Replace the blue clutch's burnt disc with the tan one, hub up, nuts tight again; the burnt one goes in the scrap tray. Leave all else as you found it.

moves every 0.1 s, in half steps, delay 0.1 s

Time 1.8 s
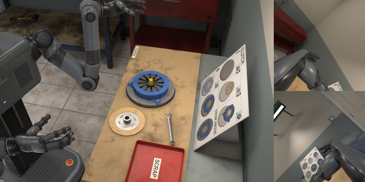C544 R431685402565501576576486436096t517487622i529606624m506607625r482607621e319751395 L497659544591507459460485409096t517513622i529394623m506393625r482393621e436738513

hold
Lm500502500
Lm500519499r501511501
Lm500544486r504542495
Li500501500m500556464r505563468
Lm500542457r504552449
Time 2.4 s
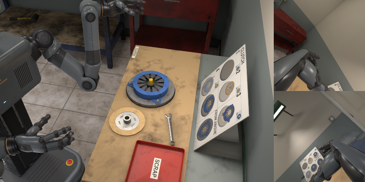C544 R431685402565501576576486436096t517487622i529606624m506607625r482607621e319751395 L497659544591507459460485409086t517513622i529394623m506426618r485421620e436738513

Lm500519468r501524453
Lm500505486
Lm500502493r500500492
Lm500500496
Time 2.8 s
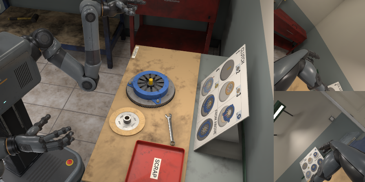C544 R431685402565501576576486436096t517487622i529606624m506607625r482607621e319751395 L497659544591507459460485409071t517513622i529395623m506456579r487460568e436738513

Rm500498500 Lm500500497r500500499
Rm500481499r501490501
Rm500456486r504458495
Ri500499500m500444464r505437468
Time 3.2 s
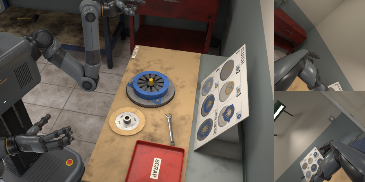C544 R431685402565501576576486436096t517487622i529606624m506595624r483601622e319751395 L497659544591507459460485409071t517513622i529395623m506456575r487460567e436738513

Rm500458457r504448448
Rm500481468r501476454
Rr500496476
Rm500498493r500500492
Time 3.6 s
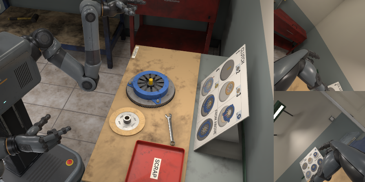C544 R431685402565501576576486436071t517487622i529605624m506544580r487540572e319751395 L497659544591507459460485409071t517513622i529395623m506456575r487460567e436738513

Ri500499501m500500496 Li500501501
Rt500506502i499489502m500500497 Lt500494502i499511502
Rt500511502i498483500 Lt500489502i499517500
Rt500512502i499486499 Lt500488502
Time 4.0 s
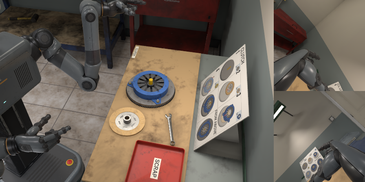C544 R431685402565501576576486436065t517490623i528598625m506544575r487540567e319751395 L497659544591507459460485409065t517510623i528402625m506456575r487460567e436738513

Rt500511499i499490492 Lt500489499i499510492
Rt500510494i499490486 Lt500490494i500510486
Rt500510490i499490486 Lt500490490i499511486
Rt500512485i499490491 Lt500488485i499510491
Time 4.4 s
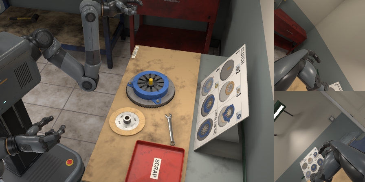C544 R431685402565501576576486436040t517506621i527580614m506544575r487540567e319751395 L497659544591507459460485409040t517494621i527420614m506456575r487460567e436738513

R500498500t500511488i499490497 L500498500t500489488i499510497
R500490500t500510493i499489500e500490500 L500490500t500490493i499511500e502488498
R500478500t500510498i499495500e500478502 L500478500t500490498i500505500e500478498
R500468500t500511500i499495500e500466502 L500468500t500489500i500505500e498466500
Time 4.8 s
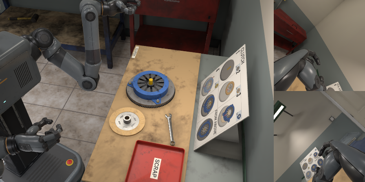C544 R431684402565501576576486436021t517519608i526568609m506544575r487540567e319750395 L498657544591507459460485410020t517481608i526432609m506456575r487460567e436737513

R498458500t501503499i500496498m500500499r500500499e500460500 L498460500t500497499i500504498m500500499r500500499e502458500
R500448500t500496500i500498500m500500499e503456492 L500450500t500504500i500502500r500500499e510450502
R500450500t500499500i500499500m500499500e503456492 L500450500t500501500r500501500e509450504
R500458500t500502500i500500501m500500501e500458498 L500456500t500498500i500500501r500500501e504456503
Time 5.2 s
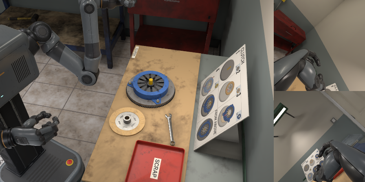C544 R431674402565501576576486436015t518523607i526564608m506544574r487540566e320742394 L497648544591507459460485409015t517477607i526436608m506456574r487460566e437728513

R500460502t500504500r500500501e500460502 L500458500498500500500t500496500m500500501e502458500
R500458502t500503499i500498499e500460500 L500458502t500497499i500502499e502458500
R500460500t500509497i499491496m500500498r500500498e498460502 L500460500t501490497i499509496m500500498r500500498e500460500
R500460500t502516494i499485492m500500497r500500497e498458502 L500460500t502484494i499515492m500500497r500500497e498460500
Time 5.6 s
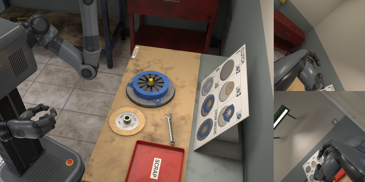C544 R431665402565501576576486436010t518527607i525563608m506544575r487540567e320733394 L497639544591506459460484410010t517473607i525437608m506456575r487460567e438719513

R500460500t500500501i500503502m500500499r500500501e500458502 L500458500t500500501i500497501m500500501r500500499e500458500
R500458500i501508504m500500501r500500502e500458500 L498458500m500500502r500500501e500458500
R500458500m500500502e500458500 L498458500e500458500
R500458500t499497501e500458500 L500460500e500460500
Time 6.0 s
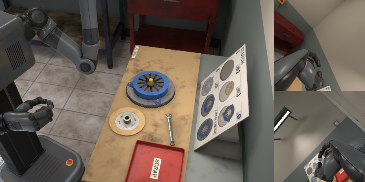C544 R431656402565501576576486436006t518530607i525562609m506544574r487540567e320724394 L497630544591506459460484410006t518469607i525438608m506456575r487460566e438710513

R500460500e500460502 L500460500e498460500
R500460500e498460502 L500460500e498460500
R498458500e498458502 L500458500e500458500
R498458500e500458502 L500458500e500458500
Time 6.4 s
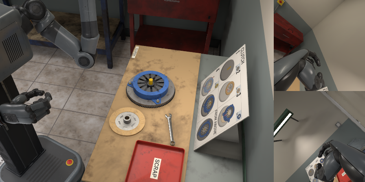C544 R431647402565501576576486436008t517529607i525564609m506544575r487540567e320715394 L497621544591506459460484410009t517472608i526436609m506456575r487460566e437701513

R500462500e497460504 L500460500e498460500
R500468500e495462507 L500468500e490466498
R500478500e494472509 L500480500e490478498
Re497488506 Le494490499
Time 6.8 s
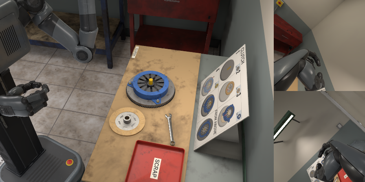C544 R431639402565501576576486436008t517529607i525564609m506544575r487540567e320706395 L498613544591506459460484410009t517472608i526436609m506456575r487460566e437693513

L500498500
L500498500
hold
hold
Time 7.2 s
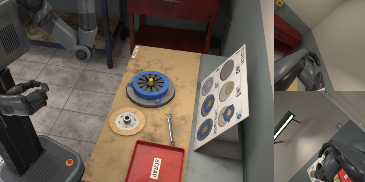C544 R431639402565501576576486436008t517529607i525564609m506544575r487540567e319705395 L498613544591506459460484410009t518472608i526436609m506456575r487460566e436692513

hold
L503498492504504501500
L517496471512512502500
L536494437526524505500
L552496400539538507500
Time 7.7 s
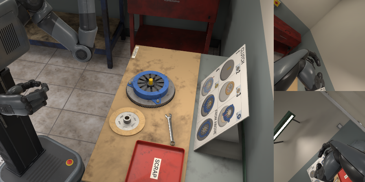C544 R430639402565501576576486436008t517529607i525564609m506544575r487540567e319705395 L499612541589509456457488411009t517472608i526436609m506456575r487460566e436691513

L559502364552552507500
L559516332562564507500
L553534304572574507500
L538560289579584504500e515486521
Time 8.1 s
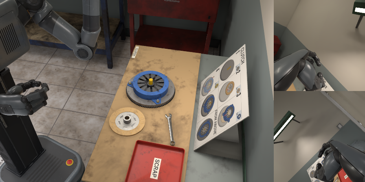C544 R431639402565501576576486436008t517529607i525564609m506544575r487540567e319705395 L510614512567534434427514433009t518472608i526436609m506456575r487460566e438689515

L518590284583592503500e516486525
L496618296581596502500e514486523
L476642317575600503500e515484521
L458660346566602504500e512486523
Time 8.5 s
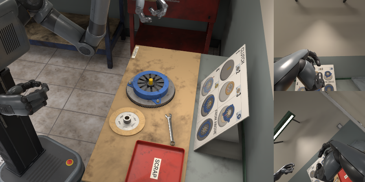C544 R431639402565501576576486436008t517529607i525564609m506544575r487540567e319705395 L512635467521576439405532506009t518472608i526436609m506456575r487460566e442686519

L446670381558600506500e512486523
L438670416547594510500e512486523
L438662448536584515500e511486520
R500498502 L442646473525574517500e509488520
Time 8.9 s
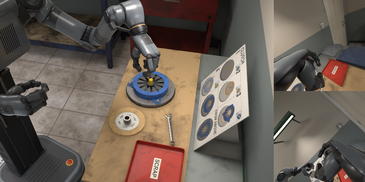C544 R431639402565501576576486436008t517529607i525564609m506544575r487540567e319705395 L500671442485596477437509577009t518472608i526436609m506456575r487460566e444683523

L446624492517562517500e507488518
L454604506511550516500e505490515
L465580512507538516500e504492513
L476556512504526513500e503496509
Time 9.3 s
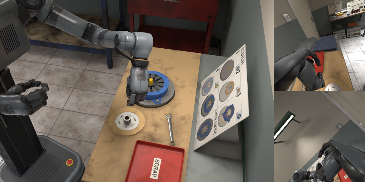C544 R431639402565501576576486436008t517529607i525564609m506544575r487540567e319705395 L488699440468595503479490597009t518472608i526436609m506456575r487460566e446680527

L484532507501514506500e503498505
L493512503500506502500
hold
hold
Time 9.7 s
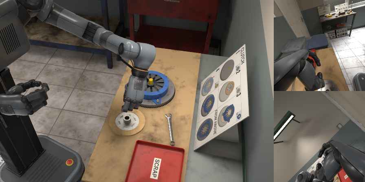C544 R431639402565501576576486436008t517529607i525564609m506544575r487540567e319705395 L484707442464593509493488599009t518472608i526436609m506456575r487460566e446680529

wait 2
L500500500
R497498504502498500500
R495494507504494501500e497496493
R492490513508490501500e494492487
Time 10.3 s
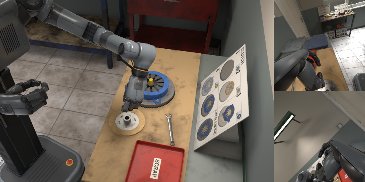C544 R430638403564500577576487437008t517529607i525564609m506544575r487540567e319705395 L484707442464593509493488599009t518472608i526436609m506456575r487460566e446680529

R489486516512488502500e493490484
R484482520514486502500e491488482
R482480523515482505500e492484478
R479478527519478507500e490480474
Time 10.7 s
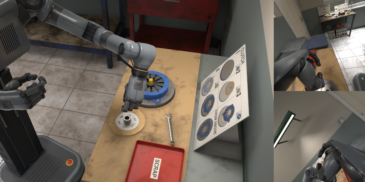C544 R427635407556494583582494444008t517529607i525564609m506544575r487540567e318703392 L484707442464593509493488599009t518472608i526436609m506456575r487460566e446680529

R477476528523474510500e489478470
R472474530526472513500e488476467
R470470531528470515500e486472465
R466468532529468517500e486466465
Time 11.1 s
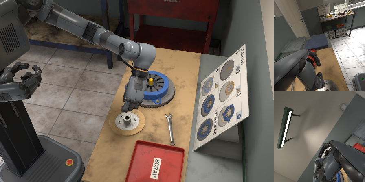C544 R421629413540483590592510461008t517529607i525564609m506544575r487540567e315698385 L484707442464593509493488599009t518472608i526436609m506456575r487460566e446680529

R464466530533466522500e486462463
R464466528536464527500e486458463
R467462527537464529500e487454461
R470458519543464534500e486452463
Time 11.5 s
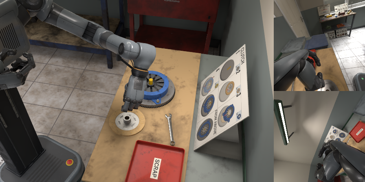C544 R413621420521465591594533491008t517529607i525564609m506544575r487540567e312689377 L484707442464593509493488599009t518472608i526436609m506456575r487460566e446680529

R477448506553464542500e491454468
R488434486570468549500e498464475
R505426462586474554500e505480485
R520428443594476555500
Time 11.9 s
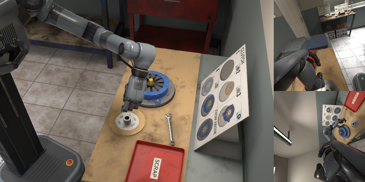C544 R409608418517433572576556534008t517529607i525564609m506544575r487540567e310680370 L484707442464593509493488599009t518472608i526436609m506456575r487460566e446680529

R531436426600478554500
R535450417604476555500e523520508
R538464413606470555500e525524510
R539478416608464554500e527522511
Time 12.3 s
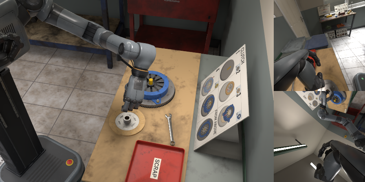C544 R417594400543411517543537583008t517529607i525564609m506544575r487540567e313680369 L484706442464593509493488599009t518472608i526436609m506456575r487460566e446680529

R543494420609458552500e527522509
R545506429611452550500e529522509
R549518440611448550500e528520511
R549528452611444548500e528518511
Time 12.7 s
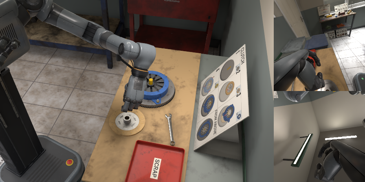C544 R427594382577441475508470595008t517529607i525564609m506544575r487540567e319684371 L484707442464593509493488599009t518472608i526436609m506456575r487460566e446680529

R547534464610442544500
R547538476610442542500
R546540490610440542500
R544540502608440542500e530514512
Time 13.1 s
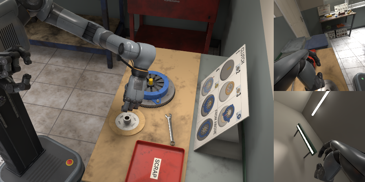C544 R439604376599490487497409542008t517529607i525564609m506544575r487540567e325687373 L484707442464593509493488599009t518472608i526436609m506456575r487460566e446680529

R543540512606440541500e529512509
R542540518606442541500e530512512
R546548528607444548500e534512512
R554566540597450558500e536510513
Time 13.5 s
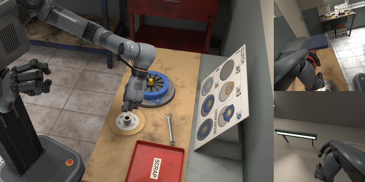C544 R448613380592513536525409468008t517529607i525564609m506544575r487540567e332690375 L484706442464593509493488599009t518472608i526436609m506456575r487460566e446680529

R558588549568462565500e539508511
R552606550529476564500e533502508
R538614547495482560500e528498503
R523612545476482553500e526496501
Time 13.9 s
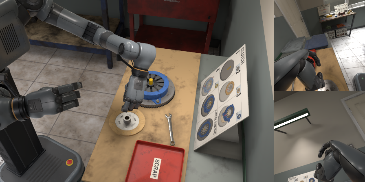C544 R459634392570531565570450449008t517529607i525564609m506544575r487540567e339691377 L484707442464593509493488599009t518472608i526436609m506456575r487460566e446680529

R509608540467478549500e525494498
R495600538466476545500e524492500
R486590534469474539500e520494500
R480582531469472535500e520494500
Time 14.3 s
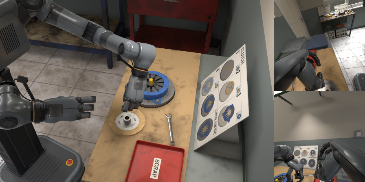C544 R459658401542565563591469472008t517529607i525564609m506544575r487540567e345691377 L484706442464593509493488599009t518472608i526436609m506456575r487460566e446680529

R475576526472472534500e520494500
R472572519474474532500e516494501
R469576513474474530500e510498502
R468596498474478532500e501504504
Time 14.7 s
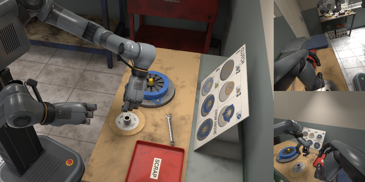C544 R453676406512584553599488496008t517529607i525564609m506544575r487540567e348690378 L484706442464593509493488599009t518472608i526436609m506456575r487460566e446680529

R470614485476486530500e489510506
R476610475480496523500e479512506
R482588474485502516500e479512506
R487562479490504510500
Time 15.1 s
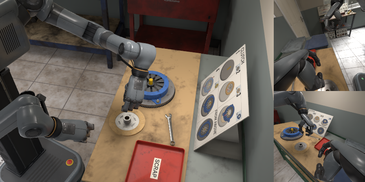C544 R446699402491591539600508504008t517529607i525564609m506544575r487540567e346692379 L484707442464593509493488599009t518472608i526436609m506456575r487460566e446680529

R492540488493504505500
R497522493
R498508498498502502500
hold
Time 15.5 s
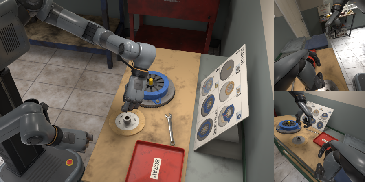C544 R445707399488593536599512502008t517529607i525564609m506544575r487540567e343693380 L484707442464593509493488599009t518472608i526436609m506456575r487460566e446680529

hold
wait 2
B500500502
B500500508
B500500518
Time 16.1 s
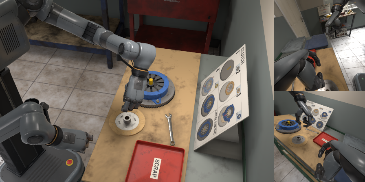C544 R445707399488593536599512501008t517529607i525564609m506544575r487540567e343693380 L484707442464593509493488599009t518472608i526436609m506456575r487460566e446680529

B500500530
R503500505 L501500504 B500500539
R503500505500498500500 B500500547
L501500504 B500500554
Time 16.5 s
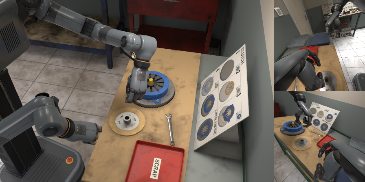C544 R453707410485593534599512511008t517529607i525564609m506544575r487540567e351693380 L488707456463593505483488598009t518472608i526436609m506456575r487460566e443680537

B500500561
R500498502 B500500566
B500500572
L500500502500498500500 B500500576
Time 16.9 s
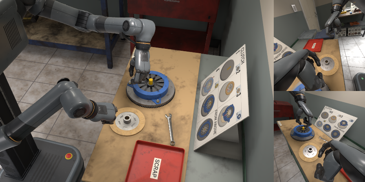C544 R465707432478593531595512529008t517529607i525564609m506544575r487540567e370693384 L491707484463593498466488593009t518472608i526436609m506456575r487460566e432680554

R500500502 B500500580
B500500582
B500500583
B500500582
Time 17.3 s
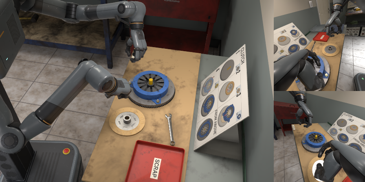C544 R475707463472593525585512551008t517529607i525564609m506544575r487540567e393693394 L487707520464593489444488582009t518472608i526436609m506456575r487460566e414680574

B500500581
B500500578
B500500574
B500500569
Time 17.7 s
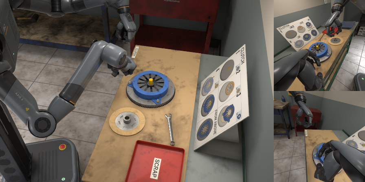C544 R476707496467593517571512570008t517529607i525564609m506544575r487540567e414693409 L475707554468593481426488566009t518472608i526436609m506456575r487460566e391680589

B500500563
B500500556
B500500548
R501500496 B500500541
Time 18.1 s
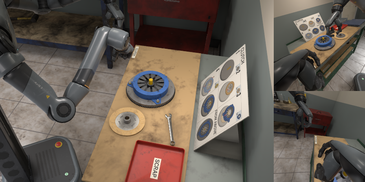C544 R472707521464593511557512582008t517529607i525564609m506544575r487540567e427693425 L460707577472593475415488552009t518472608i526436609m506456575r487460566e370680596

B500500531
L501500496 B500500522
B500500512
R501500496 L503500496500502500500 B502500502
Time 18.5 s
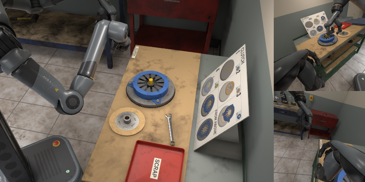C544 R469707532463593508549512586008t517529607i525564609m506544575r487540567e433693434 L452707587474593473411488544009t518472608i526436609m506456575r487460566e359680599

B508500489
B517500473
R506502499500502500500 L506502499 B526499457
B535498445
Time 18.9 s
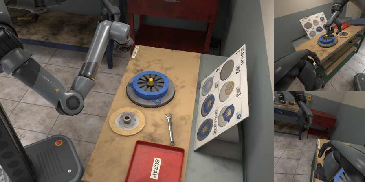C544 R474706528464593510553512584008t517529607i525564609m506544575r487540567e435693433 L460706584473593474413489549009t518472608i526436609m506456575r487460566e365680600

R509504497 L509502497 B542497436
B546497432
B548497429
R498500498 B548497430
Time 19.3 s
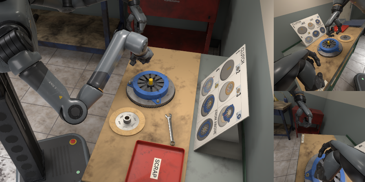C544 R498707508467593517569512571008t517529607i525564609m506544575r487540567e438693423 L495707566468593480425488565009t518472608i526436609m506456575r487460566e401680600

L498498498 B545497433
B540498440
R496498499 B533498451
L496498501500500500500 B525499464
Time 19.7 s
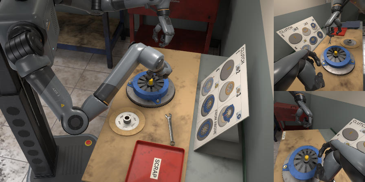C544 R516707484470593523582512557008t517529607i525564609m506544575r487540567e441693413 L525707542465593487439488578009t518472608i526436609m506456575r487460566e441680594

R493496503 B515499479
R495496505 L493496505
L493496507
hold
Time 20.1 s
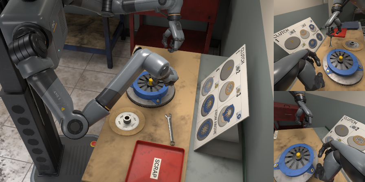C544 R520707478471593525585512552008t517529607i525564609m506544575r487540567e442693409 L532707535464593489443487581009t518472608i526436609m506456575r487460566e455680589

hold
hold
R503514496 L506502487 B500500500
R501528494 L504504478500502500500
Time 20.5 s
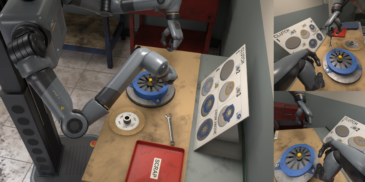C544 R520707478472593524584512552008t517529607i525564609m506544575r487540567e442693409 L531707535464593489443488581009t518472608i526436609m506456575r487460566e454680590

R500552490500502500500 L503514470
R502572486 L506532467500502500500
R505582485500502500500 L506556468
R505580485 L506574477500502500500
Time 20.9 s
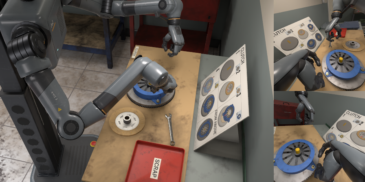C544 R520719476472593525585512551008t517529607i525564609m506544575r487540567e439695409 L533711529464593489444488582009t518472608i526436609m506456575r487460566e456680586

R502560488500502500500 L502580488
R501538494 L501574496
R500518498 L498554500
L498534500
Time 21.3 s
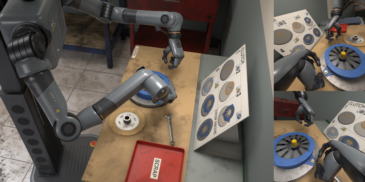C544 R521731474472593525585513551008t517529607i525564609m506544575r487540567e435698409 L533728526463592489445488582009t518472608i526436609m506456575r487460566e455684582

L500516500
hold
L500500500
hold
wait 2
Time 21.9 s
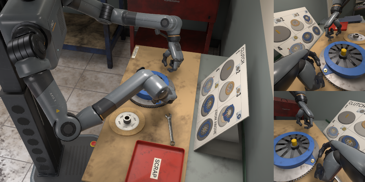C544 R521731474472593525585512551008t517529607i525564609m506544575r487540567e435698409 L533731526464593489445488582009t518472608i526436609m506456575r487460566e455686581

R498502502500510500500 L498500500500492500500
R497504504500520500500 L496504497500480500500
R494506509500536500500 L492508497500464500500
R492508513500550500500 L489510494500450500500
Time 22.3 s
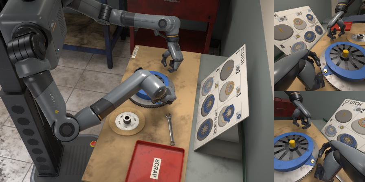C544 R521731474474593528590513541008t517529607i525564609m506544575r487540567e433699410 L533732526465593486436487576009t518472608i526436609m506456575r487460566e453687582

R491510517500560498500 L487512492500440500500
R491512519498564498500 L488514490500436498500
R491516517498560500500 L488516490500442498500
R491518515500550500500 L489518492498450500500
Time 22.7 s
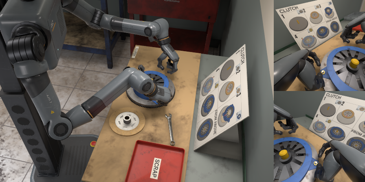C544 R520734478489593536599512499008t517529607i525564609m506544575r487540567e424705416 L530734524475593473410488542009t518472608i526436609m506456575r487460566e441695585

R496520509500534500500 L493520495498466500500
R497520506498520500500 L497520495500482500500
R500516502 L498516498
R500512500 L500512500502498500500
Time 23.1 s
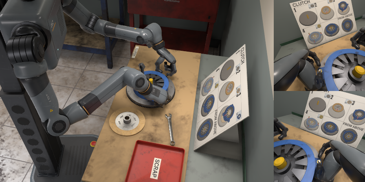C544 R519738480497593537596513476008t517529607i525564609m506544575r487540567e419709424 L529738522481593467403488521009t518472608i526436609m506456575r487460566e434700583

L500506500
L500502500500498500500
hold
hold
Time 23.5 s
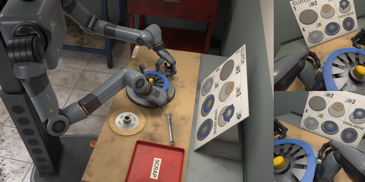C544 R519739480497593537596512476008t517529607i525564609m506544575r487540567e419710424 L530740523482593467403488520009t518472608i526436609m506456575r487460566e433701582

hold
R500504500 L498504498
R502508500 L498510498500502500500
R502512500 L500512498
R502510500 L500510498
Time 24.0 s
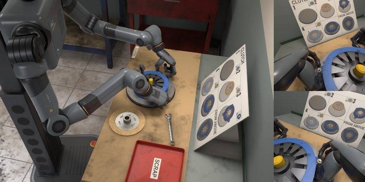C544 R519740480497593537596512476008t517529607i525564609m506544575r487540567e419710424 L529741522481593468403488521009t518472608i526436609m506456575r487460566e433701582

R500506500
Li500500501
Ri500501501
R498504500500500500500
R500504500500496500500t500502500i500499501 L500504500500504500500t500497500i500502501
R500504500500470500500t501504499i500497499m500500499r500500499 L500504500500526500500t500495498i499504498m500500499r500500499
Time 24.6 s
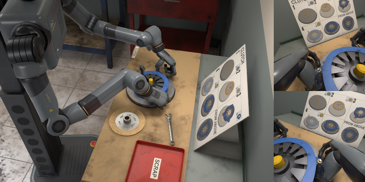C544 R520740480498593537596512476008t517529607i525563608m506544575r487540567e419710424 L530741522482593468403488521009t517472608i525436608m506456575r487460566e433701582

R502502500500448500500t501510496i499492496m500500497r500500497 L500502498500546502500t501489496i499509496m500500497r500500497
R504502499502460502500t503517492i499485492 L502500498500534502500t502482491i499515491
R504500499502484502500t503520489i499482489m500500497r500500497 Lt503480490i499517490m500500497r500500497
R500498498500496500500t503520490i499484490m500500497r500500497 Lm500500497r500500497
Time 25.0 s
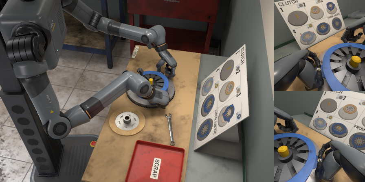C544 R519741480488593536599512501001t518534606i525559606m506544573r487540565e422707418 L529742522475593472410488542001t517467606i525442606m506456573r487460564e438697584

R502500498500492500500t503521489i498482489m500500497r500500497 L502500502500496500500t504479489i499518489m500500497
R504500501500462500500t503517491i499484491m500500497r500500497 L502502502500474500500t504483491i499516490m500500497r500500497
R506502501500432500500t503513493i499488493m500500497r500500497 L500502502500450500500i499516490m500500497r500500497
R506502501500414500500t503514492i499487492m500500497 L500502502500438500500t505481489i499517488m500500497
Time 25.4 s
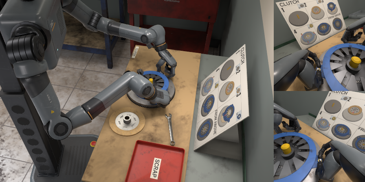C544 R519740480484593534598512515000t517535607i525559608m506544569r487540561e425705415 L529741522477593470407488535000t516465607i525442608m506456569r487460561e437698583

R506502501500416500500t502512494i499489494 L500502502500440500500t504485492i499514491
R504500501500446500500t501504498i500496498m500500501r500500501 L500502502500462500500t502495498i500505498m500500501r500500501
R502500500500488502500t499500500i500501500m500500502 L502504502500494500500t501501500i500499500m500500502
R500502500500540502500t499499500i500501500 L504504501502540500500t502502501
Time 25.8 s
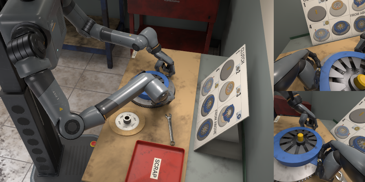C544 R519740480469593521577512562000t517534607i525558608m506544567r487540559e438696410 L529741522489593464401488499000t514465606i525442609m506456567r487460559e429704579

R496504499500582500500t499498500i500502500e428544518 L504504499502582502500t502503500i500497499
R494504499500600498500t500497500i500503500 L504504499500602502500t501503500i501497500
R496502499500606498500t500499500i500501500 L504504499500606500500t500501500i500498500e587442501
R496504499500608500500 L505502497500608500500i500499501
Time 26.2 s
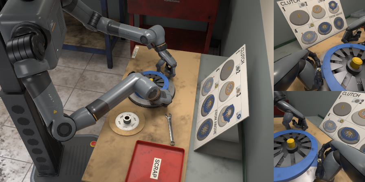C544 R519740480482593533597512520003t516532607i525560608m506544568r487540560e427703413 L529741522473593474412487545003t516468606i525440607m506456568r487460560e440696585

R496502501500600500500t501503501i500499501m500500507r500500507 L503502494500600502500t501498501i500500502m500500507r500500507
R498502502498562498500t501505501i500497501 L501500496498562502500t501500501i500502502
Ri500497501m500500505r500500505 Li500503502m500500505
Rt502499501i500496501 Li499504501
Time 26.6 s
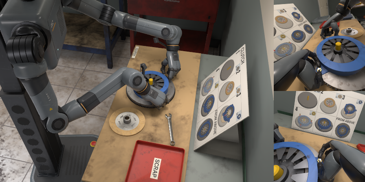C544 R520740480506592538589512456002t516533607i525560608m506544574r487540565e416711429 L530741522463593495458488590003t517468607i525440608m506456574r487460565e457685578

R500504502500494502500i500499500 L496504499500492500500i500505500
R502504502500458502500t503507496i500492495m500500499r500500499 L496504501502458500500i500505500
R503504505500418502500t504517491i499486490m500500497r500500497 L493504505502418500500i499505500
R504502503500398500500t504523487i499480486 L493504507500398500500t501495499i500503498m500500499r500500499
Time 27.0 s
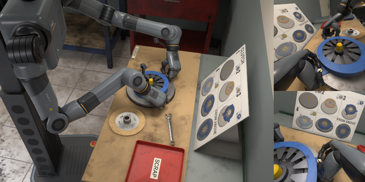C544 R520740480501593538593512466001t517533607i525557609m506544575r487540566e418710426 L530741522464593491448488584003t517469607i525444609m506456575r487460567e454687580

R504502503500394500500m500500497r500500497 L493506505498394500500t501494498i500503497m500500498r500500498e403560517
R503502505500394502500m500500497r500500497 L495506505498392500500t501493498i500505496m500500497r500500497
R503502505502402502500t503517491i499483490r500500498 L495504505500398500500t501495499i500505498m500500498r500500498
R502502502502438500500t501506497i499494497m500500501r500500501 L497502506500436498500t500499500i500502500m500500501r500500501
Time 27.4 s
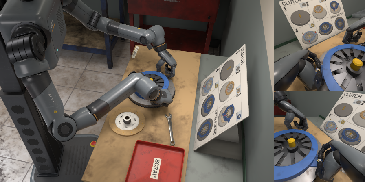C544 R519740480475593527591512540000t516534607i525558609m506544571r487540563e432700411 L529741521479593468404487525000t517466607i525444609m506456573r487460565e435699584

R500502502500484500500t501499500i500501500 L499502504500482498500t501503500i500500501m500500502r500500502
R498504500500538500500t500498500 L502506502500538500500t503504501i500499500
R496504499500582500500t500498500i500503500 L502506500502582502500t503504501i500498499
R494504499500602500500t500497500i500504500e416558540 L502506500502600502500t501504501i500497500
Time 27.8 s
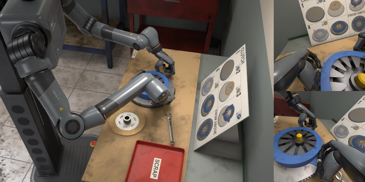C544 R520740480471593524584512554001t516533607i525558608m506544572r487540563e436697409 L530741522485593466401488511002t516468606i525443610m506456574r487460566e432701582

R494504499500606500500t500499500i500502500 L502504498500604502500e586444497
R496504499498608500500t500499500i500502501 L503504496498606502500t500501500i500497501
R496504501498602500500t501503501i500498501m500500503r500500503 L503504494498600502500t500497500i500499501m500500501r500500501
R498502502498564498500t501505501i500496501 L500502498500562500500t500495500
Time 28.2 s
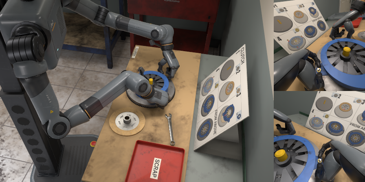C544 R519740480495592538597513481005t516531607i525561608m506544572r487540564e420708421 L529741522465593486436488576006t517471607i525442608m506456574r487460566e450689583

L498502500500522500500
R499504504t502501500i500495500 Lt500499501
R499504504500492502500t503503498i500496497 L496504497500494500500t501497498i500504498m500500499r500500499
R502506502500456502500t504512494i499488492m500500498r500500498 L496504499500458500500t501498499m500500498r500500498
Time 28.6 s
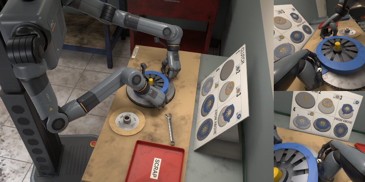C544 R519740479507593537588512455001t515534608i525558610m506544575r487540566e417711429 L530741522463593495459488590003t517468607i525441609m506456575r487460567e458684578

R503504505500420502500t505520488i499481486m500500497r500500497 L496504501500418500500t501497499i500504499m500500497
R504502503500400500500t504522488i498480486 L493502503500398500500i500502500r500500498
R503502505502394500500t504523487m500500497r500500497 L493502503500392500500t501496499i500503499
R503502505500394502500m500500497r500500497 L495502503498392500500e412562490
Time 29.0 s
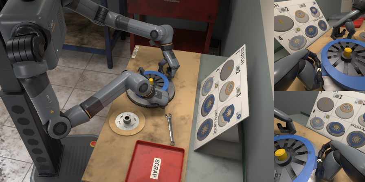C544 R520740480488593535599512503000t516534607i525558608m506544572r487540564e424706417 L530741522469593479421487560001t517468607i525443608m506456572r487460565e445691586

R503502505500400502500t504517491i499483489m500500498r500500498 L496502501498400498500m500500499r500500499
R504502503502438500500t502506498i500494497m500500501r500500501 L496502501498436498500t500499500i500501500m500500499r500499500
R502502500502484500500t501499500i500501500m500500502r500500502 L498502500500482500500t500501500i500499500m500500501r500500501
R496502499500540500500t500499500i500502500 L501504496500538500500t501503501m500500501r500500501
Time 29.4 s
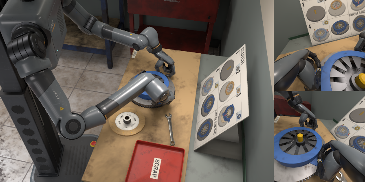C544 R520740480469593521577512562000t516534607i525557609m506544570r487540562e439695409 L529741522489593464401488499001t516466606i525442609m506456571r487459564e431702582

R494504499498582500500t500498500i500503500 L501504496500582500500i500498500
R494504499500602500500t500497500i500503500 L503502496500602500500t501504501i500497501
R496504499500606498500t500498500 L505504497500606500500t500502500i500499501
R496504499498606498500 L505504497500606502500t500501500i500499501
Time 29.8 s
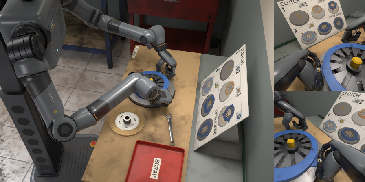C544 R519740480481593533597513519003t516532607i525560608m506544571r487540563e428702411 L529741522473593474412487546004t517469607i525441608m506456572r487459565e441694587

R496504501498600500500t501503501m500500504r500500504 L503502496500598502500t500497501i500501502m500500503r500500502
R498502502500564500500t501506501 L500502498498562502500t500496501i500503502
Lt500495501
Lt500501500i500504500
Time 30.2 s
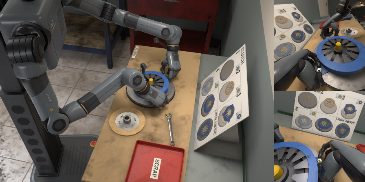C544 R519740480505592538589513456003t515533607i525561608m506544574r487540566e417711427 L530741522463593495458488590003t517468607i525442608m506456574r487459566e458683579

R502504502498494500500t503506497i500493497m500500498r500500499 L496504499500492500500i500505500
R504504503498458500500t504514492i499485492m500500497r500500497 L496506501502456500500t501496498i500504498m500500499r500500499
R508504501500418500500t505521487i498480487 L495506503502418500500t501494498m500500498e422550551
R506502501500400502500m500500497r500500497 L493504507500400498500t501492498i500503498m500500497r500500498
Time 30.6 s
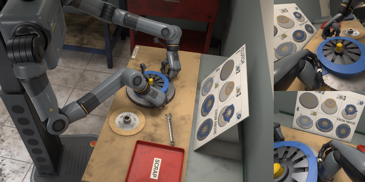C544 R519740480501593537593512467000t516535607i525559608m506544573r487540566e418710424 L530741522463592491448487584002t517470608i525445609m506456575r487459566e455684582

R506502503500396502500m500500497r500500497 L493504505500394498500i500505498m500500497r500500498
R507502505502394502500m500500497r500500497 L495504503498392500500i499507497r500500498e412560494
R505502505502400500500t504517491i499484490 L496504501498400500500t502496499i500506497
R503500505502438500500t501506497i499494497m500500501r500500501 L496504499498436500500t501499500i500502499m500500501r500500501
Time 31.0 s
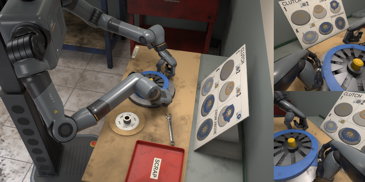C544 R519740480475593528591513540000t516536607i525559608m506544570r487540562e433698409 L529741522479593469404487525001t516467607i525443610m506456572r487459564e437696587

R502500502500484500500t500499500i500501500m500500502r500500502 L498504500498482498500t500501500i500499500
R500502502500538500500t500499500i500502500 L500504498500538500500t501502500i500498500
R496502501500582500500t500498500i500503500e430548516 L501506496502582500500t501503500i500497500
R496504501500602500500t500498500i500503500 L503504496500602500500t500503500i500497500
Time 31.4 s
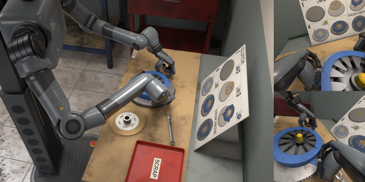C544 R519740480471593524584512554001t516534607i525559608m506544571r487540563e437695407 L529741522484593466401487511002t515467607i525442609m506456572r487459565e434699586

R496502499500600498500 L502504498498598500500t500504500i500495501
R498502500498564498500t500498500i500502500 L502502498498562500500i500495502
Ri500501500 Li500495502
R500502500500504500500
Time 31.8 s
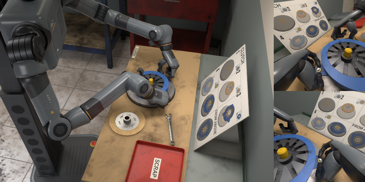C544 R519740480491593537599512493005t516532607i525562608m506544571r487540563e423706416 L529741522468593481427488567007t516471607i525440608m506456572r487459565e448688587

R500500500 L500502498500500500500t500498500i500495502
Li500496503
hold
hold
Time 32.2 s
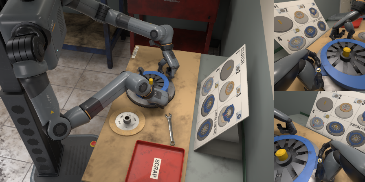C544 R519740480492593537599512491005t515531607i525563608m506544571r487540563e422706416 L529741522467593482428488569007t516471607i525438608m506456572r487459565e449688587

hold
R500502498498544500500t502501501m500500504r500500503 L502504498502542500500t501500500i500500501m500500502r500500502
R498502498498582500500t502503500i500498500m500500502r500500502 L502504498502580500500t502497500i500503499m500500501r500500501
R498502502500562500500t502505501i500496501m500500503r500500503 L502504498500562502500t502495499i500506498m500500498r500500498
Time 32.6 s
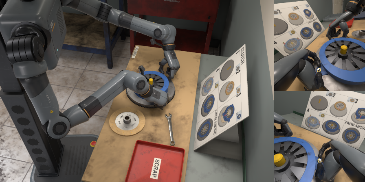C544 R519740480500593537595512471005t516532607i525563608m506544573r487540565e421708419 L530741522465593489444488582006t516470607i525438609m506456573r487459566e452686586

Lt502491497i500508496
Rt501498501i499496501 Lt501495498i500505498m500500497r500500497
R502504502500494500500i500495500 L496502497500492498500m500500497r500500497
R504504503500458500500t502499500i500499500 L496502499500456498500t501495499i500504499m500500497
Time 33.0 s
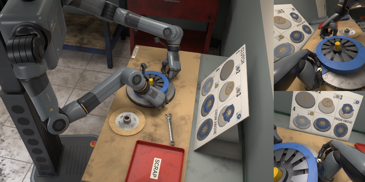C544 R519740479506593537589512455001t516533607i525558609m506544575r487540567e418710427 L530741522462593495459488590002t517467606i525442607m506456571r487459563e459682579

R504504503500418502500t502504498i500498498m500500499r500500499 L496502501502418500500t501494498i500505498m500500497r500500497
R504502501500398502500t502509497i500496497m500500497r500500497 L495502503500398500500t501493498m500500497r500500497e412552547
R506502501500394502500t501510496i499493496 L494502501498394498500t502492497i500507497m500500497
R506502503502394500500m500500497r500500497 L494502501498392498500r500499498
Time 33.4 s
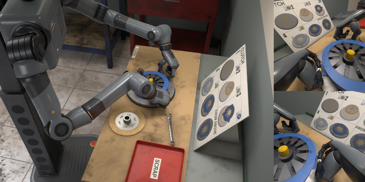C544 R520740480484593533598512512001t517533607i525558608m506544573r487540565e425705415 L530741522471593476415487552001t517467606i525442608m506456567r487459559e447689588

R506500503502400500500t501507498i500494498 L494502499498398500500t502494498i500506497
R504500501502438500500t501502499i500498499m500500501r500500501 L496502499498436498500t501498499i500502499m500500501r500500501
R502500498502486500500t501499500i500501500 L498502498500484498500t500501500i500500499
R498502500500540502500t500499500i500502500 L501502496500538500500t501502500i500499500
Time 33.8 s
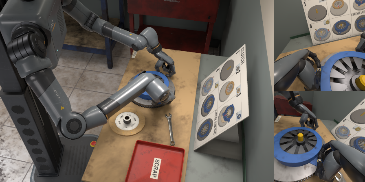C544 R520740480469593520577512563001t517533607i525557608m506544572r487540564e440694407 L529741522489593464401488499001t515466606i525442608m506456566r487459559e433699586

R496502499500580502500t500498500i500503500 L503502496500582500500t501503500i500498500
R494502499500600500500t500497500i500503500 L505502497500602500500i500497501e574442515
R496504499500606498500t500499500i500501500e420564561 L504502499500606500500t500501501i500499501
R496504499498608498500 L505502497498606500500
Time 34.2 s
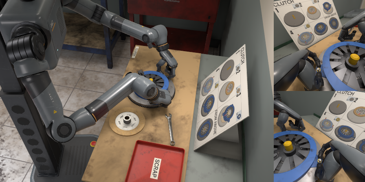C544 R519740480484593534599513510005t517530607i525560608m506544573r487540565e429700409 L529742522470593477417487554004t517469606i525441607m506456566r487459559e443691590

R496502499498600498500t500503501i500498501m500500502r500500502 L503502496498598500500t501501502i500500503m500500509r500501507
R498502502498562498500t500505501i499496501 L503500496498562502500i500502502
R500502502500522500500t501505501 Li500503502
Rt502500500i500495500 Li500504501
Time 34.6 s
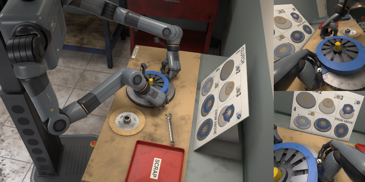C544 R520740479506593537588512455002t515532608i525558609m506544574r487540566e419710425 L530741522462593495459488591004t518470608i525442608m506456574r487460566e459681581

R500504502498494500500t502501499i500498499 L496504499500492498500i499504501
R502504502498456502500t502505498i499495497m500500498r500500498 L495504503500456498500i499505500
R503504505500418502500t502509496i499493495m500500497r500500497e536464425 L495504507502418500500i500503500
R504502503500398502500t502510496 L493506507500398500500t501494498i500502498m500500499e413548554
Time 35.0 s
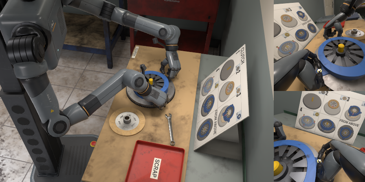C544 R520740480498593537596512474001t517532607i525557609m506544574r487540566e420709422 L530741522464593488441488580004t517471608i525445610m506456575r487460566e456683583

R504502503500394502500i499491495m500500497r500500497 L495506505500392498500t501491497i500506496m500500497r500500497e409556532
R506502503502394502500m500500497r500500497 L495504505498392500500t501489496i499508495
R503502505502402500500t501506498i499493497m500500498r500500498 L497502508498400498500t501494498i500506497r500500498
R502500502502438500500t501502499i500498499m500500501r500500501 L499502506498436498500t501500500i500502499m500500501r500500501
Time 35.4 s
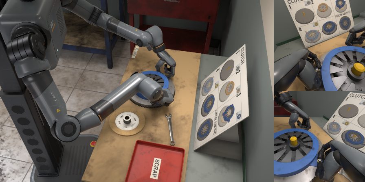C544 R520740480472593525587513548001t516533607i525557609m506544570r487540562e435697407 L529741521482593467402487517000t517466607i525446608m506456573r487460564e439694590

R500500500500484500500t500499500i500501500m500500502r500500502 L501502506500482498500t502503501i500499500m500500502r500500503
R498502500500538500500i500502500 L502504502500536500500t504504501i500499499
R496502497500580500500t500498500i500503500e431546512 L502504500500578500500t504504501i500498499r500500501
R494504499500602500500t500498500i500503500 L502504500500600500500t502504501i500497500e571440515
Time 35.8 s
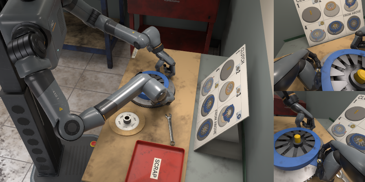C544 R520740480473593526588512546003t516532607i525558609m506544571r487540563e438694406 L530741522481593467403487519002t517469607i525444608m506456574r487460566e436696589

R496504499498606500500 L504504501500604500500
R496504499498606500500 L504504499500606500500t500503500
R496504501498600498500t501504501i500498501m500500503r500500503 L502502498498598500500t499498501i500498502r500500501
R498502502498564498500t501505501i500496501 L500502498498562500500t499496501
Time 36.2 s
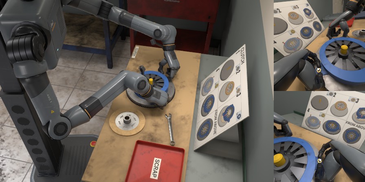C544 R520740480499593538595513472005t516530607i525560608m506544572r487540563e423706417 L530741522464593490444487582007t518472607i525443607m506456574r487460566e453683587

Rt501505500i500496500m500500503 L500502498500522500500t499496500
Rt502499500i500495500 Lt499496500
R502504502500492502500t502501499i500498498 L496504499500492500500t499500500
R504504503500458502500t503505498i500495497m500500498r500500498 L496504501500456500500t500497499i500503499r500500499
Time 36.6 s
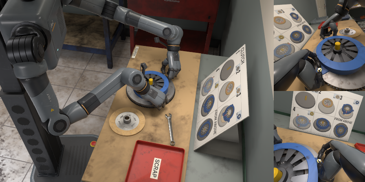C544 R520740479506593537589512455002t515532607i525557610m506544575r487540566e419710425 L530741522463593495459488590003t517469608i525442608m506456574r487460567e460680581

R503504505500420502500t503509496i500493495m500500497r500500497 L496504501500418500500t501494497i500506497m500500497r500500497
R506502503500398500500t502509496e556448414 L495504503500398500500t501491496i499507496
R506502503502394500500i499492496m500500497r500500497 L495504503500394500500t501492497m500500497r500500497e414550536
R506502503502392502500m500500497r500500497 L496502501498392498500i499508497m500500497r500500497
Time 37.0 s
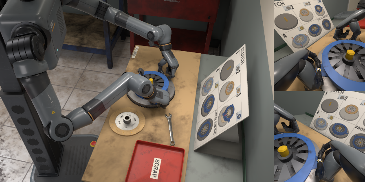C544 R520740480484593534599512512001t517533607i525557608m506544572r487540563e426703412 L530741522471593476415487552001t516467606i525443608m506456572r487460564e448686591

R504500503500400502500t501506498i499493497m500500498r500500498 L494502501498400498500t502494499i500506498r500500498
R504500503502438500500t501502499i500498499m500500501r500500501 L496502499498436498500t501498499i500502499m500500501r500500501
R502500500502486500500t500499500i500501500m500500502r500500502 L498502500498482498500t501501500i500500499
R498502498500540500500t500499500i500502500 L500504498500538500500t501502500i500498500
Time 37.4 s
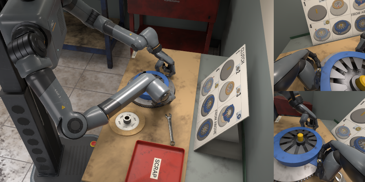C544 R520741480468593521577512563002t517532607i525557608m506544571r487540562e441692405 L530741522489593464401487498001t515467606i525443608m506456570r487460563e435696589

R496502497498582500500t500498500i500503500e431546510 L503504496500582500500t501503500i500498500
R494502499498600500500t500498500i500503500 L503504496500602500500t500503500i500497500e573438511
R496502499500606500500t500499500i500501500 L504504499500606500500t500501500i500499501
R498504500500606498500t500501500 L503502496498606502500
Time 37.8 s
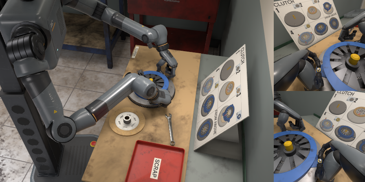C544 R519740480484593534599513510005t517530607i525560608m506544572r487540563e430699408 L530742522471593477417487554005t516470606i525441606m506456572r487460564e444687593

R496504499498600498500t501503501i500498501m500500503r500500504 L501500494498600502500t501500501i500498502m500500503r500500503
R496502499498564500500t501505501i500496501 L501500496498562500500t502497500i500501500m500500501r500500501
R500502502498524500500t501502501 L500500498500522500500t502493499i500505499m500500497r500499498
Rt502500500i500500499 Lt501491498i499506498m500500497r500500497
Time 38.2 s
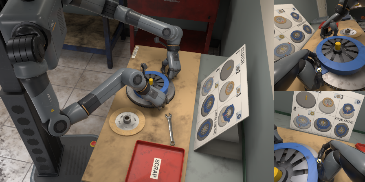C544 R520740479506592538588513455002t516532608i525557609m506544574r487540567e420709423 L530741522462593495459488590003t517469606i525441607m506456573r487460566e460679582

R501504504498492500500t502503499i500498498m500500499r500500499 L498502498500492500500i500506498m500500497r500500497
R504504503500456502500t503507497i500495496m500500497r500500497 L496502499500456498500t501492497i500507497m500500497r500500497
R506502503500418502500t503509497i500492496 L496504501500418498500
R506502503500402500500m500500497r500500497e554448416 L495504503500400498500m500500497r500500497
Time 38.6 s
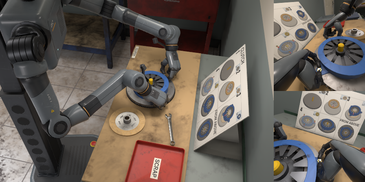C544 R520740480498593537596513474001t517533607i525557608m506544573r487541565e421708420 L530741522464593488441487580001t516467606i525442607m506456568r487460561e457680585

R506502503502398500500m500500497r500500497 L494504501500398500500m500500497r500499497e418546540
R506502503502396502500m500500497r500500497 L494502499498396500500
R506500503500400500500t501507498i499494497 L494502499496398497500t502494498i499506498m500500498
R504500503500434500500t501503499i500498499m500500501r500500501 L494502497498432498500t501498499i500502499m500500501r500501501
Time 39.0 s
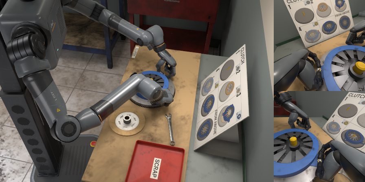C544 R519741480473593526587513547001t517533607i525557608m506544569r487541561e435695405 L530741522481593468403486518001t516467606i525442608m506456565r487459558e441689593

R502500500502478500500t500499500i500501500m500500502r500500502 L496502497498478498500t500501500i500499500
R500502500500534500500e469520503 L501502496500534500500t501502500
R498502500500574500500t500498500i500502500 L503502496500574500500t501503501i500498500
R498500500500562500500t500498500i500503500 L502500498498560498500t501503501i500497501
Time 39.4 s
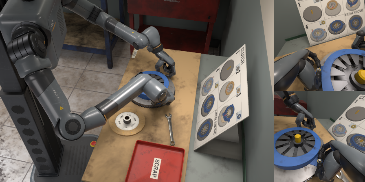C544 R520741480473593525587512548003t516532607i525558608m506544571r487541563e439692404 L529742522482593467402487517002t516468606i525442607m506456566r487460559e437692592

Rt500497500i500503500 L502500498498524498500i500497501
Ri500503500
R500500500500500500500t500499500i500501500 Lt500502501i500498501
R500500500500506500500t500501500i500501500 L500500500500504500500i500498501
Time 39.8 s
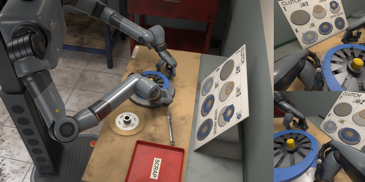C544 R520740480478593531595512530007t516529607i525561608m506544571r487541563e433696406 L530741522476593471407488535006t516470606i525440607m506456566r487460559e443687594

R498502498500540500500i500501500m500500501r500500501 L500502500500540500500
R494502499500580500500t501501501i500500501m500500504r500500504 L502502498500580500500t500499501i500498502m500500509r500500508e561464476
R494502501498600500500t501501500i500499500r500500503 L505502497500602500500t501498500i500501501m500500508r500500507
R496502501498602500500t502504499i500496499m500500501r500500501 L503502494498602500500t501495498i500504499m500500504r500499503
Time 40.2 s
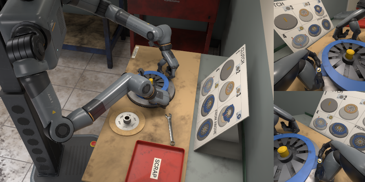C544 R519740480491592537599513492007t517530607i525562609m506544573r487540565e427701410 L530741522467593482428487568006t517471607i525439607m506456571r487460563e449683592

R498502502498568498500t501507497i499493497m500500497r500500497 L501502496498566500500t501491497i499507497m500500497r500500497
Rt501509497i499492497 L500500498500526500500m500500497r500500497
Rm500500497r500500497 Lt501492498i500505499m500500497r500500497
R501500504500496500500t503508497i500494497m500500497r500500497 L498500498500494500500i499506498m500500497r500500497
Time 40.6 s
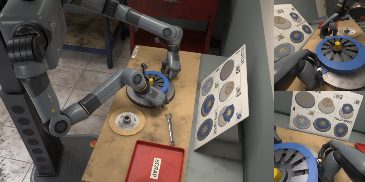C544 R520740479506593537588512454001t515533606i525558607m506544571r487540563e420708422 L530741522463593496460488591002t518467606i525442607m506456571r487460562e460677582

R504502503500462502500t503508497i499493497m500500497 L498500500500460500500m500500497
R506502503500420502500m500500497r500500497 L496502501500422500500t501492497i500507497m500500497r500500497
R506500503500402500500m500500497r500500497 L495502503500402498500
R506500503502398500500i499492496m500500497 L496502501500398498500t502491497m500500497r500499498
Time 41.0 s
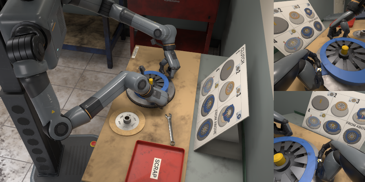C544 R519740480492593536599512491001t516534606i525558608m506544568r487541560e424705415 L530741522466593483429487569001t517467607i525442608m506456567r487460559e454680589

R506500503502398502500m500500497r500501498 L494502501498396498500
R505500505502400502500t502507498i499493497 L494502499496398497500t502492497r500499499
R504498503502428500500t501503499i500497498m500501500 L496500497496428497500t501497499i500503499
Rt500500499i500501500m500500502r500499501 L498500498498470498500t500501500i500501500m500500502r500501501
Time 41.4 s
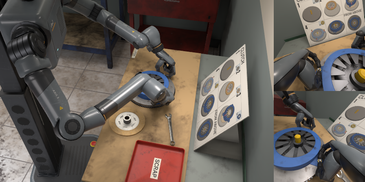C544 R519741480469593522580513559001t516533607i525557609m506544564r487541558e439692404 L530741522487593465401487504001t516466607i525442608m506456565r487458557e439690594

R500500500500524500500t500499500i500502500 L501502496500524500500t501502500i500499500r500501501
R496500499500572500500t500498500i500502500 L501502494500572500500t501503500i500498499
R496502499500596500500t500498500i500503500 L503502496500596500500t501503500i500497500e563442511
R496502499500604498500t500500499i500501500 L504502499500600500500t500501501i500499501
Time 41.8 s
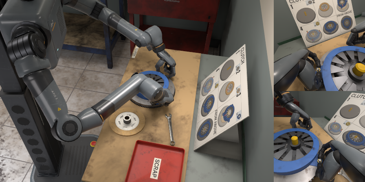C544 R519740480476593529593513535004t516532607i525559608m506544566r487540559e437693404 L529742522477593471406487532003t517468606i525441607m506456566r487459558e441687595

R496502499498604498500t500500499 L504502499498602500500
R496502499498606500500t501500501i500501501m500500503r500500502 L505502497498604500500t500501502i500497503m500500508r500500509
R498502502498580500500t501504502i499496501m500500508r500500508 L505500497498578500500t500498500i500499501r500500508
R500502502498538498500m500500508 L503500496498536500500t501495498i500502499m500500503r500500504
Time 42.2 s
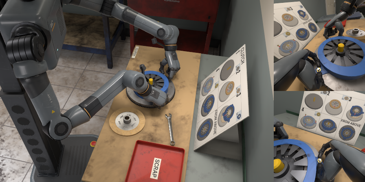C544 R519740480502593538592513462004t516531606i525560609m506544568r487540560e423706417 L530741522463593493452488587005t517470607i525441608m506456571r487460563e457678587

R502502502t502505500i500495500 Lt501490497i499507497m500500497r500500497
R500502502500500500500t503500500i500499499 L496502497500500500500m500500497r500500497
R502504502500472502500t503504498i500496497m500500499r500500499 L498500500500472500500m500500497r500500497
R506504503500432502500t503507497i499493496m500500497r500500497 L498502502502432500500t501492497i500506497m500500497r500500497
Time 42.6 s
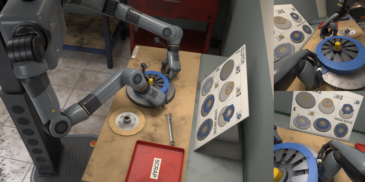C544 R519740480505593537590512457001t515533607i525557609m506544575r487540567e421708421 L530741522463593494457488589002t517467607i525442607m506456570r487460562e461676583

R506502503500408500500t502509496i499492495 L496504501502406500500
R506500503502400500500m500500497r500500497 L494504501500398500500t502491497i500507497m500500497r500500497e415552546
R506500503502398502500i499492496m500500497r500500497 L494502499498396498500
R506500503500396502500m500500497 L494502499498394498500m500500497r500499498e416574491
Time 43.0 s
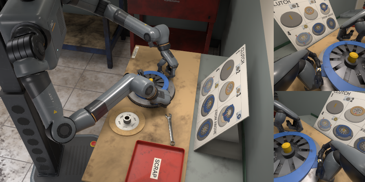C544 R519741480480593532597513523000t515534607i525557608m506544571r487540563e430699407 L530741523473593474411486543001t516466607i525442607m506456567r487460559e448683594

R506498503502418500500t502504499i500496498m500500499r500500499 L496500499496416497500t502496498i500504498m500500499r500499500
R504498503502460500500t500501500i500501500m500500502r500500502 L498500498498456498500t500501500i500500499m500500501r500500501
R500500500500514500500t500499500 L501502496500512498500i500499500m500500502
R496500499500564500500t499499500i500502500 L501502494500564498500t501502500i500498500
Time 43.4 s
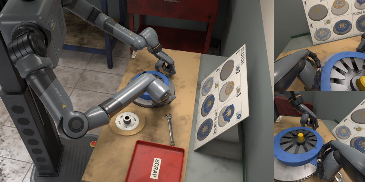C544 R520740480469593520577513562002t516532607i525557609m506544571r487540562e443689403 L530741522488593465401487499001t515467606i525442607m506456566r487459559e436694592

R496502497500594500500t500498499i500503500 L503502496500592500500t501503500i500497500
R496502499500602500500t500497500i500503500 L504502499500600500500t500503501
R496502499498604498500t500499500i500501500 L506502499498602500500t500500501i500500501
R496502499498606498500 L505500497498606500500t500500502i500498503m500500508r500500507
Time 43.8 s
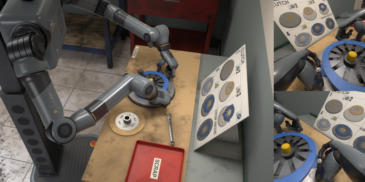C544 R519740480487593536599513502006t515530607i525560609m506544572r487540563e430698406 L529742522469593480422487561005t517469606i525440606m506456567r487459559e448683594

R498502500500588498500t502505500i500496500m500500503r500500503 L503500494498586500500t501498501i500499502
R500502500500548498500t502505500i500495500 L503500496498546500500t501495499i500502500m500500503r500500503
R500502500498514500500t502505500 L500502498t501492497i500505498m500500497r500500497
Rt503500500i500499500 L498502498500500500500m500500497r500500497
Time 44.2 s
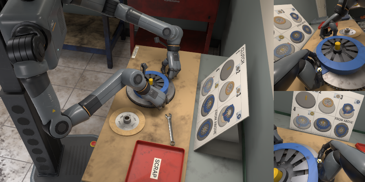C544 R520740480506592538588513455002t515532607i525557609m506544574r487540566e422707419 L530741522463593496460488591003t518468607i525440607m506456573r487459565e461676583

R502502502500482500500t503504499i500497498m500500499r500500499 L496502499500478500500t501491497i500506498m500500497r500500497
R504502503500440500500t503507497i499494496m500500497r500500497 L498502500502440500500m500500497r500500497
R506502503500412500500t503509496i500492495 L498502502502410500500m500500497
R506500501500404502500m500500497r500500497 L496502501500402500500i500506497m500500497r500499497
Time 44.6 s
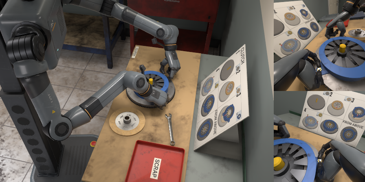C544 R519740480495593537598512482001t516533607i525557608m506544573r487540564e424705415 L530741523465593486436487575001t517467607i525442607m506456569r487459560e457678588

R506500501502402502500m500500497r500500497 L494502499498400498500e425546535
R506500503502402500500t502508497m500500497 L494502499498400498500m500500497r500499498
R506498503502410500500t501506498i499494497 L494500497496408497500t502494498i500505498m500500498
R504498503502446500500t501502499i500498499m500500501r500500501 L499500496498444498500t501499499i500502499m500500501r500500501
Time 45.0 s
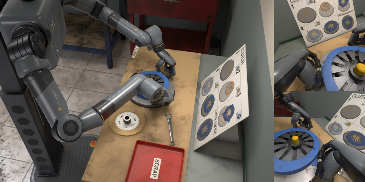C544 R519741480472593525585512551000t516534607i525556608m506544569r487540561e438692403 L529741522483593467402487514000t516466606i525442608m506456565r487458558e442687596

R502498500500492500500t500499500i500501500m500500502r500500502 L502500498498488498500t500502501i500499500
R500500500500546502500t500499500i500502500 L503502496500544500500t501502501i500498500
R498500500500584500500t499498500i500503500 L503502494500584500500t501503501i500497500
R496502497500598500500t500498500i500503500 L505502497500598500500
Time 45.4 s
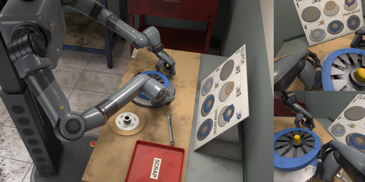C544 R519740480473593527589513545003t516532607i525558609m506544571r487540563e440690402 L529741522480593468403487521002t516467606i525441607m506456567r487458559e440689595

R496502499500600500500t500499500i500501500 L506502499498598500500t500501501i500499501
R496504499498602500500 L506502499498600500500
R496502499498602498500t502502500i500498500m500500504r500500504 L503502496498600500500t500500501i500499502m500500508r500501508
R498502502498568498500t502505501i500496501 L503502496498566500500i500502502
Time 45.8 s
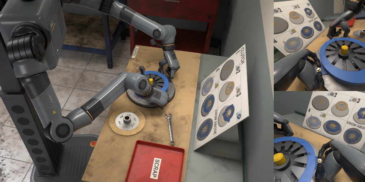C544 R519740480498592538596513474005t516531607i525560608m506544571r487540563e426702410 L530741522464593489442487581004t518469607i525441607m506456567r487459559e455677591

R502502500498528500500t501505501i499496501 Li500503502
Rt502502500i500501500 L498502498i500503501
R500502502500496500500t503503499i500498498r500500499 L496502499500496500500i500504501
R502504502500462500500t503506497i500495496m500500497r500500497 L496504501500462500500i500505500
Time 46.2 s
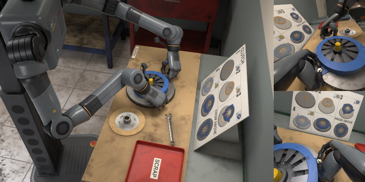C544 R520740480506593537589513455002t515533608i525558609m506544575r487540567e423707418 L530741522463593495459488590004t517470608i525443609m506456575r487459567e462675583

R506502503500424500500t503508496i499491495 L495504503502422500500
R506500501500404500500m500500497r500500497 L495504505502402500500t501497499i500500499e418544563
R506500503500398502500t502508497m500500497r500500497 L495504505500396498500t502493498i500503498m500500498r500500498e412560539
R506500503500400502500m500500497r500500497 L497504506498396498500t502490496i500506496m500500497r500500497
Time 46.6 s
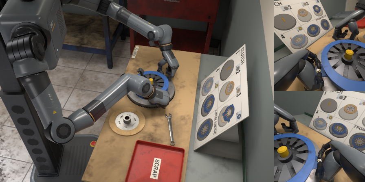C544 R519741480485593534599512510000t516534606i525557608m506544571r487540563e429699407 L529741522470593478417486555002t517469607i525445608m506456575r487459567e452680593

R506498503502402500500i500493497 L497502506498398498500t501491497
R504498503502430500500t501503499i500497499m500499500r500501500 L499500504498426498500t500497499i500503499m500501500r500500501
R504498503t500499500i500500499m500500502r500500502 Lt501503501i500499500m500500502
R500500500500524500500i500501499 L502502502500522498500t503504501r500500502
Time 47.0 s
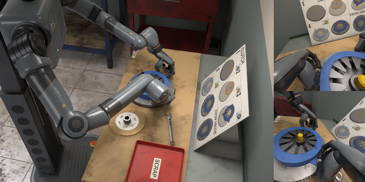C544 R520741480469593520577512563001t517533607i525557609m506544569r487541561e443687401 L530741522488593464401487499000t514467606i525444609m506457573r487459565e438692594

R498500500500570500500t499499499i500502499e443540500 L500504498500570498500i500498499
R498500500500566500500t500499499i500503500 L502502500498564498500t502504501i500498500
R498500502500534500500t500497500i500503500 L502500502498530500500t500504501i500496501
R502500500t501497500 Lt500504500
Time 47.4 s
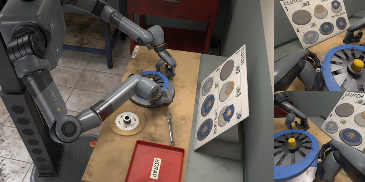C544 R519740480478593530594512532004t516531606i525559608m506544571r487540563e436692402 L530741522477593470407488534005t517471607i525443607m506456574r487459566e444685596

Lt500503500i500497501
Rt501500500i500502500m500500502r500500501 Li500497501
Rt501501501i500502501m500500503r500500502 Lt500499500
Ri500502501r500500503 Lt500497500
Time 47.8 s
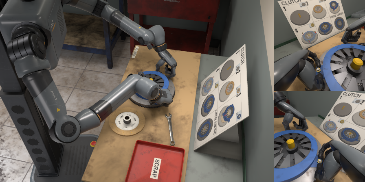C544 R520740480478593531595513530008t517529607i525561608m506544572r487540564e435693402 L529741522476593471407487535009t517474607i525441607m506456574r487459566e444684596

R500502500m500500502
R498502500 L500502500
R498502498 Lt500499500i500498502
R498504498 L500504502
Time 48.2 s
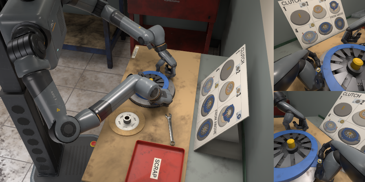C544 R519740480478593531595512530008t517529607i525563609m506544574r487540566e435693402 L529741522476593471407487535007t517471607i525440607m506456574r487459566e444684596

hold
L500504500500500500500
Ri500501500
hold
R500502500500512500500 L502504500500512500500t500500501m500500501r500500501
R498502498500550500500i500501501 L502504500502550500500t500498500i500500501r500501500
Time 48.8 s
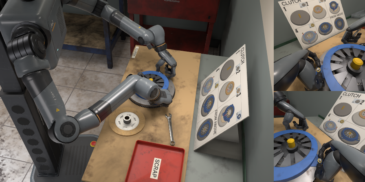C544 R519741480478593531595512530008t517530607i525563608m506544574r487540566e435693402 L529741522476593470407488536006t517471607i525440608m506456574r487459566e444684596

R496502499500584500500 L502504498502574500500t500495499i500503499m500500498r500500498
R496502499500600500500t501503499i500498499 L502502498498552500500t500492498i499506498m500500497r500500497
R496502501498596500500t501505498i500496498m500500497r500500497 Lt501492497i500507498r500500497
R496502501498560500500t501508497i499493497 Lt501492498m500500497r500500497
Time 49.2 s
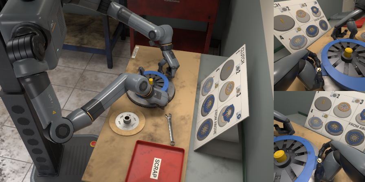C544 R519740480496592538597513479007t517530607i525563608m506544575r487540566e425703411 L530741522467593481427488567002t518468606i525442607m506456573r487460565e452679593

Rt501507498m500500497r500500497 L500502500502488500500i500507497m500500497r500500497
Rt502506498i500495498m500500497r500500497 L500504502502452500500t501493498m500500497r500500497
R504502503500492500500i500494498m500500497 L498504502500418500500t501492497m500500497r500500497e441536526
R504502503500458500500t502506498m500500497r500500497 L495502503498404500500
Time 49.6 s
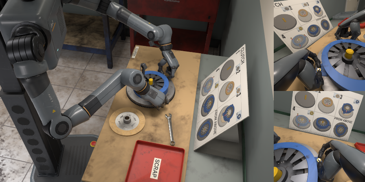C544 R519740479506593537588513455001t516534606i525559607m506544571r487541563e423707418 L530741522470593478419487557001t517467607i525443608m506456569r487460561e450680595

R506502503500422500500t502507498i500493498m500500497r500500497e533456431 L496502501498404500500t502494498i500506497m500500498r500500498
R508500501500402500500t501506499m500500497 L498502500500434498500t501498500i500503499m500500501r500500501
R506500503500396502500t502507498m500500497r500501498 L500502498500478498500t501501500i500500499
R505500505500398502500m500500497r500501498 L502502498500532500500t502503500i500499499
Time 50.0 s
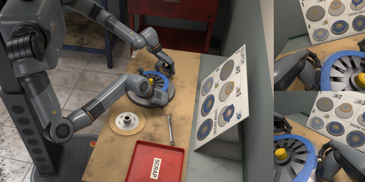C544 R519741480488593535599512502000t517535606i525559608m506544567r487541559e429698406 L529741522489593465401488499000t515466606i525442608m506456567r487460559e438690595

R505500505502402502500t502507498 L505504497500574500500t502504500i500498499
R503498505502434500500t501503499i500497499m500500501r500499500 L504504499500594500500i500498500
R501498504502474500500t500499500i500501500r500499501 L504502499500596502500t500501501i500499501e568450482
R498500502500522500500 L502502498500598502500i500499502
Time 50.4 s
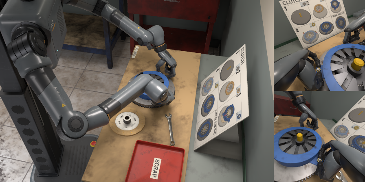C544 R519741480469593520577512562000t516535607i525558608m506544564r487541557e444686401 L530742522475593473410487542004t517469606i525442606m506456569r487460560e447681597

R496502499500568500500t500498500i500502500r500500501 L501502496498604500500t500500501i500498502m500500506r500500506
R494502499500598500500t500498500i500503500e424560515 L499502496498580500500t500497500i500501501m500500504r500500504
R496502499500606500500t501500500i500500499 L498502498498536502500t501493498i500504499m500499500r500499501
R496502501500608500500i500501500 Lt501491497i500506498m500500497r500500497
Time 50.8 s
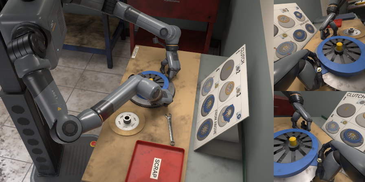C544 R519741480479593531595513528003t516533607i525561608m506544566r487541558e435692401 L530741522463593494456488589004t518469606i525441607m506456573r487460564e461675585

R493502503498608498500t501500501i500501501m500500503r500500502 L498502500500498500500i500506498m500500497r500500497
R495500503498582498500i499497501m500499509r500500508 L498502500502472498500m500500497r500500497
R498500502498540498500 L497502504502432498500t501492498i500507498m500500497r500500497
R500502500 L495504503500406500500m500500497e427532570
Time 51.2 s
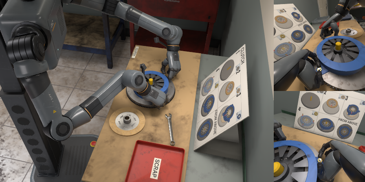C544 R519740480504593538590513459004t516532607i525561608m506544569r487540561e424705415 L530741523463593493452488587001t517467606i525442607m506456569r487459561e460675586

Ri500501500 L495504503500400500500i499507497m500500497r500499497e418548548
R502502502500482500500t502504499i500497499m500501499r500500499 L496504501498400500500
R504502501500444502500t503507498i500494497m500500497r500500497 L496504501498398498500t503493497m500499498
R506502501500414502500t502508497i499493496e539448428 L496502499498412498500t502496499i500504498m500500499
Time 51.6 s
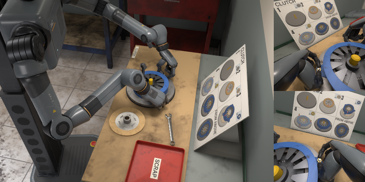C544 R519740480504593537591512460002t516533607i525559608m506543575r487541566e424705415 L530741523476593471408487536000t516466607i525442608m506456565r487459557e445684596

R506500501502400500500m500500497r500500497 L498502498498452498500t500499500i500501500m500500501r500501501
R506500501502398500500m500500497r500500497 L501502496500500500500t500501500i500499500
R506500503502398500500m500500497 L503504496500552500500t500502500i500498500
R506498503502412500500t501505498i499495498m500500499 L505504497500586500500t501503500i500498500e554444514
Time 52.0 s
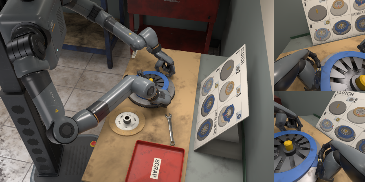C544 R519741480479593531595512528000t516535606i525558607m506544571r487541562e435692401 L529741523488593465401488501001t515466606i525442608m506456565r487459558e438690595

R506498503502450500500t501501500i500499500m500500501r500500501 L506504499500596500500t500503501i500497501
R502498502500490500500t500499500i500501500m500500502r500500502 L504504499500598502500t500501501i500498501
R498500500500540500500t500499500i500502500 L502502498500600502500
R496502497500582502500t500498500i500502500e437548501 L501502496498596500500t500500501i500500502m500501509r500500509
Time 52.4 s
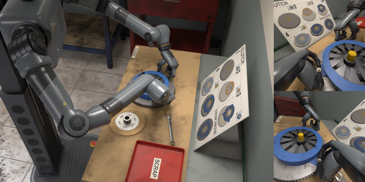C544 R519741480469593520577512562001t517534607i525558608m506544570r487541562e444684400 L530741522468593480423487563005t517469606i525441607m506456566r487459558e452679594

R496502497500604500500i500502500 L499502496498564500500t500499501i500498502
R496502499500608498500t500500499i500500499 L500502498t501495499i500502500m500500506r500500505
R494502501498608498500 Lt501491498i500505498m500500498r500499498
R493500503498600500500t501500501i500499501m500500504r500500504 L496502499500492500500t501491497i500506497r500500497
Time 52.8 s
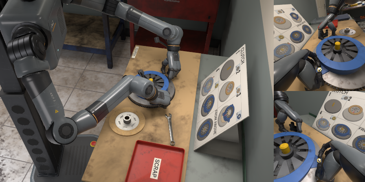C544 R520741479488592536599513500004t516532606i525560608m506544571r487541563e430696404 L530741523463593496459488591003t517468607i525441607m506457574r487460566e462675584

R497500504498564498500i500497502 L498502502500456500500t501492497i500506497m500500497r500500497
R500500500498526498500 L498504502502418500500t501492497i499507497m500500497r500500497
Ri500496501 L496504501500402498500m500500497e420542561
R502502502500498500500t502502500i500499499 L496504501498402498500m500500497r500500497e416558536
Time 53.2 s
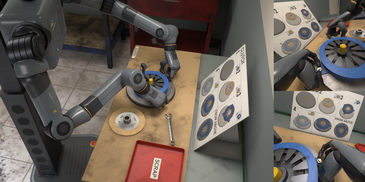C544 R519740479506593537588512455003t515532607i525558609m506543575r487541567e424705415 L530741523465593485434487574000t516466606i525442607m506456570r487459562e455677591

R502504502500468502500t503505498i500496497m500500498r500500498 L496502501498400500500
R504504503500430502500t503509497i500493496m500500497r500500497e527458438 L496502499498398500500t503494498i500505497m500500497r500500498
R506502501500406502500t502506498i500494497 L498500498498426498500t502497499i500503499m500500499r500499500
R506500501502396500500m500500497r500500497 Lt500501500i500500499m500500501r500500501
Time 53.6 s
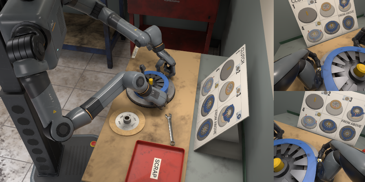C544 R519741480496593537597512479000t517534607i525557608m506544573r487541565e427701409 L529741523484593466401487511000t516465606i525442608m506456567r487459559e440689595

R506500503502394500500t501506497m500500497r500500497 L503502496500524500500i500499500
R505500505502396502500 L503502496500572500500t500502500i500498500
R503498505502426502500t501503499i500497499m500499500r500500501 L506502499500594500500t500503501i500498501
Rt501500500i500501500m500500502 L506502499500598500500i500498501e570448484
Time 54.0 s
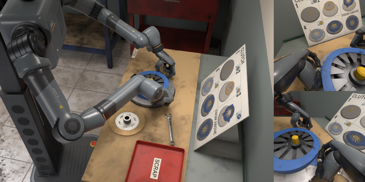C544 R519741480471593523584513553000t516534606i525557608m506544570r487541562e443685399 L529742522480593468403487523001t515467606i525441607m506456567r487459560e442687596

R500498500500518500500t500499500 L504502499500598500500t500500501i500499501
R496500499500564500500t500498500i500502500 L503502496498602502500t499498500
R496502497500594500500t500498500i500502500e428560507 L501502494498582502500t501500501i500502502m500500507r500501507
R496504499500604500500t500497500i500502500 L499502496498542500500t501499501i500499502
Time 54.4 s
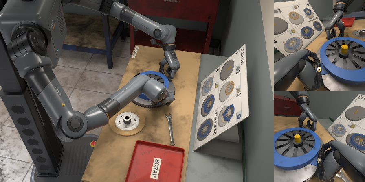C544 R519740480473593526588513546003t516532607i525559608m506544572r487541563e441685398 L530741523464593489444487582003t516468606i525440607m506456568r487459560e457677588

R494502499498608498500t500499500i500500499 L498502500500510500500t502495500i500502500m500500503r500500503
R494502501498608498500t501500500 Lt502491497i500504497m500500497r500500497
R496500501498584498500t501500501i500497501m500500503r500499503 L496504501500476500500t501491497i499506497m500500497r500500497
R498500500498542500500 L498504502502436500500t501492497i499507497m500500497r500500497
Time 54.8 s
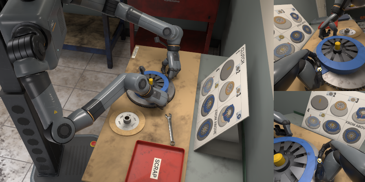C544 R519741480499592538595513472005t516530607i525560607m506544572r487541564e427701409 L530741523463593495459488590001t517466607i525441607m506457572r487460564e461676583

Ri499497501 L496504501502406500500m500500497r500500497e427532568
Rt502502500i500499500 L496504501500398500500m500500497e416552548
R501502504500482500500t503506498i500497497m500500498r500501499 L496502501498396498500m500500497r500500497
R504502503500444500500t503509497i500494496m500500497r500500497e519466451 L496502499498396498500m500500497r500499497
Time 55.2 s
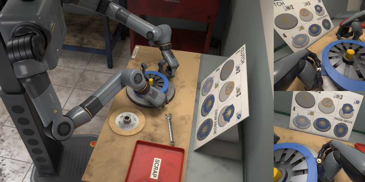C544 R519740479506593537588513455004t515530607i525558609m506544575r487540566e426704414 L530741523471593477416487553000t516465606i525442607m506457568r487460560e448682595

R506502501500412500500t502509497i499493496 L496500497498412498500t502496499i500504499m500500499r500500499
R506500501500400502500i499492497m500500497r500500497 L498500498498452498500t500499500i500501500m500500501r500500501
R506500501500396502500m500500497r500500497 L501500496500502500500t500501500i500499500m500500502r500501502
R506500503502394502500m500500497r500500497 L503502496500554500500t500502500i500498500
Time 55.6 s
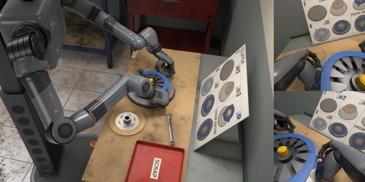C544 R519741480485593534599513509000t516534606i525557608m506544571r487540563e433694402 L529741523489593464401488498000t515465606i525442608m506457566r487460559e437692594

R506498503502410500500t502504498i500496498m500500499r500500499 L505502497498574500500t501503500i500498500r500500501
R504498503502452500500t500501500i500499500m500500501r500500501 L504500499498546500500i500498500
R500500500502502500500t500499500i500501500m500500502r500500502 L502500500
R496500497500554500500i500502500 L500500502500502500500i500498500
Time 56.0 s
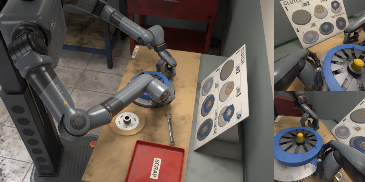C544 R520741480468593520577512563001t517533607i525556608m506544569r487540561e446682399 L530742522477593470407488534004t516469606i525440607m506457568r487460560e444685596

R496500497500574500500t500499499i500503499
R498500500500546500500t500498500i500503500 L500500500
R502500500500516500500t500497500 Li500499501
Rt500498500i500501500
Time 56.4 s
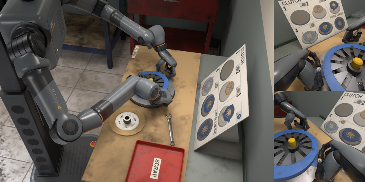C544 R519740480478593531594512531004t516531607i525560608m506544571r487540563e438687398 L529741522476593471407488535004t516468606i525439607m506457568r487460560e444684596

Lt499501500
R498502498500514500500 L500500500500516500500t499500500
R496502497498552500500 L502502498502554500500e537476486
R494502499498586500500t501500501i500501501m500500504r500500504 L504504499502586500500t502500501i500499501m500500507r500500506
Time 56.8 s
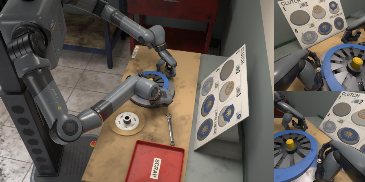C544 R519740480479593532596513526006t516530607i525561608m506544571r487540563e437688398 L530741522475593472409488539005t515469606i525438608m506457568r487460560e445684596

R496502501500602498500t502502500i500498500m500500503r500500503 L505502497500602500500t502497500i500501500m500500506r500500505
R498502502500594498500t501502501i500498501m500500503r500500503 L501502494498594502500t502494499i500504499m500499502r500499501
R498502502498556498500t501505500i500495500 L499502496498554502500t502492497i500506498m500500497r500500497
R500502502498518500500 L500500498500516500500t501493498r500500497
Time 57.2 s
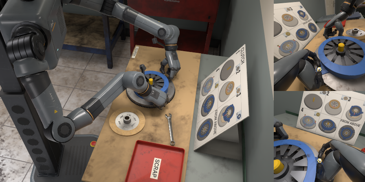C544 R519740480503592538591513462005t517531607i525560608m506544574r487540566e427702410 L530741523463593493453488587003t517468606i525440607m506456573r487460565e459677585

Rt502499500i500495500 Lt501493498i500505499m500500497r500500497
R501502504500486500500t502500500i500499500 L498500498500486500500t501493498m500500497r500500497
R504502503500448500500t502504499i500496498m500500499r500500499 L498502500502448500500t501492498i500506498m500500497
R503502505500412502500t502508497i499495496m500500497r500500497 L498502502502414498500t501492497i499506497m500500497r500499497
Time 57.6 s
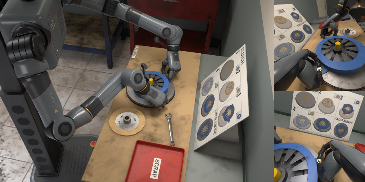C544 R520740479505593537590512458002t516531607i525556609m506544575r487540566e427702412 L530741523463593494456488589000t517466606i525442607m506456569r487460560e460676584

R504502503500400502500t502509496i500493496 L496504501500400498500m500500497e415550554
R506500503502398502500t501509496i499492496m500500497r500500497 L496502501498396500500
R506500501502396502500m500500497r500500497 L496502501498394500500m500499498r500499499e418568502
R506498501502404500500t501506498i499495498m500500498r500500498 L498500500498404498500t502495498i500504498
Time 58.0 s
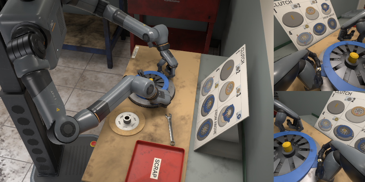C544 R519741480480593531596513525000t516533606i525556608m506544572r487540563e437689399 L529741523474593473410487541000t516465606i525442607m506456565r487459558e445685595

R504498501502442500500t501502499i500499499m500500501r500500501 L498500500498440498500t501499500i500501500m500500501
R502498498502490500500t501499500i500501500m500500502 L500500498498488498500t500501500i500499500r500501501
R498500498500542500500t500499500i500502500 L503502496500542498500t500501500
R496500497498580500500t500498500i500502500 L503502496502580500500t500502500i500498500
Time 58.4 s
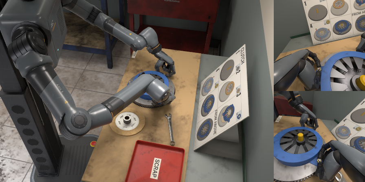C544 R519741480468593521578513562001t516532607i525557608m506544571r487540563e446681398 L529741523488593464401487500001t515466606i525442607m506456565r487458557e436693593

R496502497500596500500t500497500i500502499 L504502499500596500500i500498500
R498502498500602498500t500499500i500500499 L506502499500600500500t500500501i500499500
R496504499500606498500 L507502497500604500500t500499500i500500501
R496502501498602498500t501502501i500499501m500500503r500500503 L503502494498602502500t501499501i500498502m500500509r500501509
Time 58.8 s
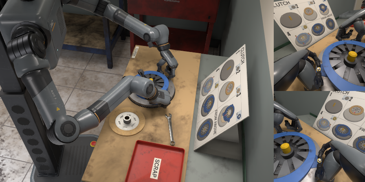C544 R519741480487593535599513502005t516530607i525560608m506544572r487540563e434692400 L530742523469593479421487560003t516468606i525440606m506456565r487459558e450681594

R498502500498568498500t501505501i500497501 L503500496498568502500t501496500i500501501m500500508r500501507
Rt501505501i500501501 Lt502492498i500504499m500500503r500499503
Rt502500500i500501500 Lt501491497i499506498m500500497r500500497
R502504502500494502500t502503498i500498498 L498502498500494500500t501491497r500500497
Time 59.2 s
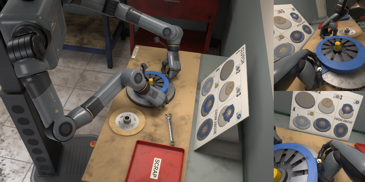C544 R520740479506593537588512455002t515532608i525558609m506544574r487540566e427702411 L530741523463593496459488591001t517467606i525441607m506456573r487460564e461676583

R504504503500460502500t502506497i499493497m500500497r500500497 L498502500500460500500i499506498m500500497r500500497
R506502503500422500500t502509496i499491496 L498502502502420500500m500500497r500500497
R506500501500402500500t502508497m500500497r500500497 L496504501502402498500m500500497e420542561
R506500501500398500500t502509497m500500497r500500497 L496502501498398498500m500500497r500499497e413562533
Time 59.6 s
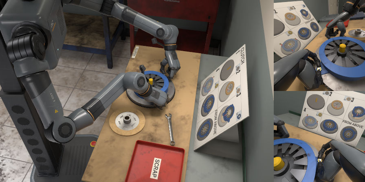C544 R519741480495593537598512482000t516533606i525557608m506544572r487540564e430697405 L530741523465593486435487575000t516465606i525442607m506456568r487460560e455679590

R506500501500398502500m500500497r500500497 L496502499498396498500
R506500501502400502500t502507498 L496502499498398498500m500499498
R506498503502428500500t501503499i500497499m500499500r500500501 L498500500498426498500t501497499i500502499m500499500r500500501
Rt500499500i500500499m500500502 L500500498t500501500i500500499m500500501r500501501
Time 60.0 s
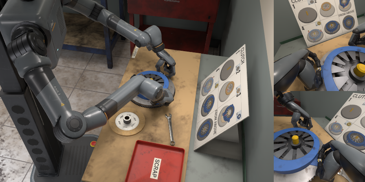C544 R519741480471593523584513553000t516534607i525557608m506544569r487540561e445681397 L529741523484593466401487511000t516464606i525442608m506456565r487459557e438691594

R500500498500522500500i500501500 L503502496500522500500i500499500
R498500498500568500500t500499499i500502499 L503502496500570500500t500502500i500498500
R496502497500594500500t500498499i500502500e430560504 L504502499500594500500t500502501i500497501
R496502497500600500500t500497500i500502500 L506502499500600500500e573446491
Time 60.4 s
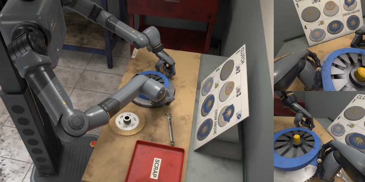C544 R519741480474593526589513544002t516532607i525558608m506544571r487540562e443682396 L529742522481593468403487521001t515466606i525441607m506456566r487459558e440689594

R496502497500602498500t500499500i500501500 L507502497500602500500t500500501i500500501
R498504500498604498500t500501500i500499500 L505502495498604502500t500499500i500500501
R498502502498584498500t502504501i500496501m500500504r500500504 L503502496498582502500t502500501i500502502m500500509r500500508
R500502502498542500500t502504501 L502502498498540500500i500503502
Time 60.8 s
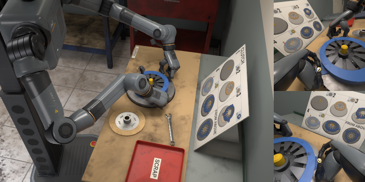C544 R519740480499593538595513471005t516530606i525560608m506544571r487540562e430698406 L530741523464593490444487582003t516468606i525440607m506456566r487460558e457679587

R500502500t502502501i500496501
Rt502501499i500499499 Li499504501
R502502502500476500500t502505498i500496497m500500498r500500499 L498504502502476500500i500505500
R504502503500434502500t503508496i500494495m500500497r500500497e522456447 L497504504502436500500t501496499i500502499
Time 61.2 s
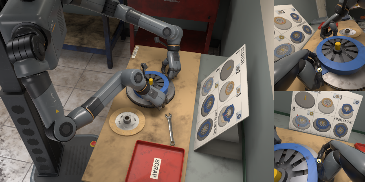C544 R520740479506593537588512454002t516532608i525557609m506544575r487540566e428701410 L530741522463593495459488590003t517469607i525442609m506456575r487460566e461677583

R504500503500408502500t502507497i500494497 L495504507502408500500t501492497i500503497m500500497r500500497
R506500501500402500500t502508497m500500497r500500497 L493506505500400500500t502489496i500506496
R506498503502402500500i500494497m500500497r500500497 L493504503498400498500m500500497r500500497
R506498503502400502500m500500497 L494502501498400498500i499507497m500500497r500500497e426560503
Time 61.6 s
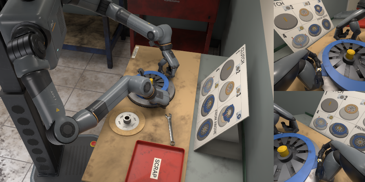C544 R519741480484593534599513511000t516533606i525556608m506544571r487540563e435690399 L530741523471593477416487553001t517467607i525444608m506456572r487459564e449682595

R506498503502412500500t501505498i499495498m500500499 L496500501498410498500t502495498i500505498m500500498r500500499
R504498503502450500500t500501500i500499500m500500501r500500501 L498500500498446498500t501499499i500501499m500500501r500500501
R500498500500496500500t500499500i500501500m500500502r500500502 L498502498498494498500t500501500i500499500
R498500498500546500500t500499500i500502500 L501502496500548500500t500502500
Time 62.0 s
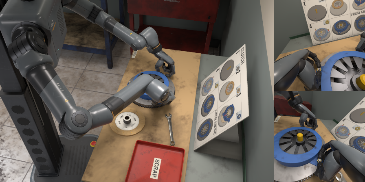C544 R519741480468593520577512563001t516533607i525556608m506544569r487540561e448678398 L530741523489593464401488498000t516467607i525443608m506456570r487460562e437692593

R496500497500582500500t500498499i500502499 L503502496500584500500t500503500i500498500
R496502497500596500500t500497500i500502500 L504504499500596500500t500503500i500497500
R496502499500598498500t501499500 L504504499500596500500t500501500i500499500
R496502499498600498500 L502502498500600500500i500499501
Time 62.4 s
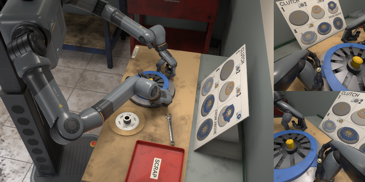C544 R519741480481593533597513519005t516530606i525559608m506544571r487540563e438686397 L530742523473593474412488546004t516469606i525442607m506456572r487459564e447682596

R496502501498600498500t501501501i500499501m500500504r500500504 L501500494500600502500t501500502i500497503m500500503r500500503
R498502500500568498500t501505501i500496501 L501500496498566502500t501496502
L500502498498526500500i500497502
R500502502t502500500i500495500 Lt500495500
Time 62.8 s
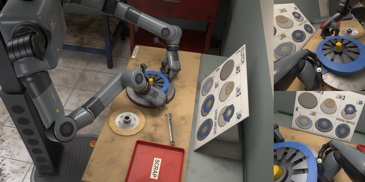C544 R520740479506592538589513456004t516531607i525558609m506544574r487540566e429700409 L530741522462593495458488590004t517469607i525440608m506456574r487460566e461675584

R501502504498494502500t502501499i500498499 L498504498502494500500t500499499i500501500
R504502503498460502500t502504498i500495497m500500498r500500498 L498504500502460500500t500496498i499505498m500500498r500500498
R504502503500422502500t503509496i500493495m500500497r500500497e529448440 L498504502502420498500t501493497i499508497m500500497r500500497
R504500503500402500500t502510496i499493495 L495504505500400498500t501491497i499507497e418546563
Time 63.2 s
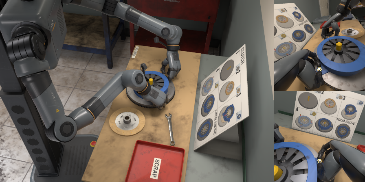C544 R520740480501593538593513466002t516532607i525556609m506544574r487540566e430698406 L530741522463592492449487585003t517468607i525441608m506456574r487459566e459676586

R506500503500398500500i499492496m500500497r500500497 L493502503498398500500t502492497m500500497r500500497e412562537
R506500501502400502500m500500497r500500497 L496502501498398498500i499506497m500500497r500500497
R506500501502402502500t502508497m500500497 L496500499498400498500m500500497
R504498501502428500500t501504499i500496498m500500499r500500499 L498500500496426497500t501497499i500503499m500500499r500500499
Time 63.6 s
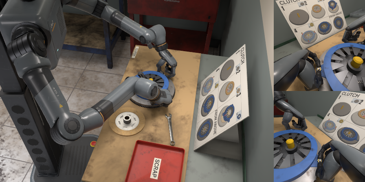C544 R519741480476593529592513536000t516533607i525556608m506544570r487540562e442682396 L530741523478593470405486529000t516465606i525442607m506456570r487459562e443687596

R502498500t500500499i500500499m500500502r500500502 L500500498498466498500t500501500i500500501m500500502r500500502
R500500500500516500500t500499500i500501500e477524502 L501500496500518498500t500501500i500499500
R496500497500564500500t500498499i500502499e441554500 L503502496500566498500t500501500i500498500
R497500495500570500500t500498500i500502500 L502500498498568498500t500502500i500497500
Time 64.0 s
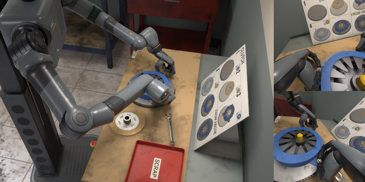C544 R519741480470593522580512558002t516532607i525557608m506544571r487540563e447678397 L530741523486593465401487505001t516467606i525442607m506456571r487459563e438691594

R500500498500538500500t500497500i500503499 L502498498498536500500
R502502498500510500500t500498500 L502498498500510500500
Rt501500500
Ri500503501m500500502r500500501
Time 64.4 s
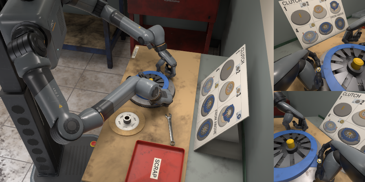C544 R520740480478593531595513530006t516529607i525560608m506544571r487540564e440685397 L530741522476593471407487535004t516469606i525439607m506456571r487459563e444685596

R500498502t501500501m500500503r500500502 Lt501500500
R500498502500502500500r500500503 L500500500498502500500
R498502500498534500500 L502502500500534500500
R494504499498574500500t501501500i500499500m500500501 L504502499502574500500t501500502i500499502m500500504r500500504e555468477
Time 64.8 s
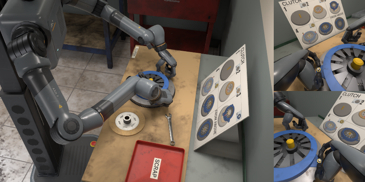C544 R520740480478593531595512530007t517529607i525563609m506544574r487540565e439685397 L530741522477593470407488535005t516469606i525439607m506456571r487459563e444684596

R492502501500598498500t501503499 L504502499502598500500
R494502501500604498500t501505499i500496499m500500498r500500498 L503502494500604502500t500499501
R498502500498574498500t501507498i500494498m500500497r500500497 L501502494498576502500t500496499i500501500m500500499r500500499
R500502500498532500500t501508497i500493496m500500497r500500497 Lt501492497i500505498m500500497r500500497
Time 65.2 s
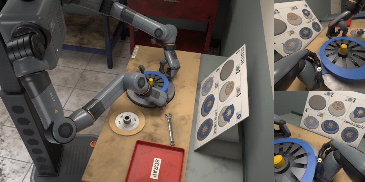C544 R519740480501593538594513467004t518532607i525561608m506544574r487540566e429699407 L530741523464593491446488584005t518469607i525439608m506456575r487459567e458677587

Rt502507497i500494497m500500497r500500497 Lt501490496i499507496
R502500502500500500500t502508498m500500497r500500497 Li500506497m500500497r500500497
R504500503500470500500i499495498m500500497r500500497 L498502500502468500500i500506498m500500497r500500497
R506500503500428500500t503507498i500494498m500500497r500500497e525452441 L498502502502428500500t501493498m500500497r500500497
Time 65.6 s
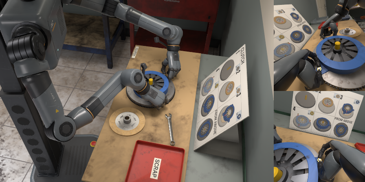C544 R519740480506593537588513455000t516535606i525558607m506544570r487540562e428701410 L530741523463593495459488590000t517465606i525442607m506456572r487459564e461676583

R506500501500404500500m500500497r500500497 L496502501500404500500m500500497r500500497e422538563
R506500501500398502500t503507497m500500497 L496502501498398500500m500500497r500500497e413556541
R506500503500398502500 L496502501498398500500t503492497i500506497m500500497
R506500503502396502500t502508497i499493497m500500497r500501498 L496502499498396498500m500500497r500499497
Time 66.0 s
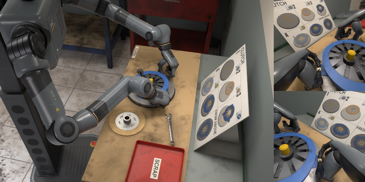C544 R519741480483593533598513515000t516535606i525558607m506544566r487540559e436688398 L530741523472593475414487549000t516465606i525442607m506456568r487459560e447684595

R503498505502420500500t501504499i500497499m500500499r500501499 L498500500498420498500t502496499i500503499m500500499r500500499
R503498505502462500500t500500501i500500501m500500501r500500501 L500500498498460498500t499500500i500500501m500500502r500500501
R500500502502512500500t500499500i500501500 L503500496500510500500t500501500i500499500
R498500500500560500500t500499499i500502499e455532490 L503502496500560500500t500502500i500498500
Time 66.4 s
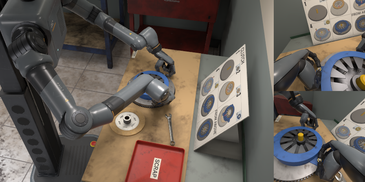C544 R519741480468593519576513563000t516534607i525558608m506544565r487541558e448678397 L530741523489593464401488498000t516466606i525442608m506456566r487459558e436693593

R496502497500590500500t500499499i500503499 L505504497500590500500t501502500i500497499
R496502499500600498500t500498500 L506504499500600500500t500502500e572444493
R496502499500602498500t501500500i500500501 L506502499500602500500t500500501i500499500
R498502500500604498500i500499500 L505502497500604502500i500500501
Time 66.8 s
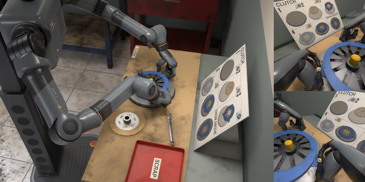C544 R519740480483593534598513513004t516532607i525561607m506544566r487541559e437688397 L530742523472593476415487551004t517468606i525440607m506456568r487459559e447683595

R498502500498590498500t502505501i500498502m500500509r500500508 L503500496498590502500t501500502i500502503m500500507r500501507
R498500502498552498500t501505501i500496501 L501500496498550502500i500497502
R500500500t501499501 Lt501497500i500501500m500500505r500500505
Rt502499500i500499500 Lt501492498i500504498m500500498r500499499
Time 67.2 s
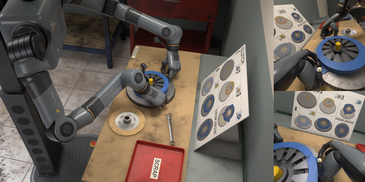C544 R519740480506593537589513455001t516534608i525559609m506543573r487540565e429700409 L530741523463593495458488590003t517469607i525441608m506456573r487460565e461677583

R504504503500484500500t502503498i500497497m500500499r500500499 L498502500500484500500t501490496i499507497r500500497
R504502503500444502500t503508497i500494496m500500497r500500497 L498502502502444500500m500500497r500500497
R504502503500412502500t503510496i500493496e536436435 L497504504502410500500t501491497m500500497r500500497
R506500501500400500500m500500497r500500497 L496502501500398500500i500506497m500500497r500500497e416548552
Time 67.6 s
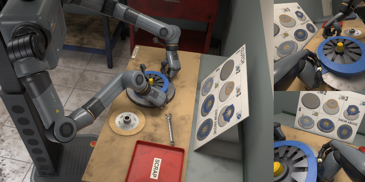C544 R519741480499593537595513471000t516534607i525558608m506544574r487541565e430697405 L530741523464593490444487582000t517465606i525442607m506456572r487460563e457678588

R506500501502398500500t502508497m500500497r500500497 L496502501498398498500m500500497e413564523
R506500503502400502500m500500497 L498502500498400498500m500500497r500500497
R506498503502410502500t501506498i499495498e568442504 L498500500498408498500t502495498i499505498
R504498503502444500500t501502499i500498499m500500501r500500501 L500500498498442498500t501498499i500502499m500500501r500500501
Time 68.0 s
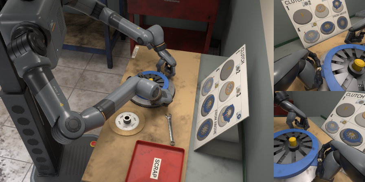C544 R519741480474593526589513543000t516535607i525557608m506544570r487541562e444680396 L529741523480593469403487522000t516464606i525442607m506456568r487460560e440689594

R504498503502486500500t500499500i500501500m500500502 L502500498498486500500t500501500i500499500
R500500500500536500500t500499500 L503502496500536500500t500501500
R496500499500574500500t500499500i500502500 L505502497500574500500t500501500i500498500
R496500499500594498500t500498500i500503500 L506502499500594500500t500502500i500498500
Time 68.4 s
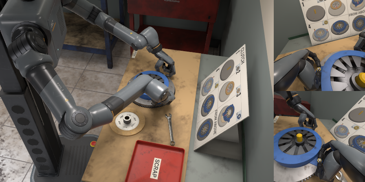C544 R519741480470593523583513554002t516533607i525558608m506544571r487541563e447678396 L529741522485593466401487509001t515466606i525441608m506456569r487460561e438692593

R496502499500600498500t501500499i500500499 L506502499500600500500t501500500i500499500e574448485
R498502500500604498500i500500499 L506502499500602500500t500499500
R498502500498604498500t501502501i500501501m500500504r500500504 L505502497500604502500t501500502i500499502m500500506r500500505
R498500500498576498500t501505501 L503500496498576502500t501499501i500498502r500500506
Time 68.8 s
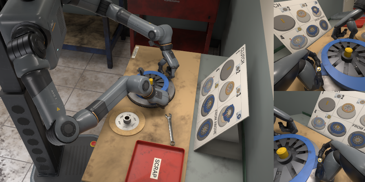C544 R519741480493593537598513487004t517532607i525560608m506544571r487541563e434692400 L530741523467593484431488572003t516468606i525440607m506456569r487460561e453681591

R500500500498534498500t501502500i500499500m500500503r500500503 L501500496498532502500t501496499i500501500m500500503r500500503
Rt502505498i500495498m500500498r500500498 L498502498t501492498i500505498m500500497r500499498
R502502502500500500500t503508496i500492496m500500497 L498502500502498500500t501491497i499507497r500500497
R504502503500470500500m500500497r500500497 L498502500502468500500t501492497m500500497r500500497
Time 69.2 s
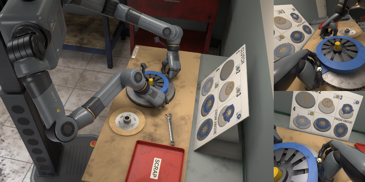C544 R519740480506593537588512455001t516534607i525560608m506544574r487541566e430699408 L530741523463593495459488590001t517466607i525440607m506456573r487460565e461677583

R506500501500428500500t503508497i500494497m500500497r500500497 L498502502502428500500t501492497m500500497r500500497
R508498501500406500500m500500497r500500497 L497502504500406500500i500505498m500500497
R508498501500402502500m500500497r500500497 L498502502498402500500i499506498m500500497r500500497
R508498503502402502500m500500497r500500497 L496502499498402500500m500500497
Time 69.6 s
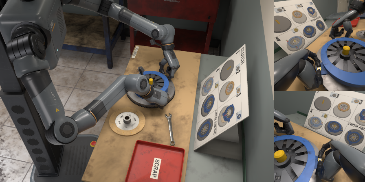C544 R519741480490593536599512496000t516535606i525558607m506544570r487541562e434691400 L530741523468593481425487565000t516464606i525442607m506456568r487459561e451681593

R508498503502402502500t502507497m500500497 L496502499498402498500t503493497m500500497r500499497e431560498
R505498505502418500500t501505498i500497499m500500499 L498500500498416498500t502496498i500504498m500500499r500500499
R503496505502456498500t500501500i500499500m500500501r500500501 L500500498498454498500t501499500i500501500m500500501r500500501
R502498502502502500500t500499500i500501500m500500502r500500502 L503500496500502500500t500501500i500499500m500500502
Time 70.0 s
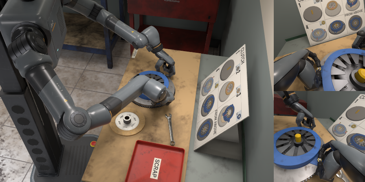C544 R519741480469593521579513559000t516535607i525558607m506544567r487541559e448676396 L529741523487593465401487503000t516465606i525442608m506456565r487459558e438691594

R498500502500552500500t500499500i500502500e456540496 L503502496500552500500t500501500i500498500
R496502499500586500500t500499499i500503499 L505504497500586500500t500502500i500497500
R496502499500598500500t501499500i500502500 L506502499500598500500t500502500
R498502500500602498500t501500500i500500499 L506502499500600500500t500500501i500499500
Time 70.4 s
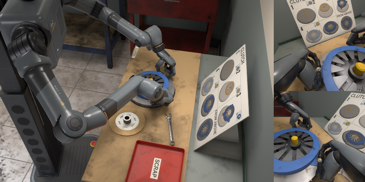C544 R519741480476593529593513534003t515533607i525560607m506544568r487541561e441683396 L529741522478593470406488532002t516467606i525440607m506456567r487459560e443685596

R498502500498606498500t501501500i500499500 L506502499500604500500t500499500
R498500500498598498500t502501501i500499502m500500506r500500506 L503502496500596502500t501500502i500501502m500500508r500501507
R500500500498560498500i500498502 L501500496498558502500i500502502
R500502500t501500500i500497501m500500505 Lt501501501i500500502
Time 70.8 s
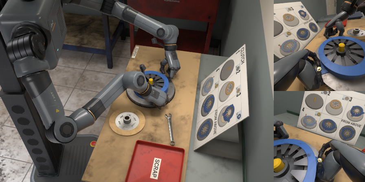C544 R519740480502593538592513463003t516533607i525560607m506544570r487540562e430698407 L530741523464593493451488586003t517467606i525440607m506457569r487460561e459676586

R500502502500502500500i499496500 Lt501497499i500500499m500500501
R501502504500490500500i499495500 L498504500502490500500t501493497i500503497m500500497r500500498
R503502505500454500500t502502499i500499499 L498504502502452500500t501490496i499506496r500500497
R504502503500416502500t502506498i500497498m500500498r500500498 L497502504500416500500t501492497m500500497
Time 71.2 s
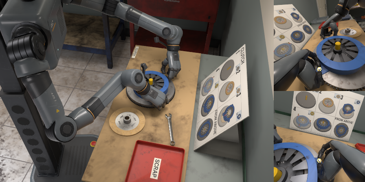C544 R519740479505593537590512457002t516532607i525557609m506544575r487541567e430700408 L530741523463593494456488589002t518467607i525441607m506456574r487460566e461676585

R504500501500400502500t502510496i500495496m500500497r500500497e548424435 L495502503498400500500t501492498m500500497r500500497e417548554
R504500501502400500500i499493497 L496500501498398500500m500500497r500500497e414562529
R506500503502402500500m500500497r500500497 L496500501498398500500i500506498m500500497
R506498503502406500500t502507498 L498500500498404498500t502495498i500505498r500500498
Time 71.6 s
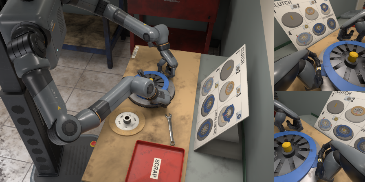C544 R519741480480593532596513523000t516534606i525557608m506544572r487541564e439685397 L529741523474593473410487543000t517465606i525441607m506456570r487460562e445684595

R504498501502436500500t501503499i500498499m500500499r500500499 L500500498498434498500t501498499i500502499m500501500r500499500
R502498500500478500500t501500500i500501500m500500502r500500502 L500500498498476498500t500500499i500500499m500500502r500500501
R500500500500528502500t500499499i500501499m500500502r500500502 L502500498500526500500t500501500i500499500r500500502
R498500500500568500500t499498499i500502499 L503500496502568500500t501501500i500498500
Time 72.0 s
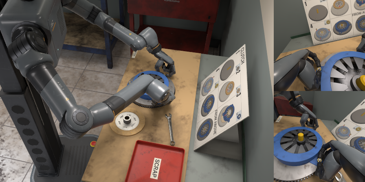C544 R519741480469593520577512563001t517533607i525557608m506544571r487541563e449676397 L530741523489593464401488498000t516466606i525441607m506457569r487460561e436693593

R498498498500564498500t500498500i500503500 L504498499500564500500t501501500i500498500
R500498500500532498500t500498500 L504498501498532500500
R500502500500510500500
hold
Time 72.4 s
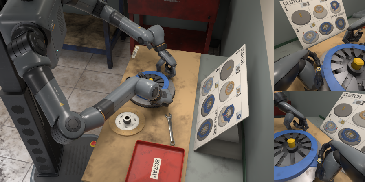C544 R519740480478593530594512531005t516531607i525560608m506544572r487541564e441682395 L530741523477593470407488535003t517468606i525439607m506456570r487460562e443685596

Li500501500
R498500500500526500500 L502502498502526500500
R496502499500566500500 L504504499502566500500
R494502499500594500500t501501501i500501501m500500503r500500503 L504502499502594500500t500497500i500501500
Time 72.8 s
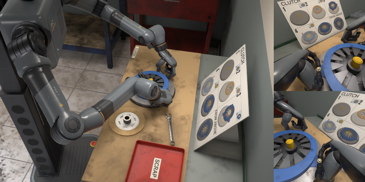C544 R519740480480593532596512523006t516530607i525561608m506544572r487541564e440683396 L530741523475593473410488542003t517468606i525440607m506456570r487460562e445684596

R496502499498604500500 L505500497500604502500i500501500
R498502500498584500500t501505501i500496501r500500502 L501500494498584502500t500500501i500499502m500500505r500500504
R500502500498540498500 L499500496498540502500t501498500i500502501m500500503r500500502
Ri499495500 Lt502494498i500505498m500500498r500499499
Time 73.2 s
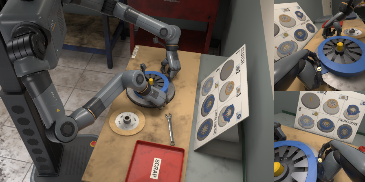C544 R519740480504593537590513459005t516531608i525561609m506544575r487541567e431698407 L530741523463593494455488589002t517467606i525440607m506456571r487460563e460676585

Rt502499500 Lt501492497m500500497r500500497
R502502502500478502500t502502499i500497498m500500499r500500499 L498502500500476500500t501491497i499507497m500500497r500500497
R504502503500436502500t503506497i500494496m500500497r500500497 L498502502502434500500m500500497r500500497
R504502503500408500500t502508497i500493496e538432436 L497502504502406500500e429530569
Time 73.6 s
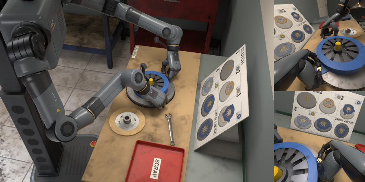C544 R519740480503593537591513461002t516532608i525557609m506544575r487541567e431698407 L530741523463593493453488588000t517465606i525442607m506456570r487460562e460676585

R504500503500398500500t501506497i499495497m500500497r500500497 L495502503500398498500m500500497r500500497e414554548
R504500503502398502500t501506497i499493497m500500497r500500497 L496502501498398498500m500500497r500499497
R506500503502402502500t502507497m500500497r500500497 L496500501498400498500m500500497e423566496
R504498503502416500500t502505499i500495498m500500499r500500499 L498500500498412498500t502496498i500504498m500500499r500500499
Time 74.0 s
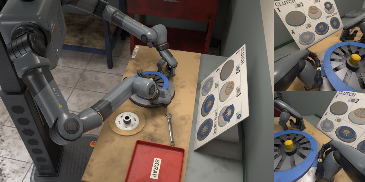C544 R519741480478593530594513530000t516534606i525557608m506544571r487541563e442682395 L530741523476593472408487536000t516465606i525442607m506456566r487459558e444686595

R502498500502452500500t501501500i500499500m500500501r500500501 L500500498498450498500t501499500i500501500m500500501r500501501
R500498500502496500500t500499500i500501500m500500502r500500502e495512505 L500500498498496498500t500501500i500499500m500500502r500501502
R496500501500548502500t500499500i500502500e454548498 L503500496500546500500t500501500i500498500
R496502499498584500500t500498499i500503499 L503502496500582500500t500501500i500497500
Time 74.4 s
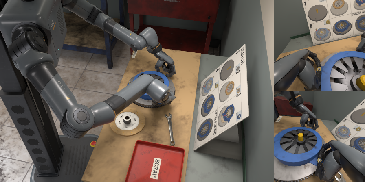C544 R519741480469593521578512562002t516533607i525557609m506544571r487541563e449676396 L530741523488593465401488501001t515466606i525442608m506456566r487460558e436693593

R496502497498600500500t500498500 L506502499500598500500t500502500
R496502497500602498500t500499500 L506502499500602502500t500499500i500499500
R498502498500606498500t500501500 L506502499500604502500t500499500
R498502500498600498500t501503501i500499501m500500503r500500503 L503500496498598502500t501500502i500500502m500500508r500500507
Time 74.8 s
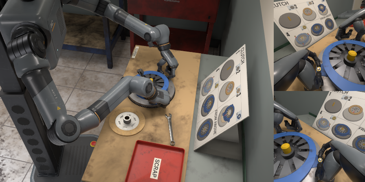C544 R519741480488593536599513500005t516531607i525560608m506544571r487541563e435690399 L530741523469593480423487562004t516468606i525440607m506456567r487460559e451681593

R498500500498564498500t501505501i499497501 L501500496498562500500i500497503
Rm500500503 Lt501498500i500500501m500500506r500500505
Rt502499500i500501500 Lt501493498i499504498m500500498r500499499
R502502502500496500500t502502498i500498498m500500499 L498502500500492502500t501491497i499507497r500500497
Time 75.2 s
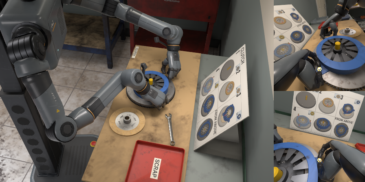C544 R519740480505593537589513455001t515534608i525559609m506544574r487541566e430700409 L530741523463593495459488590003t517468607i525439608m506457574r487460566e461676583

R504502501500462500500t503506497i500494496m500500497r500500497 L498502502500456502500t501492497r500500497
R506502501500426500500t503508497i500492496 L498502502502418500500t502492497i500506498m500500497r500500497
R504500501500410500500t502508497m500500497r500500497 L495502503500400498500m500500497r500500497e419544557
R506498501500410500500t501507498i500495498r500500498 L496502501498398498500m500500497e411562531
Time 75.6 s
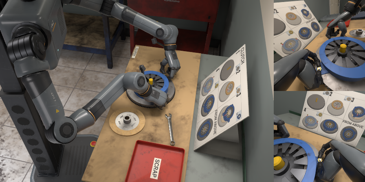C544 R519741480495593537597513482000t517534606i525557607m506544572r487541564e432695403 L530741523465593485434487574000t516465606i525442607m506457571r487459562e454679591

R504498501502442500500t500502499i500498499m500499500r500500501 L498500502498396500500t502492497m500500497r500500497
Rt499500500i500500499m500500502 L496500499498398500500t502494498
Rt499499499i500502500 L498500500498432498500t501498499i500502499m500500501r500499500
Rt500498499i500502500 L500500498500478498500t500501500i500499500r500500502
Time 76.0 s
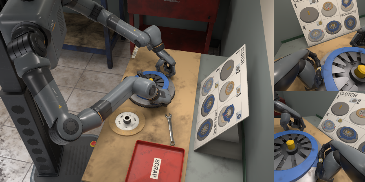C544 R519741481480593532596512524001t517533607i525558607m506543572r487541564e439685396 L529741523485593465401487509000t516464606i525442608m506457567r487459559e438692594

Rt500498499i500502500 L505502497500534498500t500501500
R502500498500502500500 L505502497500578500500t500502500i500498500
Rt500499500 L506502499502598500500t501502500i500498500e570438508
L506502499502602500500t501500500i500499500
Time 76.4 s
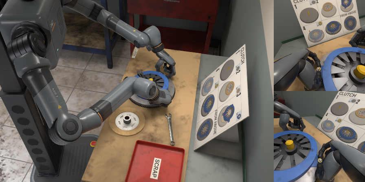C544 R519740480480593532596512523005t517531606i525561608m506544573r487541564e439685396 L529741523480593469404488526002t516467606i525440608m506457568r487459561e441688595

Ri500501500 L507502497500604502500t500499500
Rm500500501r500500501 L505500495498602502500t500500501i500499502m500500506r500500506
Rt500500501i500502501r500500502 L501500494498572502500t500498500i500500501
Rt500499501m500500501 L498500498t501495499i500503500m500499502r500500502
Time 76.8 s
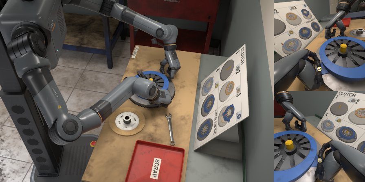C544 R519740480481593532597512523006t517530606i525561608m506544573r487541564e438685396 L530741523464593491448488584003t517468606i525440607m506457570r487460562e458678586

Rm500500501 Lt501491497i499506497m500500497r500500497
L498502502500496500500t501491497r500500497
L498502500500464500500t501492497i499506497m500500497r500500497
L498502502502424500500m500500497r500500497
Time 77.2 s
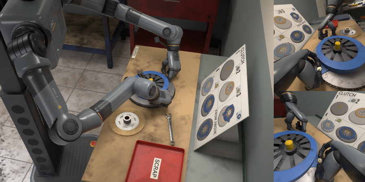C544 R519740480480593532596512523007t517530607i525563608m506544574r487541566e438685396 L530741523463593495458488590000t517465606i525441607m506457571r487460563e460677583

R500500500 L495502503502402500500m500500497
L495502503500398500500m500500497r500500497
L494500501498398498500m500500497e423552521
L494500499498398498500t503494498r500499498
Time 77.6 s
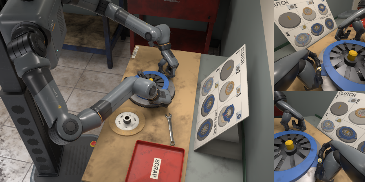C544 R519740480480593532596512523007t517530607i525563608m506544574r487541566e439685396 L530741523472593475413486547000t516464606i525442607m506457567r487459560e447682595

L496498497498424498500t502497499i500503499m500500499r500499500
L499498494498466498500t500501500i500499500m500500502r500500501
L501500492500518498500t500502500i500498500
L503502492500568500500t500502500i500497500
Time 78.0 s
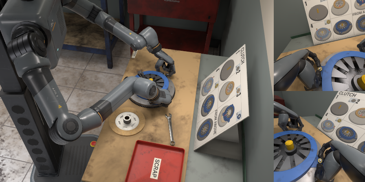C544 R519740480480593532596512523008t517529607i525563608m506544574r487541566e439685396 L530741523489593464401488497000t515464606i525442607m506456566r487459559e437692594

L505502495500596502500t501503500
L506502499500602502500i500498500
L504502499500602500500t501500501i500500501
L503500494500604500500t500499501
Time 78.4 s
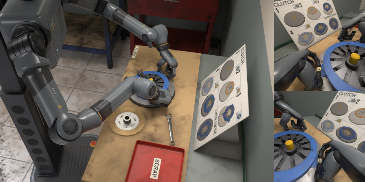C544 R519740480481593532597512523008t517529607i525563608m506544574r487541566e438685396 L530742523470593477417487555003t516467605i525440607m506456567r487459559e449680595

L501500494500582500500t502500502i500502502m500500508r500501507
L499500496500540502500t501501502i500503502
Lr500500506
Ri500501501 L498502502i500499500
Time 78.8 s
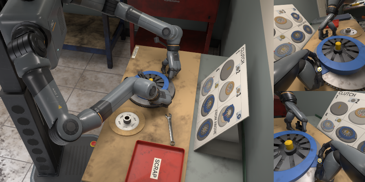C544 R519741480480593532596512523007t517529607i525563608m506544574r487541566e438685396 L530741522463593495458488590003t517469607i525441608m506457573r487460565e461675584

L497504504500478500500t501495498i500502498m500500499r500499500
L497504504500440500500t501492497i499505497m500500497r500500497
L495502505500414500500t501490496i499508496
L493502503500406500500m500500497r500500497
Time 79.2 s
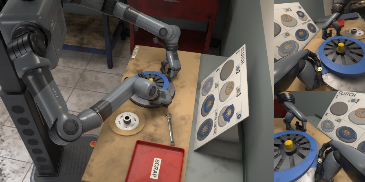C544 R519741480480593532596512523008t517529607i525563609m506544574r487541566e438685396 L530741523464593489442488580001t517467607i525442608m506456574r487459566e457677589

L494500499498422500500t502497499i500503499m500500499r500500499
L496500497498460500500t501501500i500501500m500500501r500500502
Lt501503501i500499500m500500502
Lt501503500i500498499
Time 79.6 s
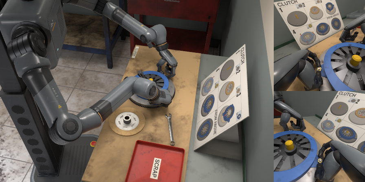C544 R519740480480593532596512523008t517529607i525563609m506544574r487541566e439685396 L530741523475593472410488541000t516466606i525442608m506456572r487460564e447681597

Lt501503500i500497499
L500500500500502500500i500498500
hold
Li500498501
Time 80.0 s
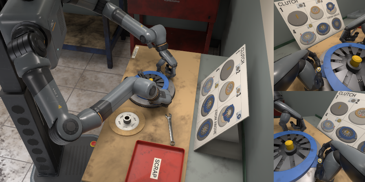C544 R519740480480593532596512523008t517529607i525563609m506544574r487541566e438685396 L530741523474593472410488541005t517470606i525440607m506456573r487460565e447681597

Lt500500501m500500501r500500501
Li500498501
Lm500500501
R500500500500514500500 L500502500500496500500t501499500i500500501
R498502498500540500500 L498502500500488500500t501497499i500503499m500500499r500500499
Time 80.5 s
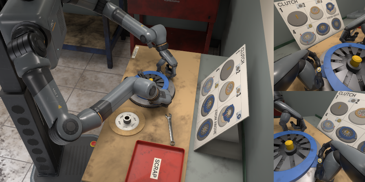C544 R519740480481593532597512522008t517529607i525563609m506544574r487541566e438685396 L530741523475593472410488541006t517470607i525438608m506456574r487460566e447681597

R494502499498562500500t501501500i500499500 L498502500500486500500t501495498i500504498m500500497r500500497
R494504499498570500500t501504499i500496499m500500499r500500499 L498502502t501493498i500506498
R496504501500558500500t501507497i499494497m500500497r500500497 Lt501495499i500503499m500500497r500500497
R500502500500530500500t501511496i499491495 Lm500500497r500500497
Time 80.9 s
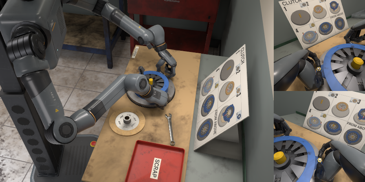C544 R519741480496593537597513479005t517531607i525561608m506544574r487541566e432694402 L529741523477593470407488535001t517466606i525441607m506456572r487460564e445682598

R502502500t501510496i499491496m500500497r500500497 Li500503499m500500497
Rt501506498i500495498m500500497r500500497 Lt501495499i500504499m500500497r500500497
Rt501502500i500499501m500500497 L500500498t501494498i500505498m500500497
Rt501503499i500498499m500500497r500500497 Lt501497499i500503499m500500497r500499497
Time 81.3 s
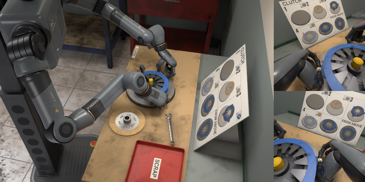C544 R519741480499593538595513472000t517535606i525558607m506544570r487541562e430697405 L530741523477593470407488535000t517466607i525442608m506456568r487460560e445682598

R500500500t501502499i500499499m500500497 Lm500500497
R500498500500502500500t501504499i500497499m500500497r500501497 L500498498r500499498
Rt501503499i500498499m500500497 Lm500499498r500499498
R500498500500500500500t501504499i500496499m500500497r500501498 L500498500t501495499i500504499r500499499
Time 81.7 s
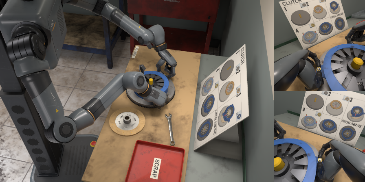C544 R519740480499593537595512471001t517534606i525558607m506544566r487541558e430697405 L530741523477593470407488535001t517466607i525442608m506456565r487458557e445682598

R500498500t501505499m500501498r500501498 L500496500t501495498r500499499
hold
R500496500 Lt501494498i500505498
L500496500t501493497i499506497
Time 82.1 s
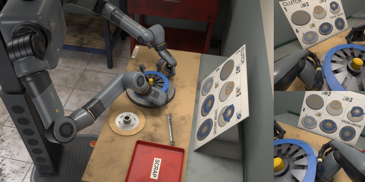C544 R519740480499593537595512471001t517534607i525558608m506545564r486542556e430697405 L530741523476593470407488535001t517466607i525442608m506455564r486457556e445682598

R500496500i500495498 Lt502492497i500507497
L500494500t502491496i499508496
R500496500t502507497i500494497 Lt502490495i499509495
R500494500t502508496i499493496 L500492500t503489495i499510494
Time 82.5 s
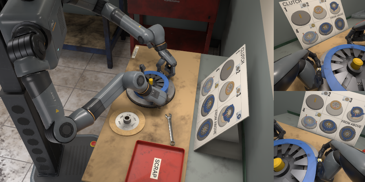C544 R519740480499593537595513471001t517534607i525558608m506545564r486542556e430697405 L530741523476593470407488535000t516465607i525442609m506455564r486457556e445682598

Rt502509496i499492496 L500488500t503488494
R500492500t502510495e507494493 L502482500t503487494i499511493
R500486500t503512494i499491495 L502474500t503489495i499511493
R498484498i499491495 L504466501t504488494i499512492
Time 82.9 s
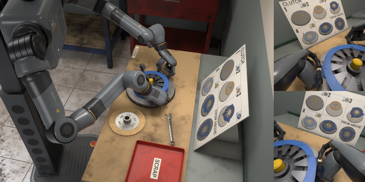C544 R519739480499593537595512471000t516535607i525557608m506545564r486542556e431697405 L529740523476592471407487535000t516464607i525442610m506455564r486457556e445682598

R499482496 L506464499t503489494
R499482496t503510495i499492495 Lt502491496i499508496
R500486498t503506497i500495497m500500499
Rt503504498i500496498 Lt500501503i500501503m500501511r500502511
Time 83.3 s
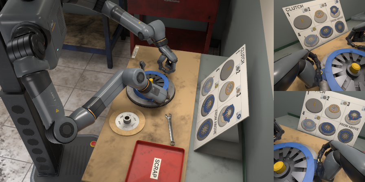C544 R519735479499593537595512471000t516535606i525557608m506545564r486542556e432696404 L530735523477593470407488535000t517458605i524448606m506455564r486457556e446680599

R500498500 Lt501501501i500500501r500502510
Lt502496498i500505498m500500506r500501506
Lt502489494i499510493m500500498r500500498
Lt502491496i500508496r500500497
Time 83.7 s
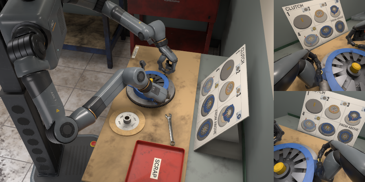C544 R519734479499593537595512471001t517534607i525558608m506545563r486542556e432695404 L530735523477593470407488535000t517459606i524449608m506456573r487459565e446680599

Lt501497499i500503499m500500497r500500497
Lt501501500i500499500m500500497r500500497
Lm500500497
Lm500499498r500499498
Li500501500m500499500r500499500
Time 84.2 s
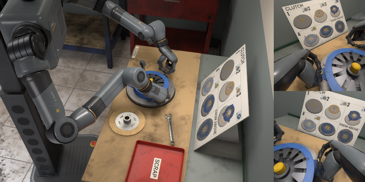C544 R519734479499593537595512471001t517534607i525558608m506545563r486542556e432695404 L530735523476593470407488535000t517459607i524448608m506456568r487459560e446680599

Lm500500501
Lr500500501
hold
R504500499500498500500 Lm500500501
R513502498500494500500 Lt500503500i500497500m500500502r500501502
R527502495500486500500 Lt500509501i501491500m500500505r500501505
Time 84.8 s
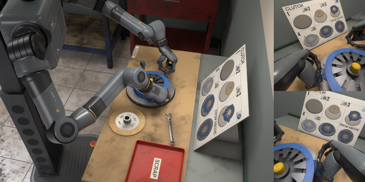C544 R520734479499593537595512472001t517534607i525558608m506545563r486542556e432695404 L530735523477593470407488535000t517460607i524448608m506456569r487459561e446680599

R548504492500476500500 Lt500511501i501489501m500500506r500501505
R567506490500468500500t502506498i500495497m500500501 L500500500500502500500t501508501r500500504
R577508489500464500500t502507498i500493497 L500504500500506500500
R577512489502464500500t502508497i499492496 L500508498500512500500i500499500
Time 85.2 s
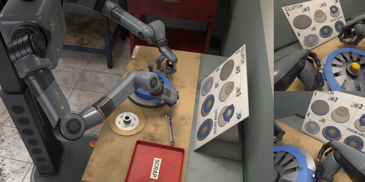C544 R531736478491593536599513491000t517534607i525558608m506545563r486542556e439691403 L530735523476593471408488536006t517470608i525437609m506456575r487460566e446680599

R563522491502470500500t502510496i499491495 L500512498500520500500
R542530493500480498500t502511495i499490494 L498512498500522500500
R519534495500490498500t503512495 L498510498500520500500
R506532499t503511495 L498506498500514500500
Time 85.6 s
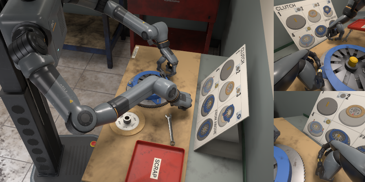C544 R543741476485593534599513510000t516535607i525557608m506545564r486542556e449686407 L530738522472593474413488549007t517470608i525437609m506456575r487459566e448679598

R500528500t503509496i499492495
R498520500t503505498i500495497m500500499
R498512500t503504499i500496498
hold
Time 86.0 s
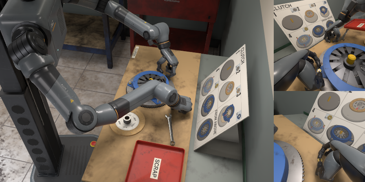C544 R543747476485593534599512511000t517535607i525558608m506545563r486542556e450687408 L530738522471593475416488552007t517470608i525437609m506456575r487459566e449679597

R500502500
R500502500500498500500t501503499i500497499
Rt500501500i500499500
Rt500499500i500501500
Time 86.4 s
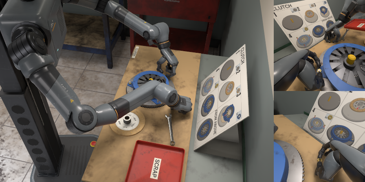C544 R543747476485593534599512512001t518534607i525558608m506545563r486542556e450688409 L530738522471593475416488552007t517470608i525437609m506456575r487459566e449679597

Rt500499500
R500502500500502500500t500498500i500502500
Rt500497500i500503500
Rt500496500i501504500
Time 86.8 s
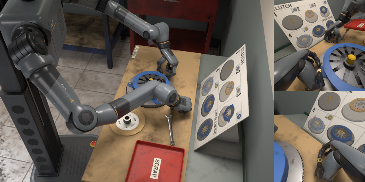C544 R543747476485593534599512511003t518533607i525560608m506545563r486542556e450688409 L530738522471593475416488552007t517470608i525437609m506456575r487459566e449679597

Rt500496500i501504500
R500502500i501504501
Rt500499500
Ri500503501 L500502500
Rt500501500 L500504500
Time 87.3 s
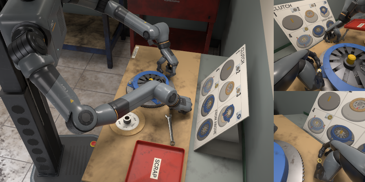C544 R543747476485593534599512511009t517529607i525563607m506545563r486542556e449688409 L530738522471593475416488552007t517470608i525437609m506456575r487459566e449679597

L500508500
Ri500502502 L500510500
L500512500
L500510500
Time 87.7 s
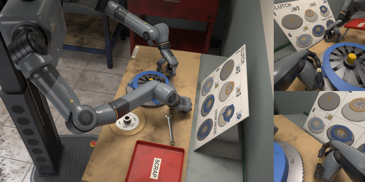C544 R543747476485593534599512511008t518529607i526564607m506545563r486542556e449688409 L530740522471593475416488552007t517470608i525437609m506456575r487459566e449679597

L500508500
hold
hold
L502504500502534500500
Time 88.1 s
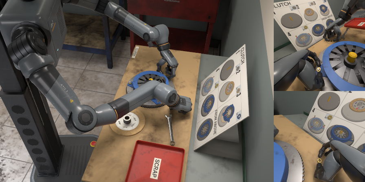C544 R543747476485593534599512511008t518530607i525564608m506545563r486542556e449688409 L530741522472593475416488552007t517470608i525437609m506456575r487459566e449680596

L502504498502566500500t500499500
Ri500501501 L505504497500580502500t500497499i500502500m500500499r500500499
L503504494500576502500t500494498i499504499m500500497r500500497
Ri500501501 L501504496500546500500t501491496i500507497
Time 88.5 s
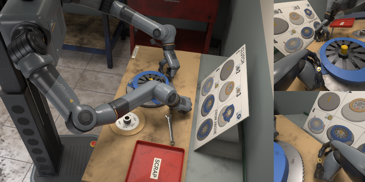C544 R543747476485593534599512511008t518530607i525564608m506545563r486542556e449688409 L530741523465593488441488580006t518469607i525438608m506456575r487459566e457676589

L498502500500516500500m500500497r500500497
L498502500t501492497i500505498m500500497r500500497
L498500500502492500500t501493498m500500497
L498502502502456500500i500506498m500500497r500500497
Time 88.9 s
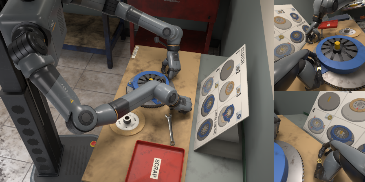C544 R543747476485593534599512511008t518530607i525563608m506545563r486542556e449688409 L530741523463593495459488591001t518466606i525441607m506456571r487459562e461675584

L497502504502418500500m500500497r500500497
L495502503500402500500t502493498m500500497e422538561
L496502501498400500500i500506498m500500497r500499497e418554536
L496502501498400498500
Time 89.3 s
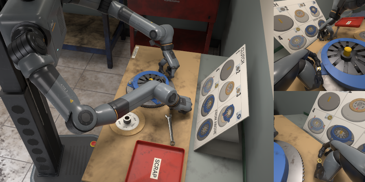C544 R543747476485593534599512511008t518530607i525564609m506545563r486542556e449688409 L530741523469593480422487561000t517465606i525442607m506456567r487459559e451679594

L496502499498400498500m500500498
L498500500498428498500t501497499i500503499m500500499r500500501
Lt500501500i500500499m500500501r500501501
L503502496500524500500i500499500
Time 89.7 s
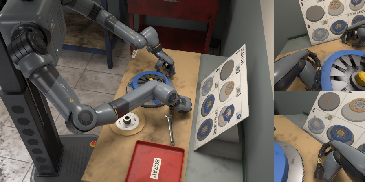C544 R543747476485593534599512511008t518530607i525564609m506545563r486542556e449688409 L529741523488593465401487500000t517465606i525442608m506456564r487458557e438691595

L503502494500572500500t501502500i500498500
L507502497500594500500t500502500i500498500
L506504499500596502500t500502500e570448484
L506502499500598502500t500499500i500500501
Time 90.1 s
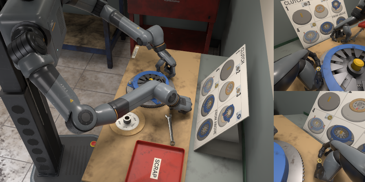C544 R543747476485593534599512511008t518530607i525564609m506545563r486542556e449688409 L529741522475593472409488540003t517467606i525440607m506456566r487459558e446682597

L503502496500602500500i500500501
L501500494498582500500t501496502i500502503m500500509r500500509
Ri500501500 L501500496500542502500t500500501i500498502
Lt501497500i500501500m500500505r500500505
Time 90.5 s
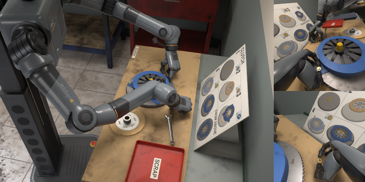C544 R543747476485593534599512511008t518530607i525563608m506545563r486542556e449688409 L530741523463593494455488588002t517467606i525441607m506456568r487460560e460676585

Ri500501501 L498504500500500500500t501493497i500504497m500500497r500499498
L498504500500476500500t501492497i500506497m500500497r500500497
L498504502502434500500t501492497i500507497m500500497r500500497
L495502503502406500500m500500497r500500497e428530571
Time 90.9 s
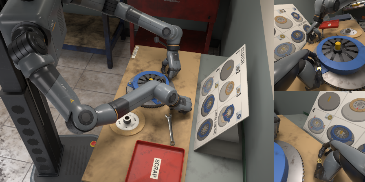C544 R543747476485593534599512511008t518530607i525563608m506545563r486542556e449688409 L530741523463593493453488588000t518465606i525442607m506456571r487459563e460676585

L495502503500398500500e416550550
L496502501498398498500m500500497r500500497
L494502499498396498500m500500497
L493500495498412498500t502497499i500503499m500500499r500500499
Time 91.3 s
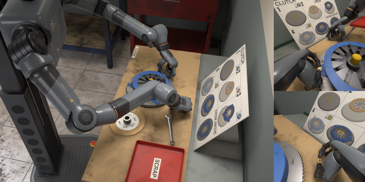C544 R543747476485593534599512511008t518530607i525563608m506545563r486542556e449688409 L530741523476593472408487536000t516463606i525442607m506456568r487459560e444684596

L495498493498452498500t501500500i500500501m500500501r500500501
L499500492500500498500t501502501i500499500m500500502
Ri500501501 L501502492500554500500t501502500i500499499
L503504494500590500500t501502500i500498499
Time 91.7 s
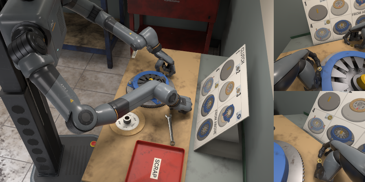C544 R543747476485593534599512511008t518530607i525563608m506545563r486542556e449688409 L529741523488593465401487501000t514465606i525441608m506456567r487459560e438691594

L507504497500600500500t500502500i500498500e572442495
L507502497500602502500t500500501i500500501
L505502495500604502500
L503500494498594500500t502500502i500498502m500500507r500501506
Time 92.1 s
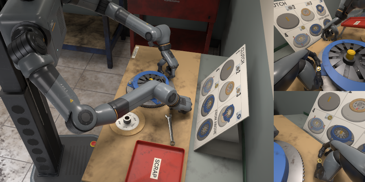C544 R543747476485593534599512511008t518530607i525564609m506545563r486542556e449688409 L530741523468593481425487565003t516467606i525439606m506456568r487459560e452679593

L501502496498554500500t502497500i500500501m500500505r500500505
Ri500501500 Lt502493498i500504498m500500501r500499501
Lt501491497i499506498m500500497r500500497
L498502500502488500500t501491497r500500497
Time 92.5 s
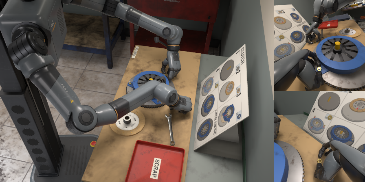C544 R543747476485593534599512511008t518530607i525563608m506545563r486542556e449688409 L530741523463593495459488590002t518466607i525440607m506456573r487459565e461676584

L498502500502452500500i500505498m500500497r500500497
L498502502502420500500i500505498m500500497r500500497
L495502503500406500500m500500497r500500497
L496502501498414500500t502495498i500504498r500500499
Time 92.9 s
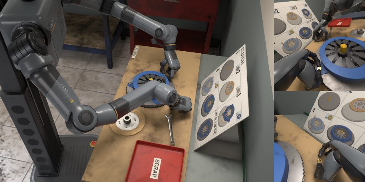C544 R543747476485593534599512511008t518530607i525563608m506545563r486542556e449688409 L530741523466593485433487573000t516464606i525441607m506456568r487459560e454678591

L496502497498448500500t501499500i500502500m500500501r500500501
Lt501502500i500499500m500500502r500500502
Lt501503501
Lt501503501i500498500
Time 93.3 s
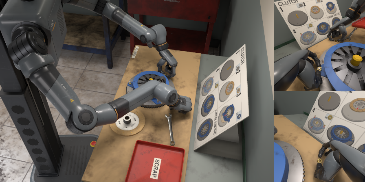C544 R543747476485593534599512511008t518530607i525563608m506545563r486542556e449688409 L530741523474593472410487541000t515464606i525441607m506457568r487459560e447681597

Ri500501501 Li500498500
Lt502502501
hold
Ri500500501 Lt502502500
hold
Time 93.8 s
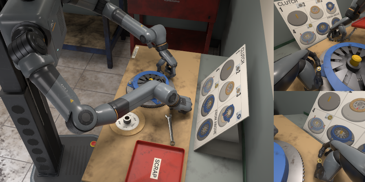C544 R543747476485593534599512511008t518530607i525563608m506545563r486542556e449688409 L530741523474593472410487541003t516467606i525439607m506456569r487459561e446681597

Lt501501500
L502500500500496500500
Ri500501501 L500500500500478500500
L500500500500460498500t500501502i500497502m500500506r500500506
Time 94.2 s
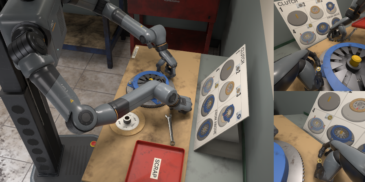C544 R543747476485593534599512511008t518530607i525563608m506545563r486542556e449688409 L530741523475593472409487540004t517469606i525439607m506456569r487459561e446682597

L498500500500452498500t501498501i500500501m500500505r500500505
L498502500500456500500t501495499i500503499m500500502r500500502
L498504498500472500500t501491497i499508497m500500497r500500497
L500502498t501489495i499509495
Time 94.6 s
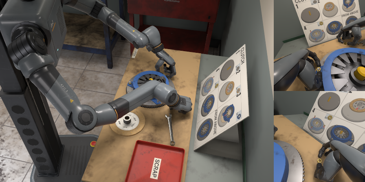C544 R543747476485593534599512511008t518530607i525563609m506545563r486542556e449688409 L529741522485593466401488511003t518467607i525439608m506457573r487459565e440687597

Li500507497m500500497r500500497
Lt502490496i499507497m500500497r500500497
Lm500500497
Li499508497m500500497r500500497
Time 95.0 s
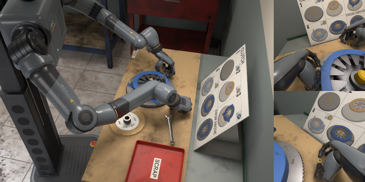C544 R543747476485593534599512511008t518530607i525563609m506545563r486542556e449688409 L529742522486593465401488506000t516464606i525442607m506457569r487460561e439689596

Lt503490496m500500497
Lm500500497r500499498
L502500500
L502498500
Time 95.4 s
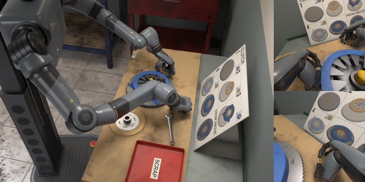C544 R543747476485593534599512511008t518530607i525563609m506545563r486542556e449688409 L529741522487593465401488506000t516464606i525442607m506457565r487459558e439689596

Lm500499499r500499499
Lt503494498i500505498
L502498498t503495498i500504498m500499499r500499499
Lt503496499i500503499r500499499
Ri500501500 L502498498i500503498
Ri500501500 Lt502494497i499504497
Ri500501500 L502496498t502492497i499505497
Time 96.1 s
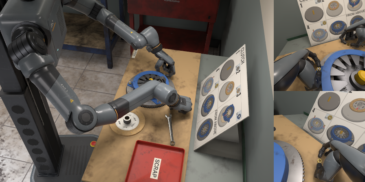C544 R543747476485593534599512511008t518530607i525563608m506545563r486542556e449688409 L529741522486593465401488506000t517465607i525442608m506455563r486457556e439689596

Ri500500501 Lt503491496i500506497
Ri500500501 Lt503490495i499507496
L502496498t503489494i499508495
L502494498t503489495
Lt503490496i499508496
L500496500t503489496i499509496
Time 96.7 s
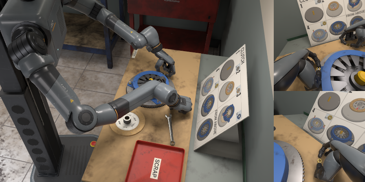C544 R543747476485593534599512511008t518530607i525563608m506545563r486542556e449688409 L529740522487593465401488506000t516464606i525442607m506455563r486457556e439688596

L500492500t504488495
L502488500t503490496i499508496
L502486500t503494498i499505498
L502482500t503495498
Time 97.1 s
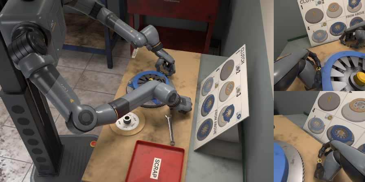C544 R543747476485593534599512511008t518530607i525563608m506545563r486542556e449688409 L530739522487593465401488506000t516464607i525442608m506455563r486457556e440688597

L502482500t503496498i500504498
Ri500501500 L502488500
Lt502495498
hold
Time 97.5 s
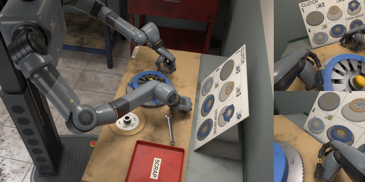C544 R543747476485593534599512511008t518530607i525563608m506545563r486542556e449688409 L530735522487593465401488506000t517465607i525441608m506455563r486457556e440687597

hold
L505502505500508500500
L510504510500518500500
L519504520500530500500
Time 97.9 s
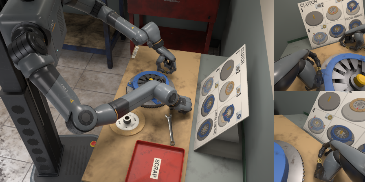C544 R543747476485593534599512511008t518530607i525563608m506545563r486542556e449688409 L531736523485593466401488510000t517465607i525441608m506455563r486457556e441686598

Ri500500501 L526508527500540502500
L531512530500546502500t502494497i500505497
L532518528500546500500t502493497i500507497
L522524522500536498500t502492496i499508496
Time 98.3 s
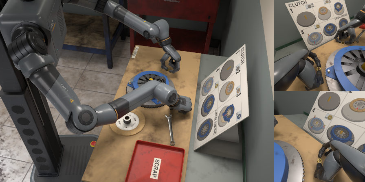C544 R543747476485593534599512511008t518530607i525563608m506545563r486542556e449688409 L536738529475593472409487539000t517465607i525441608m506455563r486457556e447680598

L514532515500524500500t502490496
Ri500501501 L507534507500512500500t502489495i499509495
L504532503t503488495i499510494
Ri500501501 L500524500t503491496i499509495
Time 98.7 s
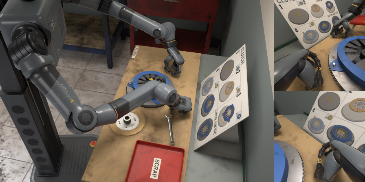C544 R543747476485593534599512511008t518530607i525563608m506545563r486542556e449688409 L538744532471593476416488553000t517464607i525442608m506455563r486457556e452679594

L500516500t503495498i500506497
L500510500t503496498i500504498
L500506500
Ri500501501 Lt502494498i500506497
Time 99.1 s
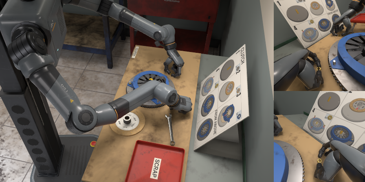C544 R543747476485593534599512511008t518530607i525563608m506545563r486542556e449688409 L539747532472593476416488553000t517465607i525441608m506455563r486457556e452680592

Lt501495499i499505498
L500506500t500498499i500502499
Lt500501500i500499500
Lt500502500
Lt500502500i500498500
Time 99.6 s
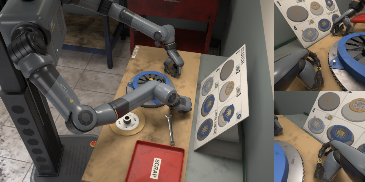C544 R543747476485593534599512511008t518530607i525563609m506545563r486542556e449688409 L539747532472593476416488553001t517465607i525441608m506455563r486457556e452680592

Lt500503500i500497500
Ri500501500 Lt500503501i500496501
Lt500504501i500495501
hold
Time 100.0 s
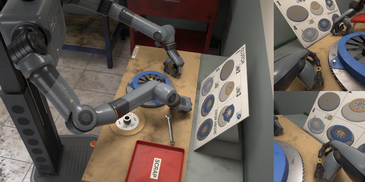C544 R543747476485593534599512511008t518530607i525563609m506545563r486542556e449688409 L539747532472593476416488553004t518467606i525439607m506455563r486457556e452680592

Li501496502
R500496500i500500501 L500500500i500496502
R500484500e506488491 L500494500
R502460500m500500502r500499502 L500482500500504500500i500497502
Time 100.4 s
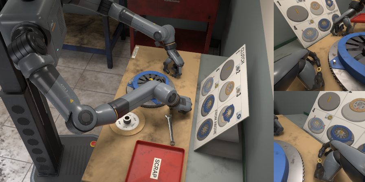C544 R543746476485593534599512511008t518530607i526564609m506545563r486542556e449688409 L539747532472593476416488553007t518470607i525437607m506455563r486457556e452680592

R502436500t500499500m500500506r500499505 L498468502500508498500i500500501m500500501r500500501
R495422503498496498500m500500507r500497506 L493456507501518494500i500502500m500501505r500501505
R488420508497492495500m500500506r500498506 L484448509502530490500m500500506r500503506
R473434517494484487500m500500505r500499505 L476444510503544484500m500500506r500502507
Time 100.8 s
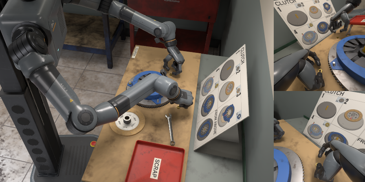C544 R543735476485593534599511512009t518529607i525564609m506545568r487541560e450684405 L538741533472593478419490558009t517471607i526435609m506456565r486457558e452678594

R454456530490472478500m500499505r500501504 L470442511504554480500m500500506r500501505
R436478541485460469500 L466442510504560480500m500500505r500500504
R422490549484450463500 L464440510502562480500m500500504
R414500552483446458500m500500501r500500501 L463440512502564480500e500470520
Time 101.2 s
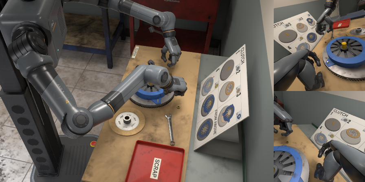C544 R534724482495597525595497530008t517529607i525564609m506544574r487540566e447682400 L533729535479597490445497584008t517471607i526436609m506456573r487459565e451673600

R413502554481446458500 L463442512504562480500t500501500r500500501
R413504554481446458500 L465446512504558480500
R414504552483446458500 L470452511503554482500
R414504552483446458500 L476462508502542488500
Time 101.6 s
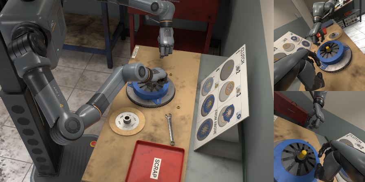C544 R516724493519597513571477566009t517529607i525564609m506544575r487540567e439683395 L525717538493600498487501599009t517471607i526436609m506456575r487460566e450667604

R414504552481446458500 L485474505501528492500
R414504550481446458500 L491486503501516496500
R416504550483446458500
R423512543484450463500
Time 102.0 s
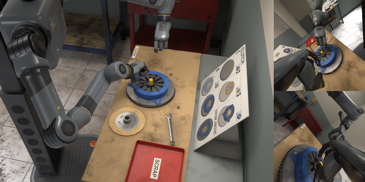C544 R498724504544589513530471591009t517529607i525564609m506544575r487540567e435685393 L522711539500600500511500599009t517472607i526436609m506456575r487460567e450665606

R434520537485458469500
R455524524490472478500
R477522514496484489500
R489516506499492496500
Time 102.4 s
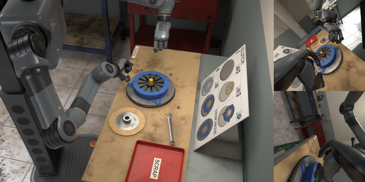C544 R485727512560577520495478597009t517529607i525564609m506544575r487540567e433686394 L522711540500600500511500599009t517472607i526436609m506456575r487460567e450665605

hold
R500502500
hold
hold
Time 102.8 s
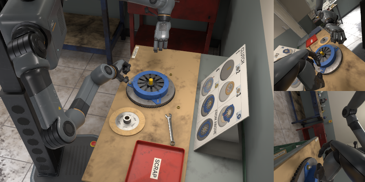C544 R484729513561576522491479597009t517529607i525564609m506544575r487540567e433686394 L522711539500600500511500599009t517472607i526436609m506456575r487460567e450665605

R500500500500502502500
R502502498500510500500e493508505
R502504498500518500500e477526514
R504508499500534500500
R509512497500550500500
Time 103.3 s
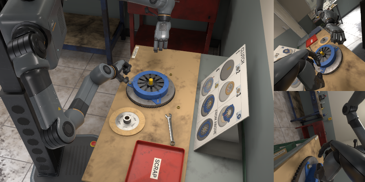C544 R484729512562577518498479598009t517529607i525564609m506544575r487540567e431689395 L522711539500600500511500599009t517472607i526436609m506456575r487460567e450665605

R511512496500560500500
R513514496498566498500e436568584
R513516496498562498500
R511518496498552498500
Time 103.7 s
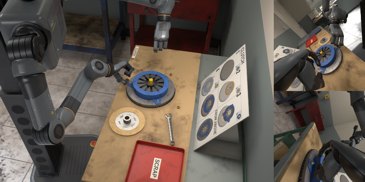C544 R487732511563577491538479590009t518529607i525564609m506544575r487540567e417704409 L522711539500600500511500599009t517472607i526436609m506456575r487460567e450665605

R507518497500534500500
R502518498500518500500
R502514498
R500510500
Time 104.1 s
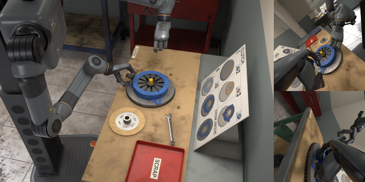C544 R488736510558577475561479577009t518529607i525564609m506544575r487540567e411710421 L522711540500600500511500599009t517472607i526436609m506456575r487460567e450665605

R500504500
hold
R500500500
hold
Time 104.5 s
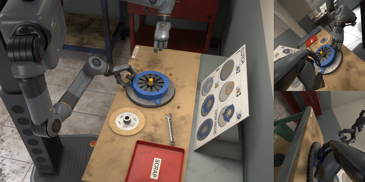C544 R488737509558577474561479576009t518529607i525564609m506544575r487540567e411710421 L522711540500600500511500599009t517472607i526436609m506456575r487460567e450665605

hold
R498498500
R496498497500502500500
R496502497
R498506500
R500510500
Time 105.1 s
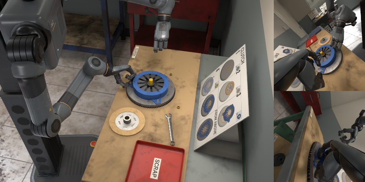C544 R488738509558577474562479576009t518529607i525564609m506544575r487540567e411710421 L522711540500600500511500599009t517472607i526436609m506456575r487460567e450665605

R500510500
hold
hold
R498504498500480500500t501501500i500498499
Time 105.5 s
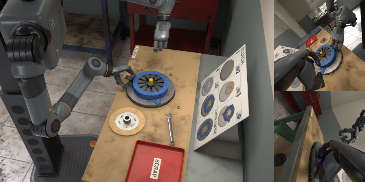C544 R488738509558577474562479576008t517529607i525564609m506544575r487540567e410710421 L522711539500600500511500599009t517472607i526436609m506456575r487460567e450665605

R496502497500464500500t501507498i499493497m500500498r500500498
R496502497500474500500t502514495i499486493m500500497r500500497
R500502498500488500500t503521490i498481488
Rt503519491i499482488m500500497r500500497
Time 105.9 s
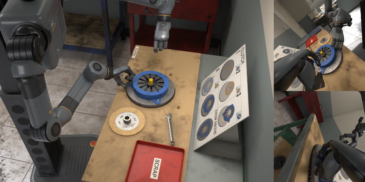C544 R488739509562577484548479585001t517534605i525560607m506544573r487540565e413707414 L522711539500600500511500599009t517472607i526436609m506456575r487460567e450665605

R500500500498492500500i499481488m500500497r500500497
R500500500500458500500t504519490i498480488m500500497e545462443
R502502500500420500500t504520489i498479487m500500497r500500497
R504502501502404502500t505522487i498479486m500500497
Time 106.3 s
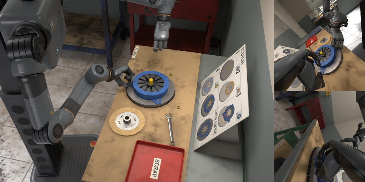C544 R487739510564576498528480594000t516535607i525558608m506544569r487540561e417703408 L522711540500600500511500599009t517472607i526436609m506456575r487460567e450665605

R504502499502406502500t505518490i499483489
R506500499502440502500t502507496i499493496m500500501r500500501
R506500501500482500500t501500500i500501500
R502502502500530500500t500498500i500502500
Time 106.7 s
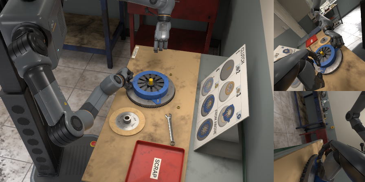C544 R487739511556577531476479595000t516534607i525558609m506544568r487541560e441680393 L522711539500600500511500599009t517472607i526436609m506456575r487460567e450665605

R501504504500570500500t500498500i500503500e388614545
R500502502500594498500t500497500i500503500
R498502500498602498500t501500500i500502501
R498502500498606498500t501500500i500502501
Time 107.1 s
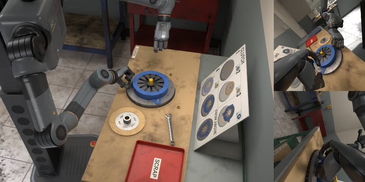C544 R488739510564577500526479594004t516532607i525560608m506544569r487541561e422698402 L522711539500600500511500599009t517472607i526436609m506456575r487460567e450665606

R498502500498608498500t501501501i500503502m500500503r500500503
R498502500498582498500t501505501i500502502m500500506r500500506
R498502500498538500500i500501501
R501502496
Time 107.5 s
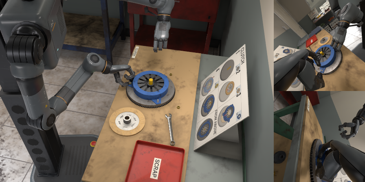C544 R487738509551577462577479561002t517534608i525561608m506544573r487540565e403713432 L522711540500600500511500599009t517472607i526436609m506456575r487460567e450665606

Rt502503498i500496499
R503502496500474500500t503512493i499488494m500500498r500500497
R504502499500432500500t504519488i499481488m500500497e536472389
R502502498500404500500t504521487i499480487
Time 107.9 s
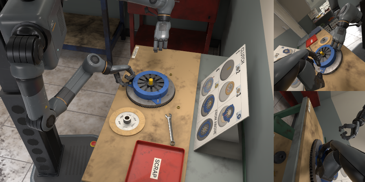C544 R487739509555577468568480570000t517536607i525559608m506544573r487541565e403713431 L522711540500600500511500599009t517472607i526436609m506456575r487460567e450665605

R504502499502394500500t504523486m500500497r500500497e602418348
R506502499502398500500t505523486m500500497
R506502501500406500500m500500497r500500497
R508500501500422500500t504516491i499487492m500500499r500500499e624386445
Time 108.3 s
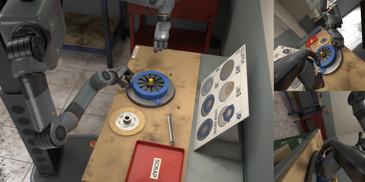C544 R487739510562577515501479598000t515536608i525559608m506544570r487541562e423696400 L522711539500600500511500599009t517472607i526436609m506456575r487460567e450665605

R508500501502458502500t502504498i500497499m500500501r500500501e571432478
R506500503502498500500t501499500i500501500m500500502
R503502505500538500500t500498500i500502500e437564523
R501502504500570500500t500498500i500503500e387608553
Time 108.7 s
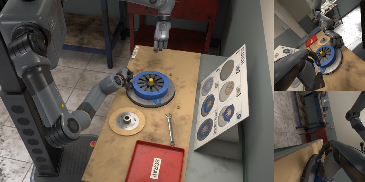C544 R487739511558577528481479596000t516535608i525559608m506544570r487541562e437683393 L522711539500600500511500599009t517472607i526436609m506456575r487460567e450665605

R499502504500590498500t500497500i500504501
R498502502498602498500t501500500i500502501e352616632
R496502499498608500500t501500500i500502501
R498502500498608498500t502501500i500501502m500500504r500500504e415556668
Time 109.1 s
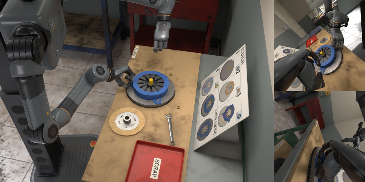C544 R488739510562577487544479587004t515533607i525562608m506544571r487541562e412706411 L522711539500600500511500599009t517472607i526436609m506456575r487460567e450665605

R498502500498578498500i500497501
R500502500498534498500
Rt501499500i500496501
R499502494498500500500i500496501
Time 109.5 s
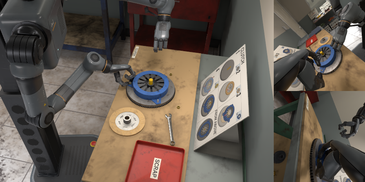C544 R487738509551577461577479560002t517533607i525559608m506544574r487541566e400713435 L522711540500600500511500599009t517472607i526436609m506456575r487460567e450665606

R501504494498470500500t501500500i500499500
R503506494500428500500t501510496i499491495m500500498r500500499
R503504494500402502500t503518491i499485490m500500497r500500497e568452346
R503502494500394502500t504523487i498481487
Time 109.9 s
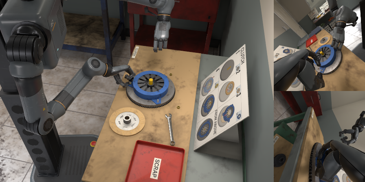C544 R487739510561577480553479583001t517533607i525557608m506544574r487541566e403711425 L522711540500600500511500599009t517472607i526436609m506456575r487460567e450665606

R505502497500400500500m500500497r500500497e640394364
R507502497502408500500t505523486i498480487m500500497r500500497e648376400
R509500497502424502500t504516492i499486492m500500498r500500499e628382442
R511500498500460502500t501504498i500497498m500500501r500500501
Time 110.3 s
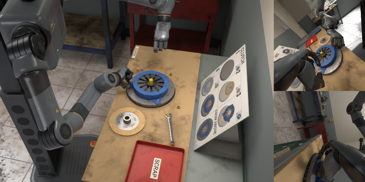C544 R486739511559577525485479597000t516534608i525557608m506544570r487541562e429691396 L522711539500600500511500599009t517472607i526436609m506456575r487460567e450665605

R508500501500498500500t500499500i500501500m500500502r500500502
R506502503500540498500t500498500i500502500m500500502e435566525
R504504503500570498500t500497500i500503500
R500502502500590500500t500497500i500503500
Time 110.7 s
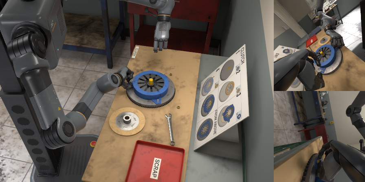C544 R487739511561577521493479598002t516532607i525558608m506544571r487541563e432688395 L522711539500600500511500599009t517472607i526436609m506456575r487460567e450665605

R498502500498602500500t501499500i500502500e345612641
R496502499498608498500t501499501i500502501
R498502500498608498500t502501501i500502502m500500503r500500503e413548671
R498502500498578498500t502505501i500497502
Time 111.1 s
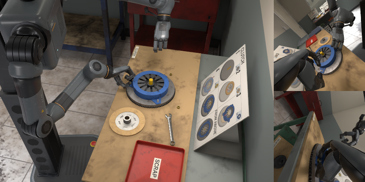C544 R487739509558577475561479576004t516531607i525560607m506544572r487541564e402710422 L522711540500600500511500599009t517472607i526436609m506456575r487460567e450665605

R500502500498534498500i500501501
Rt501504500
R501504496498498500500t501501499i500499500
R501504496498468500500t502509495i499489495m500500498r500500498
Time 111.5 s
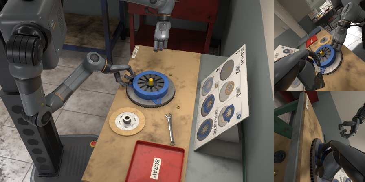C544 R487738509551577461578479559000t517536608i525561608m506544574r487541566e397713438 L522711539500600500511500599009t517472607i526436609m506456575r487460567e450665605

R503504496500428500500t503517490i499481489m500500497r500500497
R505504497500402502500t504521487i499479486e571458344
R505502497500396502500i498480487m500500497r500500497
R507502497502400500500t505523486m500500497r500500497e647400358
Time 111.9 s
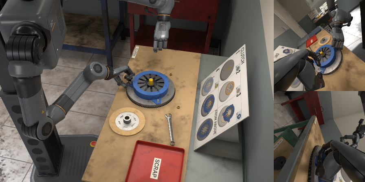C544 R487739510564577492536480591000t516535607i525558608m506544572r487541564e404709418 L521711539500600500511500599009t517472607i526436609m506456575r487460567e450665605

R506502499502410500500m500500497
R508500499500424500500t504517491i499485491e638382435
R510500500500458502500t502505498i500496498m500500501r500500501e580428476
R508500501500494500500t500499500i500501500m500500502e513490498
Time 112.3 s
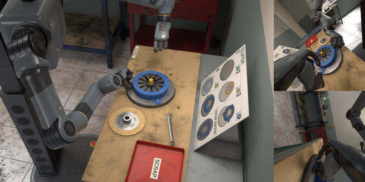C544 R487739511556577530477479595000t516535608i525558608m506544569r487541561e434686394 L522711539500600500511500599009t517472607i526436609m506456575r487460567e450665605

R505502505500534500500t500498500i500502500e439560524
R503504505500564500500t500497500i500503500r500500501e380608556
R499504504500584498500t500497500i500503500e342622598
R496504501498598498500t500497500i500504501
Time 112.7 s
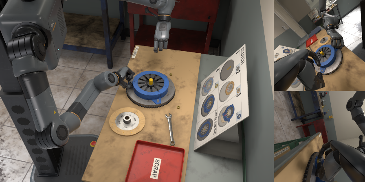C544 R488739511562577513506479598003t516532607i525560608m506544571r487541562e425694398 L522711539500600500511500599009t517472607i526436609m506456575r487460567e450665605

R494502497498584498500t501497500i500504501
R496502497498546498500
R502502498
R505502497500502500500t501499501
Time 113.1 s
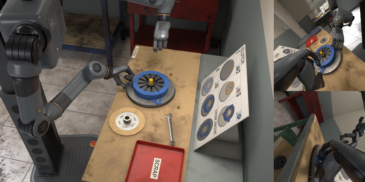C544 R487738510562577483549479585008t516530607i525563608m506544571r487541563e399710422 L521711540500600500511500599009t517472607i526436609m506456575r487460567e450665605

hold
hold
R500504500498544500500t501500500m500500504r500499504e476516567
R502504500498580500500t502504499i500496499m500499502r500500502e485522609
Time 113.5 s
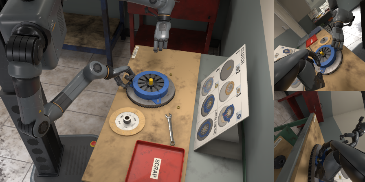C544 R488738509561577480552479583007t516530607i526564608m506544571r487541563e399710422 L522711539500600500511500599009t517472607i526436609m506456575r487460567e450665605

R500502502500562500500t502507497i499493497m500500499r500500499
Rt502508497i500493497m500500497
Rt501506498i500494498m500500497r500500497e508502499
R501500496500492500500i500496499m500500497r500500497
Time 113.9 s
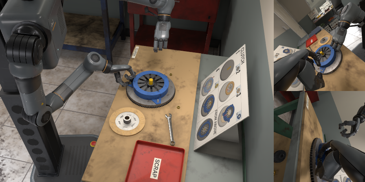C544 R488739509550577461578480559001t518535606i525560607m506544571r487540563e397713438 L522711540500600500511500599009t517472607i526436609m506456575r487460567e450665605

R503502496500456500500i500494498m500500497
R505502497500418500500m500500497r500500497
R505502497500398500500t501507498i500493498m500500497e583448340
R505500497502396500500m500500497r500501497
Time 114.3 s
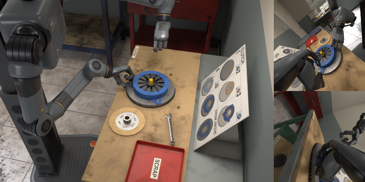C544 R488739510562577483548480585000t517535606i525559607m506544567r487541559e401711424 L521711540500600500511500599009t517472607i526436609m506456575r487460567e450665606

R505500497502402500500t502508497m500500497
R504500499500412502500
R507500497500434502500t501505498i500496498e625388447
R507500497502468502500t500501500i500500499m500500501r500499501
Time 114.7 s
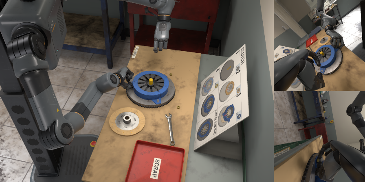C544 R487739511559577526483480596000t517535607i525559608m506544564r487541557e430690396 L522711539500600500511500599009t517472607i526436609m506456575r487460567e450665605

R504500501502504500500t500499500i500501500
R502502502500544500500t499498500i500502500e422576529
R500502502500570500500t499497500i500502500m500500501
R498502502500588500500t500497500i500502500e342622610
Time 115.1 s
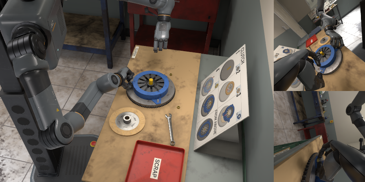C544 R488739511561577519496479598002t517534606i525560608m506544565r487541558e430690396 L522711539500600500511500599009t517472607i526436609m506456575r487460567e450665605

R498502502498600498500t501499500i500501500e341602650
R498502500498608498500i500500501
R498502500498608500500t501501502i500501502m500500508r500500507e434542663
R498502502498574498500t501504502i500502502m500500510r500500509e493518598
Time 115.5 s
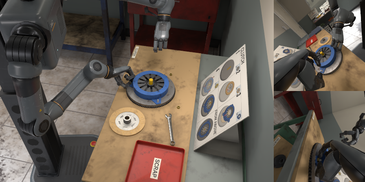C544 R488739509557578474563479575004t517533606i525561607m506544566r487540558e399711424 L522711540500600500511500599009t517472607i526436609m506456575r487460567e450665605

R502502500498530498500m500500508
R503502496t500504500
R501502496498496500500t501500499i500498500
R502504498498464500500t501503498i500494498m500500497r500500497
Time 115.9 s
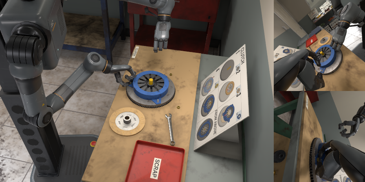C544 R488738508550577461578479559001t517536608i525563609m506544575r487540567e398713437 L522711539500600500511500599009t517472607i526436609m506456575r487460567e450665605

R504504501500424500500t501506496i499491496e538478381
R502502498502400502500t501507496m500500497
R500502498502394502500t502509496m500500497r500500497e618422340
R500500500502400500500m500500497r500500497
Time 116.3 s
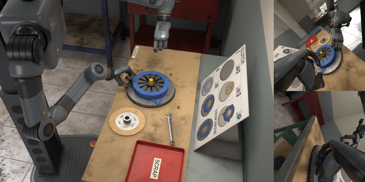C544 R488739510564577493534480592000t516536607i525559608m506544572r487540564e406708416 L522711539500600500511500599009t517472607i526436609m506456575r487460567e450665606

R502500500500410500500m500500497
R502498500500426502500t502505498i500496499m500500499e628384442
R502498498502460502500t501501499i500499500m500500501r500500501
R500500500502498502500t500499500i500501500m500500502r500500502e507492497
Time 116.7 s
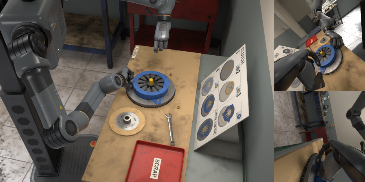C544 R488739511557577530477480595000t518536607i525560608m506544569r487540561e435685394 L522711539500600500511500599009t517472607i526436609m506456575r487460567e450665606

R500502502500536500500t499498500i500502500e439558522
R499502504500564500500t499497500i500502499
R498502502500584500500i500502500e346622599
R496502499498598498500t500501500i500501500e343608639
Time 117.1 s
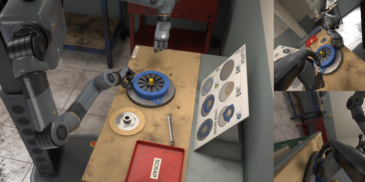C544 R488739510562577511508479597003t516533607i525561608m506544571r487540563e424695399 L522711539500600500511500599009t517472607i526436609m506456575r487460567e450665605

R496502499498606498500
R498502502498608498500t501500501i500502502m500500503r500500502e421548667
R500500502498582498500t501504501m500500504r500500504e484522613
R500500500498536498500
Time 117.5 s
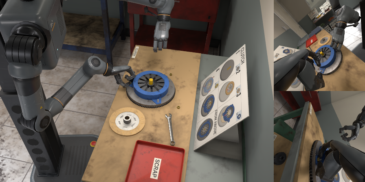C544 R488739509553577465573479566002t516534607i525562608m506544572r487540564e398712431 L521710540500600500511500599009t517472607i526436609m506456575r487460567e450665605

Rt501500500
Rt501501498i500497499r500500499
R502502500500472500500t501504497i499494498m500500497r500500497
R504504501500432502500t501508496i499491496e532480392
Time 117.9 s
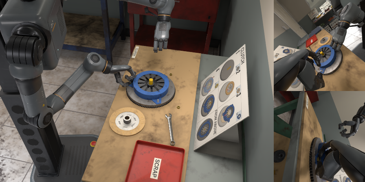C544 R488738508551577462576479561001t517536607i525562608m506544575r487540566e399713436 L522711539500600500511500599009t517472607i526436609m506456575r487460567e450665606

R502502498500404502500m500500497r500500497
R502502498500394500500t502508497m500500497r500500497e608426338
R502500500502398500500m500500497r500500497
R502500500502408502500m500500497r500500497
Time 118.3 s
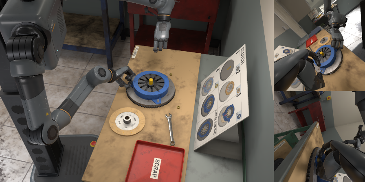C544 R488739510564576503520480596000t516536607i525560608m506544570r487541562e412704409 L522711539500600500511500599009t517472607i526436609m506456575r487460567e450665605

R502498500502422502500t502506497i500495498e634380434
R502498498500452502500t501502499i500498499m500500501r500500501 L499500504
R500498500500488500500t500499500i500501500
R500502502500530500500i500501500e446552517
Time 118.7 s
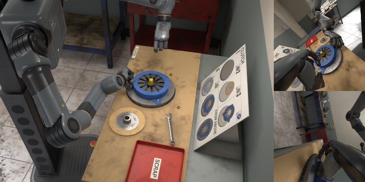C544 R488739511556577531476480595000t518536607i525560608m506544569r487540561e438682393 L522711540500600500511500599009t517472607i526436609m506456575r487460567e450665606

R499502504500562500500t499498500i500502500
R497502504500582500500t499498500i500502500e352622587
R498502502500596498500t500498500i500502500
R498502500498604498500t500501500i500501500e359586662
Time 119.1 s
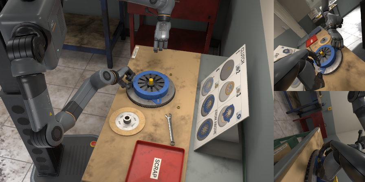C544 R488739510563577502522479595003t516534607i525562607m506544570r487541562e418700403 L522711539500600500511500599009t517472607i526436609m506456575r487460567e450665606

R498502500498608500500t501501500i500500501e409554667
R498500502498588498500t502504501i500497502m500500505r500500505e476528624
R500500502498546498500
Rt501500500i500497501
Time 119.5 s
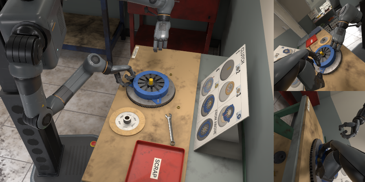C544 R488739509551577462577479561001t517535608i525561608m506544572r487540564e399713434 L522711540500600500511500599009t517472607i526436609m506456575r487460567e450665606

Rt501502498i500500499m500500501r500500501
R500502498498480500500t502505497i500497498m500500497r500500497
R502504498498440500500t502508496i500494497e527482403
R502502498500408500500t501507497m500500497r500500497
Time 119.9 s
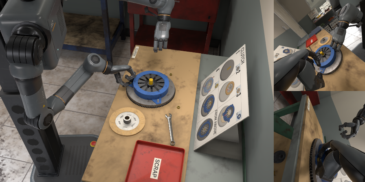C544 R488739509554577466571480568000t517536607i525560608m506544573r487540565e400713434 L522711540500600500511500599009t517472607i526436609m506456575r487460567e450665606

R502502498502394502500t501508497i499494498m500500497r500500497e598430339
R502500500502396502500m500500497r500500497
R502500500502404502500i500493497m500500497r500500497
R502500500502416502500t502507497i500494497e643374426
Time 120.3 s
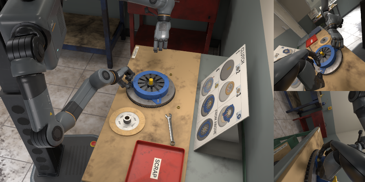C544 R488739510563577512506480598000t516536607i525560608m506544569r487541561e419699403 L522711539500600500511500599009t517472607i526436609m506456575r487460567e450665606

R504498499502448502500t501503499i500498499m500500501r500500501
R502500498500484500500t501500500i500501500
R500502502500526500500t499499500i500502500e455544514
R499502504500560500500t499497500i500502500
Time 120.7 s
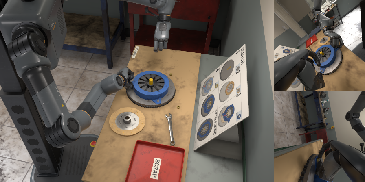C544 R488739511557577529478480595000t517536607i525561608m506544569r487540562e438682393 L522711540500600500511500599009t517472607i526436609m506456575r487460567e450665606

R500502500500564500500t500497500i500503500e384600560
R500500498500540500500
hold
hold
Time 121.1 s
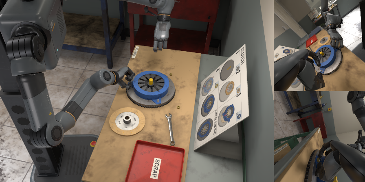C544 R488739510563577508513479597004t516533607i525563608m506544570r487541562e419699402 L522711540500600500511500599009t517472607i526436609m506456575r487460567e450665606

Ri500498500
hold
R498500500500502500500t500499500
R495502503498534498500
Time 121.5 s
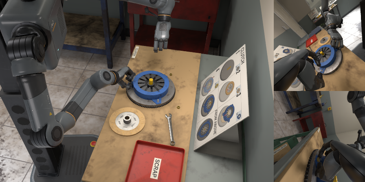C544 R488739510563577508513479597004t516533607i525562608m506544570r487541562e418699403 L522711540500600500511500599009t517472607i526436609m506456575r487460567e450665606

R496502501498576498500t501498500i500499500m500500505r500500505e389574618
R494502501500600500500i500500501
R496502501498606500500t501500501i500501502e428544662
R498500502498574498500t501504501i500501501
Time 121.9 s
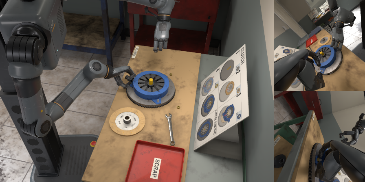C544 R488739509558577474562479575005t517531607i525562608m506544574r487540566e401711423 L522711540500600500511500599009t517472607i526436609m506456575r487460567e450665606

R502502500498530498500
R503502496t500504500
R501502496500496500500t500498500
R500502498500464500500t501500499i500497499r500500499e517492438
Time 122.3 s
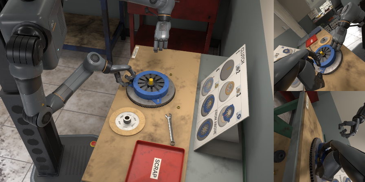C544 R488738508551577461578479560001t517535608i525563609m506544574r487541567e398713437 L522711539500600500511500599009t517472607i526436609m506456575r487460567e450665606

R502502498500424500500t501504497i500493497m500500497r500500497
R503502496500400500500t501508496i499491496e575452343
R503500496500394500500t501507497m500500497r500500497
R503498496500400502500m500500497r500500497
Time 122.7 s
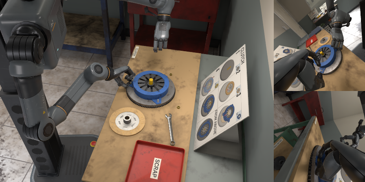C544 R488739510564576494534479592000t517535606i525560607m506544572r487541564e406708416 L522711540500600500511500599009t517472607i526436609m506456575r487460567e450665606

R502498498502412502500m500500497r500500497
R504498499502428502500t501505498i500496498m500500499r500500499e631382440
R505498497502460502500t501501500i500499500m500500501r500500501
R502498498500496502500t500499500i500501500m500500502r500500502
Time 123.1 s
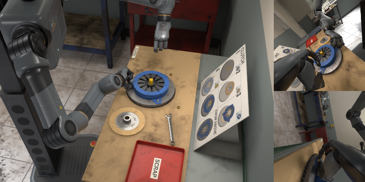C544 R487739511557576530477479595000t517536607i525560608m506544569r487541561e435685394 L522711540500600500511500599009t517472607i526436609m506456575r487460567e450665606

R500500502500536500500t500498500i500502500e435562523
R500502502500566500500t500498500i500502500
R498502502500586500500e344624598
R498500502500600498500t500501500i500499500
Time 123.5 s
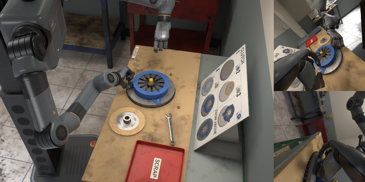C544 R488739510563577512508479598003t517534607i525562608m506544571r487541563e424695398 L522711539500600500511500599009t517472607i526436609m506456575r487460567e450665606

R498500500498608498500i500498500e362580668
R498502500498608498500t501500501i500501501m500500504r500500503e424546663
R498500500498580498500t501504501i500502501r500500504e482522611
R500500500498536498500
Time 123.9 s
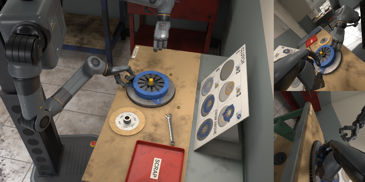C544 R487739509553577466572479566002t517534607i525562608m506544573r487541565e398712430 L521711540500600500511500599009t517472607i526436609m506456575r487460567e450665606

Ri500501501
Rt500500499i500499500
R500502500500472500500t501503498i500495499m500500498r500500498
R502502500500432502500t501506496i499492496m500500497r500500497e532480390
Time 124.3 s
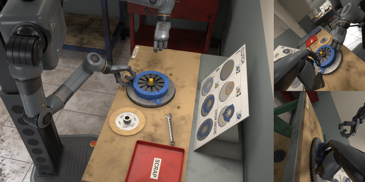C544 R487738508552577462576479561000t517537607i525563608m506544575r487541567e399713436 L522711539500600500511500599009t517472607i526436609m506456575r487460567e450665606

R502500498500404502500i499493497
R502500498502394500500t502508496m500500497r500500497e608426338
R500498498502398500500m500500497r500500497
R500498498500408502500i499494498m500500497
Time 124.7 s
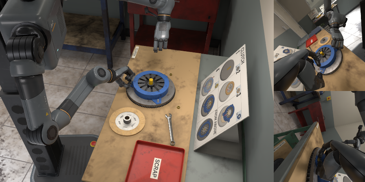C544 R488739510565576503519479596000t517537607i525561608m506544571r487541563e412704409 L522711539500600500511500599009t517472607i526436609m506456575r487460567e450665606

R502498500500422502500t502506497i500495498e636378433
R502498498502452502500t501502499i500498499m500500501r500500501
R500498500502488502500t500499500i500501500m500500502
R498500502500530500500i500502500e446552517
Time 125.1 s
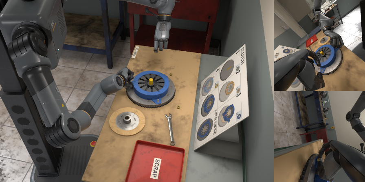C544 R488739510556577531475480595000t517537607i525561608m506544570r487541562e437682393 L522711540500600500511500599009t517472607i526436609m506456575r487460567e450665606

R497502504500562500500t499497500i500502500
R497500504502582500500t500498500i500502500e350624587
R498500502500596498500i500502500
R498500500498606498500t501501500i500499500e357588663
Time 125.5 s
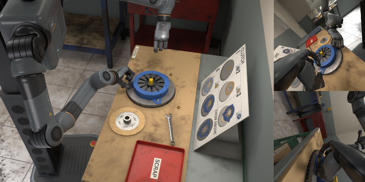C544 R488739510564577503521479595003t516534607i525563608m506544571r487541563e418700403 L522711539500600500511500599009t517472607i526436609m506456575r487460567e450665606

R498502500498608498500i500499500e409554669
R498500502498588498500t501504501i500501501m500500504r500500504e474526625
R500500502498546498500
R502500498
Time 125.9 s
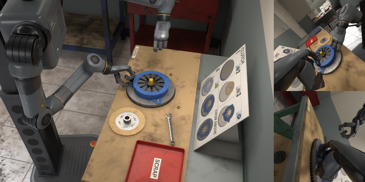C544 R487739509551577462577479561001t517536607i525563608m506544573r487541565e399713434 L522711540500600500511500599009t517472607i526436609m506456575r487460567e450665606

Rt501499499i500499500
R500500498500478500500t501502498i500495499m500500498r500500498
R502502500500438500500t501505496i499492497m500500497r500500497e527484403
R502500498500408502500
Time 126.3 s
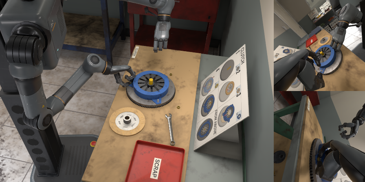C544 R488739509555577467570479568000t518537607i525562608m506544574r487541566e399713433 L522711540500600500511500599009t517472607i526436609m506456575r487460567e450665606

R500500498500396502500t501507497m500500497r500500497e599430341
R500498498502398500500m500500497r500500497
R500498500502406500500t502508497i499494498m500500497
R502498500502416502500t502507497m500500498r500500498e641376426
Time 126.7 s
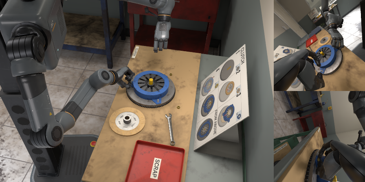C544 R488739510564576512506480598000t516537607i525561608m506544570r487541562e418699403 L522711539500600500511500599009t517472607i526436609m506456575r487460567e450665606

R502498498502446502500t501503499i500498499m500500501r500501500
R502498498502482502500t500500499i500501500r500500501
R498500502500522502500t500498500r500500502e463536512
R497502504500556500500i500502500e399594541
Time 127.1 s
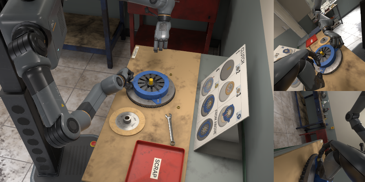C544 R488739510557577530477479595000t517537607i525562608m506544570r487541562e437682393 L522711540500600500511500599009t517472607i526436609m506456575r487460567e450665606

R497502504500578498500t500498500
R498500502498594498500t500499500i500502500e342618622
R498500502498606500500t500501500i500500499e356596657
R498502502498610498500i500499500
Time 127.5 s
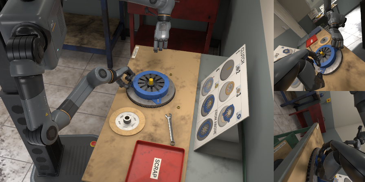C544 R488739509563577493536479591003t516534607i525563608m506544570r487541563e412704408 L522711539500600500511500599009t517472607i526436609m506456575r487460567e450665606

R498500502498596498500t501503501i500500501m500500504r500499504e447534647
R498498500498556498500t501503501i500502502
hold
Rt501500499i500499500
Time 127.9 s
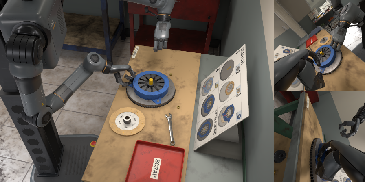C544 R487738509551577460578479559001t517537608i525563608m506544574r487540566e398713436 L522711540500600500511500599009t517472607i526436609m506456575r487460567e450665606

R500500498500486500500t501503497i499495498m500500498r500501498
R502502500500448500500t501505496i499492497m500500497r500500497e523488417
R502502498500412500500
R500500498502396502500t502506497m500500497r500500497e592440338
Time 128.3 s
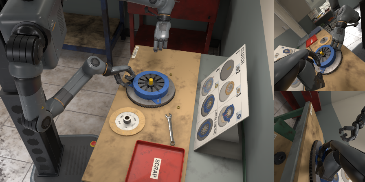C544 R488739509559576474560480577000t517537606i525561608m506544572r487540564e400712429 L522711540500600500511500599009t517472607i526436609m506456575r487460567e450665606

R500500498502396502500t502507497m500500497r500500497
R500498500500404500500t502508497i499493497m500500497
R500498500500414502500t502507497m500500497r500500497e647372417
R502498498502440502500t501503499i500497499m500500499r500500499
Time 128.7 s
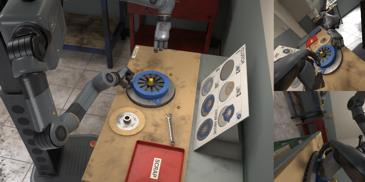C544 R488739510562576520493480598000t516537607i525561608m506544569r487540561e424695399 L522711539500600500511500599009t517472607i526436609m506456575r487460567e450665606

Rt501500499i500501500m500500502r500500501
R498500502500514502500t500499500i500502500r500500502
R497502504500550502500t500498500i500502500e409588534
R498500502500568500500t500498500i500502500
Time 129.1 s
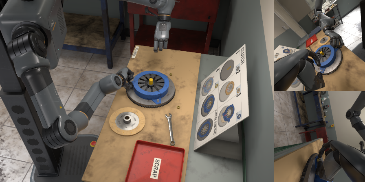C544 R488739510559577525485480597001t516536607i525562608m506544570r487540562e434685394 L522711540500600500511500599009t517472607i526436609m506456575r487460567e450665606

R498500500500550498500
hold
R502500498t500498500i500499500r500500501
Rt500497500m500500501
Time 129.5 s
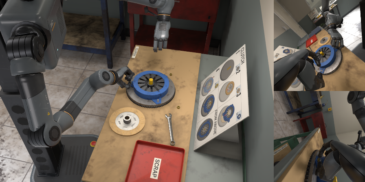C544 R488739510564577508512479597003t517534607i526564608m506544570r487540562e417700403 L522711540500600500511500599009t517472607i526436609m506456575r487460567e450665606

R500500500500508500500t500497500m500500502r500500502
R497500504500544500500r500500502e435546566
R497500504500584500500t501500500m500500504r500500504
R498500502498602498500t501503500i500498500m500500502r500500502e391562665
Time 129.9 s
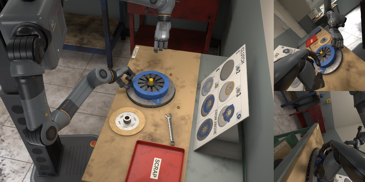C544 R488739509564577495533479592006t517532607i525563608m506544572r487540564e411704408 L522711539500600500511500599009t517472607i526436609m506456575r487460567e450665606

R498500502498602498500t501506499i500496499m500500499r500500499e453536648
R500500500498564498500t501508497i499493497m500500497r500500497
R502500498t501507497m500500497r500500497
Rt501506497i500494497m500500497r500500497
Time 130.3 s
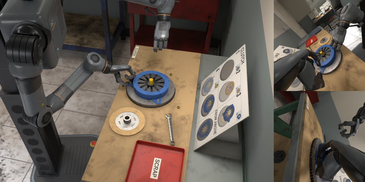C544 R488739509551577461577479560000t517536606i525560607m506544572r487540564e398713436 L522711540500600500511500599009t517472607i526436609m506456575r487460567e450665606

R501500496500492500500t501505498i500495498m500500497r500500497e509500483
R500500498500458500500t501505498i500493497m500500497e521490427
R503500496500418502500m500500497r500500497
R503500496502398502500t501506498m500500497e581444340
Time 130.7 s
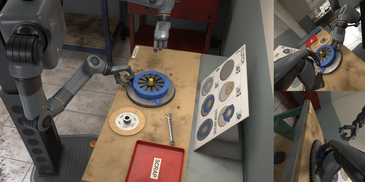C544 R488739509558576472563480575000t517536606i525560608m506544568r487540560e400712430 L522711540500600500511500599009t517472607i526436609m506456575r487460567e450665606

R503498496502394500500t501507498m500500497r500501497
R502498498502402500500i499493497m500500497
R502498498502412502500m500501498
R504498499502434502500t502504498i500496498e619392448
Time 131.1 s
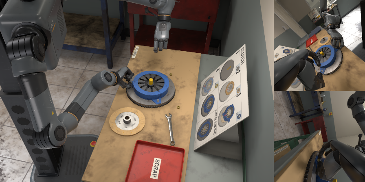C544 R487739510562576518497479598000t516536607i525560608m506544564r487541557e422696400 L522711539500600500511500599009t517472607i526436609m506456575r487460567e450665606

R505498497502466502500t501501499i500501500m500500501r500499501
R502498500500504502500t500499500i500501500m500499502
R500500502500544500500t499498500i500502500e422574529
R498500502500570500500t499497500i500502500
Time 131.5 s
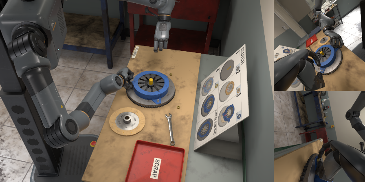C544 R488739511558577527483479596001t517535606i525561608m506544565r487540558e436684393 L522711540500600500511500599009t517472607i526436609m506456575r487460567e450665606

R498502502500588498500e343622606
R498500502498602498500t501501500i500499500
R498500500498608498500t501499500i500498500m500500502r500500502e372576670
R498500500498606498500t501501501i500501501m500500509r500500509e440542656
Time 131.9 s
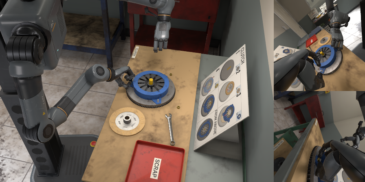C544 R488739509562577485547479586003t517534606i525562608m506544566r487540558e406707414 L522711539500600500511500599009t517472607i526436609m506456575r487460567e450665606

R500500500498572498500t500503501m500500509e493518596
hold
R500500498
R498500498500496500500t501500499i500498500
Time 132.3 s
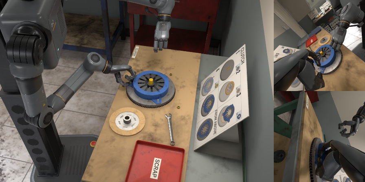C544 R488738508551577461578479560001t517536608i525563608m506544574r487540567e399713436 L522711540500600500511500599009t517472607i526436609m506456575r487460567e450665606

R500500500500466500500t501503498i500495498m500500497r500500497
R502502500500426500500e538474381
R502500498500400500500i500495498m500500497r500500497
R502500498502394500500t501505498m500500497r500500497
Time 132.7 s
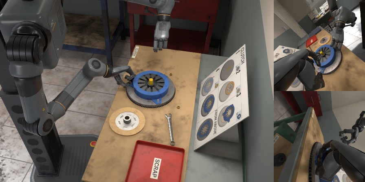C544 R488739509562576481552479583000t517536607i525561608m506544572r487540564e403711424 L522711540500600500511500599009t517472607i526436609m506456575r487460567e450665606

R500498498502398502500t501506497i499495498m500500497r500500497
R500498500500406502500t501506497m500500497r500500497
R502496498502426502500t501504498i500497498m500500499r500500499e631382440
R503496496502462502500t501501500i500500499m500500501r500500501
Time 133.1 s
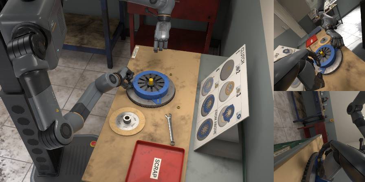C544 R488739510560576525484480597000t517537606i525561608m506544569r487540561e429690396 L522711539500600500511500599009t517472607i526436609m506456575r487460567e450665606

R500498500502502502500t500499500i500501500m500500502r500500502
R497500504500540502500t499498500i500501500e433564525
R497500504500566500500t500497500i500502500e384602557
R498500502500586498500e350620599
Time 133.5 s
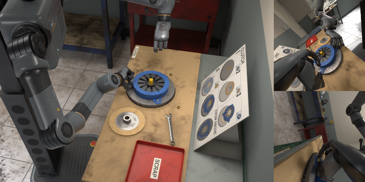C544 R488739510561577520495479598002t517535607i525562608m506544570r487540563e431689395 L522711540500600500511500599009t517472607i526436609m506456575r487460567e450665606

R498502502500600498500t501501500i500498500
R496500501498608498500e370580668
R496500501498608500500t501499501i500500501m500500504r500500504e424546665
R498500500498576498500t501501500i500499500
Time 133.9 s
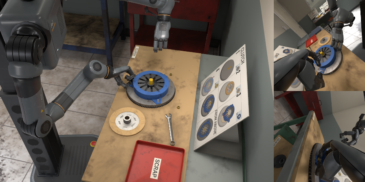C544 R488739509558577474562479576002t517535607i525562608m506544571r487540563e402710422 L522710540500600500511500599009t517472607i526436609m506456575r487460567e450665605

R500500498498532498500t501504498i500496498m500500501r500500501
Rt501509497i499493497m500500497r500500497
R500500498500498500500t501507497
R500500498500468500500m500500497r500500497e516494446
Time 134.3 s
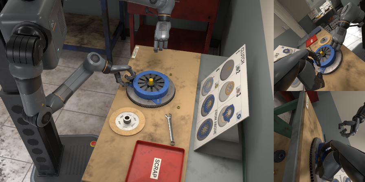C544 R488739508551577461578479559000t518537606i525561608m506544572r487540564e397713437 L522711540500600500511500599009t517472607i526436609m506456575r487460567e450665606

R502500498500428500500m500500497r500500497
R502500498500402500500m500500497e572456344
R502500498502394500500t501507497i499493497m500500497r500500497
R502498500502400500500m500500497
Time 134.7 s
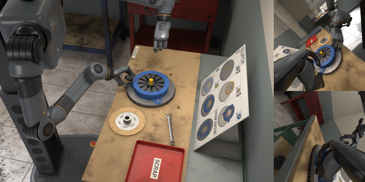C544 R488739509564576492536479591000t517537606i525561608m506544568r487540561e405709417 L522711540500600500511500599009t517472607i526436609m506456575r487460567e450665606

R500498500500410502500m500500497r500501497
R502498500500424502500t501505498i499495498r500500499e638376433
R502498498502456502500t501502499i500499499m500500501r500500501
R500498498502492502500t501500500i500501500m500500502
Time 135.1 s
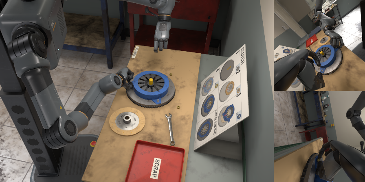C544 R488739511557576530478480595000t517537606i525560608m506544565r487541558e434686394 L522711540500600500511500599009t517472607i526436609m506456575r487460567e450665606

R498500502500532502500t500499500i500502500e442556518
R497500504500564500500t499498500i500502500e383606550
R497500504500584498500t500498500
R498500502500598498500i500502500e337614638
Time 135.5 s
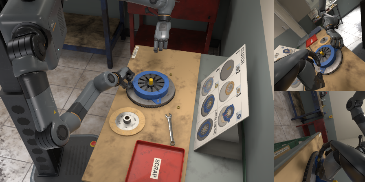C544 R488739510563577512506479598002t517535607i525563608m506544567r487541559e425694398 L522711539500600500511500599009t517472607i526436609m506456575r487460567e450665606

R496500499498606498500t501501499i500499500
R498502502498608500500i500499500e413552669
R498500502498584498500t500503501i500501501m500500508r500500507e481522618
R500500500498542498500
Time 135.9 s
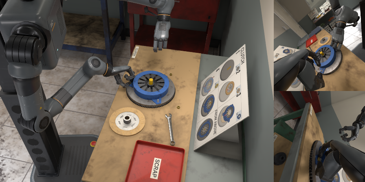C544 R488739509554577467571480567002t517535606i525562608m506544567r487541560e398712430 L521710540500600500511500599009t517472607i526436609m506456575r487460567e450665606

R502500498
Rt500499500i500498500
R500500500500476500500t501502498i500495498m500500498r500500498
R502502500500434500500t501506496i499491496m500500497r500500497e529482395
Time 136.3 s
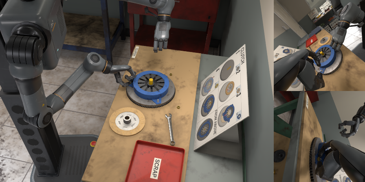C544 R488738508551577462577479561002t517536607i525563609m506544575r487541566e399713436 L522711540500600500511500599009t517472607i526436609m506456575r487460567e450665606

R502502498500406500500
R500500498502396500500t501507497m500500497r500500497e604430340
R500498498502398502500m500500497r500500497
R500498498500408502500t502507497i500494498m500500497
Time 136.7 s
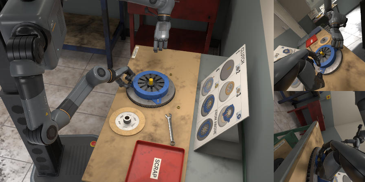C544 R488739510565576502521479595000t517537606i525561607m506544571r487541562e411705409 L522711539500600500511500599009t517472607i526436609m506456575r487460567e450665606

R502496500500418502500t502506497r500500498e636378431
R502496498502448502500t501502499i500498499m500500501r500500501
R500496498502486502500t500499500i500501500
R498500502500526500500t499499500i500501500e457542515
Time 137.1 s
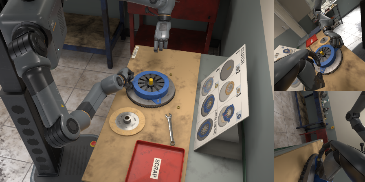C544 R488739510556577531476479595000t518537607i525561608m506544569r487541561e437683393 L522711540500600500511500599009t517472607i526436609m506456575r487460567e450665606

R497502504500558500500t499498500i500502499e397596545
R498500500502564500500t499498500
R498498498500540500500t500499500
R500500500t500498500i500499500
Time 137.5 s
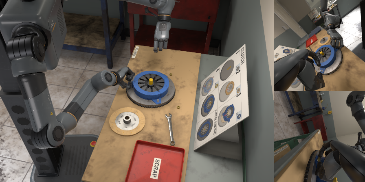C544 R488739510563577510511479597003t516534607i525563607m506544570r487541562e421697400 L522711540500600500511500599009t517472607i526436609m506456575r487460567e450665606

Rt501497500i500499501m500500502r500500502
Rt501496500m500500503r500500503
Ri500500501m500500503r500500503
Rt500498501
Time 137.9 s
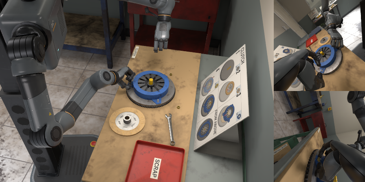C544 R488739510563577508513479597006t517531607i525563608m506544572r487541564e417700403 L522711540500600500511500599009t517472607i526436609m506456575r487460567e450665606

R498498500t500498501
Rt500499500
hold
hold
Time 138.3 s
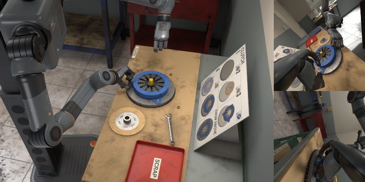C544 R488738510563577508513479597008t517529607i525563609m506544573r487541565e417700402 L522711540500600500511500599009t517472607i526436609m506456575r487460567e450665606

hold
R497502504500544498500e432548565
R497502504500588498500t500501500m500500501r500500501
R493502503500606500500t501502500i500498499e384566670
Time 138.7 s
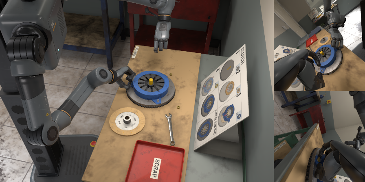C544 R488739509564577495533479592007t517530607i525563608m506544574r487541565e412704407 L522711539500600500511500599009t517472607i526436609m506456575r487460567e450665606

R495500503498600500500t501505499i500495498m500500498r500500499e453536648
R500500502498564498500t501508498i499492497m500500497r500500497
Ri499492497e507504528
Rt501506498i500493497m500500497r500500497
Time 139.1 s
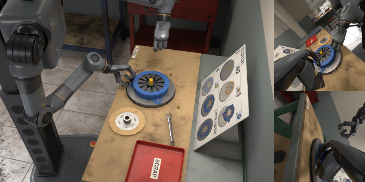C544 R488738509551577461578479560001t518535606i525559607m506544572r487541564e399713436 L522711540500600500511500599009t517472607i526436609m506456575r487460567e450665606

R499500496500492500500m500500497r500500497
R501500496500456500500m500500497
R501500496500418500500m500500497r500500497e542472367
R503500494500398500500t501506498i499492497m500500497
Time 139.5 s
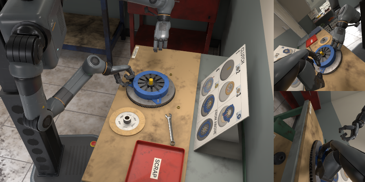C544 R488738509558576472563479575000t517535606i525559608m506544568r487541561e400712430 L522711540500600500511500599009t517472607i526436609m506456575r487460567e450665606

R503500496502394502500t501507498m500500497r500501497e623412343
R505498497502402502500m500500497
R505498497500408502500r500501498e650370409
R507498497502434500500t501504498i500496498m500500499r500500499
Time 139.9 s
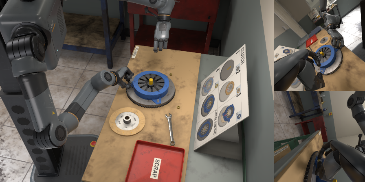C544 R487739510562576519496480598000t517535607i525559608m506544565r487542558e423696399 L522711539500600500511500599009t517472607i526436609m506456575r487460567e450665606

R507498497502470502500t500500499i500501500m500500502r500499501
R502498500500510502500t500499500i500501500m500500502
R500500502500548500500t500498500i500502500e415580530
R498502502500572500500t500497500i500502499
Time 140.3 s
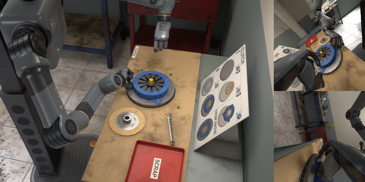C544 R488739511559577526485479597002t517534606i525560609m506544566r487541558e435685394 L522711540500600500511500599009t517472607i526436609m506456575r487460567e450665606

R498500502500588498500t500497500i500502500
R498500500500602498500t500499500i500501500e345604649
R498500500500608498500i500499500r500500501
R500500502498604498500t500502501i500501501m500500509r500500508e432542663
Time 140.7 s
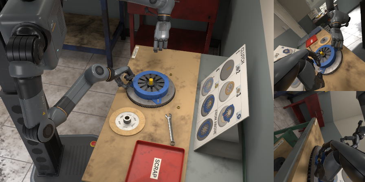C544 R488739509562577484548479585005t517532606i525562608m506544566r487541558e406708414 L522711540500600500511500599009t517472607i526436609m506456575r487460567e450665606

R500500500498570498500t500504501
Rm500500507
Rt500503500
R500500498500494500500t500503500
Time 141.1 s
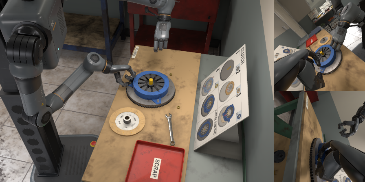C544 R488738508551577461578479559002t517535607i525562608m506544575r487541566e397713437 L522711540500600500511500599009t517472607i526436609m506456575r487460567e450665606

R500500500500460500500e520492434
R502500500500420500500t500502500
R502500498500400502500t501499499i500498499e579448341
R502500498500394502500t501503498i499495498m500500498r500500498
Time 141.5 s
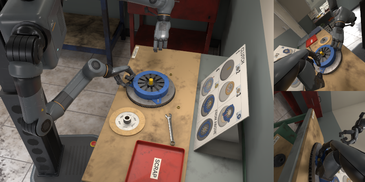C544 R488738509562576482550479584001t517536608i525563609m506544575r487541566e401711424 L522711540500600500511500599009t517472607i526436609m506456575r487460567e450665606

R504498499502400500500t501507496i499492496m500500497r500500497
R504498501502410502500
R504496499502430502500t501504498i500496498r500500499e630386442
R504496499502464502500t501501500i500501500m500500502r500500502
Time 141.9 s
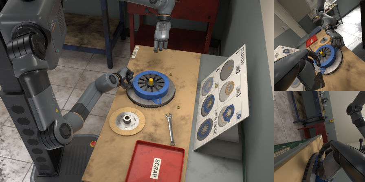C544 R487739510559576526484480597000t517536606i525561608m506544572r487541563e429690396 L522711539500600500511500599009t517472607i526436609m506456575r487460567e450665606

R502496502502502500500t500499500i500501500
R497498504500540500500t499498501i500502500e428568528
R495500503500568500500t499498500i500502500
R497500504500588500500t500499500i500501500e345620604
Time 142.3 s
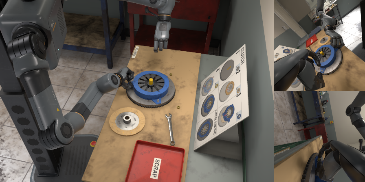C544 R488738510561577520494479598003t517534607i525562608m506544574r487541565e430689395 L522711539500600500511500599009t517472607i526436609m506456575r487460567e450665606

R498502502500600500500t501501500i500498500
R498500502498606498500e368578669
R498500502498608498500t500500501i500500501m500500501r500499501e430546662
R498500500498578498500t500503501e487520607
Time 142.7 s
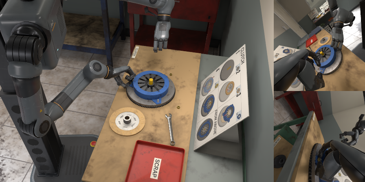C544 R488739509558577474561479576002t518535607i525562608m506544574r487541566e400710423 L522711540500600500511500599009t517472607i526436609m506456575r487460567e450665606

R500500500498534498500
hold
R500500498500498500500t500500499i500498499m500500499
R502500500500468500500t501503497i500494497m500500497r500500498
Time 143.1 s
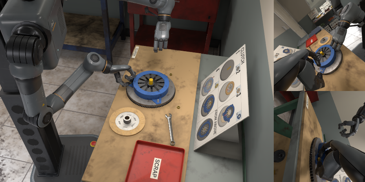C544 R487738508551577461578479559001t517536608i525563609m506544575r487540567e399713436 L522711540500600500511500599009t517472607i526436609m506456575r487460567e450665606

R502500500500428500500t501506496i499491496r500500497e533478384
R502500498502402500500i499493497m500500497
R500498498502394502500t501507497m500500497r500500497e612422337
R500498498502398500500m500500497r500500497
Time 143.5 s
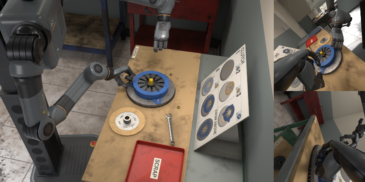C544 R488739510564576492536479591000t517536606i525560608m506544572r487540564e406708417 L522711540500600500511500599009t517472607i526436609m506456575r487460567e450665606

R502498498500410500500t501508497i499493497m500500497
R504496499500424502500t501505498i499495498e633382436
R504496499502456502500t501502499i500499499m500500501r500500501
R502496500502494502500t500499500i500501500m500500502
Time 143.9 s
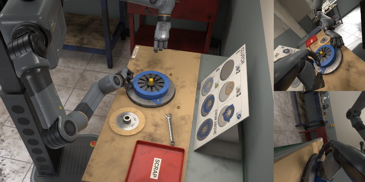C544 R488739510557576530477480595000t517536607i525560608m506544568r487540561e434685394 L522711540500600500511500599009t517472607i526436609m506456575r487460567e450665606

R498500502500534502500t500498500i500502500e444554518
R497500504500564500500t500497500i500502500r500500501e390600549
R497500504500584498500i500502500
R498500502500596498500i500501500
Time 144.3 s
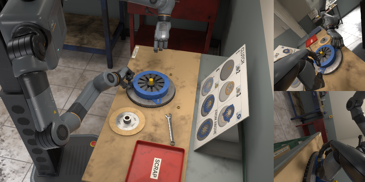C544 R488739510563577512507479598003t517533607i525562608m506544570r487540563e425694398 L522711539500600500511500599009t517472607i526436609m506456575r487460567e450665606

R496500499500606500500t500502500i500498500e361584664
R496500499498608500500t500502500e418552666
R498500502498584498500t500504501i500501501m500500505r500500504e479526620
R500500500498542498500
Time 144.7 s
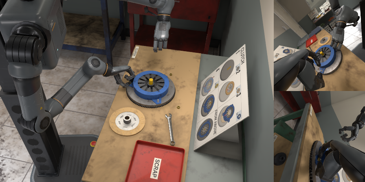C544 R487738509554577467571479567002t517535607i525562608m506544570r487540563e399712429 L522711540500600500511500599009t517472607i526436609m506456575r487460567e450665606

hold
Rt501499499i500498499m500500501
R500500500500476500500t501503498i500494498m500500497r500501498
R502500500500436500500t501503497i499493497r500500497e530480398
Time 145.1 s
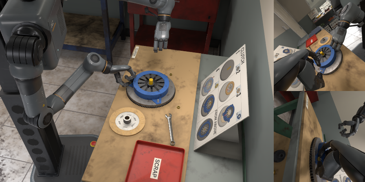C544 R488738508551577462577479561001t517536607i525563609m506544575r487540567e399713436 L522711539500600500511500599009t517472607i526436609m506456575r487460567e450665606

R502500498500406500500i500495498m500500497
R500500498502394500500m500500497r500500497e602428339
R500498498502396500500t501505498i500496498m500500497r500500497
R500498500500404502500t501506498i499495498m500500497r500500497
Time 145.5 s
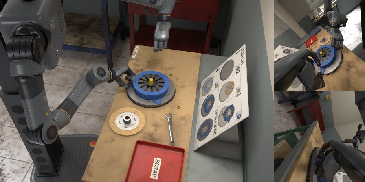C544 R488739510565576502521479595000t517536606i525561608m506544571r487540563e411705409 L522711539500600500511500599009t517472607i526436609m506456575r487460567e450665606

R500496500500418502500t501504498i500496498e641374428
R503496496502450502500t501502499i500499500m500500501r500500501
R500496498502488502500t500499500i500501500r500500502
R496498501502530500500t500498500i500502500e446550517
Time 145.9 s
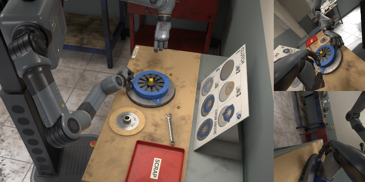C544 R488739510557576531476479595000t518536606i525561608m506544569r487540561e437683393 L522711540500600500511500599009t517472607i526436609m506456575r487460567e450665606

R495500503502562500500t499497500
R498500500500562500500
R500498498500536500500
Rt500498500m500500501r500500501
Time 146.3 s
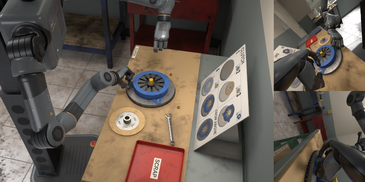C544 R488738510563577510511479597004t517533607i525562608m506544570r487540563e420698401 L522711540500600500511500599009t517472607i526436609m506456575r487460567e450665606

Rt500497500m500500503r500500502
Rt500497501i500500501m500500503r500500503
Rm500500503
R498500502498506500500i500500501
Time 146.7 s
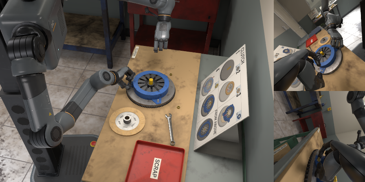C544 R488738510564577509513479597006t517531607i525563609m506544573r487540565e418699402 L522711540500600500511500599009t517472607i526436609m506456575r487460567e450665606

R497502504498540500500
R498502502500580498500m500500501r500500501e391572623
R496502501500602498500t501501500i500499500
R496500501498602500500t501502500e435540659
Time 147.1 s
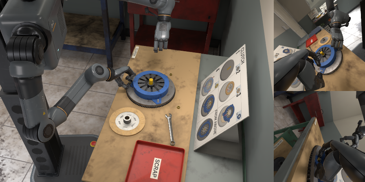C544 R488738509562577484549479585007t517530607i525563609m506544574r487540566e406708415 L522711539500600500511500599009t517472607i526436609m506456575r487460567e450665606

R498500502498568500500t501504500i500499500
Ri500500499
Rt500503500i500501500
R499500496500494500500
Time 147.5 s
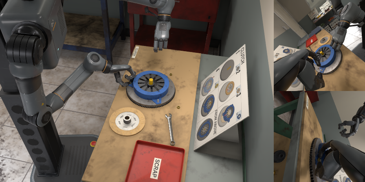C544 R488738509551577461578479559003t518534607i525562608m506544575r487540567e397713437 L522711540500600500511500599009t517472607i526436609m506456575r487460567e450665606

R500500498500460500500t500502501e518492434
R502500500500422500500
R502500498500400500500t500503500e579450341
R502500498500394500500t500500499i500498499
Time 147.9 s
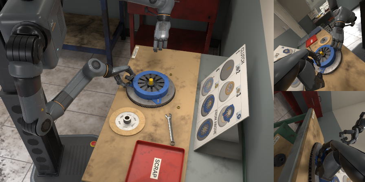C544 R488738509562576482550479584002t517535608i525563609m506544575r487540567e401711424 L522711540500600500511500599009t517472607i526436609m506456575r487460567e450665606

R502498498502402502500t501503498i500495498m500500498r500500498
R504498501502410502500t501506496i499492496m500500497r500500497
R506498499502430502500e628384442
R507496497502464502500t500503498i500498499m500499500r500500499
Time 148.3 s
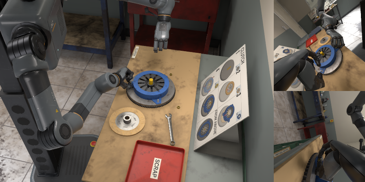C544 R487739510560576526484480597000t518536607i525560608m506544573r487540564e429690396 L522711539500600500511500599009t517472607i526436609m506456575r487460567e450665606

R502496500500502502500t499497501i500501501m500500502r500500502
R499498504500540500500t499494501i500503501m500500503r500500503e430568526
R497500504500568500500t499493501i500503501
R498502502500586500500t500494501m500500501e346622602
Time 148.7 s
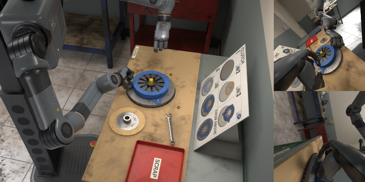C544 R488739510561577520494479598004t517532607i525562608m506544575r487540566e430689395 L522711540500600500511500599009t517472607i526436609m506456575r487460567e450665606

R498502500500600498500t500499501i500499501e340608644
R498502500498608498500t501502500i500498500
R498502502498608500500t501506499i500495498m500500498r500500498e428544666
R498500502498576498500t501509497i499493496m500500497r500500497e488518603
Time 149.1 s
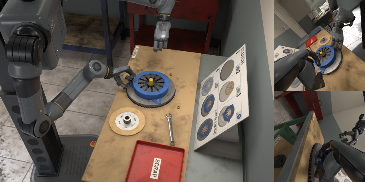C544 R488738509558577474562479576006t517531607i525562609m506544575r487540567e400711423 L522711540500600500511500599009t517472607i526436609m506456575r487460567e450665606

R500500500499532496500t501508497i499492496
Rt501506498m500500497r500500497
Rm500500497r500500497
R499500496500470500500m500500497r500500497
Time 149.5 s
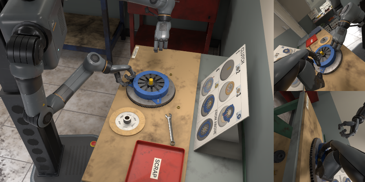C544 R488738509551576461577479560000t518536606i525561608m506544571r487540563e399713436 L522711540500600500511500599009t517472607i526436609m506456575r487460567e450665606

R501500496500428502500i499492497m500500497r500500497e535478382
R501500496500402502500t500506498m500500497r500500497
R503498496502392500500t501506498m500500497e612422339
R502498498502398500500i499492496m500500497r500501498
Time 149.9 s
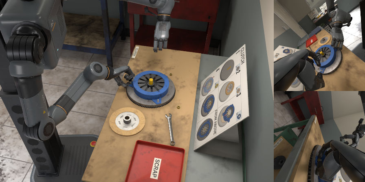C544 R488738510564576492536480591000t517536606i525560608m506544567r487540559e406708417 L522711540500600500511500599009t517472607i526436609m506456575r487460567e450665606

R502498498500410502500t501507497m500500497
R504498499500424502500t501505498i500494497m500500499e633380436
R505496497502456502500t501502499i500499499m500500501r500499500
R502496498502492502500t501500500i500501501m500500502r500499501
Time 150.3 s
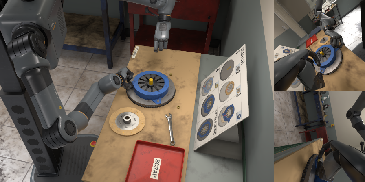C544 R487739511557576530477480595000t517536607i525560608m506544565r487541558e434685394 L522711540500600500511500599009t517472607i526436609m506456575r487460567e450665606

R500500502500534500500t500499500i500502500e442556518
R497500504500564500500t499498500i500502500
R498502502500584500500t499497500i500503500e347624593
R498500502500598498500t500498500i500502500e342612636
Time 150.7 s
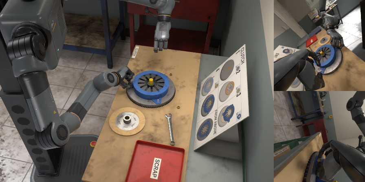C544 R488739510563577512506479598003t517534607i525562609m506544566r487540559e425694398 L522711539500600500511500599009t517472607i526436609m506456575r487460567e450665606

R498500502498606498500t501500500i500499500
R498502502498608498500e413554667
R498500502498584498500t500504501i500500501m500500508r500500508e479526618
R500498500498542498500t500504501i500501501
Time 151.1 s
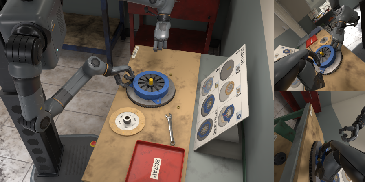C544 R487738509554577466571479567003t517533607i525562608m506544567r487540559e399712429 L522711540500600500511500599009t517472607i526436609m506456575r487460567e450665606

Rm500500507
Rt500498500i500499500
R498500500500476500500t501500499i500496499m500500499r500500499
R500502500500434500500t501502498i500494498m500500497r500500497e529480395
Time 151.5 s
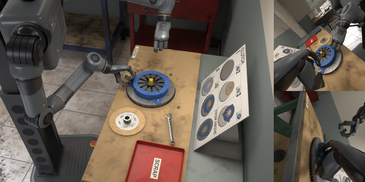C544 R488738508551577462577479561002t517535608i525563609m506544575r487540567e399713436 L522711539500600500511500599009t517472607i526436609m506456575r487460567e450665606

R502502498500406500500t501504498i500494497
R501500496502394502500t501505497i500495497m500500497r500500497e602426339
R503498496502398502500t501506498i500495498m500500497r500500497
R502498498502406502500t501507497i500494497m500500497
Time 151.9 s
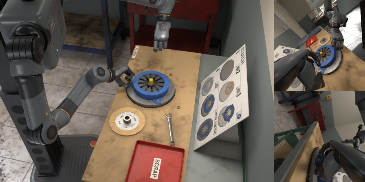C544 R488739510564576502521480596000t518536607i525561608m506544571r487540563e411705409 L522711539500600500511500599009t517472607i526436609m506456575r487460567e450665606

R502496498502418502500t500505498i499495498e641374428
R505496497502450500500t500502499i500499499m500500501r500500501
R502496498500488500500t500499500i500501500m500500502
R498498502500530500500t500498500i500502500e450548516
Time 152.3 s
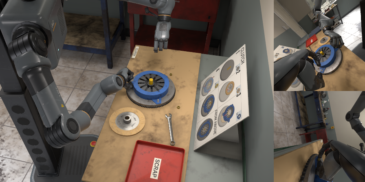C544 R488739510557576531476479595000t518536607i525561608m506544570r487540562e437683393 L522711540500600500511500599009t517472607i526436609m506456575r487460567e450665606

R497500504500562500500t500497500i500502500
R497500504500582500500i500502500e355622586
R498500502500596500500i500501500
R500500500498606498500t500501500i500498500r500500501e359588662
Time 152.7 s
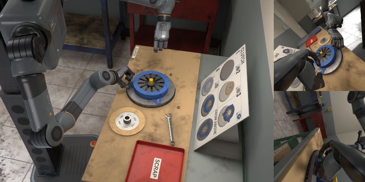C544 R488739510564577502522479595004t518533607i525563608m506544571r487540562e418700403 L522711539500600500511500599009t517472607i526436609m506456575r487460567e450665606

R498500500498608498500t500499500i500498500m500500501e402556672
R498500502498588498500t500504501i500496501m500500504r500500504e458528635
R500500500498546498500i500501501
Rt499503501
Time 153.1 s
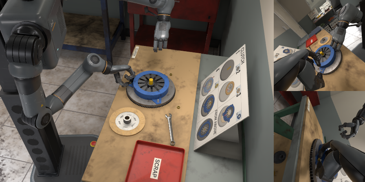C544 R487738509551577462577479561001t518535607i525561609m506544573r487540565e398713435 L522711540500600500511500599009t517472607i526436609m506456575r487460567e450665606

Rt500499500i500498500
R501500496500480500500t500502498i499494498m500500498r500500499
R502502498500440500500t501505497i499490496m500500497r500500497e527484403
R503502496500408500500t501507496i499490495
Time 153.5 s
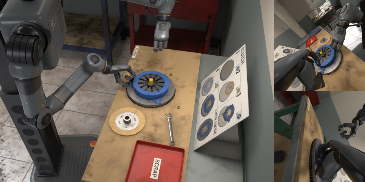C544 R488738509555577466571479568000t518535607i525561609m506544574r487540566e398713435 L522711540500600500511500599009t517472607i526436609m506456575r487460567e450665606

R501500496502394502500m500500497r500500497e601434335
R501498496502396502500t501508497m500500497r500500497
R502498498500406500500m500500497r500500497
R502498498500416500500t501506498i499493497m500500498e646372422
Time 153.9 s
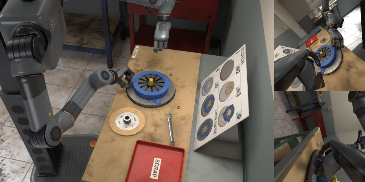C544 R488739510563576512506479598000t517536607i525560609m506544570r487540562e417700403 L522711539500600500511500599009t517472607i526436609m506456575r487460567e450665606

R503496496502446502500t501502499i500497499m500500501r500500501
Rt500500499i500501500
R500498500500520502500t500498500i500501500
R497500504500556500500i500502500e393598542
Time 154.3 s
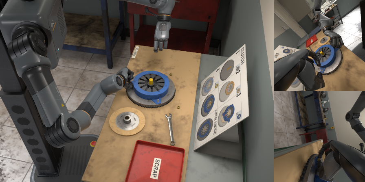C544 R488738510557576530477479595001t518535607i525561609m506544570r487540562e437682393 L522711540500600500511500599009t517472607i526436609m506456575r487460567e450665606

R498500502500568500500t500497500i500502500
R500498498500544498500i500502500
R500500498i500502500
hold
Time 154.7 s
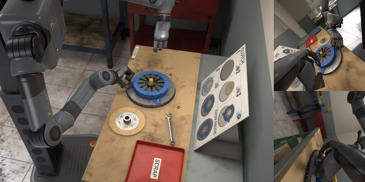C544 R488738510564577508513479597005t517532607i525563609m506544570r487540562e417699402 L521711540500600500511500599009t517472607i526436609m506456575r487460567e450665606

hold
Rt500499501i500499500m500500502r500500502
hold
Rt500499500
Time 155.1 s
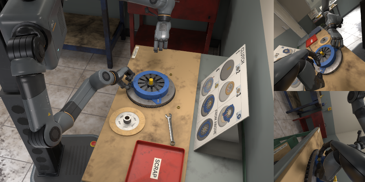C544 R488738510564576508513479597006t517531607i525564609m506544571r487540563e416700403 L522711540500600500511500599009t517472607i526436609m506456575r487460567e450665606

hold
R500500500
hold
hold
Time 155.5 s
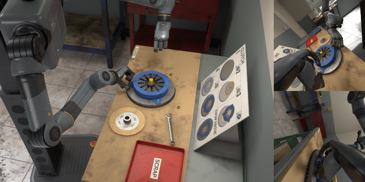C544 R488738510564576508513479597006t517531607i525563609m506544572r487540564e416700403 L522711540500600500511500599009t517472607i526436609m506456575r487460567e450665606

hold
R497500504500542500500e433546565
R497502504500586500500t500499501m500500503r500500502e380578637
R495500503500606500500t501502500i500498499m500500502e386566671
R495500503498602500500t501504499i500496498m500500499r500500499e451536650
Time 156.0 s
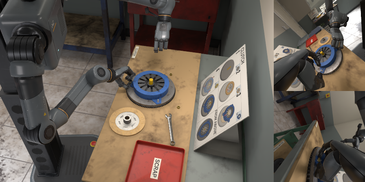C544 R488738509563577489541479589006t517531607i525562609m506544573r487540565e404708416 L522711539500600500511500599009t517472607i526436609m506456575r487460567e450665606

R498500502498564498500t501507498i499493497m500500497r500500497
R502500498498524498500t501507497i499492496m500500497e507504528
Rt500506498i499493497m500500497r500500497
R499498496500492500500t501506498m500500497r500500497
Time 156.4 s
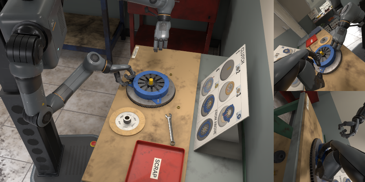C544 R487738509551577461578479560001t518534606i525560608m506544572r487540563e398713437 L522711540500600500511500599009t517472607i526436609m506456575r487460567e450665606

R499498496500456500500m500500497
R501500496500418500500i500492497m500500497r500500497e542472367
R501500496502398500500t501507497i499491496m500500497
R503498496502394500500m500500497r500501498e623414343
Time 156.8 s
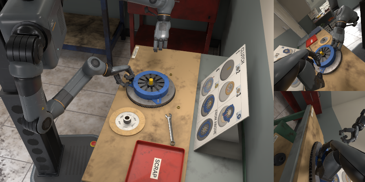C544 R488738510560576477556480580000t518535607i525559608m506544568r487540560e403711422 L522711540500600500511500599009t517472607i526436609m506456575r487460567e450665606

R502498498500402500500t501508496m500500497r500501498
R502498498500410502500m500501498e653370407
R503496496500434502500t501504498i500496498m500500499
R503496496502470502500t500501500i500501500m500500502r500499501e556442480
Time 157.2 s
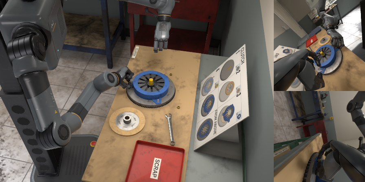C544 R487739511560576523488480597000t517534607i525558608m506544564r487541557e431689395 L522711539500600500511500599009t517472607i526436609m506456575r487460567e450665606

R500498500502510500500t500499500i500501500
R498498502500546500500t500498500i500502500e415580532
R497500504500572500500t500497500i500503500e375608565
R499500504500590498500t500497500i500503500
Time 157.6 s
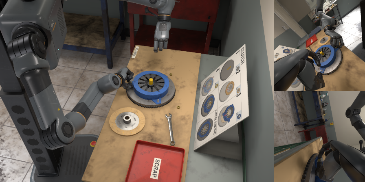C544 R487739511560577523490479597002t517534607i525560608m506544566r487540558e429690396 L522711539500600500511500599009t517472607i526436609m506456575r487460567e450665606

R500500500498602498500t500499500i500501500e345604651
R498500498498608500500i500499500
R498500500498604498500t500502501i500499501m500500509r500500509e444540655
R500498500498570498500t500505501i500498501e496516591
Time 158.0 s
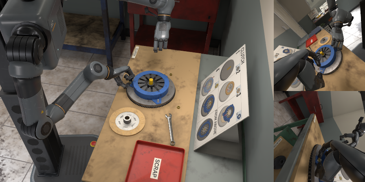C544 R488738509560577478556479580005t517532607i525562608m506544566r487540558e400711424 L522711540500600500511500599009t517472607i526436609m506456575r487460567e450665606

Rt500504501i500501501m500500507r500500507
Rt500503500i500501500
R498500498500496500500t500499499i500498499
R500500498500464500500t500502498i499493498m500500498r500500498
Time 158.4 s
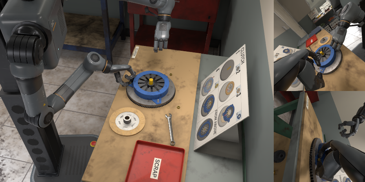C544 R487738509551577461578479560001t517535608i525562609m506544575r487540567e399713436 L522711540500600500511500599009t517472607i526436609m506456575r487460567e450665606

R502500498500426500500t501506497i499490496m500500497r500500497e535476382
R503500496500406500500t501508497i499491496
R501500496502406500500t501506497i500494497m500500498r500500498e597432357
R501498496502438500500t500502499i500498499m500500501r500500501
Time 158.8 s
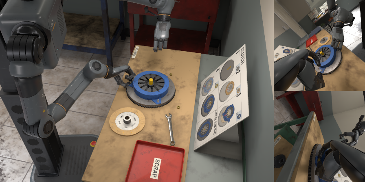C544 R488738510563576486544480587000t517535607i525559609m506544572r487540564e406708416 L522711540500600500511500599009t517472607i526436609m506456575r487460567e450665606

Rt500499500i500501500
Rt500497500
Ri500502500
Rt500497500i500503500
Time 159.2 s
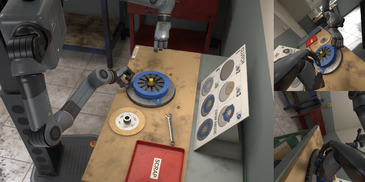C544 R488738510565576503519479596001t517534607i525560609m506544573r487540565e416701404 L522711540500600500511500599009t517472607i526436609m506456575r487460567e450665606

Ri500502500
Rt500498501i500501500m500500501r500500501
R500500502t500498501
R500500502500502500500
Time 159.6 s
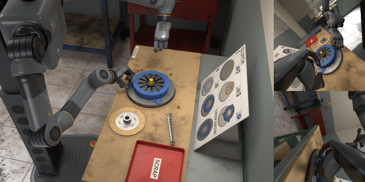C544 R488738510564576504519479596005t517532607i525563609m506544573r487540565e416701404 L522711539500600500511500599009t517472607i526436609m506456575r487460567e450665606

hold
hold
Rm500500501
Rt500499500
R500500500
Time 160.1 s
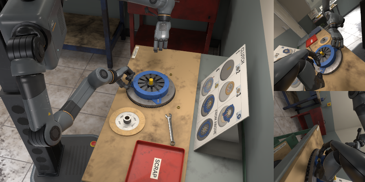C544 R488738510564576503520479596007t517530607i525563609m506544575r487540566e416701405 L522711540500600500511500599009t517472607i526436609m506456575r487460567e450665606

R502500498
hold
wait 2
R498502502500528500500
R498502502500558500500r500500501
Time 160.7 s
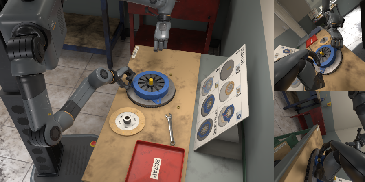C544 R488738510564576503520479596007t517530607i525563609m506544575r487540566e416701405 L522711540500600500511500599009t517472607i526436609m506456575r487460567e450665606

R496502501500570500500t501502499i500497499m500500499r500501500
R496502501498566500500t501505499i499495498m500500497r500500498
R498502502498542500500t501509497i499491496r500500497
R500502498t501511496i499490495m500500497r500500497
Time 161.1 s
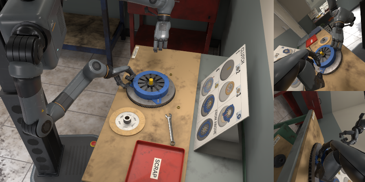C544 R488738509559577475560479577005t517532607i525562608m506544574r487541566e401711425 L522711540500600500511500599009t517472607i526436609m506456575r487460567e450665606

Rm500500497r500500497
R501500496500502500500t501509497i499491496m500500497r500500497
R501500496m500500497r500500497
Ri499490495m500500497r500500497
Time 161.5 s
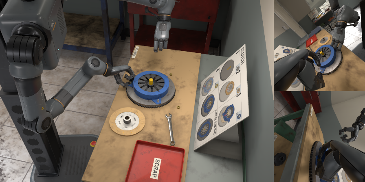C544 R488739509557577471565479573000t517536606i525560608m506544570r487540562e400712429 L522711540500600500511500599009t517472607i526436609m506456575r487460567e450665606

Rm500500497
R501500496t502508496m500500497r500501497
R501498496
Rm500500497
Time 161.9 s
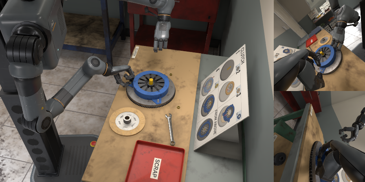C544 R488738509557577471565479573000t517536606i525560608m506544566r487541559e400712429 L522711540500600500511500599009t517472607i526436609m506456575r487460567e450665606

Rm500501498r500501499
R501496496
hold
hold
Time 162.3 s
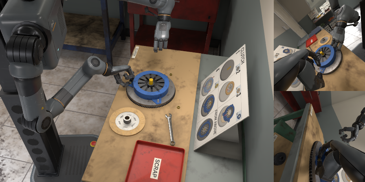C544 R488738509557577470565480573000t518536606i525560608m506545563r487542557e400712429 L522711540500600500511500599009t517472607i526436609m506456575r487460567e450665606

R501494496
hold
R501494496
R501492496
R501490496
R501488496
R500482498
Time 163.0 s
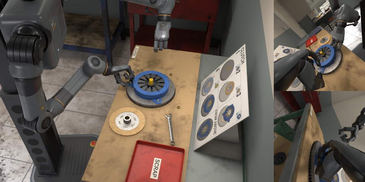C544 R488738509557577470565480573000t518536606i525560609m506545563r487542557e400712429 L522711540500600500511500599009t517472607i526436609m506456575r487460567e450665606

R498478498
R498478500t501510496i499488494r500501500
R496480501
R498486502t500506498i499494498
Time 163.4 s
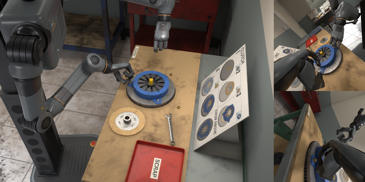C544 R488734509557577470566480573000t518541604i525553605m506545563r486543557e399712429 L522711540500600500511500599009t517472607i526436609m506456575r487460567e450665606

Rt499496504i500502504m500499511r500497510
Rt499500503i500499503
Rt500501502i500498502
Rt501503499i500497499r500500502
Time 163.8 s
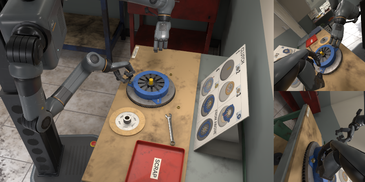C544 R487732509557577470566480573000t517540607i524553609m506544573r487540565e399712429 L522711540500600500511500599009t517472607i526436609m506456575r487460567e450665606

Rt501505497i500495497m500500499r500501499
Rt501501498i500499498m500500499
Rt500494501i501506500m500499500r500500501
Rt500489501i501511501m500500502
Ri501510501
R500502500500494500500t500493500
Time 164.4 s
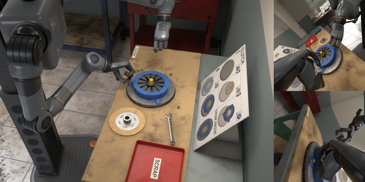C544 R487732509557577470565480573000t518536607i525557608m506543574r487540566e399712429 L522711540500600500511500599009t517472607i526436609m506456575r487460567e450665606

R500502500500486500500
R500506498500476500500
R502508498500466500500
R502510498502462500500
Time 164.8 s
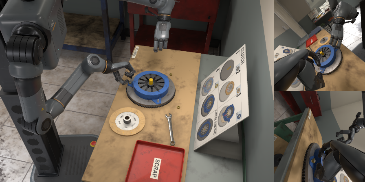C544 R487733509560577476558480579007t517530607i525563609m506544575r487540567e401711425 L522711540500600500511500599009t517472607i526436609m506456575r487460567e450665606

R502508498502462500500
R502506498500470500500
R500504498500480500500
hold
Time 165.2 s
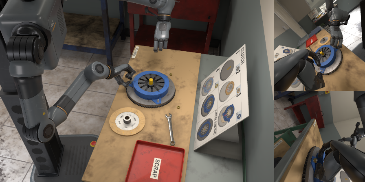C544 R488735509564576493535479591008t517529607i525563609m506544575r487540567e407707413 L522711540500600500511500599009t517472607i526436609m506456575r487460567e450665606

R500500500500496500500
hold
hold
hold
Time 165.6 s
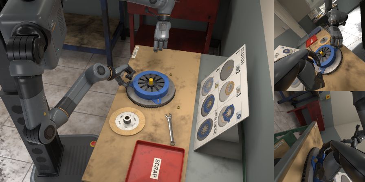C544 R488735509564576496531479593008t517529607i525563609m506544575r487540567e409706411 L522711540500600500511500599009t517472607i526436609m506456575r487460567e450665606

R500502500
R500504500
R500508500
R500510500500502500500
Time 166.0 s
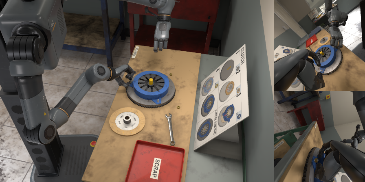C544 R488736509564576496531479593008t517529607i525563609m506544575r487540567e409706411 L522711540500600500511500599009t517472607i526436609m506456575r487460567e450665606

R500510502
R500510502
R500508500
hold
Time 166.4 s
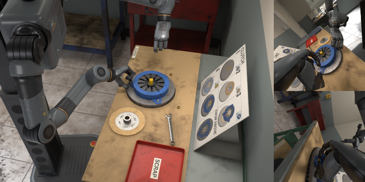C544 R488738510564576495532479593008t517529607i525563609m506544575r487540567e408706412 L522711540500600500511500599009t517472607i526436609m506456575r487460567e450665606

R500502500
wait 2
R500502500500532500500e461522550
R500502500500566500500
R495502503500580500500t501503500i500497499m500500499r500500499e436534629
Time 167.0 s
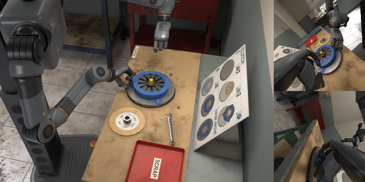C544 R488738509564577490539479590007t517530607i525563609m506544575r487540567e405708416 L522711539500600500511500599009t517472607i526436609m506456575r487460567e450665606

R495502503500576498500t501506499i500495498m500500497r500500497e484520603
R500502502500548498500t501508497i499492496
Rt501507497m500500497r500500497
Rt501505498i500495498m500500497r500500497
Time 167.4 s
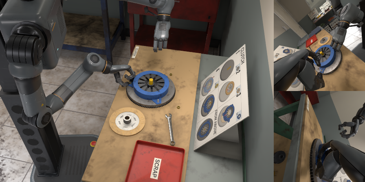C544 R488739509551577462577479560001t517534606i525560607m506544573r487540565e398713436 L522711540500600500511500599009t517472607i526436609m506456575r487460567e450665606

R499500496498492500500i500494498m500500497r500500497e509498483
R501500496498456500500t501505499m500500497r500500497e521490427
R503502496500418502500t500506498i499492497m500500497r500500497
R503500496502398502500t501507498m500500497e581446340
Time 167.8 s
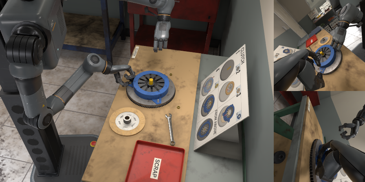C544 R488739509556576467569479569000t518535606i525559608m506544569r487540561e400712431 L522711540500600500511500599009t517472607i526436609m506456575r487460567e450665606

R503500496502396500500m500500497r500501497
R505500497500402500500i499493497m500500497
R504500499500412502500t501508497m500500497
R507498497500434502500t501504498i500496498m500500499e621390448
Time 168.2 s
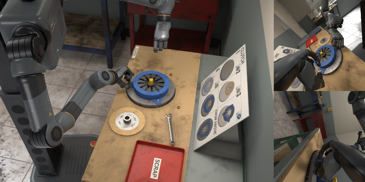C544 R487739510563576514504479598000t517535607i525558608m506544566r487541558e422696400 L522711539500600500511500599009t517472607i526436609m506456575r487460567e450665606

R507498497502468502500t500501500i500501500m500500502r500499501
R504500501502506500500t500499500i500501500
R502500502500544500500t500498500i500502500e424574529
R497500504500570500500t500497500i500502500e379608562
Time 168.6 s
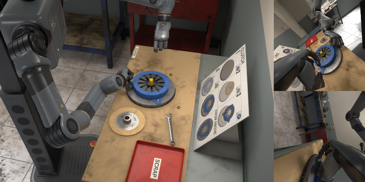C544 R488739511557577529479479595001t517534607i525560608m506544566r487541558e435685394 L522711540500600500511500599009t517472607i526436609m506456575r487460567e450665606

R498502502500588498500i500503500
R498502500498600498500t501500500i500501500e342606646
R498502500498608500500t501500500i500499500
R498502502498608498500t501501501i500500501m500500508r500500507e437542661
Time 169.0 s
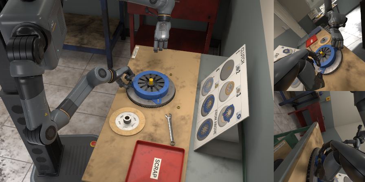C544 R488739510563577492537479590004t517532606i525562608m506544567r487540558e407707414 L522711539500600500511500599009t517472607i526436609m506456575r487460567e450665606

R498500502498574498500t500504501i500501501r500500509e493518596
Rr500500507
R503502496
R501500496500496500500t501499500i500499500
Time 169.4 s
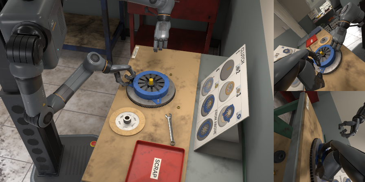C544 R488739509551577461578479560002t517535607i525562608m506544574r487540566e399713436 L522711540500600500511500599009t517472607i526436609m506456575r487460567e450665606

R500502498500464500500t501502499i500496499m500500498r500500498
R502502500500424500500t501505497i499492497m500500497r500500497
R502502498500402500500t501507496i499492496e574450347
R503500496500394500500t501508497m500500497r500500497
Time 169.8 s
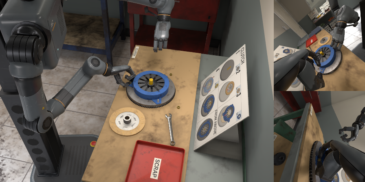C544 R488739509559577475559480578000t517535607i525560608m506544573r487540565e402711424 L522711540500600500511500599009t517472607i526436609m506456575r487460567e450665606

R504498499502400500500i499494498m500500497r500500497
R502498500502408502500m500500497
R504498499500426502500t501504498i500496499m500500499r500500499e633382440
R507498497500462502500t500501499i500500499m500500501r500500501
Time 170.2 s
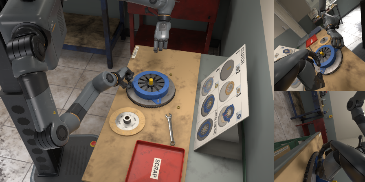C544 R487739511561576522491479597000t517536607i525559608m506544569r487540561e429690396 L522711539500600500511500599009t517472607i526436609m506456575r487460567e450665606

R502498500502500502500t500499500i500502500m500500502r500500502
R499500504500540500500t500498500e430566526
R499500504500568498500t500497500i500503500
R499500504500586498500i500502500e348622601
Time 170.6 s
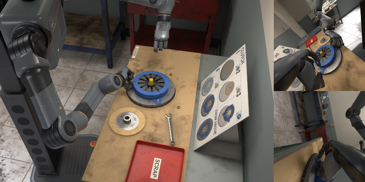C544 R488739511559577524488479597001t517535607i525561608m506544570r487540563e431689395 L522711540500600500511500599009t517472607i526436609m506456575r487460567e450665606

R498502502500600500500t500501500i500500499e347608639
R498502500498608500500i500499500
R498500500498608498500t500500502i500501502m500500504r500500504e417548670
R498498502498576498500t501503501i500497502e472520613
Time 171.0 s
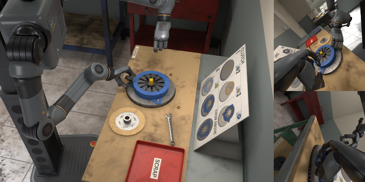C544 R488739509560577480553479582002t517534606i525562607m506544571r487540563e402711422 L522711540500600500511500599009t517472607i526436609m506456575r487460567e450665606

R498500502498534498500i500502502
hold
R500502498500498500500t500501499i500498499
R500502500500470500500t501503498i500493498m500500497r500500497
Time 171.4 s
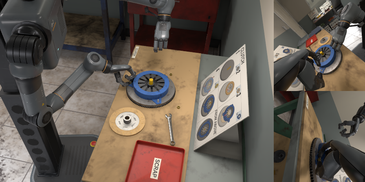C544 R488738509551577460578479559001t517536608i525562609m506544574r487540567e398713437 L522711540500600500511500599009t517472607i526436609m506456575r487460567e450665606

R502502500500432500500t501506496i499490495e532482392
R502502498500410500500i499492496m500500497r500500497
R501500496500402500500t501507497i499493497m500500497r500500498
R500500498502430502500t501503499i500497499m500500499r500500499
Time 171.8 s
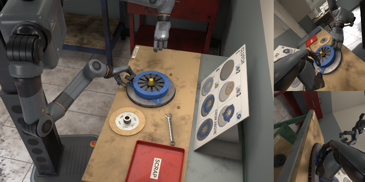C544 R488739509563576484548479585000t517536606i525559608m506544572r487540564e404709419 L522711540500600500511500599009t517472607i526436609m506456575r487460567e450665606

R500500500502470502500t500499501i500501500m500500502r500500501
Rt500498501i500501500m500500502
R498500502500500500500t500497500i500502500
Rt500497500i500502500
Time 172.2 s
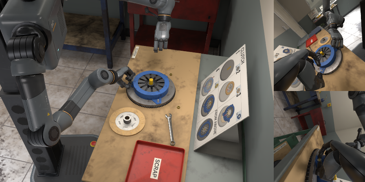C544 R488739510564577504519479596001t516535607i525561608m506544572r487540564e414702405 L522711540500600500511500599009t517472607i526436609m506456575r487460567e450665606

Rt501498500i500502500
hold
hold
R500500502500508500500t501501500i500498500
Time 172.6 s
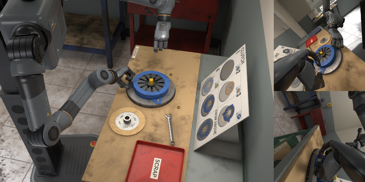C544 R488739510564577504520479596004t517533607i525563608m506544572r487540564e414702405 L522711540500600500511500599009t517472607i526436609m506456575r487460567e450665606

R500502500500514500500t501502501i500498501m500500503r500500502
R500502500500510500500t500504501i499496501
R500502500498504500500i499496501r500500502
Rt500498500i500500501
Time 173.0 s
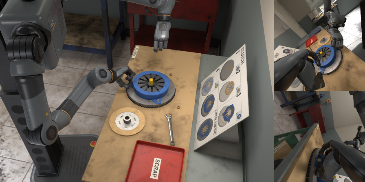C544 R488738510564577500526479594002t517534608i525561609m506544574r487540566e412704408 L522711540500600500511500599009t517472607i526436609m506456575r487460567e450665606

R500504498500502500500t501503498i500497498m500500499r500500499
Rt502508495i500493495m500500497r500500497
R500502498t502512494i499490494
Rt502510495m500500497r500500497
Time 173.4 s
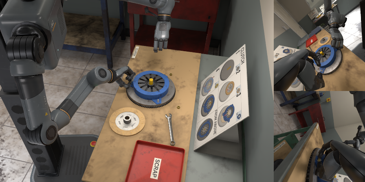C544 R488739510564577499527479594000t517535607i525560608m506544574r487540565e411704409 L522711540500600500511500599009t517472607i526436609m506456575r487460567e450665606

Ri499489495m500500497r500500497
Rm500500497r500500497
R500498500m500500497r500500497
Rm500500497r500500497
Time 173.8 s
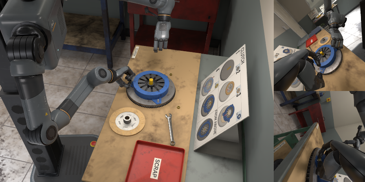C544 R488739510564577499527479594000t517537606i525559608m506544570r487540561e411704409 L522711540500600500511500599009t517472607i526436609m506456575r487460567e450665606

Rt502507497i499491495m500500497
R500498500t502504499i500495498m500500497r500501498
Rt502503499i500496498m500500497r500501498
R500496498m500500497
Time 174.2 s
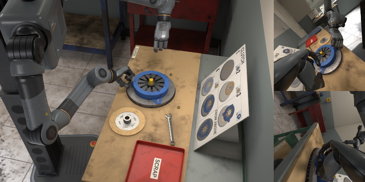C544 R488738510564577499527479594000t516536606i525559608m506544566r487540558e411704409 L522711540500600500511500599009t517472607i526436609m506456575r487460567e450665606

Rm500501498r500501499
Rr500502499
R500498500
hold
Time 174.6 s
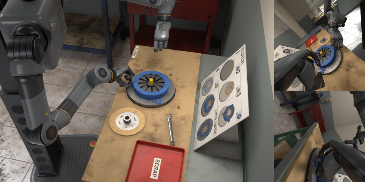C544 R488738510564577499527479594000t517536607i525559609m506545563r487542557e411704408 L522711540500600500511500599009t517472607i526436609m506456575r487460567e450665606

R498498500
R498498500
R500498500500498500500
R500496500
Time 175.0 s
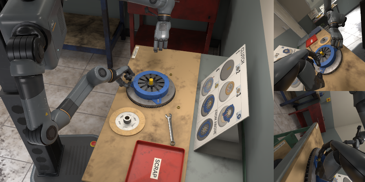C544 R488738510564577499527479594000t517536607i525559609m506545563r486543556e411704408 L522711540500600500511500599009t517472607i526436609m506456575r487460567e450665606

R500492500500500500500
R498488500
R498484500
R498482500
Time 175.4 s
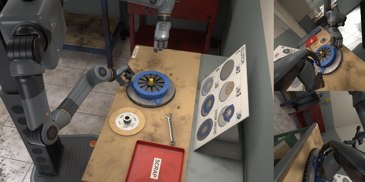C544 R488736510564577499526479594000t517536607i525559608m506545563r486543556e412704408 L522711540500600500511500599009t517472607i526436609m506456575r487460567e450665606

R498480502
Re509496495
R500496500
hold
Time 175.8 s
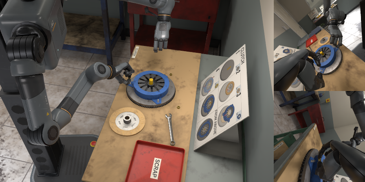C544 R488733510564577499526479594000t517536607i525559608m506545563r486543556e413703407 L522711540500600500511500599009t517472607i526436609m506456575r487460567e450665606

hold
R496500513
R491502529500502500500
R485506548500504500500
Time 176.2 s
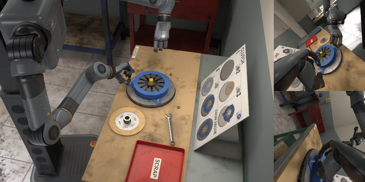C544 R487733511564577499526479594000t517536607i525559608m506545563r486543556e414704408 L522711540500600500511500599009t517472607i526436609m506456575r487460567e450665606

R482512564500506500500
R480520566500506500500
R482530556500504500500
R488538534500502500500
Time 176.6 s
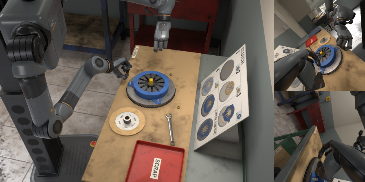C544 R484735523564577496530479593000t517536607i525559608m506545563r486543556e413709420 L522711540500600500511500599009t517472607i526436609m506456575r487460567e450665606

R495540515
R499532504
R500524500
R500514500
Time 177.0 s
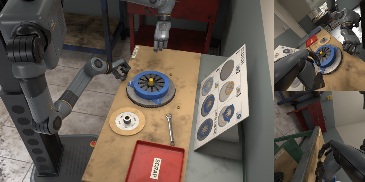C544 R483743528564577495531480593000t517536607i525559608m506545563r486543556e410711426 L522711540500600500511500599009t517472607i526436609m506456575r487460567e450665606

R500508500
Rt501505498i500494497
Rt501504499i500495498
Rt500501500i500498500
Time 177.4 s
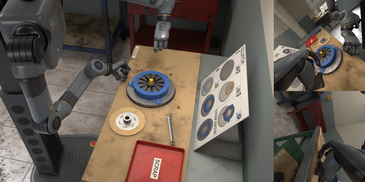C544 R483744528564576496531479593000t517535607i525559608m506545563r486543556e410711426 L522711540500600500511500599009t517472607i526436609m506456575r487460567e450665606

Rt500499500i500501500
Rt500499500i500502500
R498506500500502500500t500498499i500503500
Ri500503501
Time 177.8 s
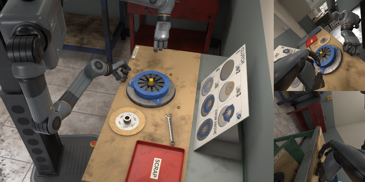C544 R483744528564577496531479593002t516534607i525559608m506545563r486543556e410711426 L522711540500600500511500599009t517472607i526436609m506456575r487460567e450665606

R500504500t501496500i500504501
Ri500504501
Rt501496501i500504501
Ri500503501
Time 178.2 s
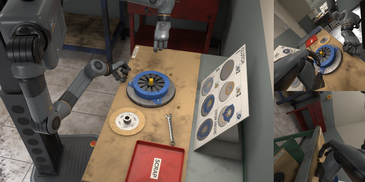C544 R483745528564577496532479592005t516532606i525562607m506545563r486543556e409711426 L522711540500600500511500599009t517472607i526436609m506456575r487460567e450665606

Ri500503501 Lt499503504i500496506
Rt502497502 Lt499513513i501483515
Lt500525516i503468515
Ri500500501 Lt501531511i503468508
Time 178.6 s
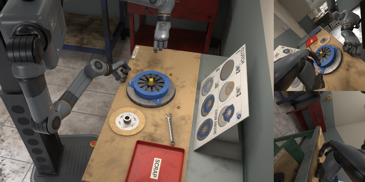C544 R483745528564576496532479593008t516531606i526565608m506545563r486543556e409711426 L522711540500600500511500599016t517476612i526430617m506456575r487460567e450665606

Rt502497502 Lt500529503i502477500
Ri500498500 Li501489498
hold
hold
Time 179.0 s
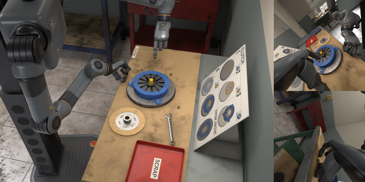C544 R483744528564576496531479593008t517531607i526565609m506545563r486543556e410711426 L522711540500600500511500599068t516510623i529396624m506456575r487460567e450665606

R498498498t502497502 Lt501495501i500504501
R496490497 Lt501489501i499511501
R496472499i500499500 Lt500487501i498515501
R494450501t499497500i500502500m500499503r500499502e513498494 Lt500486500i499512500
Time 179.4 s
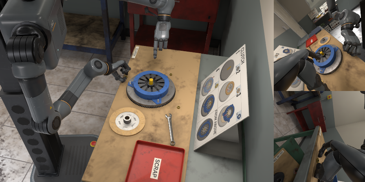C544 R482744528564577495532479593010t518529608i526564609m506545563r486543556e409711426 L522711540500600500511500599063t517507623i528400625m506456575r487460567e450665606

R494434499t499492499i501508500m500500506r500499505 Lt500491500
R497428493499500504500t499498499i500503500m500500506r500499505 Lt500492500i499506500r500500499
R509430473500500510500t499495500i500506500m500500506r500499505 Lt500497500i500502500r500501500
R521436451501498518500t500492501i501509501m500499505r500499505 Lt500496500i500503500
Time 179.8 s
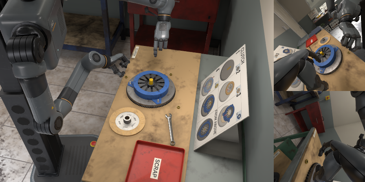C544 R481731527563577496532479593018t518523608i526569609m506545568r487542560e412711425 L522711540500600500511500599043t517494623i527412625m506456575r487460567e450665606

R536450423501498529500t499486507i501515508m500499504r500499504 Lt500488500i499511500m500500498r500500499
R546462403502498535500t500484513i501517515m500499503r500499503 Lt500498500i500503500m500501500r500499500
R552468393501498539500t499482514i501517514m500500502r500499502 Lt500502500m500500501
R554470392501498541500t500483509i501516508 Lr500500501
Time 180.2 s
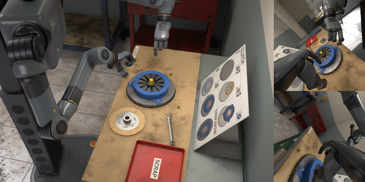C544 R488720512548588497534485593037t517511615i527584618m506544574r487541565e420706414 L522711540500600500511500599030t517485623i527421625m506456574r487460566e450665606

R554470392501498541500t500483502i501512502 Li500498500
R552470393501498541500t501488498i501510498
R548472401501498539500
R544476412502498533500t500497499
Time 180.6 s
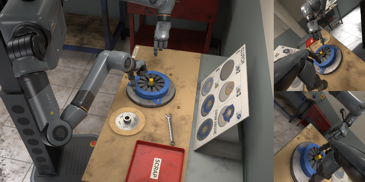C544 R498715488520598498535494594067t517490623i529602625m506544575r487540567e429693399 L522711540500600500511500599038t517491623i527417625m506456575r487460567e450665606

R532482435504498525500
R520488459501500516500
R509496481501500508500
R503498496499500504500
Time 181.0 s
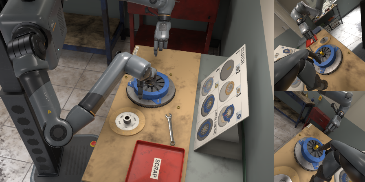C544 R505711474502600500534499594070t517487622i529601625m506544575r487540567e433686394 L522711540500600500511500599038t517491623i527417625m506456575r487460567e450665606

hold
hold
hold
hold
hold
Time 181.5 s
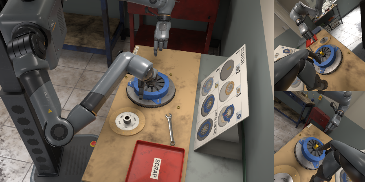C544 R505711473500600500534500594069t517487622i529601625m506544575r487540567e434686394 L522711540500600500511500599038t517491623i527417625m506456575r487460567e450665606

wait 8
R502502502t500510502i500499500 L499502496
R501504506t500515502i499493500 L498504489
R504506513t500517502i499491500 L495506481
R505508517t500512500i499492499 L495508473
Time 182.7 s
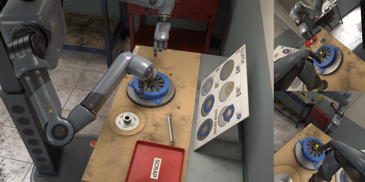C544 R505711474500600500534500594055t517498624i528596626m506544575r487540567e434686394 L522711538500600500511500599038t517491623i527417625m506456575r487460567e451665605

R506510521t500505500i499492499 L494510466
R508510524t500504500i500497500 L492512464
R508512526t500503500i500496500 L491512462
R506510525t500504500i500497500 L491512462
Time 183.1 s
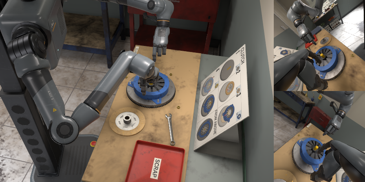C544 R507713479500600500534500594043t517507624i527588625m506544575r487540567e437687397 L520714531500600500511500599038t517491623i527417625m506456575r487460567e452667603

R506512523t501515499i499484499m500500498r500501498 L492514466
R506516523t500500499i500498500m500499500r500501500 L491518468
R506522521t500510499i499489499m500500499r500500499 L495522473
R505524519t499493500i500506500m500500501r500500501 L496524477
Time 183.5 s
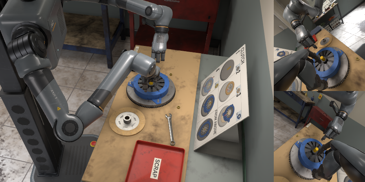C544 R508717484500600500534500594031t517514623i526579625m506543574r487541566e439689400 L518717524500600500511500599038t517491623i527417625m506456575r487460567e453669600

R503526515 L495526483
R502524513r500500501 L496524487
R501518508 L497518491
R501512504 L499512496
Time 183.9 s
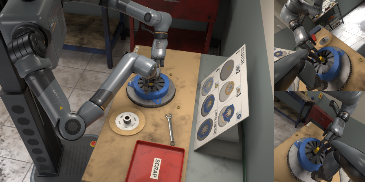C544 R509722487500600500533500594037t517510624i527583625m506544575r487541566e440690403 L518723520500600500511500599038t517491623i527417625m506456575r487460567e454672598

hold
L500502500500498500500
hold
L498500500500502500500
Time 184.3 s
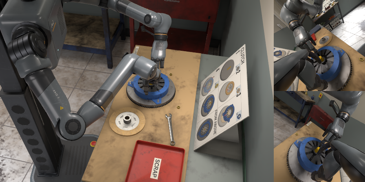C544 R509723488500600500534500594038t516509623i527583625m506544575r487540567e440691403 L518724520500600500510500599038t517491623i527417625m506456575r487460567e453673598

hold
hold
hold
R500506502 L500504498
R500514502500502500500 L500512498
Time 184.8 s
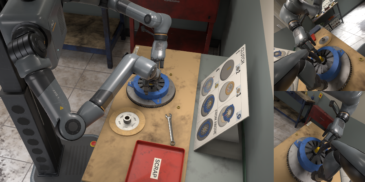C544 R509723488500600500534500594038t516509623i527583625m506544575r487540567e440691403 L517724520500600500511500599038t517491623i527417625m506456575r487460567e453673597

R501522504 L500522498
R501528504500502500500 L500528498
R502532502 L500532498
R502532502 L500532498
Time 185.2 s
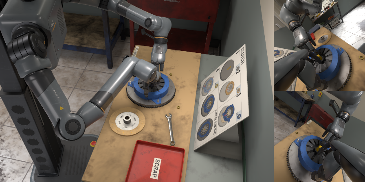C544 R509728488500600500535500594038t516509623i527583625m506544575r487540567e439692404 L517729519499600500511500599038t517491623i527417625m506456575r487460567e453674596

R500528502 L500528498
R498526500 L500526502
R500522498 L502520502
R501520496t500504500 L502514502t500496500i500501500
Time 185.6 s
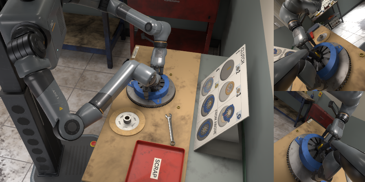C544 R509732489500600501535499594039t516509623i527585625m506544575r487540567e438693405 L517734519500600500511500599038t517491623i527416625m506456575r487460567e453677595

Rt500506500 L502510500500498500500t500494500i500499500
Ri500501500
R502510498
Rt500502500 L502504500502502500500t500498500
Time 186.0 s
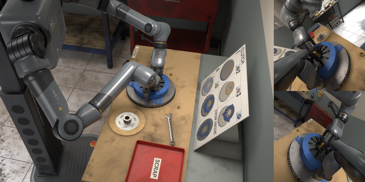C544 R509733489500600501535498594033t517514624i527584625m506544575r487540567e437694405 L517735519500600499511501599033t517486623i527417625m506456575r487460567e452677595

Rt500502500 Lt500498500
Rt500502500 L502504498502500500500t500498500
Rt500503500 Lt500497500
Rt500503500 Lt500497500
Rt500503500 Lt500497500
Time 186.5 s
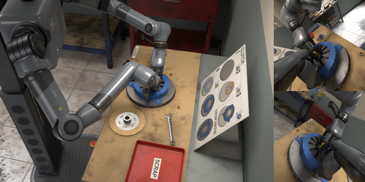C544 R509734489500600501535498594030t517517624i527584625m506544575r487540567e437694405 L517735519500600499511501599030t517483623i527417625m506456575r487460567e453677595

Rt500506499i499491500 Lt500495500i499507500m500500499
Rt502521495i498476496m500500497r500500497 Lt501480496i498523497m500500497r500500498
Rt504535489i497462490 Lt503466489i497537490r500500497
Rt505538487i497460487m500500497r500500497 Lt504461486i497540487m500500497
Rt505540486i496459487m500500497r500500497 Li497538488m500500497r500500497
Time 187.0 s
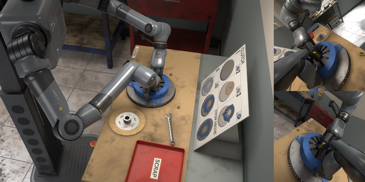C544 R509734489500600501535499594027t516519623i527581625m506544573r487541564e438694405 L517735519500600500511500599026t516481623i527420625m506456573r487460565e453677595

Rm500500497r500500497 L502502500m500500497r500500497
Rm500500497r500500497 Lm500500497
Rm500500497r500500497 Lm500500497r500500497
L502500500
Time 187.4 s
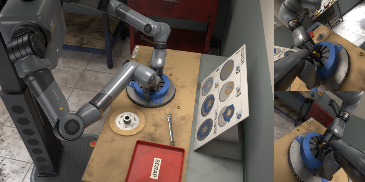C544 R509734489500600500535500594026t515520623i527580624m506544569r487541561e438694406 L517735519500600501511499599025t515480623i526421624m506456569r487460562e453677595

R502502498m500500497r500501497 Lm500500497r500500497
R500498498 L502496500
R500496498t507539486m500500497 L500494500t506463486m500500497r500499498
R498490498m500501498r500501499 L500488500
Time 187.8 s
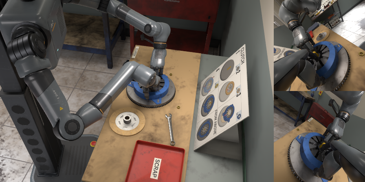C544 R509734489500600499536501593026t515520623i527580624m506544566r487541558e438694405 L517735519500600501511499599025t515480623i527421624m506456566r487460558e453677595

R498484498502500498500 L498482500
R498476498 L498472500m500499499r500499499
R496466497 L496466499
R496462499 L496462499e503484509
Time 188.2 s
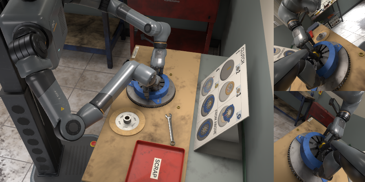C544 R509733489499600499536502593026t515520623i527580624m506545564r486542557e438694405 L517734519500600502511498599025t515479623i527421624m506456564r487458557e453677596

R498462500 L498462500e503484509
R500466500 L500466500e503488507
R500470498 L500470500
R498474500 L498474500
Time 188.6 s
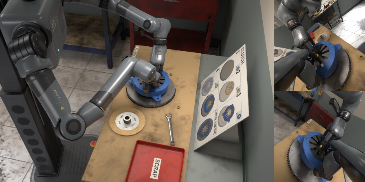C544 R509728489499600498536502593026t515520623i527580624m506545564r486542557e439692405 L517729519500600502511498599025t515479623i527421624m506455563r487458557e453674597

R498478500 L498478500
Lt507463487r500499500
hold
hold
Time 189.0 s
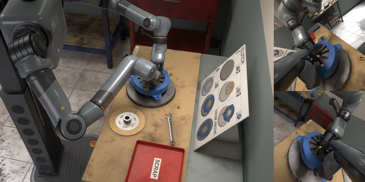C544 R509727489499600498536502593026t515520623i527580624m506545564r486542557e440692404 L517727519500600502511498599025t515479623i527421624m506455563r486458557e453673597

R498482498 L498482500494500499500
R498476500 L498476500
R498468500503498496500 L498470502
R498464502 L497464504
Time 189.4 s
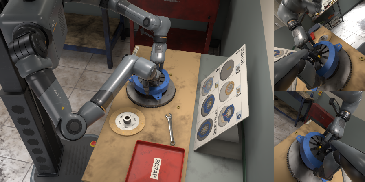C544 R509726489499600498536502593026t515520623i527580624m506545564r486542557e440692404 L517726519500600502510498599025t516480623i527421624m506455563r486457557e453673597

R499458508 L499458508
R498456514t509539486r500501500 L499458516
R497458528 L499460530
R497464542503500496500 L496466544494502499500
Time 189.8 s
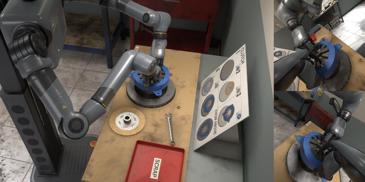C544 R509720490499600497535503593026t515520623i527580624m506545564r486543557e442690405 L517721520500600502510498599025t516479623i527421624m506455563r486457557e453671599

R498474559 L498474559
R500480569 L498482571494500501500
R498484577 L498486579
R498488579 L498488581
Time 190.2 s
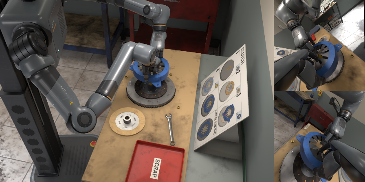C544 R509717502500600496535503593026t517520623i527579624m506545564r486543557e449691412 L517718532501600501510499599025t515479623i527421624m506455563r486457557e449669605

R498490579 L498490579
R498490577 L498492577
R499494575 L496494577496502501500t508463486
R498500571507502497500 L497492573e480484519
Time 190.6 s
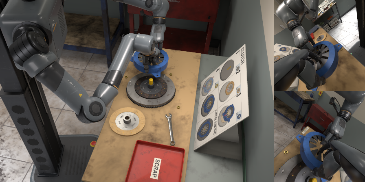C544 R509718519500600496535504594026t517520623i526579624m506545564r486543557e455691424 L517719549501600501510499599025t515480623i527421624m506455563r486457557e443667611

R498504567 L498498569e483488515
R499508565 L499506565e486496510
R497514560 L497512562e488498508
R498514557 L498514559e491496506
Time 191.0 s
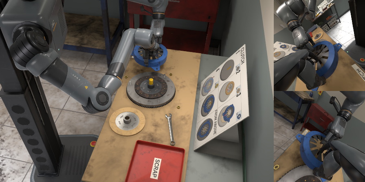C544 R509721534499600496536504593025t516520623i526578624m506545564r486543557e459691436 L517722564501600501511499599026t517480623i527421624m506455563r486457557e439665614

R497516550e504496533 L497516552
R499518542e511488520 L496518544
R499520530e515484507 L498518532
R500520520e514486499 L498518520
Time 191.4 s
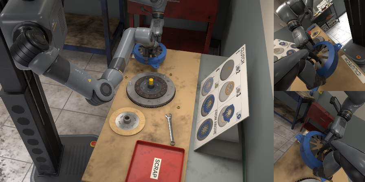C544 R509728545500600496536504593025t516520623i526578624m506545564r486543557e461690444 L517728575501600501511499599026t517480623i527421624m506455563r486457557e437665615

R501518508e505496497 L498516510
R500516502e497504495 L497516504
R498512500 L498512500494502499500
R496508497 L496508499
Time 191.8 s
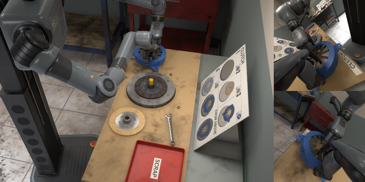C544 R509735548500600496536504593025t516520623i526578624m506545564r486543557e462688446 L517735578501600501511499599026t517480623i527421624m506455563r486457557e437667613

R498502498 L498502500
R498498498 L498498500
R500494498 L498492500
R500492498 L498490500
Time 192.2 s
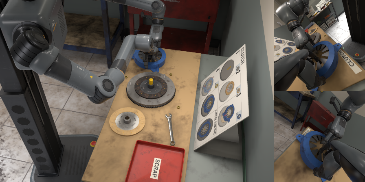C544 R509738548500600496536504593025t516520623i526578624m506545564r486543557e462689446 L517739578501600501511499599026t517480623i527421624m506455563r486457557e438669612

hold
L498486500494500501500
hold
hold
hold
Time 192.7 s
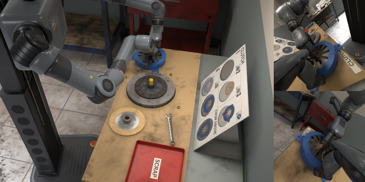C544 R509739548500600496536504593025t516520623i526578624m506545564r486543557e461689446 L517740578501600501511499599026t517480623i527421624m506455563r486457557e438669612

R500494500 L500490500496500501500
R500500500t505531491i497470492 L500502500t505471492i497529493
R500502498t502511498i499490499 L500500498t502490498i499510499
R502502498506498499500t501500500i500500501 L500498498496498501500t500501500i500499500
Rt501499500i500501500 Lt500501500i500498500
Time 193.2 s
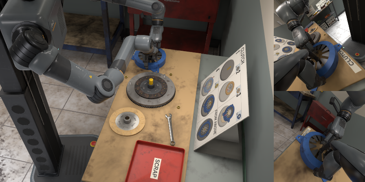C544 R509739548500600496536503593026t515520623i526579624m506545564r486543557e461689447 L517740578501600501511499599026t517481623i526421624m506455563r486457557e438670612

R504500499506498501500t501499500i500501500 L502500500498498502500t500501500i500498500
R502500498506498501500t500499500i500501500 L502498500498498502500t500501500i500499500
R502498498t500494500i500504500m500500502r500499501 L500498498500498502500t500506500i500496501m500501502r500501501
R502498500502498500500t501489500i501507500m500499505r500499505 Lt501510500i501493500m500501505r500501505
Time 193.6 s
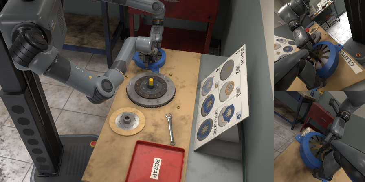C544 R509740548500600499534501594030t516517623i527582625m506545564r486543557e461689446 L517740578500600500509500600031t516483623i527417624m506455563r486457557e438670612

Rt501491500i501507500m500500506 Lt501508500m500500506r500503507
Rt501496500i500502500m500500506r500499505 Lt500504500i500499500m500500506r500502507
Ri500498500m500500506r500499505 Li500503500m500500506r500501505
R498498500t500501500i499495500r500499504 Li500505500m500501505r500500503
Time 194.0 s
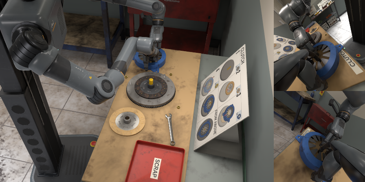C544 R510740548500600500533500594043t517508623i527589625m506544570r487542562e461689446 L517740578500600500509500600042t517492623i527411625m506456569r487460563e439670611

Rm500500503r500499503 Li500504500
R500496500r500499502 L500496500r500500501
R500494500m500500501 L500494500m500500501
R500488500 L500488500
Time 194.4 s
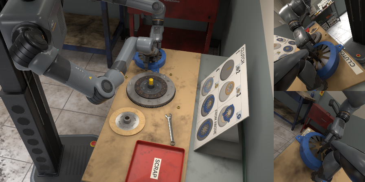C544 R510739548500600500533500594039t517508623i527584625m506544574r487540566e461689446 L517740578500600500509500600039t517492623i527416625m506457574r487460566e439670612

R500482500 L500482500
R498474498i500499500 L500474502
R499464496 L501464504i500502500
R499458494i500497500 L501458506
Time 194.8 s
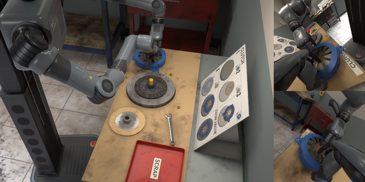C544 R510736548500600500533500594040t517509623i527586625m506544575r487540567e462688445 L518737578500600500508500600040t517492623i527414625m506456575r487460566e438669613

R497458491i500499500 L499458506
R497464491 L501464506
R499472494 L501472506
R501484496 L501484504
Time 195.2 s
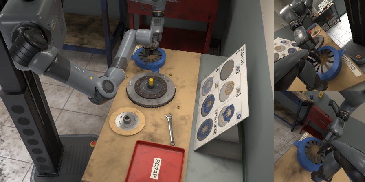C544 R509727547500600500533500594038t517509623i527583625m506544575r487540567e463686443 L518728580500600500509500600039t517492623i527417625m506456575r487460566e437665614

R500492500
L500498500
hold
hold
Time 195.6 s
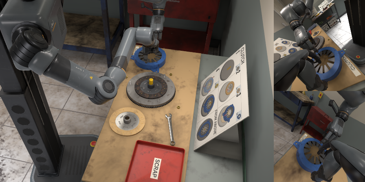C544 R509725546500600500533500594038t517509623i527583625m506544575r487540567e464686442 L518726580500600500508500600039t517492623i527417625m506456575r487460566e437665615

R500490498t500504500i500495500
R498478498500500498500
R500462490499500494500t500504500i500495500
R500454480498500487500t500503500
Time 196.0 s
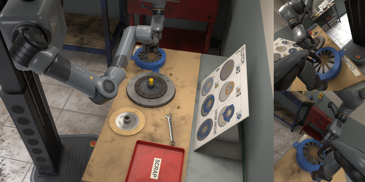C544 R509722546501600500533500594033t517512623i526579625m506544575r487540567e464685442 L518726580500600500509500600039t517492623i527417625m506456575r487460566e437665615

R500458455496500475500t500501500i500497500
R498472431495502462500t500510499i499489498m500500498r500500498
R498486406491502450500t500500501i500499500m500499500r500501500
R499500394490500441500t500500501i500503500r500500501
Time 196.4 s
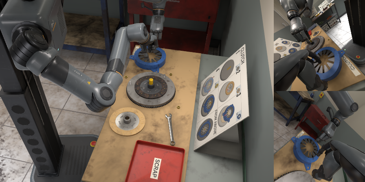C544 R510714535523597497534495594024t517517623i526572624m506544574r487540566e463685432 L518726580500600500508500600039t517492623i527417625m506456575r487460566e437665615

R499512392490500443500t500497500m500500501r500500501
R500520400490500452500
R500528419492500464500 L500500500
R501536437496500477500
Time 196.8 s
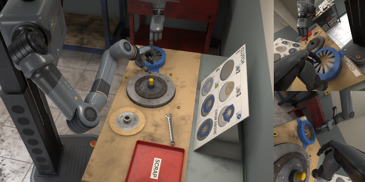C544 R511716512558581491531488594029t517515623i526577625m506544575r487540567e450689411 L518726580500600500509500600039t517492623i527417625m506456575r487460566e437665615

R501532458498500489500
R502524476
R502512490
hold
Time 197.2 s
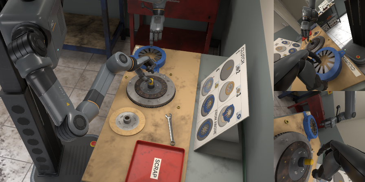C544 R512722505564577490530487595029t517515623i526577625m506544575r487540567e442690404 L518726580500600500509500600039t517492623i527417625m506456575r487460566e437665615

hold
hold
R500500500
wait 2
R500504500
R500510500
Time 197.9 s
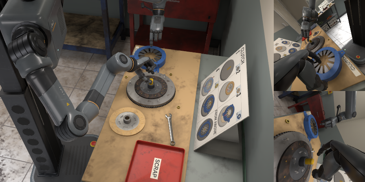C544 R512722505563577490530487595029t517515623i526577625m506544575r487540567e441690403 L518726580500600500508500600039t517492623i527417625m506456575r487460566e437665615

R498520500
R498526500
R500530500
R500532500
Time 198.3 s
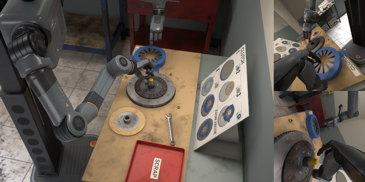C544 R512726505563577490530487595029t517515623i526577625m506544575r487540567e440691404 L518726580500600500508500600039t517492623i527417625m506456575r487460566e437665615

R498532500e493506503
R498528500
R500518500
R500512500t500503500i500498500
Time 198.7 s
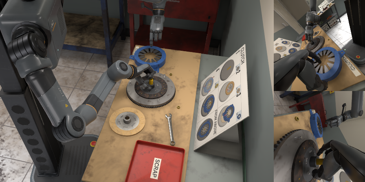C544 R511732505564577490530487595029t517515623i526577625m506544574r487540567e438693405 L518726580500600500509500600039t517492623i527417625m506456575r487460566e437665615

Rt500505500i500496500
hold
Rt500504500i500496500
Rt500503500i500496500
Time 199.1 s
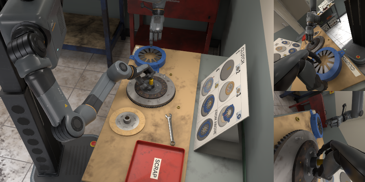C544 R511733505564576491530487595023t517519623i526574625m506544573r487540567e438693405 L518726580500600500508500600039t517492623i527417625m506456575r487460566e437665615

Rt500503500i500496500
Rt500503500i500496500
Rt500499500i500496500
Rt500498500i500496500
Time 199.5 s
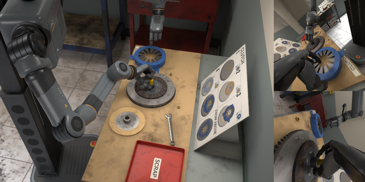C544 R511733505564576491530487595019t517521623i526569625m506544573r487540567e438693405 L518726580500600500509500600039t517492623i527417625m506456575r487460566e437665615

Rt500501500i500499500
Rt501508499i500494499m500500501r500500499
R503504496t501516497i499487496m500500498r500500497
R503498496t502519496i499483495m500500497
R503486496r500500497
R502470498t502515497i499485496m500500497r500500497
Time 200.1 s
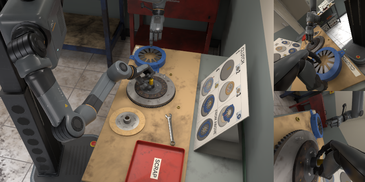C544 R511733505563577490530487595016t516523623i525567625m506544571r487540564e438693405 L518726580500600500508500600039t517492623i527417625m506456575r487460566e437665615

R502454498t501516496i498483494m500500497r500500497
R500444500t501517496i499482494m500500497r500500497
R500440500m500500497r500500497
R500442500m500500497
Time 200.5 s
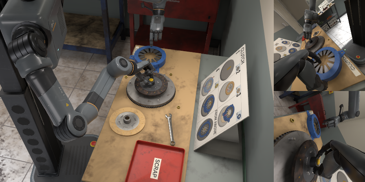C544 R511726505563577490530487595015t517524623i525567625m506544568r487540561e440691404 L518726580500600500508500600039t517492623i527417625m506456575r487460566e437665615

R500452500m500500497r500501498
R498468502
R498484502
Rm500501499r500501498
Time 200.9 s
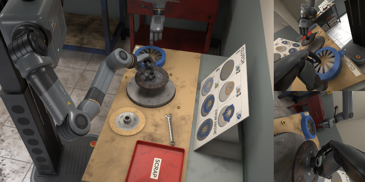C544 R512716505563577490530487595015t516524623i525567625m506544564r487541558e443688403 L518726580500600500509500600039t517492623i527417625m506456575r487460566e437665615

R498496500
hold
R498496498
R498498487500504500500
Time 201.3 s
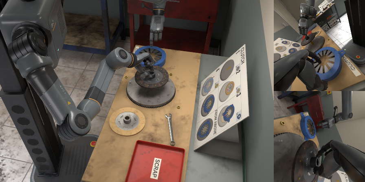C544 R511716505563577490530487595016t516524623i525567625m506545563r487542556e444688403 L518726580500600500509500600039t517492623i527417625m506456575r487460566e437665615

R499498471500508500500
R500496445500512498500
R502494423500518498500
R501496405500524500500e456478450
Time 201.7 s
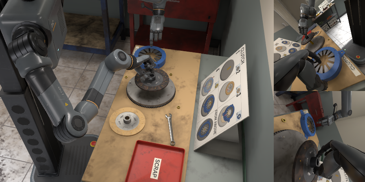C544 R512716498563576487535487593016t516524623i525567625m506545563r487542556e440687399 L518726580500600500508500600039t517492623i527417625m506456575r487460566e437665615

R502496397500526500500e452470449
R503496395498526500500e448470450
R503496395498526500500e449468454
R501496394500526500500e449464458
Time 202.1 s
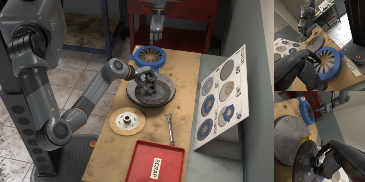C544 R512715476559577476551487585016t516524623i525567625m506545563r487542556e429681388 L518726580500600500509500600039t517492623i527417625m506456575r487460566e437664615

R503496395500526500500e450460463
R503500395498528500500e453462467
R503506395498528500500e456464472
R503512395498526500500e458466476
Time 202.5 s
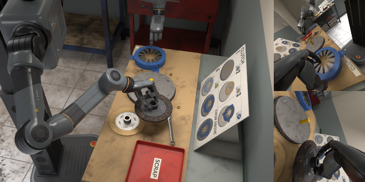C544 R513716453553577465567487573016t516524623i525567625m506545563r487542556e418673380 L518726580500600500509500600039t517492623i527417625m506456575r487460566e437664615

R504514395498526498500e461468481
R504516395498526498500e464470485
R502516397500526500500e467474490
R503516395500526500500t503517496r500501500e471480493
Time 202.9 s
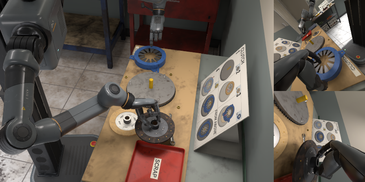C544 R514719429546577455580487559016t516524623i525567625m506545563r487542556e409666375 L518726580500600500508500600039t517492623i527417625m506456575r487460566e437665615

R504518397498526500500e477484494
R503520405498526500500e484492497
R503522415498522500500e488500500
R501532439500516500500e491512505
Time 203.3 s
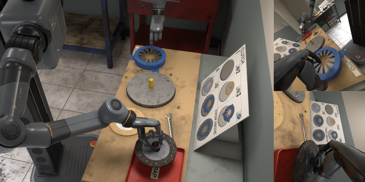C544 R514724407536577447590487542016t516524623i525567625m506545563r486543556e404662374 L518726580500600500509500600039t517492623i527417625m506456575r487460566e437665615

R501536462500510500500e494524509
R499540484e496528509
R499536496e498528510
R500528502e500524510
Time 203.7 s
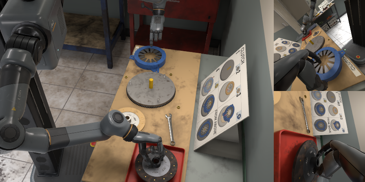C544 R514732397531577444593488535016t516524623i525567625m506545563r486543556e402667376 L518726580500600500509500600039t517492623i527417625m506456575r487460566e437665615

R499520504e501518508
R500512502e501510504
R498506500e500506502
Re500502502
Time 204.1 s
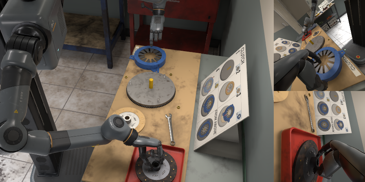C544 R515738397531577444593488535016t516524623i525567625m506545563r486543556e402671377 L518726580500600500509500600039t517492623i527417625m506456575r487460566e437665615

hold
hold
hold
R498502500t503513497i499486496
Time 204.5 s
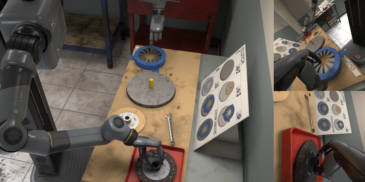C544 R514738397532577444593487535016t516524623i525567625m506545563r486543556e402671378 L518726580500600500508500600039t517492623i527417625m506456575r487460566e437665615

Rt501504499i500495499
Rt500499500i500501500
Rt500499500i500501500
Rt500498500i500501500
R500498500t500497500i500502500
R500486500t500494500i500505500m500500502r500499502
R500472500t501494500i501509499m500499506r500499505
R500464500t501495500i501506500m500498507r500499505
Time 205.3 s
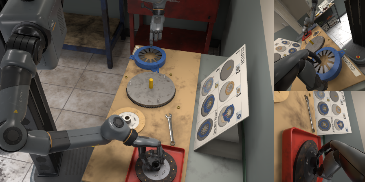C544 R514737397531577444593487535022t516520623i526572625m506545564r486543557e402670377 L518726580500600500509500600039t517492623i527417625m506456575r487460566e437665615

R500466502m500499507r500499505
R494478511500502500500m500500506r500499505e503486494
R488492524r500499504e500498498
R478496545500504500500r500499503e499514506
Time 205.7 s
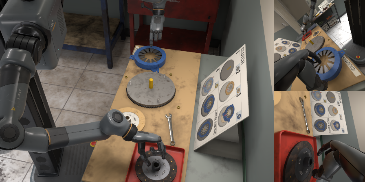C544 R514730398531577444593487534029t517515623i526578625m506543572r487541563e402666375 L518726580500600500509500600039t517492623i527417625m506456575r487460566e437665615

R469496561500506500500e496526509
R460496576500506500500m500500501r500500501e497536516
R457496582498508500500r500500501e500544520
R456496586500508500500
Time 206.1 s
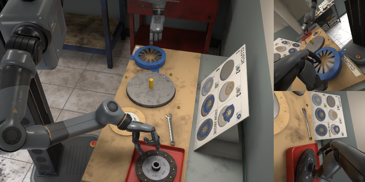C544 R507730410529577443594487531029t517515623i526578625m506544574r487540566e402671377 L518726580500600500509500600039t517492623i527417625m506456575r487460566e437665615

R456496586500508500500
R457496584500508500500
R457496584500506500500
R457496584500506500500e512558545
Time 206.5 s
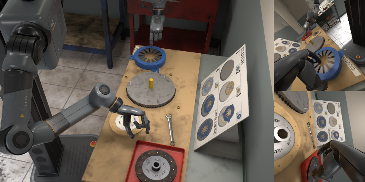C544 R498728429526577441596487525029t517515623i526578625m506544575r487540567e402683384 L518726580500600500509500600039t517492623i527417625m506456575r487460566e437665615

R457496584500508502500e518558550
R460496578500508502500
R465496571500506500500
R472498552500504500500
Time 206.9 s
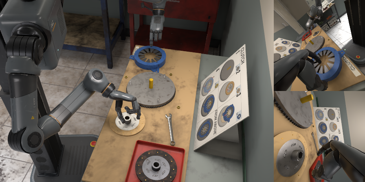C544 R489727446523577440597487520029t517515623i526578625m506544575r487540567e405695395 L518726580500600500508500600039t517492623i527417625m506456575r487460566e437665615

R482500531
R491500515
R499500504500500502500
hold
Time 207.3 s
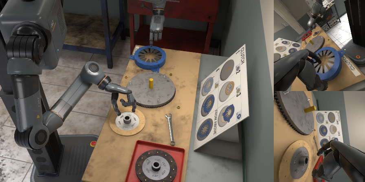C544 R484727454522576439597487519029t517515623i526578625m506544575r487540567e406700401 L518726580500600500509500600039t517492623i527417625m506456575r487460566e437665615

R500500500500502500500
hold
hold
hold
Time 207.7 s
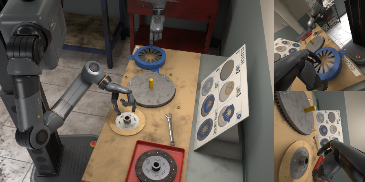C544 R484727454521576439598487518029t517515623i526578625m506544575r487540567e406701402 L518726580500600500509500600039t517492623i527417625m506456575r487460566e437665615

R500506498
R502510500
R504518501
R504526503
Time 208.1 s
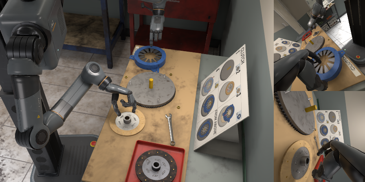C544 R485728454521576439598487518029t517515623i526578625m506544575r487540567e406701402 L518726580500600500509500600039t517492623i527417625m506456575r487460566e437665615

R502532502
R502534500
R502530500
R500526500502498500500e501496494
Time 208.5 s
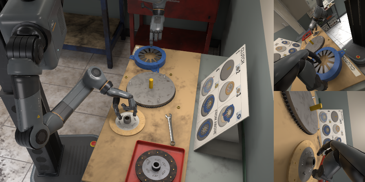C544 R485735455521576439598487518029t517515623i526578625m506544575r487540567e405701403 L518726580500600500509500600039t517492623i527417625m506456575r487460566e437665615

R500520500
R500512500t500503500i500497500
Rt500505500i499495500
Ri499495500
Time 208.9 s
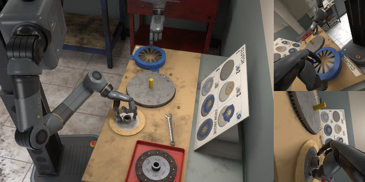C544 R485739455521577440597487519028t517516623i526576625m506544575r487540567e405701402 L518726580500600500509500600039t517492623i527417625m506456575r487460566e437665615

Rt500504500i499495500
Rt500504500i499495500
Ri499494500
Rt500499500i499494500
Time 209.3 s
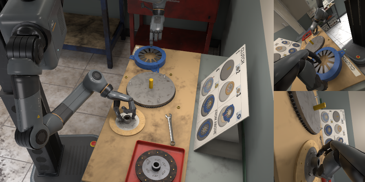C544 R485739455521577440597487519020t517520623i526570625m506544575r487540567e405701402 L518726580500600500509500600039t517492623i527417625m506456575r487460566e437665615

Ri499494500
Rt500506499i499494498m500500499r500500499
Rt501514498i499487496m500500497r500500497
Rt502520496i499483493
R498496500t502518496m500500497r500500497
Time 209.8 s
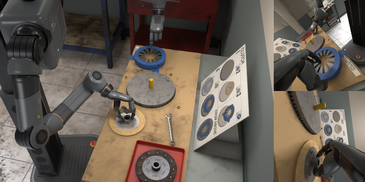C544 R485739455521577440597487519017t516522623i525566625m506544573r487540565e405701402 L518726580500600500508500600039t517492623i527417625m506456575r487460566e437665615

R498490500t502516497i499484495m500500497r500500497
R500476500t502518496i498483494m500500497r500500497
R500466500i499482494m500500497r500500497
R500466502t503519495m500500497r500500497
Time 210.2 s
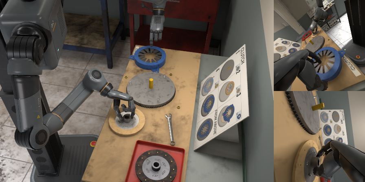C544 R485736455521577440597488519016t516522623i525565625m506544570r487540561e405701402 L518726580500600500509500600039t517492623i527417625m506456575r487460566e437665615

R500470502m500500497
R500480502m500500497r500501497
hold
Rt503518496m500501498
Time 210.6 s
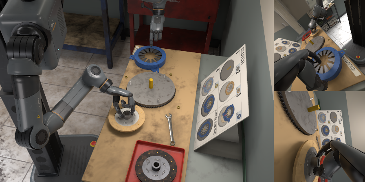C544 R485732455521577440597488519016t516522623i525566625m506544566r487541558e406701402 L518726580500600500509500600039t517492623i527417625m506456575r487460566e437665615

Rm500501498r500501499
R500496502
R503488507
R507476516
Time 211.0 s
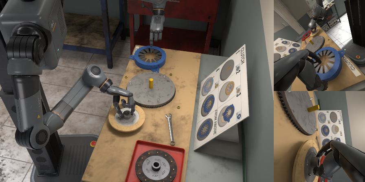C544 R485731455521577440597488519017t516522623i525565625m506545564r487542557e406701402 L518726580500600500509500600039t517492623i527417625m506456575r487460566e437665615

R514460527
R518448538500498500500
R523444551500488500500e549512531
R526450558500476500500e551504519
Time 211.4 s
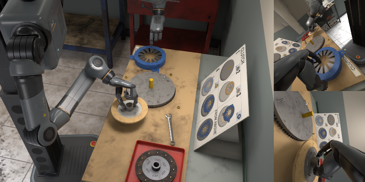C544 R489723461522577440597487520017t516522623i525565625m506545564r487542557e411704407 L518726580500600500509500600039t517492623i527417625m506456575r487460566e437665615

R530462562500460500500e544492502
R531476564500446500500e536482482
R531486566500436500500e533472465
R533490567500430500500e534464459
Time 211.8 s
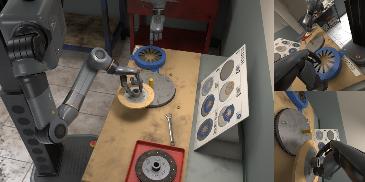C544 R496716475541576450585488550017t516522623i525565625m506545564r487542557e420702408 L518726580500600500508500600039t517492623i527417625m506456575r487460566e437665615

R535490567502430500500e538458458
R535490565502432500500e545454461
R535494565502438500500
R534498561502448500500
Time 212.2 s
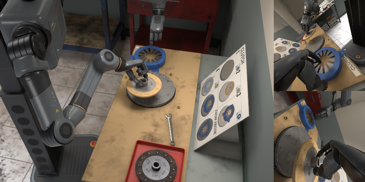C544 R504714491560576475550488586017t516522623i525565625m506545564r487542557e429694400 L518726580500600500509500600039t517492623i527417625m506456575r487460566e437665615

R531502554502464500500
R526504547502480500500
R516504535
R508504522
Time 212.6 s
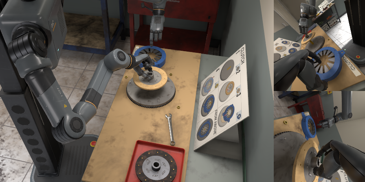C544 R511716503564576490530488595017t516522623i525565625m506545564r487542557e439690402 L518726580500600500508500600039t517492623i527417625m506456575r487460566e437665615

R503502509500498500500
hold
hold
R500496500502502500500
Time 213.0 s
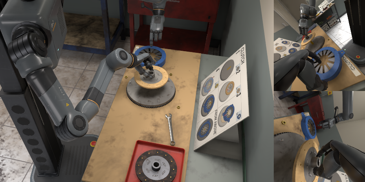C544 R512716504564576490529488595017t516522623i525565625m506545564r487542557e441691404 L518726580500600500508500600039t517492623i527417625m506456575r487460566e437665615

hold
hold
hold
R498500500
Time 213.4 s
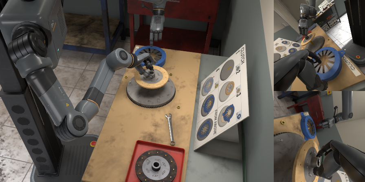C544 R512716505564577490530487595017t516522623i525565625m506545564r487542557e441691404 L518726580500600500509500600039t517492623i527417625m506456575r487460566e437665615

R498502502
R497508504t504519495r500501500
R497512504498500500500
R497514504
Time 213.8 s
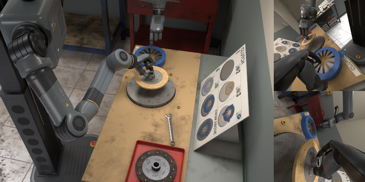C544 R512718505564577490530487595017t517522623i525566625m506545564r486543556e441691405 L518726580500600500509500600039t517492623i527417625m506456575r487460566e437665615

R498516502
R498518500
R498514500
R498510502
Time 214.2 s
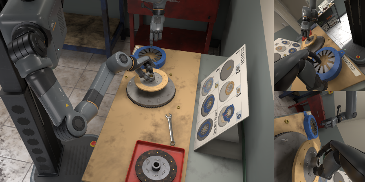C544 R512722505564576490530488595016t517522623i525566625m506545564r486543557e440693406 L518726580500600500509500600039t517492623i527417625m506456575r487460566e437665615

R498504502
R498500502
hold
hold
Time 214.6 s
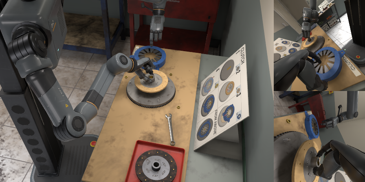C544 R512723505564576490530488595017t517522623i525566625m506545564r486543557e439693406 L518726580500600500509500600039t517492623i527417625m506456575r487460566e437665615

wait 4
R498496502
Rt502519495i498483494
hold
hold
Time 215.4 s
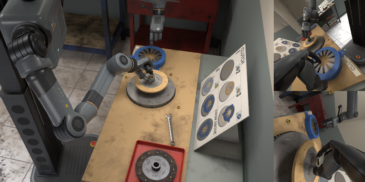C544 R512723505564576490530488595017t517522623i525566625m506545564r486543557e439693406 L518726580500600500509500600039t517492623i527417625m506456575r487460566e437665615

R498500502
R498506502
R498516502
R498524502
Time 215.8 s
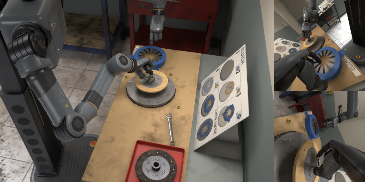C544 R512724505564576490530488595016t516522623i525566625m506545564r486543557e439694406 L518726580500600500509500600039t517492623i527417625m506456575r487460566e437665615

R498530500
R498530502
R498524502
R496518501
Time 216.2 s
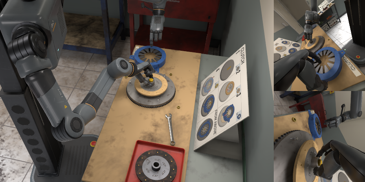C544 R512730505564576490530488595016t515522623i525565625m506545564r486543557e436696407 L518726580500600500509500600039t517492623i527417625m506456575r487460566e437665615

R498512500t505520496i499483495
R498508500t504515497i499487496
R498502502500498500500t501505499i500496499
Rt499500500i500500499
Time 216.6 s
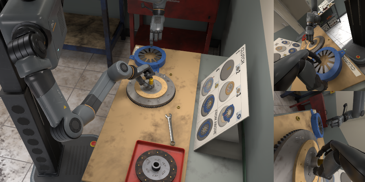C544 R512734505564576490530488595017t517522623i525566625m506545564r486543557e435697407 L518726580500600500509500600039t517492623i527417625m506456575r487460566e437665615

Rt499499500i500501500
R500500500500502500500t499499500i500502500
Rt500498499i500502500
Rt500495500i500507500m500500502r500499502
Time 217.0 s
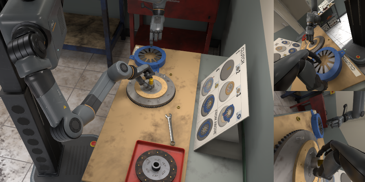C544 R512734506564576490529488595020t515519624i525567625m506545564r486543557e435697408 L518726580500600500508500600039t517492623i527417625m506456575r487460566e437665615

Rt501493500i501509500m500499505r500499505
Rt501496500m500500506r500497507
Rt501499500m500500506r500498507
Rt501501500m500500506
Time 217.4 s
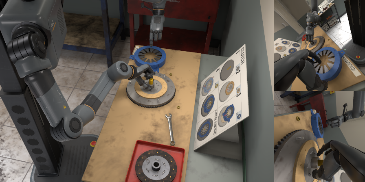C544 R512734506564576490530488595030t516514623i526576625m506544568r487541561e435697408 L518726580500600500508500600039t517492623i527417625m506456575r487460566e437665615

Rm500500506r500500503
Rm500499505
R502500498t500501500m500501504
R502494498m500501505
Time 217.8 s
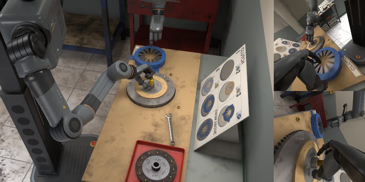C544 R511733506564576490530487595029t517514623i526577625m506543573r487540566e435697408 L518726580500600500508500600039t517492623i527417625m506456575r487460566e437665615

R503482496
R503470496
R498460498500498500500m500500499
R496458497e519480487
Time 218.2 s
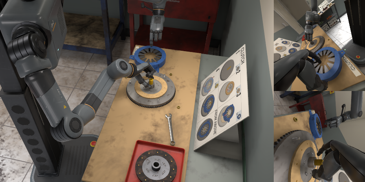C544 R512730505564576490530488595029t517515623i526577625m506544577r487540566e436696407 L518726580500600500509500600039t517492623i527417625m506456575r487460566e437665615

R498464498m500499498
R500474500
R500486500m500500499
hold
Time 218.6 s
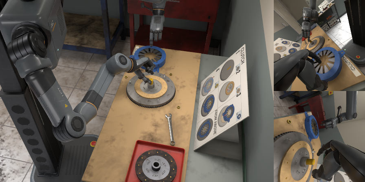C544 R511722505564576490529488595029t517515623i526577625m506544576r487540566e439692404 L518726580500600500509500600039t517492623i527417625m506456575r487460566e437665615

hold
hold
R500500500502500500500
hold
hold
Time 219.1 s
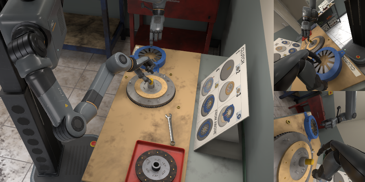C544 R511721505564576491529487595029t517515623i526577625m506544575r487540566e439692404 L518726580500600500509500600039t517492623i527417625m506456575r487460566e437665615

hold
hold
hold
R500500498
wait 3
R500492502t500494500i501506500 L500504498
R499482508501500504500i501507500 L498508498
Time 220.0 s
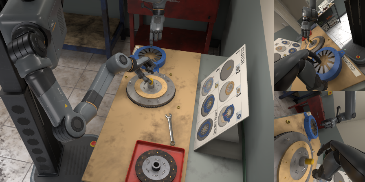C544 R511722505564576491529487595029t517515623i526577625m506544575r487540566e439692404 L518726580500600500509500600039t517492623i527417625m506456575r487460566e437665615

R499474528501500514500 L499510496
R499474549503502527500i500502500 L499510496
R498482577507502542500 L500508500
R497492599509500554500
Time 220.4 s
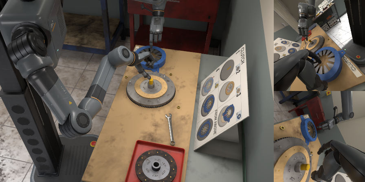C544 R511717510555583492531489595038t517509623i527584625m506544575r487540566e446691409 L518728579500600500509500600039t517492623i527417625m506456575r487460566e437666614

R497500609508498558500
R497506609508498558500
R498516593508500548500
R499526575508500534500
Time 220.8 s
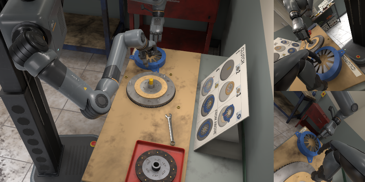C544 R509718533517598497533497594038t517509623i527584625m506544575r487540566e460688429 L518728580500600500509500600039t517492623i527417625m506456575r487460566e437666614

R503534551505500519500
R506538534
R505532519
R502520511
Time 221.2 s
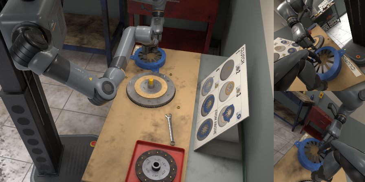C544 R509725546500600499533501594038t517509623i527584625m506544575r487540566e463687442 L518728580500600500508500600039t517492623i527417625m506456575r487460566e437666614

R501510504 L500500498500498500500
hold
hold
L500498500500502500500
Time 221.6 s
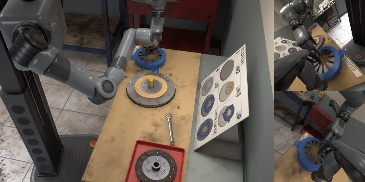C544 R509727547501600499533500594038t517509623i527584625m506544575r487540566e463687444 L518728579500600500508500600039t517492623i527417625m506456575r487460566e437666614

hold
hold
hold
R500506500 L498506500
R502514502 L498514498
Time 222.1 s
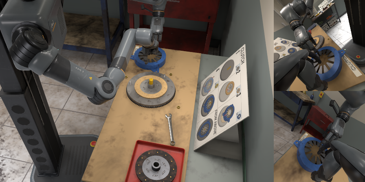C544 R509727547501600500533500594038t517509623i527584625m506544575r487540566e463687444 L518728579500600500509500600039t517492623i527417625m506456575r487460566e438666614

R501524504502500502500 L499524496500502500500
R501530506 L499530496498504500500
R501534504 L501532496
R502532502 L500532498500502500500e507506493
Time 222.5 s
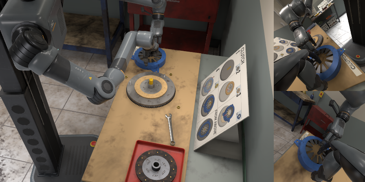C544 R509732548500600500533500594038t517509623i527584625m506544575r487540566e462688445 L518733579500600500510500599039t517492623i527417625m506456575r487460566e438668613

R500528500 L498528498
R500526498 L498526500
R500520498 L502520502
R500512500t500504500i500499500 L502510502t500498500i500501500
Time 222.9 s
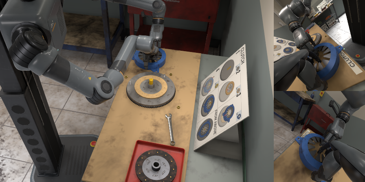C544 R509738548500600500533500594039t517509623i527586625m506544575r487540566e461690446 L517739578500600499511501599040t517492623i527415625m506456575r487460566e439670612

Rt500506500 L500504500t500496500i500499500
Ri500501500 L498500500500498500500t500495500
hold
R500500500t500502500 L500500500500502500500t500497500
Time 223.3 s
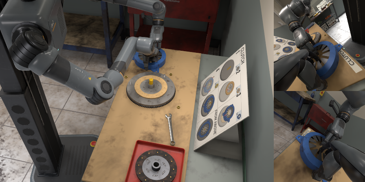C544 R509740548500600500533500594034t517514623i527584625m506544575r487540566e460690446 L517740578500600500510501599036t517489623i527415625m506456575r487460566e439670611

Rt500502500 Lt500497500
L500500498500500500500
Rt500502500 Lt500498500
Rt500503500 Lt500497500
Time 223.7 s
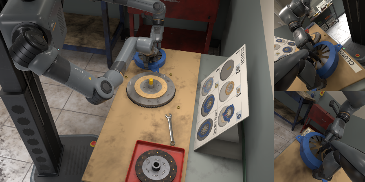C544 R509740548500600500533500594032t517516623i527585625m506544575r487540566e460690446 L518741578500600499511501599033t517485623i527415625m506456575r487460566e439670611

hold
Rt500498500i500499500
Rt501508499i499489500m500500499r500500499 Lt500498500
Rt502522495i498475496m500500497r500500497 Lt500493500i499510500m500500499r500500499
Rt503536489i497464490 Lt501479496i498524497m500500497r500500497
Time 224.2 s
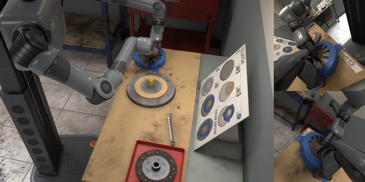C544 R509740548500600500533500594030t517517623i527583625m506544575r487540566e460690446 L518740578500600499511501599031t517483623i527415625m506456575r487460566e439670611

Rt504539486i497463488m500500497r500500497 Lt503466490i497536491
Rt505541485i497463488m500500497r500500497 Lt504462487i497537489m500500497r500500497
R502496498502500498500t506541485m500500497 Lt506459485i497538487m500500497r500500497
Rm500500497r500500497 Lm500500497r500500497
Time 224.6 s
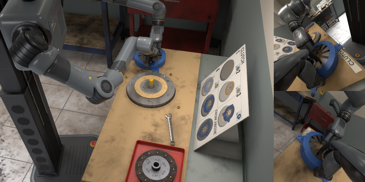C544 R509740548499600499533501594024t515520623i526576623m506544571r487540562e460690447 L517741578500600500510500599024t516480623i526422624m506456572r487460563e439670611

Rm500500497r500500497 Lm500500497r500500497
R500496498 Lm500500497r500500497
R500494498m500500497r500501498 L500494500
R500492498 L498492500t506460484m500500497r500499498
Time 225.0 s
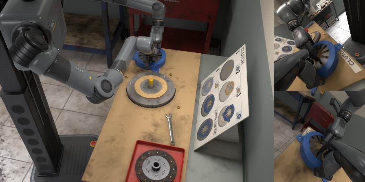C544 R509740548500600498534502594024t515520623i526576623m506544567r487540559e460690447 L517741579500600502510498599023t515479623i526423624m506456568r487460560e439670611

R498488498m500500497r500501499 L498488500
R496484497 L498482498
R496476497m500501498r500501499 L496476497t507461485m500499498r500499499
R494470497 L494468499
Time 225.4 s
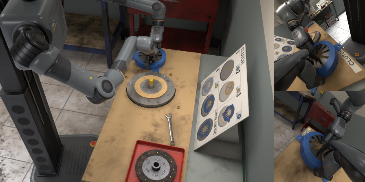C544 R509740548499600498534503594024t515520623i526576623m506544564r487541558e461690447 L518741578500600502510498599023t515479623i526423624m506456565r487459558e439670612

R494466497 L494464499
R496466497 L496456499t507460484r500499499
R498466498 L498456500
R498468498 L500462500
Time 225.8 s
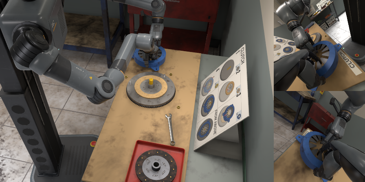C544 R509735548499600498534502594024t515520623i526576623m506545563r487542557e461689446 L517736578500600502510498599024t516479623i526423624m506455564r487458557e438668613

R496474497 L498466498
R496478497 L498470498
R496482497t508541484r500501499 L498476500
L498480500
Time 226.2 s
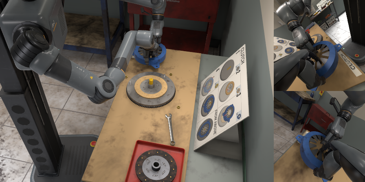C544 R509732548499600498534502594024t514520623i526576623m506545563r487542557e462688445 L517732578500600502510498599024t516479623i526423624m506455564r486457556e437666614

hold
L498484500494500501500
hold
hold
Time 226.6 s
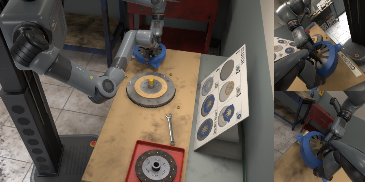C544 R509731548499600498534502594024t515520623i526576623m506545563r486543556e462688445 L517732578500600502510498600024t516479623i526423624m506455564r486457556e437666614

R497484495 L499478496
R497478493 L499472494
R498468487504498501500 L498462489
R497460481 L499456482491502503500
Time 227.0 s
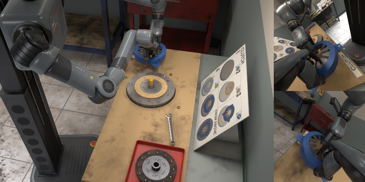C544 R509730548499600498534502594024t515520623i526576623m506545563r486543556e462688445 L517730578500600503509497600024t515479623i526423624m506455564r486457556e437666615

R497454469504500501500 L500450467
R498454455504500501500 L500450455493502503500
R496458440504500501500 L500452441493504503500
R496464430504500501500 L498460431
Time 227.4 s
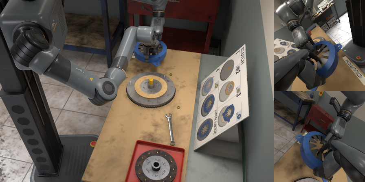C544 R509723542498600497534503594024t515520623i526576623m506545563r486543556e463686440 L517724572499600502510498600023t515479623i526423624m506455564r486457556e438664615

R496472420 L500468421e521504485
R495480414504500499500 L499474414492504501500e526506480
R496484410504502499500 L500478411e529510477
R496488410e471494422 L500480409e529512473
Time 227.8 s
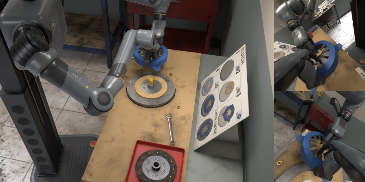C544 R509719526497600497535504594024t515520623i526576623m506545563r486543556e460687427 L518720556498600501511499599023t515479623i526423624m506455564r486457556e442665611

R494490408t509541484e467492421 L500484407494502501500e532514469
R495490406 L500484407e533516465
R494494410504500501500 L498486410494504501500e531514465
R494496418 L499490416e529512464
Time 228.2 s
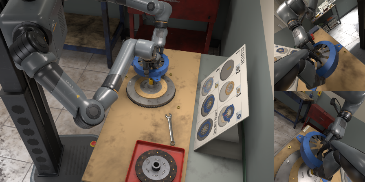C544 R509719507497600497536504593024t517520623i526576623m506545563r486543556e454685411 L518719537498600502512499599023t515479623i526423624m506455564r486457556e449668605

R496504430504500499500 L500496431492502501500e524514468
R498510445 L499504447e517514473
R496518463 L498512465e510514479
R496524479 L500516480e502514486
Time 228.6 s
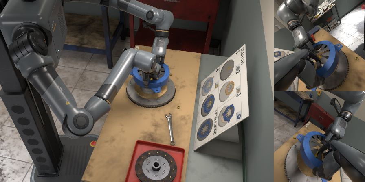C544 R509721491497600497537504593024t517520623i526576623m506545563r486543556e447684401 L518721521497600502514499599023t515479623i526423624m506455564r486457556e455671598

R495524491 L499518492t509460484e499512492
R496520497 L498514498e497512495
R496512499504500499500 L500506500e496508497
R496506499 L500498500e496504499
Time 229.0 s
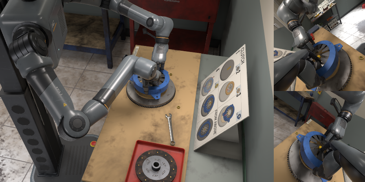C544 R509727489497600497537504593024t517520623i526576623m506545563r486543556e444685400 L518728519498600502514499599023t515479623i526423624m506455564r486457556e455674595

Le498502500
hold
hold
hold
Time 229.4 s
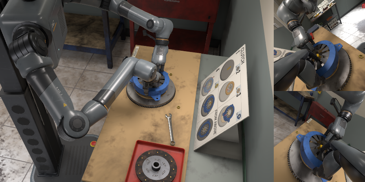C544 R509729489497600497537504593024t517520623i526576623m506545563r486543556e444685400 L518730519498600502514499599023t515479623i526423624m506455564r486457556e455674595

hold
L498486500
R496494499
R496494499505498497500 L498486502492500499500
R498496500 L498488502492498499500
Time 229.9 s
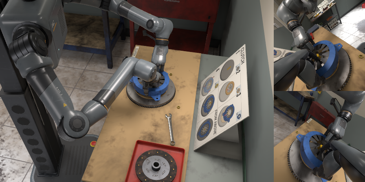C544 R509729489497600497537504593024t517520623i526576623m506545563r486543556e444685400 L518730519498600502514499599023t515479623i526423624m506455564r486457556e455674595

R498496500505498497500
R498498500505496497500 L498490500494498499500
R498500498 L498492500492498499500
R496502499505498497500 L498494500
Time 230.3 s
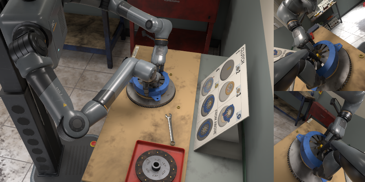C544 R509730489498600497535504593024t517520623i526576623m506545563r486543556e443685400 L518730519500600502513498599023t516479623i526423624m506455564r486457556e454675595

R496502499 L498494502
R496504499t506541484i497465489 L498496502
R496506499 L500498500
R496506499 L500498500494500501500
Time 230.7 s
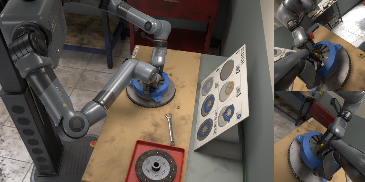C544 R509732489499600497535503594024t516520623i526576623m506545563r486543556e443686400 L517732519500600501512499599023t516479623i526423624m506455564r486457556e453676596

R496504499 L500496500
R496502499 L500494500
R496500499 L500492500492500501500
hold
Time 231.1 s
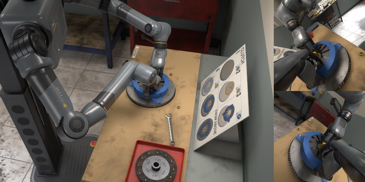C544 R509734489499600497535503594024t515521623i526576624m506545563r486543556e442687401 L517735519500600502512498599023t516479623i526423624m506455564r486457556e453677595

hold
R496494499504498499500
hold
hold
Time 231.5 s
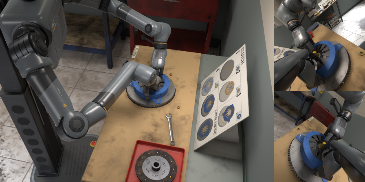C544 R509735489499600497535503594024t515520623i526576624m506545563r486543556e442687401 L518735519500600501512499599023t516479623i526423624m506455564r486457556e453677595

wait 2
R496498499 L500490500
R498502500t506532490i498473494 L500500500494498501500t506469490i498528493
R498502500t502511498i499490499 L498500500t502489498i499510499
Rt500499500i500500501 Lt500501500i500500501
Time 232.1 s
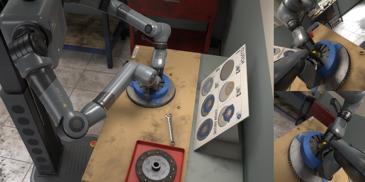C544 R509735489499600497535503594024t515520623i526576624m506545563r486543556e442687401 L518736519500600501511499599024t516479623i526423624m506455564r486457556e453677595

R498500500504500499500t500499500i500501500 Lt500501500i500499500
R498498500504500499500t500499500 L498496500496500501500t500501500i500499500
R498496500t500498500i500501500 L498494500498498500500t500501500i500498500
R498494500t500494500i500505500m500499502r500499502 Lt501506500i501494500m500500502r500501502
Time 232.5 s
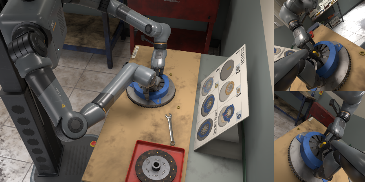C544 R509735489500600499535501594028t515518623i526579624m506545563r486543556e442687401 L518736519500600500511500599027t516482623i526421624m506455564r486457556e452677595

R498494500502500500500t501488500i501510500m500499505r500498506 L498494500t501513500i501489500m500501505r500501505
Rt501491500i501512500m500500506r500497506 Lt501510500i501487500m500500506r500503506
Rt501496500i501513500m500500506r500498507 Lt500505500i501487500m500500506r500502507
Rt501500500i501513499m500500506r500499505 Lt500499500i501488499m500500506r500501505
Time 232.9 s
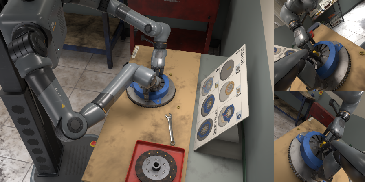C544 R509735488499600499535501594038t516509623i527582625m506544567r487541561e441687400 L518736519500600500510500600039t517492623i527417625m506456568r487459561e452677595

R499494504i501512499m500500505r500500504 Li501489498r500500504
R501494504i501512498m500500504 L497498495i501489498m500500503
R501490504 L495492495
R499484504i501511498 L495484493i501489499m500500501
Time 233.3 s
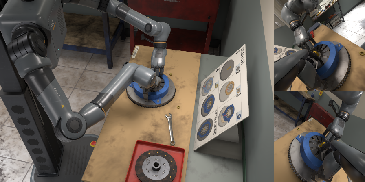C544 R509734488500600500535500594040t517509623i527587625m506544574r487540566e441687400 L518735520500600500510500600040t517491623i527413625m506456574r487460566e452677595

R499474504i501511499 L497474495
R498464500 L498466502
R495456491 L499458508
R494452479 L500454520
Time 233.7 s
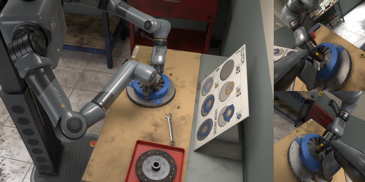C544 R509730488500600500535500594044t517509623i528593625m506544575r487540566e442686399 L518730520501600499510501600043t517491623i528406625m506456575r487460567e452676597

R493450472i499493500 L505448529i499507500e502470521
R493452470i499489501 L507450532i499511501
R493456470i499488501 L507454530i499511501
R494466477 L504468523i499507500
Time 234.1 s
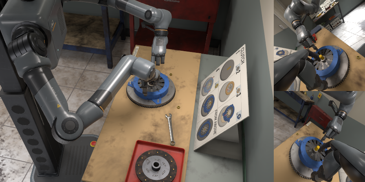C544 R508719483500600500535500594043t517509623i528591624m506544575r487540566e441681394 L519720525501600499510501600042t517491623i528409624m506456575r487460567e452670601

R494478487 L503480515
R497490493 L501490506i500502500
Ri500499500
hold
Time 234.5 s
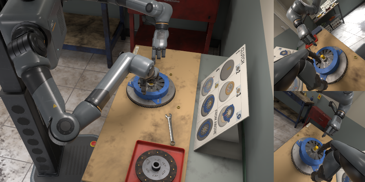C544 R507714479500600500535500594039t517509623i527584625m506544575r487540566e440678391 L519715528500600499510501600039t517491623i527416625m506456575r487460567e452668602

hold
Lt500501500i500499500
Lt500506501i501494501
Lt500513501i501486501
Lt500518499i501484500
Lt500516498i501486498
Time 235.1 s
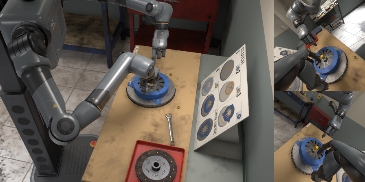C544 R507714479500600500535500594039t517509623i527584625m506544575r487540566e440678391 L519715528500600499510501600048t516497624i528409626m506456575r487460567e452668602

hold
hold
hold
hold
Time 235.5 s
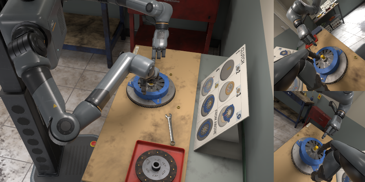C544 R507714479500600500535500594039t517509623i527584625m506544575r487540566e440678391 L519715528500600499510501600070t516512622i529395624m506456575r487460567e452668602

Ri500501500
Rt500496501i500505501
Rt500489501i501513501
Rt500483499i502518499
Rt500483498i501515498
hold
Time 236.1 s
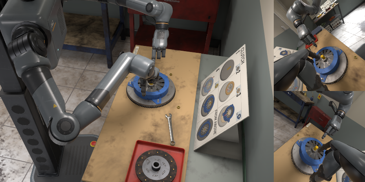C544 R507714479500600500535500594056t517499624i528597626m506544575r487540566e440678391 L519715528500600499510501600071t516513621i529395624m506456575r487460567e452668602

hold
hold
hold
R509502497502508502500t501508502i500498501 L506502503502492502500t501490502i500502501
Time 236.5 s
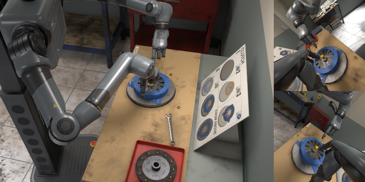C544 R507714479500600500535500594070t516488622i529603624m506544575r487540566e440678391 L519715528500600499510501600071t516513621i529395624m506456575r487460567e452668602

R521504496503518505500t500514502i499492501 L511504504501482506500t500485502i499507501
R536508492506530509500t500516498i499489500 L521508508498468512500t500483497i499511501
R549512488510544512500t500512495i499489499 L530512512497456516500t500486491i499510500
R561516487511556516500t500510489i499491493 L536514515496446520500t500487485i499507499
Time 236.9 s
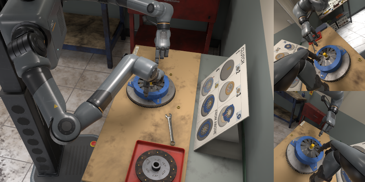C544 R512715478495600504550499586049t517503623i528593625m506544575r487540566e440679392 L522716530494600498492501600049t517496622i528405626m506456575r487460567e452668602

R566518483511560518500t500511486i499489487 L540516515496440522500t500488488i499508493
R568518482511562516500t500511489i499489485 L542518518496436522500t500489493i499511488
R568518482513564517500t500511494i499489490 L540518517496436522500t500489498i499511485
R568520482513564517500t500510498i499489496 L539518519496438522500t500489499i499510489
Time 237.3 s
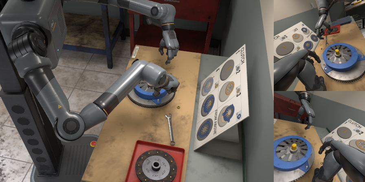C544 R526719475486597517583502556028t517516609i527578611m506544575r487540566e442684397 L531719533480597490449498586028t517481608i527419617m506456575r487460567e452670601

R564524483511560516500t500511499i499490499 L538522517498440520500t500496499i499510495
R555538486510552514500t500504499i500498499 L530538514499450518500i499510499e501506494
R541556489506540511500t501506498i500493497m500500498r500500498 L523556510498462512500
R523572494503524507500t500497500i499496500m500499500r500500501 L515570507499476506500i499505500
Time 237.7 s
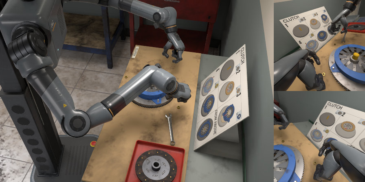C544 R539726472484593532598511519014t517526607i526569608m506544575r487540566e445688405 L538726536472593478420490559015t517475607i526431609m506456575r487460567e452671600

R511574498502512500500t500499501r500500501 L506576503499488504500i499504500
R502562498t500500501i500499502m500500501 L500562500t501499501
R500542500 L498542500t500497500
R500520500t501507498i500492497m500500498r500500498 L500520500t500498500
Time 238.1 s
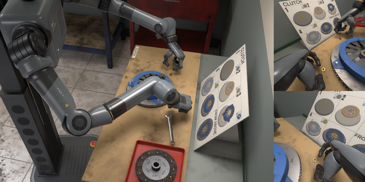C544 R542740472485593535599512511011t517527608i526565609m506544575r487540567e444693410 L539740536471592475416487552013t517475608i526436609m506456575r487460567e452677596

Rt500501500i500499500m500500501r500500499 Lt500497499i500504499m500500499r500500499
Rm500500501r500500501 Lt500499500i500500499m500501500r500500501
Rm500500501r500500501 Lt500498500i500502499m500500499r500499500
Li500498500m500500501r500500501
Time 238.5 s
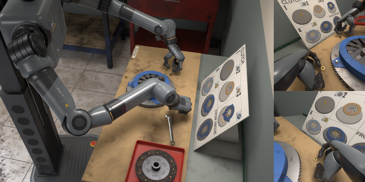C544 R542742472485593535599512511008t518529608i525563609m506544575r487540567e444693411 L539742536471593475416488553009t517472607i525437608m506457575r487460567e452678595

Ri500501500
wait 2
R502502502500502502500 L499502496
R503504507500506502500 L499506492500496500500
R504508513500508500500 L500510488500494500500
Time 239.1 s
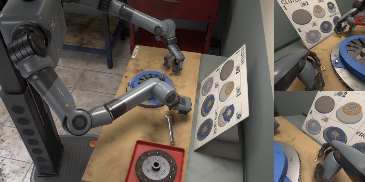C544 R542742472485593535599513509009t517528608i526564609m506544575r487540567e444693411 L539742536471593475416488552008t517471607i526436608m506456575r487460567e452678595

R505512517500510500500 L499514486500492498500
R505516517500510500500 L499516486500492498500
R504516513500510500500 L498516487500492500500
R503514507 L499516492
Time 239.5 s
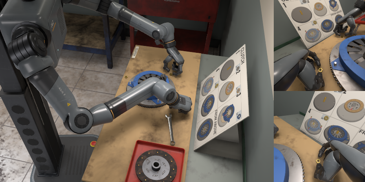C544 R543745476487593536599513502009t517528608i526564609m506544575r487540567e444695414 L539745533473593474413488547008t517471607i526436608m506456575r487460567e451679594

R502514502 L499514496
R502510500 L500510498
R500508500 L500506500
Li500499501
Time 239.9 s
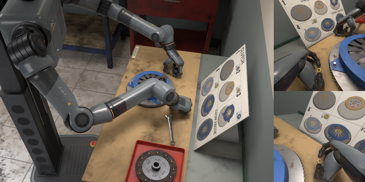C544 R544747476488593536599512501009t517528608i525563608m506544575r487540567e444696416 L539747532474593473412488546008t517471607i525437608m506456575r487460567e451681593

Ri500501501 Lt500501500
Li500499502
Ri500502502
hold
Li500498502
R498506500
Ri500503502
R498504500 L498504500t500498500i500502501
Lt500495500i500504500
R500504500t500503500i500499501 Li500505500
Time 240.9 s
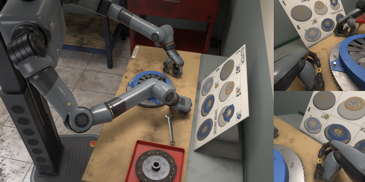C544 R543746476489593536599512501009t517528608i525564609m506544575r487540567e444696416 L539747532474593473412489546008t517471607i525437609m506456575r487460567e451681593

Rt500505500i500496500 Li500505500
Ri500495500 L500504502t500498500i500504500
Ri500495500 Lt500503500i500499500
Rt500502500i500495500 Lt500500499i500502499m500500499r500500499
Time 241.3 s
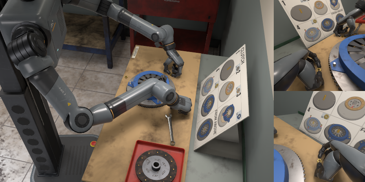C544 R544746476488593536599512501003t518532608i525561609m506544575r487540567e444696416 L539747532474593473412489546002t517467607i525442609m506456575r487460567e451681593

Ri500495500 Lt501497498i500504498m500500497r500500497
Rt500499499i500499499 Lt501493497i500507497
Rt501502498i500497498m500500497r500500498 L500500502m500500497r500500497
Rt501506496i500495496r500500497 L500498502t501493498i500507497m500500497r500500497
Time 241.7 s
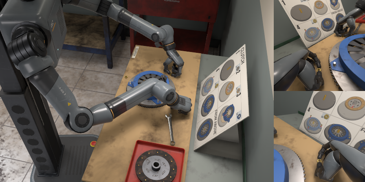C544 R544746476488593536599512501002t517533608i525557609m506544575r487540567e444696416 L539747532474593473412488546001t518467606i525443608m506456573r487460565e451681593

R498500498t501506497m500500497r500500497 L500492500m500500497r500500497
R498498498t501507498i500493497m500500497r500500497 L500486500t501496499i500505498m500500497r500500497
R500492500t501506499i500494498m500500497r500500497 L500482500t501498500i500503498m500500497r500500497
R500486500t500503500i499496499m500500497r500500497 L500480500m500500497
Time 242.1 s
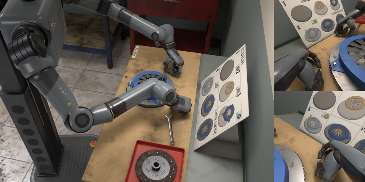C544 R543747476488593536599513501001t517533606i525557608m506544571r487540563e444696416 L539746532474593473412488546001t517467607i525443609m506456569r487460561e451680594

R500480500t500502499i500497498m500500497r500500497 L500482500m500500497r500499498
R500480500m500500497 L500488500t500497499i500504498
R500484500i500497498m500500497r500501498
R500488500t501504499i500496499m500501498
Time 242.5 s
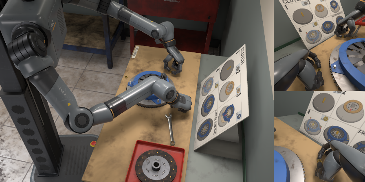C544 R543743476488593536599513501001t517533607i525557609m506544568r487540560e444695415 L539742532474593474412488546001t517467607i525443609m506456566r487459559e451679595

hold
hold
hold
R498488502 L498490500500498500500
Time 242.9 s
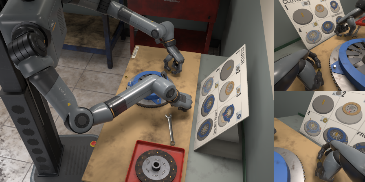C544 R543742476488593536599513501001t517533607i525557609m506545565r487541559e445695415 L539742532474593474412488546001t517467607i525444609m506456566r487459558e451679595

R494478501500496500500 L494482497500496500500
R480472500500486500500 L485476493500486500500
R464472500500474500500 L474476487500474500500e473500528
R447480499500462500500i500496497r500501500 L463480481500462500500t501496499r500499500
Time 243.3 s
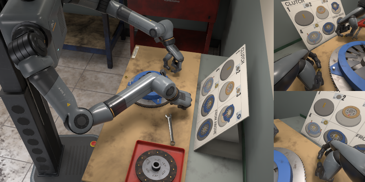C544 R541738476486593535599513505001t517533607i525557610m506545565r487541559e444694413 L538739531475593472410488542001t517467607i525444609m506456566r487459558e449679597

R435490501500452500500t501505498i500495496r500501499 L459488478500458500500i499505498r500499499
R431498500500450500500i500494496m500500499 L467494482498466500500t501495498m500499499
R437500501500454502500t501506497r500501498 L478498488498476500500t501494498i499506497m500499498r500499499
R453502500502466502500t501507497i499493496m500500498 L491500494500488500500t502493497i500507496r500499499
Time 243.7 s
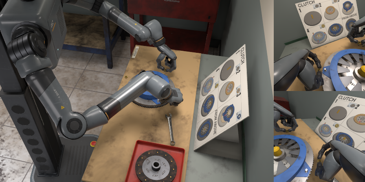C544 R528735476477593529592512536001t517533608i525557609m506545565r487542558e440691404 L530736527483593466402488516001t517467607i525444609m506456565r487458558e441682601

R471500501502478502500t501508497i499492496 L498502498t502494497i500506496
R486500500500488502500 Lt501496498i500504497
Rt502505498i500494497 Lt501497499m500500501
Rt502503499i500496498 Li500504498r500501501
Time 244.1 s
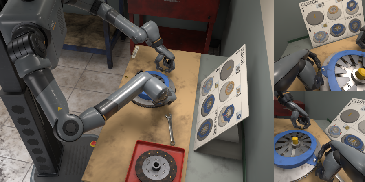C544 R521735476471593524584512552001t517533608i525557609m506545564r486543556e439690401 L529736526485593466401488510001t517467607i525444609m506455564r486457557e440684601

Rm500500501r500499501 Lm500500502
Rm500500502
Rr500499502
hold
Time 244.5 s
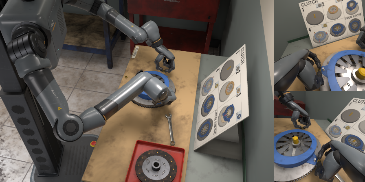C544 R521735476471593524584513553001t518533608i525557609m506545564r487542557e439689401 L529736526485593466401488511001t517467608i525444609m506455565r487458558e440684601

hold
R499500506 L501500496
R498500512 L502500490
R497502518 L503500482
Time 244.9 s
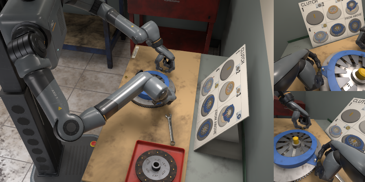C544 R520735477471593524584513553001t518533608i525557609m506545565r487542559e439690401 L529736526485593466401488511001t517467608i525444609m506455566r487458558e440684601

R496502520 L505502481
R495504515 L505502485
R496504509500500498500 L503502492
R499504504 L503504496
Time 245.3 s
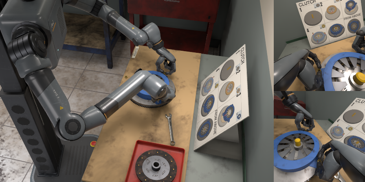C544 R520736480471593524584513553001t518533608i525557609m506545565r487542559e440691403 L530737522485593466401488511001t517467608i525444609m506455566r487458558e441685598

R502504502
R500502502 L500502500
R498502500 L500502502
R496502497 L496502501
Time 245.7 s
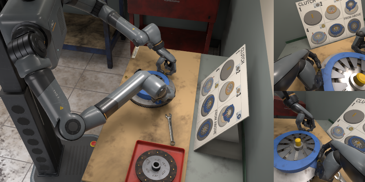C544 R520736481472593524584512553001t518533608i525557609m506545565r487542559e440691403 L531737522485593466401488511001t517467608i525444609m506455566r487458558e442685598

R499502496 L496502501
L498502500
R502502498 L500502498
R502502502
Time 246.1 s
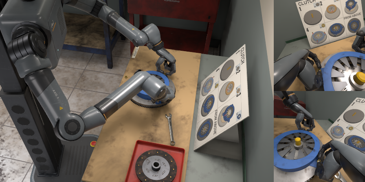C544 R520737480472593524584512553001t518533608i525556609m506545565r487542559e439691403 L530738522485593466401488511001t517467608i525444609m506455566r487458558e441686598

R501500504 L502502498
R500500502 L502502500
R498502502 L500502502
R496502499 L498502502
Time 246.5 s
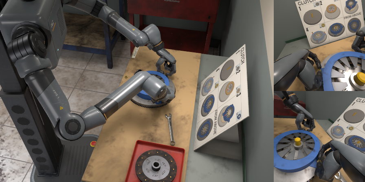C544 R520737480472593524584512553001t518533608i525556609m506545565r487542559e440691404 L531738522485593466401488511001t517467608i525444609m506455566r487458558e442686597

R498502498 L496502501
L498500500
R500502500 L500500500
Lr500500501
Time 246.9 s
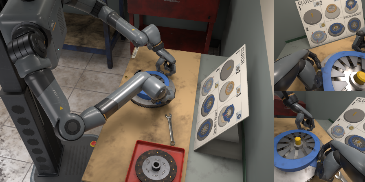C544 R520738480472593524584512553001t518533608i525556609m506545565r487542559e439691403 L530739522485593466401488511001t517467608i525444609m506455566r487458558e441686598

hold
Rt500503498i500497497
hold
L500500500
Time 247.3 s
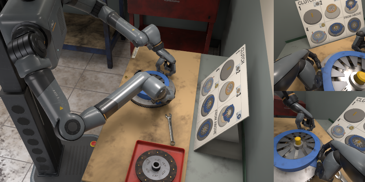C544 R520738480472593524584512553001t518533608i525556609m506545565r487542559e439691404 L530739522485593466401488511001t517467608i525444609m506455566r487458559e441686598

R500502500t500503499 L500504500
R500504500 L500506500
R500506500500502500500 L500508500500502500500
R500508498500510500500 L500508500500510500500t501496499i500504497
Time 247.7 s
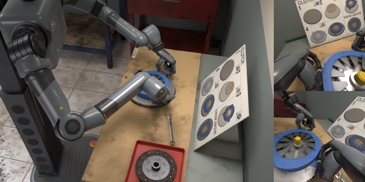C544 R520738480472593524584512553001t517533608i525556608m506545565r487542559e439691404 L530739522485593466401488511001t517467608i525444609m506455566r487458559e441686597

R498508498500540500500t501504499 L500510500500538502500i500505497m500500499r500500499
R497508495500570502500t501505498i500496498r500500499 L502510500502570502500t500494498i499506496
R494508497500588502500t500506498i499495498m500500499r500501499 L502510500502588502500t500494498i499507496m500500498r500499498
R494508499500594500500i500494497 L504510501502594500500t500493498i499508496
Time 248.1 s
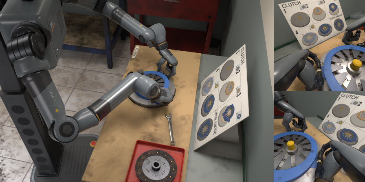C544 R520738480481593533597512520001t517533607i525557608m506545565r487542558e433696405 L530739522474593473411488545001t518467607i525444609m506455565r487458558e447680598

R494508499500594500500t501507498i500493497m500500498r500501499 L504508501500594500500
R496508501500588500500t501505498i500494497m500500499 L504508501500588500500t500494499i499506497
R498508502500556500500t501501499i500498499m500500501 L502508500500556502500t500498500i500502499
R500508502500518500500t500499500i500501500m500500501r500499501 L502508502500518502500t500501500i500499500
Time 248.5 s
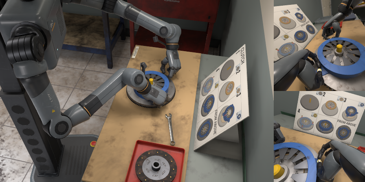C544 R520738480505592538590512457001t516534607i525557609m506545564r486543557e423707419 L530739522464593494456488589001t518467607i525444609m506455564r486457557e460674587

R500508502498486500500t501498500i500502500 L498508502500484500500t499502500
R500508502498462502500t501498500i500503500e513482462 L495508503500462500500t499502500i500497500
R504506503500440502500t501497500i500503500e525468441 L497510506500440500500t499503500i500497500
R504504501500424500500t500496500i500503500 L499508506500424500500t500503500i500496500
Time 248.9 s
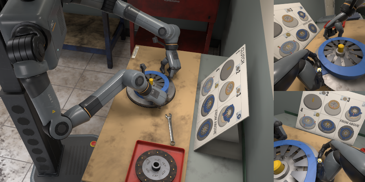C544 R520740480499593537595513473004t516531607i525559609m506545565r487542558e423706417 L530740523464593489442488581004t518469607i525441609m506455564r486457557e459674588

R504502499502420500500t500497500 L495504503500420500500t500502500
R504500499502426500500t500499500 L494502501498426500500t500499500
R502500500502454500500 L498502500498454498500t500499500
R500500500502482500500 L500502500498482498500i500498500m500500502r500501501
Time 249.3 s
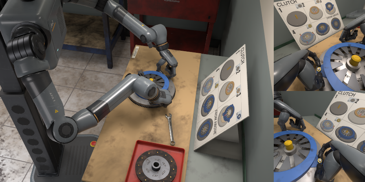C544 R520740480480593531596512526008t516529607i525561608m506545565r487542558e432697405 L530741523475593472409488539007t518471607i525439609m506455564r486457557e449678599

R500500500500496500500i500502500m500499503r500500502
hold
R500500500500494500500t501502501i500500501m500499510r500498508 L500500500500494502500m500501510r500502509
R502500502500462500500t501502500i500498500m500500508 L498502500502462502500t500497500i500502500m500501509
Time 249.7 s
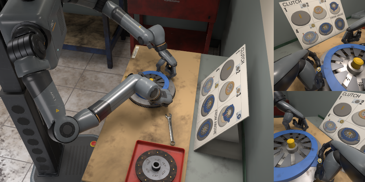C544 R520740480479593531595512530008t517529607i525563608m506544567r487542560e433695404 L530741523477593470407489535008t518471607i525437608m506455566r487458558e447679599

R503500505500428502500t501506498i499494498m500500503r500499503 L496502501502428500500t500494498i499505498m500501504r500501505
R502500502500438500500t501509496i499491496m500500497r500500497 L498500502500438498500t501491497i500508497m500500497r500500498
R502498500502472500500t501511495i499491495r500500497 L500500500498472498500t501489496i499510496m500500497
R500498502m500500497r500500497 Lm500500497r500500497
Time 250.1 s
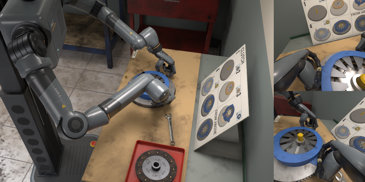C544 R520741480469593520577512563001t518533606i525557607m506543571r487540563e442689403 L530741523489593464401488498001t516466606i525442607m506456571r487460563e441686598

R499498504500502500500t501510497i499492497m500500497r500500497 L501500496500502500500t503490497m500500497r500500497
R498498502500528500500m500500497 L501500496500528500500t503490496i499508496
R498500502500564500500t502510496i499491496m500500497r500500497 L503502496500566500500t503489496m500500497r500500497
R496502499500586500500t503511495i499490495m500500497 L505502497502588500500t503491497i499507497m500500497r500499497
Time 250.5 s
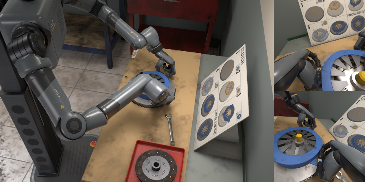C544 R520741480471593525585512552000t516534607i525557607m506543568r487540560e441689403 L530741523485593466401488512000t516465606i525443607m506456568r487460560e441685598

R496502499500592498500 L505502497502590500500t503493498i499506498m500500497e562450483
R496502499500592498500m500501498r500501499 L505502497502590502500t503492497i499508497m500499498
R496502501500596500500 L505502497500594502500t503490496i499509496m500499498r500499499
R496502501500594500500t503508497i499492496 L503502494498592502500t502492497i499507497m500499499
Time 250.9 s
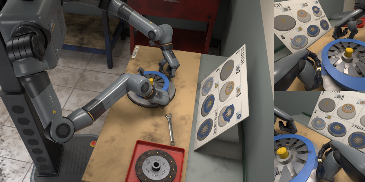C544 R520740480493593537598513488000t516535606i525557608m506544565r487541558e428700408 L530741523467593484430487571000t516465606i525443608m506456564r487459557e454674595

R498502502498560498500t501503499i500497499m500499500 L501502496498560502500t501497499i500502499m500501500
R500502502498516500500t500499500i500501500m500499501r500499501 L498502498500516500500t500501500i500499500m500501501r500501501
R502502500500464500500t501499500 L498502502502462500500t500501500i500499500
R504502501500422500500t501498500i500502500 L497504504502422502500t500502500i500498500
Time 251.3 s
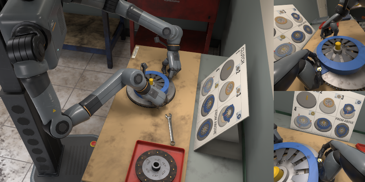C544 R520740480504593538591513459000t514534606i525558608m506543565r487541558e423707419 L531741523464593493454488588001t516467607i525442608m506456564r487459557e462672585

R504500501500406500500t500498500i500502500 L495504503500406502500t500502500i500497500e432530565
R506500501500404500500t500499500i500501500 L494504501500402500500t500500499i500499500e418562540
R506500501502404500500 L494502501498402500500e416574515
R506498501502402502500 L496500501498400498500t501499500
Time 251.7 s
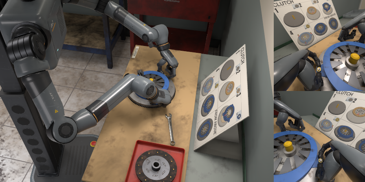C544 R519741480480593531596512526004t516531606i525559607m506543566r487540559e431697405 L530741523475593472409487539004t516468606i525440608m506456565r487459558e449679597

R506498501502424500500t502500502i500497502m500500509r500500508 L498500502500422498500t502500501i500503501m500500510r500501509
R504498501502464500500 L500500500500462498500
Ri500496501 Li499504501
R496500501t500501500i499495500 Li500504501
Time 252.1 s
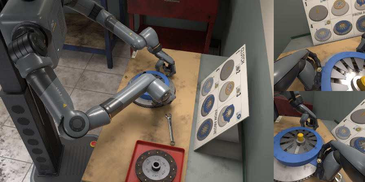C544 R520740480469593520576512564004t517530608i525557609m506543573r487540566e444687402 L530741523490593464401488498003t516469607i525442609m506457573r487460566e438690595

R494502501500524500500i499495500 L499502496500522500500t502497500i500502499
R494502499500562500500t501504498i500497498 L501504496500562502500t503492498i500505496m500500498r500499498
R492504497500588500500t502509496i500495495m500500498r500500498e427554509 L501504496502588502500t502488495i499509494m500500497r500500497
R492504497500598500500t503514494i499490492m500500497r500500497 L502504498502596500500t501488495i499510494
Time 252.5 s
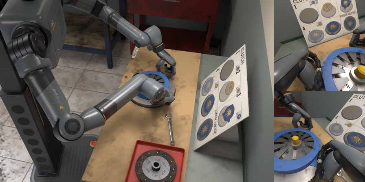C544 R520740480475593528591512539002t516531608i525556609m506543574r487540567e439689402 L530741523479593468404488527001t517467607i525444608m506456573r487459566e442685597

R494502499500600500500i499489493 L504502499502598500500m500500497r500500497
R494502499498602498500m500500497r500500497 L504502499500602502500m500500497r500500497
R494502501498594498500t502507497i499492496r500500499 L502500498498592502500t502493498i500506497m500500498r500500499
R496502501498556498500t501501499i500498499m500500501r500500501 L500500500498552500500t501498499i500502499m500500501r500500501
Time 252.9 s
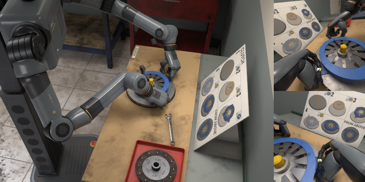C544 R520740480500593538594513468000t516534607i525556608m506544571r487540563e425703412 L530741522464593490447488584000t516466606i525444608m506456570r487460562e457675590

R500502502500506500500t500499500i500501500 L500502502500504500500t500501500i500499500m500500502r500500502
R502502502500452500500t501498500i500502500 L497502504502452500500t499502500m500500502
R502502500500414500500t501498500i500502500e536452423 L497502506502414502500t499502500i500498500e433530565
R504500501500400500500t501497500i500503500 L495502503500398502500t500502500i500498500e412564547
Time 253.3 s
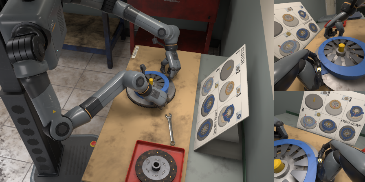C544 R520740480497593537597512478002t516532606i525558608m506543572r487540564e424705415 L530741523465593487438487578002t516468606i525442608m506456571r487460564e459675588

R506500501500398502500t500498500i500501500 L497502504498396500500t500501500i500499500e409576522
R506500503502398502500i500501501 L497502504498396498500
R504498503502406500500t501502501i500502502m500500503r500500502 L497500504498402498500t502497501i500498501m500500504r500500503
R502498500502442500500t501501501 L498500502500440498500t502495501
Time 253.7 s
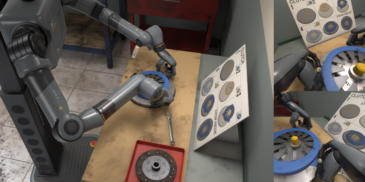C544 R520741480472593525586513550005t516530606i525559607m506543572r487540564e439690401 L530741523483593466402487515004t516469606i525441608m506456572r487460564e441688595

Rt502504499i500498499m500500501r500500501 L500500500500478500500i500499501
Rt502508497i500492496m500500497r500500498 L500500498500496500500t501500500
R498500502500508500500t502512495i499488494r500500497 L501502496500506500500t502496498i500504498m500500499r500500499
R496500499500544500500m500500497r500500497e462526495 L503502496500542500500t502492497i499508496m500500497r500500497
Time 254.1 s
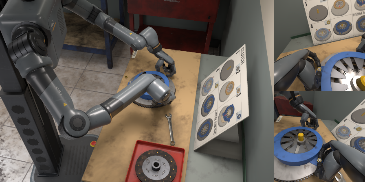C544 R520741480468593520577513563001t517533606i525557607m506543573r487540565e445686401 L530741523489593464401488499003t516467607i525440609m506456575r487460567e436693593

R496500499500582500500i499491496m500500497r500500497 L503502496502582500500t503489495i499510494
R494500499500600498500t503510496i499491496m500500497r500500497 L504502499502598500500i499508496m500500497r500500497
R494502499500604498500m500500497r500500497 L507502497500600500500t502490496i499509496m500500497r500500497e574450475
R496502499500604498500i499490495m500500497r500500497 L507500497500602500500i499508497m500500497
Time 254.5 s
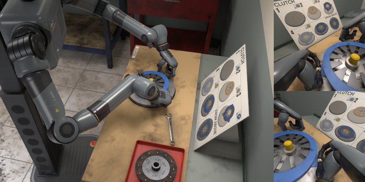C544 R519741480484593534599513511000t516535606i525557608m506543569r487540561e434694402 L530742523471593477416487553000t517465606i525443607m506456572r487460563e446683596

R496502501498602498500t502507497i499492496 L505500497498602502500t502492497i500506497r500500498
R497500504498568498500t501503499i500497499m500500501r500500501 L502500498498568502500t501497499i500502499m500500501r500500501
R500500502498524500500t500499500i500501500 L502500498500522500500t500500499i500500499m500500502
R502500500500468500500t501499500 L500500500502466500500t500501499i500499499
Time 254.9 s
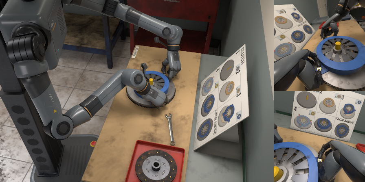C544 R520740480506593537589513455000t515534606i525557608m506543568r487540560e424706416 L530741523463593495458488590000t517466606i525442607m506456570r487460562e460677584

R504502501500422500500t501498500i500502500 L497502504502420500500t499502499i500498499
R504500501500402500500t501498500i500503500 L495502505500400500500t500501500i500498500e422540563
R506500501500398500500t500499500i500502501 L495500503498398500500t500499500i500501500e414558536
R506500501502396500500 L498500502498396500500
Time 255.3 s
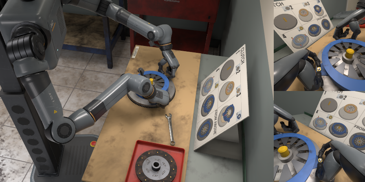C544 R519741480485593534599513509003t516532606i525559607m506544569r487540561e429699406 L530741523471593477417487553004t516468606i525440607m506456571r487460562e451681593

R506498501502400500500t501501501i500502502m500500506r500500506 L498500502498398498500t501499502i500499502m500500503r500500504
R504496501502430500500t502506499i500498499m500500505r500500505 L498498500498428498500t502495500i500502500m500500502r500500503
Rt502511497i499493497m500500501r500501501 Lt502491497i499506497m500500498r500499499
Rt502512495i499490495m500500497r500500497 Lt503489495i499509495r500500497
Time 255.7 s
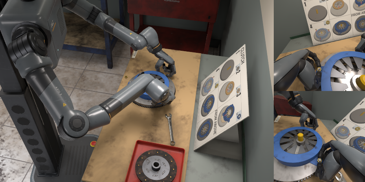C544 R520741480469593520577512563002t517533607i525559608m506543573r487540565e444685401 L530741523489592464401488498001t516467607i525441608m506456573r487460565e436693593

R499498504500504500500i499492496r500500497 L500500498500504500500r500500497
R498500502500536500500t502511495i499491496m500500497r500500497 L502500498502536500500t503489496i499508496m500500497r500500497
R496500501500574500500m500500497r500500497 L505502497502576500500m500500497
R496500499500596500500m500500497e426562517 L506502499502596500500t503491497i499507497m500500497r500500497
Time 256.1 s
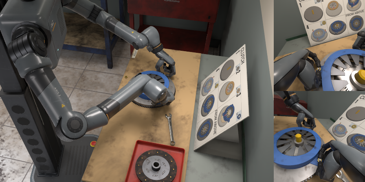C544 R519741480472593525586513549000t515535606i525557607m506543569r487541561e442686400 L530741523483593467402487516000t515465606i525443607m506456569r487459561e438692594

R496502499500604498500t504510496m500500497r500501497 L506502499500602500500t503490496i499508496m500500497r500499497e575448481
R498502502500606498500 L507502497500604500500m500500497
R496502501498606498500t504509497i499492496m500500498 L505502495500604502500i499508496
R498500502498576498500t502504498i500496498m500500499r500499500 L503500496500576502500t501496499i500504499m500500501
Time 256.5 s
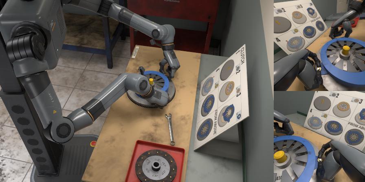C544 R519740480496593538596513477000t515536606i525557608m506543566r487541558e428700408 L530741523465593487439488578000t516464606i525442607m506456565r487458558e453680591

Rt499500500i500499500m500500501r500499501 Lt500501500i500500501r500501501
R502502500500478500500t500499500i500501500e510488475 L500502500500478500500t500501500i500499500
R504502501500430500500t500498500i500502500r500500501 L497502504500428500500t500502499i500498499
R506500501500406500500t500498500i500503500 L497502506500404500500i500497499
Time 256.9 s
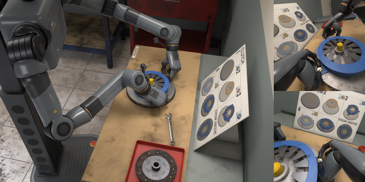C544 R519741480500593538594513469000t515534606i525559608m506543566r487541559e425704414 L530741523464593490445488583001t516467607i525441608m506456567r487459559e459678585

R506500501500402500500t500497500i500503500 L495502503500400500500t500502500
R506498499502426500500 L496500499498424500500i500499500
R505498497502464498500 L498500498496462499500
hold
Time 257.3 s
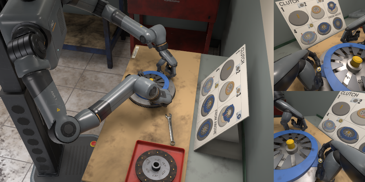C544 R519741480479593531595512528005t515531606i525561607m506543566r487541559e435692401 L530741523476593471408488537004t516468606i525439607m506456567r487459559e445684596

L500500500
hold
hold
R502500500500458502500t502500501i500501501m500500508r500500508 L498500500502460500500t502500501i500499501m500501508r500501508
R504500503500420502500t503503500i500499500m500500507r500500507 L496500501502422500500t502498501i500500501m500500508
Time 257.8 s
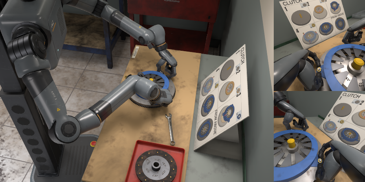C544 R520741480479593531595512530005t515531606i525562607m506543566r487541559e436692401 L530741523477592470407488535005t516469606i525439607m506456567r487459559e444685596

R504498499500438500500t503506499i500496499m500501503r500500503 L496500499498436498500t502500501i500503501
R502498500t502511496i499492496m500500497r500500497
Rt501511496i499491496r500500497 L499500496500496500500t501500500i500504500
R500498502502506500500t501511496m500500497r500500497 L499500496500506500500t501500500i499504500
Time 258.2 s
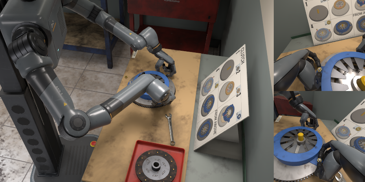C544 R520741480469593520576512563001t518533606i525559606m506544571r487541564e445684400 L530741523490593464401488497004t516469607i525441609m506456574r487460566e437692594

R498498500500538500500t502510496i499493497m500500497r500500497 L501502494500540500500t502499500i500501500
R496500499500578500500t502511496i499492497m500500497 L501502494502578500500t502494498i499505497m500500498r500499498
R496500499500596500500t503510496m500500497r500500497 L502504498502596500500t502489496i499508495m500500497r500500497e567440502
R496500499500600500500t503510496i499491496m500500497 L504502499500598502500t501488495i499509495
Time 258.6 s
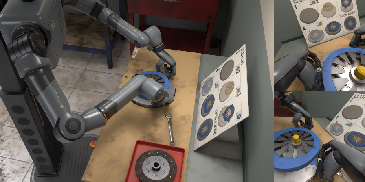C544 R519741480475593528591513539000t516535606i525558607m506543567r487540560e439688399 L530741522480593469404488526002t517468607i525443608m506456574r487460566e443686597

R498502500498602498500 L504502499500600502500i499510495m500500497r500500497
R498502502498604498500m500501498r500501499 L505502497500602500500i499509496m500500497
R498500502500576498500t502505498i500496498m500501500 L503500496498574500500t501496499i500504499m500500499r500500499
Rt500499500i500501500m500500501r500500501 Lt501501500i500499500m500500502r500500502
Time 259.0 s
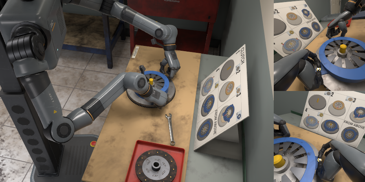C544 R519740480500593538594513467000t516536606i525558608m506544564r487541558e427702411 L530741522464593491447488584000t516466606i525444608m506456570r487460562e458677587

R502502500498476500500r500499501 L500502502500478502500t500502500
R504502501498428500500t501499500i500502500 L497502504502430500500t500502500i500498500
R506500501500404500500t500498500i500502500 L497502506502404500500t500502500i500498500e423538566
R508500501502398500500t500501500i500501500 L495502503500398500500t500499500i500500499e415554544
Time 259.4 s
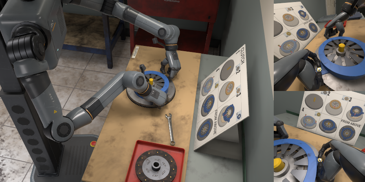C544 R519741480497593537597512478001t516534606i525559608m506544565r487540559e427701409 L530741523465593487438487578003t516468607i525442608m506456572r487460564e456677590

R508500499502400502500t499500500 L497502504498396500500t501500500i500500499
R506498499502400502500t500501500 L497500504498396498500
R506498499502422500500t501500501i499497502m500500510r500500508 L498498502498420498500t501495501i500498502m500500503r500500502
R504498501502462498500 L500498500498460498500
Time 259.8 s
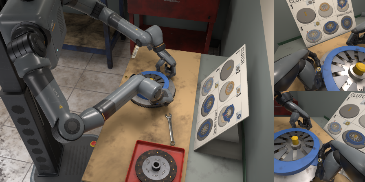C544 R519741480472593525586513550003t516532607i525560607m506544565r487540559e442685399 L530741523483593467402487514004t517469607i525441607m506456572r487460564e440689595

Ri500496501 L500500498r500500502
R498500502i500495500 L500502498500500500500t502498499i500502499
R496500499500524502500i500497500 L503502494500524500500t502494497i499507496m500500497r500500498
R496502497500564502500t501505498i499496497m500500499r500500499 L505502495502564500500t503490495i499511494r500500497
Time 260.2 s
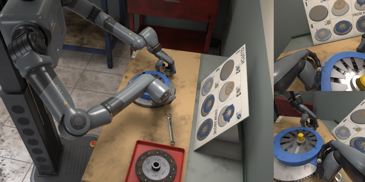C544 R520740480469593520576512563003t517531608i525558610m506544575r487540566e446683400 L530741523489593464401488498002t516466608i525439609m506456575r487460566e437692594

R494502497500592500500t502510496i499493495m500500497r500500497 L505502497502592500500t502489495m500500497
R494502497500602498500t503513494i499489493 L507502497500602500500m500500497r500500497e573444489
R494502497498604498500m500500497r500500497 L507502497500604500500m500500497r500500497
R496502499498606498500t503511495i499488493m500500497r500500497 L505500495500604502500m500500497
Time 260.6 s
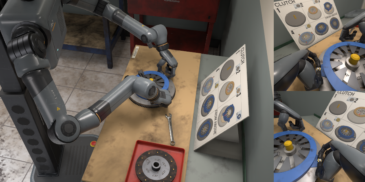C544 R519740480484592534599513511000t516534607i525557609m506544573r487540564e434692400 L530741523471593477416487553000t516465606i525443607m506456571r487460563e448682595

R496502499500588498500t501506498i499493497m500500499r500500499 L505500495498586502500t502494498i500505498m500500499r500500499
R498502502500548498500t501500500i500499500m500500501r500500501 L503500496498546502500t500499500i500501500m500500502r500500502
R500502500498496500500t501499500i500501500m500500502r500500502 L502500500500494500500t500501500i500499500
R502502500498442502500t501498500i500502500 L498500502502442500500t499501500i500498500
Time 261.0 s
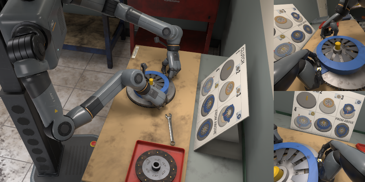C544 R520740480506592538588513455000t515534607i525557609m506544571r487540562e426703413 L530741523463593495458488590000t517466606i525442608m506456569r487460561e461676583

R504502501500408500500t501498500i500503500 L497502504500408500500t499502500
R506500501502400500500t500497500i500503500 L495502503498398500500t500501500i500498500e418548552
R506500501502398500500t500499500 L496502501498398500500t501499499i500501499e415564523
R506500501502396502500t500499500i500501501 L496500501498396498500
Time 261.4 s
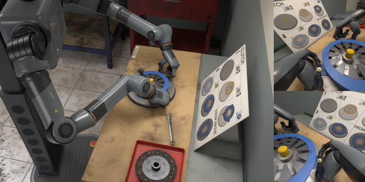C544 R519741480485593534599512509004t516531607i525559608m506544572r487540564e433693402 L530741523470593477417487554003t515468606i525440608m506456571r487460563e449682594

R504498499502412500500t501505501i500497501m500500503r500500503 L498498500498410498500t502497500i500501500m500500503r500500503
R502498500502452500500t501500501 L500498500498450498500t502493499i500505499m500500501r500500501
Ri500496501 Lt502489496i499508496m500500497r500499498
Rt501501499i500499499 Lt503489496i499508496m500500497r500500497
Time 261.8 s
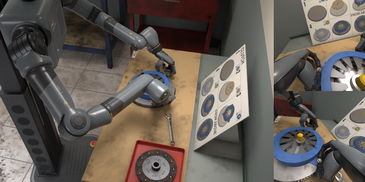C544 R520741480469593520577512563003t517532608i525559609m506544574r487540566e446681399 L530741523489592464401488498001t516466606i525441607m506456573r487460565e436693593

R498500502500518500500t501507497i500495497m500500498r500500499 L502500498502516500500t503489496i499509496m500500497r500500497
R496502499500556500500t502511495i500491494m500500497r500500497 L505500497502556500500m500500497r500500497
R494500497498588500500t502513495i499490494 L505502497502588500500
R494500497500602498500m500500497r500500497e425570521 L507502497500600500500m500500497r500500497
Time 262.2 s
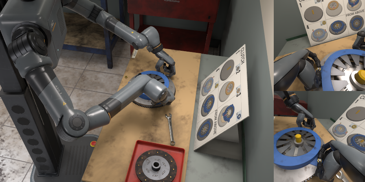C544 R519741480472593525586513549001t516533607i525557608m506544573r487540565e443683398 L530741523483593467402488516000t516465606i525443607m506456569r487459561e440690595

R496500497500604498500i499490495m500500497r500500497 L507502497500604502500m500500497r500499497e577452465
R496500497500606498500m500500497 L505502495500606502500
R496500499498594498500t502506497i499493496m500500499 L503500494498594500500t502493497i500506497r500500499
R498500500498556498500t501501499i500498499m500500501r500500501 L501500496498554500500t500498499i500501499m500500501r500501501
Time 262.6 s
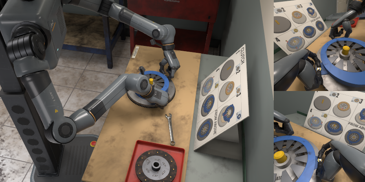C544 R519740480496592538596513477000t516535607i525557608m506544570r487541562e429698406 L530741523465593488439487578000t516465606i525443608m506456565r487458557e456679589

R502500500498506498500t500499500i500501500m500500502r500500502 L500500498500504500500t500501500i500499500m500500502r500501502
R502500500500452500500t501499500i500502500 L498500502502452500500t500501500
R504500501500414500500t501498500i500502500e533444431 L497502504502414500500t500501500i500498500
R506500501500400500500t500498500i500503500 L495502503500400500500t500502500i500497500e421544555
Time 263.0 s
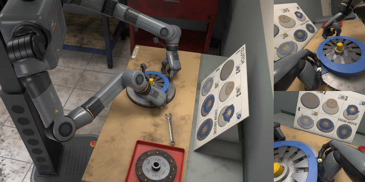C544 R519740480499593537594513469001t515533607i525558608m506544571r487540563e428700409 L530741523464593490445487583002t516467607i525441608m506456566r487459559e457678587

R506500501502398500500t500499500i500501500 L496502501498396500500t500500499i500499500e416560528
R506498501502398500500 L498500502498396500500
R506498499502406500500t502501501i500498501m500500504r500500503 L498498502498404498500t502500501i500502501m500500508r500500508
R504498499502444500500i500497501 L500498500498442498500i500503501
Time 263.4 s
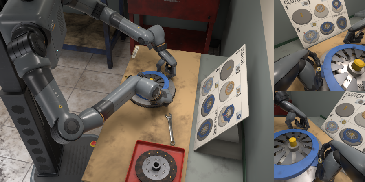C544 R519741480474593527590513542004t516531607i525560607m506544571r487541563e442684397 L530741523480593468404487523004t516468606i525439608m506456566r487459559e441689594

R502498500502480500500i500497501r500500503 Li499504501m500500507r500500506
Ri499496500 Li499504501
R498498502500510500500t500504499i500498499m500500499 L498500498502510500500i500501500
R496500499500548500500t501509496i500494496m500500497r500500497e463526491 L501502496502548500500t502495498i500504497m500500499r500500499
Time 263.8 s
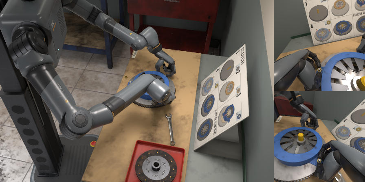C544 R520741480468593520576512564003t517531608i525558609m506544575r487540567e447679398 L530741523489592463401487498003t516469607i525443609m506456575r487460567e436694592

R494502497500584500500t502513494i500491494 L503504496502584500500t502490496i499508494m500500497r500500497
R494500497500600500500m500500497 L503502496500598500500t502487495i499510494e569442500
R496500499500604498500t502511495i499490494m500500497r500500497 L504502499500602500500m500500497r500500497
R496500501498606498500m500500497 L504500499500604500500m500500497r500500497
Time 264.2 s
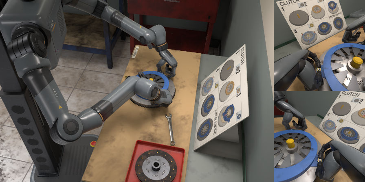C544 R519741480481593533597513519000t516535606i525557608m506544572r487540564e437688398 L530741522473593474412487546000t516466606i525444607m506456573r487459564e446684595

R496500501498600498500t502508497i499492496 L503500496500598500500t502492497i500507496r500500498
R498500500500564498500t502502499i500497499m500500501r500500501 L502500498498564502500t501497499i500503499m500500501r500500501
R500500500500518498500t501499500i500501500m500500502r500500502 L502500500500516502500t500501500i500500499
R502500500500462500500t501498500 L500500502502462500500t499501500i500499500
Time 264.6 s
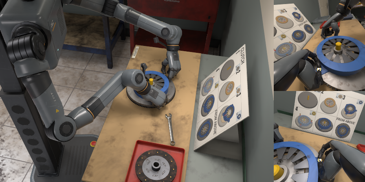C544 R519740480505593538589513456000t515535606i525557608m506544570r487540562e428701411 L530741523463593495458488590000t517466607i525443608m506456570r487460562e460677583

R504500501500426500500t501498500i500502500 L497500504500426500500t499502500i500498500
R504498499500442498500t500498500i500503500 L497500504498442500500t500502500i500498500
Rt500498500 Lt500503500i500498499
Ri500502500 L502502500500496500500
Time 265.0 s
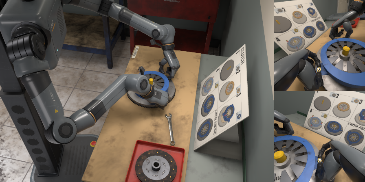C544 R519741480492593537599512489003t516532606i525559608m506544571r487541564e431695403 L530741523467593483429488569004t516469607i525441608m506456572r487459564e453680592

Ri500502501m500500502r500500501 Lt500500499
Rt501499501r500500502
R500500500500494500500m500500502 L498500500500494500500t500498500
R502500502500460500500i500501500 L498500502500460500500t500500501i500498501m500500501r500500501
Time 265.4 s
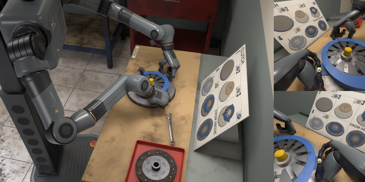C544 R520740480492593537599512491006t516530607i525562609m506544573r487540564e431695403 L530741523467593482428488568005t516470606i525440607m506456572r487459564e452680592

R504500503500424502500t501501500i500499500m500500502r500500502 L495500503500424500500t501500502i500498502m500500503r500500503
R504500501500404502500 L494500501500406500500t501500501
R504500501500402500500m500500501r500500501 L494500499498402498500t501499501i500500501e433564490
R504498503502430500500t501505499i500497499m500500498r500500498 L498500500498428498500t501495500i500505500
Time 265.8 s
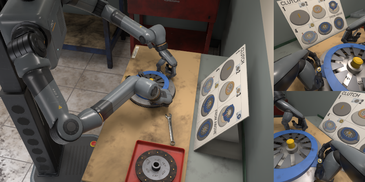C544 R519741480476593528592513537006t517530607i525561608m506544575r487540567e441685397 L530741523478593470405487529006t517470608i525438609m506456574r487460566e443685596

R502498502502470500500t501509497i499494497m500500497r500500497 L500500500500468498500
Rt501512495i499490495m500500497r500500497 Lt501496500i499505500
R498498500m500500497r500500497 L499500496500502500500t501500500i500501500
R498498500500530500500t502511496m500500497r500500497 L501502494500530500500t502496497i500504497m500500499r500500499
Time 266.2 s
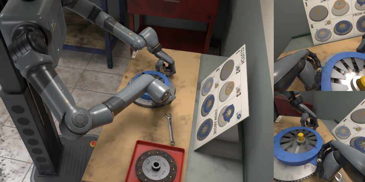C544 R520741480469593520576512563001t517533607i525558607m506544572r487540564e447679398 L530741523490593464401488497001t516467608i525442609m506456575r487459566e437692594

R498500500500570500500i499491496m500500497r500500497 L503504494502570502500t503491495i499509494m500500497r500500497
R496500497500592500500t503511496m500500497r500500497 L503502496502592502500t503489495i499510494
R496500499500600500500i499490495m500500497r500500497 L504502499500600500500m500500497r500500497
R496500501500602498500 L506500499500602500500t503489496m500500497r500500497
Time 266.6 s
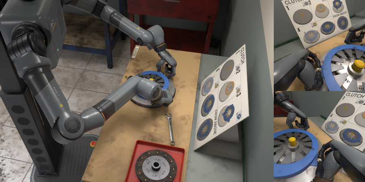C544 R519741480479593531596513527000t516535607i525558608m506544569r487541561e439685397 L530741522475593472409487539000t516466606i525443607m506456572r487459564e446684596

R498502502500606498500m500500497r500501498 L505500497500604502500i499509495m500500497
R498500502500584498500t502505498i500494497m500500499r500500499 L503500496498582502500t501494498i499505498m500500499r500500499
R500500502498542498500t501500500i500500499m500500501r500500501 L502500498498540500500t499500500i500501500m500500502r500500502
R504502501498488500500t500499500i500501500 L500500500500488500500t499501500i500499500
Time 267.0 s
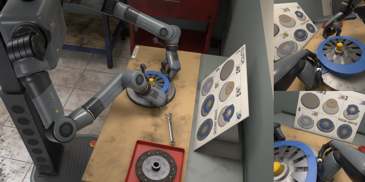C544 R519740480504592538590513458000t516535607i525558608m506544565r487541558e429700409 L530741523463593494455488588000t517466607i525443608m506456569r487459561e460676585

R504502501500436502500t501499500i500502500e524458447 L498502502502438500500t499502499i500498499
R506500501500406500500t501498500i500503500 L497502506502408500500t500502499i500498499e428534564
R506500501500398500500t500497500i500503500 L495502505500398500500i500498500e415554546
R506500499500398500500t500499500i500501500 L497500504498398500500t501500500i500500499
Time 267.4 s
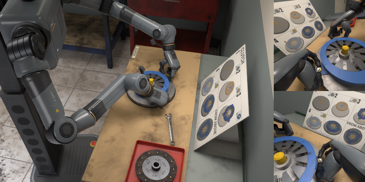C544 R519741480491593536599513493003t516533607i525560608m506544567r487541559e433693401 L530741523467593483427487567003t515468606i525441608m506456571r487459563e453679593

R506498499500398502500 L497500504498396500500i500501500
R506498501502416500500t501500501i500497502m500500508r500499507 L498498502498412498500t501497501i500499501m500500503r500500503
R504496501504454501500 L498498500498452498500t501496502i500498502
R500498500i500496501r500500506 L500500500t501496501m500500503
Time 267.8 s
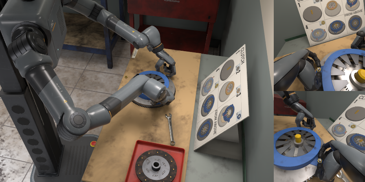C544 R519741480470593522580512559005t516531607i525560608m506544569r487540561e447678397 L530741523487593465401487504003t516468606i525441608m506456572r487459564e438691594

Ri500494500 Lt502500500i500501500
R496500499498516500500i499494499 L501500496500516500500t502496498i499505498m500500499r500500499
R496502499498552500500t501502499i500498498 L503502494502554500500t503491496i499509495m500500497r500500497
R494502497500584500500t501507497i500495496m500500498r500500498e436552495 L505502497502584500500t503489495i499510494
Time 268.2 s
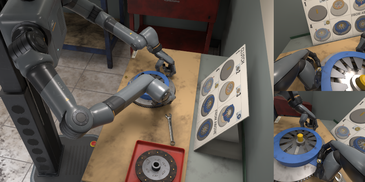C544 R520740480469593522579512560003t517531608i525556610m506544575r487540567e448677397 L530741523487592464401487502001t516466607i525441608m506456575r487459566e438691594

R492502497500598498500t502511495i499491494m500500497r500500497 L505502497500598500500i499508496m500500497r500500497e570444496
R494502497500602498500t502512495i499489493 L507500497500600500500t502489496i499509496m500500497r500500497
R496502499500606498500i499488493m500500497r500500497 L505500497500604500500m500500497
R496502499500598498500t501507497i499491495 L505500495500596502500t502493497i500506497
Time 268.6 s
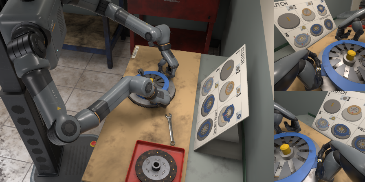C544 R519740480489593536599513498000t517534606i525557609m506544572r487540564e435691399 L530741523468593480424487564000t516465606i525443607m506456571r487459562e451680593

R498500500500560498500t501502499i500498499m500500501r500500501 L503500496498558502500t501498499i500502499m500500501r500500501
R500500500498512500500t501499500i500501500 L500500498500510500500t500501499i500499499m500500502r500500502
R502502500498456500500t502498500i500502500e515468464 L498500502502456500500i500498499
R504500503500416500500i500503500 L497500504502416500500t499501500i500497500
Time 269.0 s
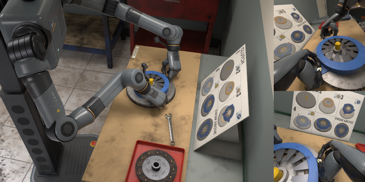C544 R520740480505593537589513457001t515533607i525557609m506544572r487540564e430700408 L530741523463593495456488589001t517467607i525443608m506456570r487459562e460676584

R504500501500402500500t500497500i500503500 L495502503500402500500t500501500e421544557
R504500501502400500500t500499500 L496502501498400500500t501500500i500501500e415562530
R504500501502400502500i500501501 L496500501498400500500i500501500
R506498501502406502500t501501501i500502501m500500502r500500502 L498498502498404498500t502499501i500499501m500500504r500500504
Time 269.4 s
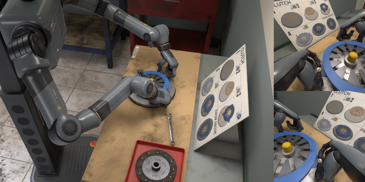C544 R519741480481593532597513522005t516530607i525560608m506544573r487540564e439685397 L530741523474593474411487543004t516468606i525440608m506456571r487459563e446685595

R504498501502438500500t501505501i500501501 L498500502498434498500t502494499i500503499m500500502r500500502
R502498500502474500500r500500502 Lt502490497i500507497m500500499r500500499
Rt501501500i500498500 Lt502488495i499510495m500500497
R497498504500504500500t501505497i500494497m500500498r500500498 L501500496502502500500m500500497r500500497
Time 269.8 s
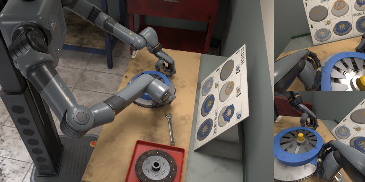C544 R520741480468593520576512563003t517533608i525561609m506544575r487540566e449676397 L530741523490592463401488498001t516466607i525441608m506456573r487459565e436693593

R498500502500532500500t501510495i499490495m500500497r500500497 L503502496502532500500t503489495i499510495m500500497r500500497
R496502499500568500500t501511494i499490494 L503502496502570500500m500500497
R496502499500590500500t502512495i499490495m500500497r500500497 L504504499502590500500m500500497r500500497
R496502499500600498500m500500497r500500497 L505506497502598502500m500500497e574448485
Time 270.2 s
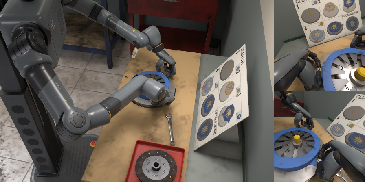C544 R519740480474593527589513543001t516534607i525558608m506544572r487540564e445679395 L530741523481593468403488522000t516465607i525442608m506456569r487459561e441688595

R496502499500604498500m500500497 L505504497502602502500m500500497r500499497
R496504501500606498500t504511495m500500497r500500497 L505504497500606502500
R498502502500584498500t502505498i500494497m500500499r500500499 L503502496500584500500t502494498i500505498r500500499
R500502502500544500500t500499500i500499500m500500502r500500501 L500502498500542500500t499500500i500501500m500500502r500501502
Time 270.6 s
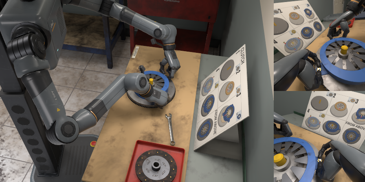C544 R519740480499593538595513471000t516534607i525559608m506544568r487540561e433695403 L530741523464593489444488582000t516465607i525442608m506456565r487459558e457678588

R502502500500490500500i500501500r500500502 L500502500500488500500t499501500i500499500m500500502r500501502
R504502501500438500500t501498500i500502500 L498502502502436500500t499502500i500498500
R504500501498408500500t501498500i500503500 L497504504502406500500t500502500i500497500
R504500501500398500500t500497500i500503500 L493502503500400500500i500497500e417550544
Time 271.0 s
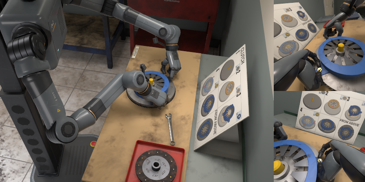C544 R519740480498593538596513474002t515533607i525559608m506544570r487540562e433695403 L530741523465593488441487579002t516467607i525441608m506456567r487459559e456678589

R506500501502400502500t500499500i500501500 L496500501498400500500t501500500i500499500
R506498499502402502500 L496500501498398500500i500501500e424568495
R506498501502416500500t502504501i500498501m500500505r500500505 L498500502498412498500t501495501i499503501m500500508r500500507
R504496501502452498500t502505501i500497501 L500500502498450498500i500504501
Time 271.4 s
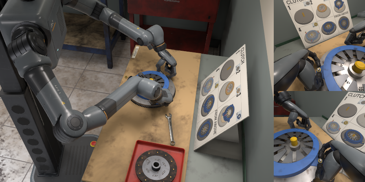C544 R519741480473593526588513546005t516531607i525561608m506544570r487540562e445678395 L530741522481593467403487519004t516468607i525439608m506456567r487459559e440690594

Rt501500501i499496501 L500500500500484498500t501499501i500504501r500500506
Ri500495500 Lt502502500i500505500
R497500504500512502500i500497500e490512500 L500502498502512500500t502497498i500503498
R496502501500548502500t501505498i500497498m500500499r500500499e456542496 L501502496502550502500t503492496i500506495m500500497r500500497
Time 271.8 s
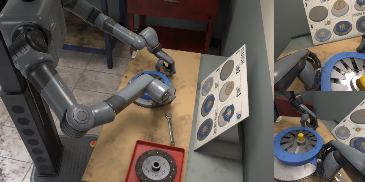C544 R520740480469593520576512563003t517532608i525558610m506544575r487540567e450675396 L530741523490593464401488498001t515467608i525442610m506456575r487460567e436694592

R494502499500582500500t502511495i500494495m500500497r500500497 L501502496502582502500t503487494i499509493
R492502497500600498500t503515493i499490493 L503502496500596500500m500500497
R496500499498604498500t502512494m500500497r500500497 L504502499500602500500i499510495m500500497r500500497
R496500501498604498500t503511496i499489494m500500497r500500497 L504500499500604500500t503489496m500500497
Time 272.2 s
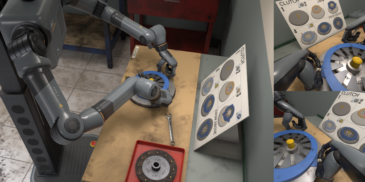C544 R519741480481593533597513518000t516535607i525557609m506544573r487540564e438685396 L530741522473593474413487547000t516465606i525443608m506456572r487460564e446684595

R498500502500600498500t502508497i499491496r500500498 L505500497500598502500t502492497i499508496m500500498
R498500500500566498500t502502499i500497499m500500501r500500501 L503500496498562502500t501497499i500503499m500500501r500500501
R500500500500518498500t501499500i500501500 L502500498500516500500t500500499i500499499m500500502r500500502
R502500500500462500500t501498500i500502500 L500500502502462500500t499501499i500498499
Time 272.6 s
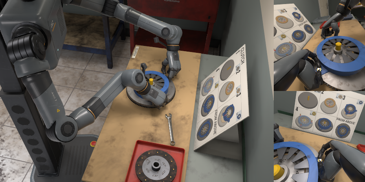C544 R519740480505593537589513456000t515535607i525557609m506544570r487540562e430699408 L530741523463593494457488590000t516466607i525443609m506456569r487460562e460677583

R504500501500426500500t501498500i500502500 L497502504502426500500t499502499i500497499
R504500499500444498500t500498500i500503500 L498500502500442500500i500497500
Rt500497500i500503500 L498500500498478500500t500502500
R502500500500496500500 Lt500502500
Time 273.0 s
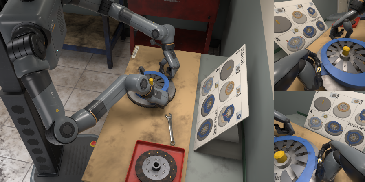C544 R519740480493593537599512489003t516532607i525560609m506544572r487540564e433693401 L530741522467593483429488569004t515468606i525440608m506456571r487460564e453680592

Rt500499500i500502500
Li500499500m500500501r500500501
R498498500500494500500e506488491 L498500500500494500500t501500501i500498500m500500502r500500502
R500500500500458500500 L498502502502458500500
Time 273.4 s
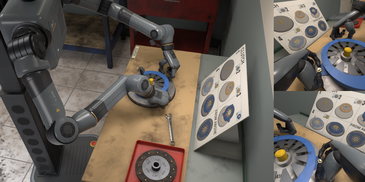C544 R520740480492593537599512491006t516530607i525562609m506544572r487540564e433693401 L530741522467593482428488568006t515470606i525439608m506456571r487460564e452680592

R504500501500420502500t502500501i500499501m500500503r500500503 L497502504502420500500t502499502i500500501m500500503r500500502e442534526
R506500501500406502500i500499501 L495500503498404500500t502499500i500501500m500500502
R506500501502404502500t501502500i500499500 L494500501498402500500t502496499i500505499m500500499r500500499
R504498503502432500500t501506498i500497498m500500499r500500499 L498500500498432498500t501491496i499508496m500500497r500500497
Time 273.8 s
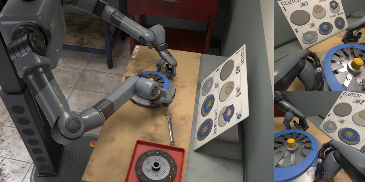C544 R519741480476593528592513538006t517530608i525561608m506544574r487540566e443681396 L530741523479593469405487527006t517469608i525438609m506456574r487460566e443686596

Rt501511496i499493497m500500497r500500497 L500500500500470498500t501489495i499511495
Rt502513494i499491495 Lm500500497r500500497
R498498502t502511495m500500497r500500497 L498500498500502500500t503490496i499509496m500500497r500500497
R498500502500528500500t502512495i499491496m500500497r500500497 L501502496500530500500i499510495m500500497
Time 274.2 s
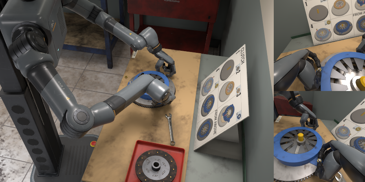C544 R520741480468593520577512563002t517533607i525559607m506544572r487540564e449676396 L530741523489593464401488497001t516466606i525442608m506456571r487460563e437692594

R496500499500564500500m500500497 L503502496502566500500t504489496m500500497r500500497
R496502499500588500500m500500497r500500497e437560501 L503504496502588500500i499510495m500500497
R496502499500598500500t503512495i499490495m500500497 L503504496500596502500
R496502499500604498500m500500497r500501497 L503504496500600502500m500500497r500499498
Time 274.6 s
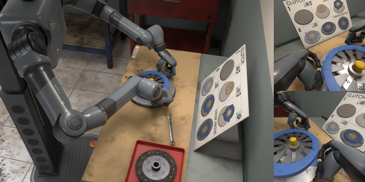C544 R519740480478593531595513529001t516534607i525558608m506544569r487541561e441682395 L530741523476593472408488537000t516466606i525442608m506456567r487460559e445684596

R496504501500606498500 L503504496500604500500
R498504502500588498500t502507497i500494497r500500499 L501502496500588500500t501494497i499506497m500500499r500500499
R500504500498546500500t500501500i500499500m500500501r500499501 L501502496500546502500t500499500i500501500m500500501r500501501
R502504500498494500500t500499500i500501500r500499502e505494493 L500502500500492502500t500501500i500499500m500500502
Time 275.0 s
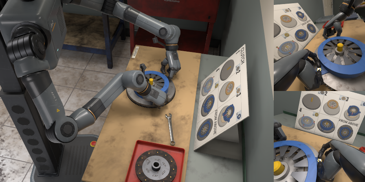C544 R519740480504592538591512460000t516535607i525559608m506544566r487541558e431698407 L530741523463593493454488588000t517466607i525442608m506456565r487459558e460676585

R504504501500442502500t501498500i500502500e519458453 L498504502502440500500t499502500i500498500
R504502501500410502500t501497500i500503500m500500501 L495504503502408500500t500502500i500497500e427534568
R506500499500400500500t500497500i500503500 L495502503500398500500t500502500i500497500e414556550
R506500499502400500500t500499501i500501500 L497502504500398498500t501500500i500499500
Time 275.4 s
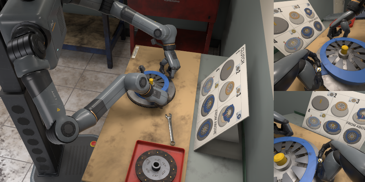C544 R519741481491593536599513491003t516533607i525560608m506544567r487540560e435691400 L530741523466593483429487569003t516468607i525441608m506456566r487460559e454679592

R506500499502400502500 L498500502500398498500
R506498499502412500500t502504501i500498501m500500507r500500507 L496498499498410498500t501496501i500502501m500500508r500500508
R504498499502448500500t501501500i500496501 L498498500498446498500t501495501i500503501
Rm500500506 L500498500498480498500i500504501m500500507
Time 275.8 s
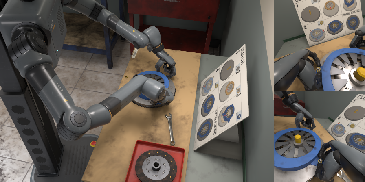C544 R519741480470593522581513557005t516531608i525561608m506544569r487540561e448676396 L530741522485593466401487506003t517468607i525440608m506456568r487460560e439691594

Ri499495500 L500500498t502501500i500499500
R498500502500510500500i499494500e490510500 L501502496500508500500t502496498i500503498m500500499r500500499
R496502501500544500500i500499500e456540496 L503502496500544500500t503492496i500508495m500500497r500500497
R494502499498580500500t501505498i500496497m500500499r500500499 L503502496500580500500t503489495i499510494e550450515
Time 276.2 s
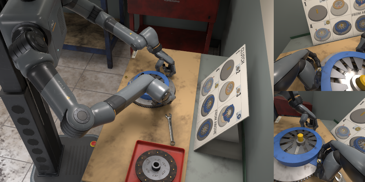C544 R520740480469593521578512561003t517531608i525557610m506544575r487540567e449675396 L530741523488593464401487501001t516466607i525441608m506456575r487460566e438692594

R493502495498596500500t502511495i499493494m500500497r500500497 L505502497500596500500m500500497r500500497
R496502497500602498500t502513495i499489493 L505502497500600500500t502489496i499510495m500500497r500500497
R496504497500606498500t502510496i499489493m500500497r500500497 L505502495500602500500m500500497r500500497
R496502497498602498500t502508497i499490494m500500498 L503502494500600500500t502491496i500508496
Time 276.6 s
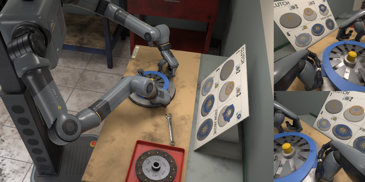C544 R519740480487593535599513502000t517534606i525557609m506544573r487540564e436689398 L530741523469593479422488561000t516465606i525442608m506456571r487460563e451681594

R499502496498568498500t501503499i500496498m500499500r500500501 L503500496500566502500t501497498i500503498m500500501r500500501
R501502496500524498500t501499500i500501500m500500502 L500502498500520502500t500501500i500499500m500500502r500500502
R503502496500468500500t502498500 L498502500502466500500t500501500i500498500
R504502501498422500500t502498500i500502500 L497502504502420500500t500502500i500497500
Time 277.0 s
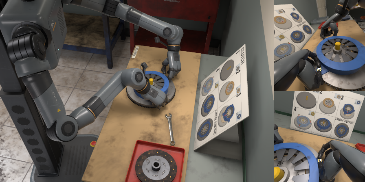C544 R520740480505593538589513456000t514534606i525558609m506543572r487540564e430699408 L530741522462593495458488590001t517467607i525442608m506456570r487460562e461676583

R504502501500402500500t501497500i500502500 L495502503500400500500t500502500i500497500e419540565
R504500499502400500500t501499500i500501500 L494502501500398500500t501500500i500499500e414558537
R507500497502400500500i500502500 L496500501500398498500t500499500
R506500499500402502500t501500501m500500502r500500502 L498500502498400498500t501499501i500499502m500500503r500500503
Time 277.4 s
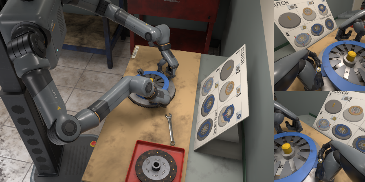C544 R519741480482593533597513519004t517531606i525559608m506544573r487540565e438686397 L530741522472593475413486547004t516469607i525440608m506456571r487460563e447684594

R504498501502430500500t500505501i500501501 L498498502498426498500t501495501i500503501m500500504r500500504
R502496500502468500500t500500501i500501501 L500498502498466498500i500504501
Rt501505498i500496498m500500499r500500499 Lt501501500i499505500
R497500504500500500500t501509496i499491495m500500497r500500497 Lt502499499i500502499
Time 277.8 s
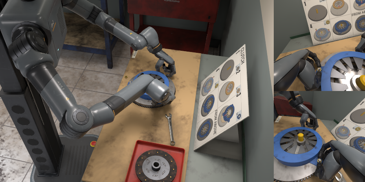C544 R520741480468593520576512563004t517532608i525561609m506544575r487540566e449676396 L530741523489593464401487498001t516466608i525441609m506456574r487460566e437693593

R498502502500526500500t502512495i499489494 L501502496500524500500t502494497i499505496m500500498r500500498
R496502499500562500500m500500497r500500497 L501502494500562500500t503488495i499509494m500500497r500500497
R494502499500588500500m500500497r500500497 L503502496502586500500t503488495
R494502501500598500500t503511495i499490495m500500497 L505502497502596500500t502490496i499508495m500500497r500500497e569448490
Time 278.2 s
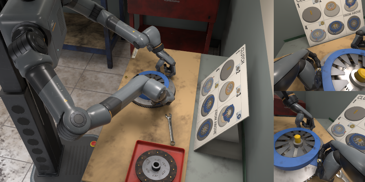C544 R519740480473593526588513546001t516534607i525559608m506544572r487540563e445678395 L530741522481593467403487520000t516466607i525442608m506456573r487460565e441689595

R496504501500602498500m500500497r500500497 L505502497500600502500t502489495i499510494m500500497r500500497
R495504503500606498500t504509496m500500497 L503502496500604502500t502489495m500500497
R495504503500592498500t503506498i500494497m500500499 L503502494498590500500t502493497i500506497m500500499r500500499
R499504504500550500500t501501500i500499499m500500501r500500501 L501502496498550502500t501499500i500501500m500500501r500500501
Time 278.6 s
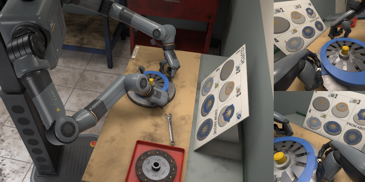C544 R519740480498593538596513475000t515535606i525559608m506544568r487540560e433694402 L530741523465593489441487580000t516466607i525442608m506456569r487460562e456679588

R502504502500500500500t500499500i500501500m500500502r500500502 L500502498500498502500t500501500i500499500m500500502r500500502
R504504503500446500500t500498500i500502500 L498502502502446500500t499502500i500498500
R506504501500412500500t500497500i500503500 L495502503502410500500i500497500
R506500501500400500500 L493504503500398500500t500502500i500497500e415548554
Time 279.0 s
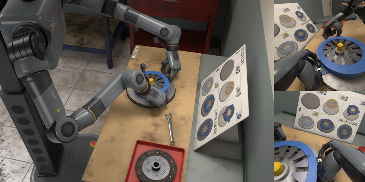C544 R519741480499593538595513471002t515534606i525560608m506544569r487540561e432695404 L530741522464593489444488582002t516468607i525442608m506456571r487460563e457678587

R506498501500400500500t501500500i500501500 L496502501500398500500t500501500i500499500e415564523
R506498499500402502500t500501500i500500501 L496500501498400500500
R506498499502410502500t502502502i500499502m500500506r500500505 L496500501498408498500t501497501i500501501m500500504r500500504
R504496501502444500500t502504502i500497502 L498500502498440498500t501495501i499504501
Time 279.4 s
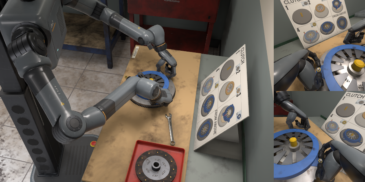C544 R519741480474593526590513542004t515532606i525561607m506544569r487540561e445679395 L530741522479593468404487523005t516469607i525440608m506456571r487460563e441689594

R502496500502480500500t502499501i500496501
Ri500495500m500500501 Lt502499500i500502500
R497500504500506500500i499494499 L501502496502506500500t503497498i500503497m500500499r500500499
R496502501500540500500t500504499i500497498e460538497 L501502496502540500500t503492496i500507495m500500497r500500497
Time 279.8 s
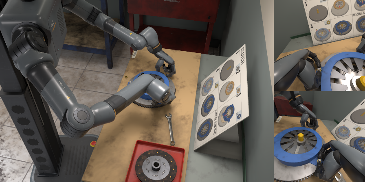C544 R520740480468593520577512563003t517532608i525558610m506544575r487540566e450674396 L530741523489593464401487498001t515466608i525442610m506456575r487460567e436694592

R494502497500578500500t501509497i500494496m500500497r500500498 L503502494500576500500t503488495i499510494
R493502495500598500500t502514495i500492494r500500497 L503502496500596500500m500500497r500500497
R494502497500602498500t502512495i499489493m500500497 L503502496500600500500m500500497r500500497e573452478
R496502499498604498500t503511495i499487492m500500497r500500497 L503502494500602502500m500500497r500500497
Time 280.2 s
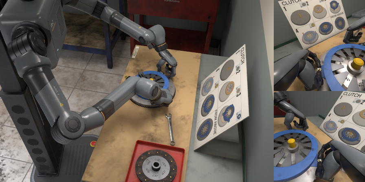C544 R519740480480593532597513522000t516535607i525558610m506544573r487541565e439684396 L530741522474593474411487544000t516466607i525442608m506456572r487460564e446684595

R498502500498604498500t502509496i499489493 L503502494500602502500t502491496i499509495
R498502498500574498500t501503499i500495498m500500499r500500499 L501502494498572500500t501496498i500504498m500500501r500500501
R500502498500528498500t500499500i500501500m500500502r500500502 L500502498500526500500t500501500i500499500
R502502498498472500500t501498500i500502500r500500502 L498502502502470502500i500498500
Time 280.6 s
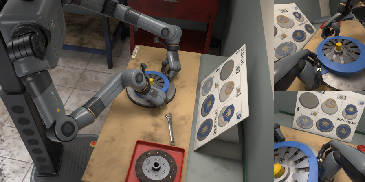C544 R519740480505593538589513457000t515535607i525557609m506544570r487541562e430699408 L530741522463593495457488590001t517466607i525443608m506456569r487460561e460677583

R504502501500428500500t502498500i500503500 L497502504502426500500t499502500i500497500
R504500499500438500500t501497500i500503500 L496502501500436500500t500502500i500497500
R502500498500474498500t500496501i500504501 L496502499498472500500t500503500i500497500
Rt500497500i500504500 Li500497500
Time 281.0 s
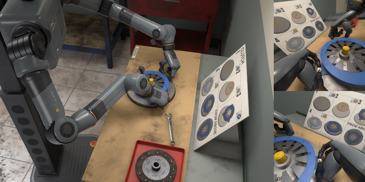C544 R519740480493593537599513488003t516533607i525560609m506544572r487541564e433693401 L530741522466593483430487571004t516468607i525440608m506456571r487460563e453680591

Rt500499500i500504500
L500500500t500501500i500498501
Ri500503501
R502500500500484502500 L500502502500484500500t500499500
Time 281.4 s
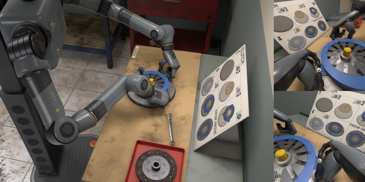C544 R519740480492593537599512491007t516530607i526564609m506544572r487541564e433693401 L530741522467593482428488568007t516470607i525438608m506456571r487460563e452681591

R504502501500444502500 L499504504502446500500t500499500
R504502501500414502500t501500501i500499500m500500503r500500503 L497504504502414500500t501501501m500500504r500500504
R504502501500404502500t502503500i500497499m500500502r500500502 L494502501498402500500t502498500i500502500r500500503
R504500503502410500500t502507498i500494498m500500498r500500499 L494502501498408500500t502494498i500506498m500500499r500500499
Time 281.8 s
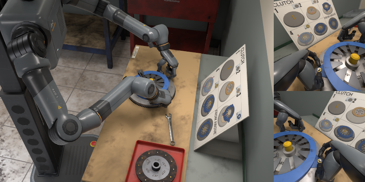C544 R519741480479593531596513526007t516530607i526564609m506544573r487540564e440684396 L530741523475593473409487539007t516470607i525437608m506456571r487460564e445684595

R502498502502444500500t502510496i500492497r500500497 L498500500498442498500t501490496i499509496
R502498500502480500500t501510495i499492496r500500497 Lt501489495i499510495
R500498502t501511496i499493497m500500497r500500497 L499500496500496500500t502491497m500500497r500500497
R500498502500506500500m500500497r500500497 L501500496500506500500t503490497i499509496m500500497
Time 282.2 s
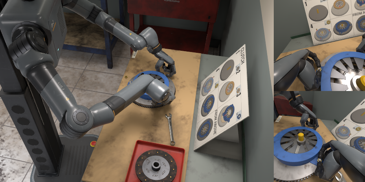C544 R519741480468593520576512563001t518534607i525559607m506544571r487540563e449676397 L530741523489593464401488498001t516466606i525441607m506456571r487460563e437692594

R500500500498540500500t501511495i499492496m500500497 L501502496500540500500m500500497r500500497
R498502500500574500500i499491496m500500497r500500497 L503504496502574500500t504490496i499510495m500500497r500500497
R496502499500592500500t502512495m500500497 L505504497502592502500t503491496m500500497
R496502499500598500500 L505506497502598502500t503490496m500500497r500499498
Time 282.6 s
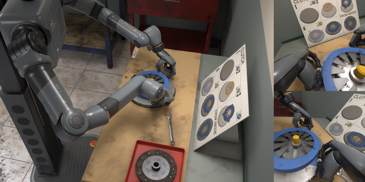C544 R519740480475593528591513540001t516534607i525559608m506544567r487541560e444680395 L530741523480593469404488525000t516465606i525441608m506456567r487460560e442686596

R496504501500604498500i499490495m500500497r500501498 L503504496500602502500
R496504501500606498500t503511495m500501498 L503504494500604502500t502490496i499509496m500499498r500499499
R498504502500578500500t502505498i500495498m500501500r500501500 L501502496498576502500t501496498i500504498m500499500
Rt500499500i500500499m500500502r500499501 Lt500501500i500500499m500500501r500501501
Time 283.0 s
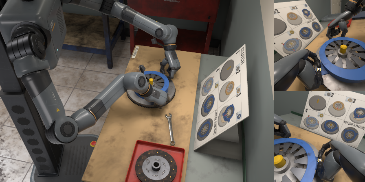C544 R519740480501593538594513467000t516535607i525559608m506544564r487541557e432696404 L530741522464593491447487584000t517466607i525442608m506456564r487459558e459676587

R502504500498476500500i500501500 L500504500502476500500t500501500i500499500r500501501
R504504501500428500500t501498500i500503500e522450443 L498504502502428500500t500502500i500498500
R504502499500404500500t500497500i500503500 L495504503502402500500t500502500i500497500e419544565
R506500499500398500500t500499500i500501500 L495504503500396500500t500499500i500499500e411560543
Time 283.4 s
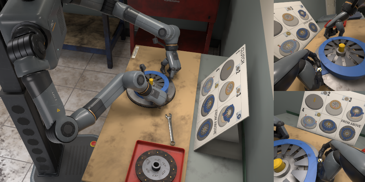C544 R519740480497593537597512478002t516534607i525560608m506544566r487540558e433694402 L530741523464593487438487578003t517468607i525441607m506456565r487459558e457677589

R506500499502400502500t500499501 L496502501498398498500t500499500
R506500499502402502500 L496500501498400498500t500499500
R506498499502422500500t501500501i499497501m500499509r500500508 L498500500498418498500t501497500i500501500m500501509r500500508
R504498501502460500500 L500500500498456498500t502493498i500505498m500501507r500500505
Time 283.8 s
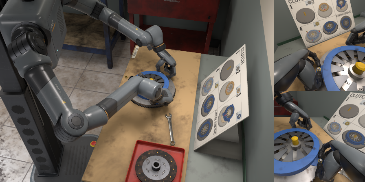C544 R519741480472593525586513549004t516532607i525561608m506544566r487540558e447677395 L530741522482593467402487516003t517467606i525440607m506456565r487459558e440689595

Ri500496501r500500507 L500500498500488500500t502488496i499509496m500500502r500499501
Ri500495500 Lt503489496m500500497r500500497
R496502501500518500500i500495500e478524498 L501500496500518500500i499509496r500500497
R494502499500556500500e446552494 L503502496500556500500t503489496m500500497r500500497
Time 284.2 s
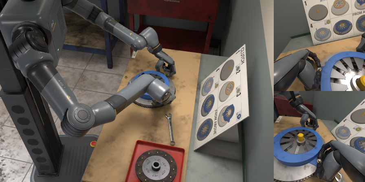C544 R520741480468593520576512563003t517531608i525558609m506543575r487540566e450674396 L530741523489593464401487498000t516465606i525441607m506456569r487459562e437693593

R492502497500588500500t501505498i500497498m500500499r500500499 L503502494500588500500i499510495m500500497
R495504495500600500500t502510496i499493495m500500497r500500497 L505504495500598500500m500500497r500499497e570444492
R497504495498604498500t502513494i499489492 L505504495500600502500
R496504497498606498500m500500497r500500497 L503504492500604502500m500499498
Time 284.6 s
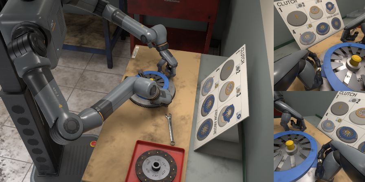C544 R519740480482592534598513515000t517533607i525557609m506543574r487540566e438686397 L530741523472593475414487550000t516465606i525441608m506457566r487459558e448682595

R497504495500596498500t501507497i499492495r500500499 L501502492500594500500t502493497i500506497m500499499
R499502494500556498500t501500500i500498499m500500501r500500501 L501502494498554500500t500498499i500502499m500500501r500500501
R499502494498506500500t502498501i500501500m500500502r500500502 L501502496500504500500t500501500i500499500
R501504496498454500500t503497501i500502500 L498502500502450500500t499501500i500498500
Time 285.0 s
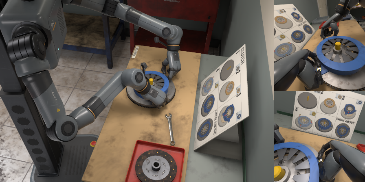C544 R520740481506592538589513456000t514535606i525556609m506543571r487540563e430700408 L530741523463593495459488590000t517465607i525441608m506456565r487458557e461676583

R503502496500416500500t502497501i500502500 L495504503502412500500t500502500i500497500
R504502499500400502500t501497500i500503500 L493504503500398500500i500497500e417546556
R504502501500398502500 L494502501500396500500t501500500i500499500e414562527
R506502499502402502500t500499500i500502501 L496502501498398500500i500500501
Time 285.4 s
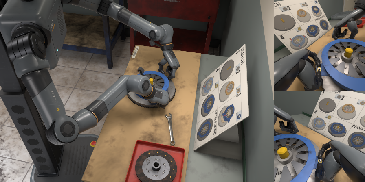C544 R519740480486593534599513506004t517531607i525559609m506543573r487540565e436689399 L530741522469593478419487558003t516468606i525439607m506456566r487458558e450682594

R506500499502408500500t501503501i500499501m500500502r500500502 L498500502498404498500t501500502i500500502m500500509r500501509
R504498501502440500500t501505501i500496501 L500500500498438498500t501501501i500503501
R500498500502478500500i500498500 L500500500500476498500i500504501r500501507
Rt500502499 Li500505500
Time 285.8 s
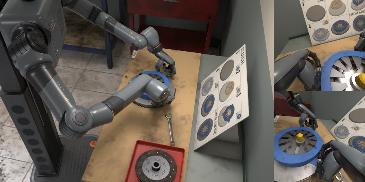C544 R520741480469593520577512562003t517532608i525558609m506543574r487540566e449676397 L530741523488593464401487500003t516468607i525440609m506457573r487460565e437693593

R498500502500506500500t501507496i500495496m500500498r500500498 L499502496500502500500i500500501
R498502500500536500500t501511494i499490494m500500497r500500497 L499502494500534500500t502496499i500503498m500500499r500500499
R496502499500570500500t501512494i499489494 L501504494500572500500t503491497i500506496m500500497r500500497
R494502499500592500500m500500497r500500497 L503504496500592500500t503488495i499510494
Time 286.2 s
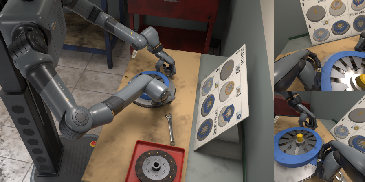C544 R519741480471593523583512555001t517533607i525557608m506544573r487540565e447677396 L530741522485593465401487508002t516468607i525442609m506456575r487460567e438691594

R496502499500600500500t503511496i499489494m500500497r500500497 L502504498500598502500m500500497r500500497e572450484
R496504499500604498500m500500497r500500497 L504504499502600502500t502489496m500500497r500500497
R494504501500606498500t504510496m500500497r500500497 L503504496500604500500m500500497
R496504501500580500500t502505498i500495497m500500499r500500499 L502502498498578500500t501495498i500505498m500500499r500500499
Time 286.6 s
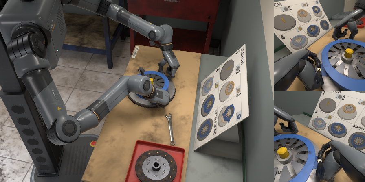C544 R519740480492593537599513488000t516534607i525558609m506544569r487540562e435691400 L530741522466593484430487571000t517466607i525443608m506456571r487460563e453680591

R498504502500538500500t499500500i500500499m500500502r500500502 L500502498500536502500t500500499i500499500m500500502r500500502
R500504500500484500500t500499500i500501500 L500502500502482502500t500501500
R502504500500434500500t500498500i500502500 L497504504502432500500t499502500i500498500
R504502501500406500500t500497500i500503500e538428436 L495504505502404500500t500502500i500497500
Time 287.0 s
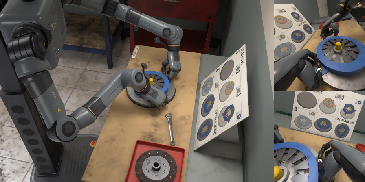C544 R519740480503593538591513461001t515534607i525558609m506544570r487540562e431698406 L530741522463592493453487587002t517468607i525443608m506456571r487460563e460677584

R506500501500398500500t500496500i500504500 L493502503500398500500i500497500e415552546
R506500501502398500500t500498500i500501501 L497502504498398498500t501500500i500499501
R506500501502402502500 L498502502498400498500t500498500i500500501e424568493
R504498501502420500500t502504501i500497501m500500504r500500504 L498500502498416498500t500496501i500502502m500500503r500500503
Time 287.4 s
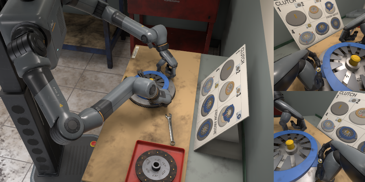C544 R519741480478593530594513532006t515530607i525561608m506544570r487540563e442681395 L530741522476593471407487535005t517470607i525440607m506456572r487460564e443687595

R502498500502458500500t502505501i500496501 L498500502500452498500t500495501i500503501
L498500498500484500500i500504501
Rt501499500i500495500 L499502496500498500500t502500500i500501500
R497500504500514500500t501500499i500499499e482522501 L501502496500516500500t503496498i500505497m500500499r500500499
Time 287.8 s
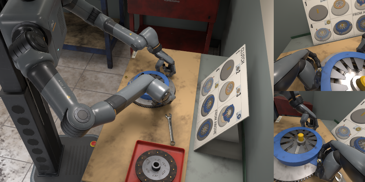C544 R520741480468593520576512563002t517533608i525558609m506544574r487540566e450674396 L530741523489593464401487498001t515466607i525442609m506456574r487460566e436694592

R496502499500552500500t501504498i500496498r500500499e448550497 L501504494500552500500t503491496i499509494m500500497r500500497
R494502497500586500500t501510496i499493496m500500497r500500497 L503504494500584500500t503489495i499510494
R494502497498600498500t502513494i499489493 L503504496500596500500m500500497r500500497
R496502499498602498500t502511495m500500497r500500497 L503504496500600502500t502489495i499511494m500500497r500500497e574456471
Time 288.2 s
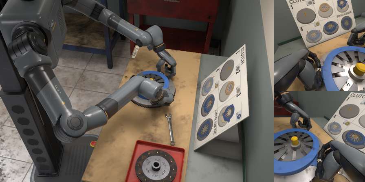C544 R519740480476592530593513534000t517534607i525557609m506544574r487540565e442682396 L530741522477593470406487532000t516466607i525442608m506456572r487460564e443687595

R496504499500604498500t503511495i499487492m500500497r500500497 L503504496500604502500m500500497r500500497
R496504499500598498500t502508497i499491495m500500498r500500498 L501504494500596502500t501492497i499508496r500500499
R498502500500560500500t501502500i500497499m500500501r500500501 L500502498500558500500t501498499i500502499m500500501r500500501
R500502498498512500500t501499500i500501500r500500502 L500502500500508500500t500501500i500499500m500500502r500500502
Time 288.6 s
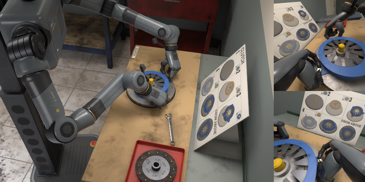C544 R519740480503593538592513463000t515535606i525558610m506544570r487540562e431698407 L530741522463593493452488587000t516466607i525443608m506456569r487460561e459678584

R502504498498458500500t501498500i500502500 L498504502502454500500i500498500
R504502499500426500500t501497500i500503500 L497502504502424500500t500502500i500497500
R502500498502446500500t500497500i500503500 L498502502500446500500t500502500i500496500
Rt500496500i500504500 L500502500498480500500t500503500
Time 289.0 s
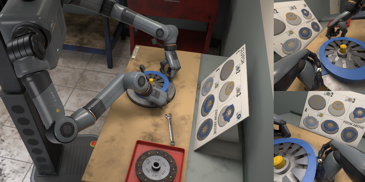C544 R519740480495593537598512482002t515533606i525559609m506544572r487540564e432695403 L530741522465593486434487574003t516468607i525441608m506456571r487460563e454680589

Rt500499500i500504500 Lt500502500i500497501
Ri500504501
R502500500500490500500e510486492 L498502502500490500500
R504502501500454500500e531458473 L497502504502452500500t500499500
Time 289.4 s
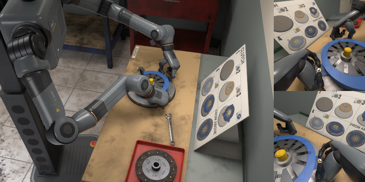C544 R519740480492593537599513491006t515531606i525563609m506544572r487540564e433693401 L530741522467593482428488569006t516470607i525439608m506456571r487460563e452681591

R506502501500418500500t502500501i500501500m500500503r500500503 L497504504502418500500t501499501i500499501m500500504r500500504
R506502501500404500500i500499500 L496502501500404500500t501499500i500501500r500500503
R506500501500406500500t502501501 L496502499498404500500t502495499i500504499m500500501r500499500
R504498503502436500500t501504500i500496501 L498502500498434498500t501491497i499508497m500500497r500500497
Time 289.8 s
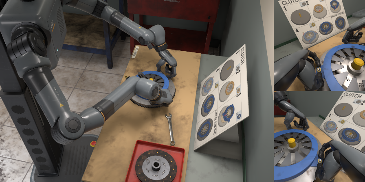C544 R519741480475593528591512539006t516531607i525563608m506544574r487540566e443681396 L530741522479593469404487526006t517470607i525438608m506456574r487460566e443687596

R502498502502474500500t501500500 Lt502489496i499510496r500500497
Rt500499500i499496500 Lm500500497r500500497
R498500502500504502500i499495500 L499500494500502500500t503490496i499509496m500500497r500500497
R496502499500532502500i500495500 L501502494500532500500t503489496m500500497
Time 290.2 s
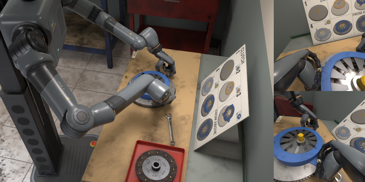C544 R520741480469593520576512564005t517530608i525559609m506544575r487540567e449676397 L530741523489593464401488498001t516466606i525442607m506456571r487459562e437692594

R496502497500568500500i499495500 L501502492500568502500i499510495m500500497r500500497
R494502497500590498500t500502499i500499499e433560500 L503504494502590502500m500500497
R494504497500600498500t501507498i500495497m500500499r500500499 L503504494502598502500e570448482
R495504495500604498500t501511496i499491494m500500497r500500497 L503504494500602500500m500500497r500499498
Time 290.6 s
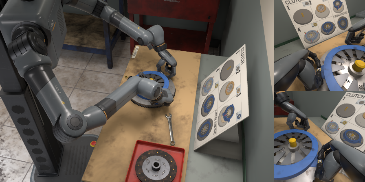C544 R519740480479593531595513527003t517530608i525556610m506544575r487540567e441682395 L530741523475593472409487539000t516466607i525442608m506456567r487459559e446683596

R497504495498606500500t502512495i499488492 L501504492498604500500
R497502495498586500500t501504498i500494496m500500499r500500499 L501504494498582502500t501494498i500505498m500500499r500500499
R499502496498542498500t501498501i500501500m500500502r500500502 L499502496500540502500t499500500i500501500m500500502r500501501
R501502496500488498500t502496501 L498504498502488500500t500501500i500499500m500500502
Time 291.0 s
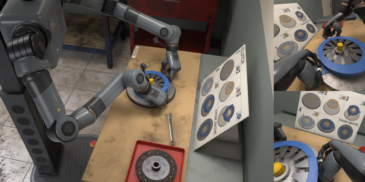C544 R520740481504593537590513459000t515534606i525556610m506544572r487540564e431698407 L530741522463593493455488589000t517466607i525442608m506456564r487458557e460676584

R502504498500438500500t503496501i500502500e519456449 L498504502502436500500t500502500i500498500
R504502501500408502500t501496501i500503500 L495504505502406500500t500502500i500496500e427534570
R506502501500400502500t500496500i500504500 L493504503500396500500e414552550
R506502501500400500500t500499500i500502500 L496502501500396500500t501500500i500498500
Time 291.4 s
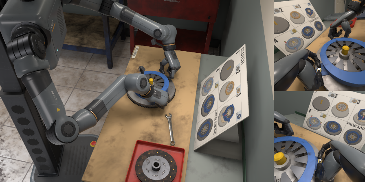C544 R519740480491593536599512493004t517530607i525558609m506544574r487540566e435690399 L530741522467593483428487568003t516468607i525441607m506456566r487459558e453680592

R504500501502402500500t500501500i500502501 L496502501498400498500i500499501
R504498501502416500500t501503501i500497501m500500501r500500501 L498500502498414498500t501496501i500502502m500500509r500500508
R504498503502452500500t501504501i500496501 L500500500498448498500t500495501
Rt500505500 Li500504501r500500507
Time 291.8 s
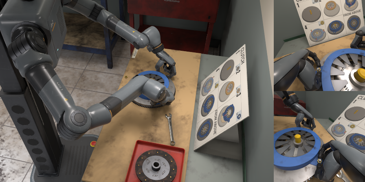C544 R519741480470593522580512558005t517530607i525559609m506544574r487540566e449675396 L530741522486593465401487505003t516468607i525440608m506457568r487460560e438691594

Rt500500499i500495500 Lt502501500i500505500
R498500502500512500500i499494500e484518499 L501504496502512500500t502501500i500501500
R496502499500550500500t501503499i500497498e452548495 L501504496502550500500t503496498i500504497m500500499r500500499
R494504497500584500500t501509497i499494495m500500497r500500497 L501504494500582502500t503490496i500507495m500500497r500500497e554448516
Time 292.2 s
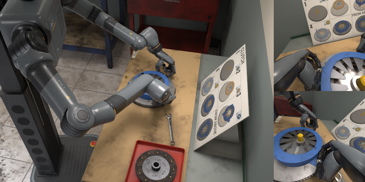C544 R520740480469593521578512561003t517531607i525555610m506544575r487540567e449675396 L530741523488593464401488501001t516468607i525443609m506456575r487460567e438692593

R493504495500598500500t502514495i499491493 L503504496500596502500t502487495i499510495
R494502497500602498500i499489492m500500497r500500497 L503504496500600500500i499510495m500500497r500500497
R496504499500604498500m500500497r500500497 L503504496500602500500m500500497r500500497
R496504499500600500500t502508497i499490494r500500498 L501504494500598502500t501491497i499508496r500500498
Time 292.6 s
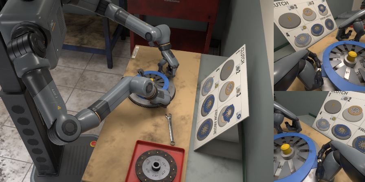C544 R519740480488593536599513500000t516534607i525557610m506544572r487540564e435690399 L530741522469593480423487562000t517466607i525443608m506456572r487460564e451681593

R498504500500566500500t501502499i500497498m500500501r500500501 L500504498500562502500t501497499i500503499m500500501r500500501
R500504500498518500500t501499500i500501500 L500504500500516500500t500501500i500499500
R502504500498462500500t501498500 L498504502502460500500t500501500i500498500
R504502501500426500500t501497500i500503500 L497504504502424500500t500502500i500497500
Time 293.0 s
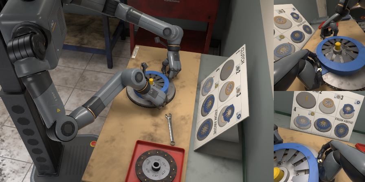C544 R520740480505593537589512456000t514534606i525557610m506544572r487540564e430699409 L530741522463593495458488590001t517467607i525443608m506456571r487460563e461676583

R504502499500444500500t500497500i500503500 L498502502500442500500t500503500i500496500
R502502498500478500500t500496501i500505501 L498502500498476500500t500503500
Rt500498501i500505501 Li500497501
Rt501500500i501506501 Lt501500500i500498501
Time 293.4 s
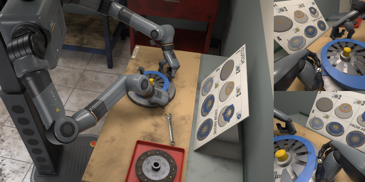C544 R519740480492593536599512491005t515530606i525559609m506544572r487540564e433693401 L530741522467593482428487568005t517470607i525440608m506456572r487460564e453679592

R502500498502494500500 L500502500500494500500t500499500
R504502501500458500500e527462474 L498502502502458500500i500498501e465526514
R506502503500422500500t501501501i500501500m500500503r500500503 L497502504502420500500t500499501m500500503r500500503e434552517
R504500501500406502500t502501500i500498499m500500502r500500502 L495500503500404500500t501498500i500501500
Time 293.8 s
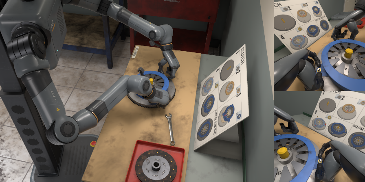C544 R519741480487593535599512504007t516530607i525563609m506544572r487540564e436690399 L530741522469593479420487559006t517470607i525439608m506456572r487460564e450681593

R504500501500404502500t502505499i500495498m500500499r500500499 L496500501498402498500t501496499i500504499m500500499r500499500
R504498503502432500500t502511496i499489496m500500497r500500497 L498500500498430498500t502489495i499511495m500500497r500500497
R502498502502472500500t503518492i499485492m500500497r500500497 Lt503481491i499517490
Rt503521489i499484490m500500497r500500497 Lt504480489i498518488m500500497r500500497
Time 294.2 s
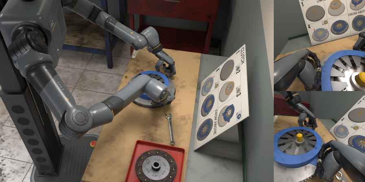C544 R519741480469593520578512561002t518532607i525558606m506544572r487540564e449676396 L530741523488593464401487500001t516466606i525441607m506456572r487459564e437693593

R500498502m500500497r500500497 Lt505479489i499519488m500500497r500500497
R500500500500528500500t503523488i498481488m500500497 L501502496500528500500i498520487m500500497
R498500500500566500500t503523487m500500497r500500497e451534487 L503502494500566500500m500500497r500500497
R498502498500590500500m500500497 L503504494502588502500t505481489i498519487m500500497e561444509
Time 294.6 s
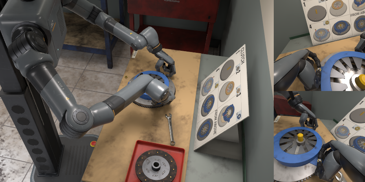C544 R519741480470593522581513557001t517533607i525558607m506544569r487540561e448676396 L530741522486593465401487506000t515465606i525441608m506456569r487459561e438692594

R498504498500598498500 L503506494502598502500t506480489m500500497r500499497
R498506498500602498500i499481486m500500497r500501498 L503506494500602500500t506479488i499520486m500500497
R498506498500606498500 L503506492500604500500m500499498
R499504496500588498500t505512494i499488492m500500499r500500499 L501504492498586502500t503488494i499512493
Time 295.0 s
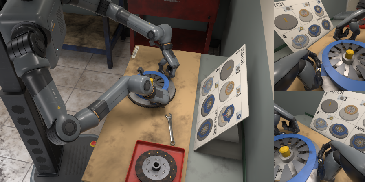C544 R519740481491593536599512492000t513535607i525557609m506544565r487541558e435690399 L530741523467593482428487568000t516465607i525442608m506456565r487459558e452680591

R501504496500546500500t502500500i500499499m500500501r500499501 L501504496498544502500t500499500i500501500m500500501r500500501
R503506494500494500500t501498501i500501500m500500502 L500504498502492500500t499501500i500499500m500501502
R503504494500442500500t501497501i500502500 L498504500504440501500t499502500i500498500
R505504497500410502500t501497501i500503501e534434435 L495504503502408500500t499502500i500497500
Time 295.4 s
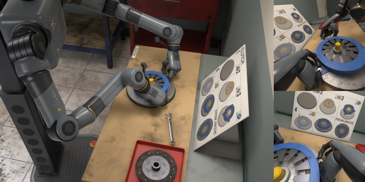C544 R520740481504593538591512459000t512534606i525557608m506544565r487540558e431698407 L530741522463592494455488588001t516466607i525442608m506456565r487459558e460677584

R506502499500402502500t500497500i500503500 L495504505500400500500t500502500i500497500
R506500499500402500500 L495502503498400498500t500501500i500499500e424544537
R506500501502404500500 L496500501498402498500
R506500501502410500500t504502501i500499501m500500509r500500508 L496500499498408498500t502497501i500501501m500500509r500501509
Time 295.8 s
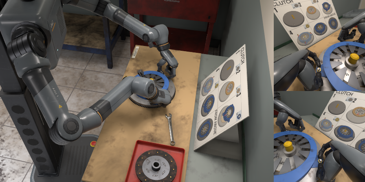C544 R519741480479593531596513526004t513531606i525560608m506544566r487540559e441683396 L530741522474593473409486540004t515468606i525439608m506456566r487459558e446684596

R504498501502444500500t504504501i500497501 L500498500498442498500t502495501i500503501
Ri500496501 Li500504501
Rt502499500i500495500 L501500496t502500501i500504501r500500502
R497500504500506500500t501499500i500497500 L501500496500506500500t503498499i500503498
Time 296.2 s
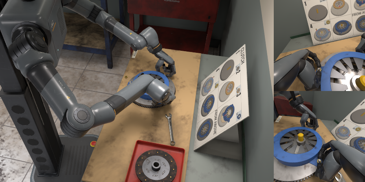C544 R520741480469593520576512563003t516532608i525558609m506544574r487540566e450674396 L530741523489593464401487498000t515466607i525441609m506457574r487460567e438692594

R498502502500540500500t502504498i500497497m500500499r500500499e462538497 L501502496500540500500t504488494i499511493m500500498r500500497
R494502499500578500500t501506498i500498498m500500498 L501504494500576500500t505480489i499518487m500500497
R492502499500596500500t501507498i500498498r500500498 L503502496502594500500t504478487i498520486r500500497
R496502499500598498500i500496499m500500498 L503504496500596500500t504477487m500500497r500500497
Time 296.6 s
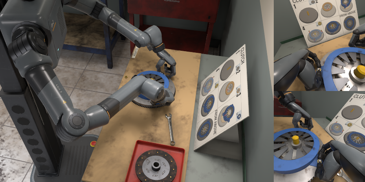C544 R519741480475593528591513539002t517532607i525557608m506544574r487540566e443681396 L530741522479593469404487527000t517465607i525442609m506456573r487460565e443685596

R496502499500602498500i500495498m500500498r500500498 L503504494500600502500i498521485m500500497r500500497
R496504501500604498500t501504499 L501504496500602502500t504479488i499519487
R498504502500576500500t501502499i500497498m500499500r500500499 L501502496498574502500t501490495i499509495m500501500r500500501
R500504500498532500500t500499500i500500499m500500501r500500501 Lt499500500i500501500m500500502
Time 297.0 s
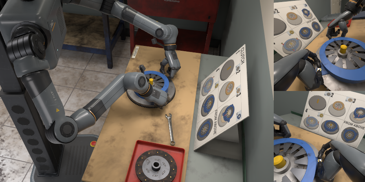C544 R519740480501593538594513467000t516534607i525558609m506544572r487540564e431697405 L530741523463593491447487584000t517466608i525442609m506456569r487460561e459676587

R502504500498476500500t501498500i500501499 L496504499500478500500t499501499i500499499
R504502503500428500500i500503500 L496504501502428500500t499501500i500498500
R506500503500404500500t501497500 L493504503502402500500t500502500i500497500e419544567
R506500501500400500500t501500500i500501501 L493502503500398498500t500501500i500499501e413560543
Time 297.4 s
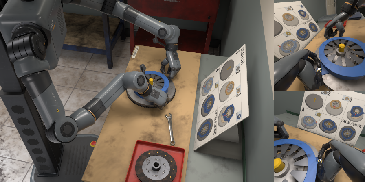C544 R519741480496593537597513479002t516532606i525558608m506544573r487540564e432695403 L530741522464592487438486577002t516467607i525441608m506456571r487460563e457677590

R506500499500402500500t500499500i500502501 L495502503498398498500t500501500i500498501
R506500501502402502500 L498502502498400498500i500498501
R504498501502422502500t501500501i500497501m500500502r500500502 L498500500498420498500t501494501i500504501m500500504r500500504
R504498501502460500500t501500501 L500500502498456498500i500500501
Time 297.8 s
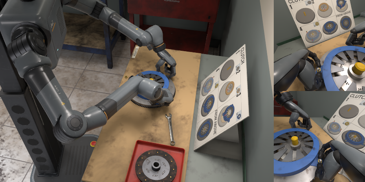C544 R519741480472593525586513549004t516531607i525559608m506544573r487540565e446679396 L530741522482593467402486516004t516469607i525440608m506456571r487460563e441689595

Ri500496500m500500502 Lt502495500i500499500
R498500502i499495500 L498502498500498500500t502497498i500504497
R496500501500518500500i500495500 L501502496500518500500m500500498r500500499
R496502499500554500500t500501500i500499499 L503502494500554500500r500500498
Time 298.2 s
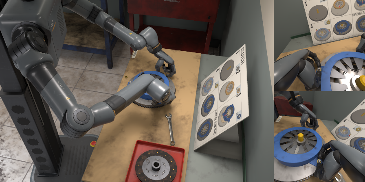C544 R520740480469593520576512563003t517531607i525557609m506544575r487540566e449676397 L530741523489593464401487498000t516465607i525440609m506456575r487460567e437692594

R494502497500584500500t501509497i499493495m500500499r500500499 L503502494500582500500m500500497r500500497
R492502497500598500500t503518492i499486489m500500497r500500497 L503502494500596500500i500504499
R494502499500602498500t504524487i498479483 L505502497500600500500t501496499
R496504499500606498500t505522488m500500497r500500497 L505502497500604502500t501495499i500504499m500500499r500500499
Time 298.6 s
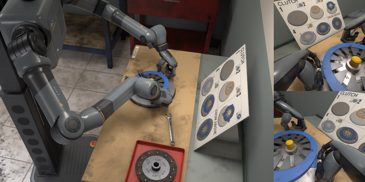C544 R519740480482593533598513516001t516533607i525557610m506544574r487540565e439684396 L530741522472593475414487549001t517467607i525442608m506456572r487460564e448682595

R496504501500598498500t504516492i499483488 L502502498498596502500t500496499i500502499
R498504500498560498500t503504499i500495497m500500501r500500501 L500502498498558502500t500499500i500501500
R500504498498512500500t502498501i500501500 L498502500500510500500t499500500i500500499m500500501r500500501
R502504498500456502500t503497501i500502500 L498502502502454500500t499501499i500499499
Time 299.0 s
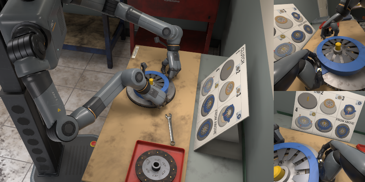C544 R520740480506593537589512456000t513534606i525557610m506544571r487540563e431699408 L530741522462592495458488590002t518467607i525441609m506456571r487460563e462675583

R504504499500426500500t502496501i500503500e522448443 L495502503502424500500t499502499i500498499
R502500498500448498500t501496500i500504500 L496502501498446500500t499503500i500497500
R502500498502482500500t500495501i500505501 L498500498498480500500t500502500
Rt500498500i500505501 Li500498501
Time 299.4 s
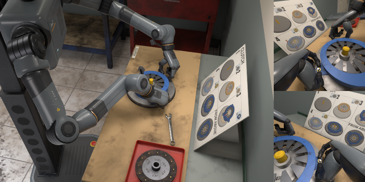C544 R519740480493593536599512489004t516530607i525559609m506544573r487540564e434691400 L530741522466593483429487570004t517469607i525440608m506456572r487460564e454678592

R502500498500500500500t500501500i500504501 Lm500500501r500500501
R500500500500496500500 L500500500500496500500t500500501i500499501m500500502
R500502500500478500500 L498500502500478500500i500498501r500500501
R502502500500464500500t502502501i500497500m500500502r500500502 L498500502500466500500t501497501i500502501m500500502r500500502
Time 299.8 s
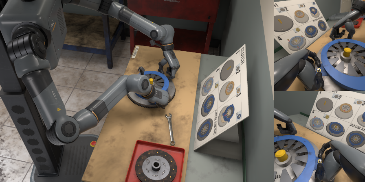C544 R520740480491593537599512492007t516530607i525563610m506544573r487540564e435691399 L530741522467592482427487568006t517470607i525438608m506456573r487460565e453679593

R502500500500476500500t502505501i500495500 L500502500500476500500t500495500i499505500
Ri499495500r500500502
Rt500499500i499495500 L500502500t500501500i500505500
Ri499494500 Li499505500
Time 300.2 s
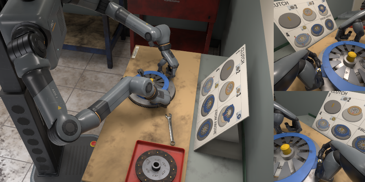C544 R519740480486593535599512509002t517533608i525559609m506544574r487540566e437687397 L530741522470592477417487555002t517468608i525442609m506456575r487460567e450680595

R502502500t500499499i500499499 L502502500500502500500t501497498i500503498m500500499r500500499
R500502500500508500500t502511495i500492494m500500498r500500498 L500502502500510500500t501495498i500503498m500500498r500500498
R496502499500536500500t503519491i499486489m500500497r500500497 L500502502500534500500t501492497i500504497m500500497r500500497
R496500499500560500500t503516493i499487491 L502502500500560500500i500506498m500500497
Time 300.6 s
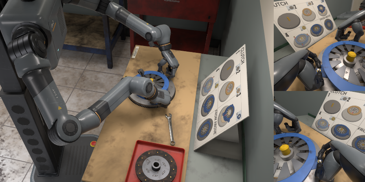C544 R520741480486593535599512506002t517532607i525556609m506544574r487540566e437688397 L530741522470593477419487557001t517468607i525443609m506456574r487459566e450680595

R496502501500574500500m500500497r500500497e475552548 L502502498500572500500i499507497r500500498
R498502502500570500500t503511495i499489493 L501502496500570500500t500496499i500505498
R498502502500542500500t501503499i500497498m500500501r500500501 L500504498500544500500t499499500i500502499m500500501r500500501
Rt501499500i500501500 Lt499500500i500500499
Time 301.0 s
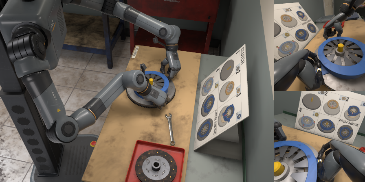C544 R520740480504593538591512460000t516534607i525557609m506544570r487540562e432698406 L530741522463593493453488588002t519467607i525442609m506456571r487459563e460676585

Rt502498500i500502500 L498504500t499501499i500499499
R500504502498498500500t502497500i500502500 L496504499500496502500t499502500i500498500
R502502502500484500500t501496501i500503500 L496502499500484502500t499503500i500497500
R502502502500474500500t501495501i500504500 L498502500500476500500t500503500i500496500
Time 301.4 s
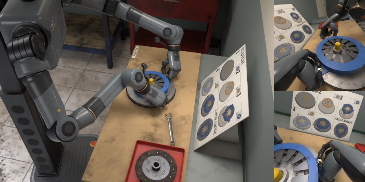C544 R520740480506593537589512455002t515533606i525558609m506544572r487540564e431698407 L530741522462593495458488590003t518469607i525442608m506456572r487459565e462675583

R500500502500482500500t501495501i500505500 L498500500500482500500t500501500i500496501
Rt501496500 Lt500499500i500496501
Rt501497500i500503501 Lt500499500
Ri500500501 L500502500i500498500m500500501
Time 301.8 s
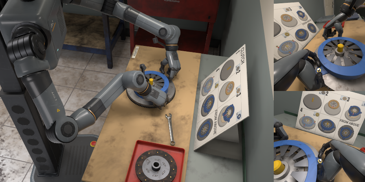C544 R519740480501593538593512466009t516528607i525562609m506544572r487540564e432696405 L530741522463592491448487584007t518470607i525438609m506456572r487459565e459676587

Rt502499501i500499500m500500503r500500502
Rt502503500i500497499m500500501r500500501 Li500498501
R502502500500476500500t502507499i500494497m500500498r500500498 L500502502500476500500
R504500501500438500500t502508498i500494497 L499502504502438500500t500500501m500500502r500500502
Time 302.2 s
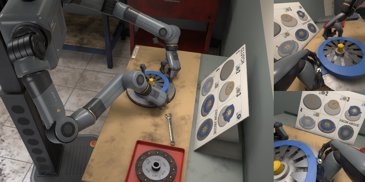C544 R520740480501593538593512466009t516527607i525562609m506544574r487540566e432696405 L530741522463592491448488584007t518470607i525437608m506456573r487459565e459676587

R504500501498414502500i500497498m500500497r500500497 L497502504500438498500t500496501i500504501
R504498501500408502500t499496501i500503502m500500503r500500503e560418458 L498502502498468498500
R506498501502406502500t499498502i500505503m500500504 L500502500500492500500t500496500i500505500
R506498501502408500500t499496502i500503503 Lt499500500i500505500
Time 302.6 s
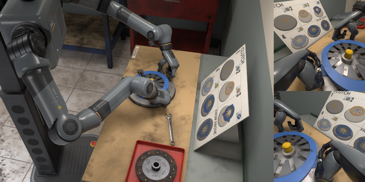C544 R519741480481593532597513521003t518532606i525559607m506544571r487540563e440684396 L530741522469593479422488561003t518468608i525439609m506456575r487460566e451679595

R504498501502432500500i500497502 Lt500502500i500505500
R502498502502468500500t500499500 L500502500500502500500i500505500
R500500502i499494500 L500502500500518500500t501496498i500503498m500500499
R498500502500500500500i499494499 L500502500500542500500m500500498r500500499
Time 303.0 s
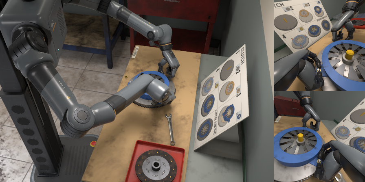C544 R520741480469593520577512563006t517529608i525558610m506544575r487540566e450674396 L530741522469593479422488562002t517469608i525444609m506456575r487459567e452679595

R496502501500526500500i500496499e474526497 L500502500500558502500t500493497i499505497m500500497r500500498
R494504499500564500500t501511496i499491494m500500498r500500499e442554494 L500502498500564502500t500493498m500500497r500500497
R493502495500592500500t503520491i499485488m500500497r500500497 L498502500500550500500t500497499i500503499m500500499r500500499
R493502495498604500500t504525487i498480484 L498502500t499500500i500501499m500500502r500500502
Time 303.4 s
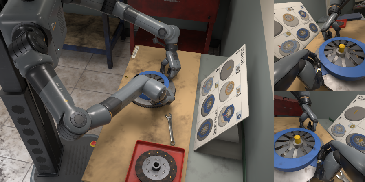C544 R520741480473593527588512546003t517530607i525555609m506544575r487540566e445679396 L530741522463592492450488586002t518468607i525443609m506456572r487459565e460676586

R494504497498608500500t505522488i498479483m500500497r500500497 Lt500501500i500500499
R497504493498610498500t506522489i498478483m500500497r500500497 Lt500503500i500499499
R504502487499586496500t504508497i500496497m500500499r500500499 L498504498502492500500t500503500i500499499
R508502489500544498500t502495503i501512504m500500503r500500503 L499504496502480500500t500504500i500499499
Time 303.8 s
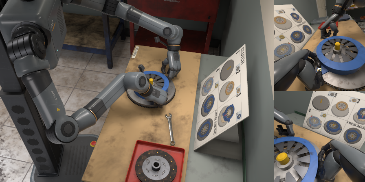C544 R518740481498593537595513472000t514539604i524546605m506544570r487541562e432696405 L530741523462593495459488590004t518469607i525440609m506456574r487459567e462675583

R508504487500490500500t502493503i501513504 L498502498500478500500t500502500i500498500
R510504488498440500500t503492503i501514505 Lt500501500
R512504488498410502500t503492503i501513505 L503500496500496500500t500499500i500498501
R508504489500398502500t502494501i501510503e554414438
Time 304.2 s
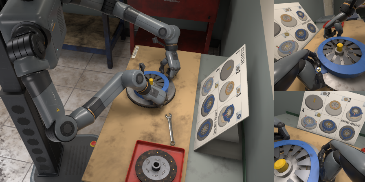C544 R519740482498593537596512475000t514535606i525552606m506544573r487541565e432696404 L530741523463593491448488585007t518472607i525439608m506456574r487459567e459676587

R507500495502398502500t501497500i501505501e569410457
R506500501502402502500t500498500i500505502 L500502502
R503498505502418500500t502504501i500497502m500500502r500500501
R501498504502454500500i500496501
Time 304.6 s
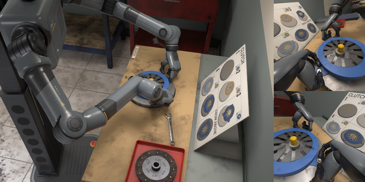C544 R519741480473593525587513547007t516529607i525561608m506544573r487541565e445679396 L530741522463593491448487584007t518471607i525438609m506456574r487459567e459676587

Rt501504501i499495500m500500501r500500501
Rt500499500i499494500
R498500500500516500500t500499499i500499499
R496502499500552500500t501507496i500493495m500500499r500500499 Li500500501
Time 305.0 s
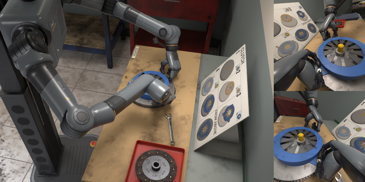C544 R520740480468593520576512564003t517532608i525558610m506544575r487541566e449676397 L530741522463593491448488584007t518471607i525438609m506456574r487459567e459676587

R494502497500582500500t503517492i499486490m500500497r500500497
R494502499500598498500t503519491i499484489
R494502501500606498500t504518492i499482489m500500497r500500497
R494504501500608498500t505518492i499482488m500500497r500500497
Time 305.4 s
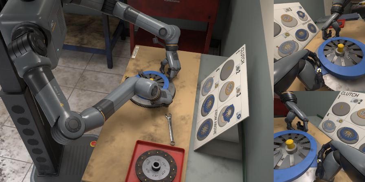C544 R520740480482593533598513518000t516534606i525557609m506544573r487541564e440684396 L530741522463593491448488584007t518471607i525439609m506456574r487459567e459676587

R495504503500600498500t503513494i499486491m500500498r500500498
R497504504500560500500t501504498i500496497m500500501r500500501 L500502502
R499504504500510500500t500499499i500501499m500500502r500500502
R504504503500456500500t501498500
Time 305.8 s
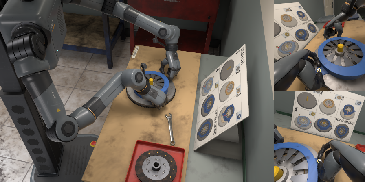C544 R520740480506593537589512455000t515534606i525557610m506544570r487541562e431698407 L530741522463593491448488584007t518471607i525439609m506456574r487459567e459676587

R506502501500426500500t500497500i500502500
R504500499500446500500t500496501i500503501
Rt500496501i500504501
Rt500497500
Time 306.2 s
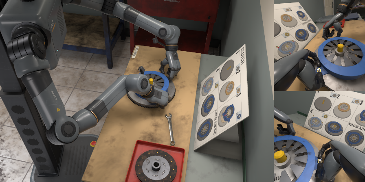C544 R520741480492593536599512490004t515531606i525559609m506544572r487541563e434692400 L530741522463593491448488584007t518471607i525439609m506456574r487459567e459676587

Rt500501500
R502500500502492500500i500502500 L502502502500490500500i500500499
R502500500502462500500i500502500e522464478 L501504504502454500500
R504500503500432500500 L499502506502430500500t499497500i500503500m500500501
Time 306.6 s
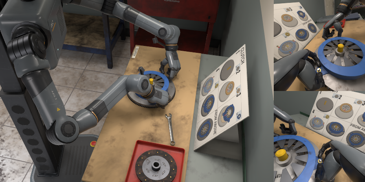C544 R519740480491593536599512493007t515530607i525562609m506544572r487541563e435691400 L530741522463592490446488583007t518471607i525439609m506456574r487459567e458676588

R504500503500420500500 L497500504498450500500t499495500i499504501
R504498503500424500500t502502501i500498501m500500503r500500503
R504498501502454500500t502504501i500496501 L502502498500498500500t500496500i500499500
Ri500496500
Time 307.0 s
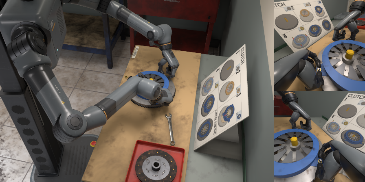C544 R519741480474593526589512544006t516531607i525562609m506544573r487541564e445678395 L530741523469592478421488560001t517467607i525442609m506456575r487459567e452678595

Rt501499500i500495500 Lt501498499i500503499m500500499
Ri499495500 L500500500500508500500m500500498r500500498
R502502502500502500500i499495500 L502502498500530500500
R502502500500510500500t501504498i500496497m500500499 L502502498500552500500t500497499i499505498m500500498r500500498
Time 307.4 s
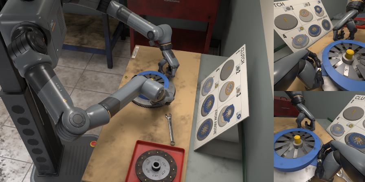C544 R519740480472593526586512550002t517532607i525557609m506544575r487541566e446677395 L530741523468593479423487562001t518466607i525442609m506456574r487459566e452678594

R498502498498536500500t501511496i499493494m500500497r500500497 L501502496500564500500i500505498m500500498r500500498
R497502495498560500500t502517493i499488491 L499502496500560500500t500497499i500504499r500500499
R494502497500574500500t502517492i499486490m500500497r500500497 L498502498500536500500t500499500i500501500m500500501r500500501
R496502497500572500500t502512495i499489493 Lt500501500i500499500
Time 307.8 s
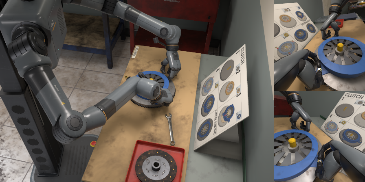C544 R519740480479593531595512528001t517532607i525556609m506544572r487541564e442681395 L530741522463593494454488588002t518467607i525442609m506456572r487459564e461675585

R498504500500544500500t502503499i500496498m500500501r500500501 Lr500500501
Rt501498500i500500499r500500502 L498502502500496500500t500502500i500498500
Rt501497500i500501499 L498502500500484500500t500503500i500497500
R500502500500496500500t501497500i500502500 L498502500500474500500
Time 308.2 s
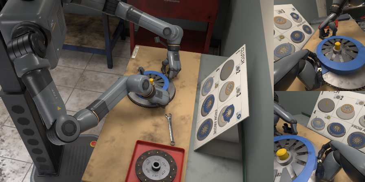C544 R520740480491593536599512495001t516533607i525557609m506544572r487541564e436689398 L530741523463593495458488590003t518468607i525441609m506456573r487459565e462675584

R500500500500484500500t500497500i500503500 L500500500500482500500t500501500i500497500
R502500500500476500500t500497500i500504500 L500500500i500497501
R502500498500482500500t500499500 L502502500500498500500
Ri500504500m500500501r500500501 Li500498500
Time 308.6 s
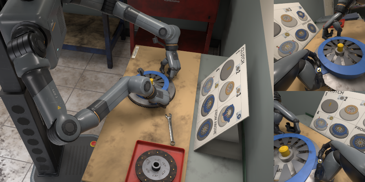C544 R519741480487593535599512505006t517529607i525560609m506544573r487541565e437687397 L530741522463593491448488585006t518470607i525438609m506456573r487459565e459676587

hold
Rt500501501m500500502
Rr500500501 L500500500i500498501
hold
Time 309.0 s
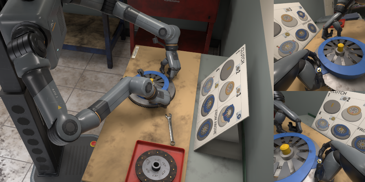C544 R519740480486593535599512508008t517529607i525563609m506544574r487541566e437686397 L530741522463593491448488584007t518470607i525437608m506456573r487459565e459676587

R502502500
R500502502 Li500499501
hold
Li500499501
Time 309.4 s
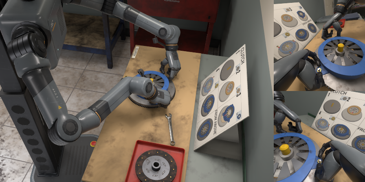C544 R520741480486593535599512508008t517530608i525563609m506544575r487541566e438686397 L530741522463593491448488584007t518470607i525437608m506456573r487459565e459676587

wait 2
Rt501501499i500499500
R500500500500498500500t501504498i500496498m500500498r500500498
Rt501507497i499493497m500500497r500500497 Li500500501
R500500500500500500500t501511496i499490495
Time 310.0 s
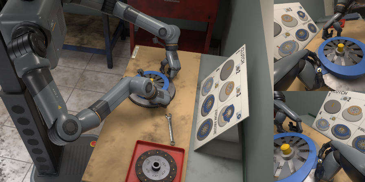C544 R519741480486593534599512508005t518532606i525561607m506544574r487541566e438686397 L530741522464593491447488584007t518470607i525437609m506456573r487459565e459676587

R502500500500502500500t501509497i499493497m500500497r500500497
Ri500495498m500500497r500500497
R500502500500520500500t501509497i499494498m500500497
R500502500500550500500t501510496i499492497m500500497r500501498
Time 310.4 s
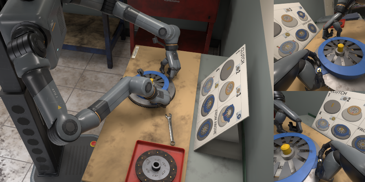C544 R519740480486593535599512506001t517534607i525558607m506544570r487541562e437686397 L530741522464593491447488584007t518470607i525437609m506456573r487459565e459676587

R498504500500570500500t502511496i499491496
R498504500500576500500e479552551
R498504500500558500500t502505498i500495498
R500506500t500499500i500500499m500500501r500499501
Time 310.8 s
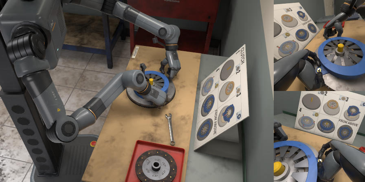C544 R519740480504593538591512460000t516535607i525558608m506544568r487542560e432696405 L530741522464593490447488584007t518470607i525437609m506456573r487459565e459676587

R502506500500480500500t502498500i500501499 Li500500499
R506506501500432502500t502497500i500502499
R506502503498404502500t501497500i500503500e540428438
R506500501500396500500t501500500i500501500
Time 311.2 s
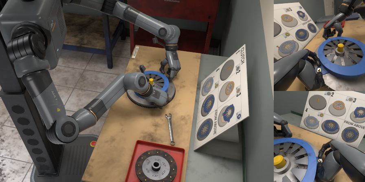C544 R519741481493593537598513485003t516532606i525560607m506544568r487541561e433694402 L530741522463593491448488584007t518470607i525437608m506456573r487459565e459676587

R506500499502398500500t500500501
R504498501502402500500 Li500499501
R504498501502422500500t500500501i500498502m500500506r500500506 Li500500501
R504498501502458500500i500497502
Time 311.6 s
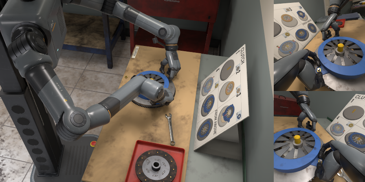C544 R519741480471593523583512555005t517531607i525560607m506544569r487541561e447676395 L530741522464593491447488584007t518470607i525437608m506456573r487459565e459676587

Rm500500505
Ri499495500r500500501
R495502503500516502500i499495500e484518499
R496502501498554502500i499495500e452546495 Li500499501
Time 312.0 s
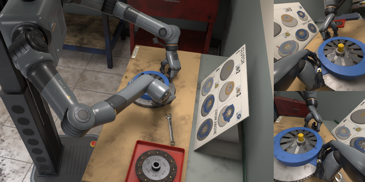C544 R520741480469593521577512563003t517531608i525557609m506544575r487541567e451673396 L530741522463593491448488584007t518470607i525438609m506456573r487459565e459676587

R494502499498586500500t501503499i500499499
R492504499500602498500t501506498i500497497m500500499r500500499 Li500498501
R492504499500606498500t501507498i500495497m500500498r500500498
R496504499500608498500i500494497m500500497r500500497 Li500499500
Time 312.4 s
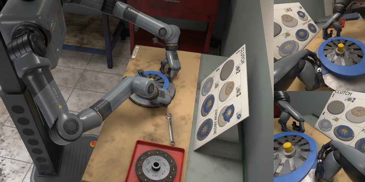C544 R519740481486593535599513506001t517533607i525556609m506544574r487540566e439685397 L530741522464593491447488584007t518470607i525437609m506456573r487459565e459676587

R496504497498596498500t501503499i500496498m500500499r500500499
R497504495498556498500t501500500i500500499m500500501r500500501 L500502498
R499506496500508500500t502498501i500501500m500500502r500500502
R502506498500454502500t503496501i500501499
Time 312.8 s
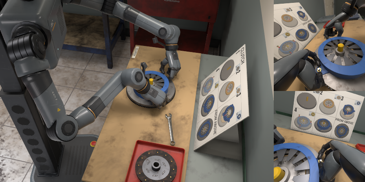C544 R520740481506593537589512456000t514534606i525557610m506544573r487540565e431699408 L530741522464593490447488584007t518470607i525437609m506456573r487459565e459676587

R504504499498428500500t503496501i500502500
R502502498500450500500t501496501i500503500 L500502500
Rt500495501i500505501e509482483
Rt500497500
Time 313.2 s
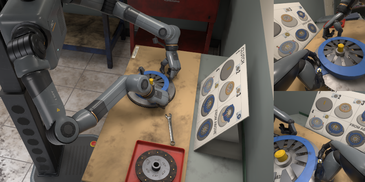C544 R520741480492593537599512491005t517530607i525558609m506544574r487540566e434692401 L530741522463593491448488584007t518470607i525437608m506456573r487459565e459676587

Rt500500499i500504501
R502502500500494500500t500502500
R502502500500472500500t500502500i500503501
R502502500500454500500
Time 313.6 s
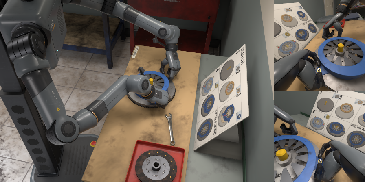C544 R519741480490593536599512495008t517529607i525562609m506544574r487540566e434691400 L530741522464593491448488584007t518470607i525437609m506456573r487459565e459676587

R502502500500446500500i500502501 Li500500501
R502500500500452500500t500503500i500497500m500500501
R502500500500474502500t500504500i499496500
Ri499495500
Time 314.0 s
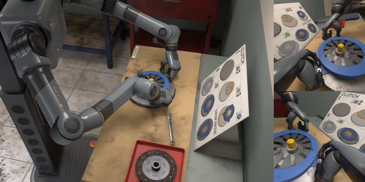C544 R519741480479593530595512530005t517531607i525561609m506544575r487540566e440683395 L530741522464593491447488584007t518470607i525437609m506456573r487459565e459676587

Rt500503500i499495500
Rt500498500i499496500
R500500502500502500500t501500500i500499499
R500502502500512500500t501503498i500496497m500500498r500500499
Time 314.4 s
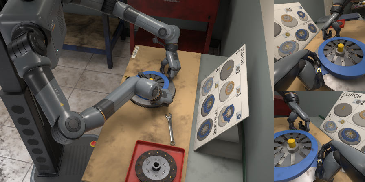C544 R519740480478593530594512531002t517532607i525557609m506544575r487540566e442682395 L530741522464593490447488584007t518470607i525437609m506456573r487459565e459676587

R498502500500538500500t501506498i500495497m500500497r500500498 L500502502
R496502499500564500500r500500497
R496502499500576498500t501506498i499494497m500500497
R496502499500570498500t501504499i500496498m500500499r500500499
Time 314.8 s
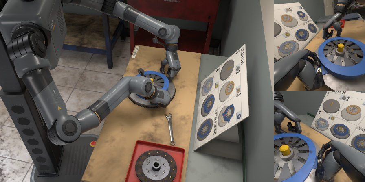C544 R519740480489593536599513498001t516533607i525557609m506544572r487541564e437688398 L530741522464593490448488584007t518470607i525437609m506456573r487459565e459676587

R498502500500542500500t501500500i500499499m500500501r500500501
Rt500498500i500500499
R500504498498500500500t500497500i500501499 Li500501500
R500502498500494500500t500497500i500502500r500500501
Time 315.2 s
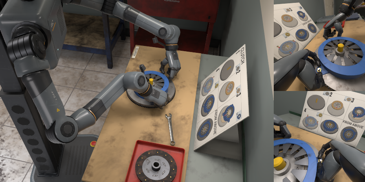C544 R519740480498593538596512474002t517532606i525558609m506544572r487541564e432695404 L530741522464593490448488584007t518470607i525437609m506456573r487459565e459676587

R502500498500482500500t500496500i500503500
R502500498500476500500t500498501i500504501e512478478
R502500498500484500500
R500500500500494500500t500501500 Li500499500
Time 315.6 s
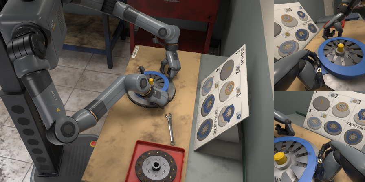C544 R519741480494593537598512485007t517529607i525560608m506544573r487541565e433693401 L530741522464593490447488584007t518470607i525438609m506456573r487459565e459676587

hold
hold
R502502500500466500500i500501500
R504500501500436500500t501502501i500498500m500500502r500500502
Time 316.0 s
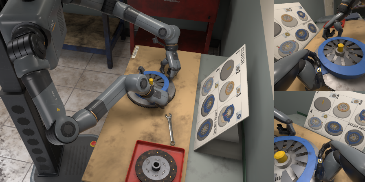C544 R519741480492593537599512490006t517530606i525561609m506544573r487541565e434692400 L530741522464593491448488584007t518470607i525437608m506456573r487459565e459676587

R506500499500452500500t501504501i500496500
hold
Rt500499500i500496500
Ri500496500
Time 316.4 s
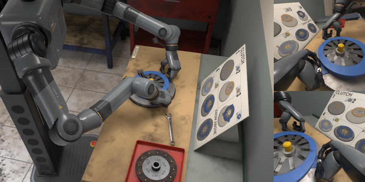C544 R519741480483593533598512517002t517532608i525558608m506544574r487540567e439685396 L530741522463593491447488584007t518470607i525437608m506456573r487459565e459676587

R500500500502502500500t500499500i500500501
R500502500502508500500t501508497i499494496m500500499r500500498
R498502500500532500500t502516493i499488491m500500497r500500497 Li500499501
R496502499498560502500t503521489i498483487
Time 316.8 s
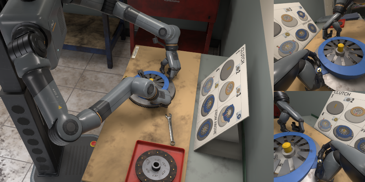C544 R520741480485593535599512512002t517532607i525556609m506544574r487541566e438686396 L530741522463593491448488584007t518470607i525437608m506456573r487459565e459676587

R496502499500576500500t504522488i498481485m500500497r500500497
R496502499500574500500t505517492i499484489e475550548
R498502500500548500500t503505498i500494497m500500501r500500501
R500504498t503498501i500500499
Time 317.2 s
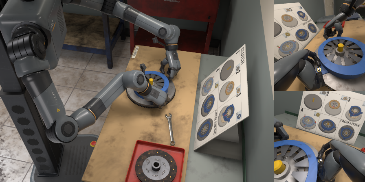C544 R519740481502593538592513463000t513535606i525557609m506544571r487541563e432696405 L530741523464593490447488584007t518470607i525437609m506456573r487459565e459676587

R501504496t503497500i500501499 L500502498
R501504496500496500500t502496501i500503500
R500502500500484500500t501496501i500503500
R502500502500474500500t500496501i500504500
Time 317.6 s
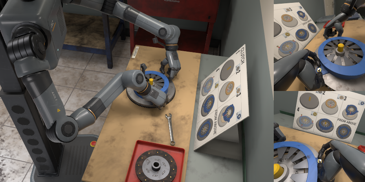C544 R520741480503593538592512463003t515531606i525558608m506544572r487541565e432697406 L530741522464593491447488584007t518470607i525437609m506456573r487459565e459676587

R502500502500480500500t500497500
hold
R500500500i500502501
Rt500501500
R500500498500494500500t500502500
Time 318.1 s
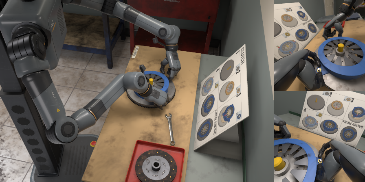C544 R520741480499593538595512473008t515528607i525562608m506544572r487541565e432695403 L530741522464593491447488584007t518470607i525437609m506456573r487459565e459676587

R502502498500456502500
R504502499500424502500t502501501i500498501m500500503r500500502e539436452
R505500497500442500500t502504501i500496501
Ri500496501
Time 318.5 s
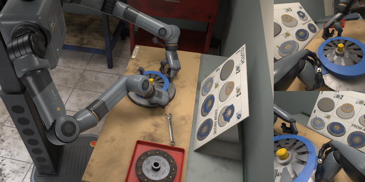C544 R519741480488593535599513502007t516530607i525561608m506544573r487541565e436688398 L530741522464593491447488584007t518470607i525437609m506456573r487459565e459676587

Rt500504500i499495500
Rt500498500i499495500
R500502502500502500500t500499499i500499499
R498502502500508500500t501508496i499492495m500500498r500500499
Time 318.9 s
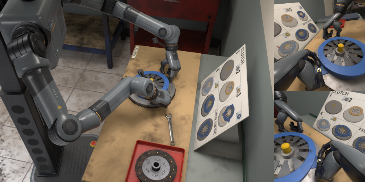C544 R520740480485593534599512511002t517532608i525557610m506544575r487541566e438686396 L530741522464593490447488584007t518470607i525437609m506456573r487459565e459676587

R496502499500532500500t503518491i499485489m500500497r500500497
R496502499500558500500t504523488i498479485
R496502499500576500500i499479484m500500497r500500497
R496504499500574500500t505517492i499482488 Li500499501
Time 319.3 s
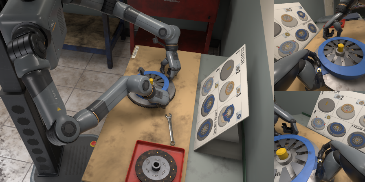C544 R520740480493593537599512489001t515533607i525557609m506544573r487541564e434691400 L530741522463593490448488584007t518470607i525437609m506456573r487459565e459676587

R498504500500548500500t503505498i500493496m500500501r500500501
Rt503498500i500500499
Rt503497500i500502499
R500504498500498500500t502496500i500503499
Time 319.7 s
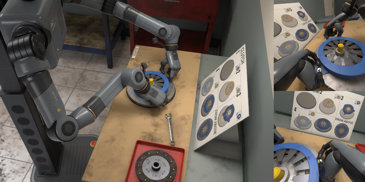C544 R520740480506593537589512456000t513534606i525557610m506544572r487541564e431699408 L530741522464593490448488584007t518470607i525437609m506456573r487459565e459676587

R500504500500486500500t501496501i500503500
R502502500500474500500t501495501i500504500e509480475
R502500500500480500500t501495501i500504501
Rt501498500
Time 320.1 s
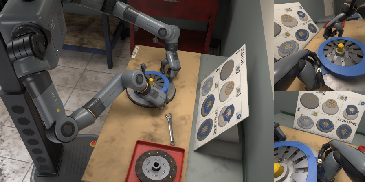C544 R519741480502593538593512465006t515530607i525560608m506544573r487541564e432697405 L530741522464593490448488584007t518470607i525437609m506456573r487459565e459676587

Rt500501500i500503501
Rt500503500
R500502500500494500500t500502500i500502501
R502502500500462502500
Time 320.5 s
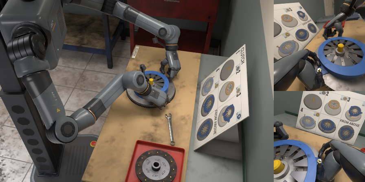C544 R519740480501593538594512468008t516529607i525563609m506544573r487541564e432696404 L530741522464593490447488584007t518470607i525437609m506456573r487459565e459676587

R504502501500432502500t502501501i500498501m500500502r500500502
R504502499500448500500t502504501i500496501
Ri499495500
Rt500504500i499495500 Li500499500
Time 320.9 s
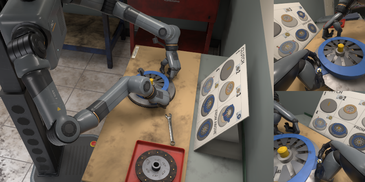C544 R520740480488593536599512501004t517532608i525560609m506544575r487541566e436689398 L530741522463593491448488584007t518470607i525437609m506456573r487459565e459676587

Rt500498500i500495500
R500502500500502500500t500502498i500497498
R500502500500506500500t502511494i499489493m500500497r500500498
R498502500500528500500t503521489i498483487r500500497
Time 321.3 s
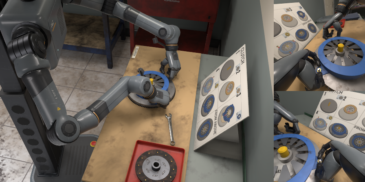C544 R520741480489593536599512500002t517532607i525557609m506544575r487541566e436689398 L530741522463593491448488584007t518470607i525437608m506456573r487459565e459676587

R496502499500550500500t504522488i499480485m500500497e481534529
R496502497500562500500t505523487i499479484m500500497r500500497
R498504498500562500500t505517491i499483488 Li500500501
R498504498500540500500t503505498i500494496m500500501r500500501
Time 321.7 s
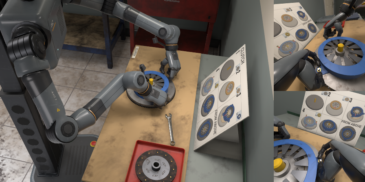C544 R519740480502593538593512465000t514535606i525557610m506544571r487541562e432695404 L530741522464593490447488584007t518470607i525437608m506456573r487459565e459676587

R499504494t503498501i500501500
R501504494t503497501
R501504496498498502500t502496501i500502500
R500504500500486502500t501496500i500503499
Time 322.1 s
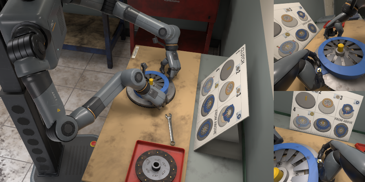C544 R520740480506593537588512455002t515533607i525558609m506544572r487541564e431699408 L530741522464593491447488584007t518470607i525437609m506456573r487459565e459676587

R502502502500476500500t501496500i500504500
R502502500500482500500t501496500i500504500
Rt500498500i500504501
R500500500t500501500
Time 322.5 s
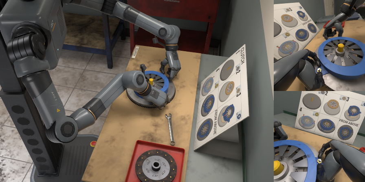C544 R520741480502593537593512466008t516528607i525561608m506544572r487541564e431697405 L530741522464593491448488584007t518470607i525438609m506456573r487459565e459676587

hold
Rt500501500i500503501 L500500500t500501500i500498501
R500490500 L502494502
R500476500500498500500e510490492 L501486504
R502452502m500500501r500500501e514484488 L501468508501506496500i500499500m500500501r500500501
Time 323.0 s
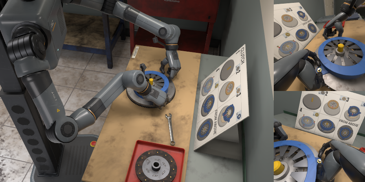C544 R519739480501593537593512466008t516530607i526565609m506544572r487541564e431697405 L530740523463593491447488584008t518471607i525436610m506456573r487459565e459676587

R499434504498498498500t501499501i500499500m500500502r500500502e516484491 L495454515499514492500t499503500i500498499
R492432511495490493500 L489442528499526486500t499508501i501493499m500500501
R482444521492478488500m500500502 L480436541498538479500t499512501i501487500m500500501r500500501
R471464536485464481500t501500500r500500501 L475430550497550473500t500513503i501487503
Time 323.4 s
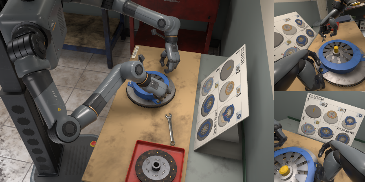C544 R519726481503594535595508471009t516529607i526564609m506544574r487541566e434693403 L529730527470595495459492591015t517476608i526431609m506456574r487459566e458672592

R462482544480452474500 L470430556497556469500
R457494549479446470500 L472434556497554471500t500505502
R454500553479442468500 L475440550498548475500e479468539
R456502553479442468500 L481458537499536482500
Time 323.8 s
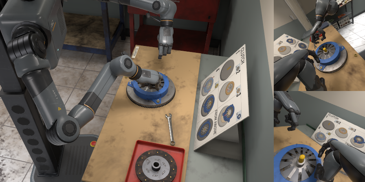C544 R511723491512597524599486507009t517529607i525564609m506544575r487541566e435691400 L524715539492600500496499600032t517487610i527421612m506456575r487459567e452667603

R456502551478442466500e509482485 L490472523498524487500
R454500551478442466500 L494488511499512496500
R454502551479442468500 L499496504500504500500
R454502551479442470500 L500500500
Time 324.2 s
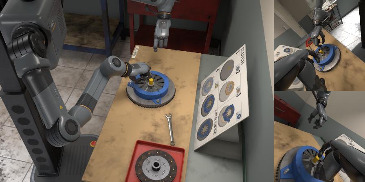C544 R501723501528595515580468551009t517529607i525564609m506544575r487541566e436687397 L522710544500600500511500599032t517487610i527421612m506456575r487459567e449663607

R454502551477442468500
R457502549477442468500
R457502549477442468500e540472503
R457502549479442468500e547468508
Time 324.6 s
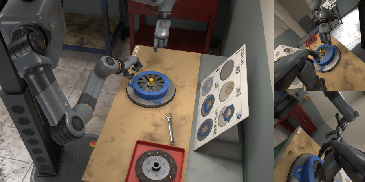C544 R492723512545588515541465584009t517529607i525564609m506544575r487541566e441684397 L522710544500600500511500599032t517487610i527421612m506456575r487459567e450663607

R457504549479442470500
R462516544481448472500
R469530535484458477500
R480552523488472486500
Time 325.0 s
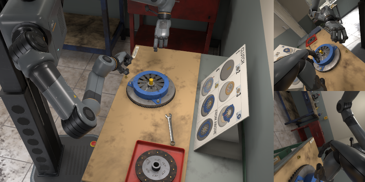C544 R483725522557579523497474597009t517529607i525564609m506544575r487541566e450679400 L522710544499600500511500599032t517487610i527421612m506456575r487459567e450663607

R485564514493482493500
R493558505
R498542502
R500522500500500500500
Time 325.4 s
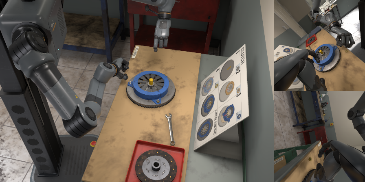C544 R481737525559577526485479597009t517529607i525564609m506544575r487541566e450683403 L522710544499600500511500599032t517487610i527421612m506456575r487459567e450663607

hold
hold
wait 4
R500498500
hold
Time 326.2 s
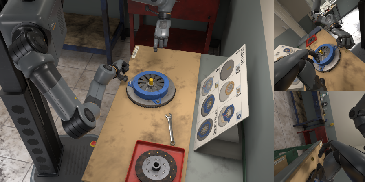C544 R481739525559577526485479597009t517529607i525564609m506544575r487541566e449685404 L522710544499600500511500599032t517487610i527421612m506456575r487459567e450663607

hold
hold
R498500500500508500500
R498502502500520500500
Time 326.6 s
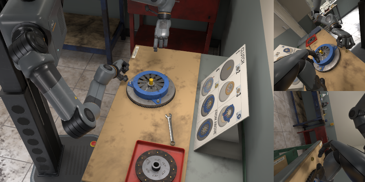C544 R481739525559577525486479597009t517529607i525564609m506544575r487541566e449684404 L522710544499600500511500599032t517487610i527421612m506456575r487459567e450663607

R495502503500536500500
R493502507500550500500e455560539
R490504508500564498500e446572562
R490504508500572498500
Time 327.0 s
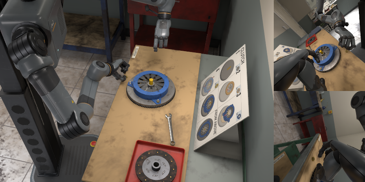C544 R480739525563577507515479597009t517529607i525564609m506544575r487541566e442693409 L522710544499600500511500599032t517487610i527421612m506456575r487459567e450663607

R492504509498568498500
R495502507498560498500
R495502505498544498500
R497502504498528500500
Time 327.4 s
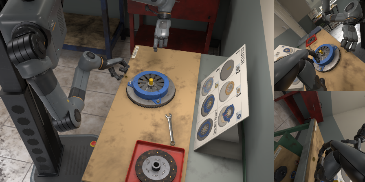C544 R479740526560577477557479579009t517529607i525564609m506544575r487541566e430707426 L522710544499600500511500599032t517487610i527421612m506456575r487459567e450663607

hold
hold
hold
R498500500500502498500
hold
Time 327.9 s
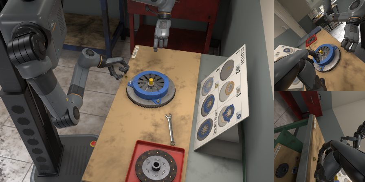C544 R479740526558577472563480575009t517529607i525564609m506544575r487541566e427709432 L522710544499600500511500599032t517487610i527421612m506456575r487459567e450663607

hold
hold
R502502500502492500500
R506504501502482502500
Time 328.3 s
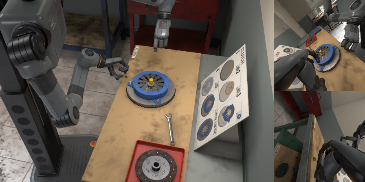C544 R479740526558576471564479574009t517529607i525564609m506544575r487541566e427709432 L522710544499600500511500599032t517487610i527421612m506456575r487459567e450663607

R510506502500470502500e529480461
R511510504500462500500e539474454
R509514504500464500500e534474457
R508514501500472500500
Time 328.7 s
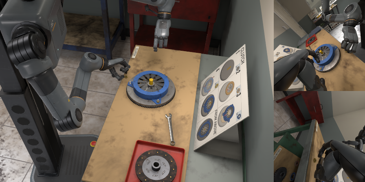C544 R480741527562577484548479585009t517529607i525564609m506544575r487541566e432706425 L522710544500600500511500599032t517487610i527421612m506456575r487459567e450663607

R506512501502484500500
R502512500
R500508500500498500500
R500506500
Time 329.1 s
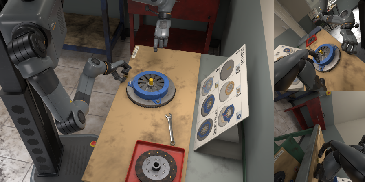C544 R482744528564577492536479591009t517529607i525564609m506544575r487541566e435703420 L522710544499600500511500599032t517487610i527421612m506456575r487459567e450663607

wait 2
Rt501499501
hold
Rt502499501
Rt502502501i500497500
Rt501504501i500495500
Ri500495500
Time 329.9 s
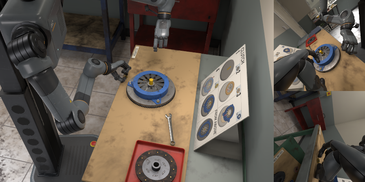C544 R482744528564577493536479591008t517529607i525563609m506544575r487541566e435703420 L522710544500600500511500599032t517487610i527421612m506456575r487459567e450663607

Ri500495499
Rt500502500i499495500
R500504498t500502500i499495500
Rt501499500i500499500
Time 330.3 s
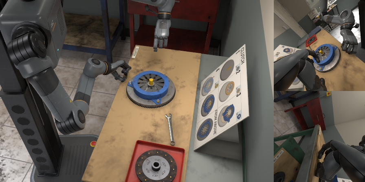C544 R482744528564577493536479591002t517533608i525558609m506544575r487541566e435703420 L522710544500600500511500599032t517487610i527421612m506456575r487459567e450663607

Rt501502498i500497498m500500498r500500499
Rt502505497i500495496m500500497r500500497
R500502498t501506496i499494496
R500498498t501507498i499493497m500500497r500500497
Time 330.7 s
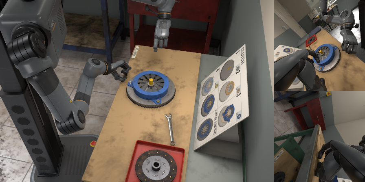C544 R482745528564577493536479591001t517533607i525557608m506544573r487541565e435703420 L522710544499600500511500599032t517487610i527421612m506456575r487459567e450663607

R500492498m500500497r500500497
R500486500t501505499i500495498m500500497
R500482500t501503499i500497499m500500497r500500497
R500480500m500500497
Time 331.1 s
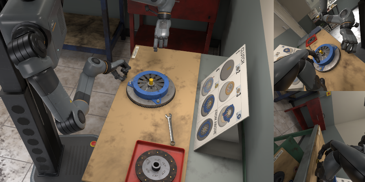C544 R482743528564577493536479591001t517533608i525556609m506544569r487541561e436703420 L522710544499600500511500599032t517487610i527421612m506456575r487459567e450663607

R500484500m500500497r500501498
R500488500t500503498
hold
R500498500
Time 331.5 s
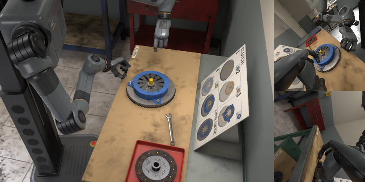C544 R482739528564577493536479591001t517533608i525556609m506544566r487542559e436702420 L522710544499600500511500599032t517487610i527421612m506456575r487459567e450663607

hold
hold
R500488500
R501476496500498500500
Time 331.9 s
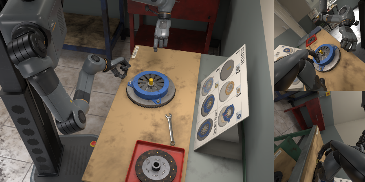C544 R482739528564577492536479591001t517533607i525556609m506544566r487542559e436702420 L522710544499600500511500599032t517487610i527421612m506456575r487459567e450663607

R503468484500490500500
R506468468500480500500e524460443
R511474447500466500500
R516486432500456500500t501504498i500496498
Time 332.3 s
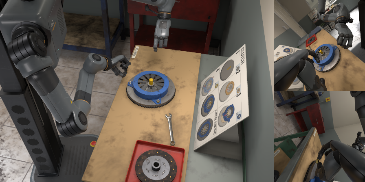C544 R483733523565576500526479594001t517533607i525556609m506544566r487542559e439698414 L522710544500600500511500599032t517487610i527421612m506456575r487459567e450663607

R517494428500454500500t501505498m500500499r500501499
R516498434500456502500t501506498i499495497r500501498
R511500451500466502500t501507498i499494497m500501498
R508500467500478500500t502508497
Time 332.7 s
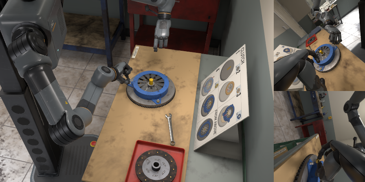C544 R486732509561577520494479598001t516533608i525556609m506544565r486543558e441680394 L522710543499600500511500599032t517487610i527421612m506456575r487459567e450663607

R505500485500490500500t502507497r500500499
Rt502506497i500495497
Rt501504498i500497498
Rm500499501r500500501
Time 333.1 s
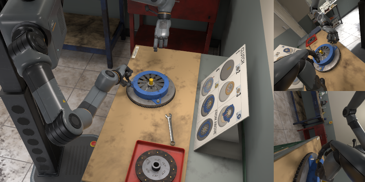C544 R486732507560577524488479597001t517533608i525556609m506545564r486543557e441674389 L522710544499600500511500599032t517487610i527421612m506456575r487459567e450663607

hold
Rm500499502
R500500500502500500500
hold
hold
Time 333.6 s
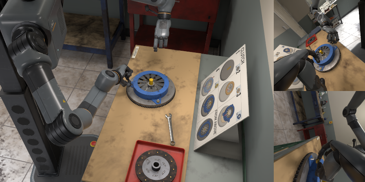C544 R486732507560576524488479597000t517533608i525556609m506544566r486543558e441674389 L522710544499600500511500599032t517487610i527421612m506456575r487459567e450663607

R498500500500510500500
R498500502500522500500
R495502505500538500500r500499501
R495502507498552500500e473566538
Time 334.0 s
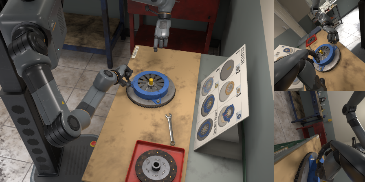C544 R486732507561577520495478598000t517533608i525556609m506544566r486543558e439677390 L522710544499600500511500599032t517487610i527421612m506456575r487459567e450663607

R492502511498566500500t501505498i500496499e469584559
R494502511500574498500t501506497i499495498m500501499r500501499e463596583
R494502509500572498500m500501498e461588593
R497502508498564500500t502507497i500494497e467570592
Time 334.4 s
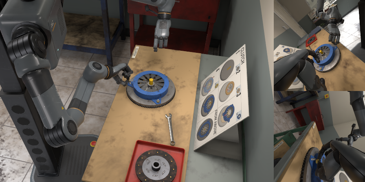C544 R485732508563577491539479590000t516533608i525556609m506544566r487542558e432694402 L522710544499600500511500599032t517487610i527421612m506456575r487459567e450663607

R497502506498546500500t502508496i500493496r500500499e479548573
R497502504498528500500
R500500502498514500500t502507497
Rt501505498i499496498m500500499
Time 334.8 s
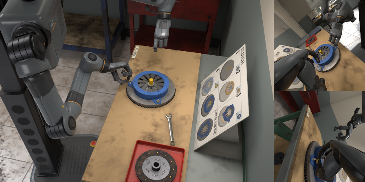C544 R485733508556577469567479571001t517533608i525556609m506545564r486543557e427705417 L522711544499600500511500599032t517487610i527421612m506456575r487459567e450663607

Rt501504498i500497498m500499500
R498500500500500498500m500499501r500500501
hold
R500500500m500500502
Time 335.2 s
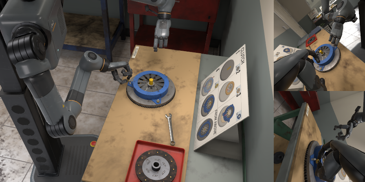C544 R485733508556577468569479569001t517533608i525556609m506544564r486543557e427706418 L522710544499600500511500599032t517487610i527421612m506456575r487459567e450663607

hold
hold
R502500500500486500500
R506502503500470500500
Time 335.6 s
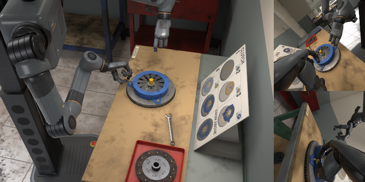C544 R485733508556577469568479570001t517533608i525556609m506544566r486543558e427706418 L522710544499600500511500599032t517487610i527421612m506456575r487459567e450663607

R509504504500456500500i500496498r500499501
R511504504502448502500
R509504504502460502500t501505498m500500499e529454450
R506504503500478500500t501506497i499495497r500501499
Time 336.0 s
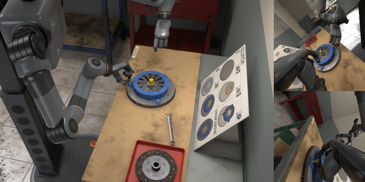C544 R487733510563577488542479588001t517533608i525556609m506544566r487542558e431698407 L522710544499600500511500599032t517487610i527421612m506456575r487459567e450663607

R500504502500490500500t501505498m500501498r500501498
R498504502t501504498i500496498m500500499r500501499
R500502502
R502502502m500500501r500499501
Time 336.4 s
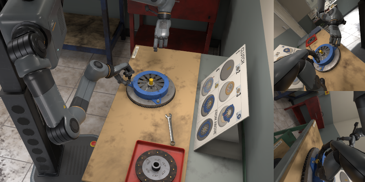C544 R487734510564577492536479591001t516533608i525556609m506545564r486543557e434695404 L522710544499600500511500599032t517487610i527421612m506456575r487459567e450663607

R504502499
R505502497
R501502496
R496500497
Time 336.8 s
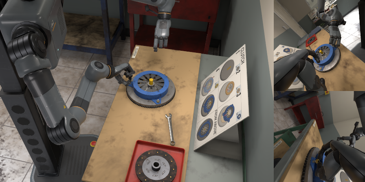C544 R488735510564577492536479591001t516533608i525556609m506545565r487542558e434695404 L522710544499600500511500599032t517487610i527421612m506456575r487459567e450663607

R494500501
R495502503
R500502502
R504502503
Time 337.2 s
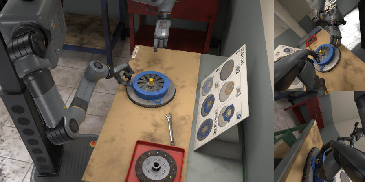C544 R487735510564577492536479591001t516533608i525556609m506545565r487542558e433695404 L522710544499600500511500599032t517487610i527421612m506456575r487459567e450663607

R506502501
R504502499
R500502498i500497499
Rm500499501
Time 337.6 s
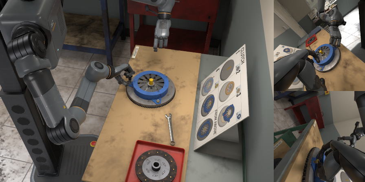C544 R488736510564577492536479591001t516533608i525556609m506545565r487542558e433695404 L522710544499600500511500599032t517487610i527421612m506456575r487459567e450663607

R498500500r500500501
hold
hold
R498504500
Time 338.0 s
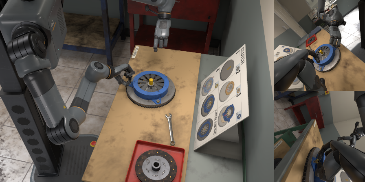C544 R488736510564577492536479591000t516533608i525556609m506544566r487542559e433695404 L522710544499600500511500599032t517487610i527421612m506456575r487459567e450663607

R498506500
R498508500500502500500i500496498
R500510500500508500500t502505498i500495497m500501499r500501499
R500510498500530500500t502506498m500501498
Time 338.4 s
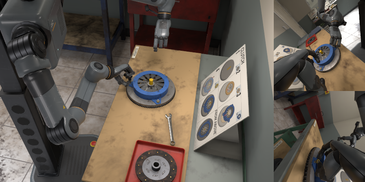C544 R487736510564577491537479590000t516533608i525556609m506544566r487542559e433695404 L522710544500600500511500599032t517487610i527421612m506456575r487459567e450663607

R502508498500554500500t502507497i499494496r500501498
R502504498500568500500t502507497i499492496e469560594
R500504498498568500500t502505498i500494497
R498504498498544500500t501502499i500498499r500500501
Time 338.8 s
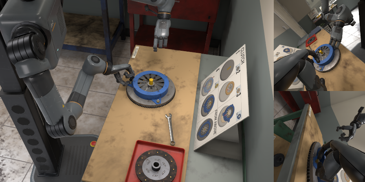C544 R488737510556577468569479569001t516534607i525557609m506545564r486543557e427705417 L522710544500600500511500599032t517487610i527421612m506456575r487459567e450663607

R499504496500514502500t500499500i500501500
R501504494500484502500t500498500
R501506494500462500500t500497500i500502500
R503506496500440498500t500497500i500503500e533450408
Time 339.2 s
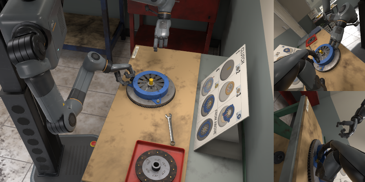C544 R488737509554577466572479566002t516533607i525558609m506545564r486543558e426708423 L522710544500600500511500599032t517487610i527421612m506456575r487459567e450663607

R503506496500424500500t500496500i500504500
R503504496500418502500t500498500i500504500
R500502498502424502500m500500501
R500500498502452500500m500499504r500499503
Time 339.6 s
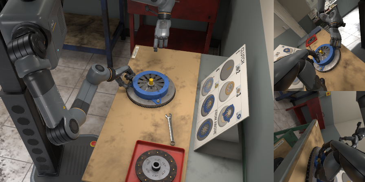C544 R488738510564576498527480594008t516529607i525563609m506545564r486543558e433695404 L522710544499600500511500599032t517487610i527421612m506456575r487459567e450663607

R500500500502482500500t501500500m500500506r500499505
Rm500500506r500499505
Rm500500506r500499505
Rm500499505r500499504
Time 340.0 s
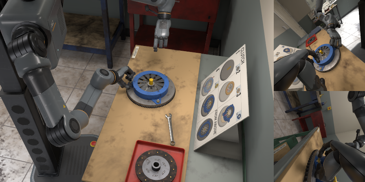C544 R488738510564576508514479597008t517529607i525563609m506545570r487542563e436688398 L522710544499600500511500599032t517487610i527421612m506456575r487459567e450663607

Rr500499503
R500502500
hold
hold
R500504500
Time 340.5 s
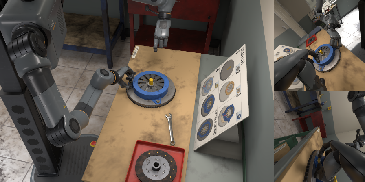C544 R488739510564576508514479597008t517529607i525563609m506543574r487540566e436688398 L522710544500600500511500599032t517487610i527421612m506456575r487459567e450663607

hold
R500502500t501500501
hold
hold
R500504500t502500501
hold
R500506500
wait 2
R502504500500456502500t502500500i500499499e541446477
R502500500500418502500t502504499i500495498m500500499r500500499
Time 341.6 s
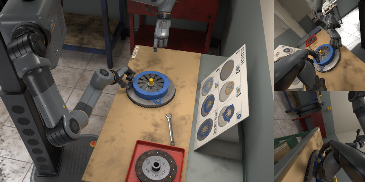C544 R488739510564576508514479597007t516530607i525564609m506543574r487540566e436689398 L522710544500600500511500599032t517487610i527421612m506456575r487459567e450663607

R505498495500438500500t502509497i499491496m500500497r500500497
R505500497502476500500t501511496i499490495
R502500500t500510496i499492496m500500497r500500497
R502500502500506500500i499492496m500500497r500500497
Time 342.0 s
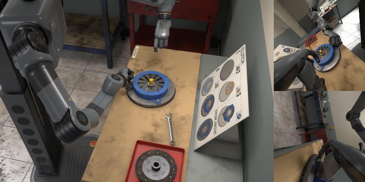C544 R487739511556577532475479595001t519534606i525559607m506544572r487541564e445676393 L522711543499600500511500599032t517487610i527421612m506456575r487459567e450663607

R502500502500542500500t500510496i499491496m500500497
R504502503500580500500i499491496m500500497r500500497e439588532
R500500500500600500500t502510496i499491496m500500497r500500497
R500498500498608498500m500500497e432616598
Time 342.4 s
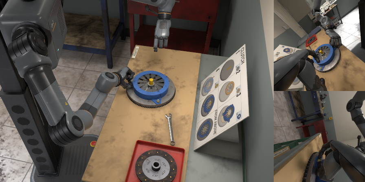C544 R488739511562577514504479598000t517535606i525558607m506544569r487541561e439685396 L522710543499600500511500599032t517487610i527421612m506456575r487459567e450663607

R502500500498608498500t502510496i499490495m500500497r500501497
R500500498498602500500t501508497i499492496r500501499
R498500498500564500500t501503499i500497499m500500501r500500501
R500500498498516500500t500499500i500501500
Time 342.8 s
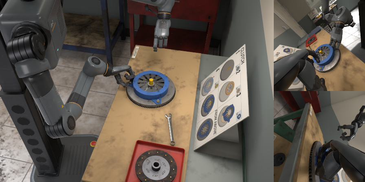C544 R488739509554577466571479567000t517535606i525558608m506544565r487541558e425707421 L522710544500600500511500599032t517487610i527421612m506456575r487459567e450663607

R501500496498460500500t500499500e525472439
R503500496500418500500t500498500i500502500
R503500496502398500500t500498500i500502500e558404366
R502500500502392502500t500500499i500500499
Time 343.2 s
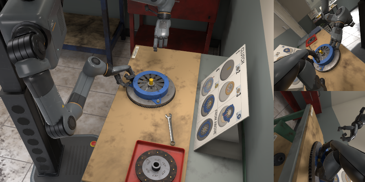C544 R488739509560576477556479580002t517533607i525560608m506544567r487541559e428703413 L522710544500600500511500599032t517487610i527421612m506456575r487459567e450663607

R500500502502392502500
R500498500502400502500t500500501i500498501m500500508r500499507
R500496498502438502500i500497501
Rr500500506
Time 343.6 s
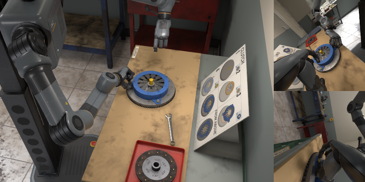C544 R488739511559576525485480597003t517532606i525560608m506543568r487540561e443679394 L522710544500600500511500599032t517487610i527421612m506456575r487459567e450663607

Rt500502499i500499499
R504500501500506500500t500507497i499495497m500500498r500501498
R504502503500542500500t501512495i499491495m500500497r500500497e468544510
R502502502500580500500i499491495m500500497
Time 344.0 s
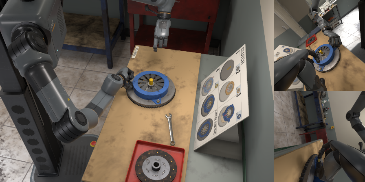C544 R487739511557577530478479595002t518533607i525559608m506544574r487540566e445677393 L522710544500600500511500599032t517487610i527421612m506456575r487459567e450663607

R498500500500600500500t501509497i499493496m500500497r500500497
R498500500500606498500t502509496i499492496m500500497r500500497e428616597
R498500500500608498500m500500497
R498500500498600500500t502508497i500493497
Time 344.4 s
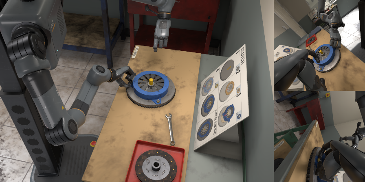C544 R488739510563577489542479588000t517535606i525558607m506544570r487541562e431698406 L522710544500600500511500599032t517487610i527421612m506456575r487459567e450663607

R498500500498562500500t501503499i500497499m500500501r500500501
R498500500498516500500t500499500i500501500m500500502
R500500498500462500500t500499500e523472441
R502500498500418500500t500498500i500502500
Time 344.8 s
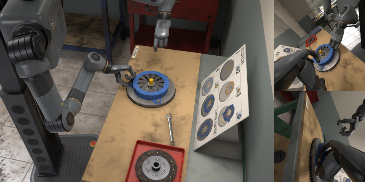C544 R488739509551577462576479561000t516534607i525559608m506544569r487540562e423709425 L522710544500600500511500599032t517487610i527421612m506456575r487459567e450663607

R500500498500398500500t500498500i500502500
R500500500502392502500t500500499i500500499e567388384
R500500502502392502500
R502498500502400502500t501500501i500499501m500500505r500500505
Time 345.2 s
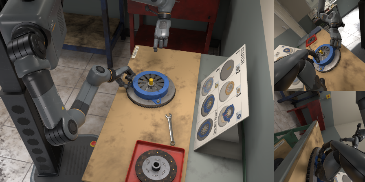C544 R488739510565576502521479596004t516532607i525561608m506544570r487540562e434691400 L522710543500600500511500599032t517487610i527421612m506456575r487459567e450663607

R502496498502436502500i500497502
hold
Ri499496500
R504500501500506502500t500503499i500498498
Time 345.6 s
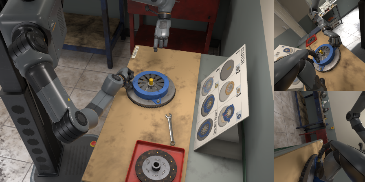C544 R487739511556576532475479595003t518532607i525559609m506544575r487540567e445676393 L522710544500600500511500599032t517487610i527421612m506456575r487459567e450663607

R502502502500542500500t500508497i500494496m500500497r500500497
R502504502500580500500t501512495i499491494e431594532
R498502500500600500500m500500497r500500497
R498500500500606498500t502511495i499491495m500500497r500500497e428616599
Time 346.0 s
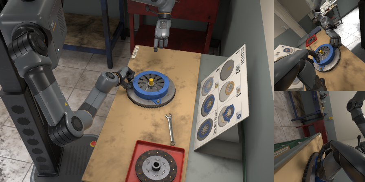C544 R488739511562577513505479598000t517534607i525557607m506544573r487540565e438686396 L522711544499600500511500599032t517487610i527421612m506456575r487459567e450663607

R498500500500608498500i499491496m500500497r500500497
R498500500498600500500t502507497i500493497r500500498
R496500499498564500500t501502499i500497499m500500501r500500501
R498500500498518500500t500499500i500501500m500500502r500500502
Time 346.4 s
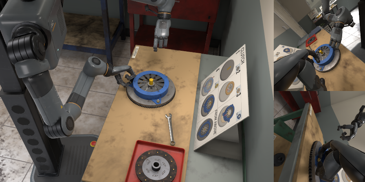C544 R488739509554577467571479567000t516535606i525558608m506544570r487540561e424708421 L522710544500600500511500599032t517487610i527421612m506456575r487459567e450663607

R500500498500460500500t500499500e523472439
R500500498500418500500t500498500i500502500
R501500496500398500500t500498500i500502500e561406365
R500500500502392502500t500499500i500500499
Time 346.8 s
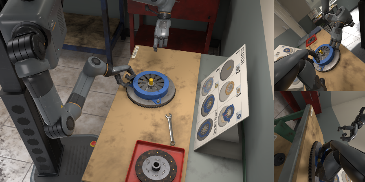C544 R488739509560576477556479580002t516533607i525559608m506544571r487540563e427703413 L522710544500600500511500599032t517487610i527421612m506456575r487459567e450663607

R500500502502392502500t501500500
R500498500502400502500t501504501i500501501m500500503r500500503
R502496498502438502500t501503500i500500501
Rt502507498i500496499m500500501r500500501
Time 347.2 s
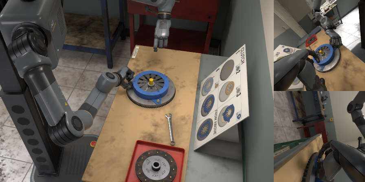C544 R488739511560576525485480597004t517532607i525560608m506544572r487540564e442680394 L522710544500600500511500599032t517487610i527421612m506456575r487459567e450663607

Rt501510495i499491495m500500497r500500497
R502500502500506500500t501512495i499491495
R501502504500540500500i499490495m500500497r500500497e463546512
R501502504500578500500m500500497r500500497
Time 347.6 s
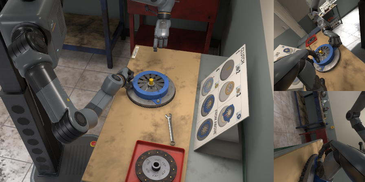C544 R488739511557577530478479595000t518535607i525559608m506544571r487540563e444677393 L522710544500600500511500599032t517487610i527421612m506456575r487459567e450663607

R500500502500600500500m500500497e419616567
R498500500500606500500m500500497r500500497
R498500500498608498500m500500497r500501497e432606630
R498500500498602498500t502507497i500493496m500500498r500500498
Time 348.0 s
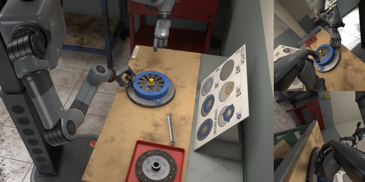C544 R488739510563577489541479589000t517536607i525559608m506544568r487540560e429699406 L522710544500600500511500599032t517487610i527421612m506456575r487459567e450663607

R498500500498564500500t501502499i500497499m500500501r500500501
R498500500500516500500t500499500i500501500
R500500498500460500500t500499500r500500502e521474439
R502500498500418500500t500498500i500502500
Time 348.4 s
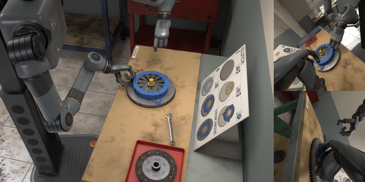C544 R488739509551577462576479561000t517535607i525559608m506544567r487541560e422709425 L522710544499600500511500599032t517487610i527421612m506456575r487459567e450663607

R502500498500398500500t500498500i500503500e561408365
R500500500502400502500
R500498500502436502500t500498500i500502500
R500498500502476502500
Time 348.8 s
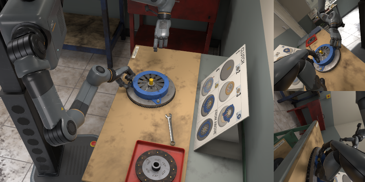C544 R488739510565576501523479595004t516532607i525562608m506544568r487541560e433693401 L522710543500600500511500599032t517487610i527421612m506456575r487459567e450663607

Rm500500501r500500501
Rm500500503r500499503
R500500500500492500500t501500501i500499501m500500507r500500506
R502502500500456500500t501503500i500499500m500500505
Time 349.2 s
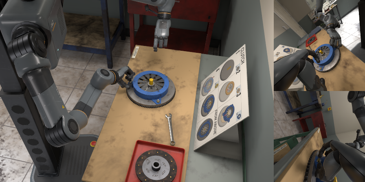C544 R488739510563577508513479597006t516531607i525563608m506544569r487540562e435689398 L522710544500600500511500599032t517487610i527421612m506456575r487459567e450663607

R502500502500424500500t501502500i500499500m500500504r500500503
R502498498500442500500t501499500i500495500m500500501
hold
Rt499499500i499495500
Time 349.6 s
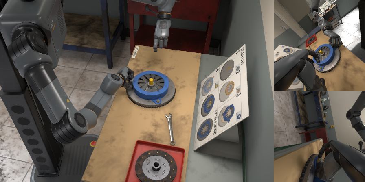C544 R487739511557576531476479595004t518532607i525561609m506544575r487540567e444677393 L522710543499600500511500599032t517487610i527421612m506456575r487459567e450663607

R502502500500508500500i500495500
R502502502500542500500t499502499i500498499e459550511
R502502500500580500500t501507498i500495497m500500498r500500498
R500502498500602500500t501510496i499494495m500500497r500500497e413618566
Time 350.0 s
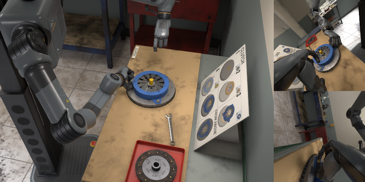C544 R488739511560577524488479597003t517531607i525556609m506544575r487540567e442681394 L522710544500600500511500599032t517487610i527421612m506456575r487459567e450663607

R498502498500608498500t502510496i499492496m500500497
R498502498500608498500t502509496i499491495m500500497r500500497
R496500497498600500500t502507497i500492496e444578640
R496500497498564500500t501502499i500497499m500500501r500500501
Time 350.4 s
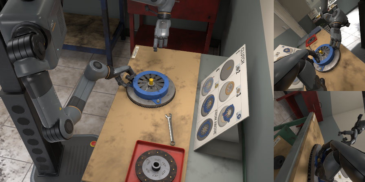C544 R488739510560577477558479579000t517534606i525557608m506544571r487540563e424705414 L522710544500600500511500599032t517487610i527421612m506456575r487459567e450663607

R496500497498516500500t500499500i500501500
R498502498500460500500t500498500
R500502498500418500500t500498500i500502500e542442379
R498500498500398500500t500497500i500502500
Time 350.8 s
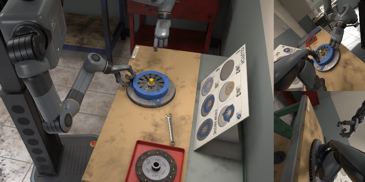C544 R488739509555577467569479569002t517532607i525558608m506544572r487540564e422708421 L522710544499600500511500599032t517487610i527421612m506456575r487459567e450663607

R500500500500392502500t500499500i500500499e574388379
R500500502502392502500t500501500i500499499
R502498500502400502500t500503501i500501501m500500503r500500502
R502498498502438502500t501500501i500501501
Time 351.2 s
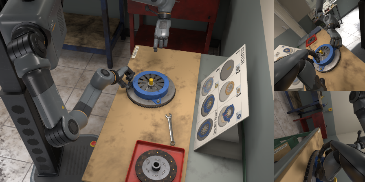C544 R488739511563576515502480598005t517531607i525560608m506544572r487540564e437686396 L522710543500600500511500599032t517487610i527421612m506456575r487459567e450663607

R502498498502476502500t501504499i500497499m500500501r500500501
Rt501509496i499492496m500500497r500500497
R502500500500506502500t501512495i499489495
R502500502500542500500m500500497r500500497e457552511
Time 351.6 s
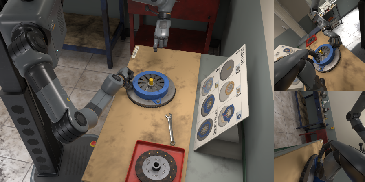C544 R487739511556577531475479595002t518533607i525559608m506544574r487540565e445677393 L522710544500600500511500599032t517487610i527421612m506456575r487459567e450663607

R500502502500580500500t501510496i499490495m500500497r500500497e421600535
R498502502500600500500m500500497
R500500500500608498500t502510496m500500497r500500497e414620605
R500502498500608498500t502511496i499489494m500500497r500500497
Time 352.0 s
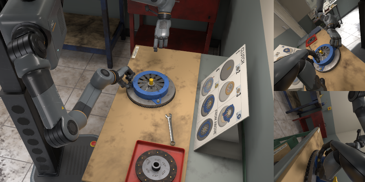C544 R488739510564577501523479595000t517534606i525558608m506544570r487540561e431694401 L522710543499600500511500599032t517487610i527421612m506456575r487459567e450663607

R500502498498602498500t501508497i499491496r500500498
R498500498498564500500t501503499i500497499m500500501r500500501
R498500498498516500500t500499500i500501500r500500502
R501502494500460500500t500498500e523474437
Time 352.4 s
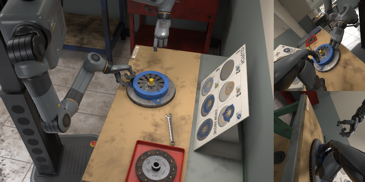C544 R488738509551577462577479561000t517535607i525558609m506544567r487540559e419710426 L522710544500600500511500599032t517487610i527421612m506456575r487459567e450663607

R501502494500418500500t500497500i500502500
R501500496500398500500t500497500i500502500 L501500496
R500500502500392502500t500499500i500500499e578390382
R499500504502392502500t500501500
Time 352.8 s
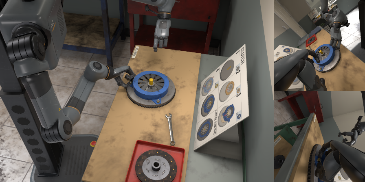C544 R488739510564576489539479590004t517532607i525561609m506544569r487540560e427700406 L522710543500600500511500599032t517487610i527421612m506456575r487459567e450663607

R502498500502400502500t500503501i500498501m500500506r500500506
R503498496502438502500t500500501i499496501 L500500502
hold
Rt500502499i500499499
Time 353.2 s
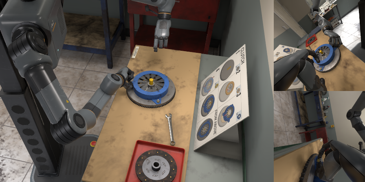C544 R487739511557576530477480595003t518533608i525560609m506543573r487540565e443678393 L522711543499600500511500599032t517487610i527421612m506456575r487459567e450663607

R502500500500506502500t501507497i500495496m500500498r500500498
R502502502500542502500t501511495i499491494m500500497r500500497e459550513
R500502502500580500500t501509496i500492495
R498500500500600498500t501507497i500494497m500500497r500500497e402622570
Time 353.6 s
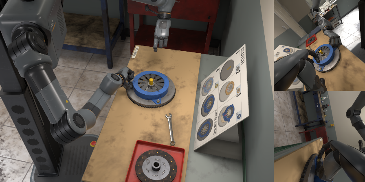C544 R488739511559577524488479597000t518534607i525558608m506544573r487540565e441681394 L522710544499600500511500599032t517487610i527421612m506456575r487459567e450663607

R498500500500606498500t501508497i499493497m500500497r500500497
R498500500498608498500t501509496i499491495m500500497e425602633
R498500498498600500500t501507497i499493496
R498500498498564500500t501502499i500497499m500500501r500500501
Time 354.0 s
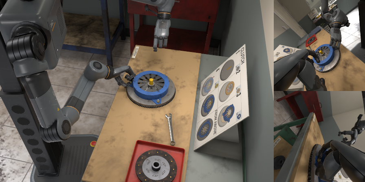C544 R488739509560577477558479579000t517535606i525559608m506544569r487540561e422705415 L522710544500600500511500599032t517487610i527421612m506456575r487459567e450663607

R498500498498516500500t500499500i500501500m500500502
R499500496500460500500t500498500
R501500496500418500500t500498500i500502500e545444376
R500500498502398500500t500497500i500502500
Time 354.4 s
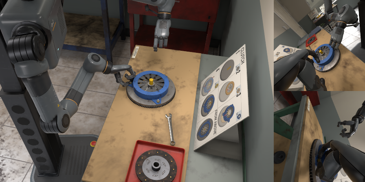C544 R488739509555577467569480569002t517534607i525560608m506544570r487540562e420709421 L522710544500600500511500599032t517487610i527421612m506456575r487459567e450663607

R502500500502392502500t500499500i500499500e581390376
R500500502502392502500
R500498502502400502500t501503501m500500504r500500505
R502498498502438502500t501500501i500496501
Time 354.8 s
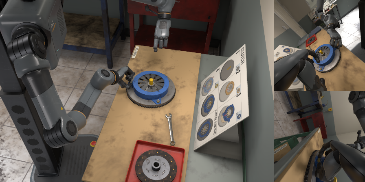C544 R488739511563576515502480598004t517532607i525560608m506544571r487540562e436687396 L522710543500600500511500599032t517487610i527421612m506456575r487459567e450663607

hold
Rt500501499i500499499r500500501
R500500500500506500500t500507497i500496496m500500498r500500498
R500502502500540500500t500512495i499492494m500500497r500500497e453554512
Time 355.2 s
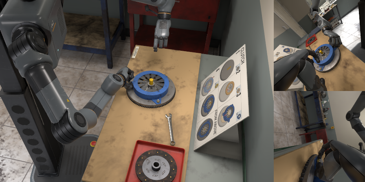C544 R487739511556577531476479595003t518532607i525558609m506544574r487540567e444677393 L522710544500600500511500599032t517487610i527421612m506456575r487459567e450663607

R500502502500580500500t500510496r500500497
R498500500500600500500t501507497i499494497m500500497r500500497e400622573
R498500500500606498500t502508497i499493497m500500497r500500497
R498500500498608498500t502509496i499491495m500500497r500500497e423600635
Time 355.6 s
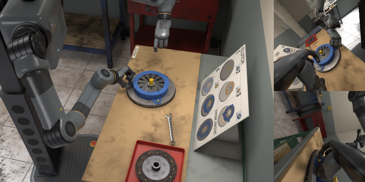C544 R488739510564577501523479595000t517535606i525559608m506544571r487540563e429695401 L522710543499600500511500599032t517487610i527421612m506456575r487459567e450663607

R498500498498602498500t502507497i500492496
R498500498500564500500t501502499i500497499m500500501r500500501
R498500498500516500500t500499500i500501500m500500502r500500502
R499500496500460500500t500498500
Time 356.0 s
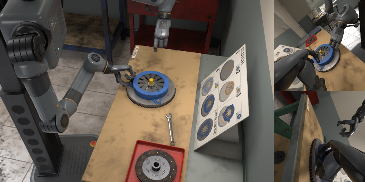C544 R488739509551577462577479561000t517535606i525559608m506544569r487540561e417711427 L522711544499600500511500599032t517487610i527421612m506456575r487459567e450663607

R501500496500424500500t499498500i500502500e540450387
R501500496500442500500t500498500i500502500
Rt500498500
R497500504
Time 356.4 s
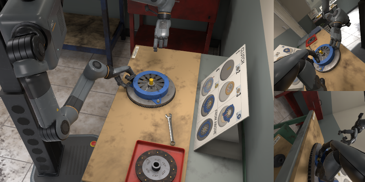C544 R488739509562577481551479583004t517533606i525563609m506544570r487540563e422704412 L522710543499600500511500599032t517487610i527421612m506456575r487459567e450663607

R497500504500498500500i500499499
hold
hold
Rt500499500i500500501m500500501r500500501
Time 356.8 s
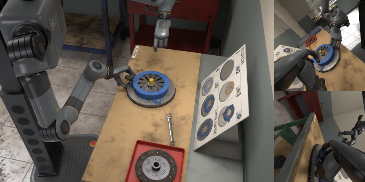C544 R488739510562577483549479584005t517531606i525562608m506544570r487540563e422703411 L522710544500600500511500599032t517487610i527421612m506456575r487459567e450663607

hold
R500498502500476500500m500500501r500500501
R502500502500434500500
R502500500500404500500t501500501m500500504r500500503e586392406
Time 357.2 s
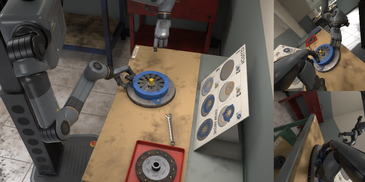C544 R488739510563577487544480588006t517531606i525562609m506544571r487540564e424702408 L522710544500600500511500599032t517487610i527421612m506456575r487459567e450663607

R502500498502394502500
R505498497502418502500
R505498497502460502500t501504499i500496498m500500499r500500499
Rt501509497i499491496m500500497r500500497
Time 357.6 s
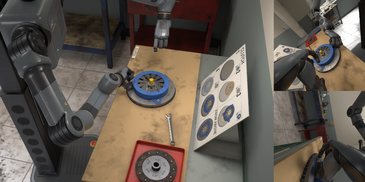C544 R488739511558576529480480596006t517531607i525562609m506544575r487540566e442679394 L522710543499600500511500599032t517487610i527421612m506456575r487459567e450663607

Rt501512495i499489494
R502500502500522502500i499492496m500500497r500500497
R502502502500564500500t501511495m500500497r500500497e426586525
R500502502500594500500t501511496i499492497m500500497
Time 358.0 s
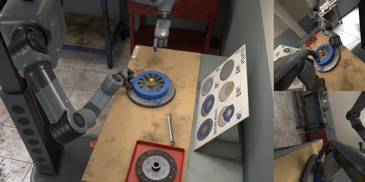C544 R487739511558577528481479596001t518533606i525558607m506544572r487540563e442679394 L522710544500600500511500599032t517487610i527421612m506456575r487459567e450663607

R500502500500606500500m500500497r500500497
R500502498498608498500t502511496i499490496m500500497e411610624
R503502496498608498500m500500497r500501497
R501502496500584498500t501505498i499494497m500500499r500500499
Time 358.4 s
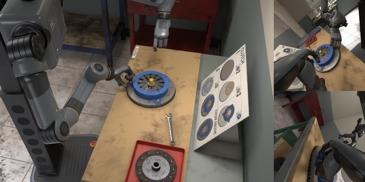C544 R488739510561577483550479584000t517535607i525559608m506544568r487540560e421704412 L522710544500600500511500599032t517487610i527421612m506456575r487459567e450663607

R501500496500542500500t500499500i500500499m500500502r500500502
R501500494498488500500t500498500
R501502492500438500500t500498500i500502500e532462400
R501500494500406500500t500498500i500502500e558430360
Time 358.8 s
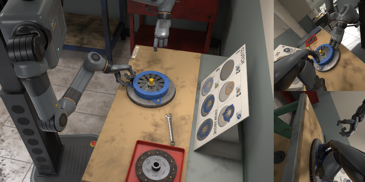C544 R488739509553577464574479564002t517534607i525559608m506544568r487540560e416710425 L522711544499600500511500599032t517487610i527421612m506456575r487459567e450663607

R500500498500394502500t500498500i500502500 L501500496
R500500502502392502500t500499500i500499500
R499498504502394502500
R500496502502416502500t501505501i500497501m500500506r500500506 L499500504
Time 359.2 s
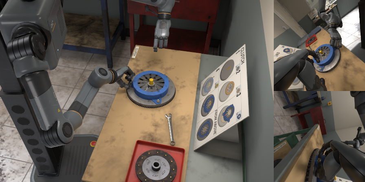C544 R488739510564576508512480597004t517532607i525561608m506544569r487540561e431692399 L522710543500600500511500599032t517487610i527421612m506456575r487459567e450663607

R502496498502456502500t501500501i500496501
R500498498 L500500502
R502500500502498502500t499501499i500499499
R502502502502520502500t500507497i500496497m500500498r500500498
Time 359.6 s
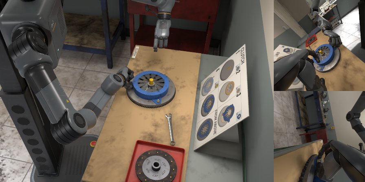C544 R487739511556576531475479595003t518532608i525559609m506544575r487540567e443678393 L522710544499600500511500599032t517487610i527421612m506456575r487459567e450663607

R500502502500558500500t501512495i500492494m500500497r500500497e427582523
R498502502500590500500t501512495i499490495
R498500500500604498500m500500497r500500497e390624592
R498500498498608498500m500500497r500500497
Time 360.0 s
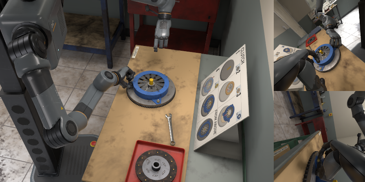C544 R488739511563577509512479597000t517534607i525558608m506544572r487541564e430693399 L522711543499600500511500599032t517487610i527421612m506456575r487459567e450663607

R498500498498608500500i499490495m500500497
R498500498500588500500t501506497i499494497m500500499r500500499
R498500498500546500500t500501500i500499500m500500502r500500502
R498500498498492500500t500499500i500501500e508496487
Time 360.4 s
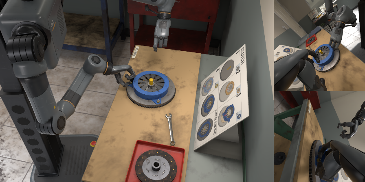C544 R488739509552577464574479564000t517535607i525558608m506544569r487541561e414711426 L522711544499600500511500599032t517487610i527421612m506456575r487459567e450663607

R499502496500440500500t500498500i500502500e533466404 L499498494
R501502496500408500500t500497500i500502500
R500500498500394500500t500497500i500502500e576408361 L500500498
R500500502502392502500t500499500i500499500
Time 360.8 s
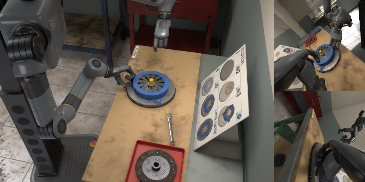C544 R488739509562576482550480584003t516533607i525561609m506544571r487541563e419705412 L522710544500600500511500599032t517487610i527421612m506456575r487459567e450663607

R499500504502392502500
R500498500502412502500t501506500i500496500m500500504r500500503
R503498496502456502500t501501500i500496500
Ri500496500
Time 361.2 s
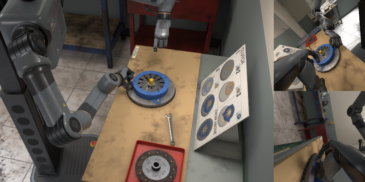C544 R488739511558576528480480596003t517532607i525560608m506544572r487540564e441681394 L522710544500600500511500599032t517487610i527421612m506456575r487459567e450663607

Rt500501499i500498499
R502500502500518502500t500507497i499495497m500500497r500500498
R500502502500558502500t501512495i499491494r500500497e425582523
R498502502500588500500t501512495m500500497
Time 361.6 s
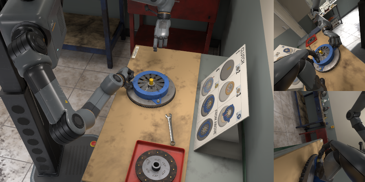C544 R488739511558577528481480596001t518533607i525558608m506544575r487541566e441680394 L522710544500600500511500599032t517487610i527421612m506456575r487459567e450663607

R498500500500604498500t502512495i499490495m500500497r500500497e382628595
R498500498500608498500m500500497r500500497
R498502498500608498500m500500497
R498502498498588500500t501506498i499494497m500500499r500500499e452552632
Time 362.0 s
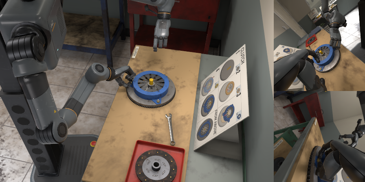C544 R488739510562577484548479585000t516535607i525558609m506544570r487541562e419705412 L522710544500600500511500599032t517487610i527421612m506456575r487459567e450663607

R498500498498546500500t500500499i500499500m500500502r500500502
R499502496498494500500t500499500i500501500
R501502494500440500500t500498500i500502500 L501500494
R501502496500406500500t500497500i500502500e551440361
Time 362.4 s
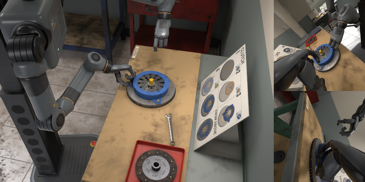C544 R488738509552577463575479563001t516534607i525559609m506544571r487541563e413711427 L522711544499600500511500599032t517487610i527421612m506456575r487459567e450663607

R500500500502394500500t500497500i500502500
R500500502502392502500t500499500i500500499e603386378
R499500504502394502500i500499500 L499500504
R502498500502414502500t501505501i499496501m500500504r500500504 L499500504
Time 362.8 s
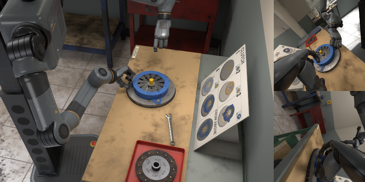C544 R488739510564576507513480597005t516532607i525562608m506544571r487541563e428694400 L522710543500600500511500599032t517487610i527421612m506456575r487459567e450663607

R502496498502454502500t501500500
Ri500496500
Rt500501499i500499499
R502500502500514500500t501507498i500495497m500500498r500500498
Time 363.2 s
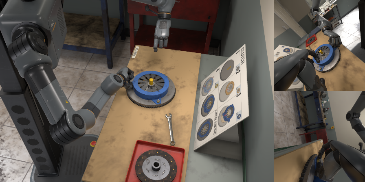C544 R487739511556577531476479595003t518532607i525559609m506544575r487541567e442679393 L522710544500600500511500599032t517487610i527421612m506456575r487459567e450663607

R500502502500550500500t501512496i499492495m500500497r500500497e427578522
R498502502500584500500t501512495i499490494
R498500500500600500500t502512495m500500497r500500497e376626592
R498502498500606498500m500500497r500500497
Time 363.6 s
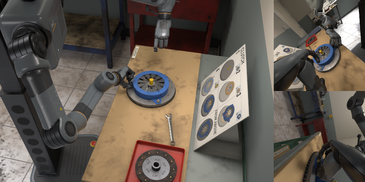C544 R488739511563577511509479597000t516534607i525558608m506544573r487541564e429693399 L522711543499600500511500599032t517487610i527421612m506456575r487459567e450663607

R498502498498608498500i499489494m500500497e415586647
R498502498498596500500t502507497i500492496m500500499
R498502498498554500500t500501499i500498499m500500501r500500501
R499502496500504500500t500499500i500501500m500500502r500500502
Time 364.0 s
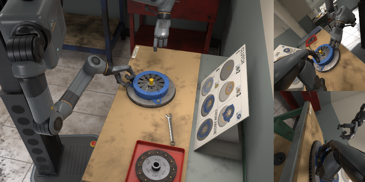C544 R488738509553577465573479565000t517535607i525559609m506544569r487541562e411711427 L522710544500600500511500599032t517487610i527421612m506456575r487459567e450663607

R499502494500450500500t500498500 L501498494
R499500496500426500500t500497500i500502500
R501500496500450500500t500497500i500502500e532466420 L501500496
R500500500500482500500i500501499 L500502502
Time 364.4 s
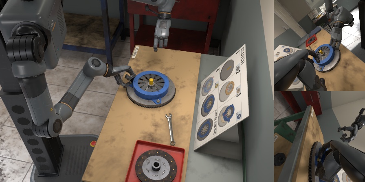C544 R488738509560577478556479580003t516533607i525562609m506544571r487541563e414708417 L522710544500600500511500599032t517487610i527421612m506456575r487459567e450663607

Ri500500499
R497500504500498500500t500499500
hold
Rm500500501r500500501
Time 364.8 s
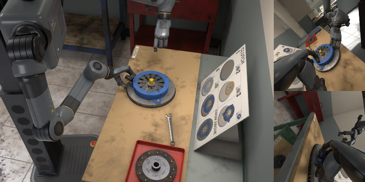C544 R488739509562577482550480584006t516531607i525563608m506544571r487541563e416706413 L522711544499600500511500599032t517487610i527421612m506456575r487459567e450663607

R502502500t501499500m500500502r500500502
hold
R499502504i500500501
R499504504
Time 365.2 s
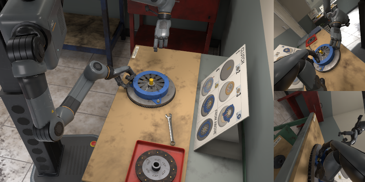C544 R488739509562577483549479585007t517530607i525563608m506544573r487541565e416706413 L522711544499600500511500599032t517487610i527421612m506456575r487459567e450663607

Rt501499501
Ri500501501
hold
hold
R500502500500456500500i500502501
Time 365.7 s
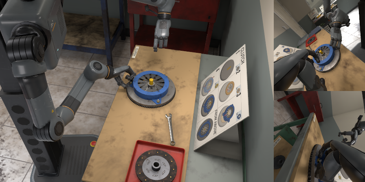C544 R488739510562577483549479585007t517530607i525562609m506544573r487541565e416706414 L522710544500600500511500599032t517487610i527421612m506456575r487459567e450663607

R500500500500412500500i500501501m500500502r500500501e586412393
R503500496502396500500t501502500i500497499m500500501
R505500495502402502500t501505499i500494498m500500498r500500498
R507498495502436502500t501504499i500496498r500500497e589406467
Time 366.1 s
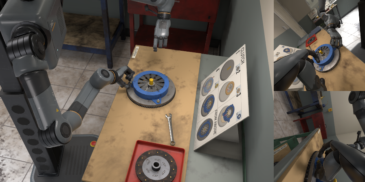C544 R487739511563576515502479598007t517530607i525563609m506544574r487541566e431691398 L522710544500600500511500599032t517487610i527421612m506456575r487459567e450663607

Rt501504499i500497499m500500497
Rt500503499i500497499m500500497r500500498 L497498504
R502500502500504502500t499504499r500500498
R499502504500532502500t500505499i500497499m500500498e451552514
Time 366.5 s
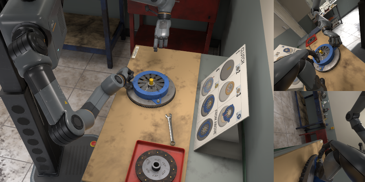C544 R487739511556576532475479595002t519533607i525558608m506544571r487541563e441680393 L522710544500600500511500599032t517487610i527421612m506456575r487459567e450663607

R499502504500566500500t500506498i500496498m500500498r500501498e395604540
R498500502500590498500t501507498i500495498
R498500502498602498500t502508498m500500498r500501498e366622614
R498500500498608500500t502508497i500493497
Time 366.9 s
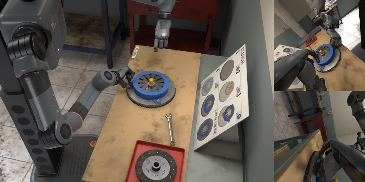C544 R488739511563577507515479596001t517534607i525558608m506544568r487541561e423697402 L522710543499600500511500599032t517487610i527421612m506456575r487459567e450663607

R498502500498608498500t502508497e421570661
R498502500498582498500t501503499i500496498
Rt500499500i500500499m500500501r500500501
R498502498500482500500t500498500i500501500
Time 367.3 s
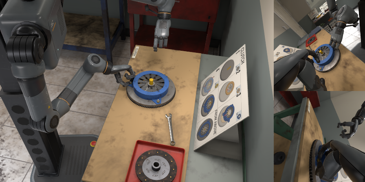C544 R488738509552577463575479562000t517535607i525559608m506544567r487542559e406713431 L522710544499600500511500599032t517487610i527421612m506456575r487459567e450663607

R501502496500432500500t500498500i500502500
R501500496500404500500t500497500i500502500e563444353
R500500498500394500500t500500499i500499500
R502500500502396500500t500499500i500501500
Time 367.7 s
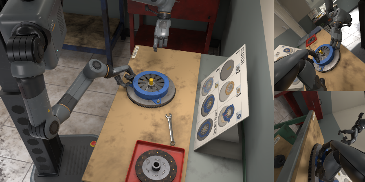C544 R488739510563576485546479586004t517532607i525560608m506544568r487542560e412707414 L522710544500600500511500599032t517487610i527421612m506456575r487459567e450663607

R502500500502400502500t500501500
R502498498500420502500t501500501i500497501m500500507r500498506e624378445
R507496497502460502500
R502498498502488502500r500499505
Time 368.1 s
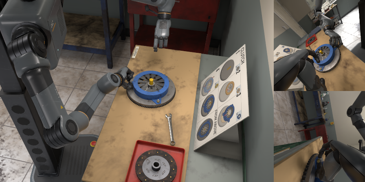C544 R487739511558576528480480596004t517531607i525560608m506544569r487541562e438683394 L522710544500600500511500599032t517487610i527421612m506456575r487459567e450663607

Ri499495500
R502502500500514500500t500504499i500497498
R500502502500548500500t500509497i499494496m500500497r500500497e427576523
R500502502500576500500
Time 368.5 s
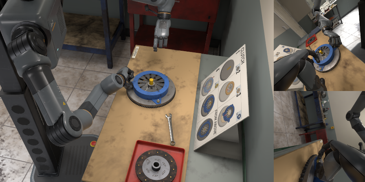C544 R488739512557576530479479595003t518531608i525556609m506544575r487540566e438683394 L522710544500600500511500599032t517487610i527421612m506456575r487459567e450663607

R498502500500596500500i500494496m500500497r500500497e361624597
R498502498498606500500t502509496i499492496m500500497r500500497
R498502498498608500500t502510496i499490495m500500497r500500497
R498502498498602498500t502507497i499492496m500500498r500500498e432552654
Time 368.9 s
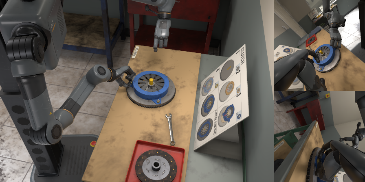C544 R488738510563577489541479589001t517534607i525558608m506544571r487540563e412706413 L522710544500600500511500599032t517487610i527421612m506456575r487459567e450663607

R498502498498564498500t501502499i500497498m500500501r500500501
R498502498498516500500t500499500i500500499m500500502r500500502
R499502496500460500500t500498500i500501500
R499502496500418500500t500498500i500502500
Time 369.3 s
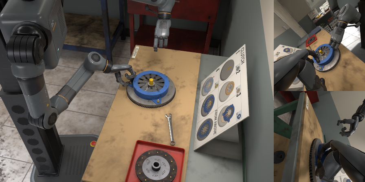C544 R488738509551577462576479561001t517533607i525558608m506544571r487540562e404713433 L522711544499600500511500599032t517487610i527421612m506456575r487459567e450663607

R498500498500398500500t500497500i500503500e578436345
R500500500502394500500t500499500i500501500
R502500498502400500500
R502498498502408502500t501501501i500501501m500500504r500500503e643370418
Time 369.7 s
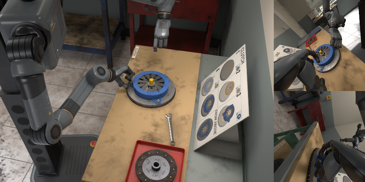C544 R488739511565576503521479596005t516531607i525561608m506544571r487540563e418701405 L522710543500600500511500599032t517487610i527421612m506456575r487459567e450663607

R505498497502434502500i500496501r500500504
R507498497502470502500
Ri499495500m500500501e513488498
R502500500500500500500t499501500i500499499
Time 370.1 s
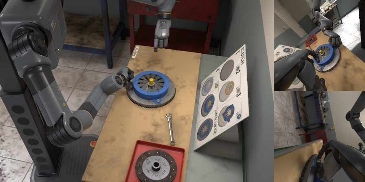C544 R487738511556576532475479595004t518531608i525558610m506544575r487540566e439681393 L522710544499600500511500599032t517487610i527421612m506456575r487459567e450663607

R500502502500522500500t500506498i500495497m500500498r500500499e464538510
R500502502500556500500t501510495i500492494m500500497r500500497e413586533
R500502502500580500500t502512494i499490493
R498502500498596500500m500500497r500500497
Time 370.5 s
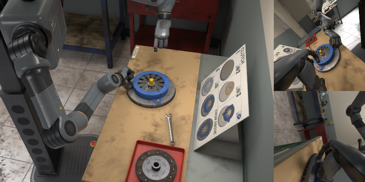C544 R488739511561577521493479597001t517533607i525557608m506544573r487540566e430690396 L523711544499600500511500599032t517487610i527421612m506456575r487459567e450663607

R498502500498606500500m500500497r500500497e362600648
R496502497498608500500i499490495m500500497r500500497
R496502497498596498500t501507497i499493496m500500499r500500499e451538640
R496500497498554498500t500501499i500498499m500500501r500500501
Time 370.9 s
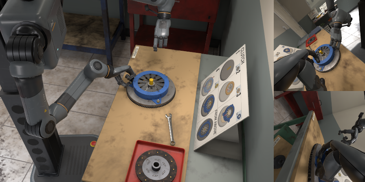C544 R488738510558577474561479576001t517534607i525558608m506544570r487540562e404711425 L522710544500600500511500599032t517487610i527421612m506456575r487459567e450663607

R496502497500504500500t500499500i500500499m500500502r500500502
R499502496500450500500t500498500i500501500
R498502498500412500500t500497500i500502500e551462363
R500500498500396500500t500497500i500502500
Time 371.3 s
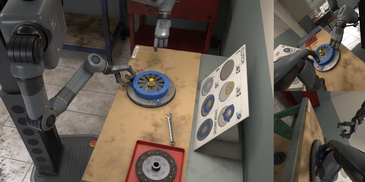C544 R488738509556577469567479571002t517533607i525559608m506544571r487540563e404712428 L522710544499600500511500599032t517487610i527421612m506456575r487459567e450663607

R502500500502396500500t500499500i500501500e621404355
R502498500502402502500
R502498498500410502500t501501501i500500501m500500504r500500504e642370422
R505496497502440502500t501500501i500496501
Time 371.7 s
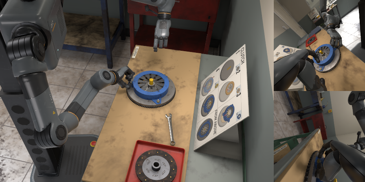C544 R488739511563576516501479598005t516531607i525561608m506544571r487540563e427693398 L522710543500600500511500599032t517487610i527421612m506456575r487459567e450663607

R503496496502476502500r500500503
Ri500495500
R502500500t499502500i500499499
R500502502500524500500t500506498i500495497m500499498r500500498
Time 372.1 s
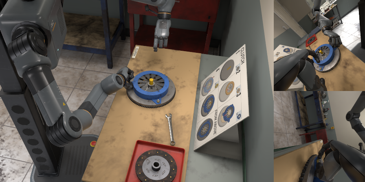C544 R487738511556576531475479595004t518531608i525558610m506544575r487540567e439681393 L522710544500600500511500599032t517487610i527421612m506456575r487459567e450663607

R500502502500558500500t501511495i500491494m500500497r500500497e396600538
R498502502500584500500t501512495i499490494e363622575
R498502500500598498500t502511495m500500497r500500497
R498502498500606500500t502512495i499489494m500500497r500500497e361596650
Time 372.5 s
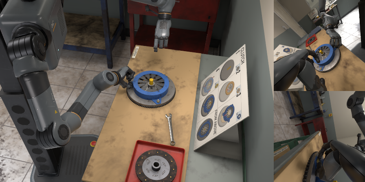C544 R488739511563577510510479597001t517533607i525557608m506544573r487540564e422698401 L522710543499600500511500599032t517487610i527421612m506456575r487459567e450663607

R498502498498608500500t503512495m500500497r500500497
R498502498498592500500t502507497i500493496m500500499r500500499e455536636
R496502497498552500500t500501499i500498499m500500502r500500501
R497502495498500500500t500498500i500500499r500500502
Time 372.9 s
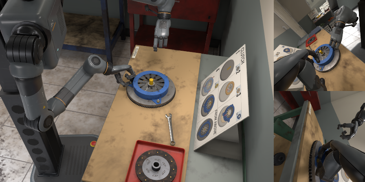C544 R488738509553577465573479565000t516534607i525557609m506544570r487540561e401713433 L522710544500600500511500599032t517487610i527421612m506456575r487459567e450663607

R499502496500446500500t500497500i500501500e522482410
R499502496500426500500t500497500i500502500
R499500496500452500500t500497500i500503500
R498500498502484500500i500502500
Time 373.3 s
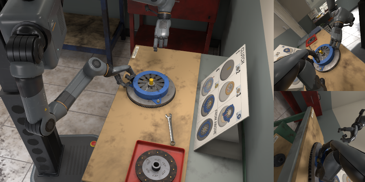C544 R488738510561577478555479581004t516532607i525560609m506544572r487540563e406710421 L522710544500600500511500599032t517487610i527421612m506456575r487459567e450663607

Rt500499500i500501499
hold
hold
Rt501500500i500501500m500500501r500500502
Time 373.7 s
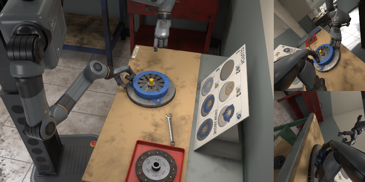C544 R488738510562577483549479584007t516530607i525562608m506544572r487540563e407709418 L522710544499600500511500599032t517487610i527421612m506456575r487459567e450663607

R502502498i500501501m500500502r500500503
hold
Rt500500501
hold
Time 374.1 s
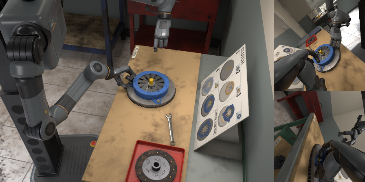C544 R488738509562577483549479584007t517530607i525563609m506544573r487540566e407709418 L522710544499600500511500599032t517487610i527421612m506456575r487459567e450663607

hold
R500502500500456500500t501499501
R500502502500412500500m500500501r500500501e609422379
R502502498500402500500t501502499i500497499r500500501
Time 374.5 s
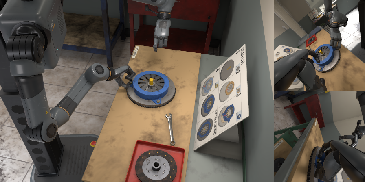C544 R488738511564576497530479593007t517530607i525563609m506544574r487540566e410706413 L522710544500600500511500599032t517487610i527421612m506456575r487459567e450663607

R505502495500410502500t501506498i499494497m500500497r500500497e645372416
R507500495502434502500r500500497
R504498499502470502500i500497499r500500497
Rt501503499i500497499m500500497r500500497
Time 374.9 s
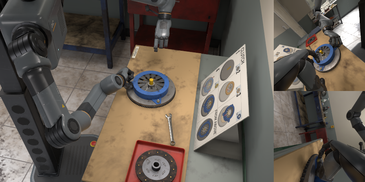C544 R488739511556576531476479595001t518534606i525559607m506544571r487540564e437683394 L523711544499600500511500599032t517487610i527421612m506456575r487459567e450663607

Rt500504499i500496499m500500497
R502500502500516500500t500506498i500496499m500500497r500501498
R499502504500550500500t500507498i499495498m500500497r500501498e409588531
R499502504500576500500t501508498i500494498m500500497r500501498
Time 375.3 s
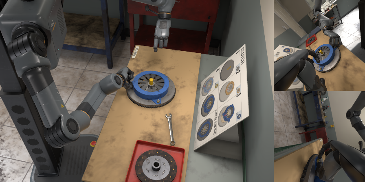C544 R488739511558577526484479596001t517534606i525558607m506544568r487541561e437684394 L522710543499600500511500599032t517487610i527421612m506456575r487459567e450663607

R500502502500592500500t502508497i500493497r500501498e348622609
R500502498498604498500t502509496r500501498e356602645
R500504498498608498500t502510496i499491496
R500504498498602500500t502508497i500493497e438544654
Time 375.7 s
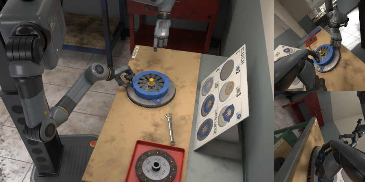C544 R488738510562577483550479584000t517535607i525558608m506544566r487542559e408708415 L522710544500600500511500599032t517487610i527421612m506456575r487459567e450663607

R501502496498564500500t501502499i500497499
R501502494498516500500t500499500i500500499r500500501
R501504494500462500500t500498500i500501500
R501502492500420500500t500497500i500502500e544468368
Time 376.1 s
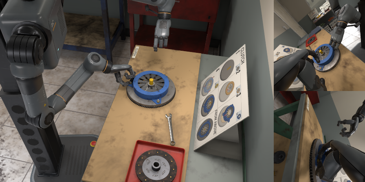C544 R488738510553577464574480564001t517534607i525559608m506544565r487542559e400713435 L522711544499600500511500599032t517487610i527421612m506456575r487459567e450663607

R499502494500398500500t500497500i500503500e584440338
R500502498502394500500t500499500i500501500
R502500502502400502500
R502500500500410502500
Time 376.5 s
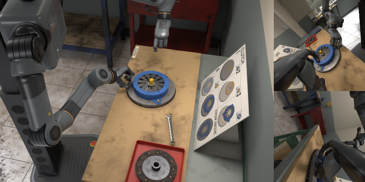C544 R488739511564576508512479597005t516532607i525561608m506544565r487542559e416702406 L522710543500600500511500599032t517487610i527421612m506456575r487459567e450663607

R505498497502434502500t501500501i500497501m500500509r500498508e616392452
R505498495502468502500i500496501
Rm500500508
R502500500500500502500i500499500
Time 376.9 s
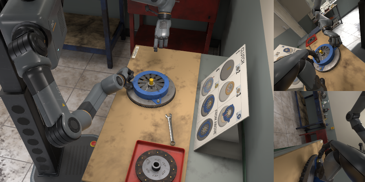C544 R487739511556576532475479594003t518531607i525559609m506544573r487540566e438682393 L522710544499600500511500599032t517487610i527421612m506456575r487459567e450663607

R502502502500518502500t500505498i500497497m500500499r500500499
R500504502500550500500t501510496i500492495m500500497r500500497e415582530
R498502500500576500500t501513494i499490494e377610561
R498502500500592498500t502511495m500500497r500500497e355616604
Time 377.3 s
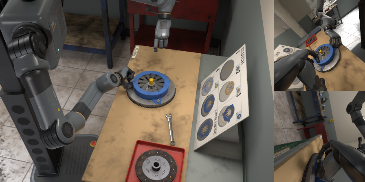C544 R488739511561577518498479598001t517533607i525557608m506544573r487540565e431690396 L522711544499600500511500599032t517487610i527421612m506456575r487459567e450663607

R498502498498602498500t503511495i499490495m500500497r500500497
R498502498498608498500m500500497r500500497e387576665
R498502498498602500500t502508497i499492496
R498502498498564500500t501502499i500497498m500500501r500500501
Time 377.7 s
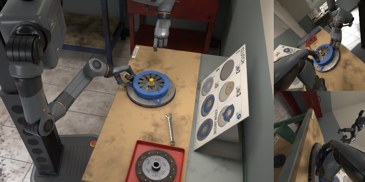C544 R488738510557577471565479573000t517535607i525558608m506544569r487540561e404711423 L522710544500600500511500599032t517487610i527421612m506456575r487459567e450663607

R499502496498516498500t500499500i500500499m500500502r500500502
R499502494500460498500t500498500i500501500
R499502496500418500500t500497500i500502500e542470369
R498502498500398500500t500497500i500502500
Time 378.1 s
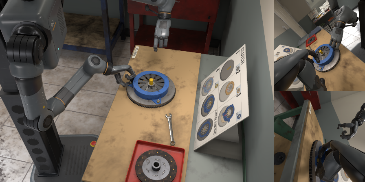C544 R488738509558577472563479575002t516533607i525560608m506544571r487540563e400712431 L522710544500600500511500599032t517487610i527421612m506456575r487459567e450663607

R500502500502394502500t500499500i500501500
R502500500502400502500i500500501
R502500498500408502500
R503498496502432502500t501500501i500496501m500500504r500500504e623388447
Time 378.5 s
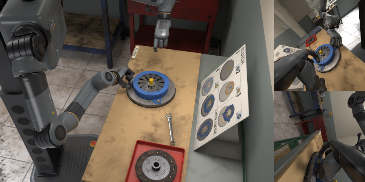C544 R488739511562576519496479598005t516531607i525560608m506544571r487540563e423696400 L522710543500600500511500599032t517487610i527421612m506456575r487459567e450663607

R505498495502470502500
Ri499495500
Rt500503500i500498499
R500502500500516500500t501508497i500495496m500500498r500500498e470530509
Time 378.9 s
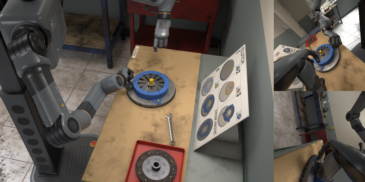C544 R487738511556577532475479595003t518531608i525557609m506544575r487540567e438683393 L522710544500600500511500599032t517487610i527421612m506456575r487459567e450663607

R500504500500550500500t501512495i499491494m500500497r500500497e417578530
R500502502500576500500
R498502500500592500500t502511495i499490495m500500497r500500497e353618608
R498502498498602500500m500500497r500500497
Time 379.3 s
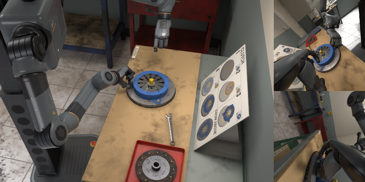C544 R488739511563577508514479597001t516534607i525557608m506544572r487540564e423697400 L522710543499600500511500599032t517487610i527421612m506456575r487459567e450663607

R500504498498608498500t503512495i499488494m500500497e387572665
R501504496498602498500t502508496i499491495
R499502496498564500500t501503499i500497499m500500501r500500501
R499504496498516500500t500499500i500500499m500500502
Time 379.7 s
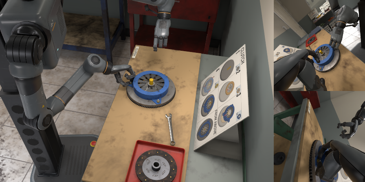C544 R488738510552577463575479563000t516534607i525558609m506544569r487540562e400713433 L522710544500600500511500599032t517487610i527421612m506456575r487459567e450663607

R499504492500460500500t500498500i500501500 L501500494
R499504492500418500500t500497500i500502500e542472365 L499498494
R499502496500398500500t500497500i500502500e584446336 L498498498
R500502500502394500500t500498500
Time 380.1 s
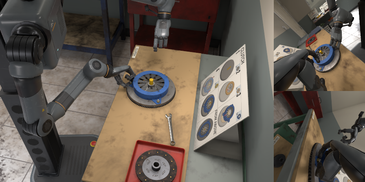C544 R488738510562576483548479585004t516532607i525560609m506544571r487541563e402711423 L522710544500600500511500599032t517487610i527421612m506456575r487459567e450663607

R502500500502402502500t500499500
R502500500500410502500t500501500e653374405 L502502502
R502498498500432502500t501505501i500496501m500500504r500500504
R503498496502466502500e563438479
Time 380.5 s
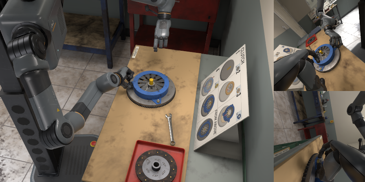C544 R488739511559576526483480596005t516531607i525560608m506544571r487541563e430690396 L522711544500600500511500599032t517487610i527421612m506456575r487459567e450663607

Rt501500500i500496500
Rt500501499i500499499
R502502502500516500500t501506496i500495496m500500498r500500498e474526508
R500502502500548500500t501509496i500493496m500500497r500500497e420574528
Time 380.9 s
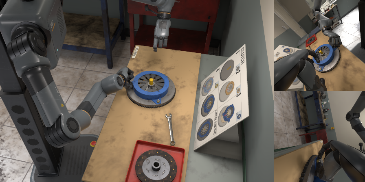C544 R488739511556576531476479595002t518533608i525558609m506544575r487541567e438683394 L522710544500600500511500599032t517487610i527421612m506456575r487459567e450663607

R498502502500572500500t501509496
R498502502500590500500t502510496i500492496m500500497r500500497e351618605
R498502500498602500500t502511495i499491495m500500497r500500497
R498502498498608500500m500500497e379576667
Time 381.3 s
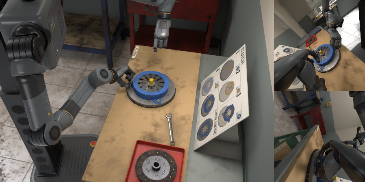C544 R488738510564577497531479593000t516534607i525558608m506544571r487541563e415702406 L522710544500600500511500599032t517487610i527421612m506456575r487459567e450663607

R501504496498604498500t502509496i499492496r500500498
R499502496498568498500t501503499i500496499m500500501r500500501
R499502496498522500500t500499500i500499500
R499502494500466500500t500498500i500501500
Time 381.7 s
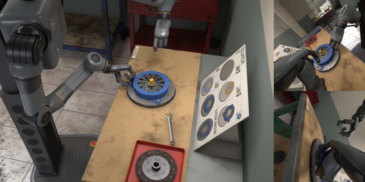C544 R488738509551577461577479560000t516535607i525558609m506544569r487541561e398713437 L522711544499600500511500599032t517487610i527421612m506456575r487459567e450663607

R499502492500426500500t500497500i500502500e534478376 L501498494
R499502494500438500500t500497500i500503500e537476395
R500502498502472500500t500497500i500502499 L500500498
L499502504
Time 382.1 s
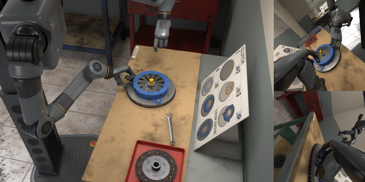C544 R488738509562577482550479584005t516532607i525562609m506544570r487541562e402710421 L522710543499600500511500599032t517487610i527421612m506456575r487459567e450663607

hold
R498500502500494500500
R500500500500460500500
R502502502500420500500t501500501i500500501m500500505r500500505
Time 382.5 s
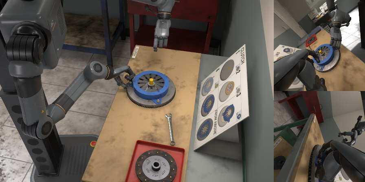C544 R488739510562577486545479587006t516530607i525562608m506544570r487541562e403709419 L522710544500600500511500599032t517487610i527421612m506456575r487459567e450663607

R502500500500406500500t502503500i500499500m500500504r500500504
R502500498500412502500t502505499i500497499m500500501r500500501
R505500497502430502500t501504499m500500497r500500497e633386440
R504500499502464502500
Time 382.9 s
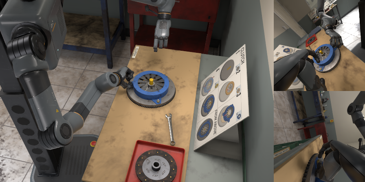C544 R487739511559576526484480597003t517533607i525560608m506544573r487541565e429691397 L522710543500600500511500599032t517487610i527421612m506456575r487459567e450663607

R500498502t501503500i500499500m500500498
Ri500498500m500500498r500501499
R499500504500512502500t500505499r500501498
R499502504500542502500t501506498i500497499m500500498e424570529
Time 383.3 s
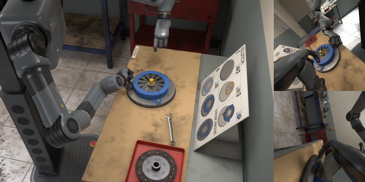C544 R487739511557577531476479595001t518534607i525559607m506544570r487541562e437683393 L522710544500600500511500599032t517487610i527421612m506456575r487459567e450663607

R497502506500570500500t501507498i500496499e377606561
R497502506500590498500t501507497m500500498r500500499
R498502502498602498500t502508497i500495498r500500499e344608647
R500502500498608498500t503509496i500494497m500500498r500500498
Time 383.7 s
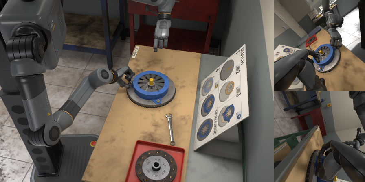C544 R488739510564577498528479594000t516534607i525558608m506544568r487541561e415702406 L522710543499600500511500599032t517487610i527421612m506456575r487459567e450663607

R500504500498606498500t502507497e437544657
R500502498498574498500t501503499i500497499m500501500r500501500e493518596
R500502498500528498500t500499500i500499500m500500501r500500501
R501502496500472500500t500498500i500501500
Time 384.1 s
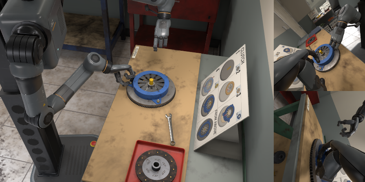C544 R488738510551577461577479560000t516535607i525559608m506544567r487542560e400713435 L522711544499600500511500599032t517487610i527421612m506456575r487459567e450663607

R499502494500424502500t500497500i500502500e538476379 L499498494
R499502496500400500500t500497500i500503500
R502502498500394500500t500499500i500501500e614418342
R502500502502398502500 L502502502
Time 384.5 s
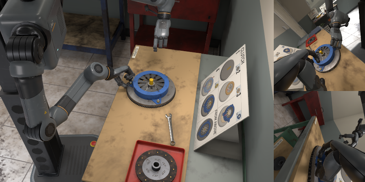C544 R488739510564576493534479592004t516532607i525561607m506544568r487541560e408708416 L522710543500600500511500599032t517487610i527421612m506456575r487459567e450663607

R502500500502408502500
R504498499502428502500t501500501i500498502m500500507r500499506e624386445
R505498497502462502500i500497502
Ri500496501
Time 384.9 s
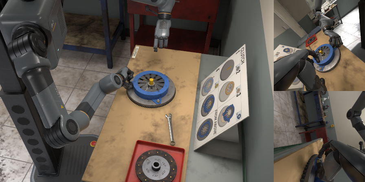C544 R488739511557576531477479595004t517532607i525560609m506544571r487541563e436685394 L522710544499600500511500599032t517487610i527421612m506456575r487459567e450663607

Ri500495500r500500502
R500502502500512500500i500494500
R500504502498542500500t500502499i500499499e428572526
R500504500498570500500t501507497i500496497m500500499r500500499e387604555
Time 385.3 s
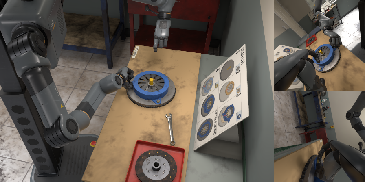C544 R487738512558577528482479596002t517531608i525555609m506544574r487540567e436684394 L522711544499600500511500599032t517487610i527421612m506456575r487459567e450663607

R500504500500590500500t502512495i499493495m500500497r500500497e357618596
R498504498500602500500t502513494i499490494e354608636
R498504498498608498500m500500497r500500497
R498504498498606498500t502510496i499490495m500500498r500500498e418550666
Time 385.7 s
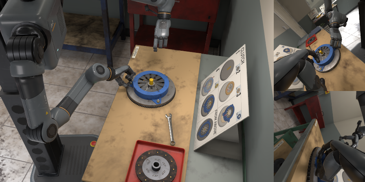C544 R488738510562577486546479586000t516534607i525557609m506544572r487540564e410707413 L522710544500600500511500599032t517487610i527421612m506456575r487459567e450663607

R499504496498574498500t501504499i499495498m500500499r500500499
R497504495498528500500t500499500i500499500m500500502r500500502
R497504493500472500500t500498500i500501500m500500502r500500502
R499504494500424500500t500497500i500502500
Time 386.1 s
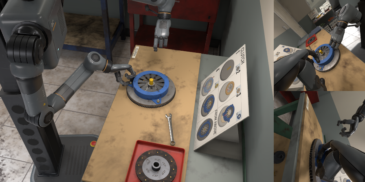C544 R488738510552577463575479563001t516534607i525557609m506544572r487540564e400713437 L522711544499600500511500599032t517487610i527421612m506456575r487459567e450663607

R499504496500400502500t500496500i500502500e575450343
R500502498500394502500t500498500
R502502498500398500500i500501500
R502500500502406502500i500501500
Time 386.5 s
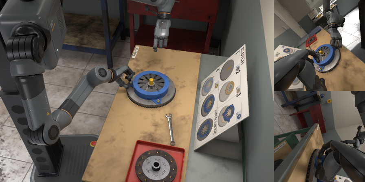C544 R488739511564576505516480597005t516530607i525559608m506544572r487540564e414704408 L522710543500600500511500599032t517487610i527421612m506456575r487459567e450663607

R503500496502426502500t502505500i500496501m500500503r500500502e633382438
R505498495502462502500t502502500
hold
Rt500502499i500499499
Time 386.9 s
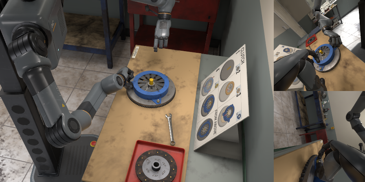C544 R487738511556577532475479594002t518532608i525557610m506544575r487540566e438683394 L522711544499600500511500599032t517487610i527421612m506456575r487459567e450663607

R500502502500512500500t500507497i500495496m500500498r500500499
R500504502500544500500t501511495i500491494m500500497r500500497e422574527
R498502502500572500500t501513495i499490494e382606556
R498502502498590500500t502513495m500500497r500500497
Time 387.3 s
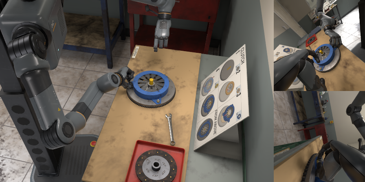C544 R488739511561577520495479598001t517533607i525556608m506544573r487540564e431689396 L522711544499600500511500599032t517487610i527421612m506456575r487459567e450663607

R498504500498600500500i499489494m500500497r500500497
R498504498498608498500m500500497e373578664
R498504498498606498500t503511495i499490495m500500498r500500498
R499504496498572498500t501504498i500495498m500500501r500500501
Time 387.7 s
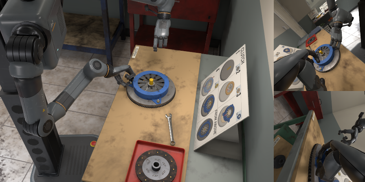C544 R488738510558577473562479576000t516534608i525557609m506544569r487540561e403711423 L522710544500600500511500599032t517487610i527421612m506456575r487459567e450663607

R497504495500528500500t500499500i500499500
R497504493500472500500t500498500i500501500
R499504492500424500500t500497500i500502499e536478376 L499498494
R499504494500400500500t500496500i500502500e576452337
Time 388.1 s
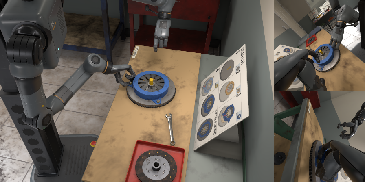C544 R488738510557577470566479572002t516533608i525558609m506544571r487540562e399713433 L522711544499600500511500599032t517487610i527421612m506456575r487459567e450663607

R500502498500394500500t500498500 L502500498
R502500502500400502500i500501500
R502500500500408502500i500501500
R502500498502426502500t502505500i500497501m500500504r500500504e631384438
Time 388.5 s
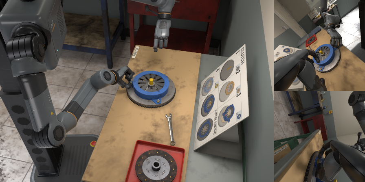C544 R487739511563576516499480598005t516531608i525560608m506544571r487541562e421698402 L522710543500600500511500599032t517487610i527421612m506456575r487459567e450663607

R503498494502460502500t502501500
Ri499496501
Ri500495500
R502502502500510502500t500504499i500497498
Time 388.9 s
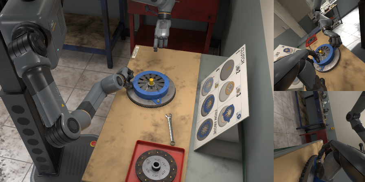C544 R487738511556576532475479595003t518532608i525557610m506544575r487540566e437683394 L522710544500600500511500599032t517487610i527421612m506456575r487459567e450663607

R500504502500540502500t501509497i500494496m500500497r500500497e428568526
R498504500500568500500t501511495i499493495e383604554 L500500500
R498502500500588498500t502512495i499492495m500500497r500500497
R498504500498602498500t503513494i499490494m500500497r500500497e345610641
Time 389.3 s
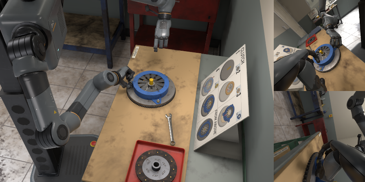C544 R488739511563577511508479597001t516533607i525556608m506544572r487541564e425695399 L522710543499600500511500599032t517487610i527421612m506456575r487459567e450663607

R498504498498608500500m500500497
R498504498498608500500t503510495i499490494r500500498
R499504496498576498500t501504498i499495498m500499500r500501500
Rt500499500i500499500m500500502r500500502
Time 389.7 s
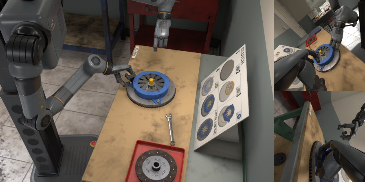C544 R488738510553577465573480565000t516534607i525557609m506544569r487541561e398713432 L522710544499600500511500599032t517487610i527421612m506456575r487459567e450663607

R497504493500476500500t500498500i500501500r500500502e510496457
R497504493500430500500t500497500i500502500
R499502494500434500500t500497500i500502500
R499502496500468500500t500496500i500504500
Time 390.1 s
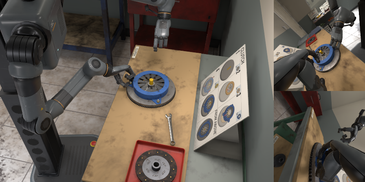C544 R488738510561576478555479581004t516532607i525560609m506544571r487541563e400712427 L522710544500600500511500599032t517487610i527421612m506456575r487459567e450663607

Rt500498500
hold
R500500500500498500500
R502500498500468500500
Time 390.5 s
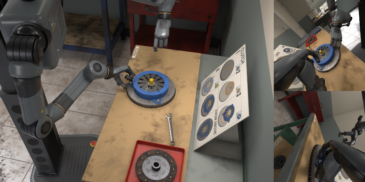C544 R488739510562577483549479585007t515529607i525562608m506544571r487541563e402710421 L522710544500600500511500599032t517487610i527421612m506456575r487459567e450663607

R504500501500426500500t502501500i500501501m500499504r500499504e602440386
R504500499502408500500t502502499i500499500
R505500497502410502500t502505499i500497499m500500501r500500501
R505498497502424502500t502508498i500493497m500500497r500500497e640380434
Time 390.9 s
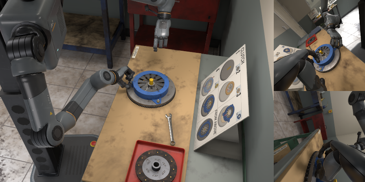C544 R488739511563576516501479598006t517531607i525562609m506543574r487540566e419699402 L522710543500600500511500599032t517487610i527421612m506456575r487459567e450663607

R505498497500456502500t503515494i499486493
Rt503522489i498478486m500500497r500500497
Rt503520489i499484489m500500497r500500497
R500500502502506502500t503522487i499482488m500500497
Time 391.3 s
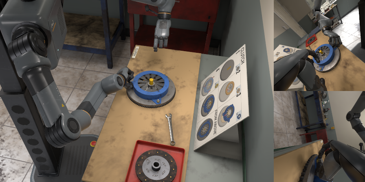C544 R488739511556577531475480595001t518534607i525558607m506544571r487540562e437683393 L522710544500600500511500599032t517487610i527421612m506456575r487459567e450663607

R499502504500534500500t503523487m500500497r500500497e433562523
R499502504500564500500m500500497e387602551
R499502504500584500500m500500497r500501497
R502504502498596498500e346610635
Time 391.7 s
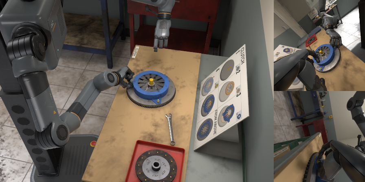C544 R488738511563577513506479598000t514535608i525557607m506544567r487540559e425694399 L522710543499600500511500599032t517487610i527421612m506456575r487459567e450663607

R502504498498606500500t509524484i499482490m500501498
R501506496498610500500t510524484i499484493m500501498r500501499e414550665
R499504494500586500500t506512493i499492498m500500499e478522612
R497502491500542498500t501499500i500501501m500499501r500500501 L501500494
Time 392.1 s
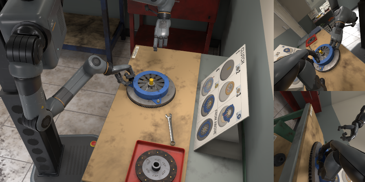C544 R488738510554577466571480567000t510537608i525553604m506545564r487541557e399712431 L522710544500600500511500599032t517487610i527421612m506456575r487459567e450663607

R498504489500488500500t502497500i500502501r500499501 L501500492
R498504489500436500500t502497500i500503501
R500502490500406500500t501497500i500503501e562458348
R503502494500394500500t500496500i500503501e609428335
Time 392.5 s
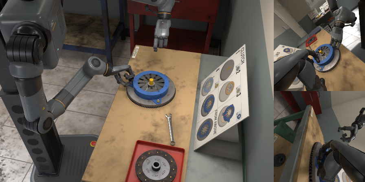C544 R488739510560577478556479580000t512535608i525556604m506544565r487541558e402712427 L522710544500600500511500599032t517487610i527421612m506456575r487459567e450663607

R505500497500396502500t500498500
R504498501500406502500 L502502502
R504496501502418502500t505505500i500505504m500500510r500499509e638376433
R503496496502452502500t505507500
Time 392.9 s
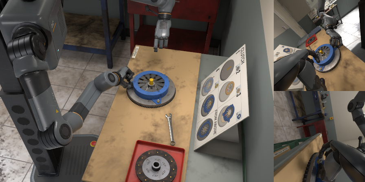C544 R488739511560576523488480597002t512532608i525558605m506543566r487541558e428693398 L522711543499600500511500599032t517487610i527421612m506456575r487459567e450663607

Rt504502499i500503503r500500507
Rt502504497i500497499m500501501r500501501
R501502504500504502500t502504497m500500498r500501498
R499504504500532500500t501506497i500496498m500500497e446554519
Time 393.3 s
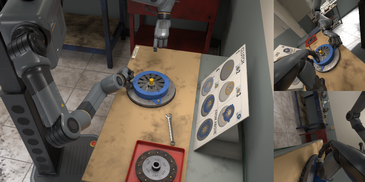C544 R488738511556577531476479595001t517535608i525561608m506544574r487540566e438683394 L522710543500600500511500599032t517487610i527421612m506456575r487459567e450663607

R497502506500562500500i500497499m500500497r500500498e396598546
R497502506500584500500t501506497r500500498e361620585
R497500504500600498500t503507498i500497499m500500498e349616629
R496500501500608498500t503507497i500496498
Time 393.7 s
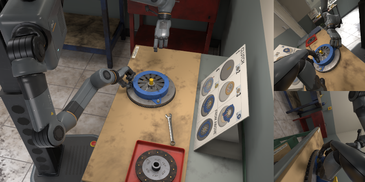C544 R489739510564577502523479595000t515536607i525559607m506544571r487541563e420699403 L522710543499600500511500599032t517487610i527421612m506456575r487459567e450663607

R498502500498608498500t504508497r500500499e403558670
R498502502498584498500t502503498i500498499
R496502499498542498500t500499500i500500501m500500501r500500501
R496502499500488500500t500498500i500501501r500500501
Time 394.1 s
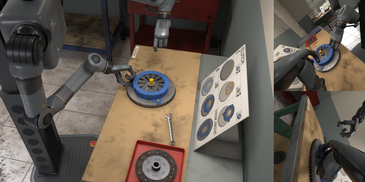C544 R488738509551577462576479561000t515536607i525559607m506544570r487541562e400713435 L522711544499600500511500599032t517487610i527421612m506456575r487459567e450663607

R496502499500438502500t501497500i500502501
R498500498500406500500t501497500i500503500e561462352
R500500498502394500500
R502500498502398500500t500500499i500500499e640400352
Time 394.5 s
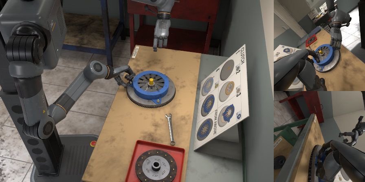C544 R488739510564576490539480590003t515533607i525561607m506544571r487541563e405709419 L522710544500600500511500599032t517487610i527421612m506456575r487459567e450663607

R504498499502408502500t500499500i500499501
R504496499502420502500t502501501i500500502m500500504r500500503e643374428
R504496499502450502500t502500501i500497502e587416467
Ri500496501
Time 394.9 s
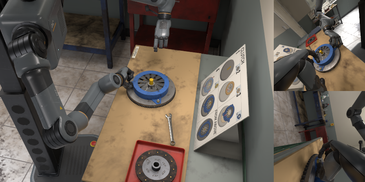C544 R488739511557576530478479595004t517532607i525561609m506543573r487541565e434687395 L522711544499600500511500599032t517487610i527421612m506456575r487459567e450663607

Ri500495500r500500501
R502502500500502502500i500495500
R502502502500530502500i500495500e448552517
R500504502500562500500t501504498i500497498e395598544 L502500500
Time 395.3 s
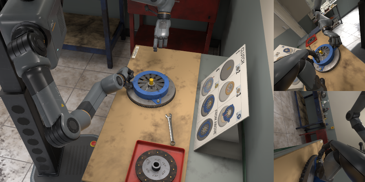C544 R488738511557577530478479595001t517532608i525556609m506544575r487541566e437683394 L522710544500600500511500599032t517487610i527421612m506456575r487459567e450663607

R498504500498584498500t502514494i499490493m500500497r500500498
R498504498498598498500t504522488i499483487r500500497e345614627
R499504496498606500500t505524486i498480485m500500497
R499504496498608500500t507524486i498478484m500500497r500500497e401558669
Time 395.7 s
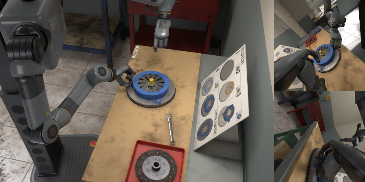C544 R488738511563577491539479590000t514534608i525556609m506544572r487541564e412705411 L522710544500600500511500599032t517487610i527421612m506456575r487459567e450663607

R497502495498588498500t505513494i499487493m500500499r500500499
R495502493498546498500t503498500i500500501m500500501r500500501 L501500496
R494502491500494500500t503496500i500502501
R494504491500442502500t502495500i500503501
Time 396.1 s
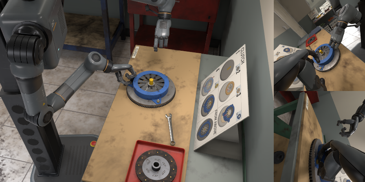C544 R489738510552577462576479561000t512536608i525556608m506544572r487541563e398713437 L522711544499600500511500599032t517487610i527421612m506456575r487459567e450663607

R497504493500428500500t501496500i500503500
R501502494500456500500t500496500i500502500
R500502498t501497500i500504499m500500501r500500501
Rt502498500i500504500m500500502r500500502 L499500504
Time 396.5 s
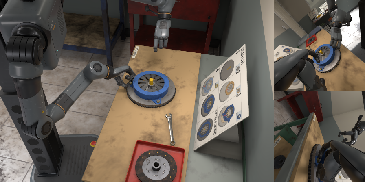C544 R488738509562577483549479585005t514531607i525561609m506544572r487541564e402710421 L522710543499600500511500599032t517487610i527421612m506456575r487459567e450663607

Rm500500502
R500500500t502499500
Rm500500501r500500501
R502502500
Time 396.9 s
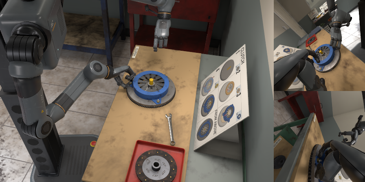C544 R488738510562577483549479585008t516530607i526564609m506544574r487541566e402710421 L522710544500600500511500599032t517487610i527421612m506456575r487459567e450663607

R502502502
Rt501500501
Rt501501500i500499500
Rt502504499i500497499m500500498r500500498
R500502500500496500500t502506498i500494498m500500497r500500497
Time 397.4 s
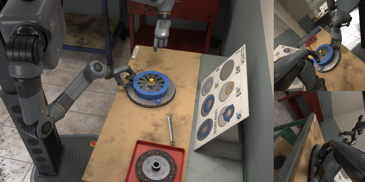C544 R488738510562577483549480585008t516529607i526564609m506544575r487541567e403710421 L522710544500600500511500599032t517487610i527421612m506456575r487459567e450663607

R500500500500472500500e533482453
R502500502500444500500m500500497r500500497
R504500501502430500500t499496502i500504502m500500503r500500503
R504500501502430500500i500501502
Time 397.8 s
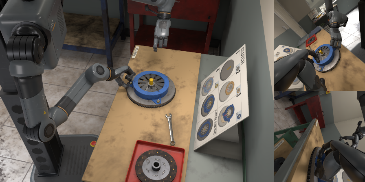C544 R488739510564577495531480593003t518532606i525559607m506544572r487541563e410706411 L522710544500600500511500599032t517487610i527421612m506456575r487459567e450663607

R504500501502456502500t500502500i500497500m500500502r500500502
R502500498t501505499i500494498m500500498r500500499
Rt501506498i499494498r500500497
Rt501506498i500495498m500500497r500500497
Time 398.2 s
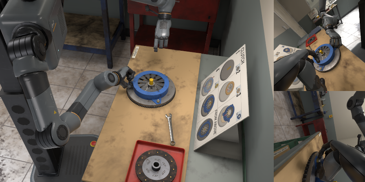C544 R489739511562577517499479598002t517533607i525558608m506544574r487541566e425695399 L523711544499600500511500599032t517487610i527421612m506456575r487459567e450663607

Rt501506498i499495498m500500497r500500497
R500500500500504500500t502507497i500494497m500500497r500500497
R498502502500528500500t502508497i500492496m500500497
R498502502500558500500t502509497m500500497r500501498e401574578
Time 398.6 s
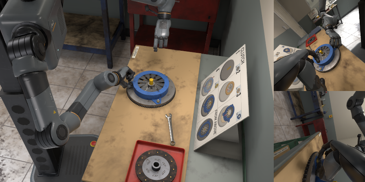C544 R488739511562577516500479598000t517534607i525557608m506544570r487541562e424695399 L522710544499600500511500599032t517487610i527421612m506456575r487459567e450663607

R496502501498574500500t502510496i499491495r500501498
R496502499498576498500t502508496i499493496
R498502500498552498500t502503499i500497499m500500501r500499500
R498502498t502499500i500501500r500499501
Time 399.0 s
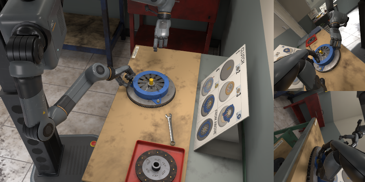C544 R488738510562577486545479587000t514535607i525557608m506544567r487542559e403710419 L522710544499600500511500599032t517487610i527421612m506456575r487459567e450663607

R498502498500502500500t502498500
Rt502497500i500503500r500500501 L500500498
R500502498500486500500t501496500i500503500
R500500498500474500500t500496500i500503500
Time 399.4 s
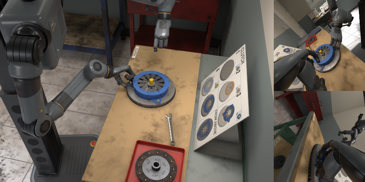C544 R488738510561577481552479583002t516533607i525559608m506544568r487541560e400711424 L522710543499600500511500599032t517487610i527421612m506456575r487459567e450663607

R500500498500480500500i500503501
R502500498500492500500
Ri500502500
hold
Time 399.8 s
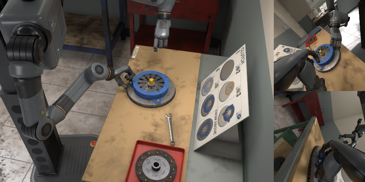C544 R488738510563577489541479589007t516529607i525562608m506544568r487541561e404709418 L522710544499600500511500599032t517487610i527421612m506456575r487459567e450663607

R500500502500496500500
R500500500500472500500t501500500
R502500498500450500500t502502500i500499501m500500507r500500506e578454418
R505500495500460500500t502505500i500496501
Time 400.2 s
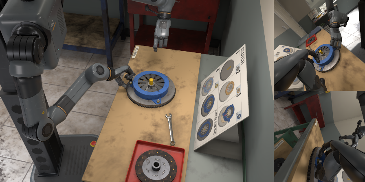C544 R488738511564577494534479592008t516529607i525563608m506544568r487541561e407707414 L522710544500600500511500599032t517487610i527421612m506456575r487459567e450663607

Rr500500505
Ri499495500
Rt500502500i500495500
Rt500497500i500495500
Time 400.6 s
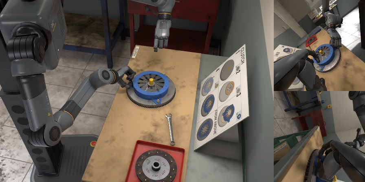C544 R489738510564577505517479596002t517533607i525559609m506544575r487541567e415702405 L522711544499600500511500599032t517487610i527421612m506456575r487459567e450663607

R500502498500504500500t501501498i500497498
R500504498500530500500t502511494i499490493m500500497r500500497
R498504500500558500500t503520490i499483487
R496502499500574500500t504521489i499480486m500500497r500500497
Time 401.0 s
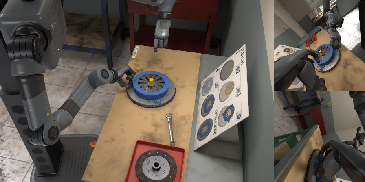C544 R489738511564577500525479594001t517533606i525557608m506544574r487541566e411705409 L522711544499600500511500599032t517487610i527421612m506456575r487459567e450663607

R498502498498576500500t504517491i499484489m500500498r500500498e429534623
R498502498498552500500t503505497i499494497m500500501r500500501
Rt503498499i500501500
Rt503496500i500503501
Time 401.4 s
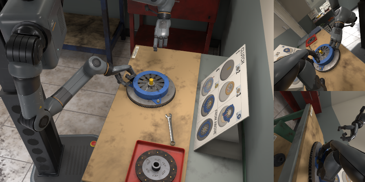C544 R489738510557577470566479572000t513535607i525556607m506544571r487541563e397712432 L522711544499600500511500599032t517487610i527421612m506456575r487459567e450663607

R497502495500498500500t503496500i500504501
R498502498500486500500t501496500
R500502498500474500500i500502500
R500500498500480500500t500499500i500502500
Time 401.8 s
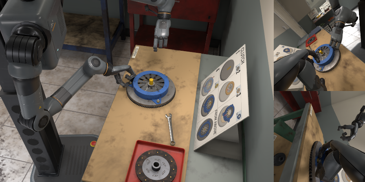C544 R488738510558577472564479574004t516531606i525560608m506544573r487541565e397712431 L522710544500600500511500599032t517487610i527421612m506456575r487459567e450663607

R500500498
Ri500502501
hold
R500500500500496500500
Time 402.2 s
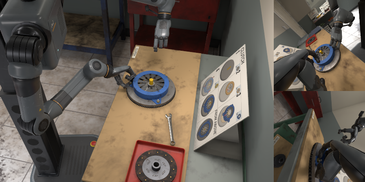C544 R488738509560577477557479580006t516530606i525561608m506544573r487541565e398711427 L522710544499600500511500599032t517487610i527421612m506456575r487459567e450663607

R502502498500470500500
R502500498500440500500
R502500498500422500500i500500501e606442375
R502500498502422502500t501502501i500499501m500500502r500500502
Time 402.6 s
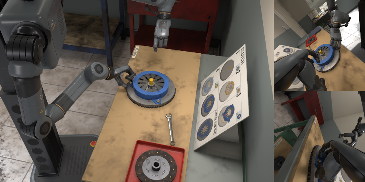C544 R488738510564577491538479590006t516530606i525562608m506544573r487541565e404708417 L522710544500600500511500599032t517487610i527421612m506456575r487459567e450663607

R503500496502452502500t501504501i499496500
R502500498500482502500t501504501i499495500
Rt501503501i500495500
R498500500500500500500t501503500i500495500
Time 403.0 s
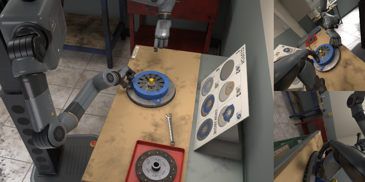C544 R489739511562577515503479598002t517533607i525559609m506544575r487541567e421697400 L523711544499600500511500599032t517487610i527421612m506456575r487459567e450663607

R498502498500502500500t501502498i500497498
R500502500500506500500t502511494i499490493m500500497r500500497
R500504502500528500500t504519489i499483487
R498502502500556500500t504521487i498480485m500500497r500500497
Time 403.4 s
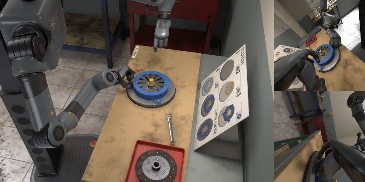C544 R488738511563577513505479598000t517534607i525557609m506544574r487541566e421698401 L522710544499600500511500599032t517487610i527421612m506456575r487459567e450663607

R498502500498574500500t505523486i498479485m500500497r500500497e381568619
R498502498498576500500t505519489i499483489
R498502498498552498500t503507497i499493497m500499500r500500501
Rt503498500i500501501m500500502
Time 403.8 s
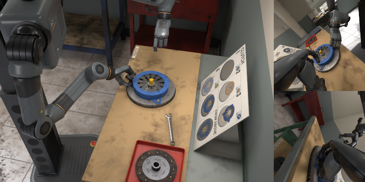C544 R489738510561577483549479585000t513536608i525556608m506544570r487541562e400710423 L522710544500600500511500599032t517487610i527421612m506456575r487459567e450663607

Rt503497500i500503501
R499502496500498500500t503496500i500503500
R501502496500486500500t501496500i500503500
R502502498500474500500t500496500i500504500
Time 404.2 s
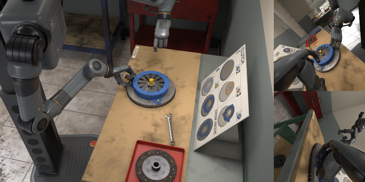C544 R488738510560577478556479581002t515533607i525559608m506544572r487541564e397711427 L522710544500600500511500599032t517487610i527421612m506456575r487459567e450663607

R500500498500480500500t500497500
R500500498i500504501
hold
hold
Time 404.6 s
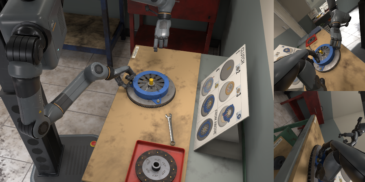C544 R488739510563577486545479587007t515530607i525562608m506544572r487541564e400710421 L522710544499600500511500599032t517487610i527421612m506456575r487459567e450663607

hold
hold
R500494500t500499500
R498486500
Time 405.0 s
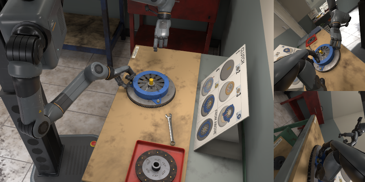C544 R488738510563577486545479587008t515529607i525563608m506544572r487541564e400710421 L522710544499600500511500599032t517487610i527421612m506456575r487459567e450663607

R496470501t501499500m500500501r500500501
R494454501t501497500i500503500m500500502r500500502
R494438501500498502500t501492501i501508500m500500502
R497430495t501487500i501513500
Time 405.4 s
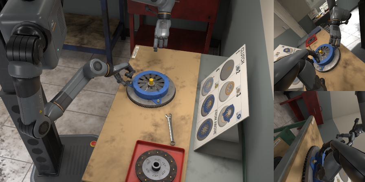C544 R488732510563577486545479587010t516528607i526564609m506544573r487541565e400710421 L522710544499600500511500599032t517487610i527421612m506456575r487459567e450663607

R504430478501498508500t501486507i501517508m500500501r500500501
R512434457503496517500t501487508i501512509
R523444431503494527500i500507507
R533454408504492535500t500495504i500503503
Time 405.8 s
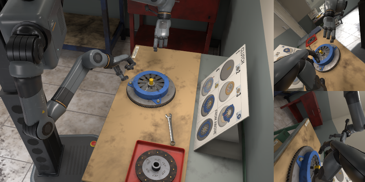C544 R488718505558581488544481588034t517513613i527582616m506544575r487541566e405709418 L522710544500600500511500599032t517487610i527421612m506456575r487459567e450663607

R537460395503488539500
R537462393505488541500
R537464393504488543500
R537464393504488543500
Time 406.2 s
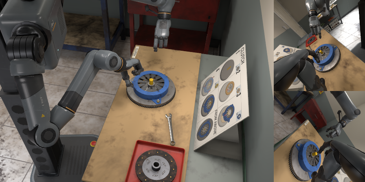C544 R495710484535594494541491591040t517508617i527585619m506544575r487541567e415700403 L522710544500600500511500599032t517487610i527421612m506456575r487459567e450663607

R536466401505490540500
R534472413504492535500e540472483
R523480437504494525500e532482491
R515488460503498517500e521488494
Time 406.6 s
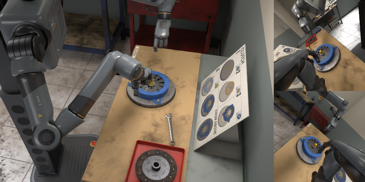C544 R501703463508600499534499594040t517508617i527585619m506544575r487541567e424691395 L522710544500600500511500599032t517487610i527421612m506456575r487459567e450663607

R507494481e513492498
R503498494499500504500
hold
hold
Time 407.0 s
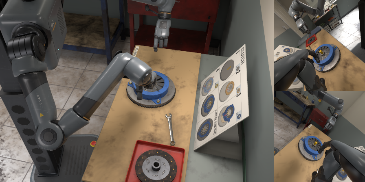C544 R503701458500600500533500595040t517508617i527585619m506544575r487541567e427690394 L522710544500600500511500599032t517487610i527421612m506456575r487459567e450663607

hold
hold
hold
hold
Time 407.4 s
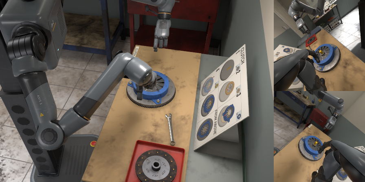C544 R503701458500600500533500595040t517508617i527585619m506544575r487541567e427689394 L522710544499600500511500599032t517487610i527421612m506456575r487459567e450663607

hold
hold
hold
hold
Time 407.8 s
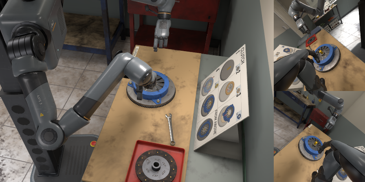C544 R503701458500600500533500595040t517508617i527585619m506544575r487541567e427689394 L522710544499600500511500599032t517487610i527421612m506456575r487459567e450663607

done
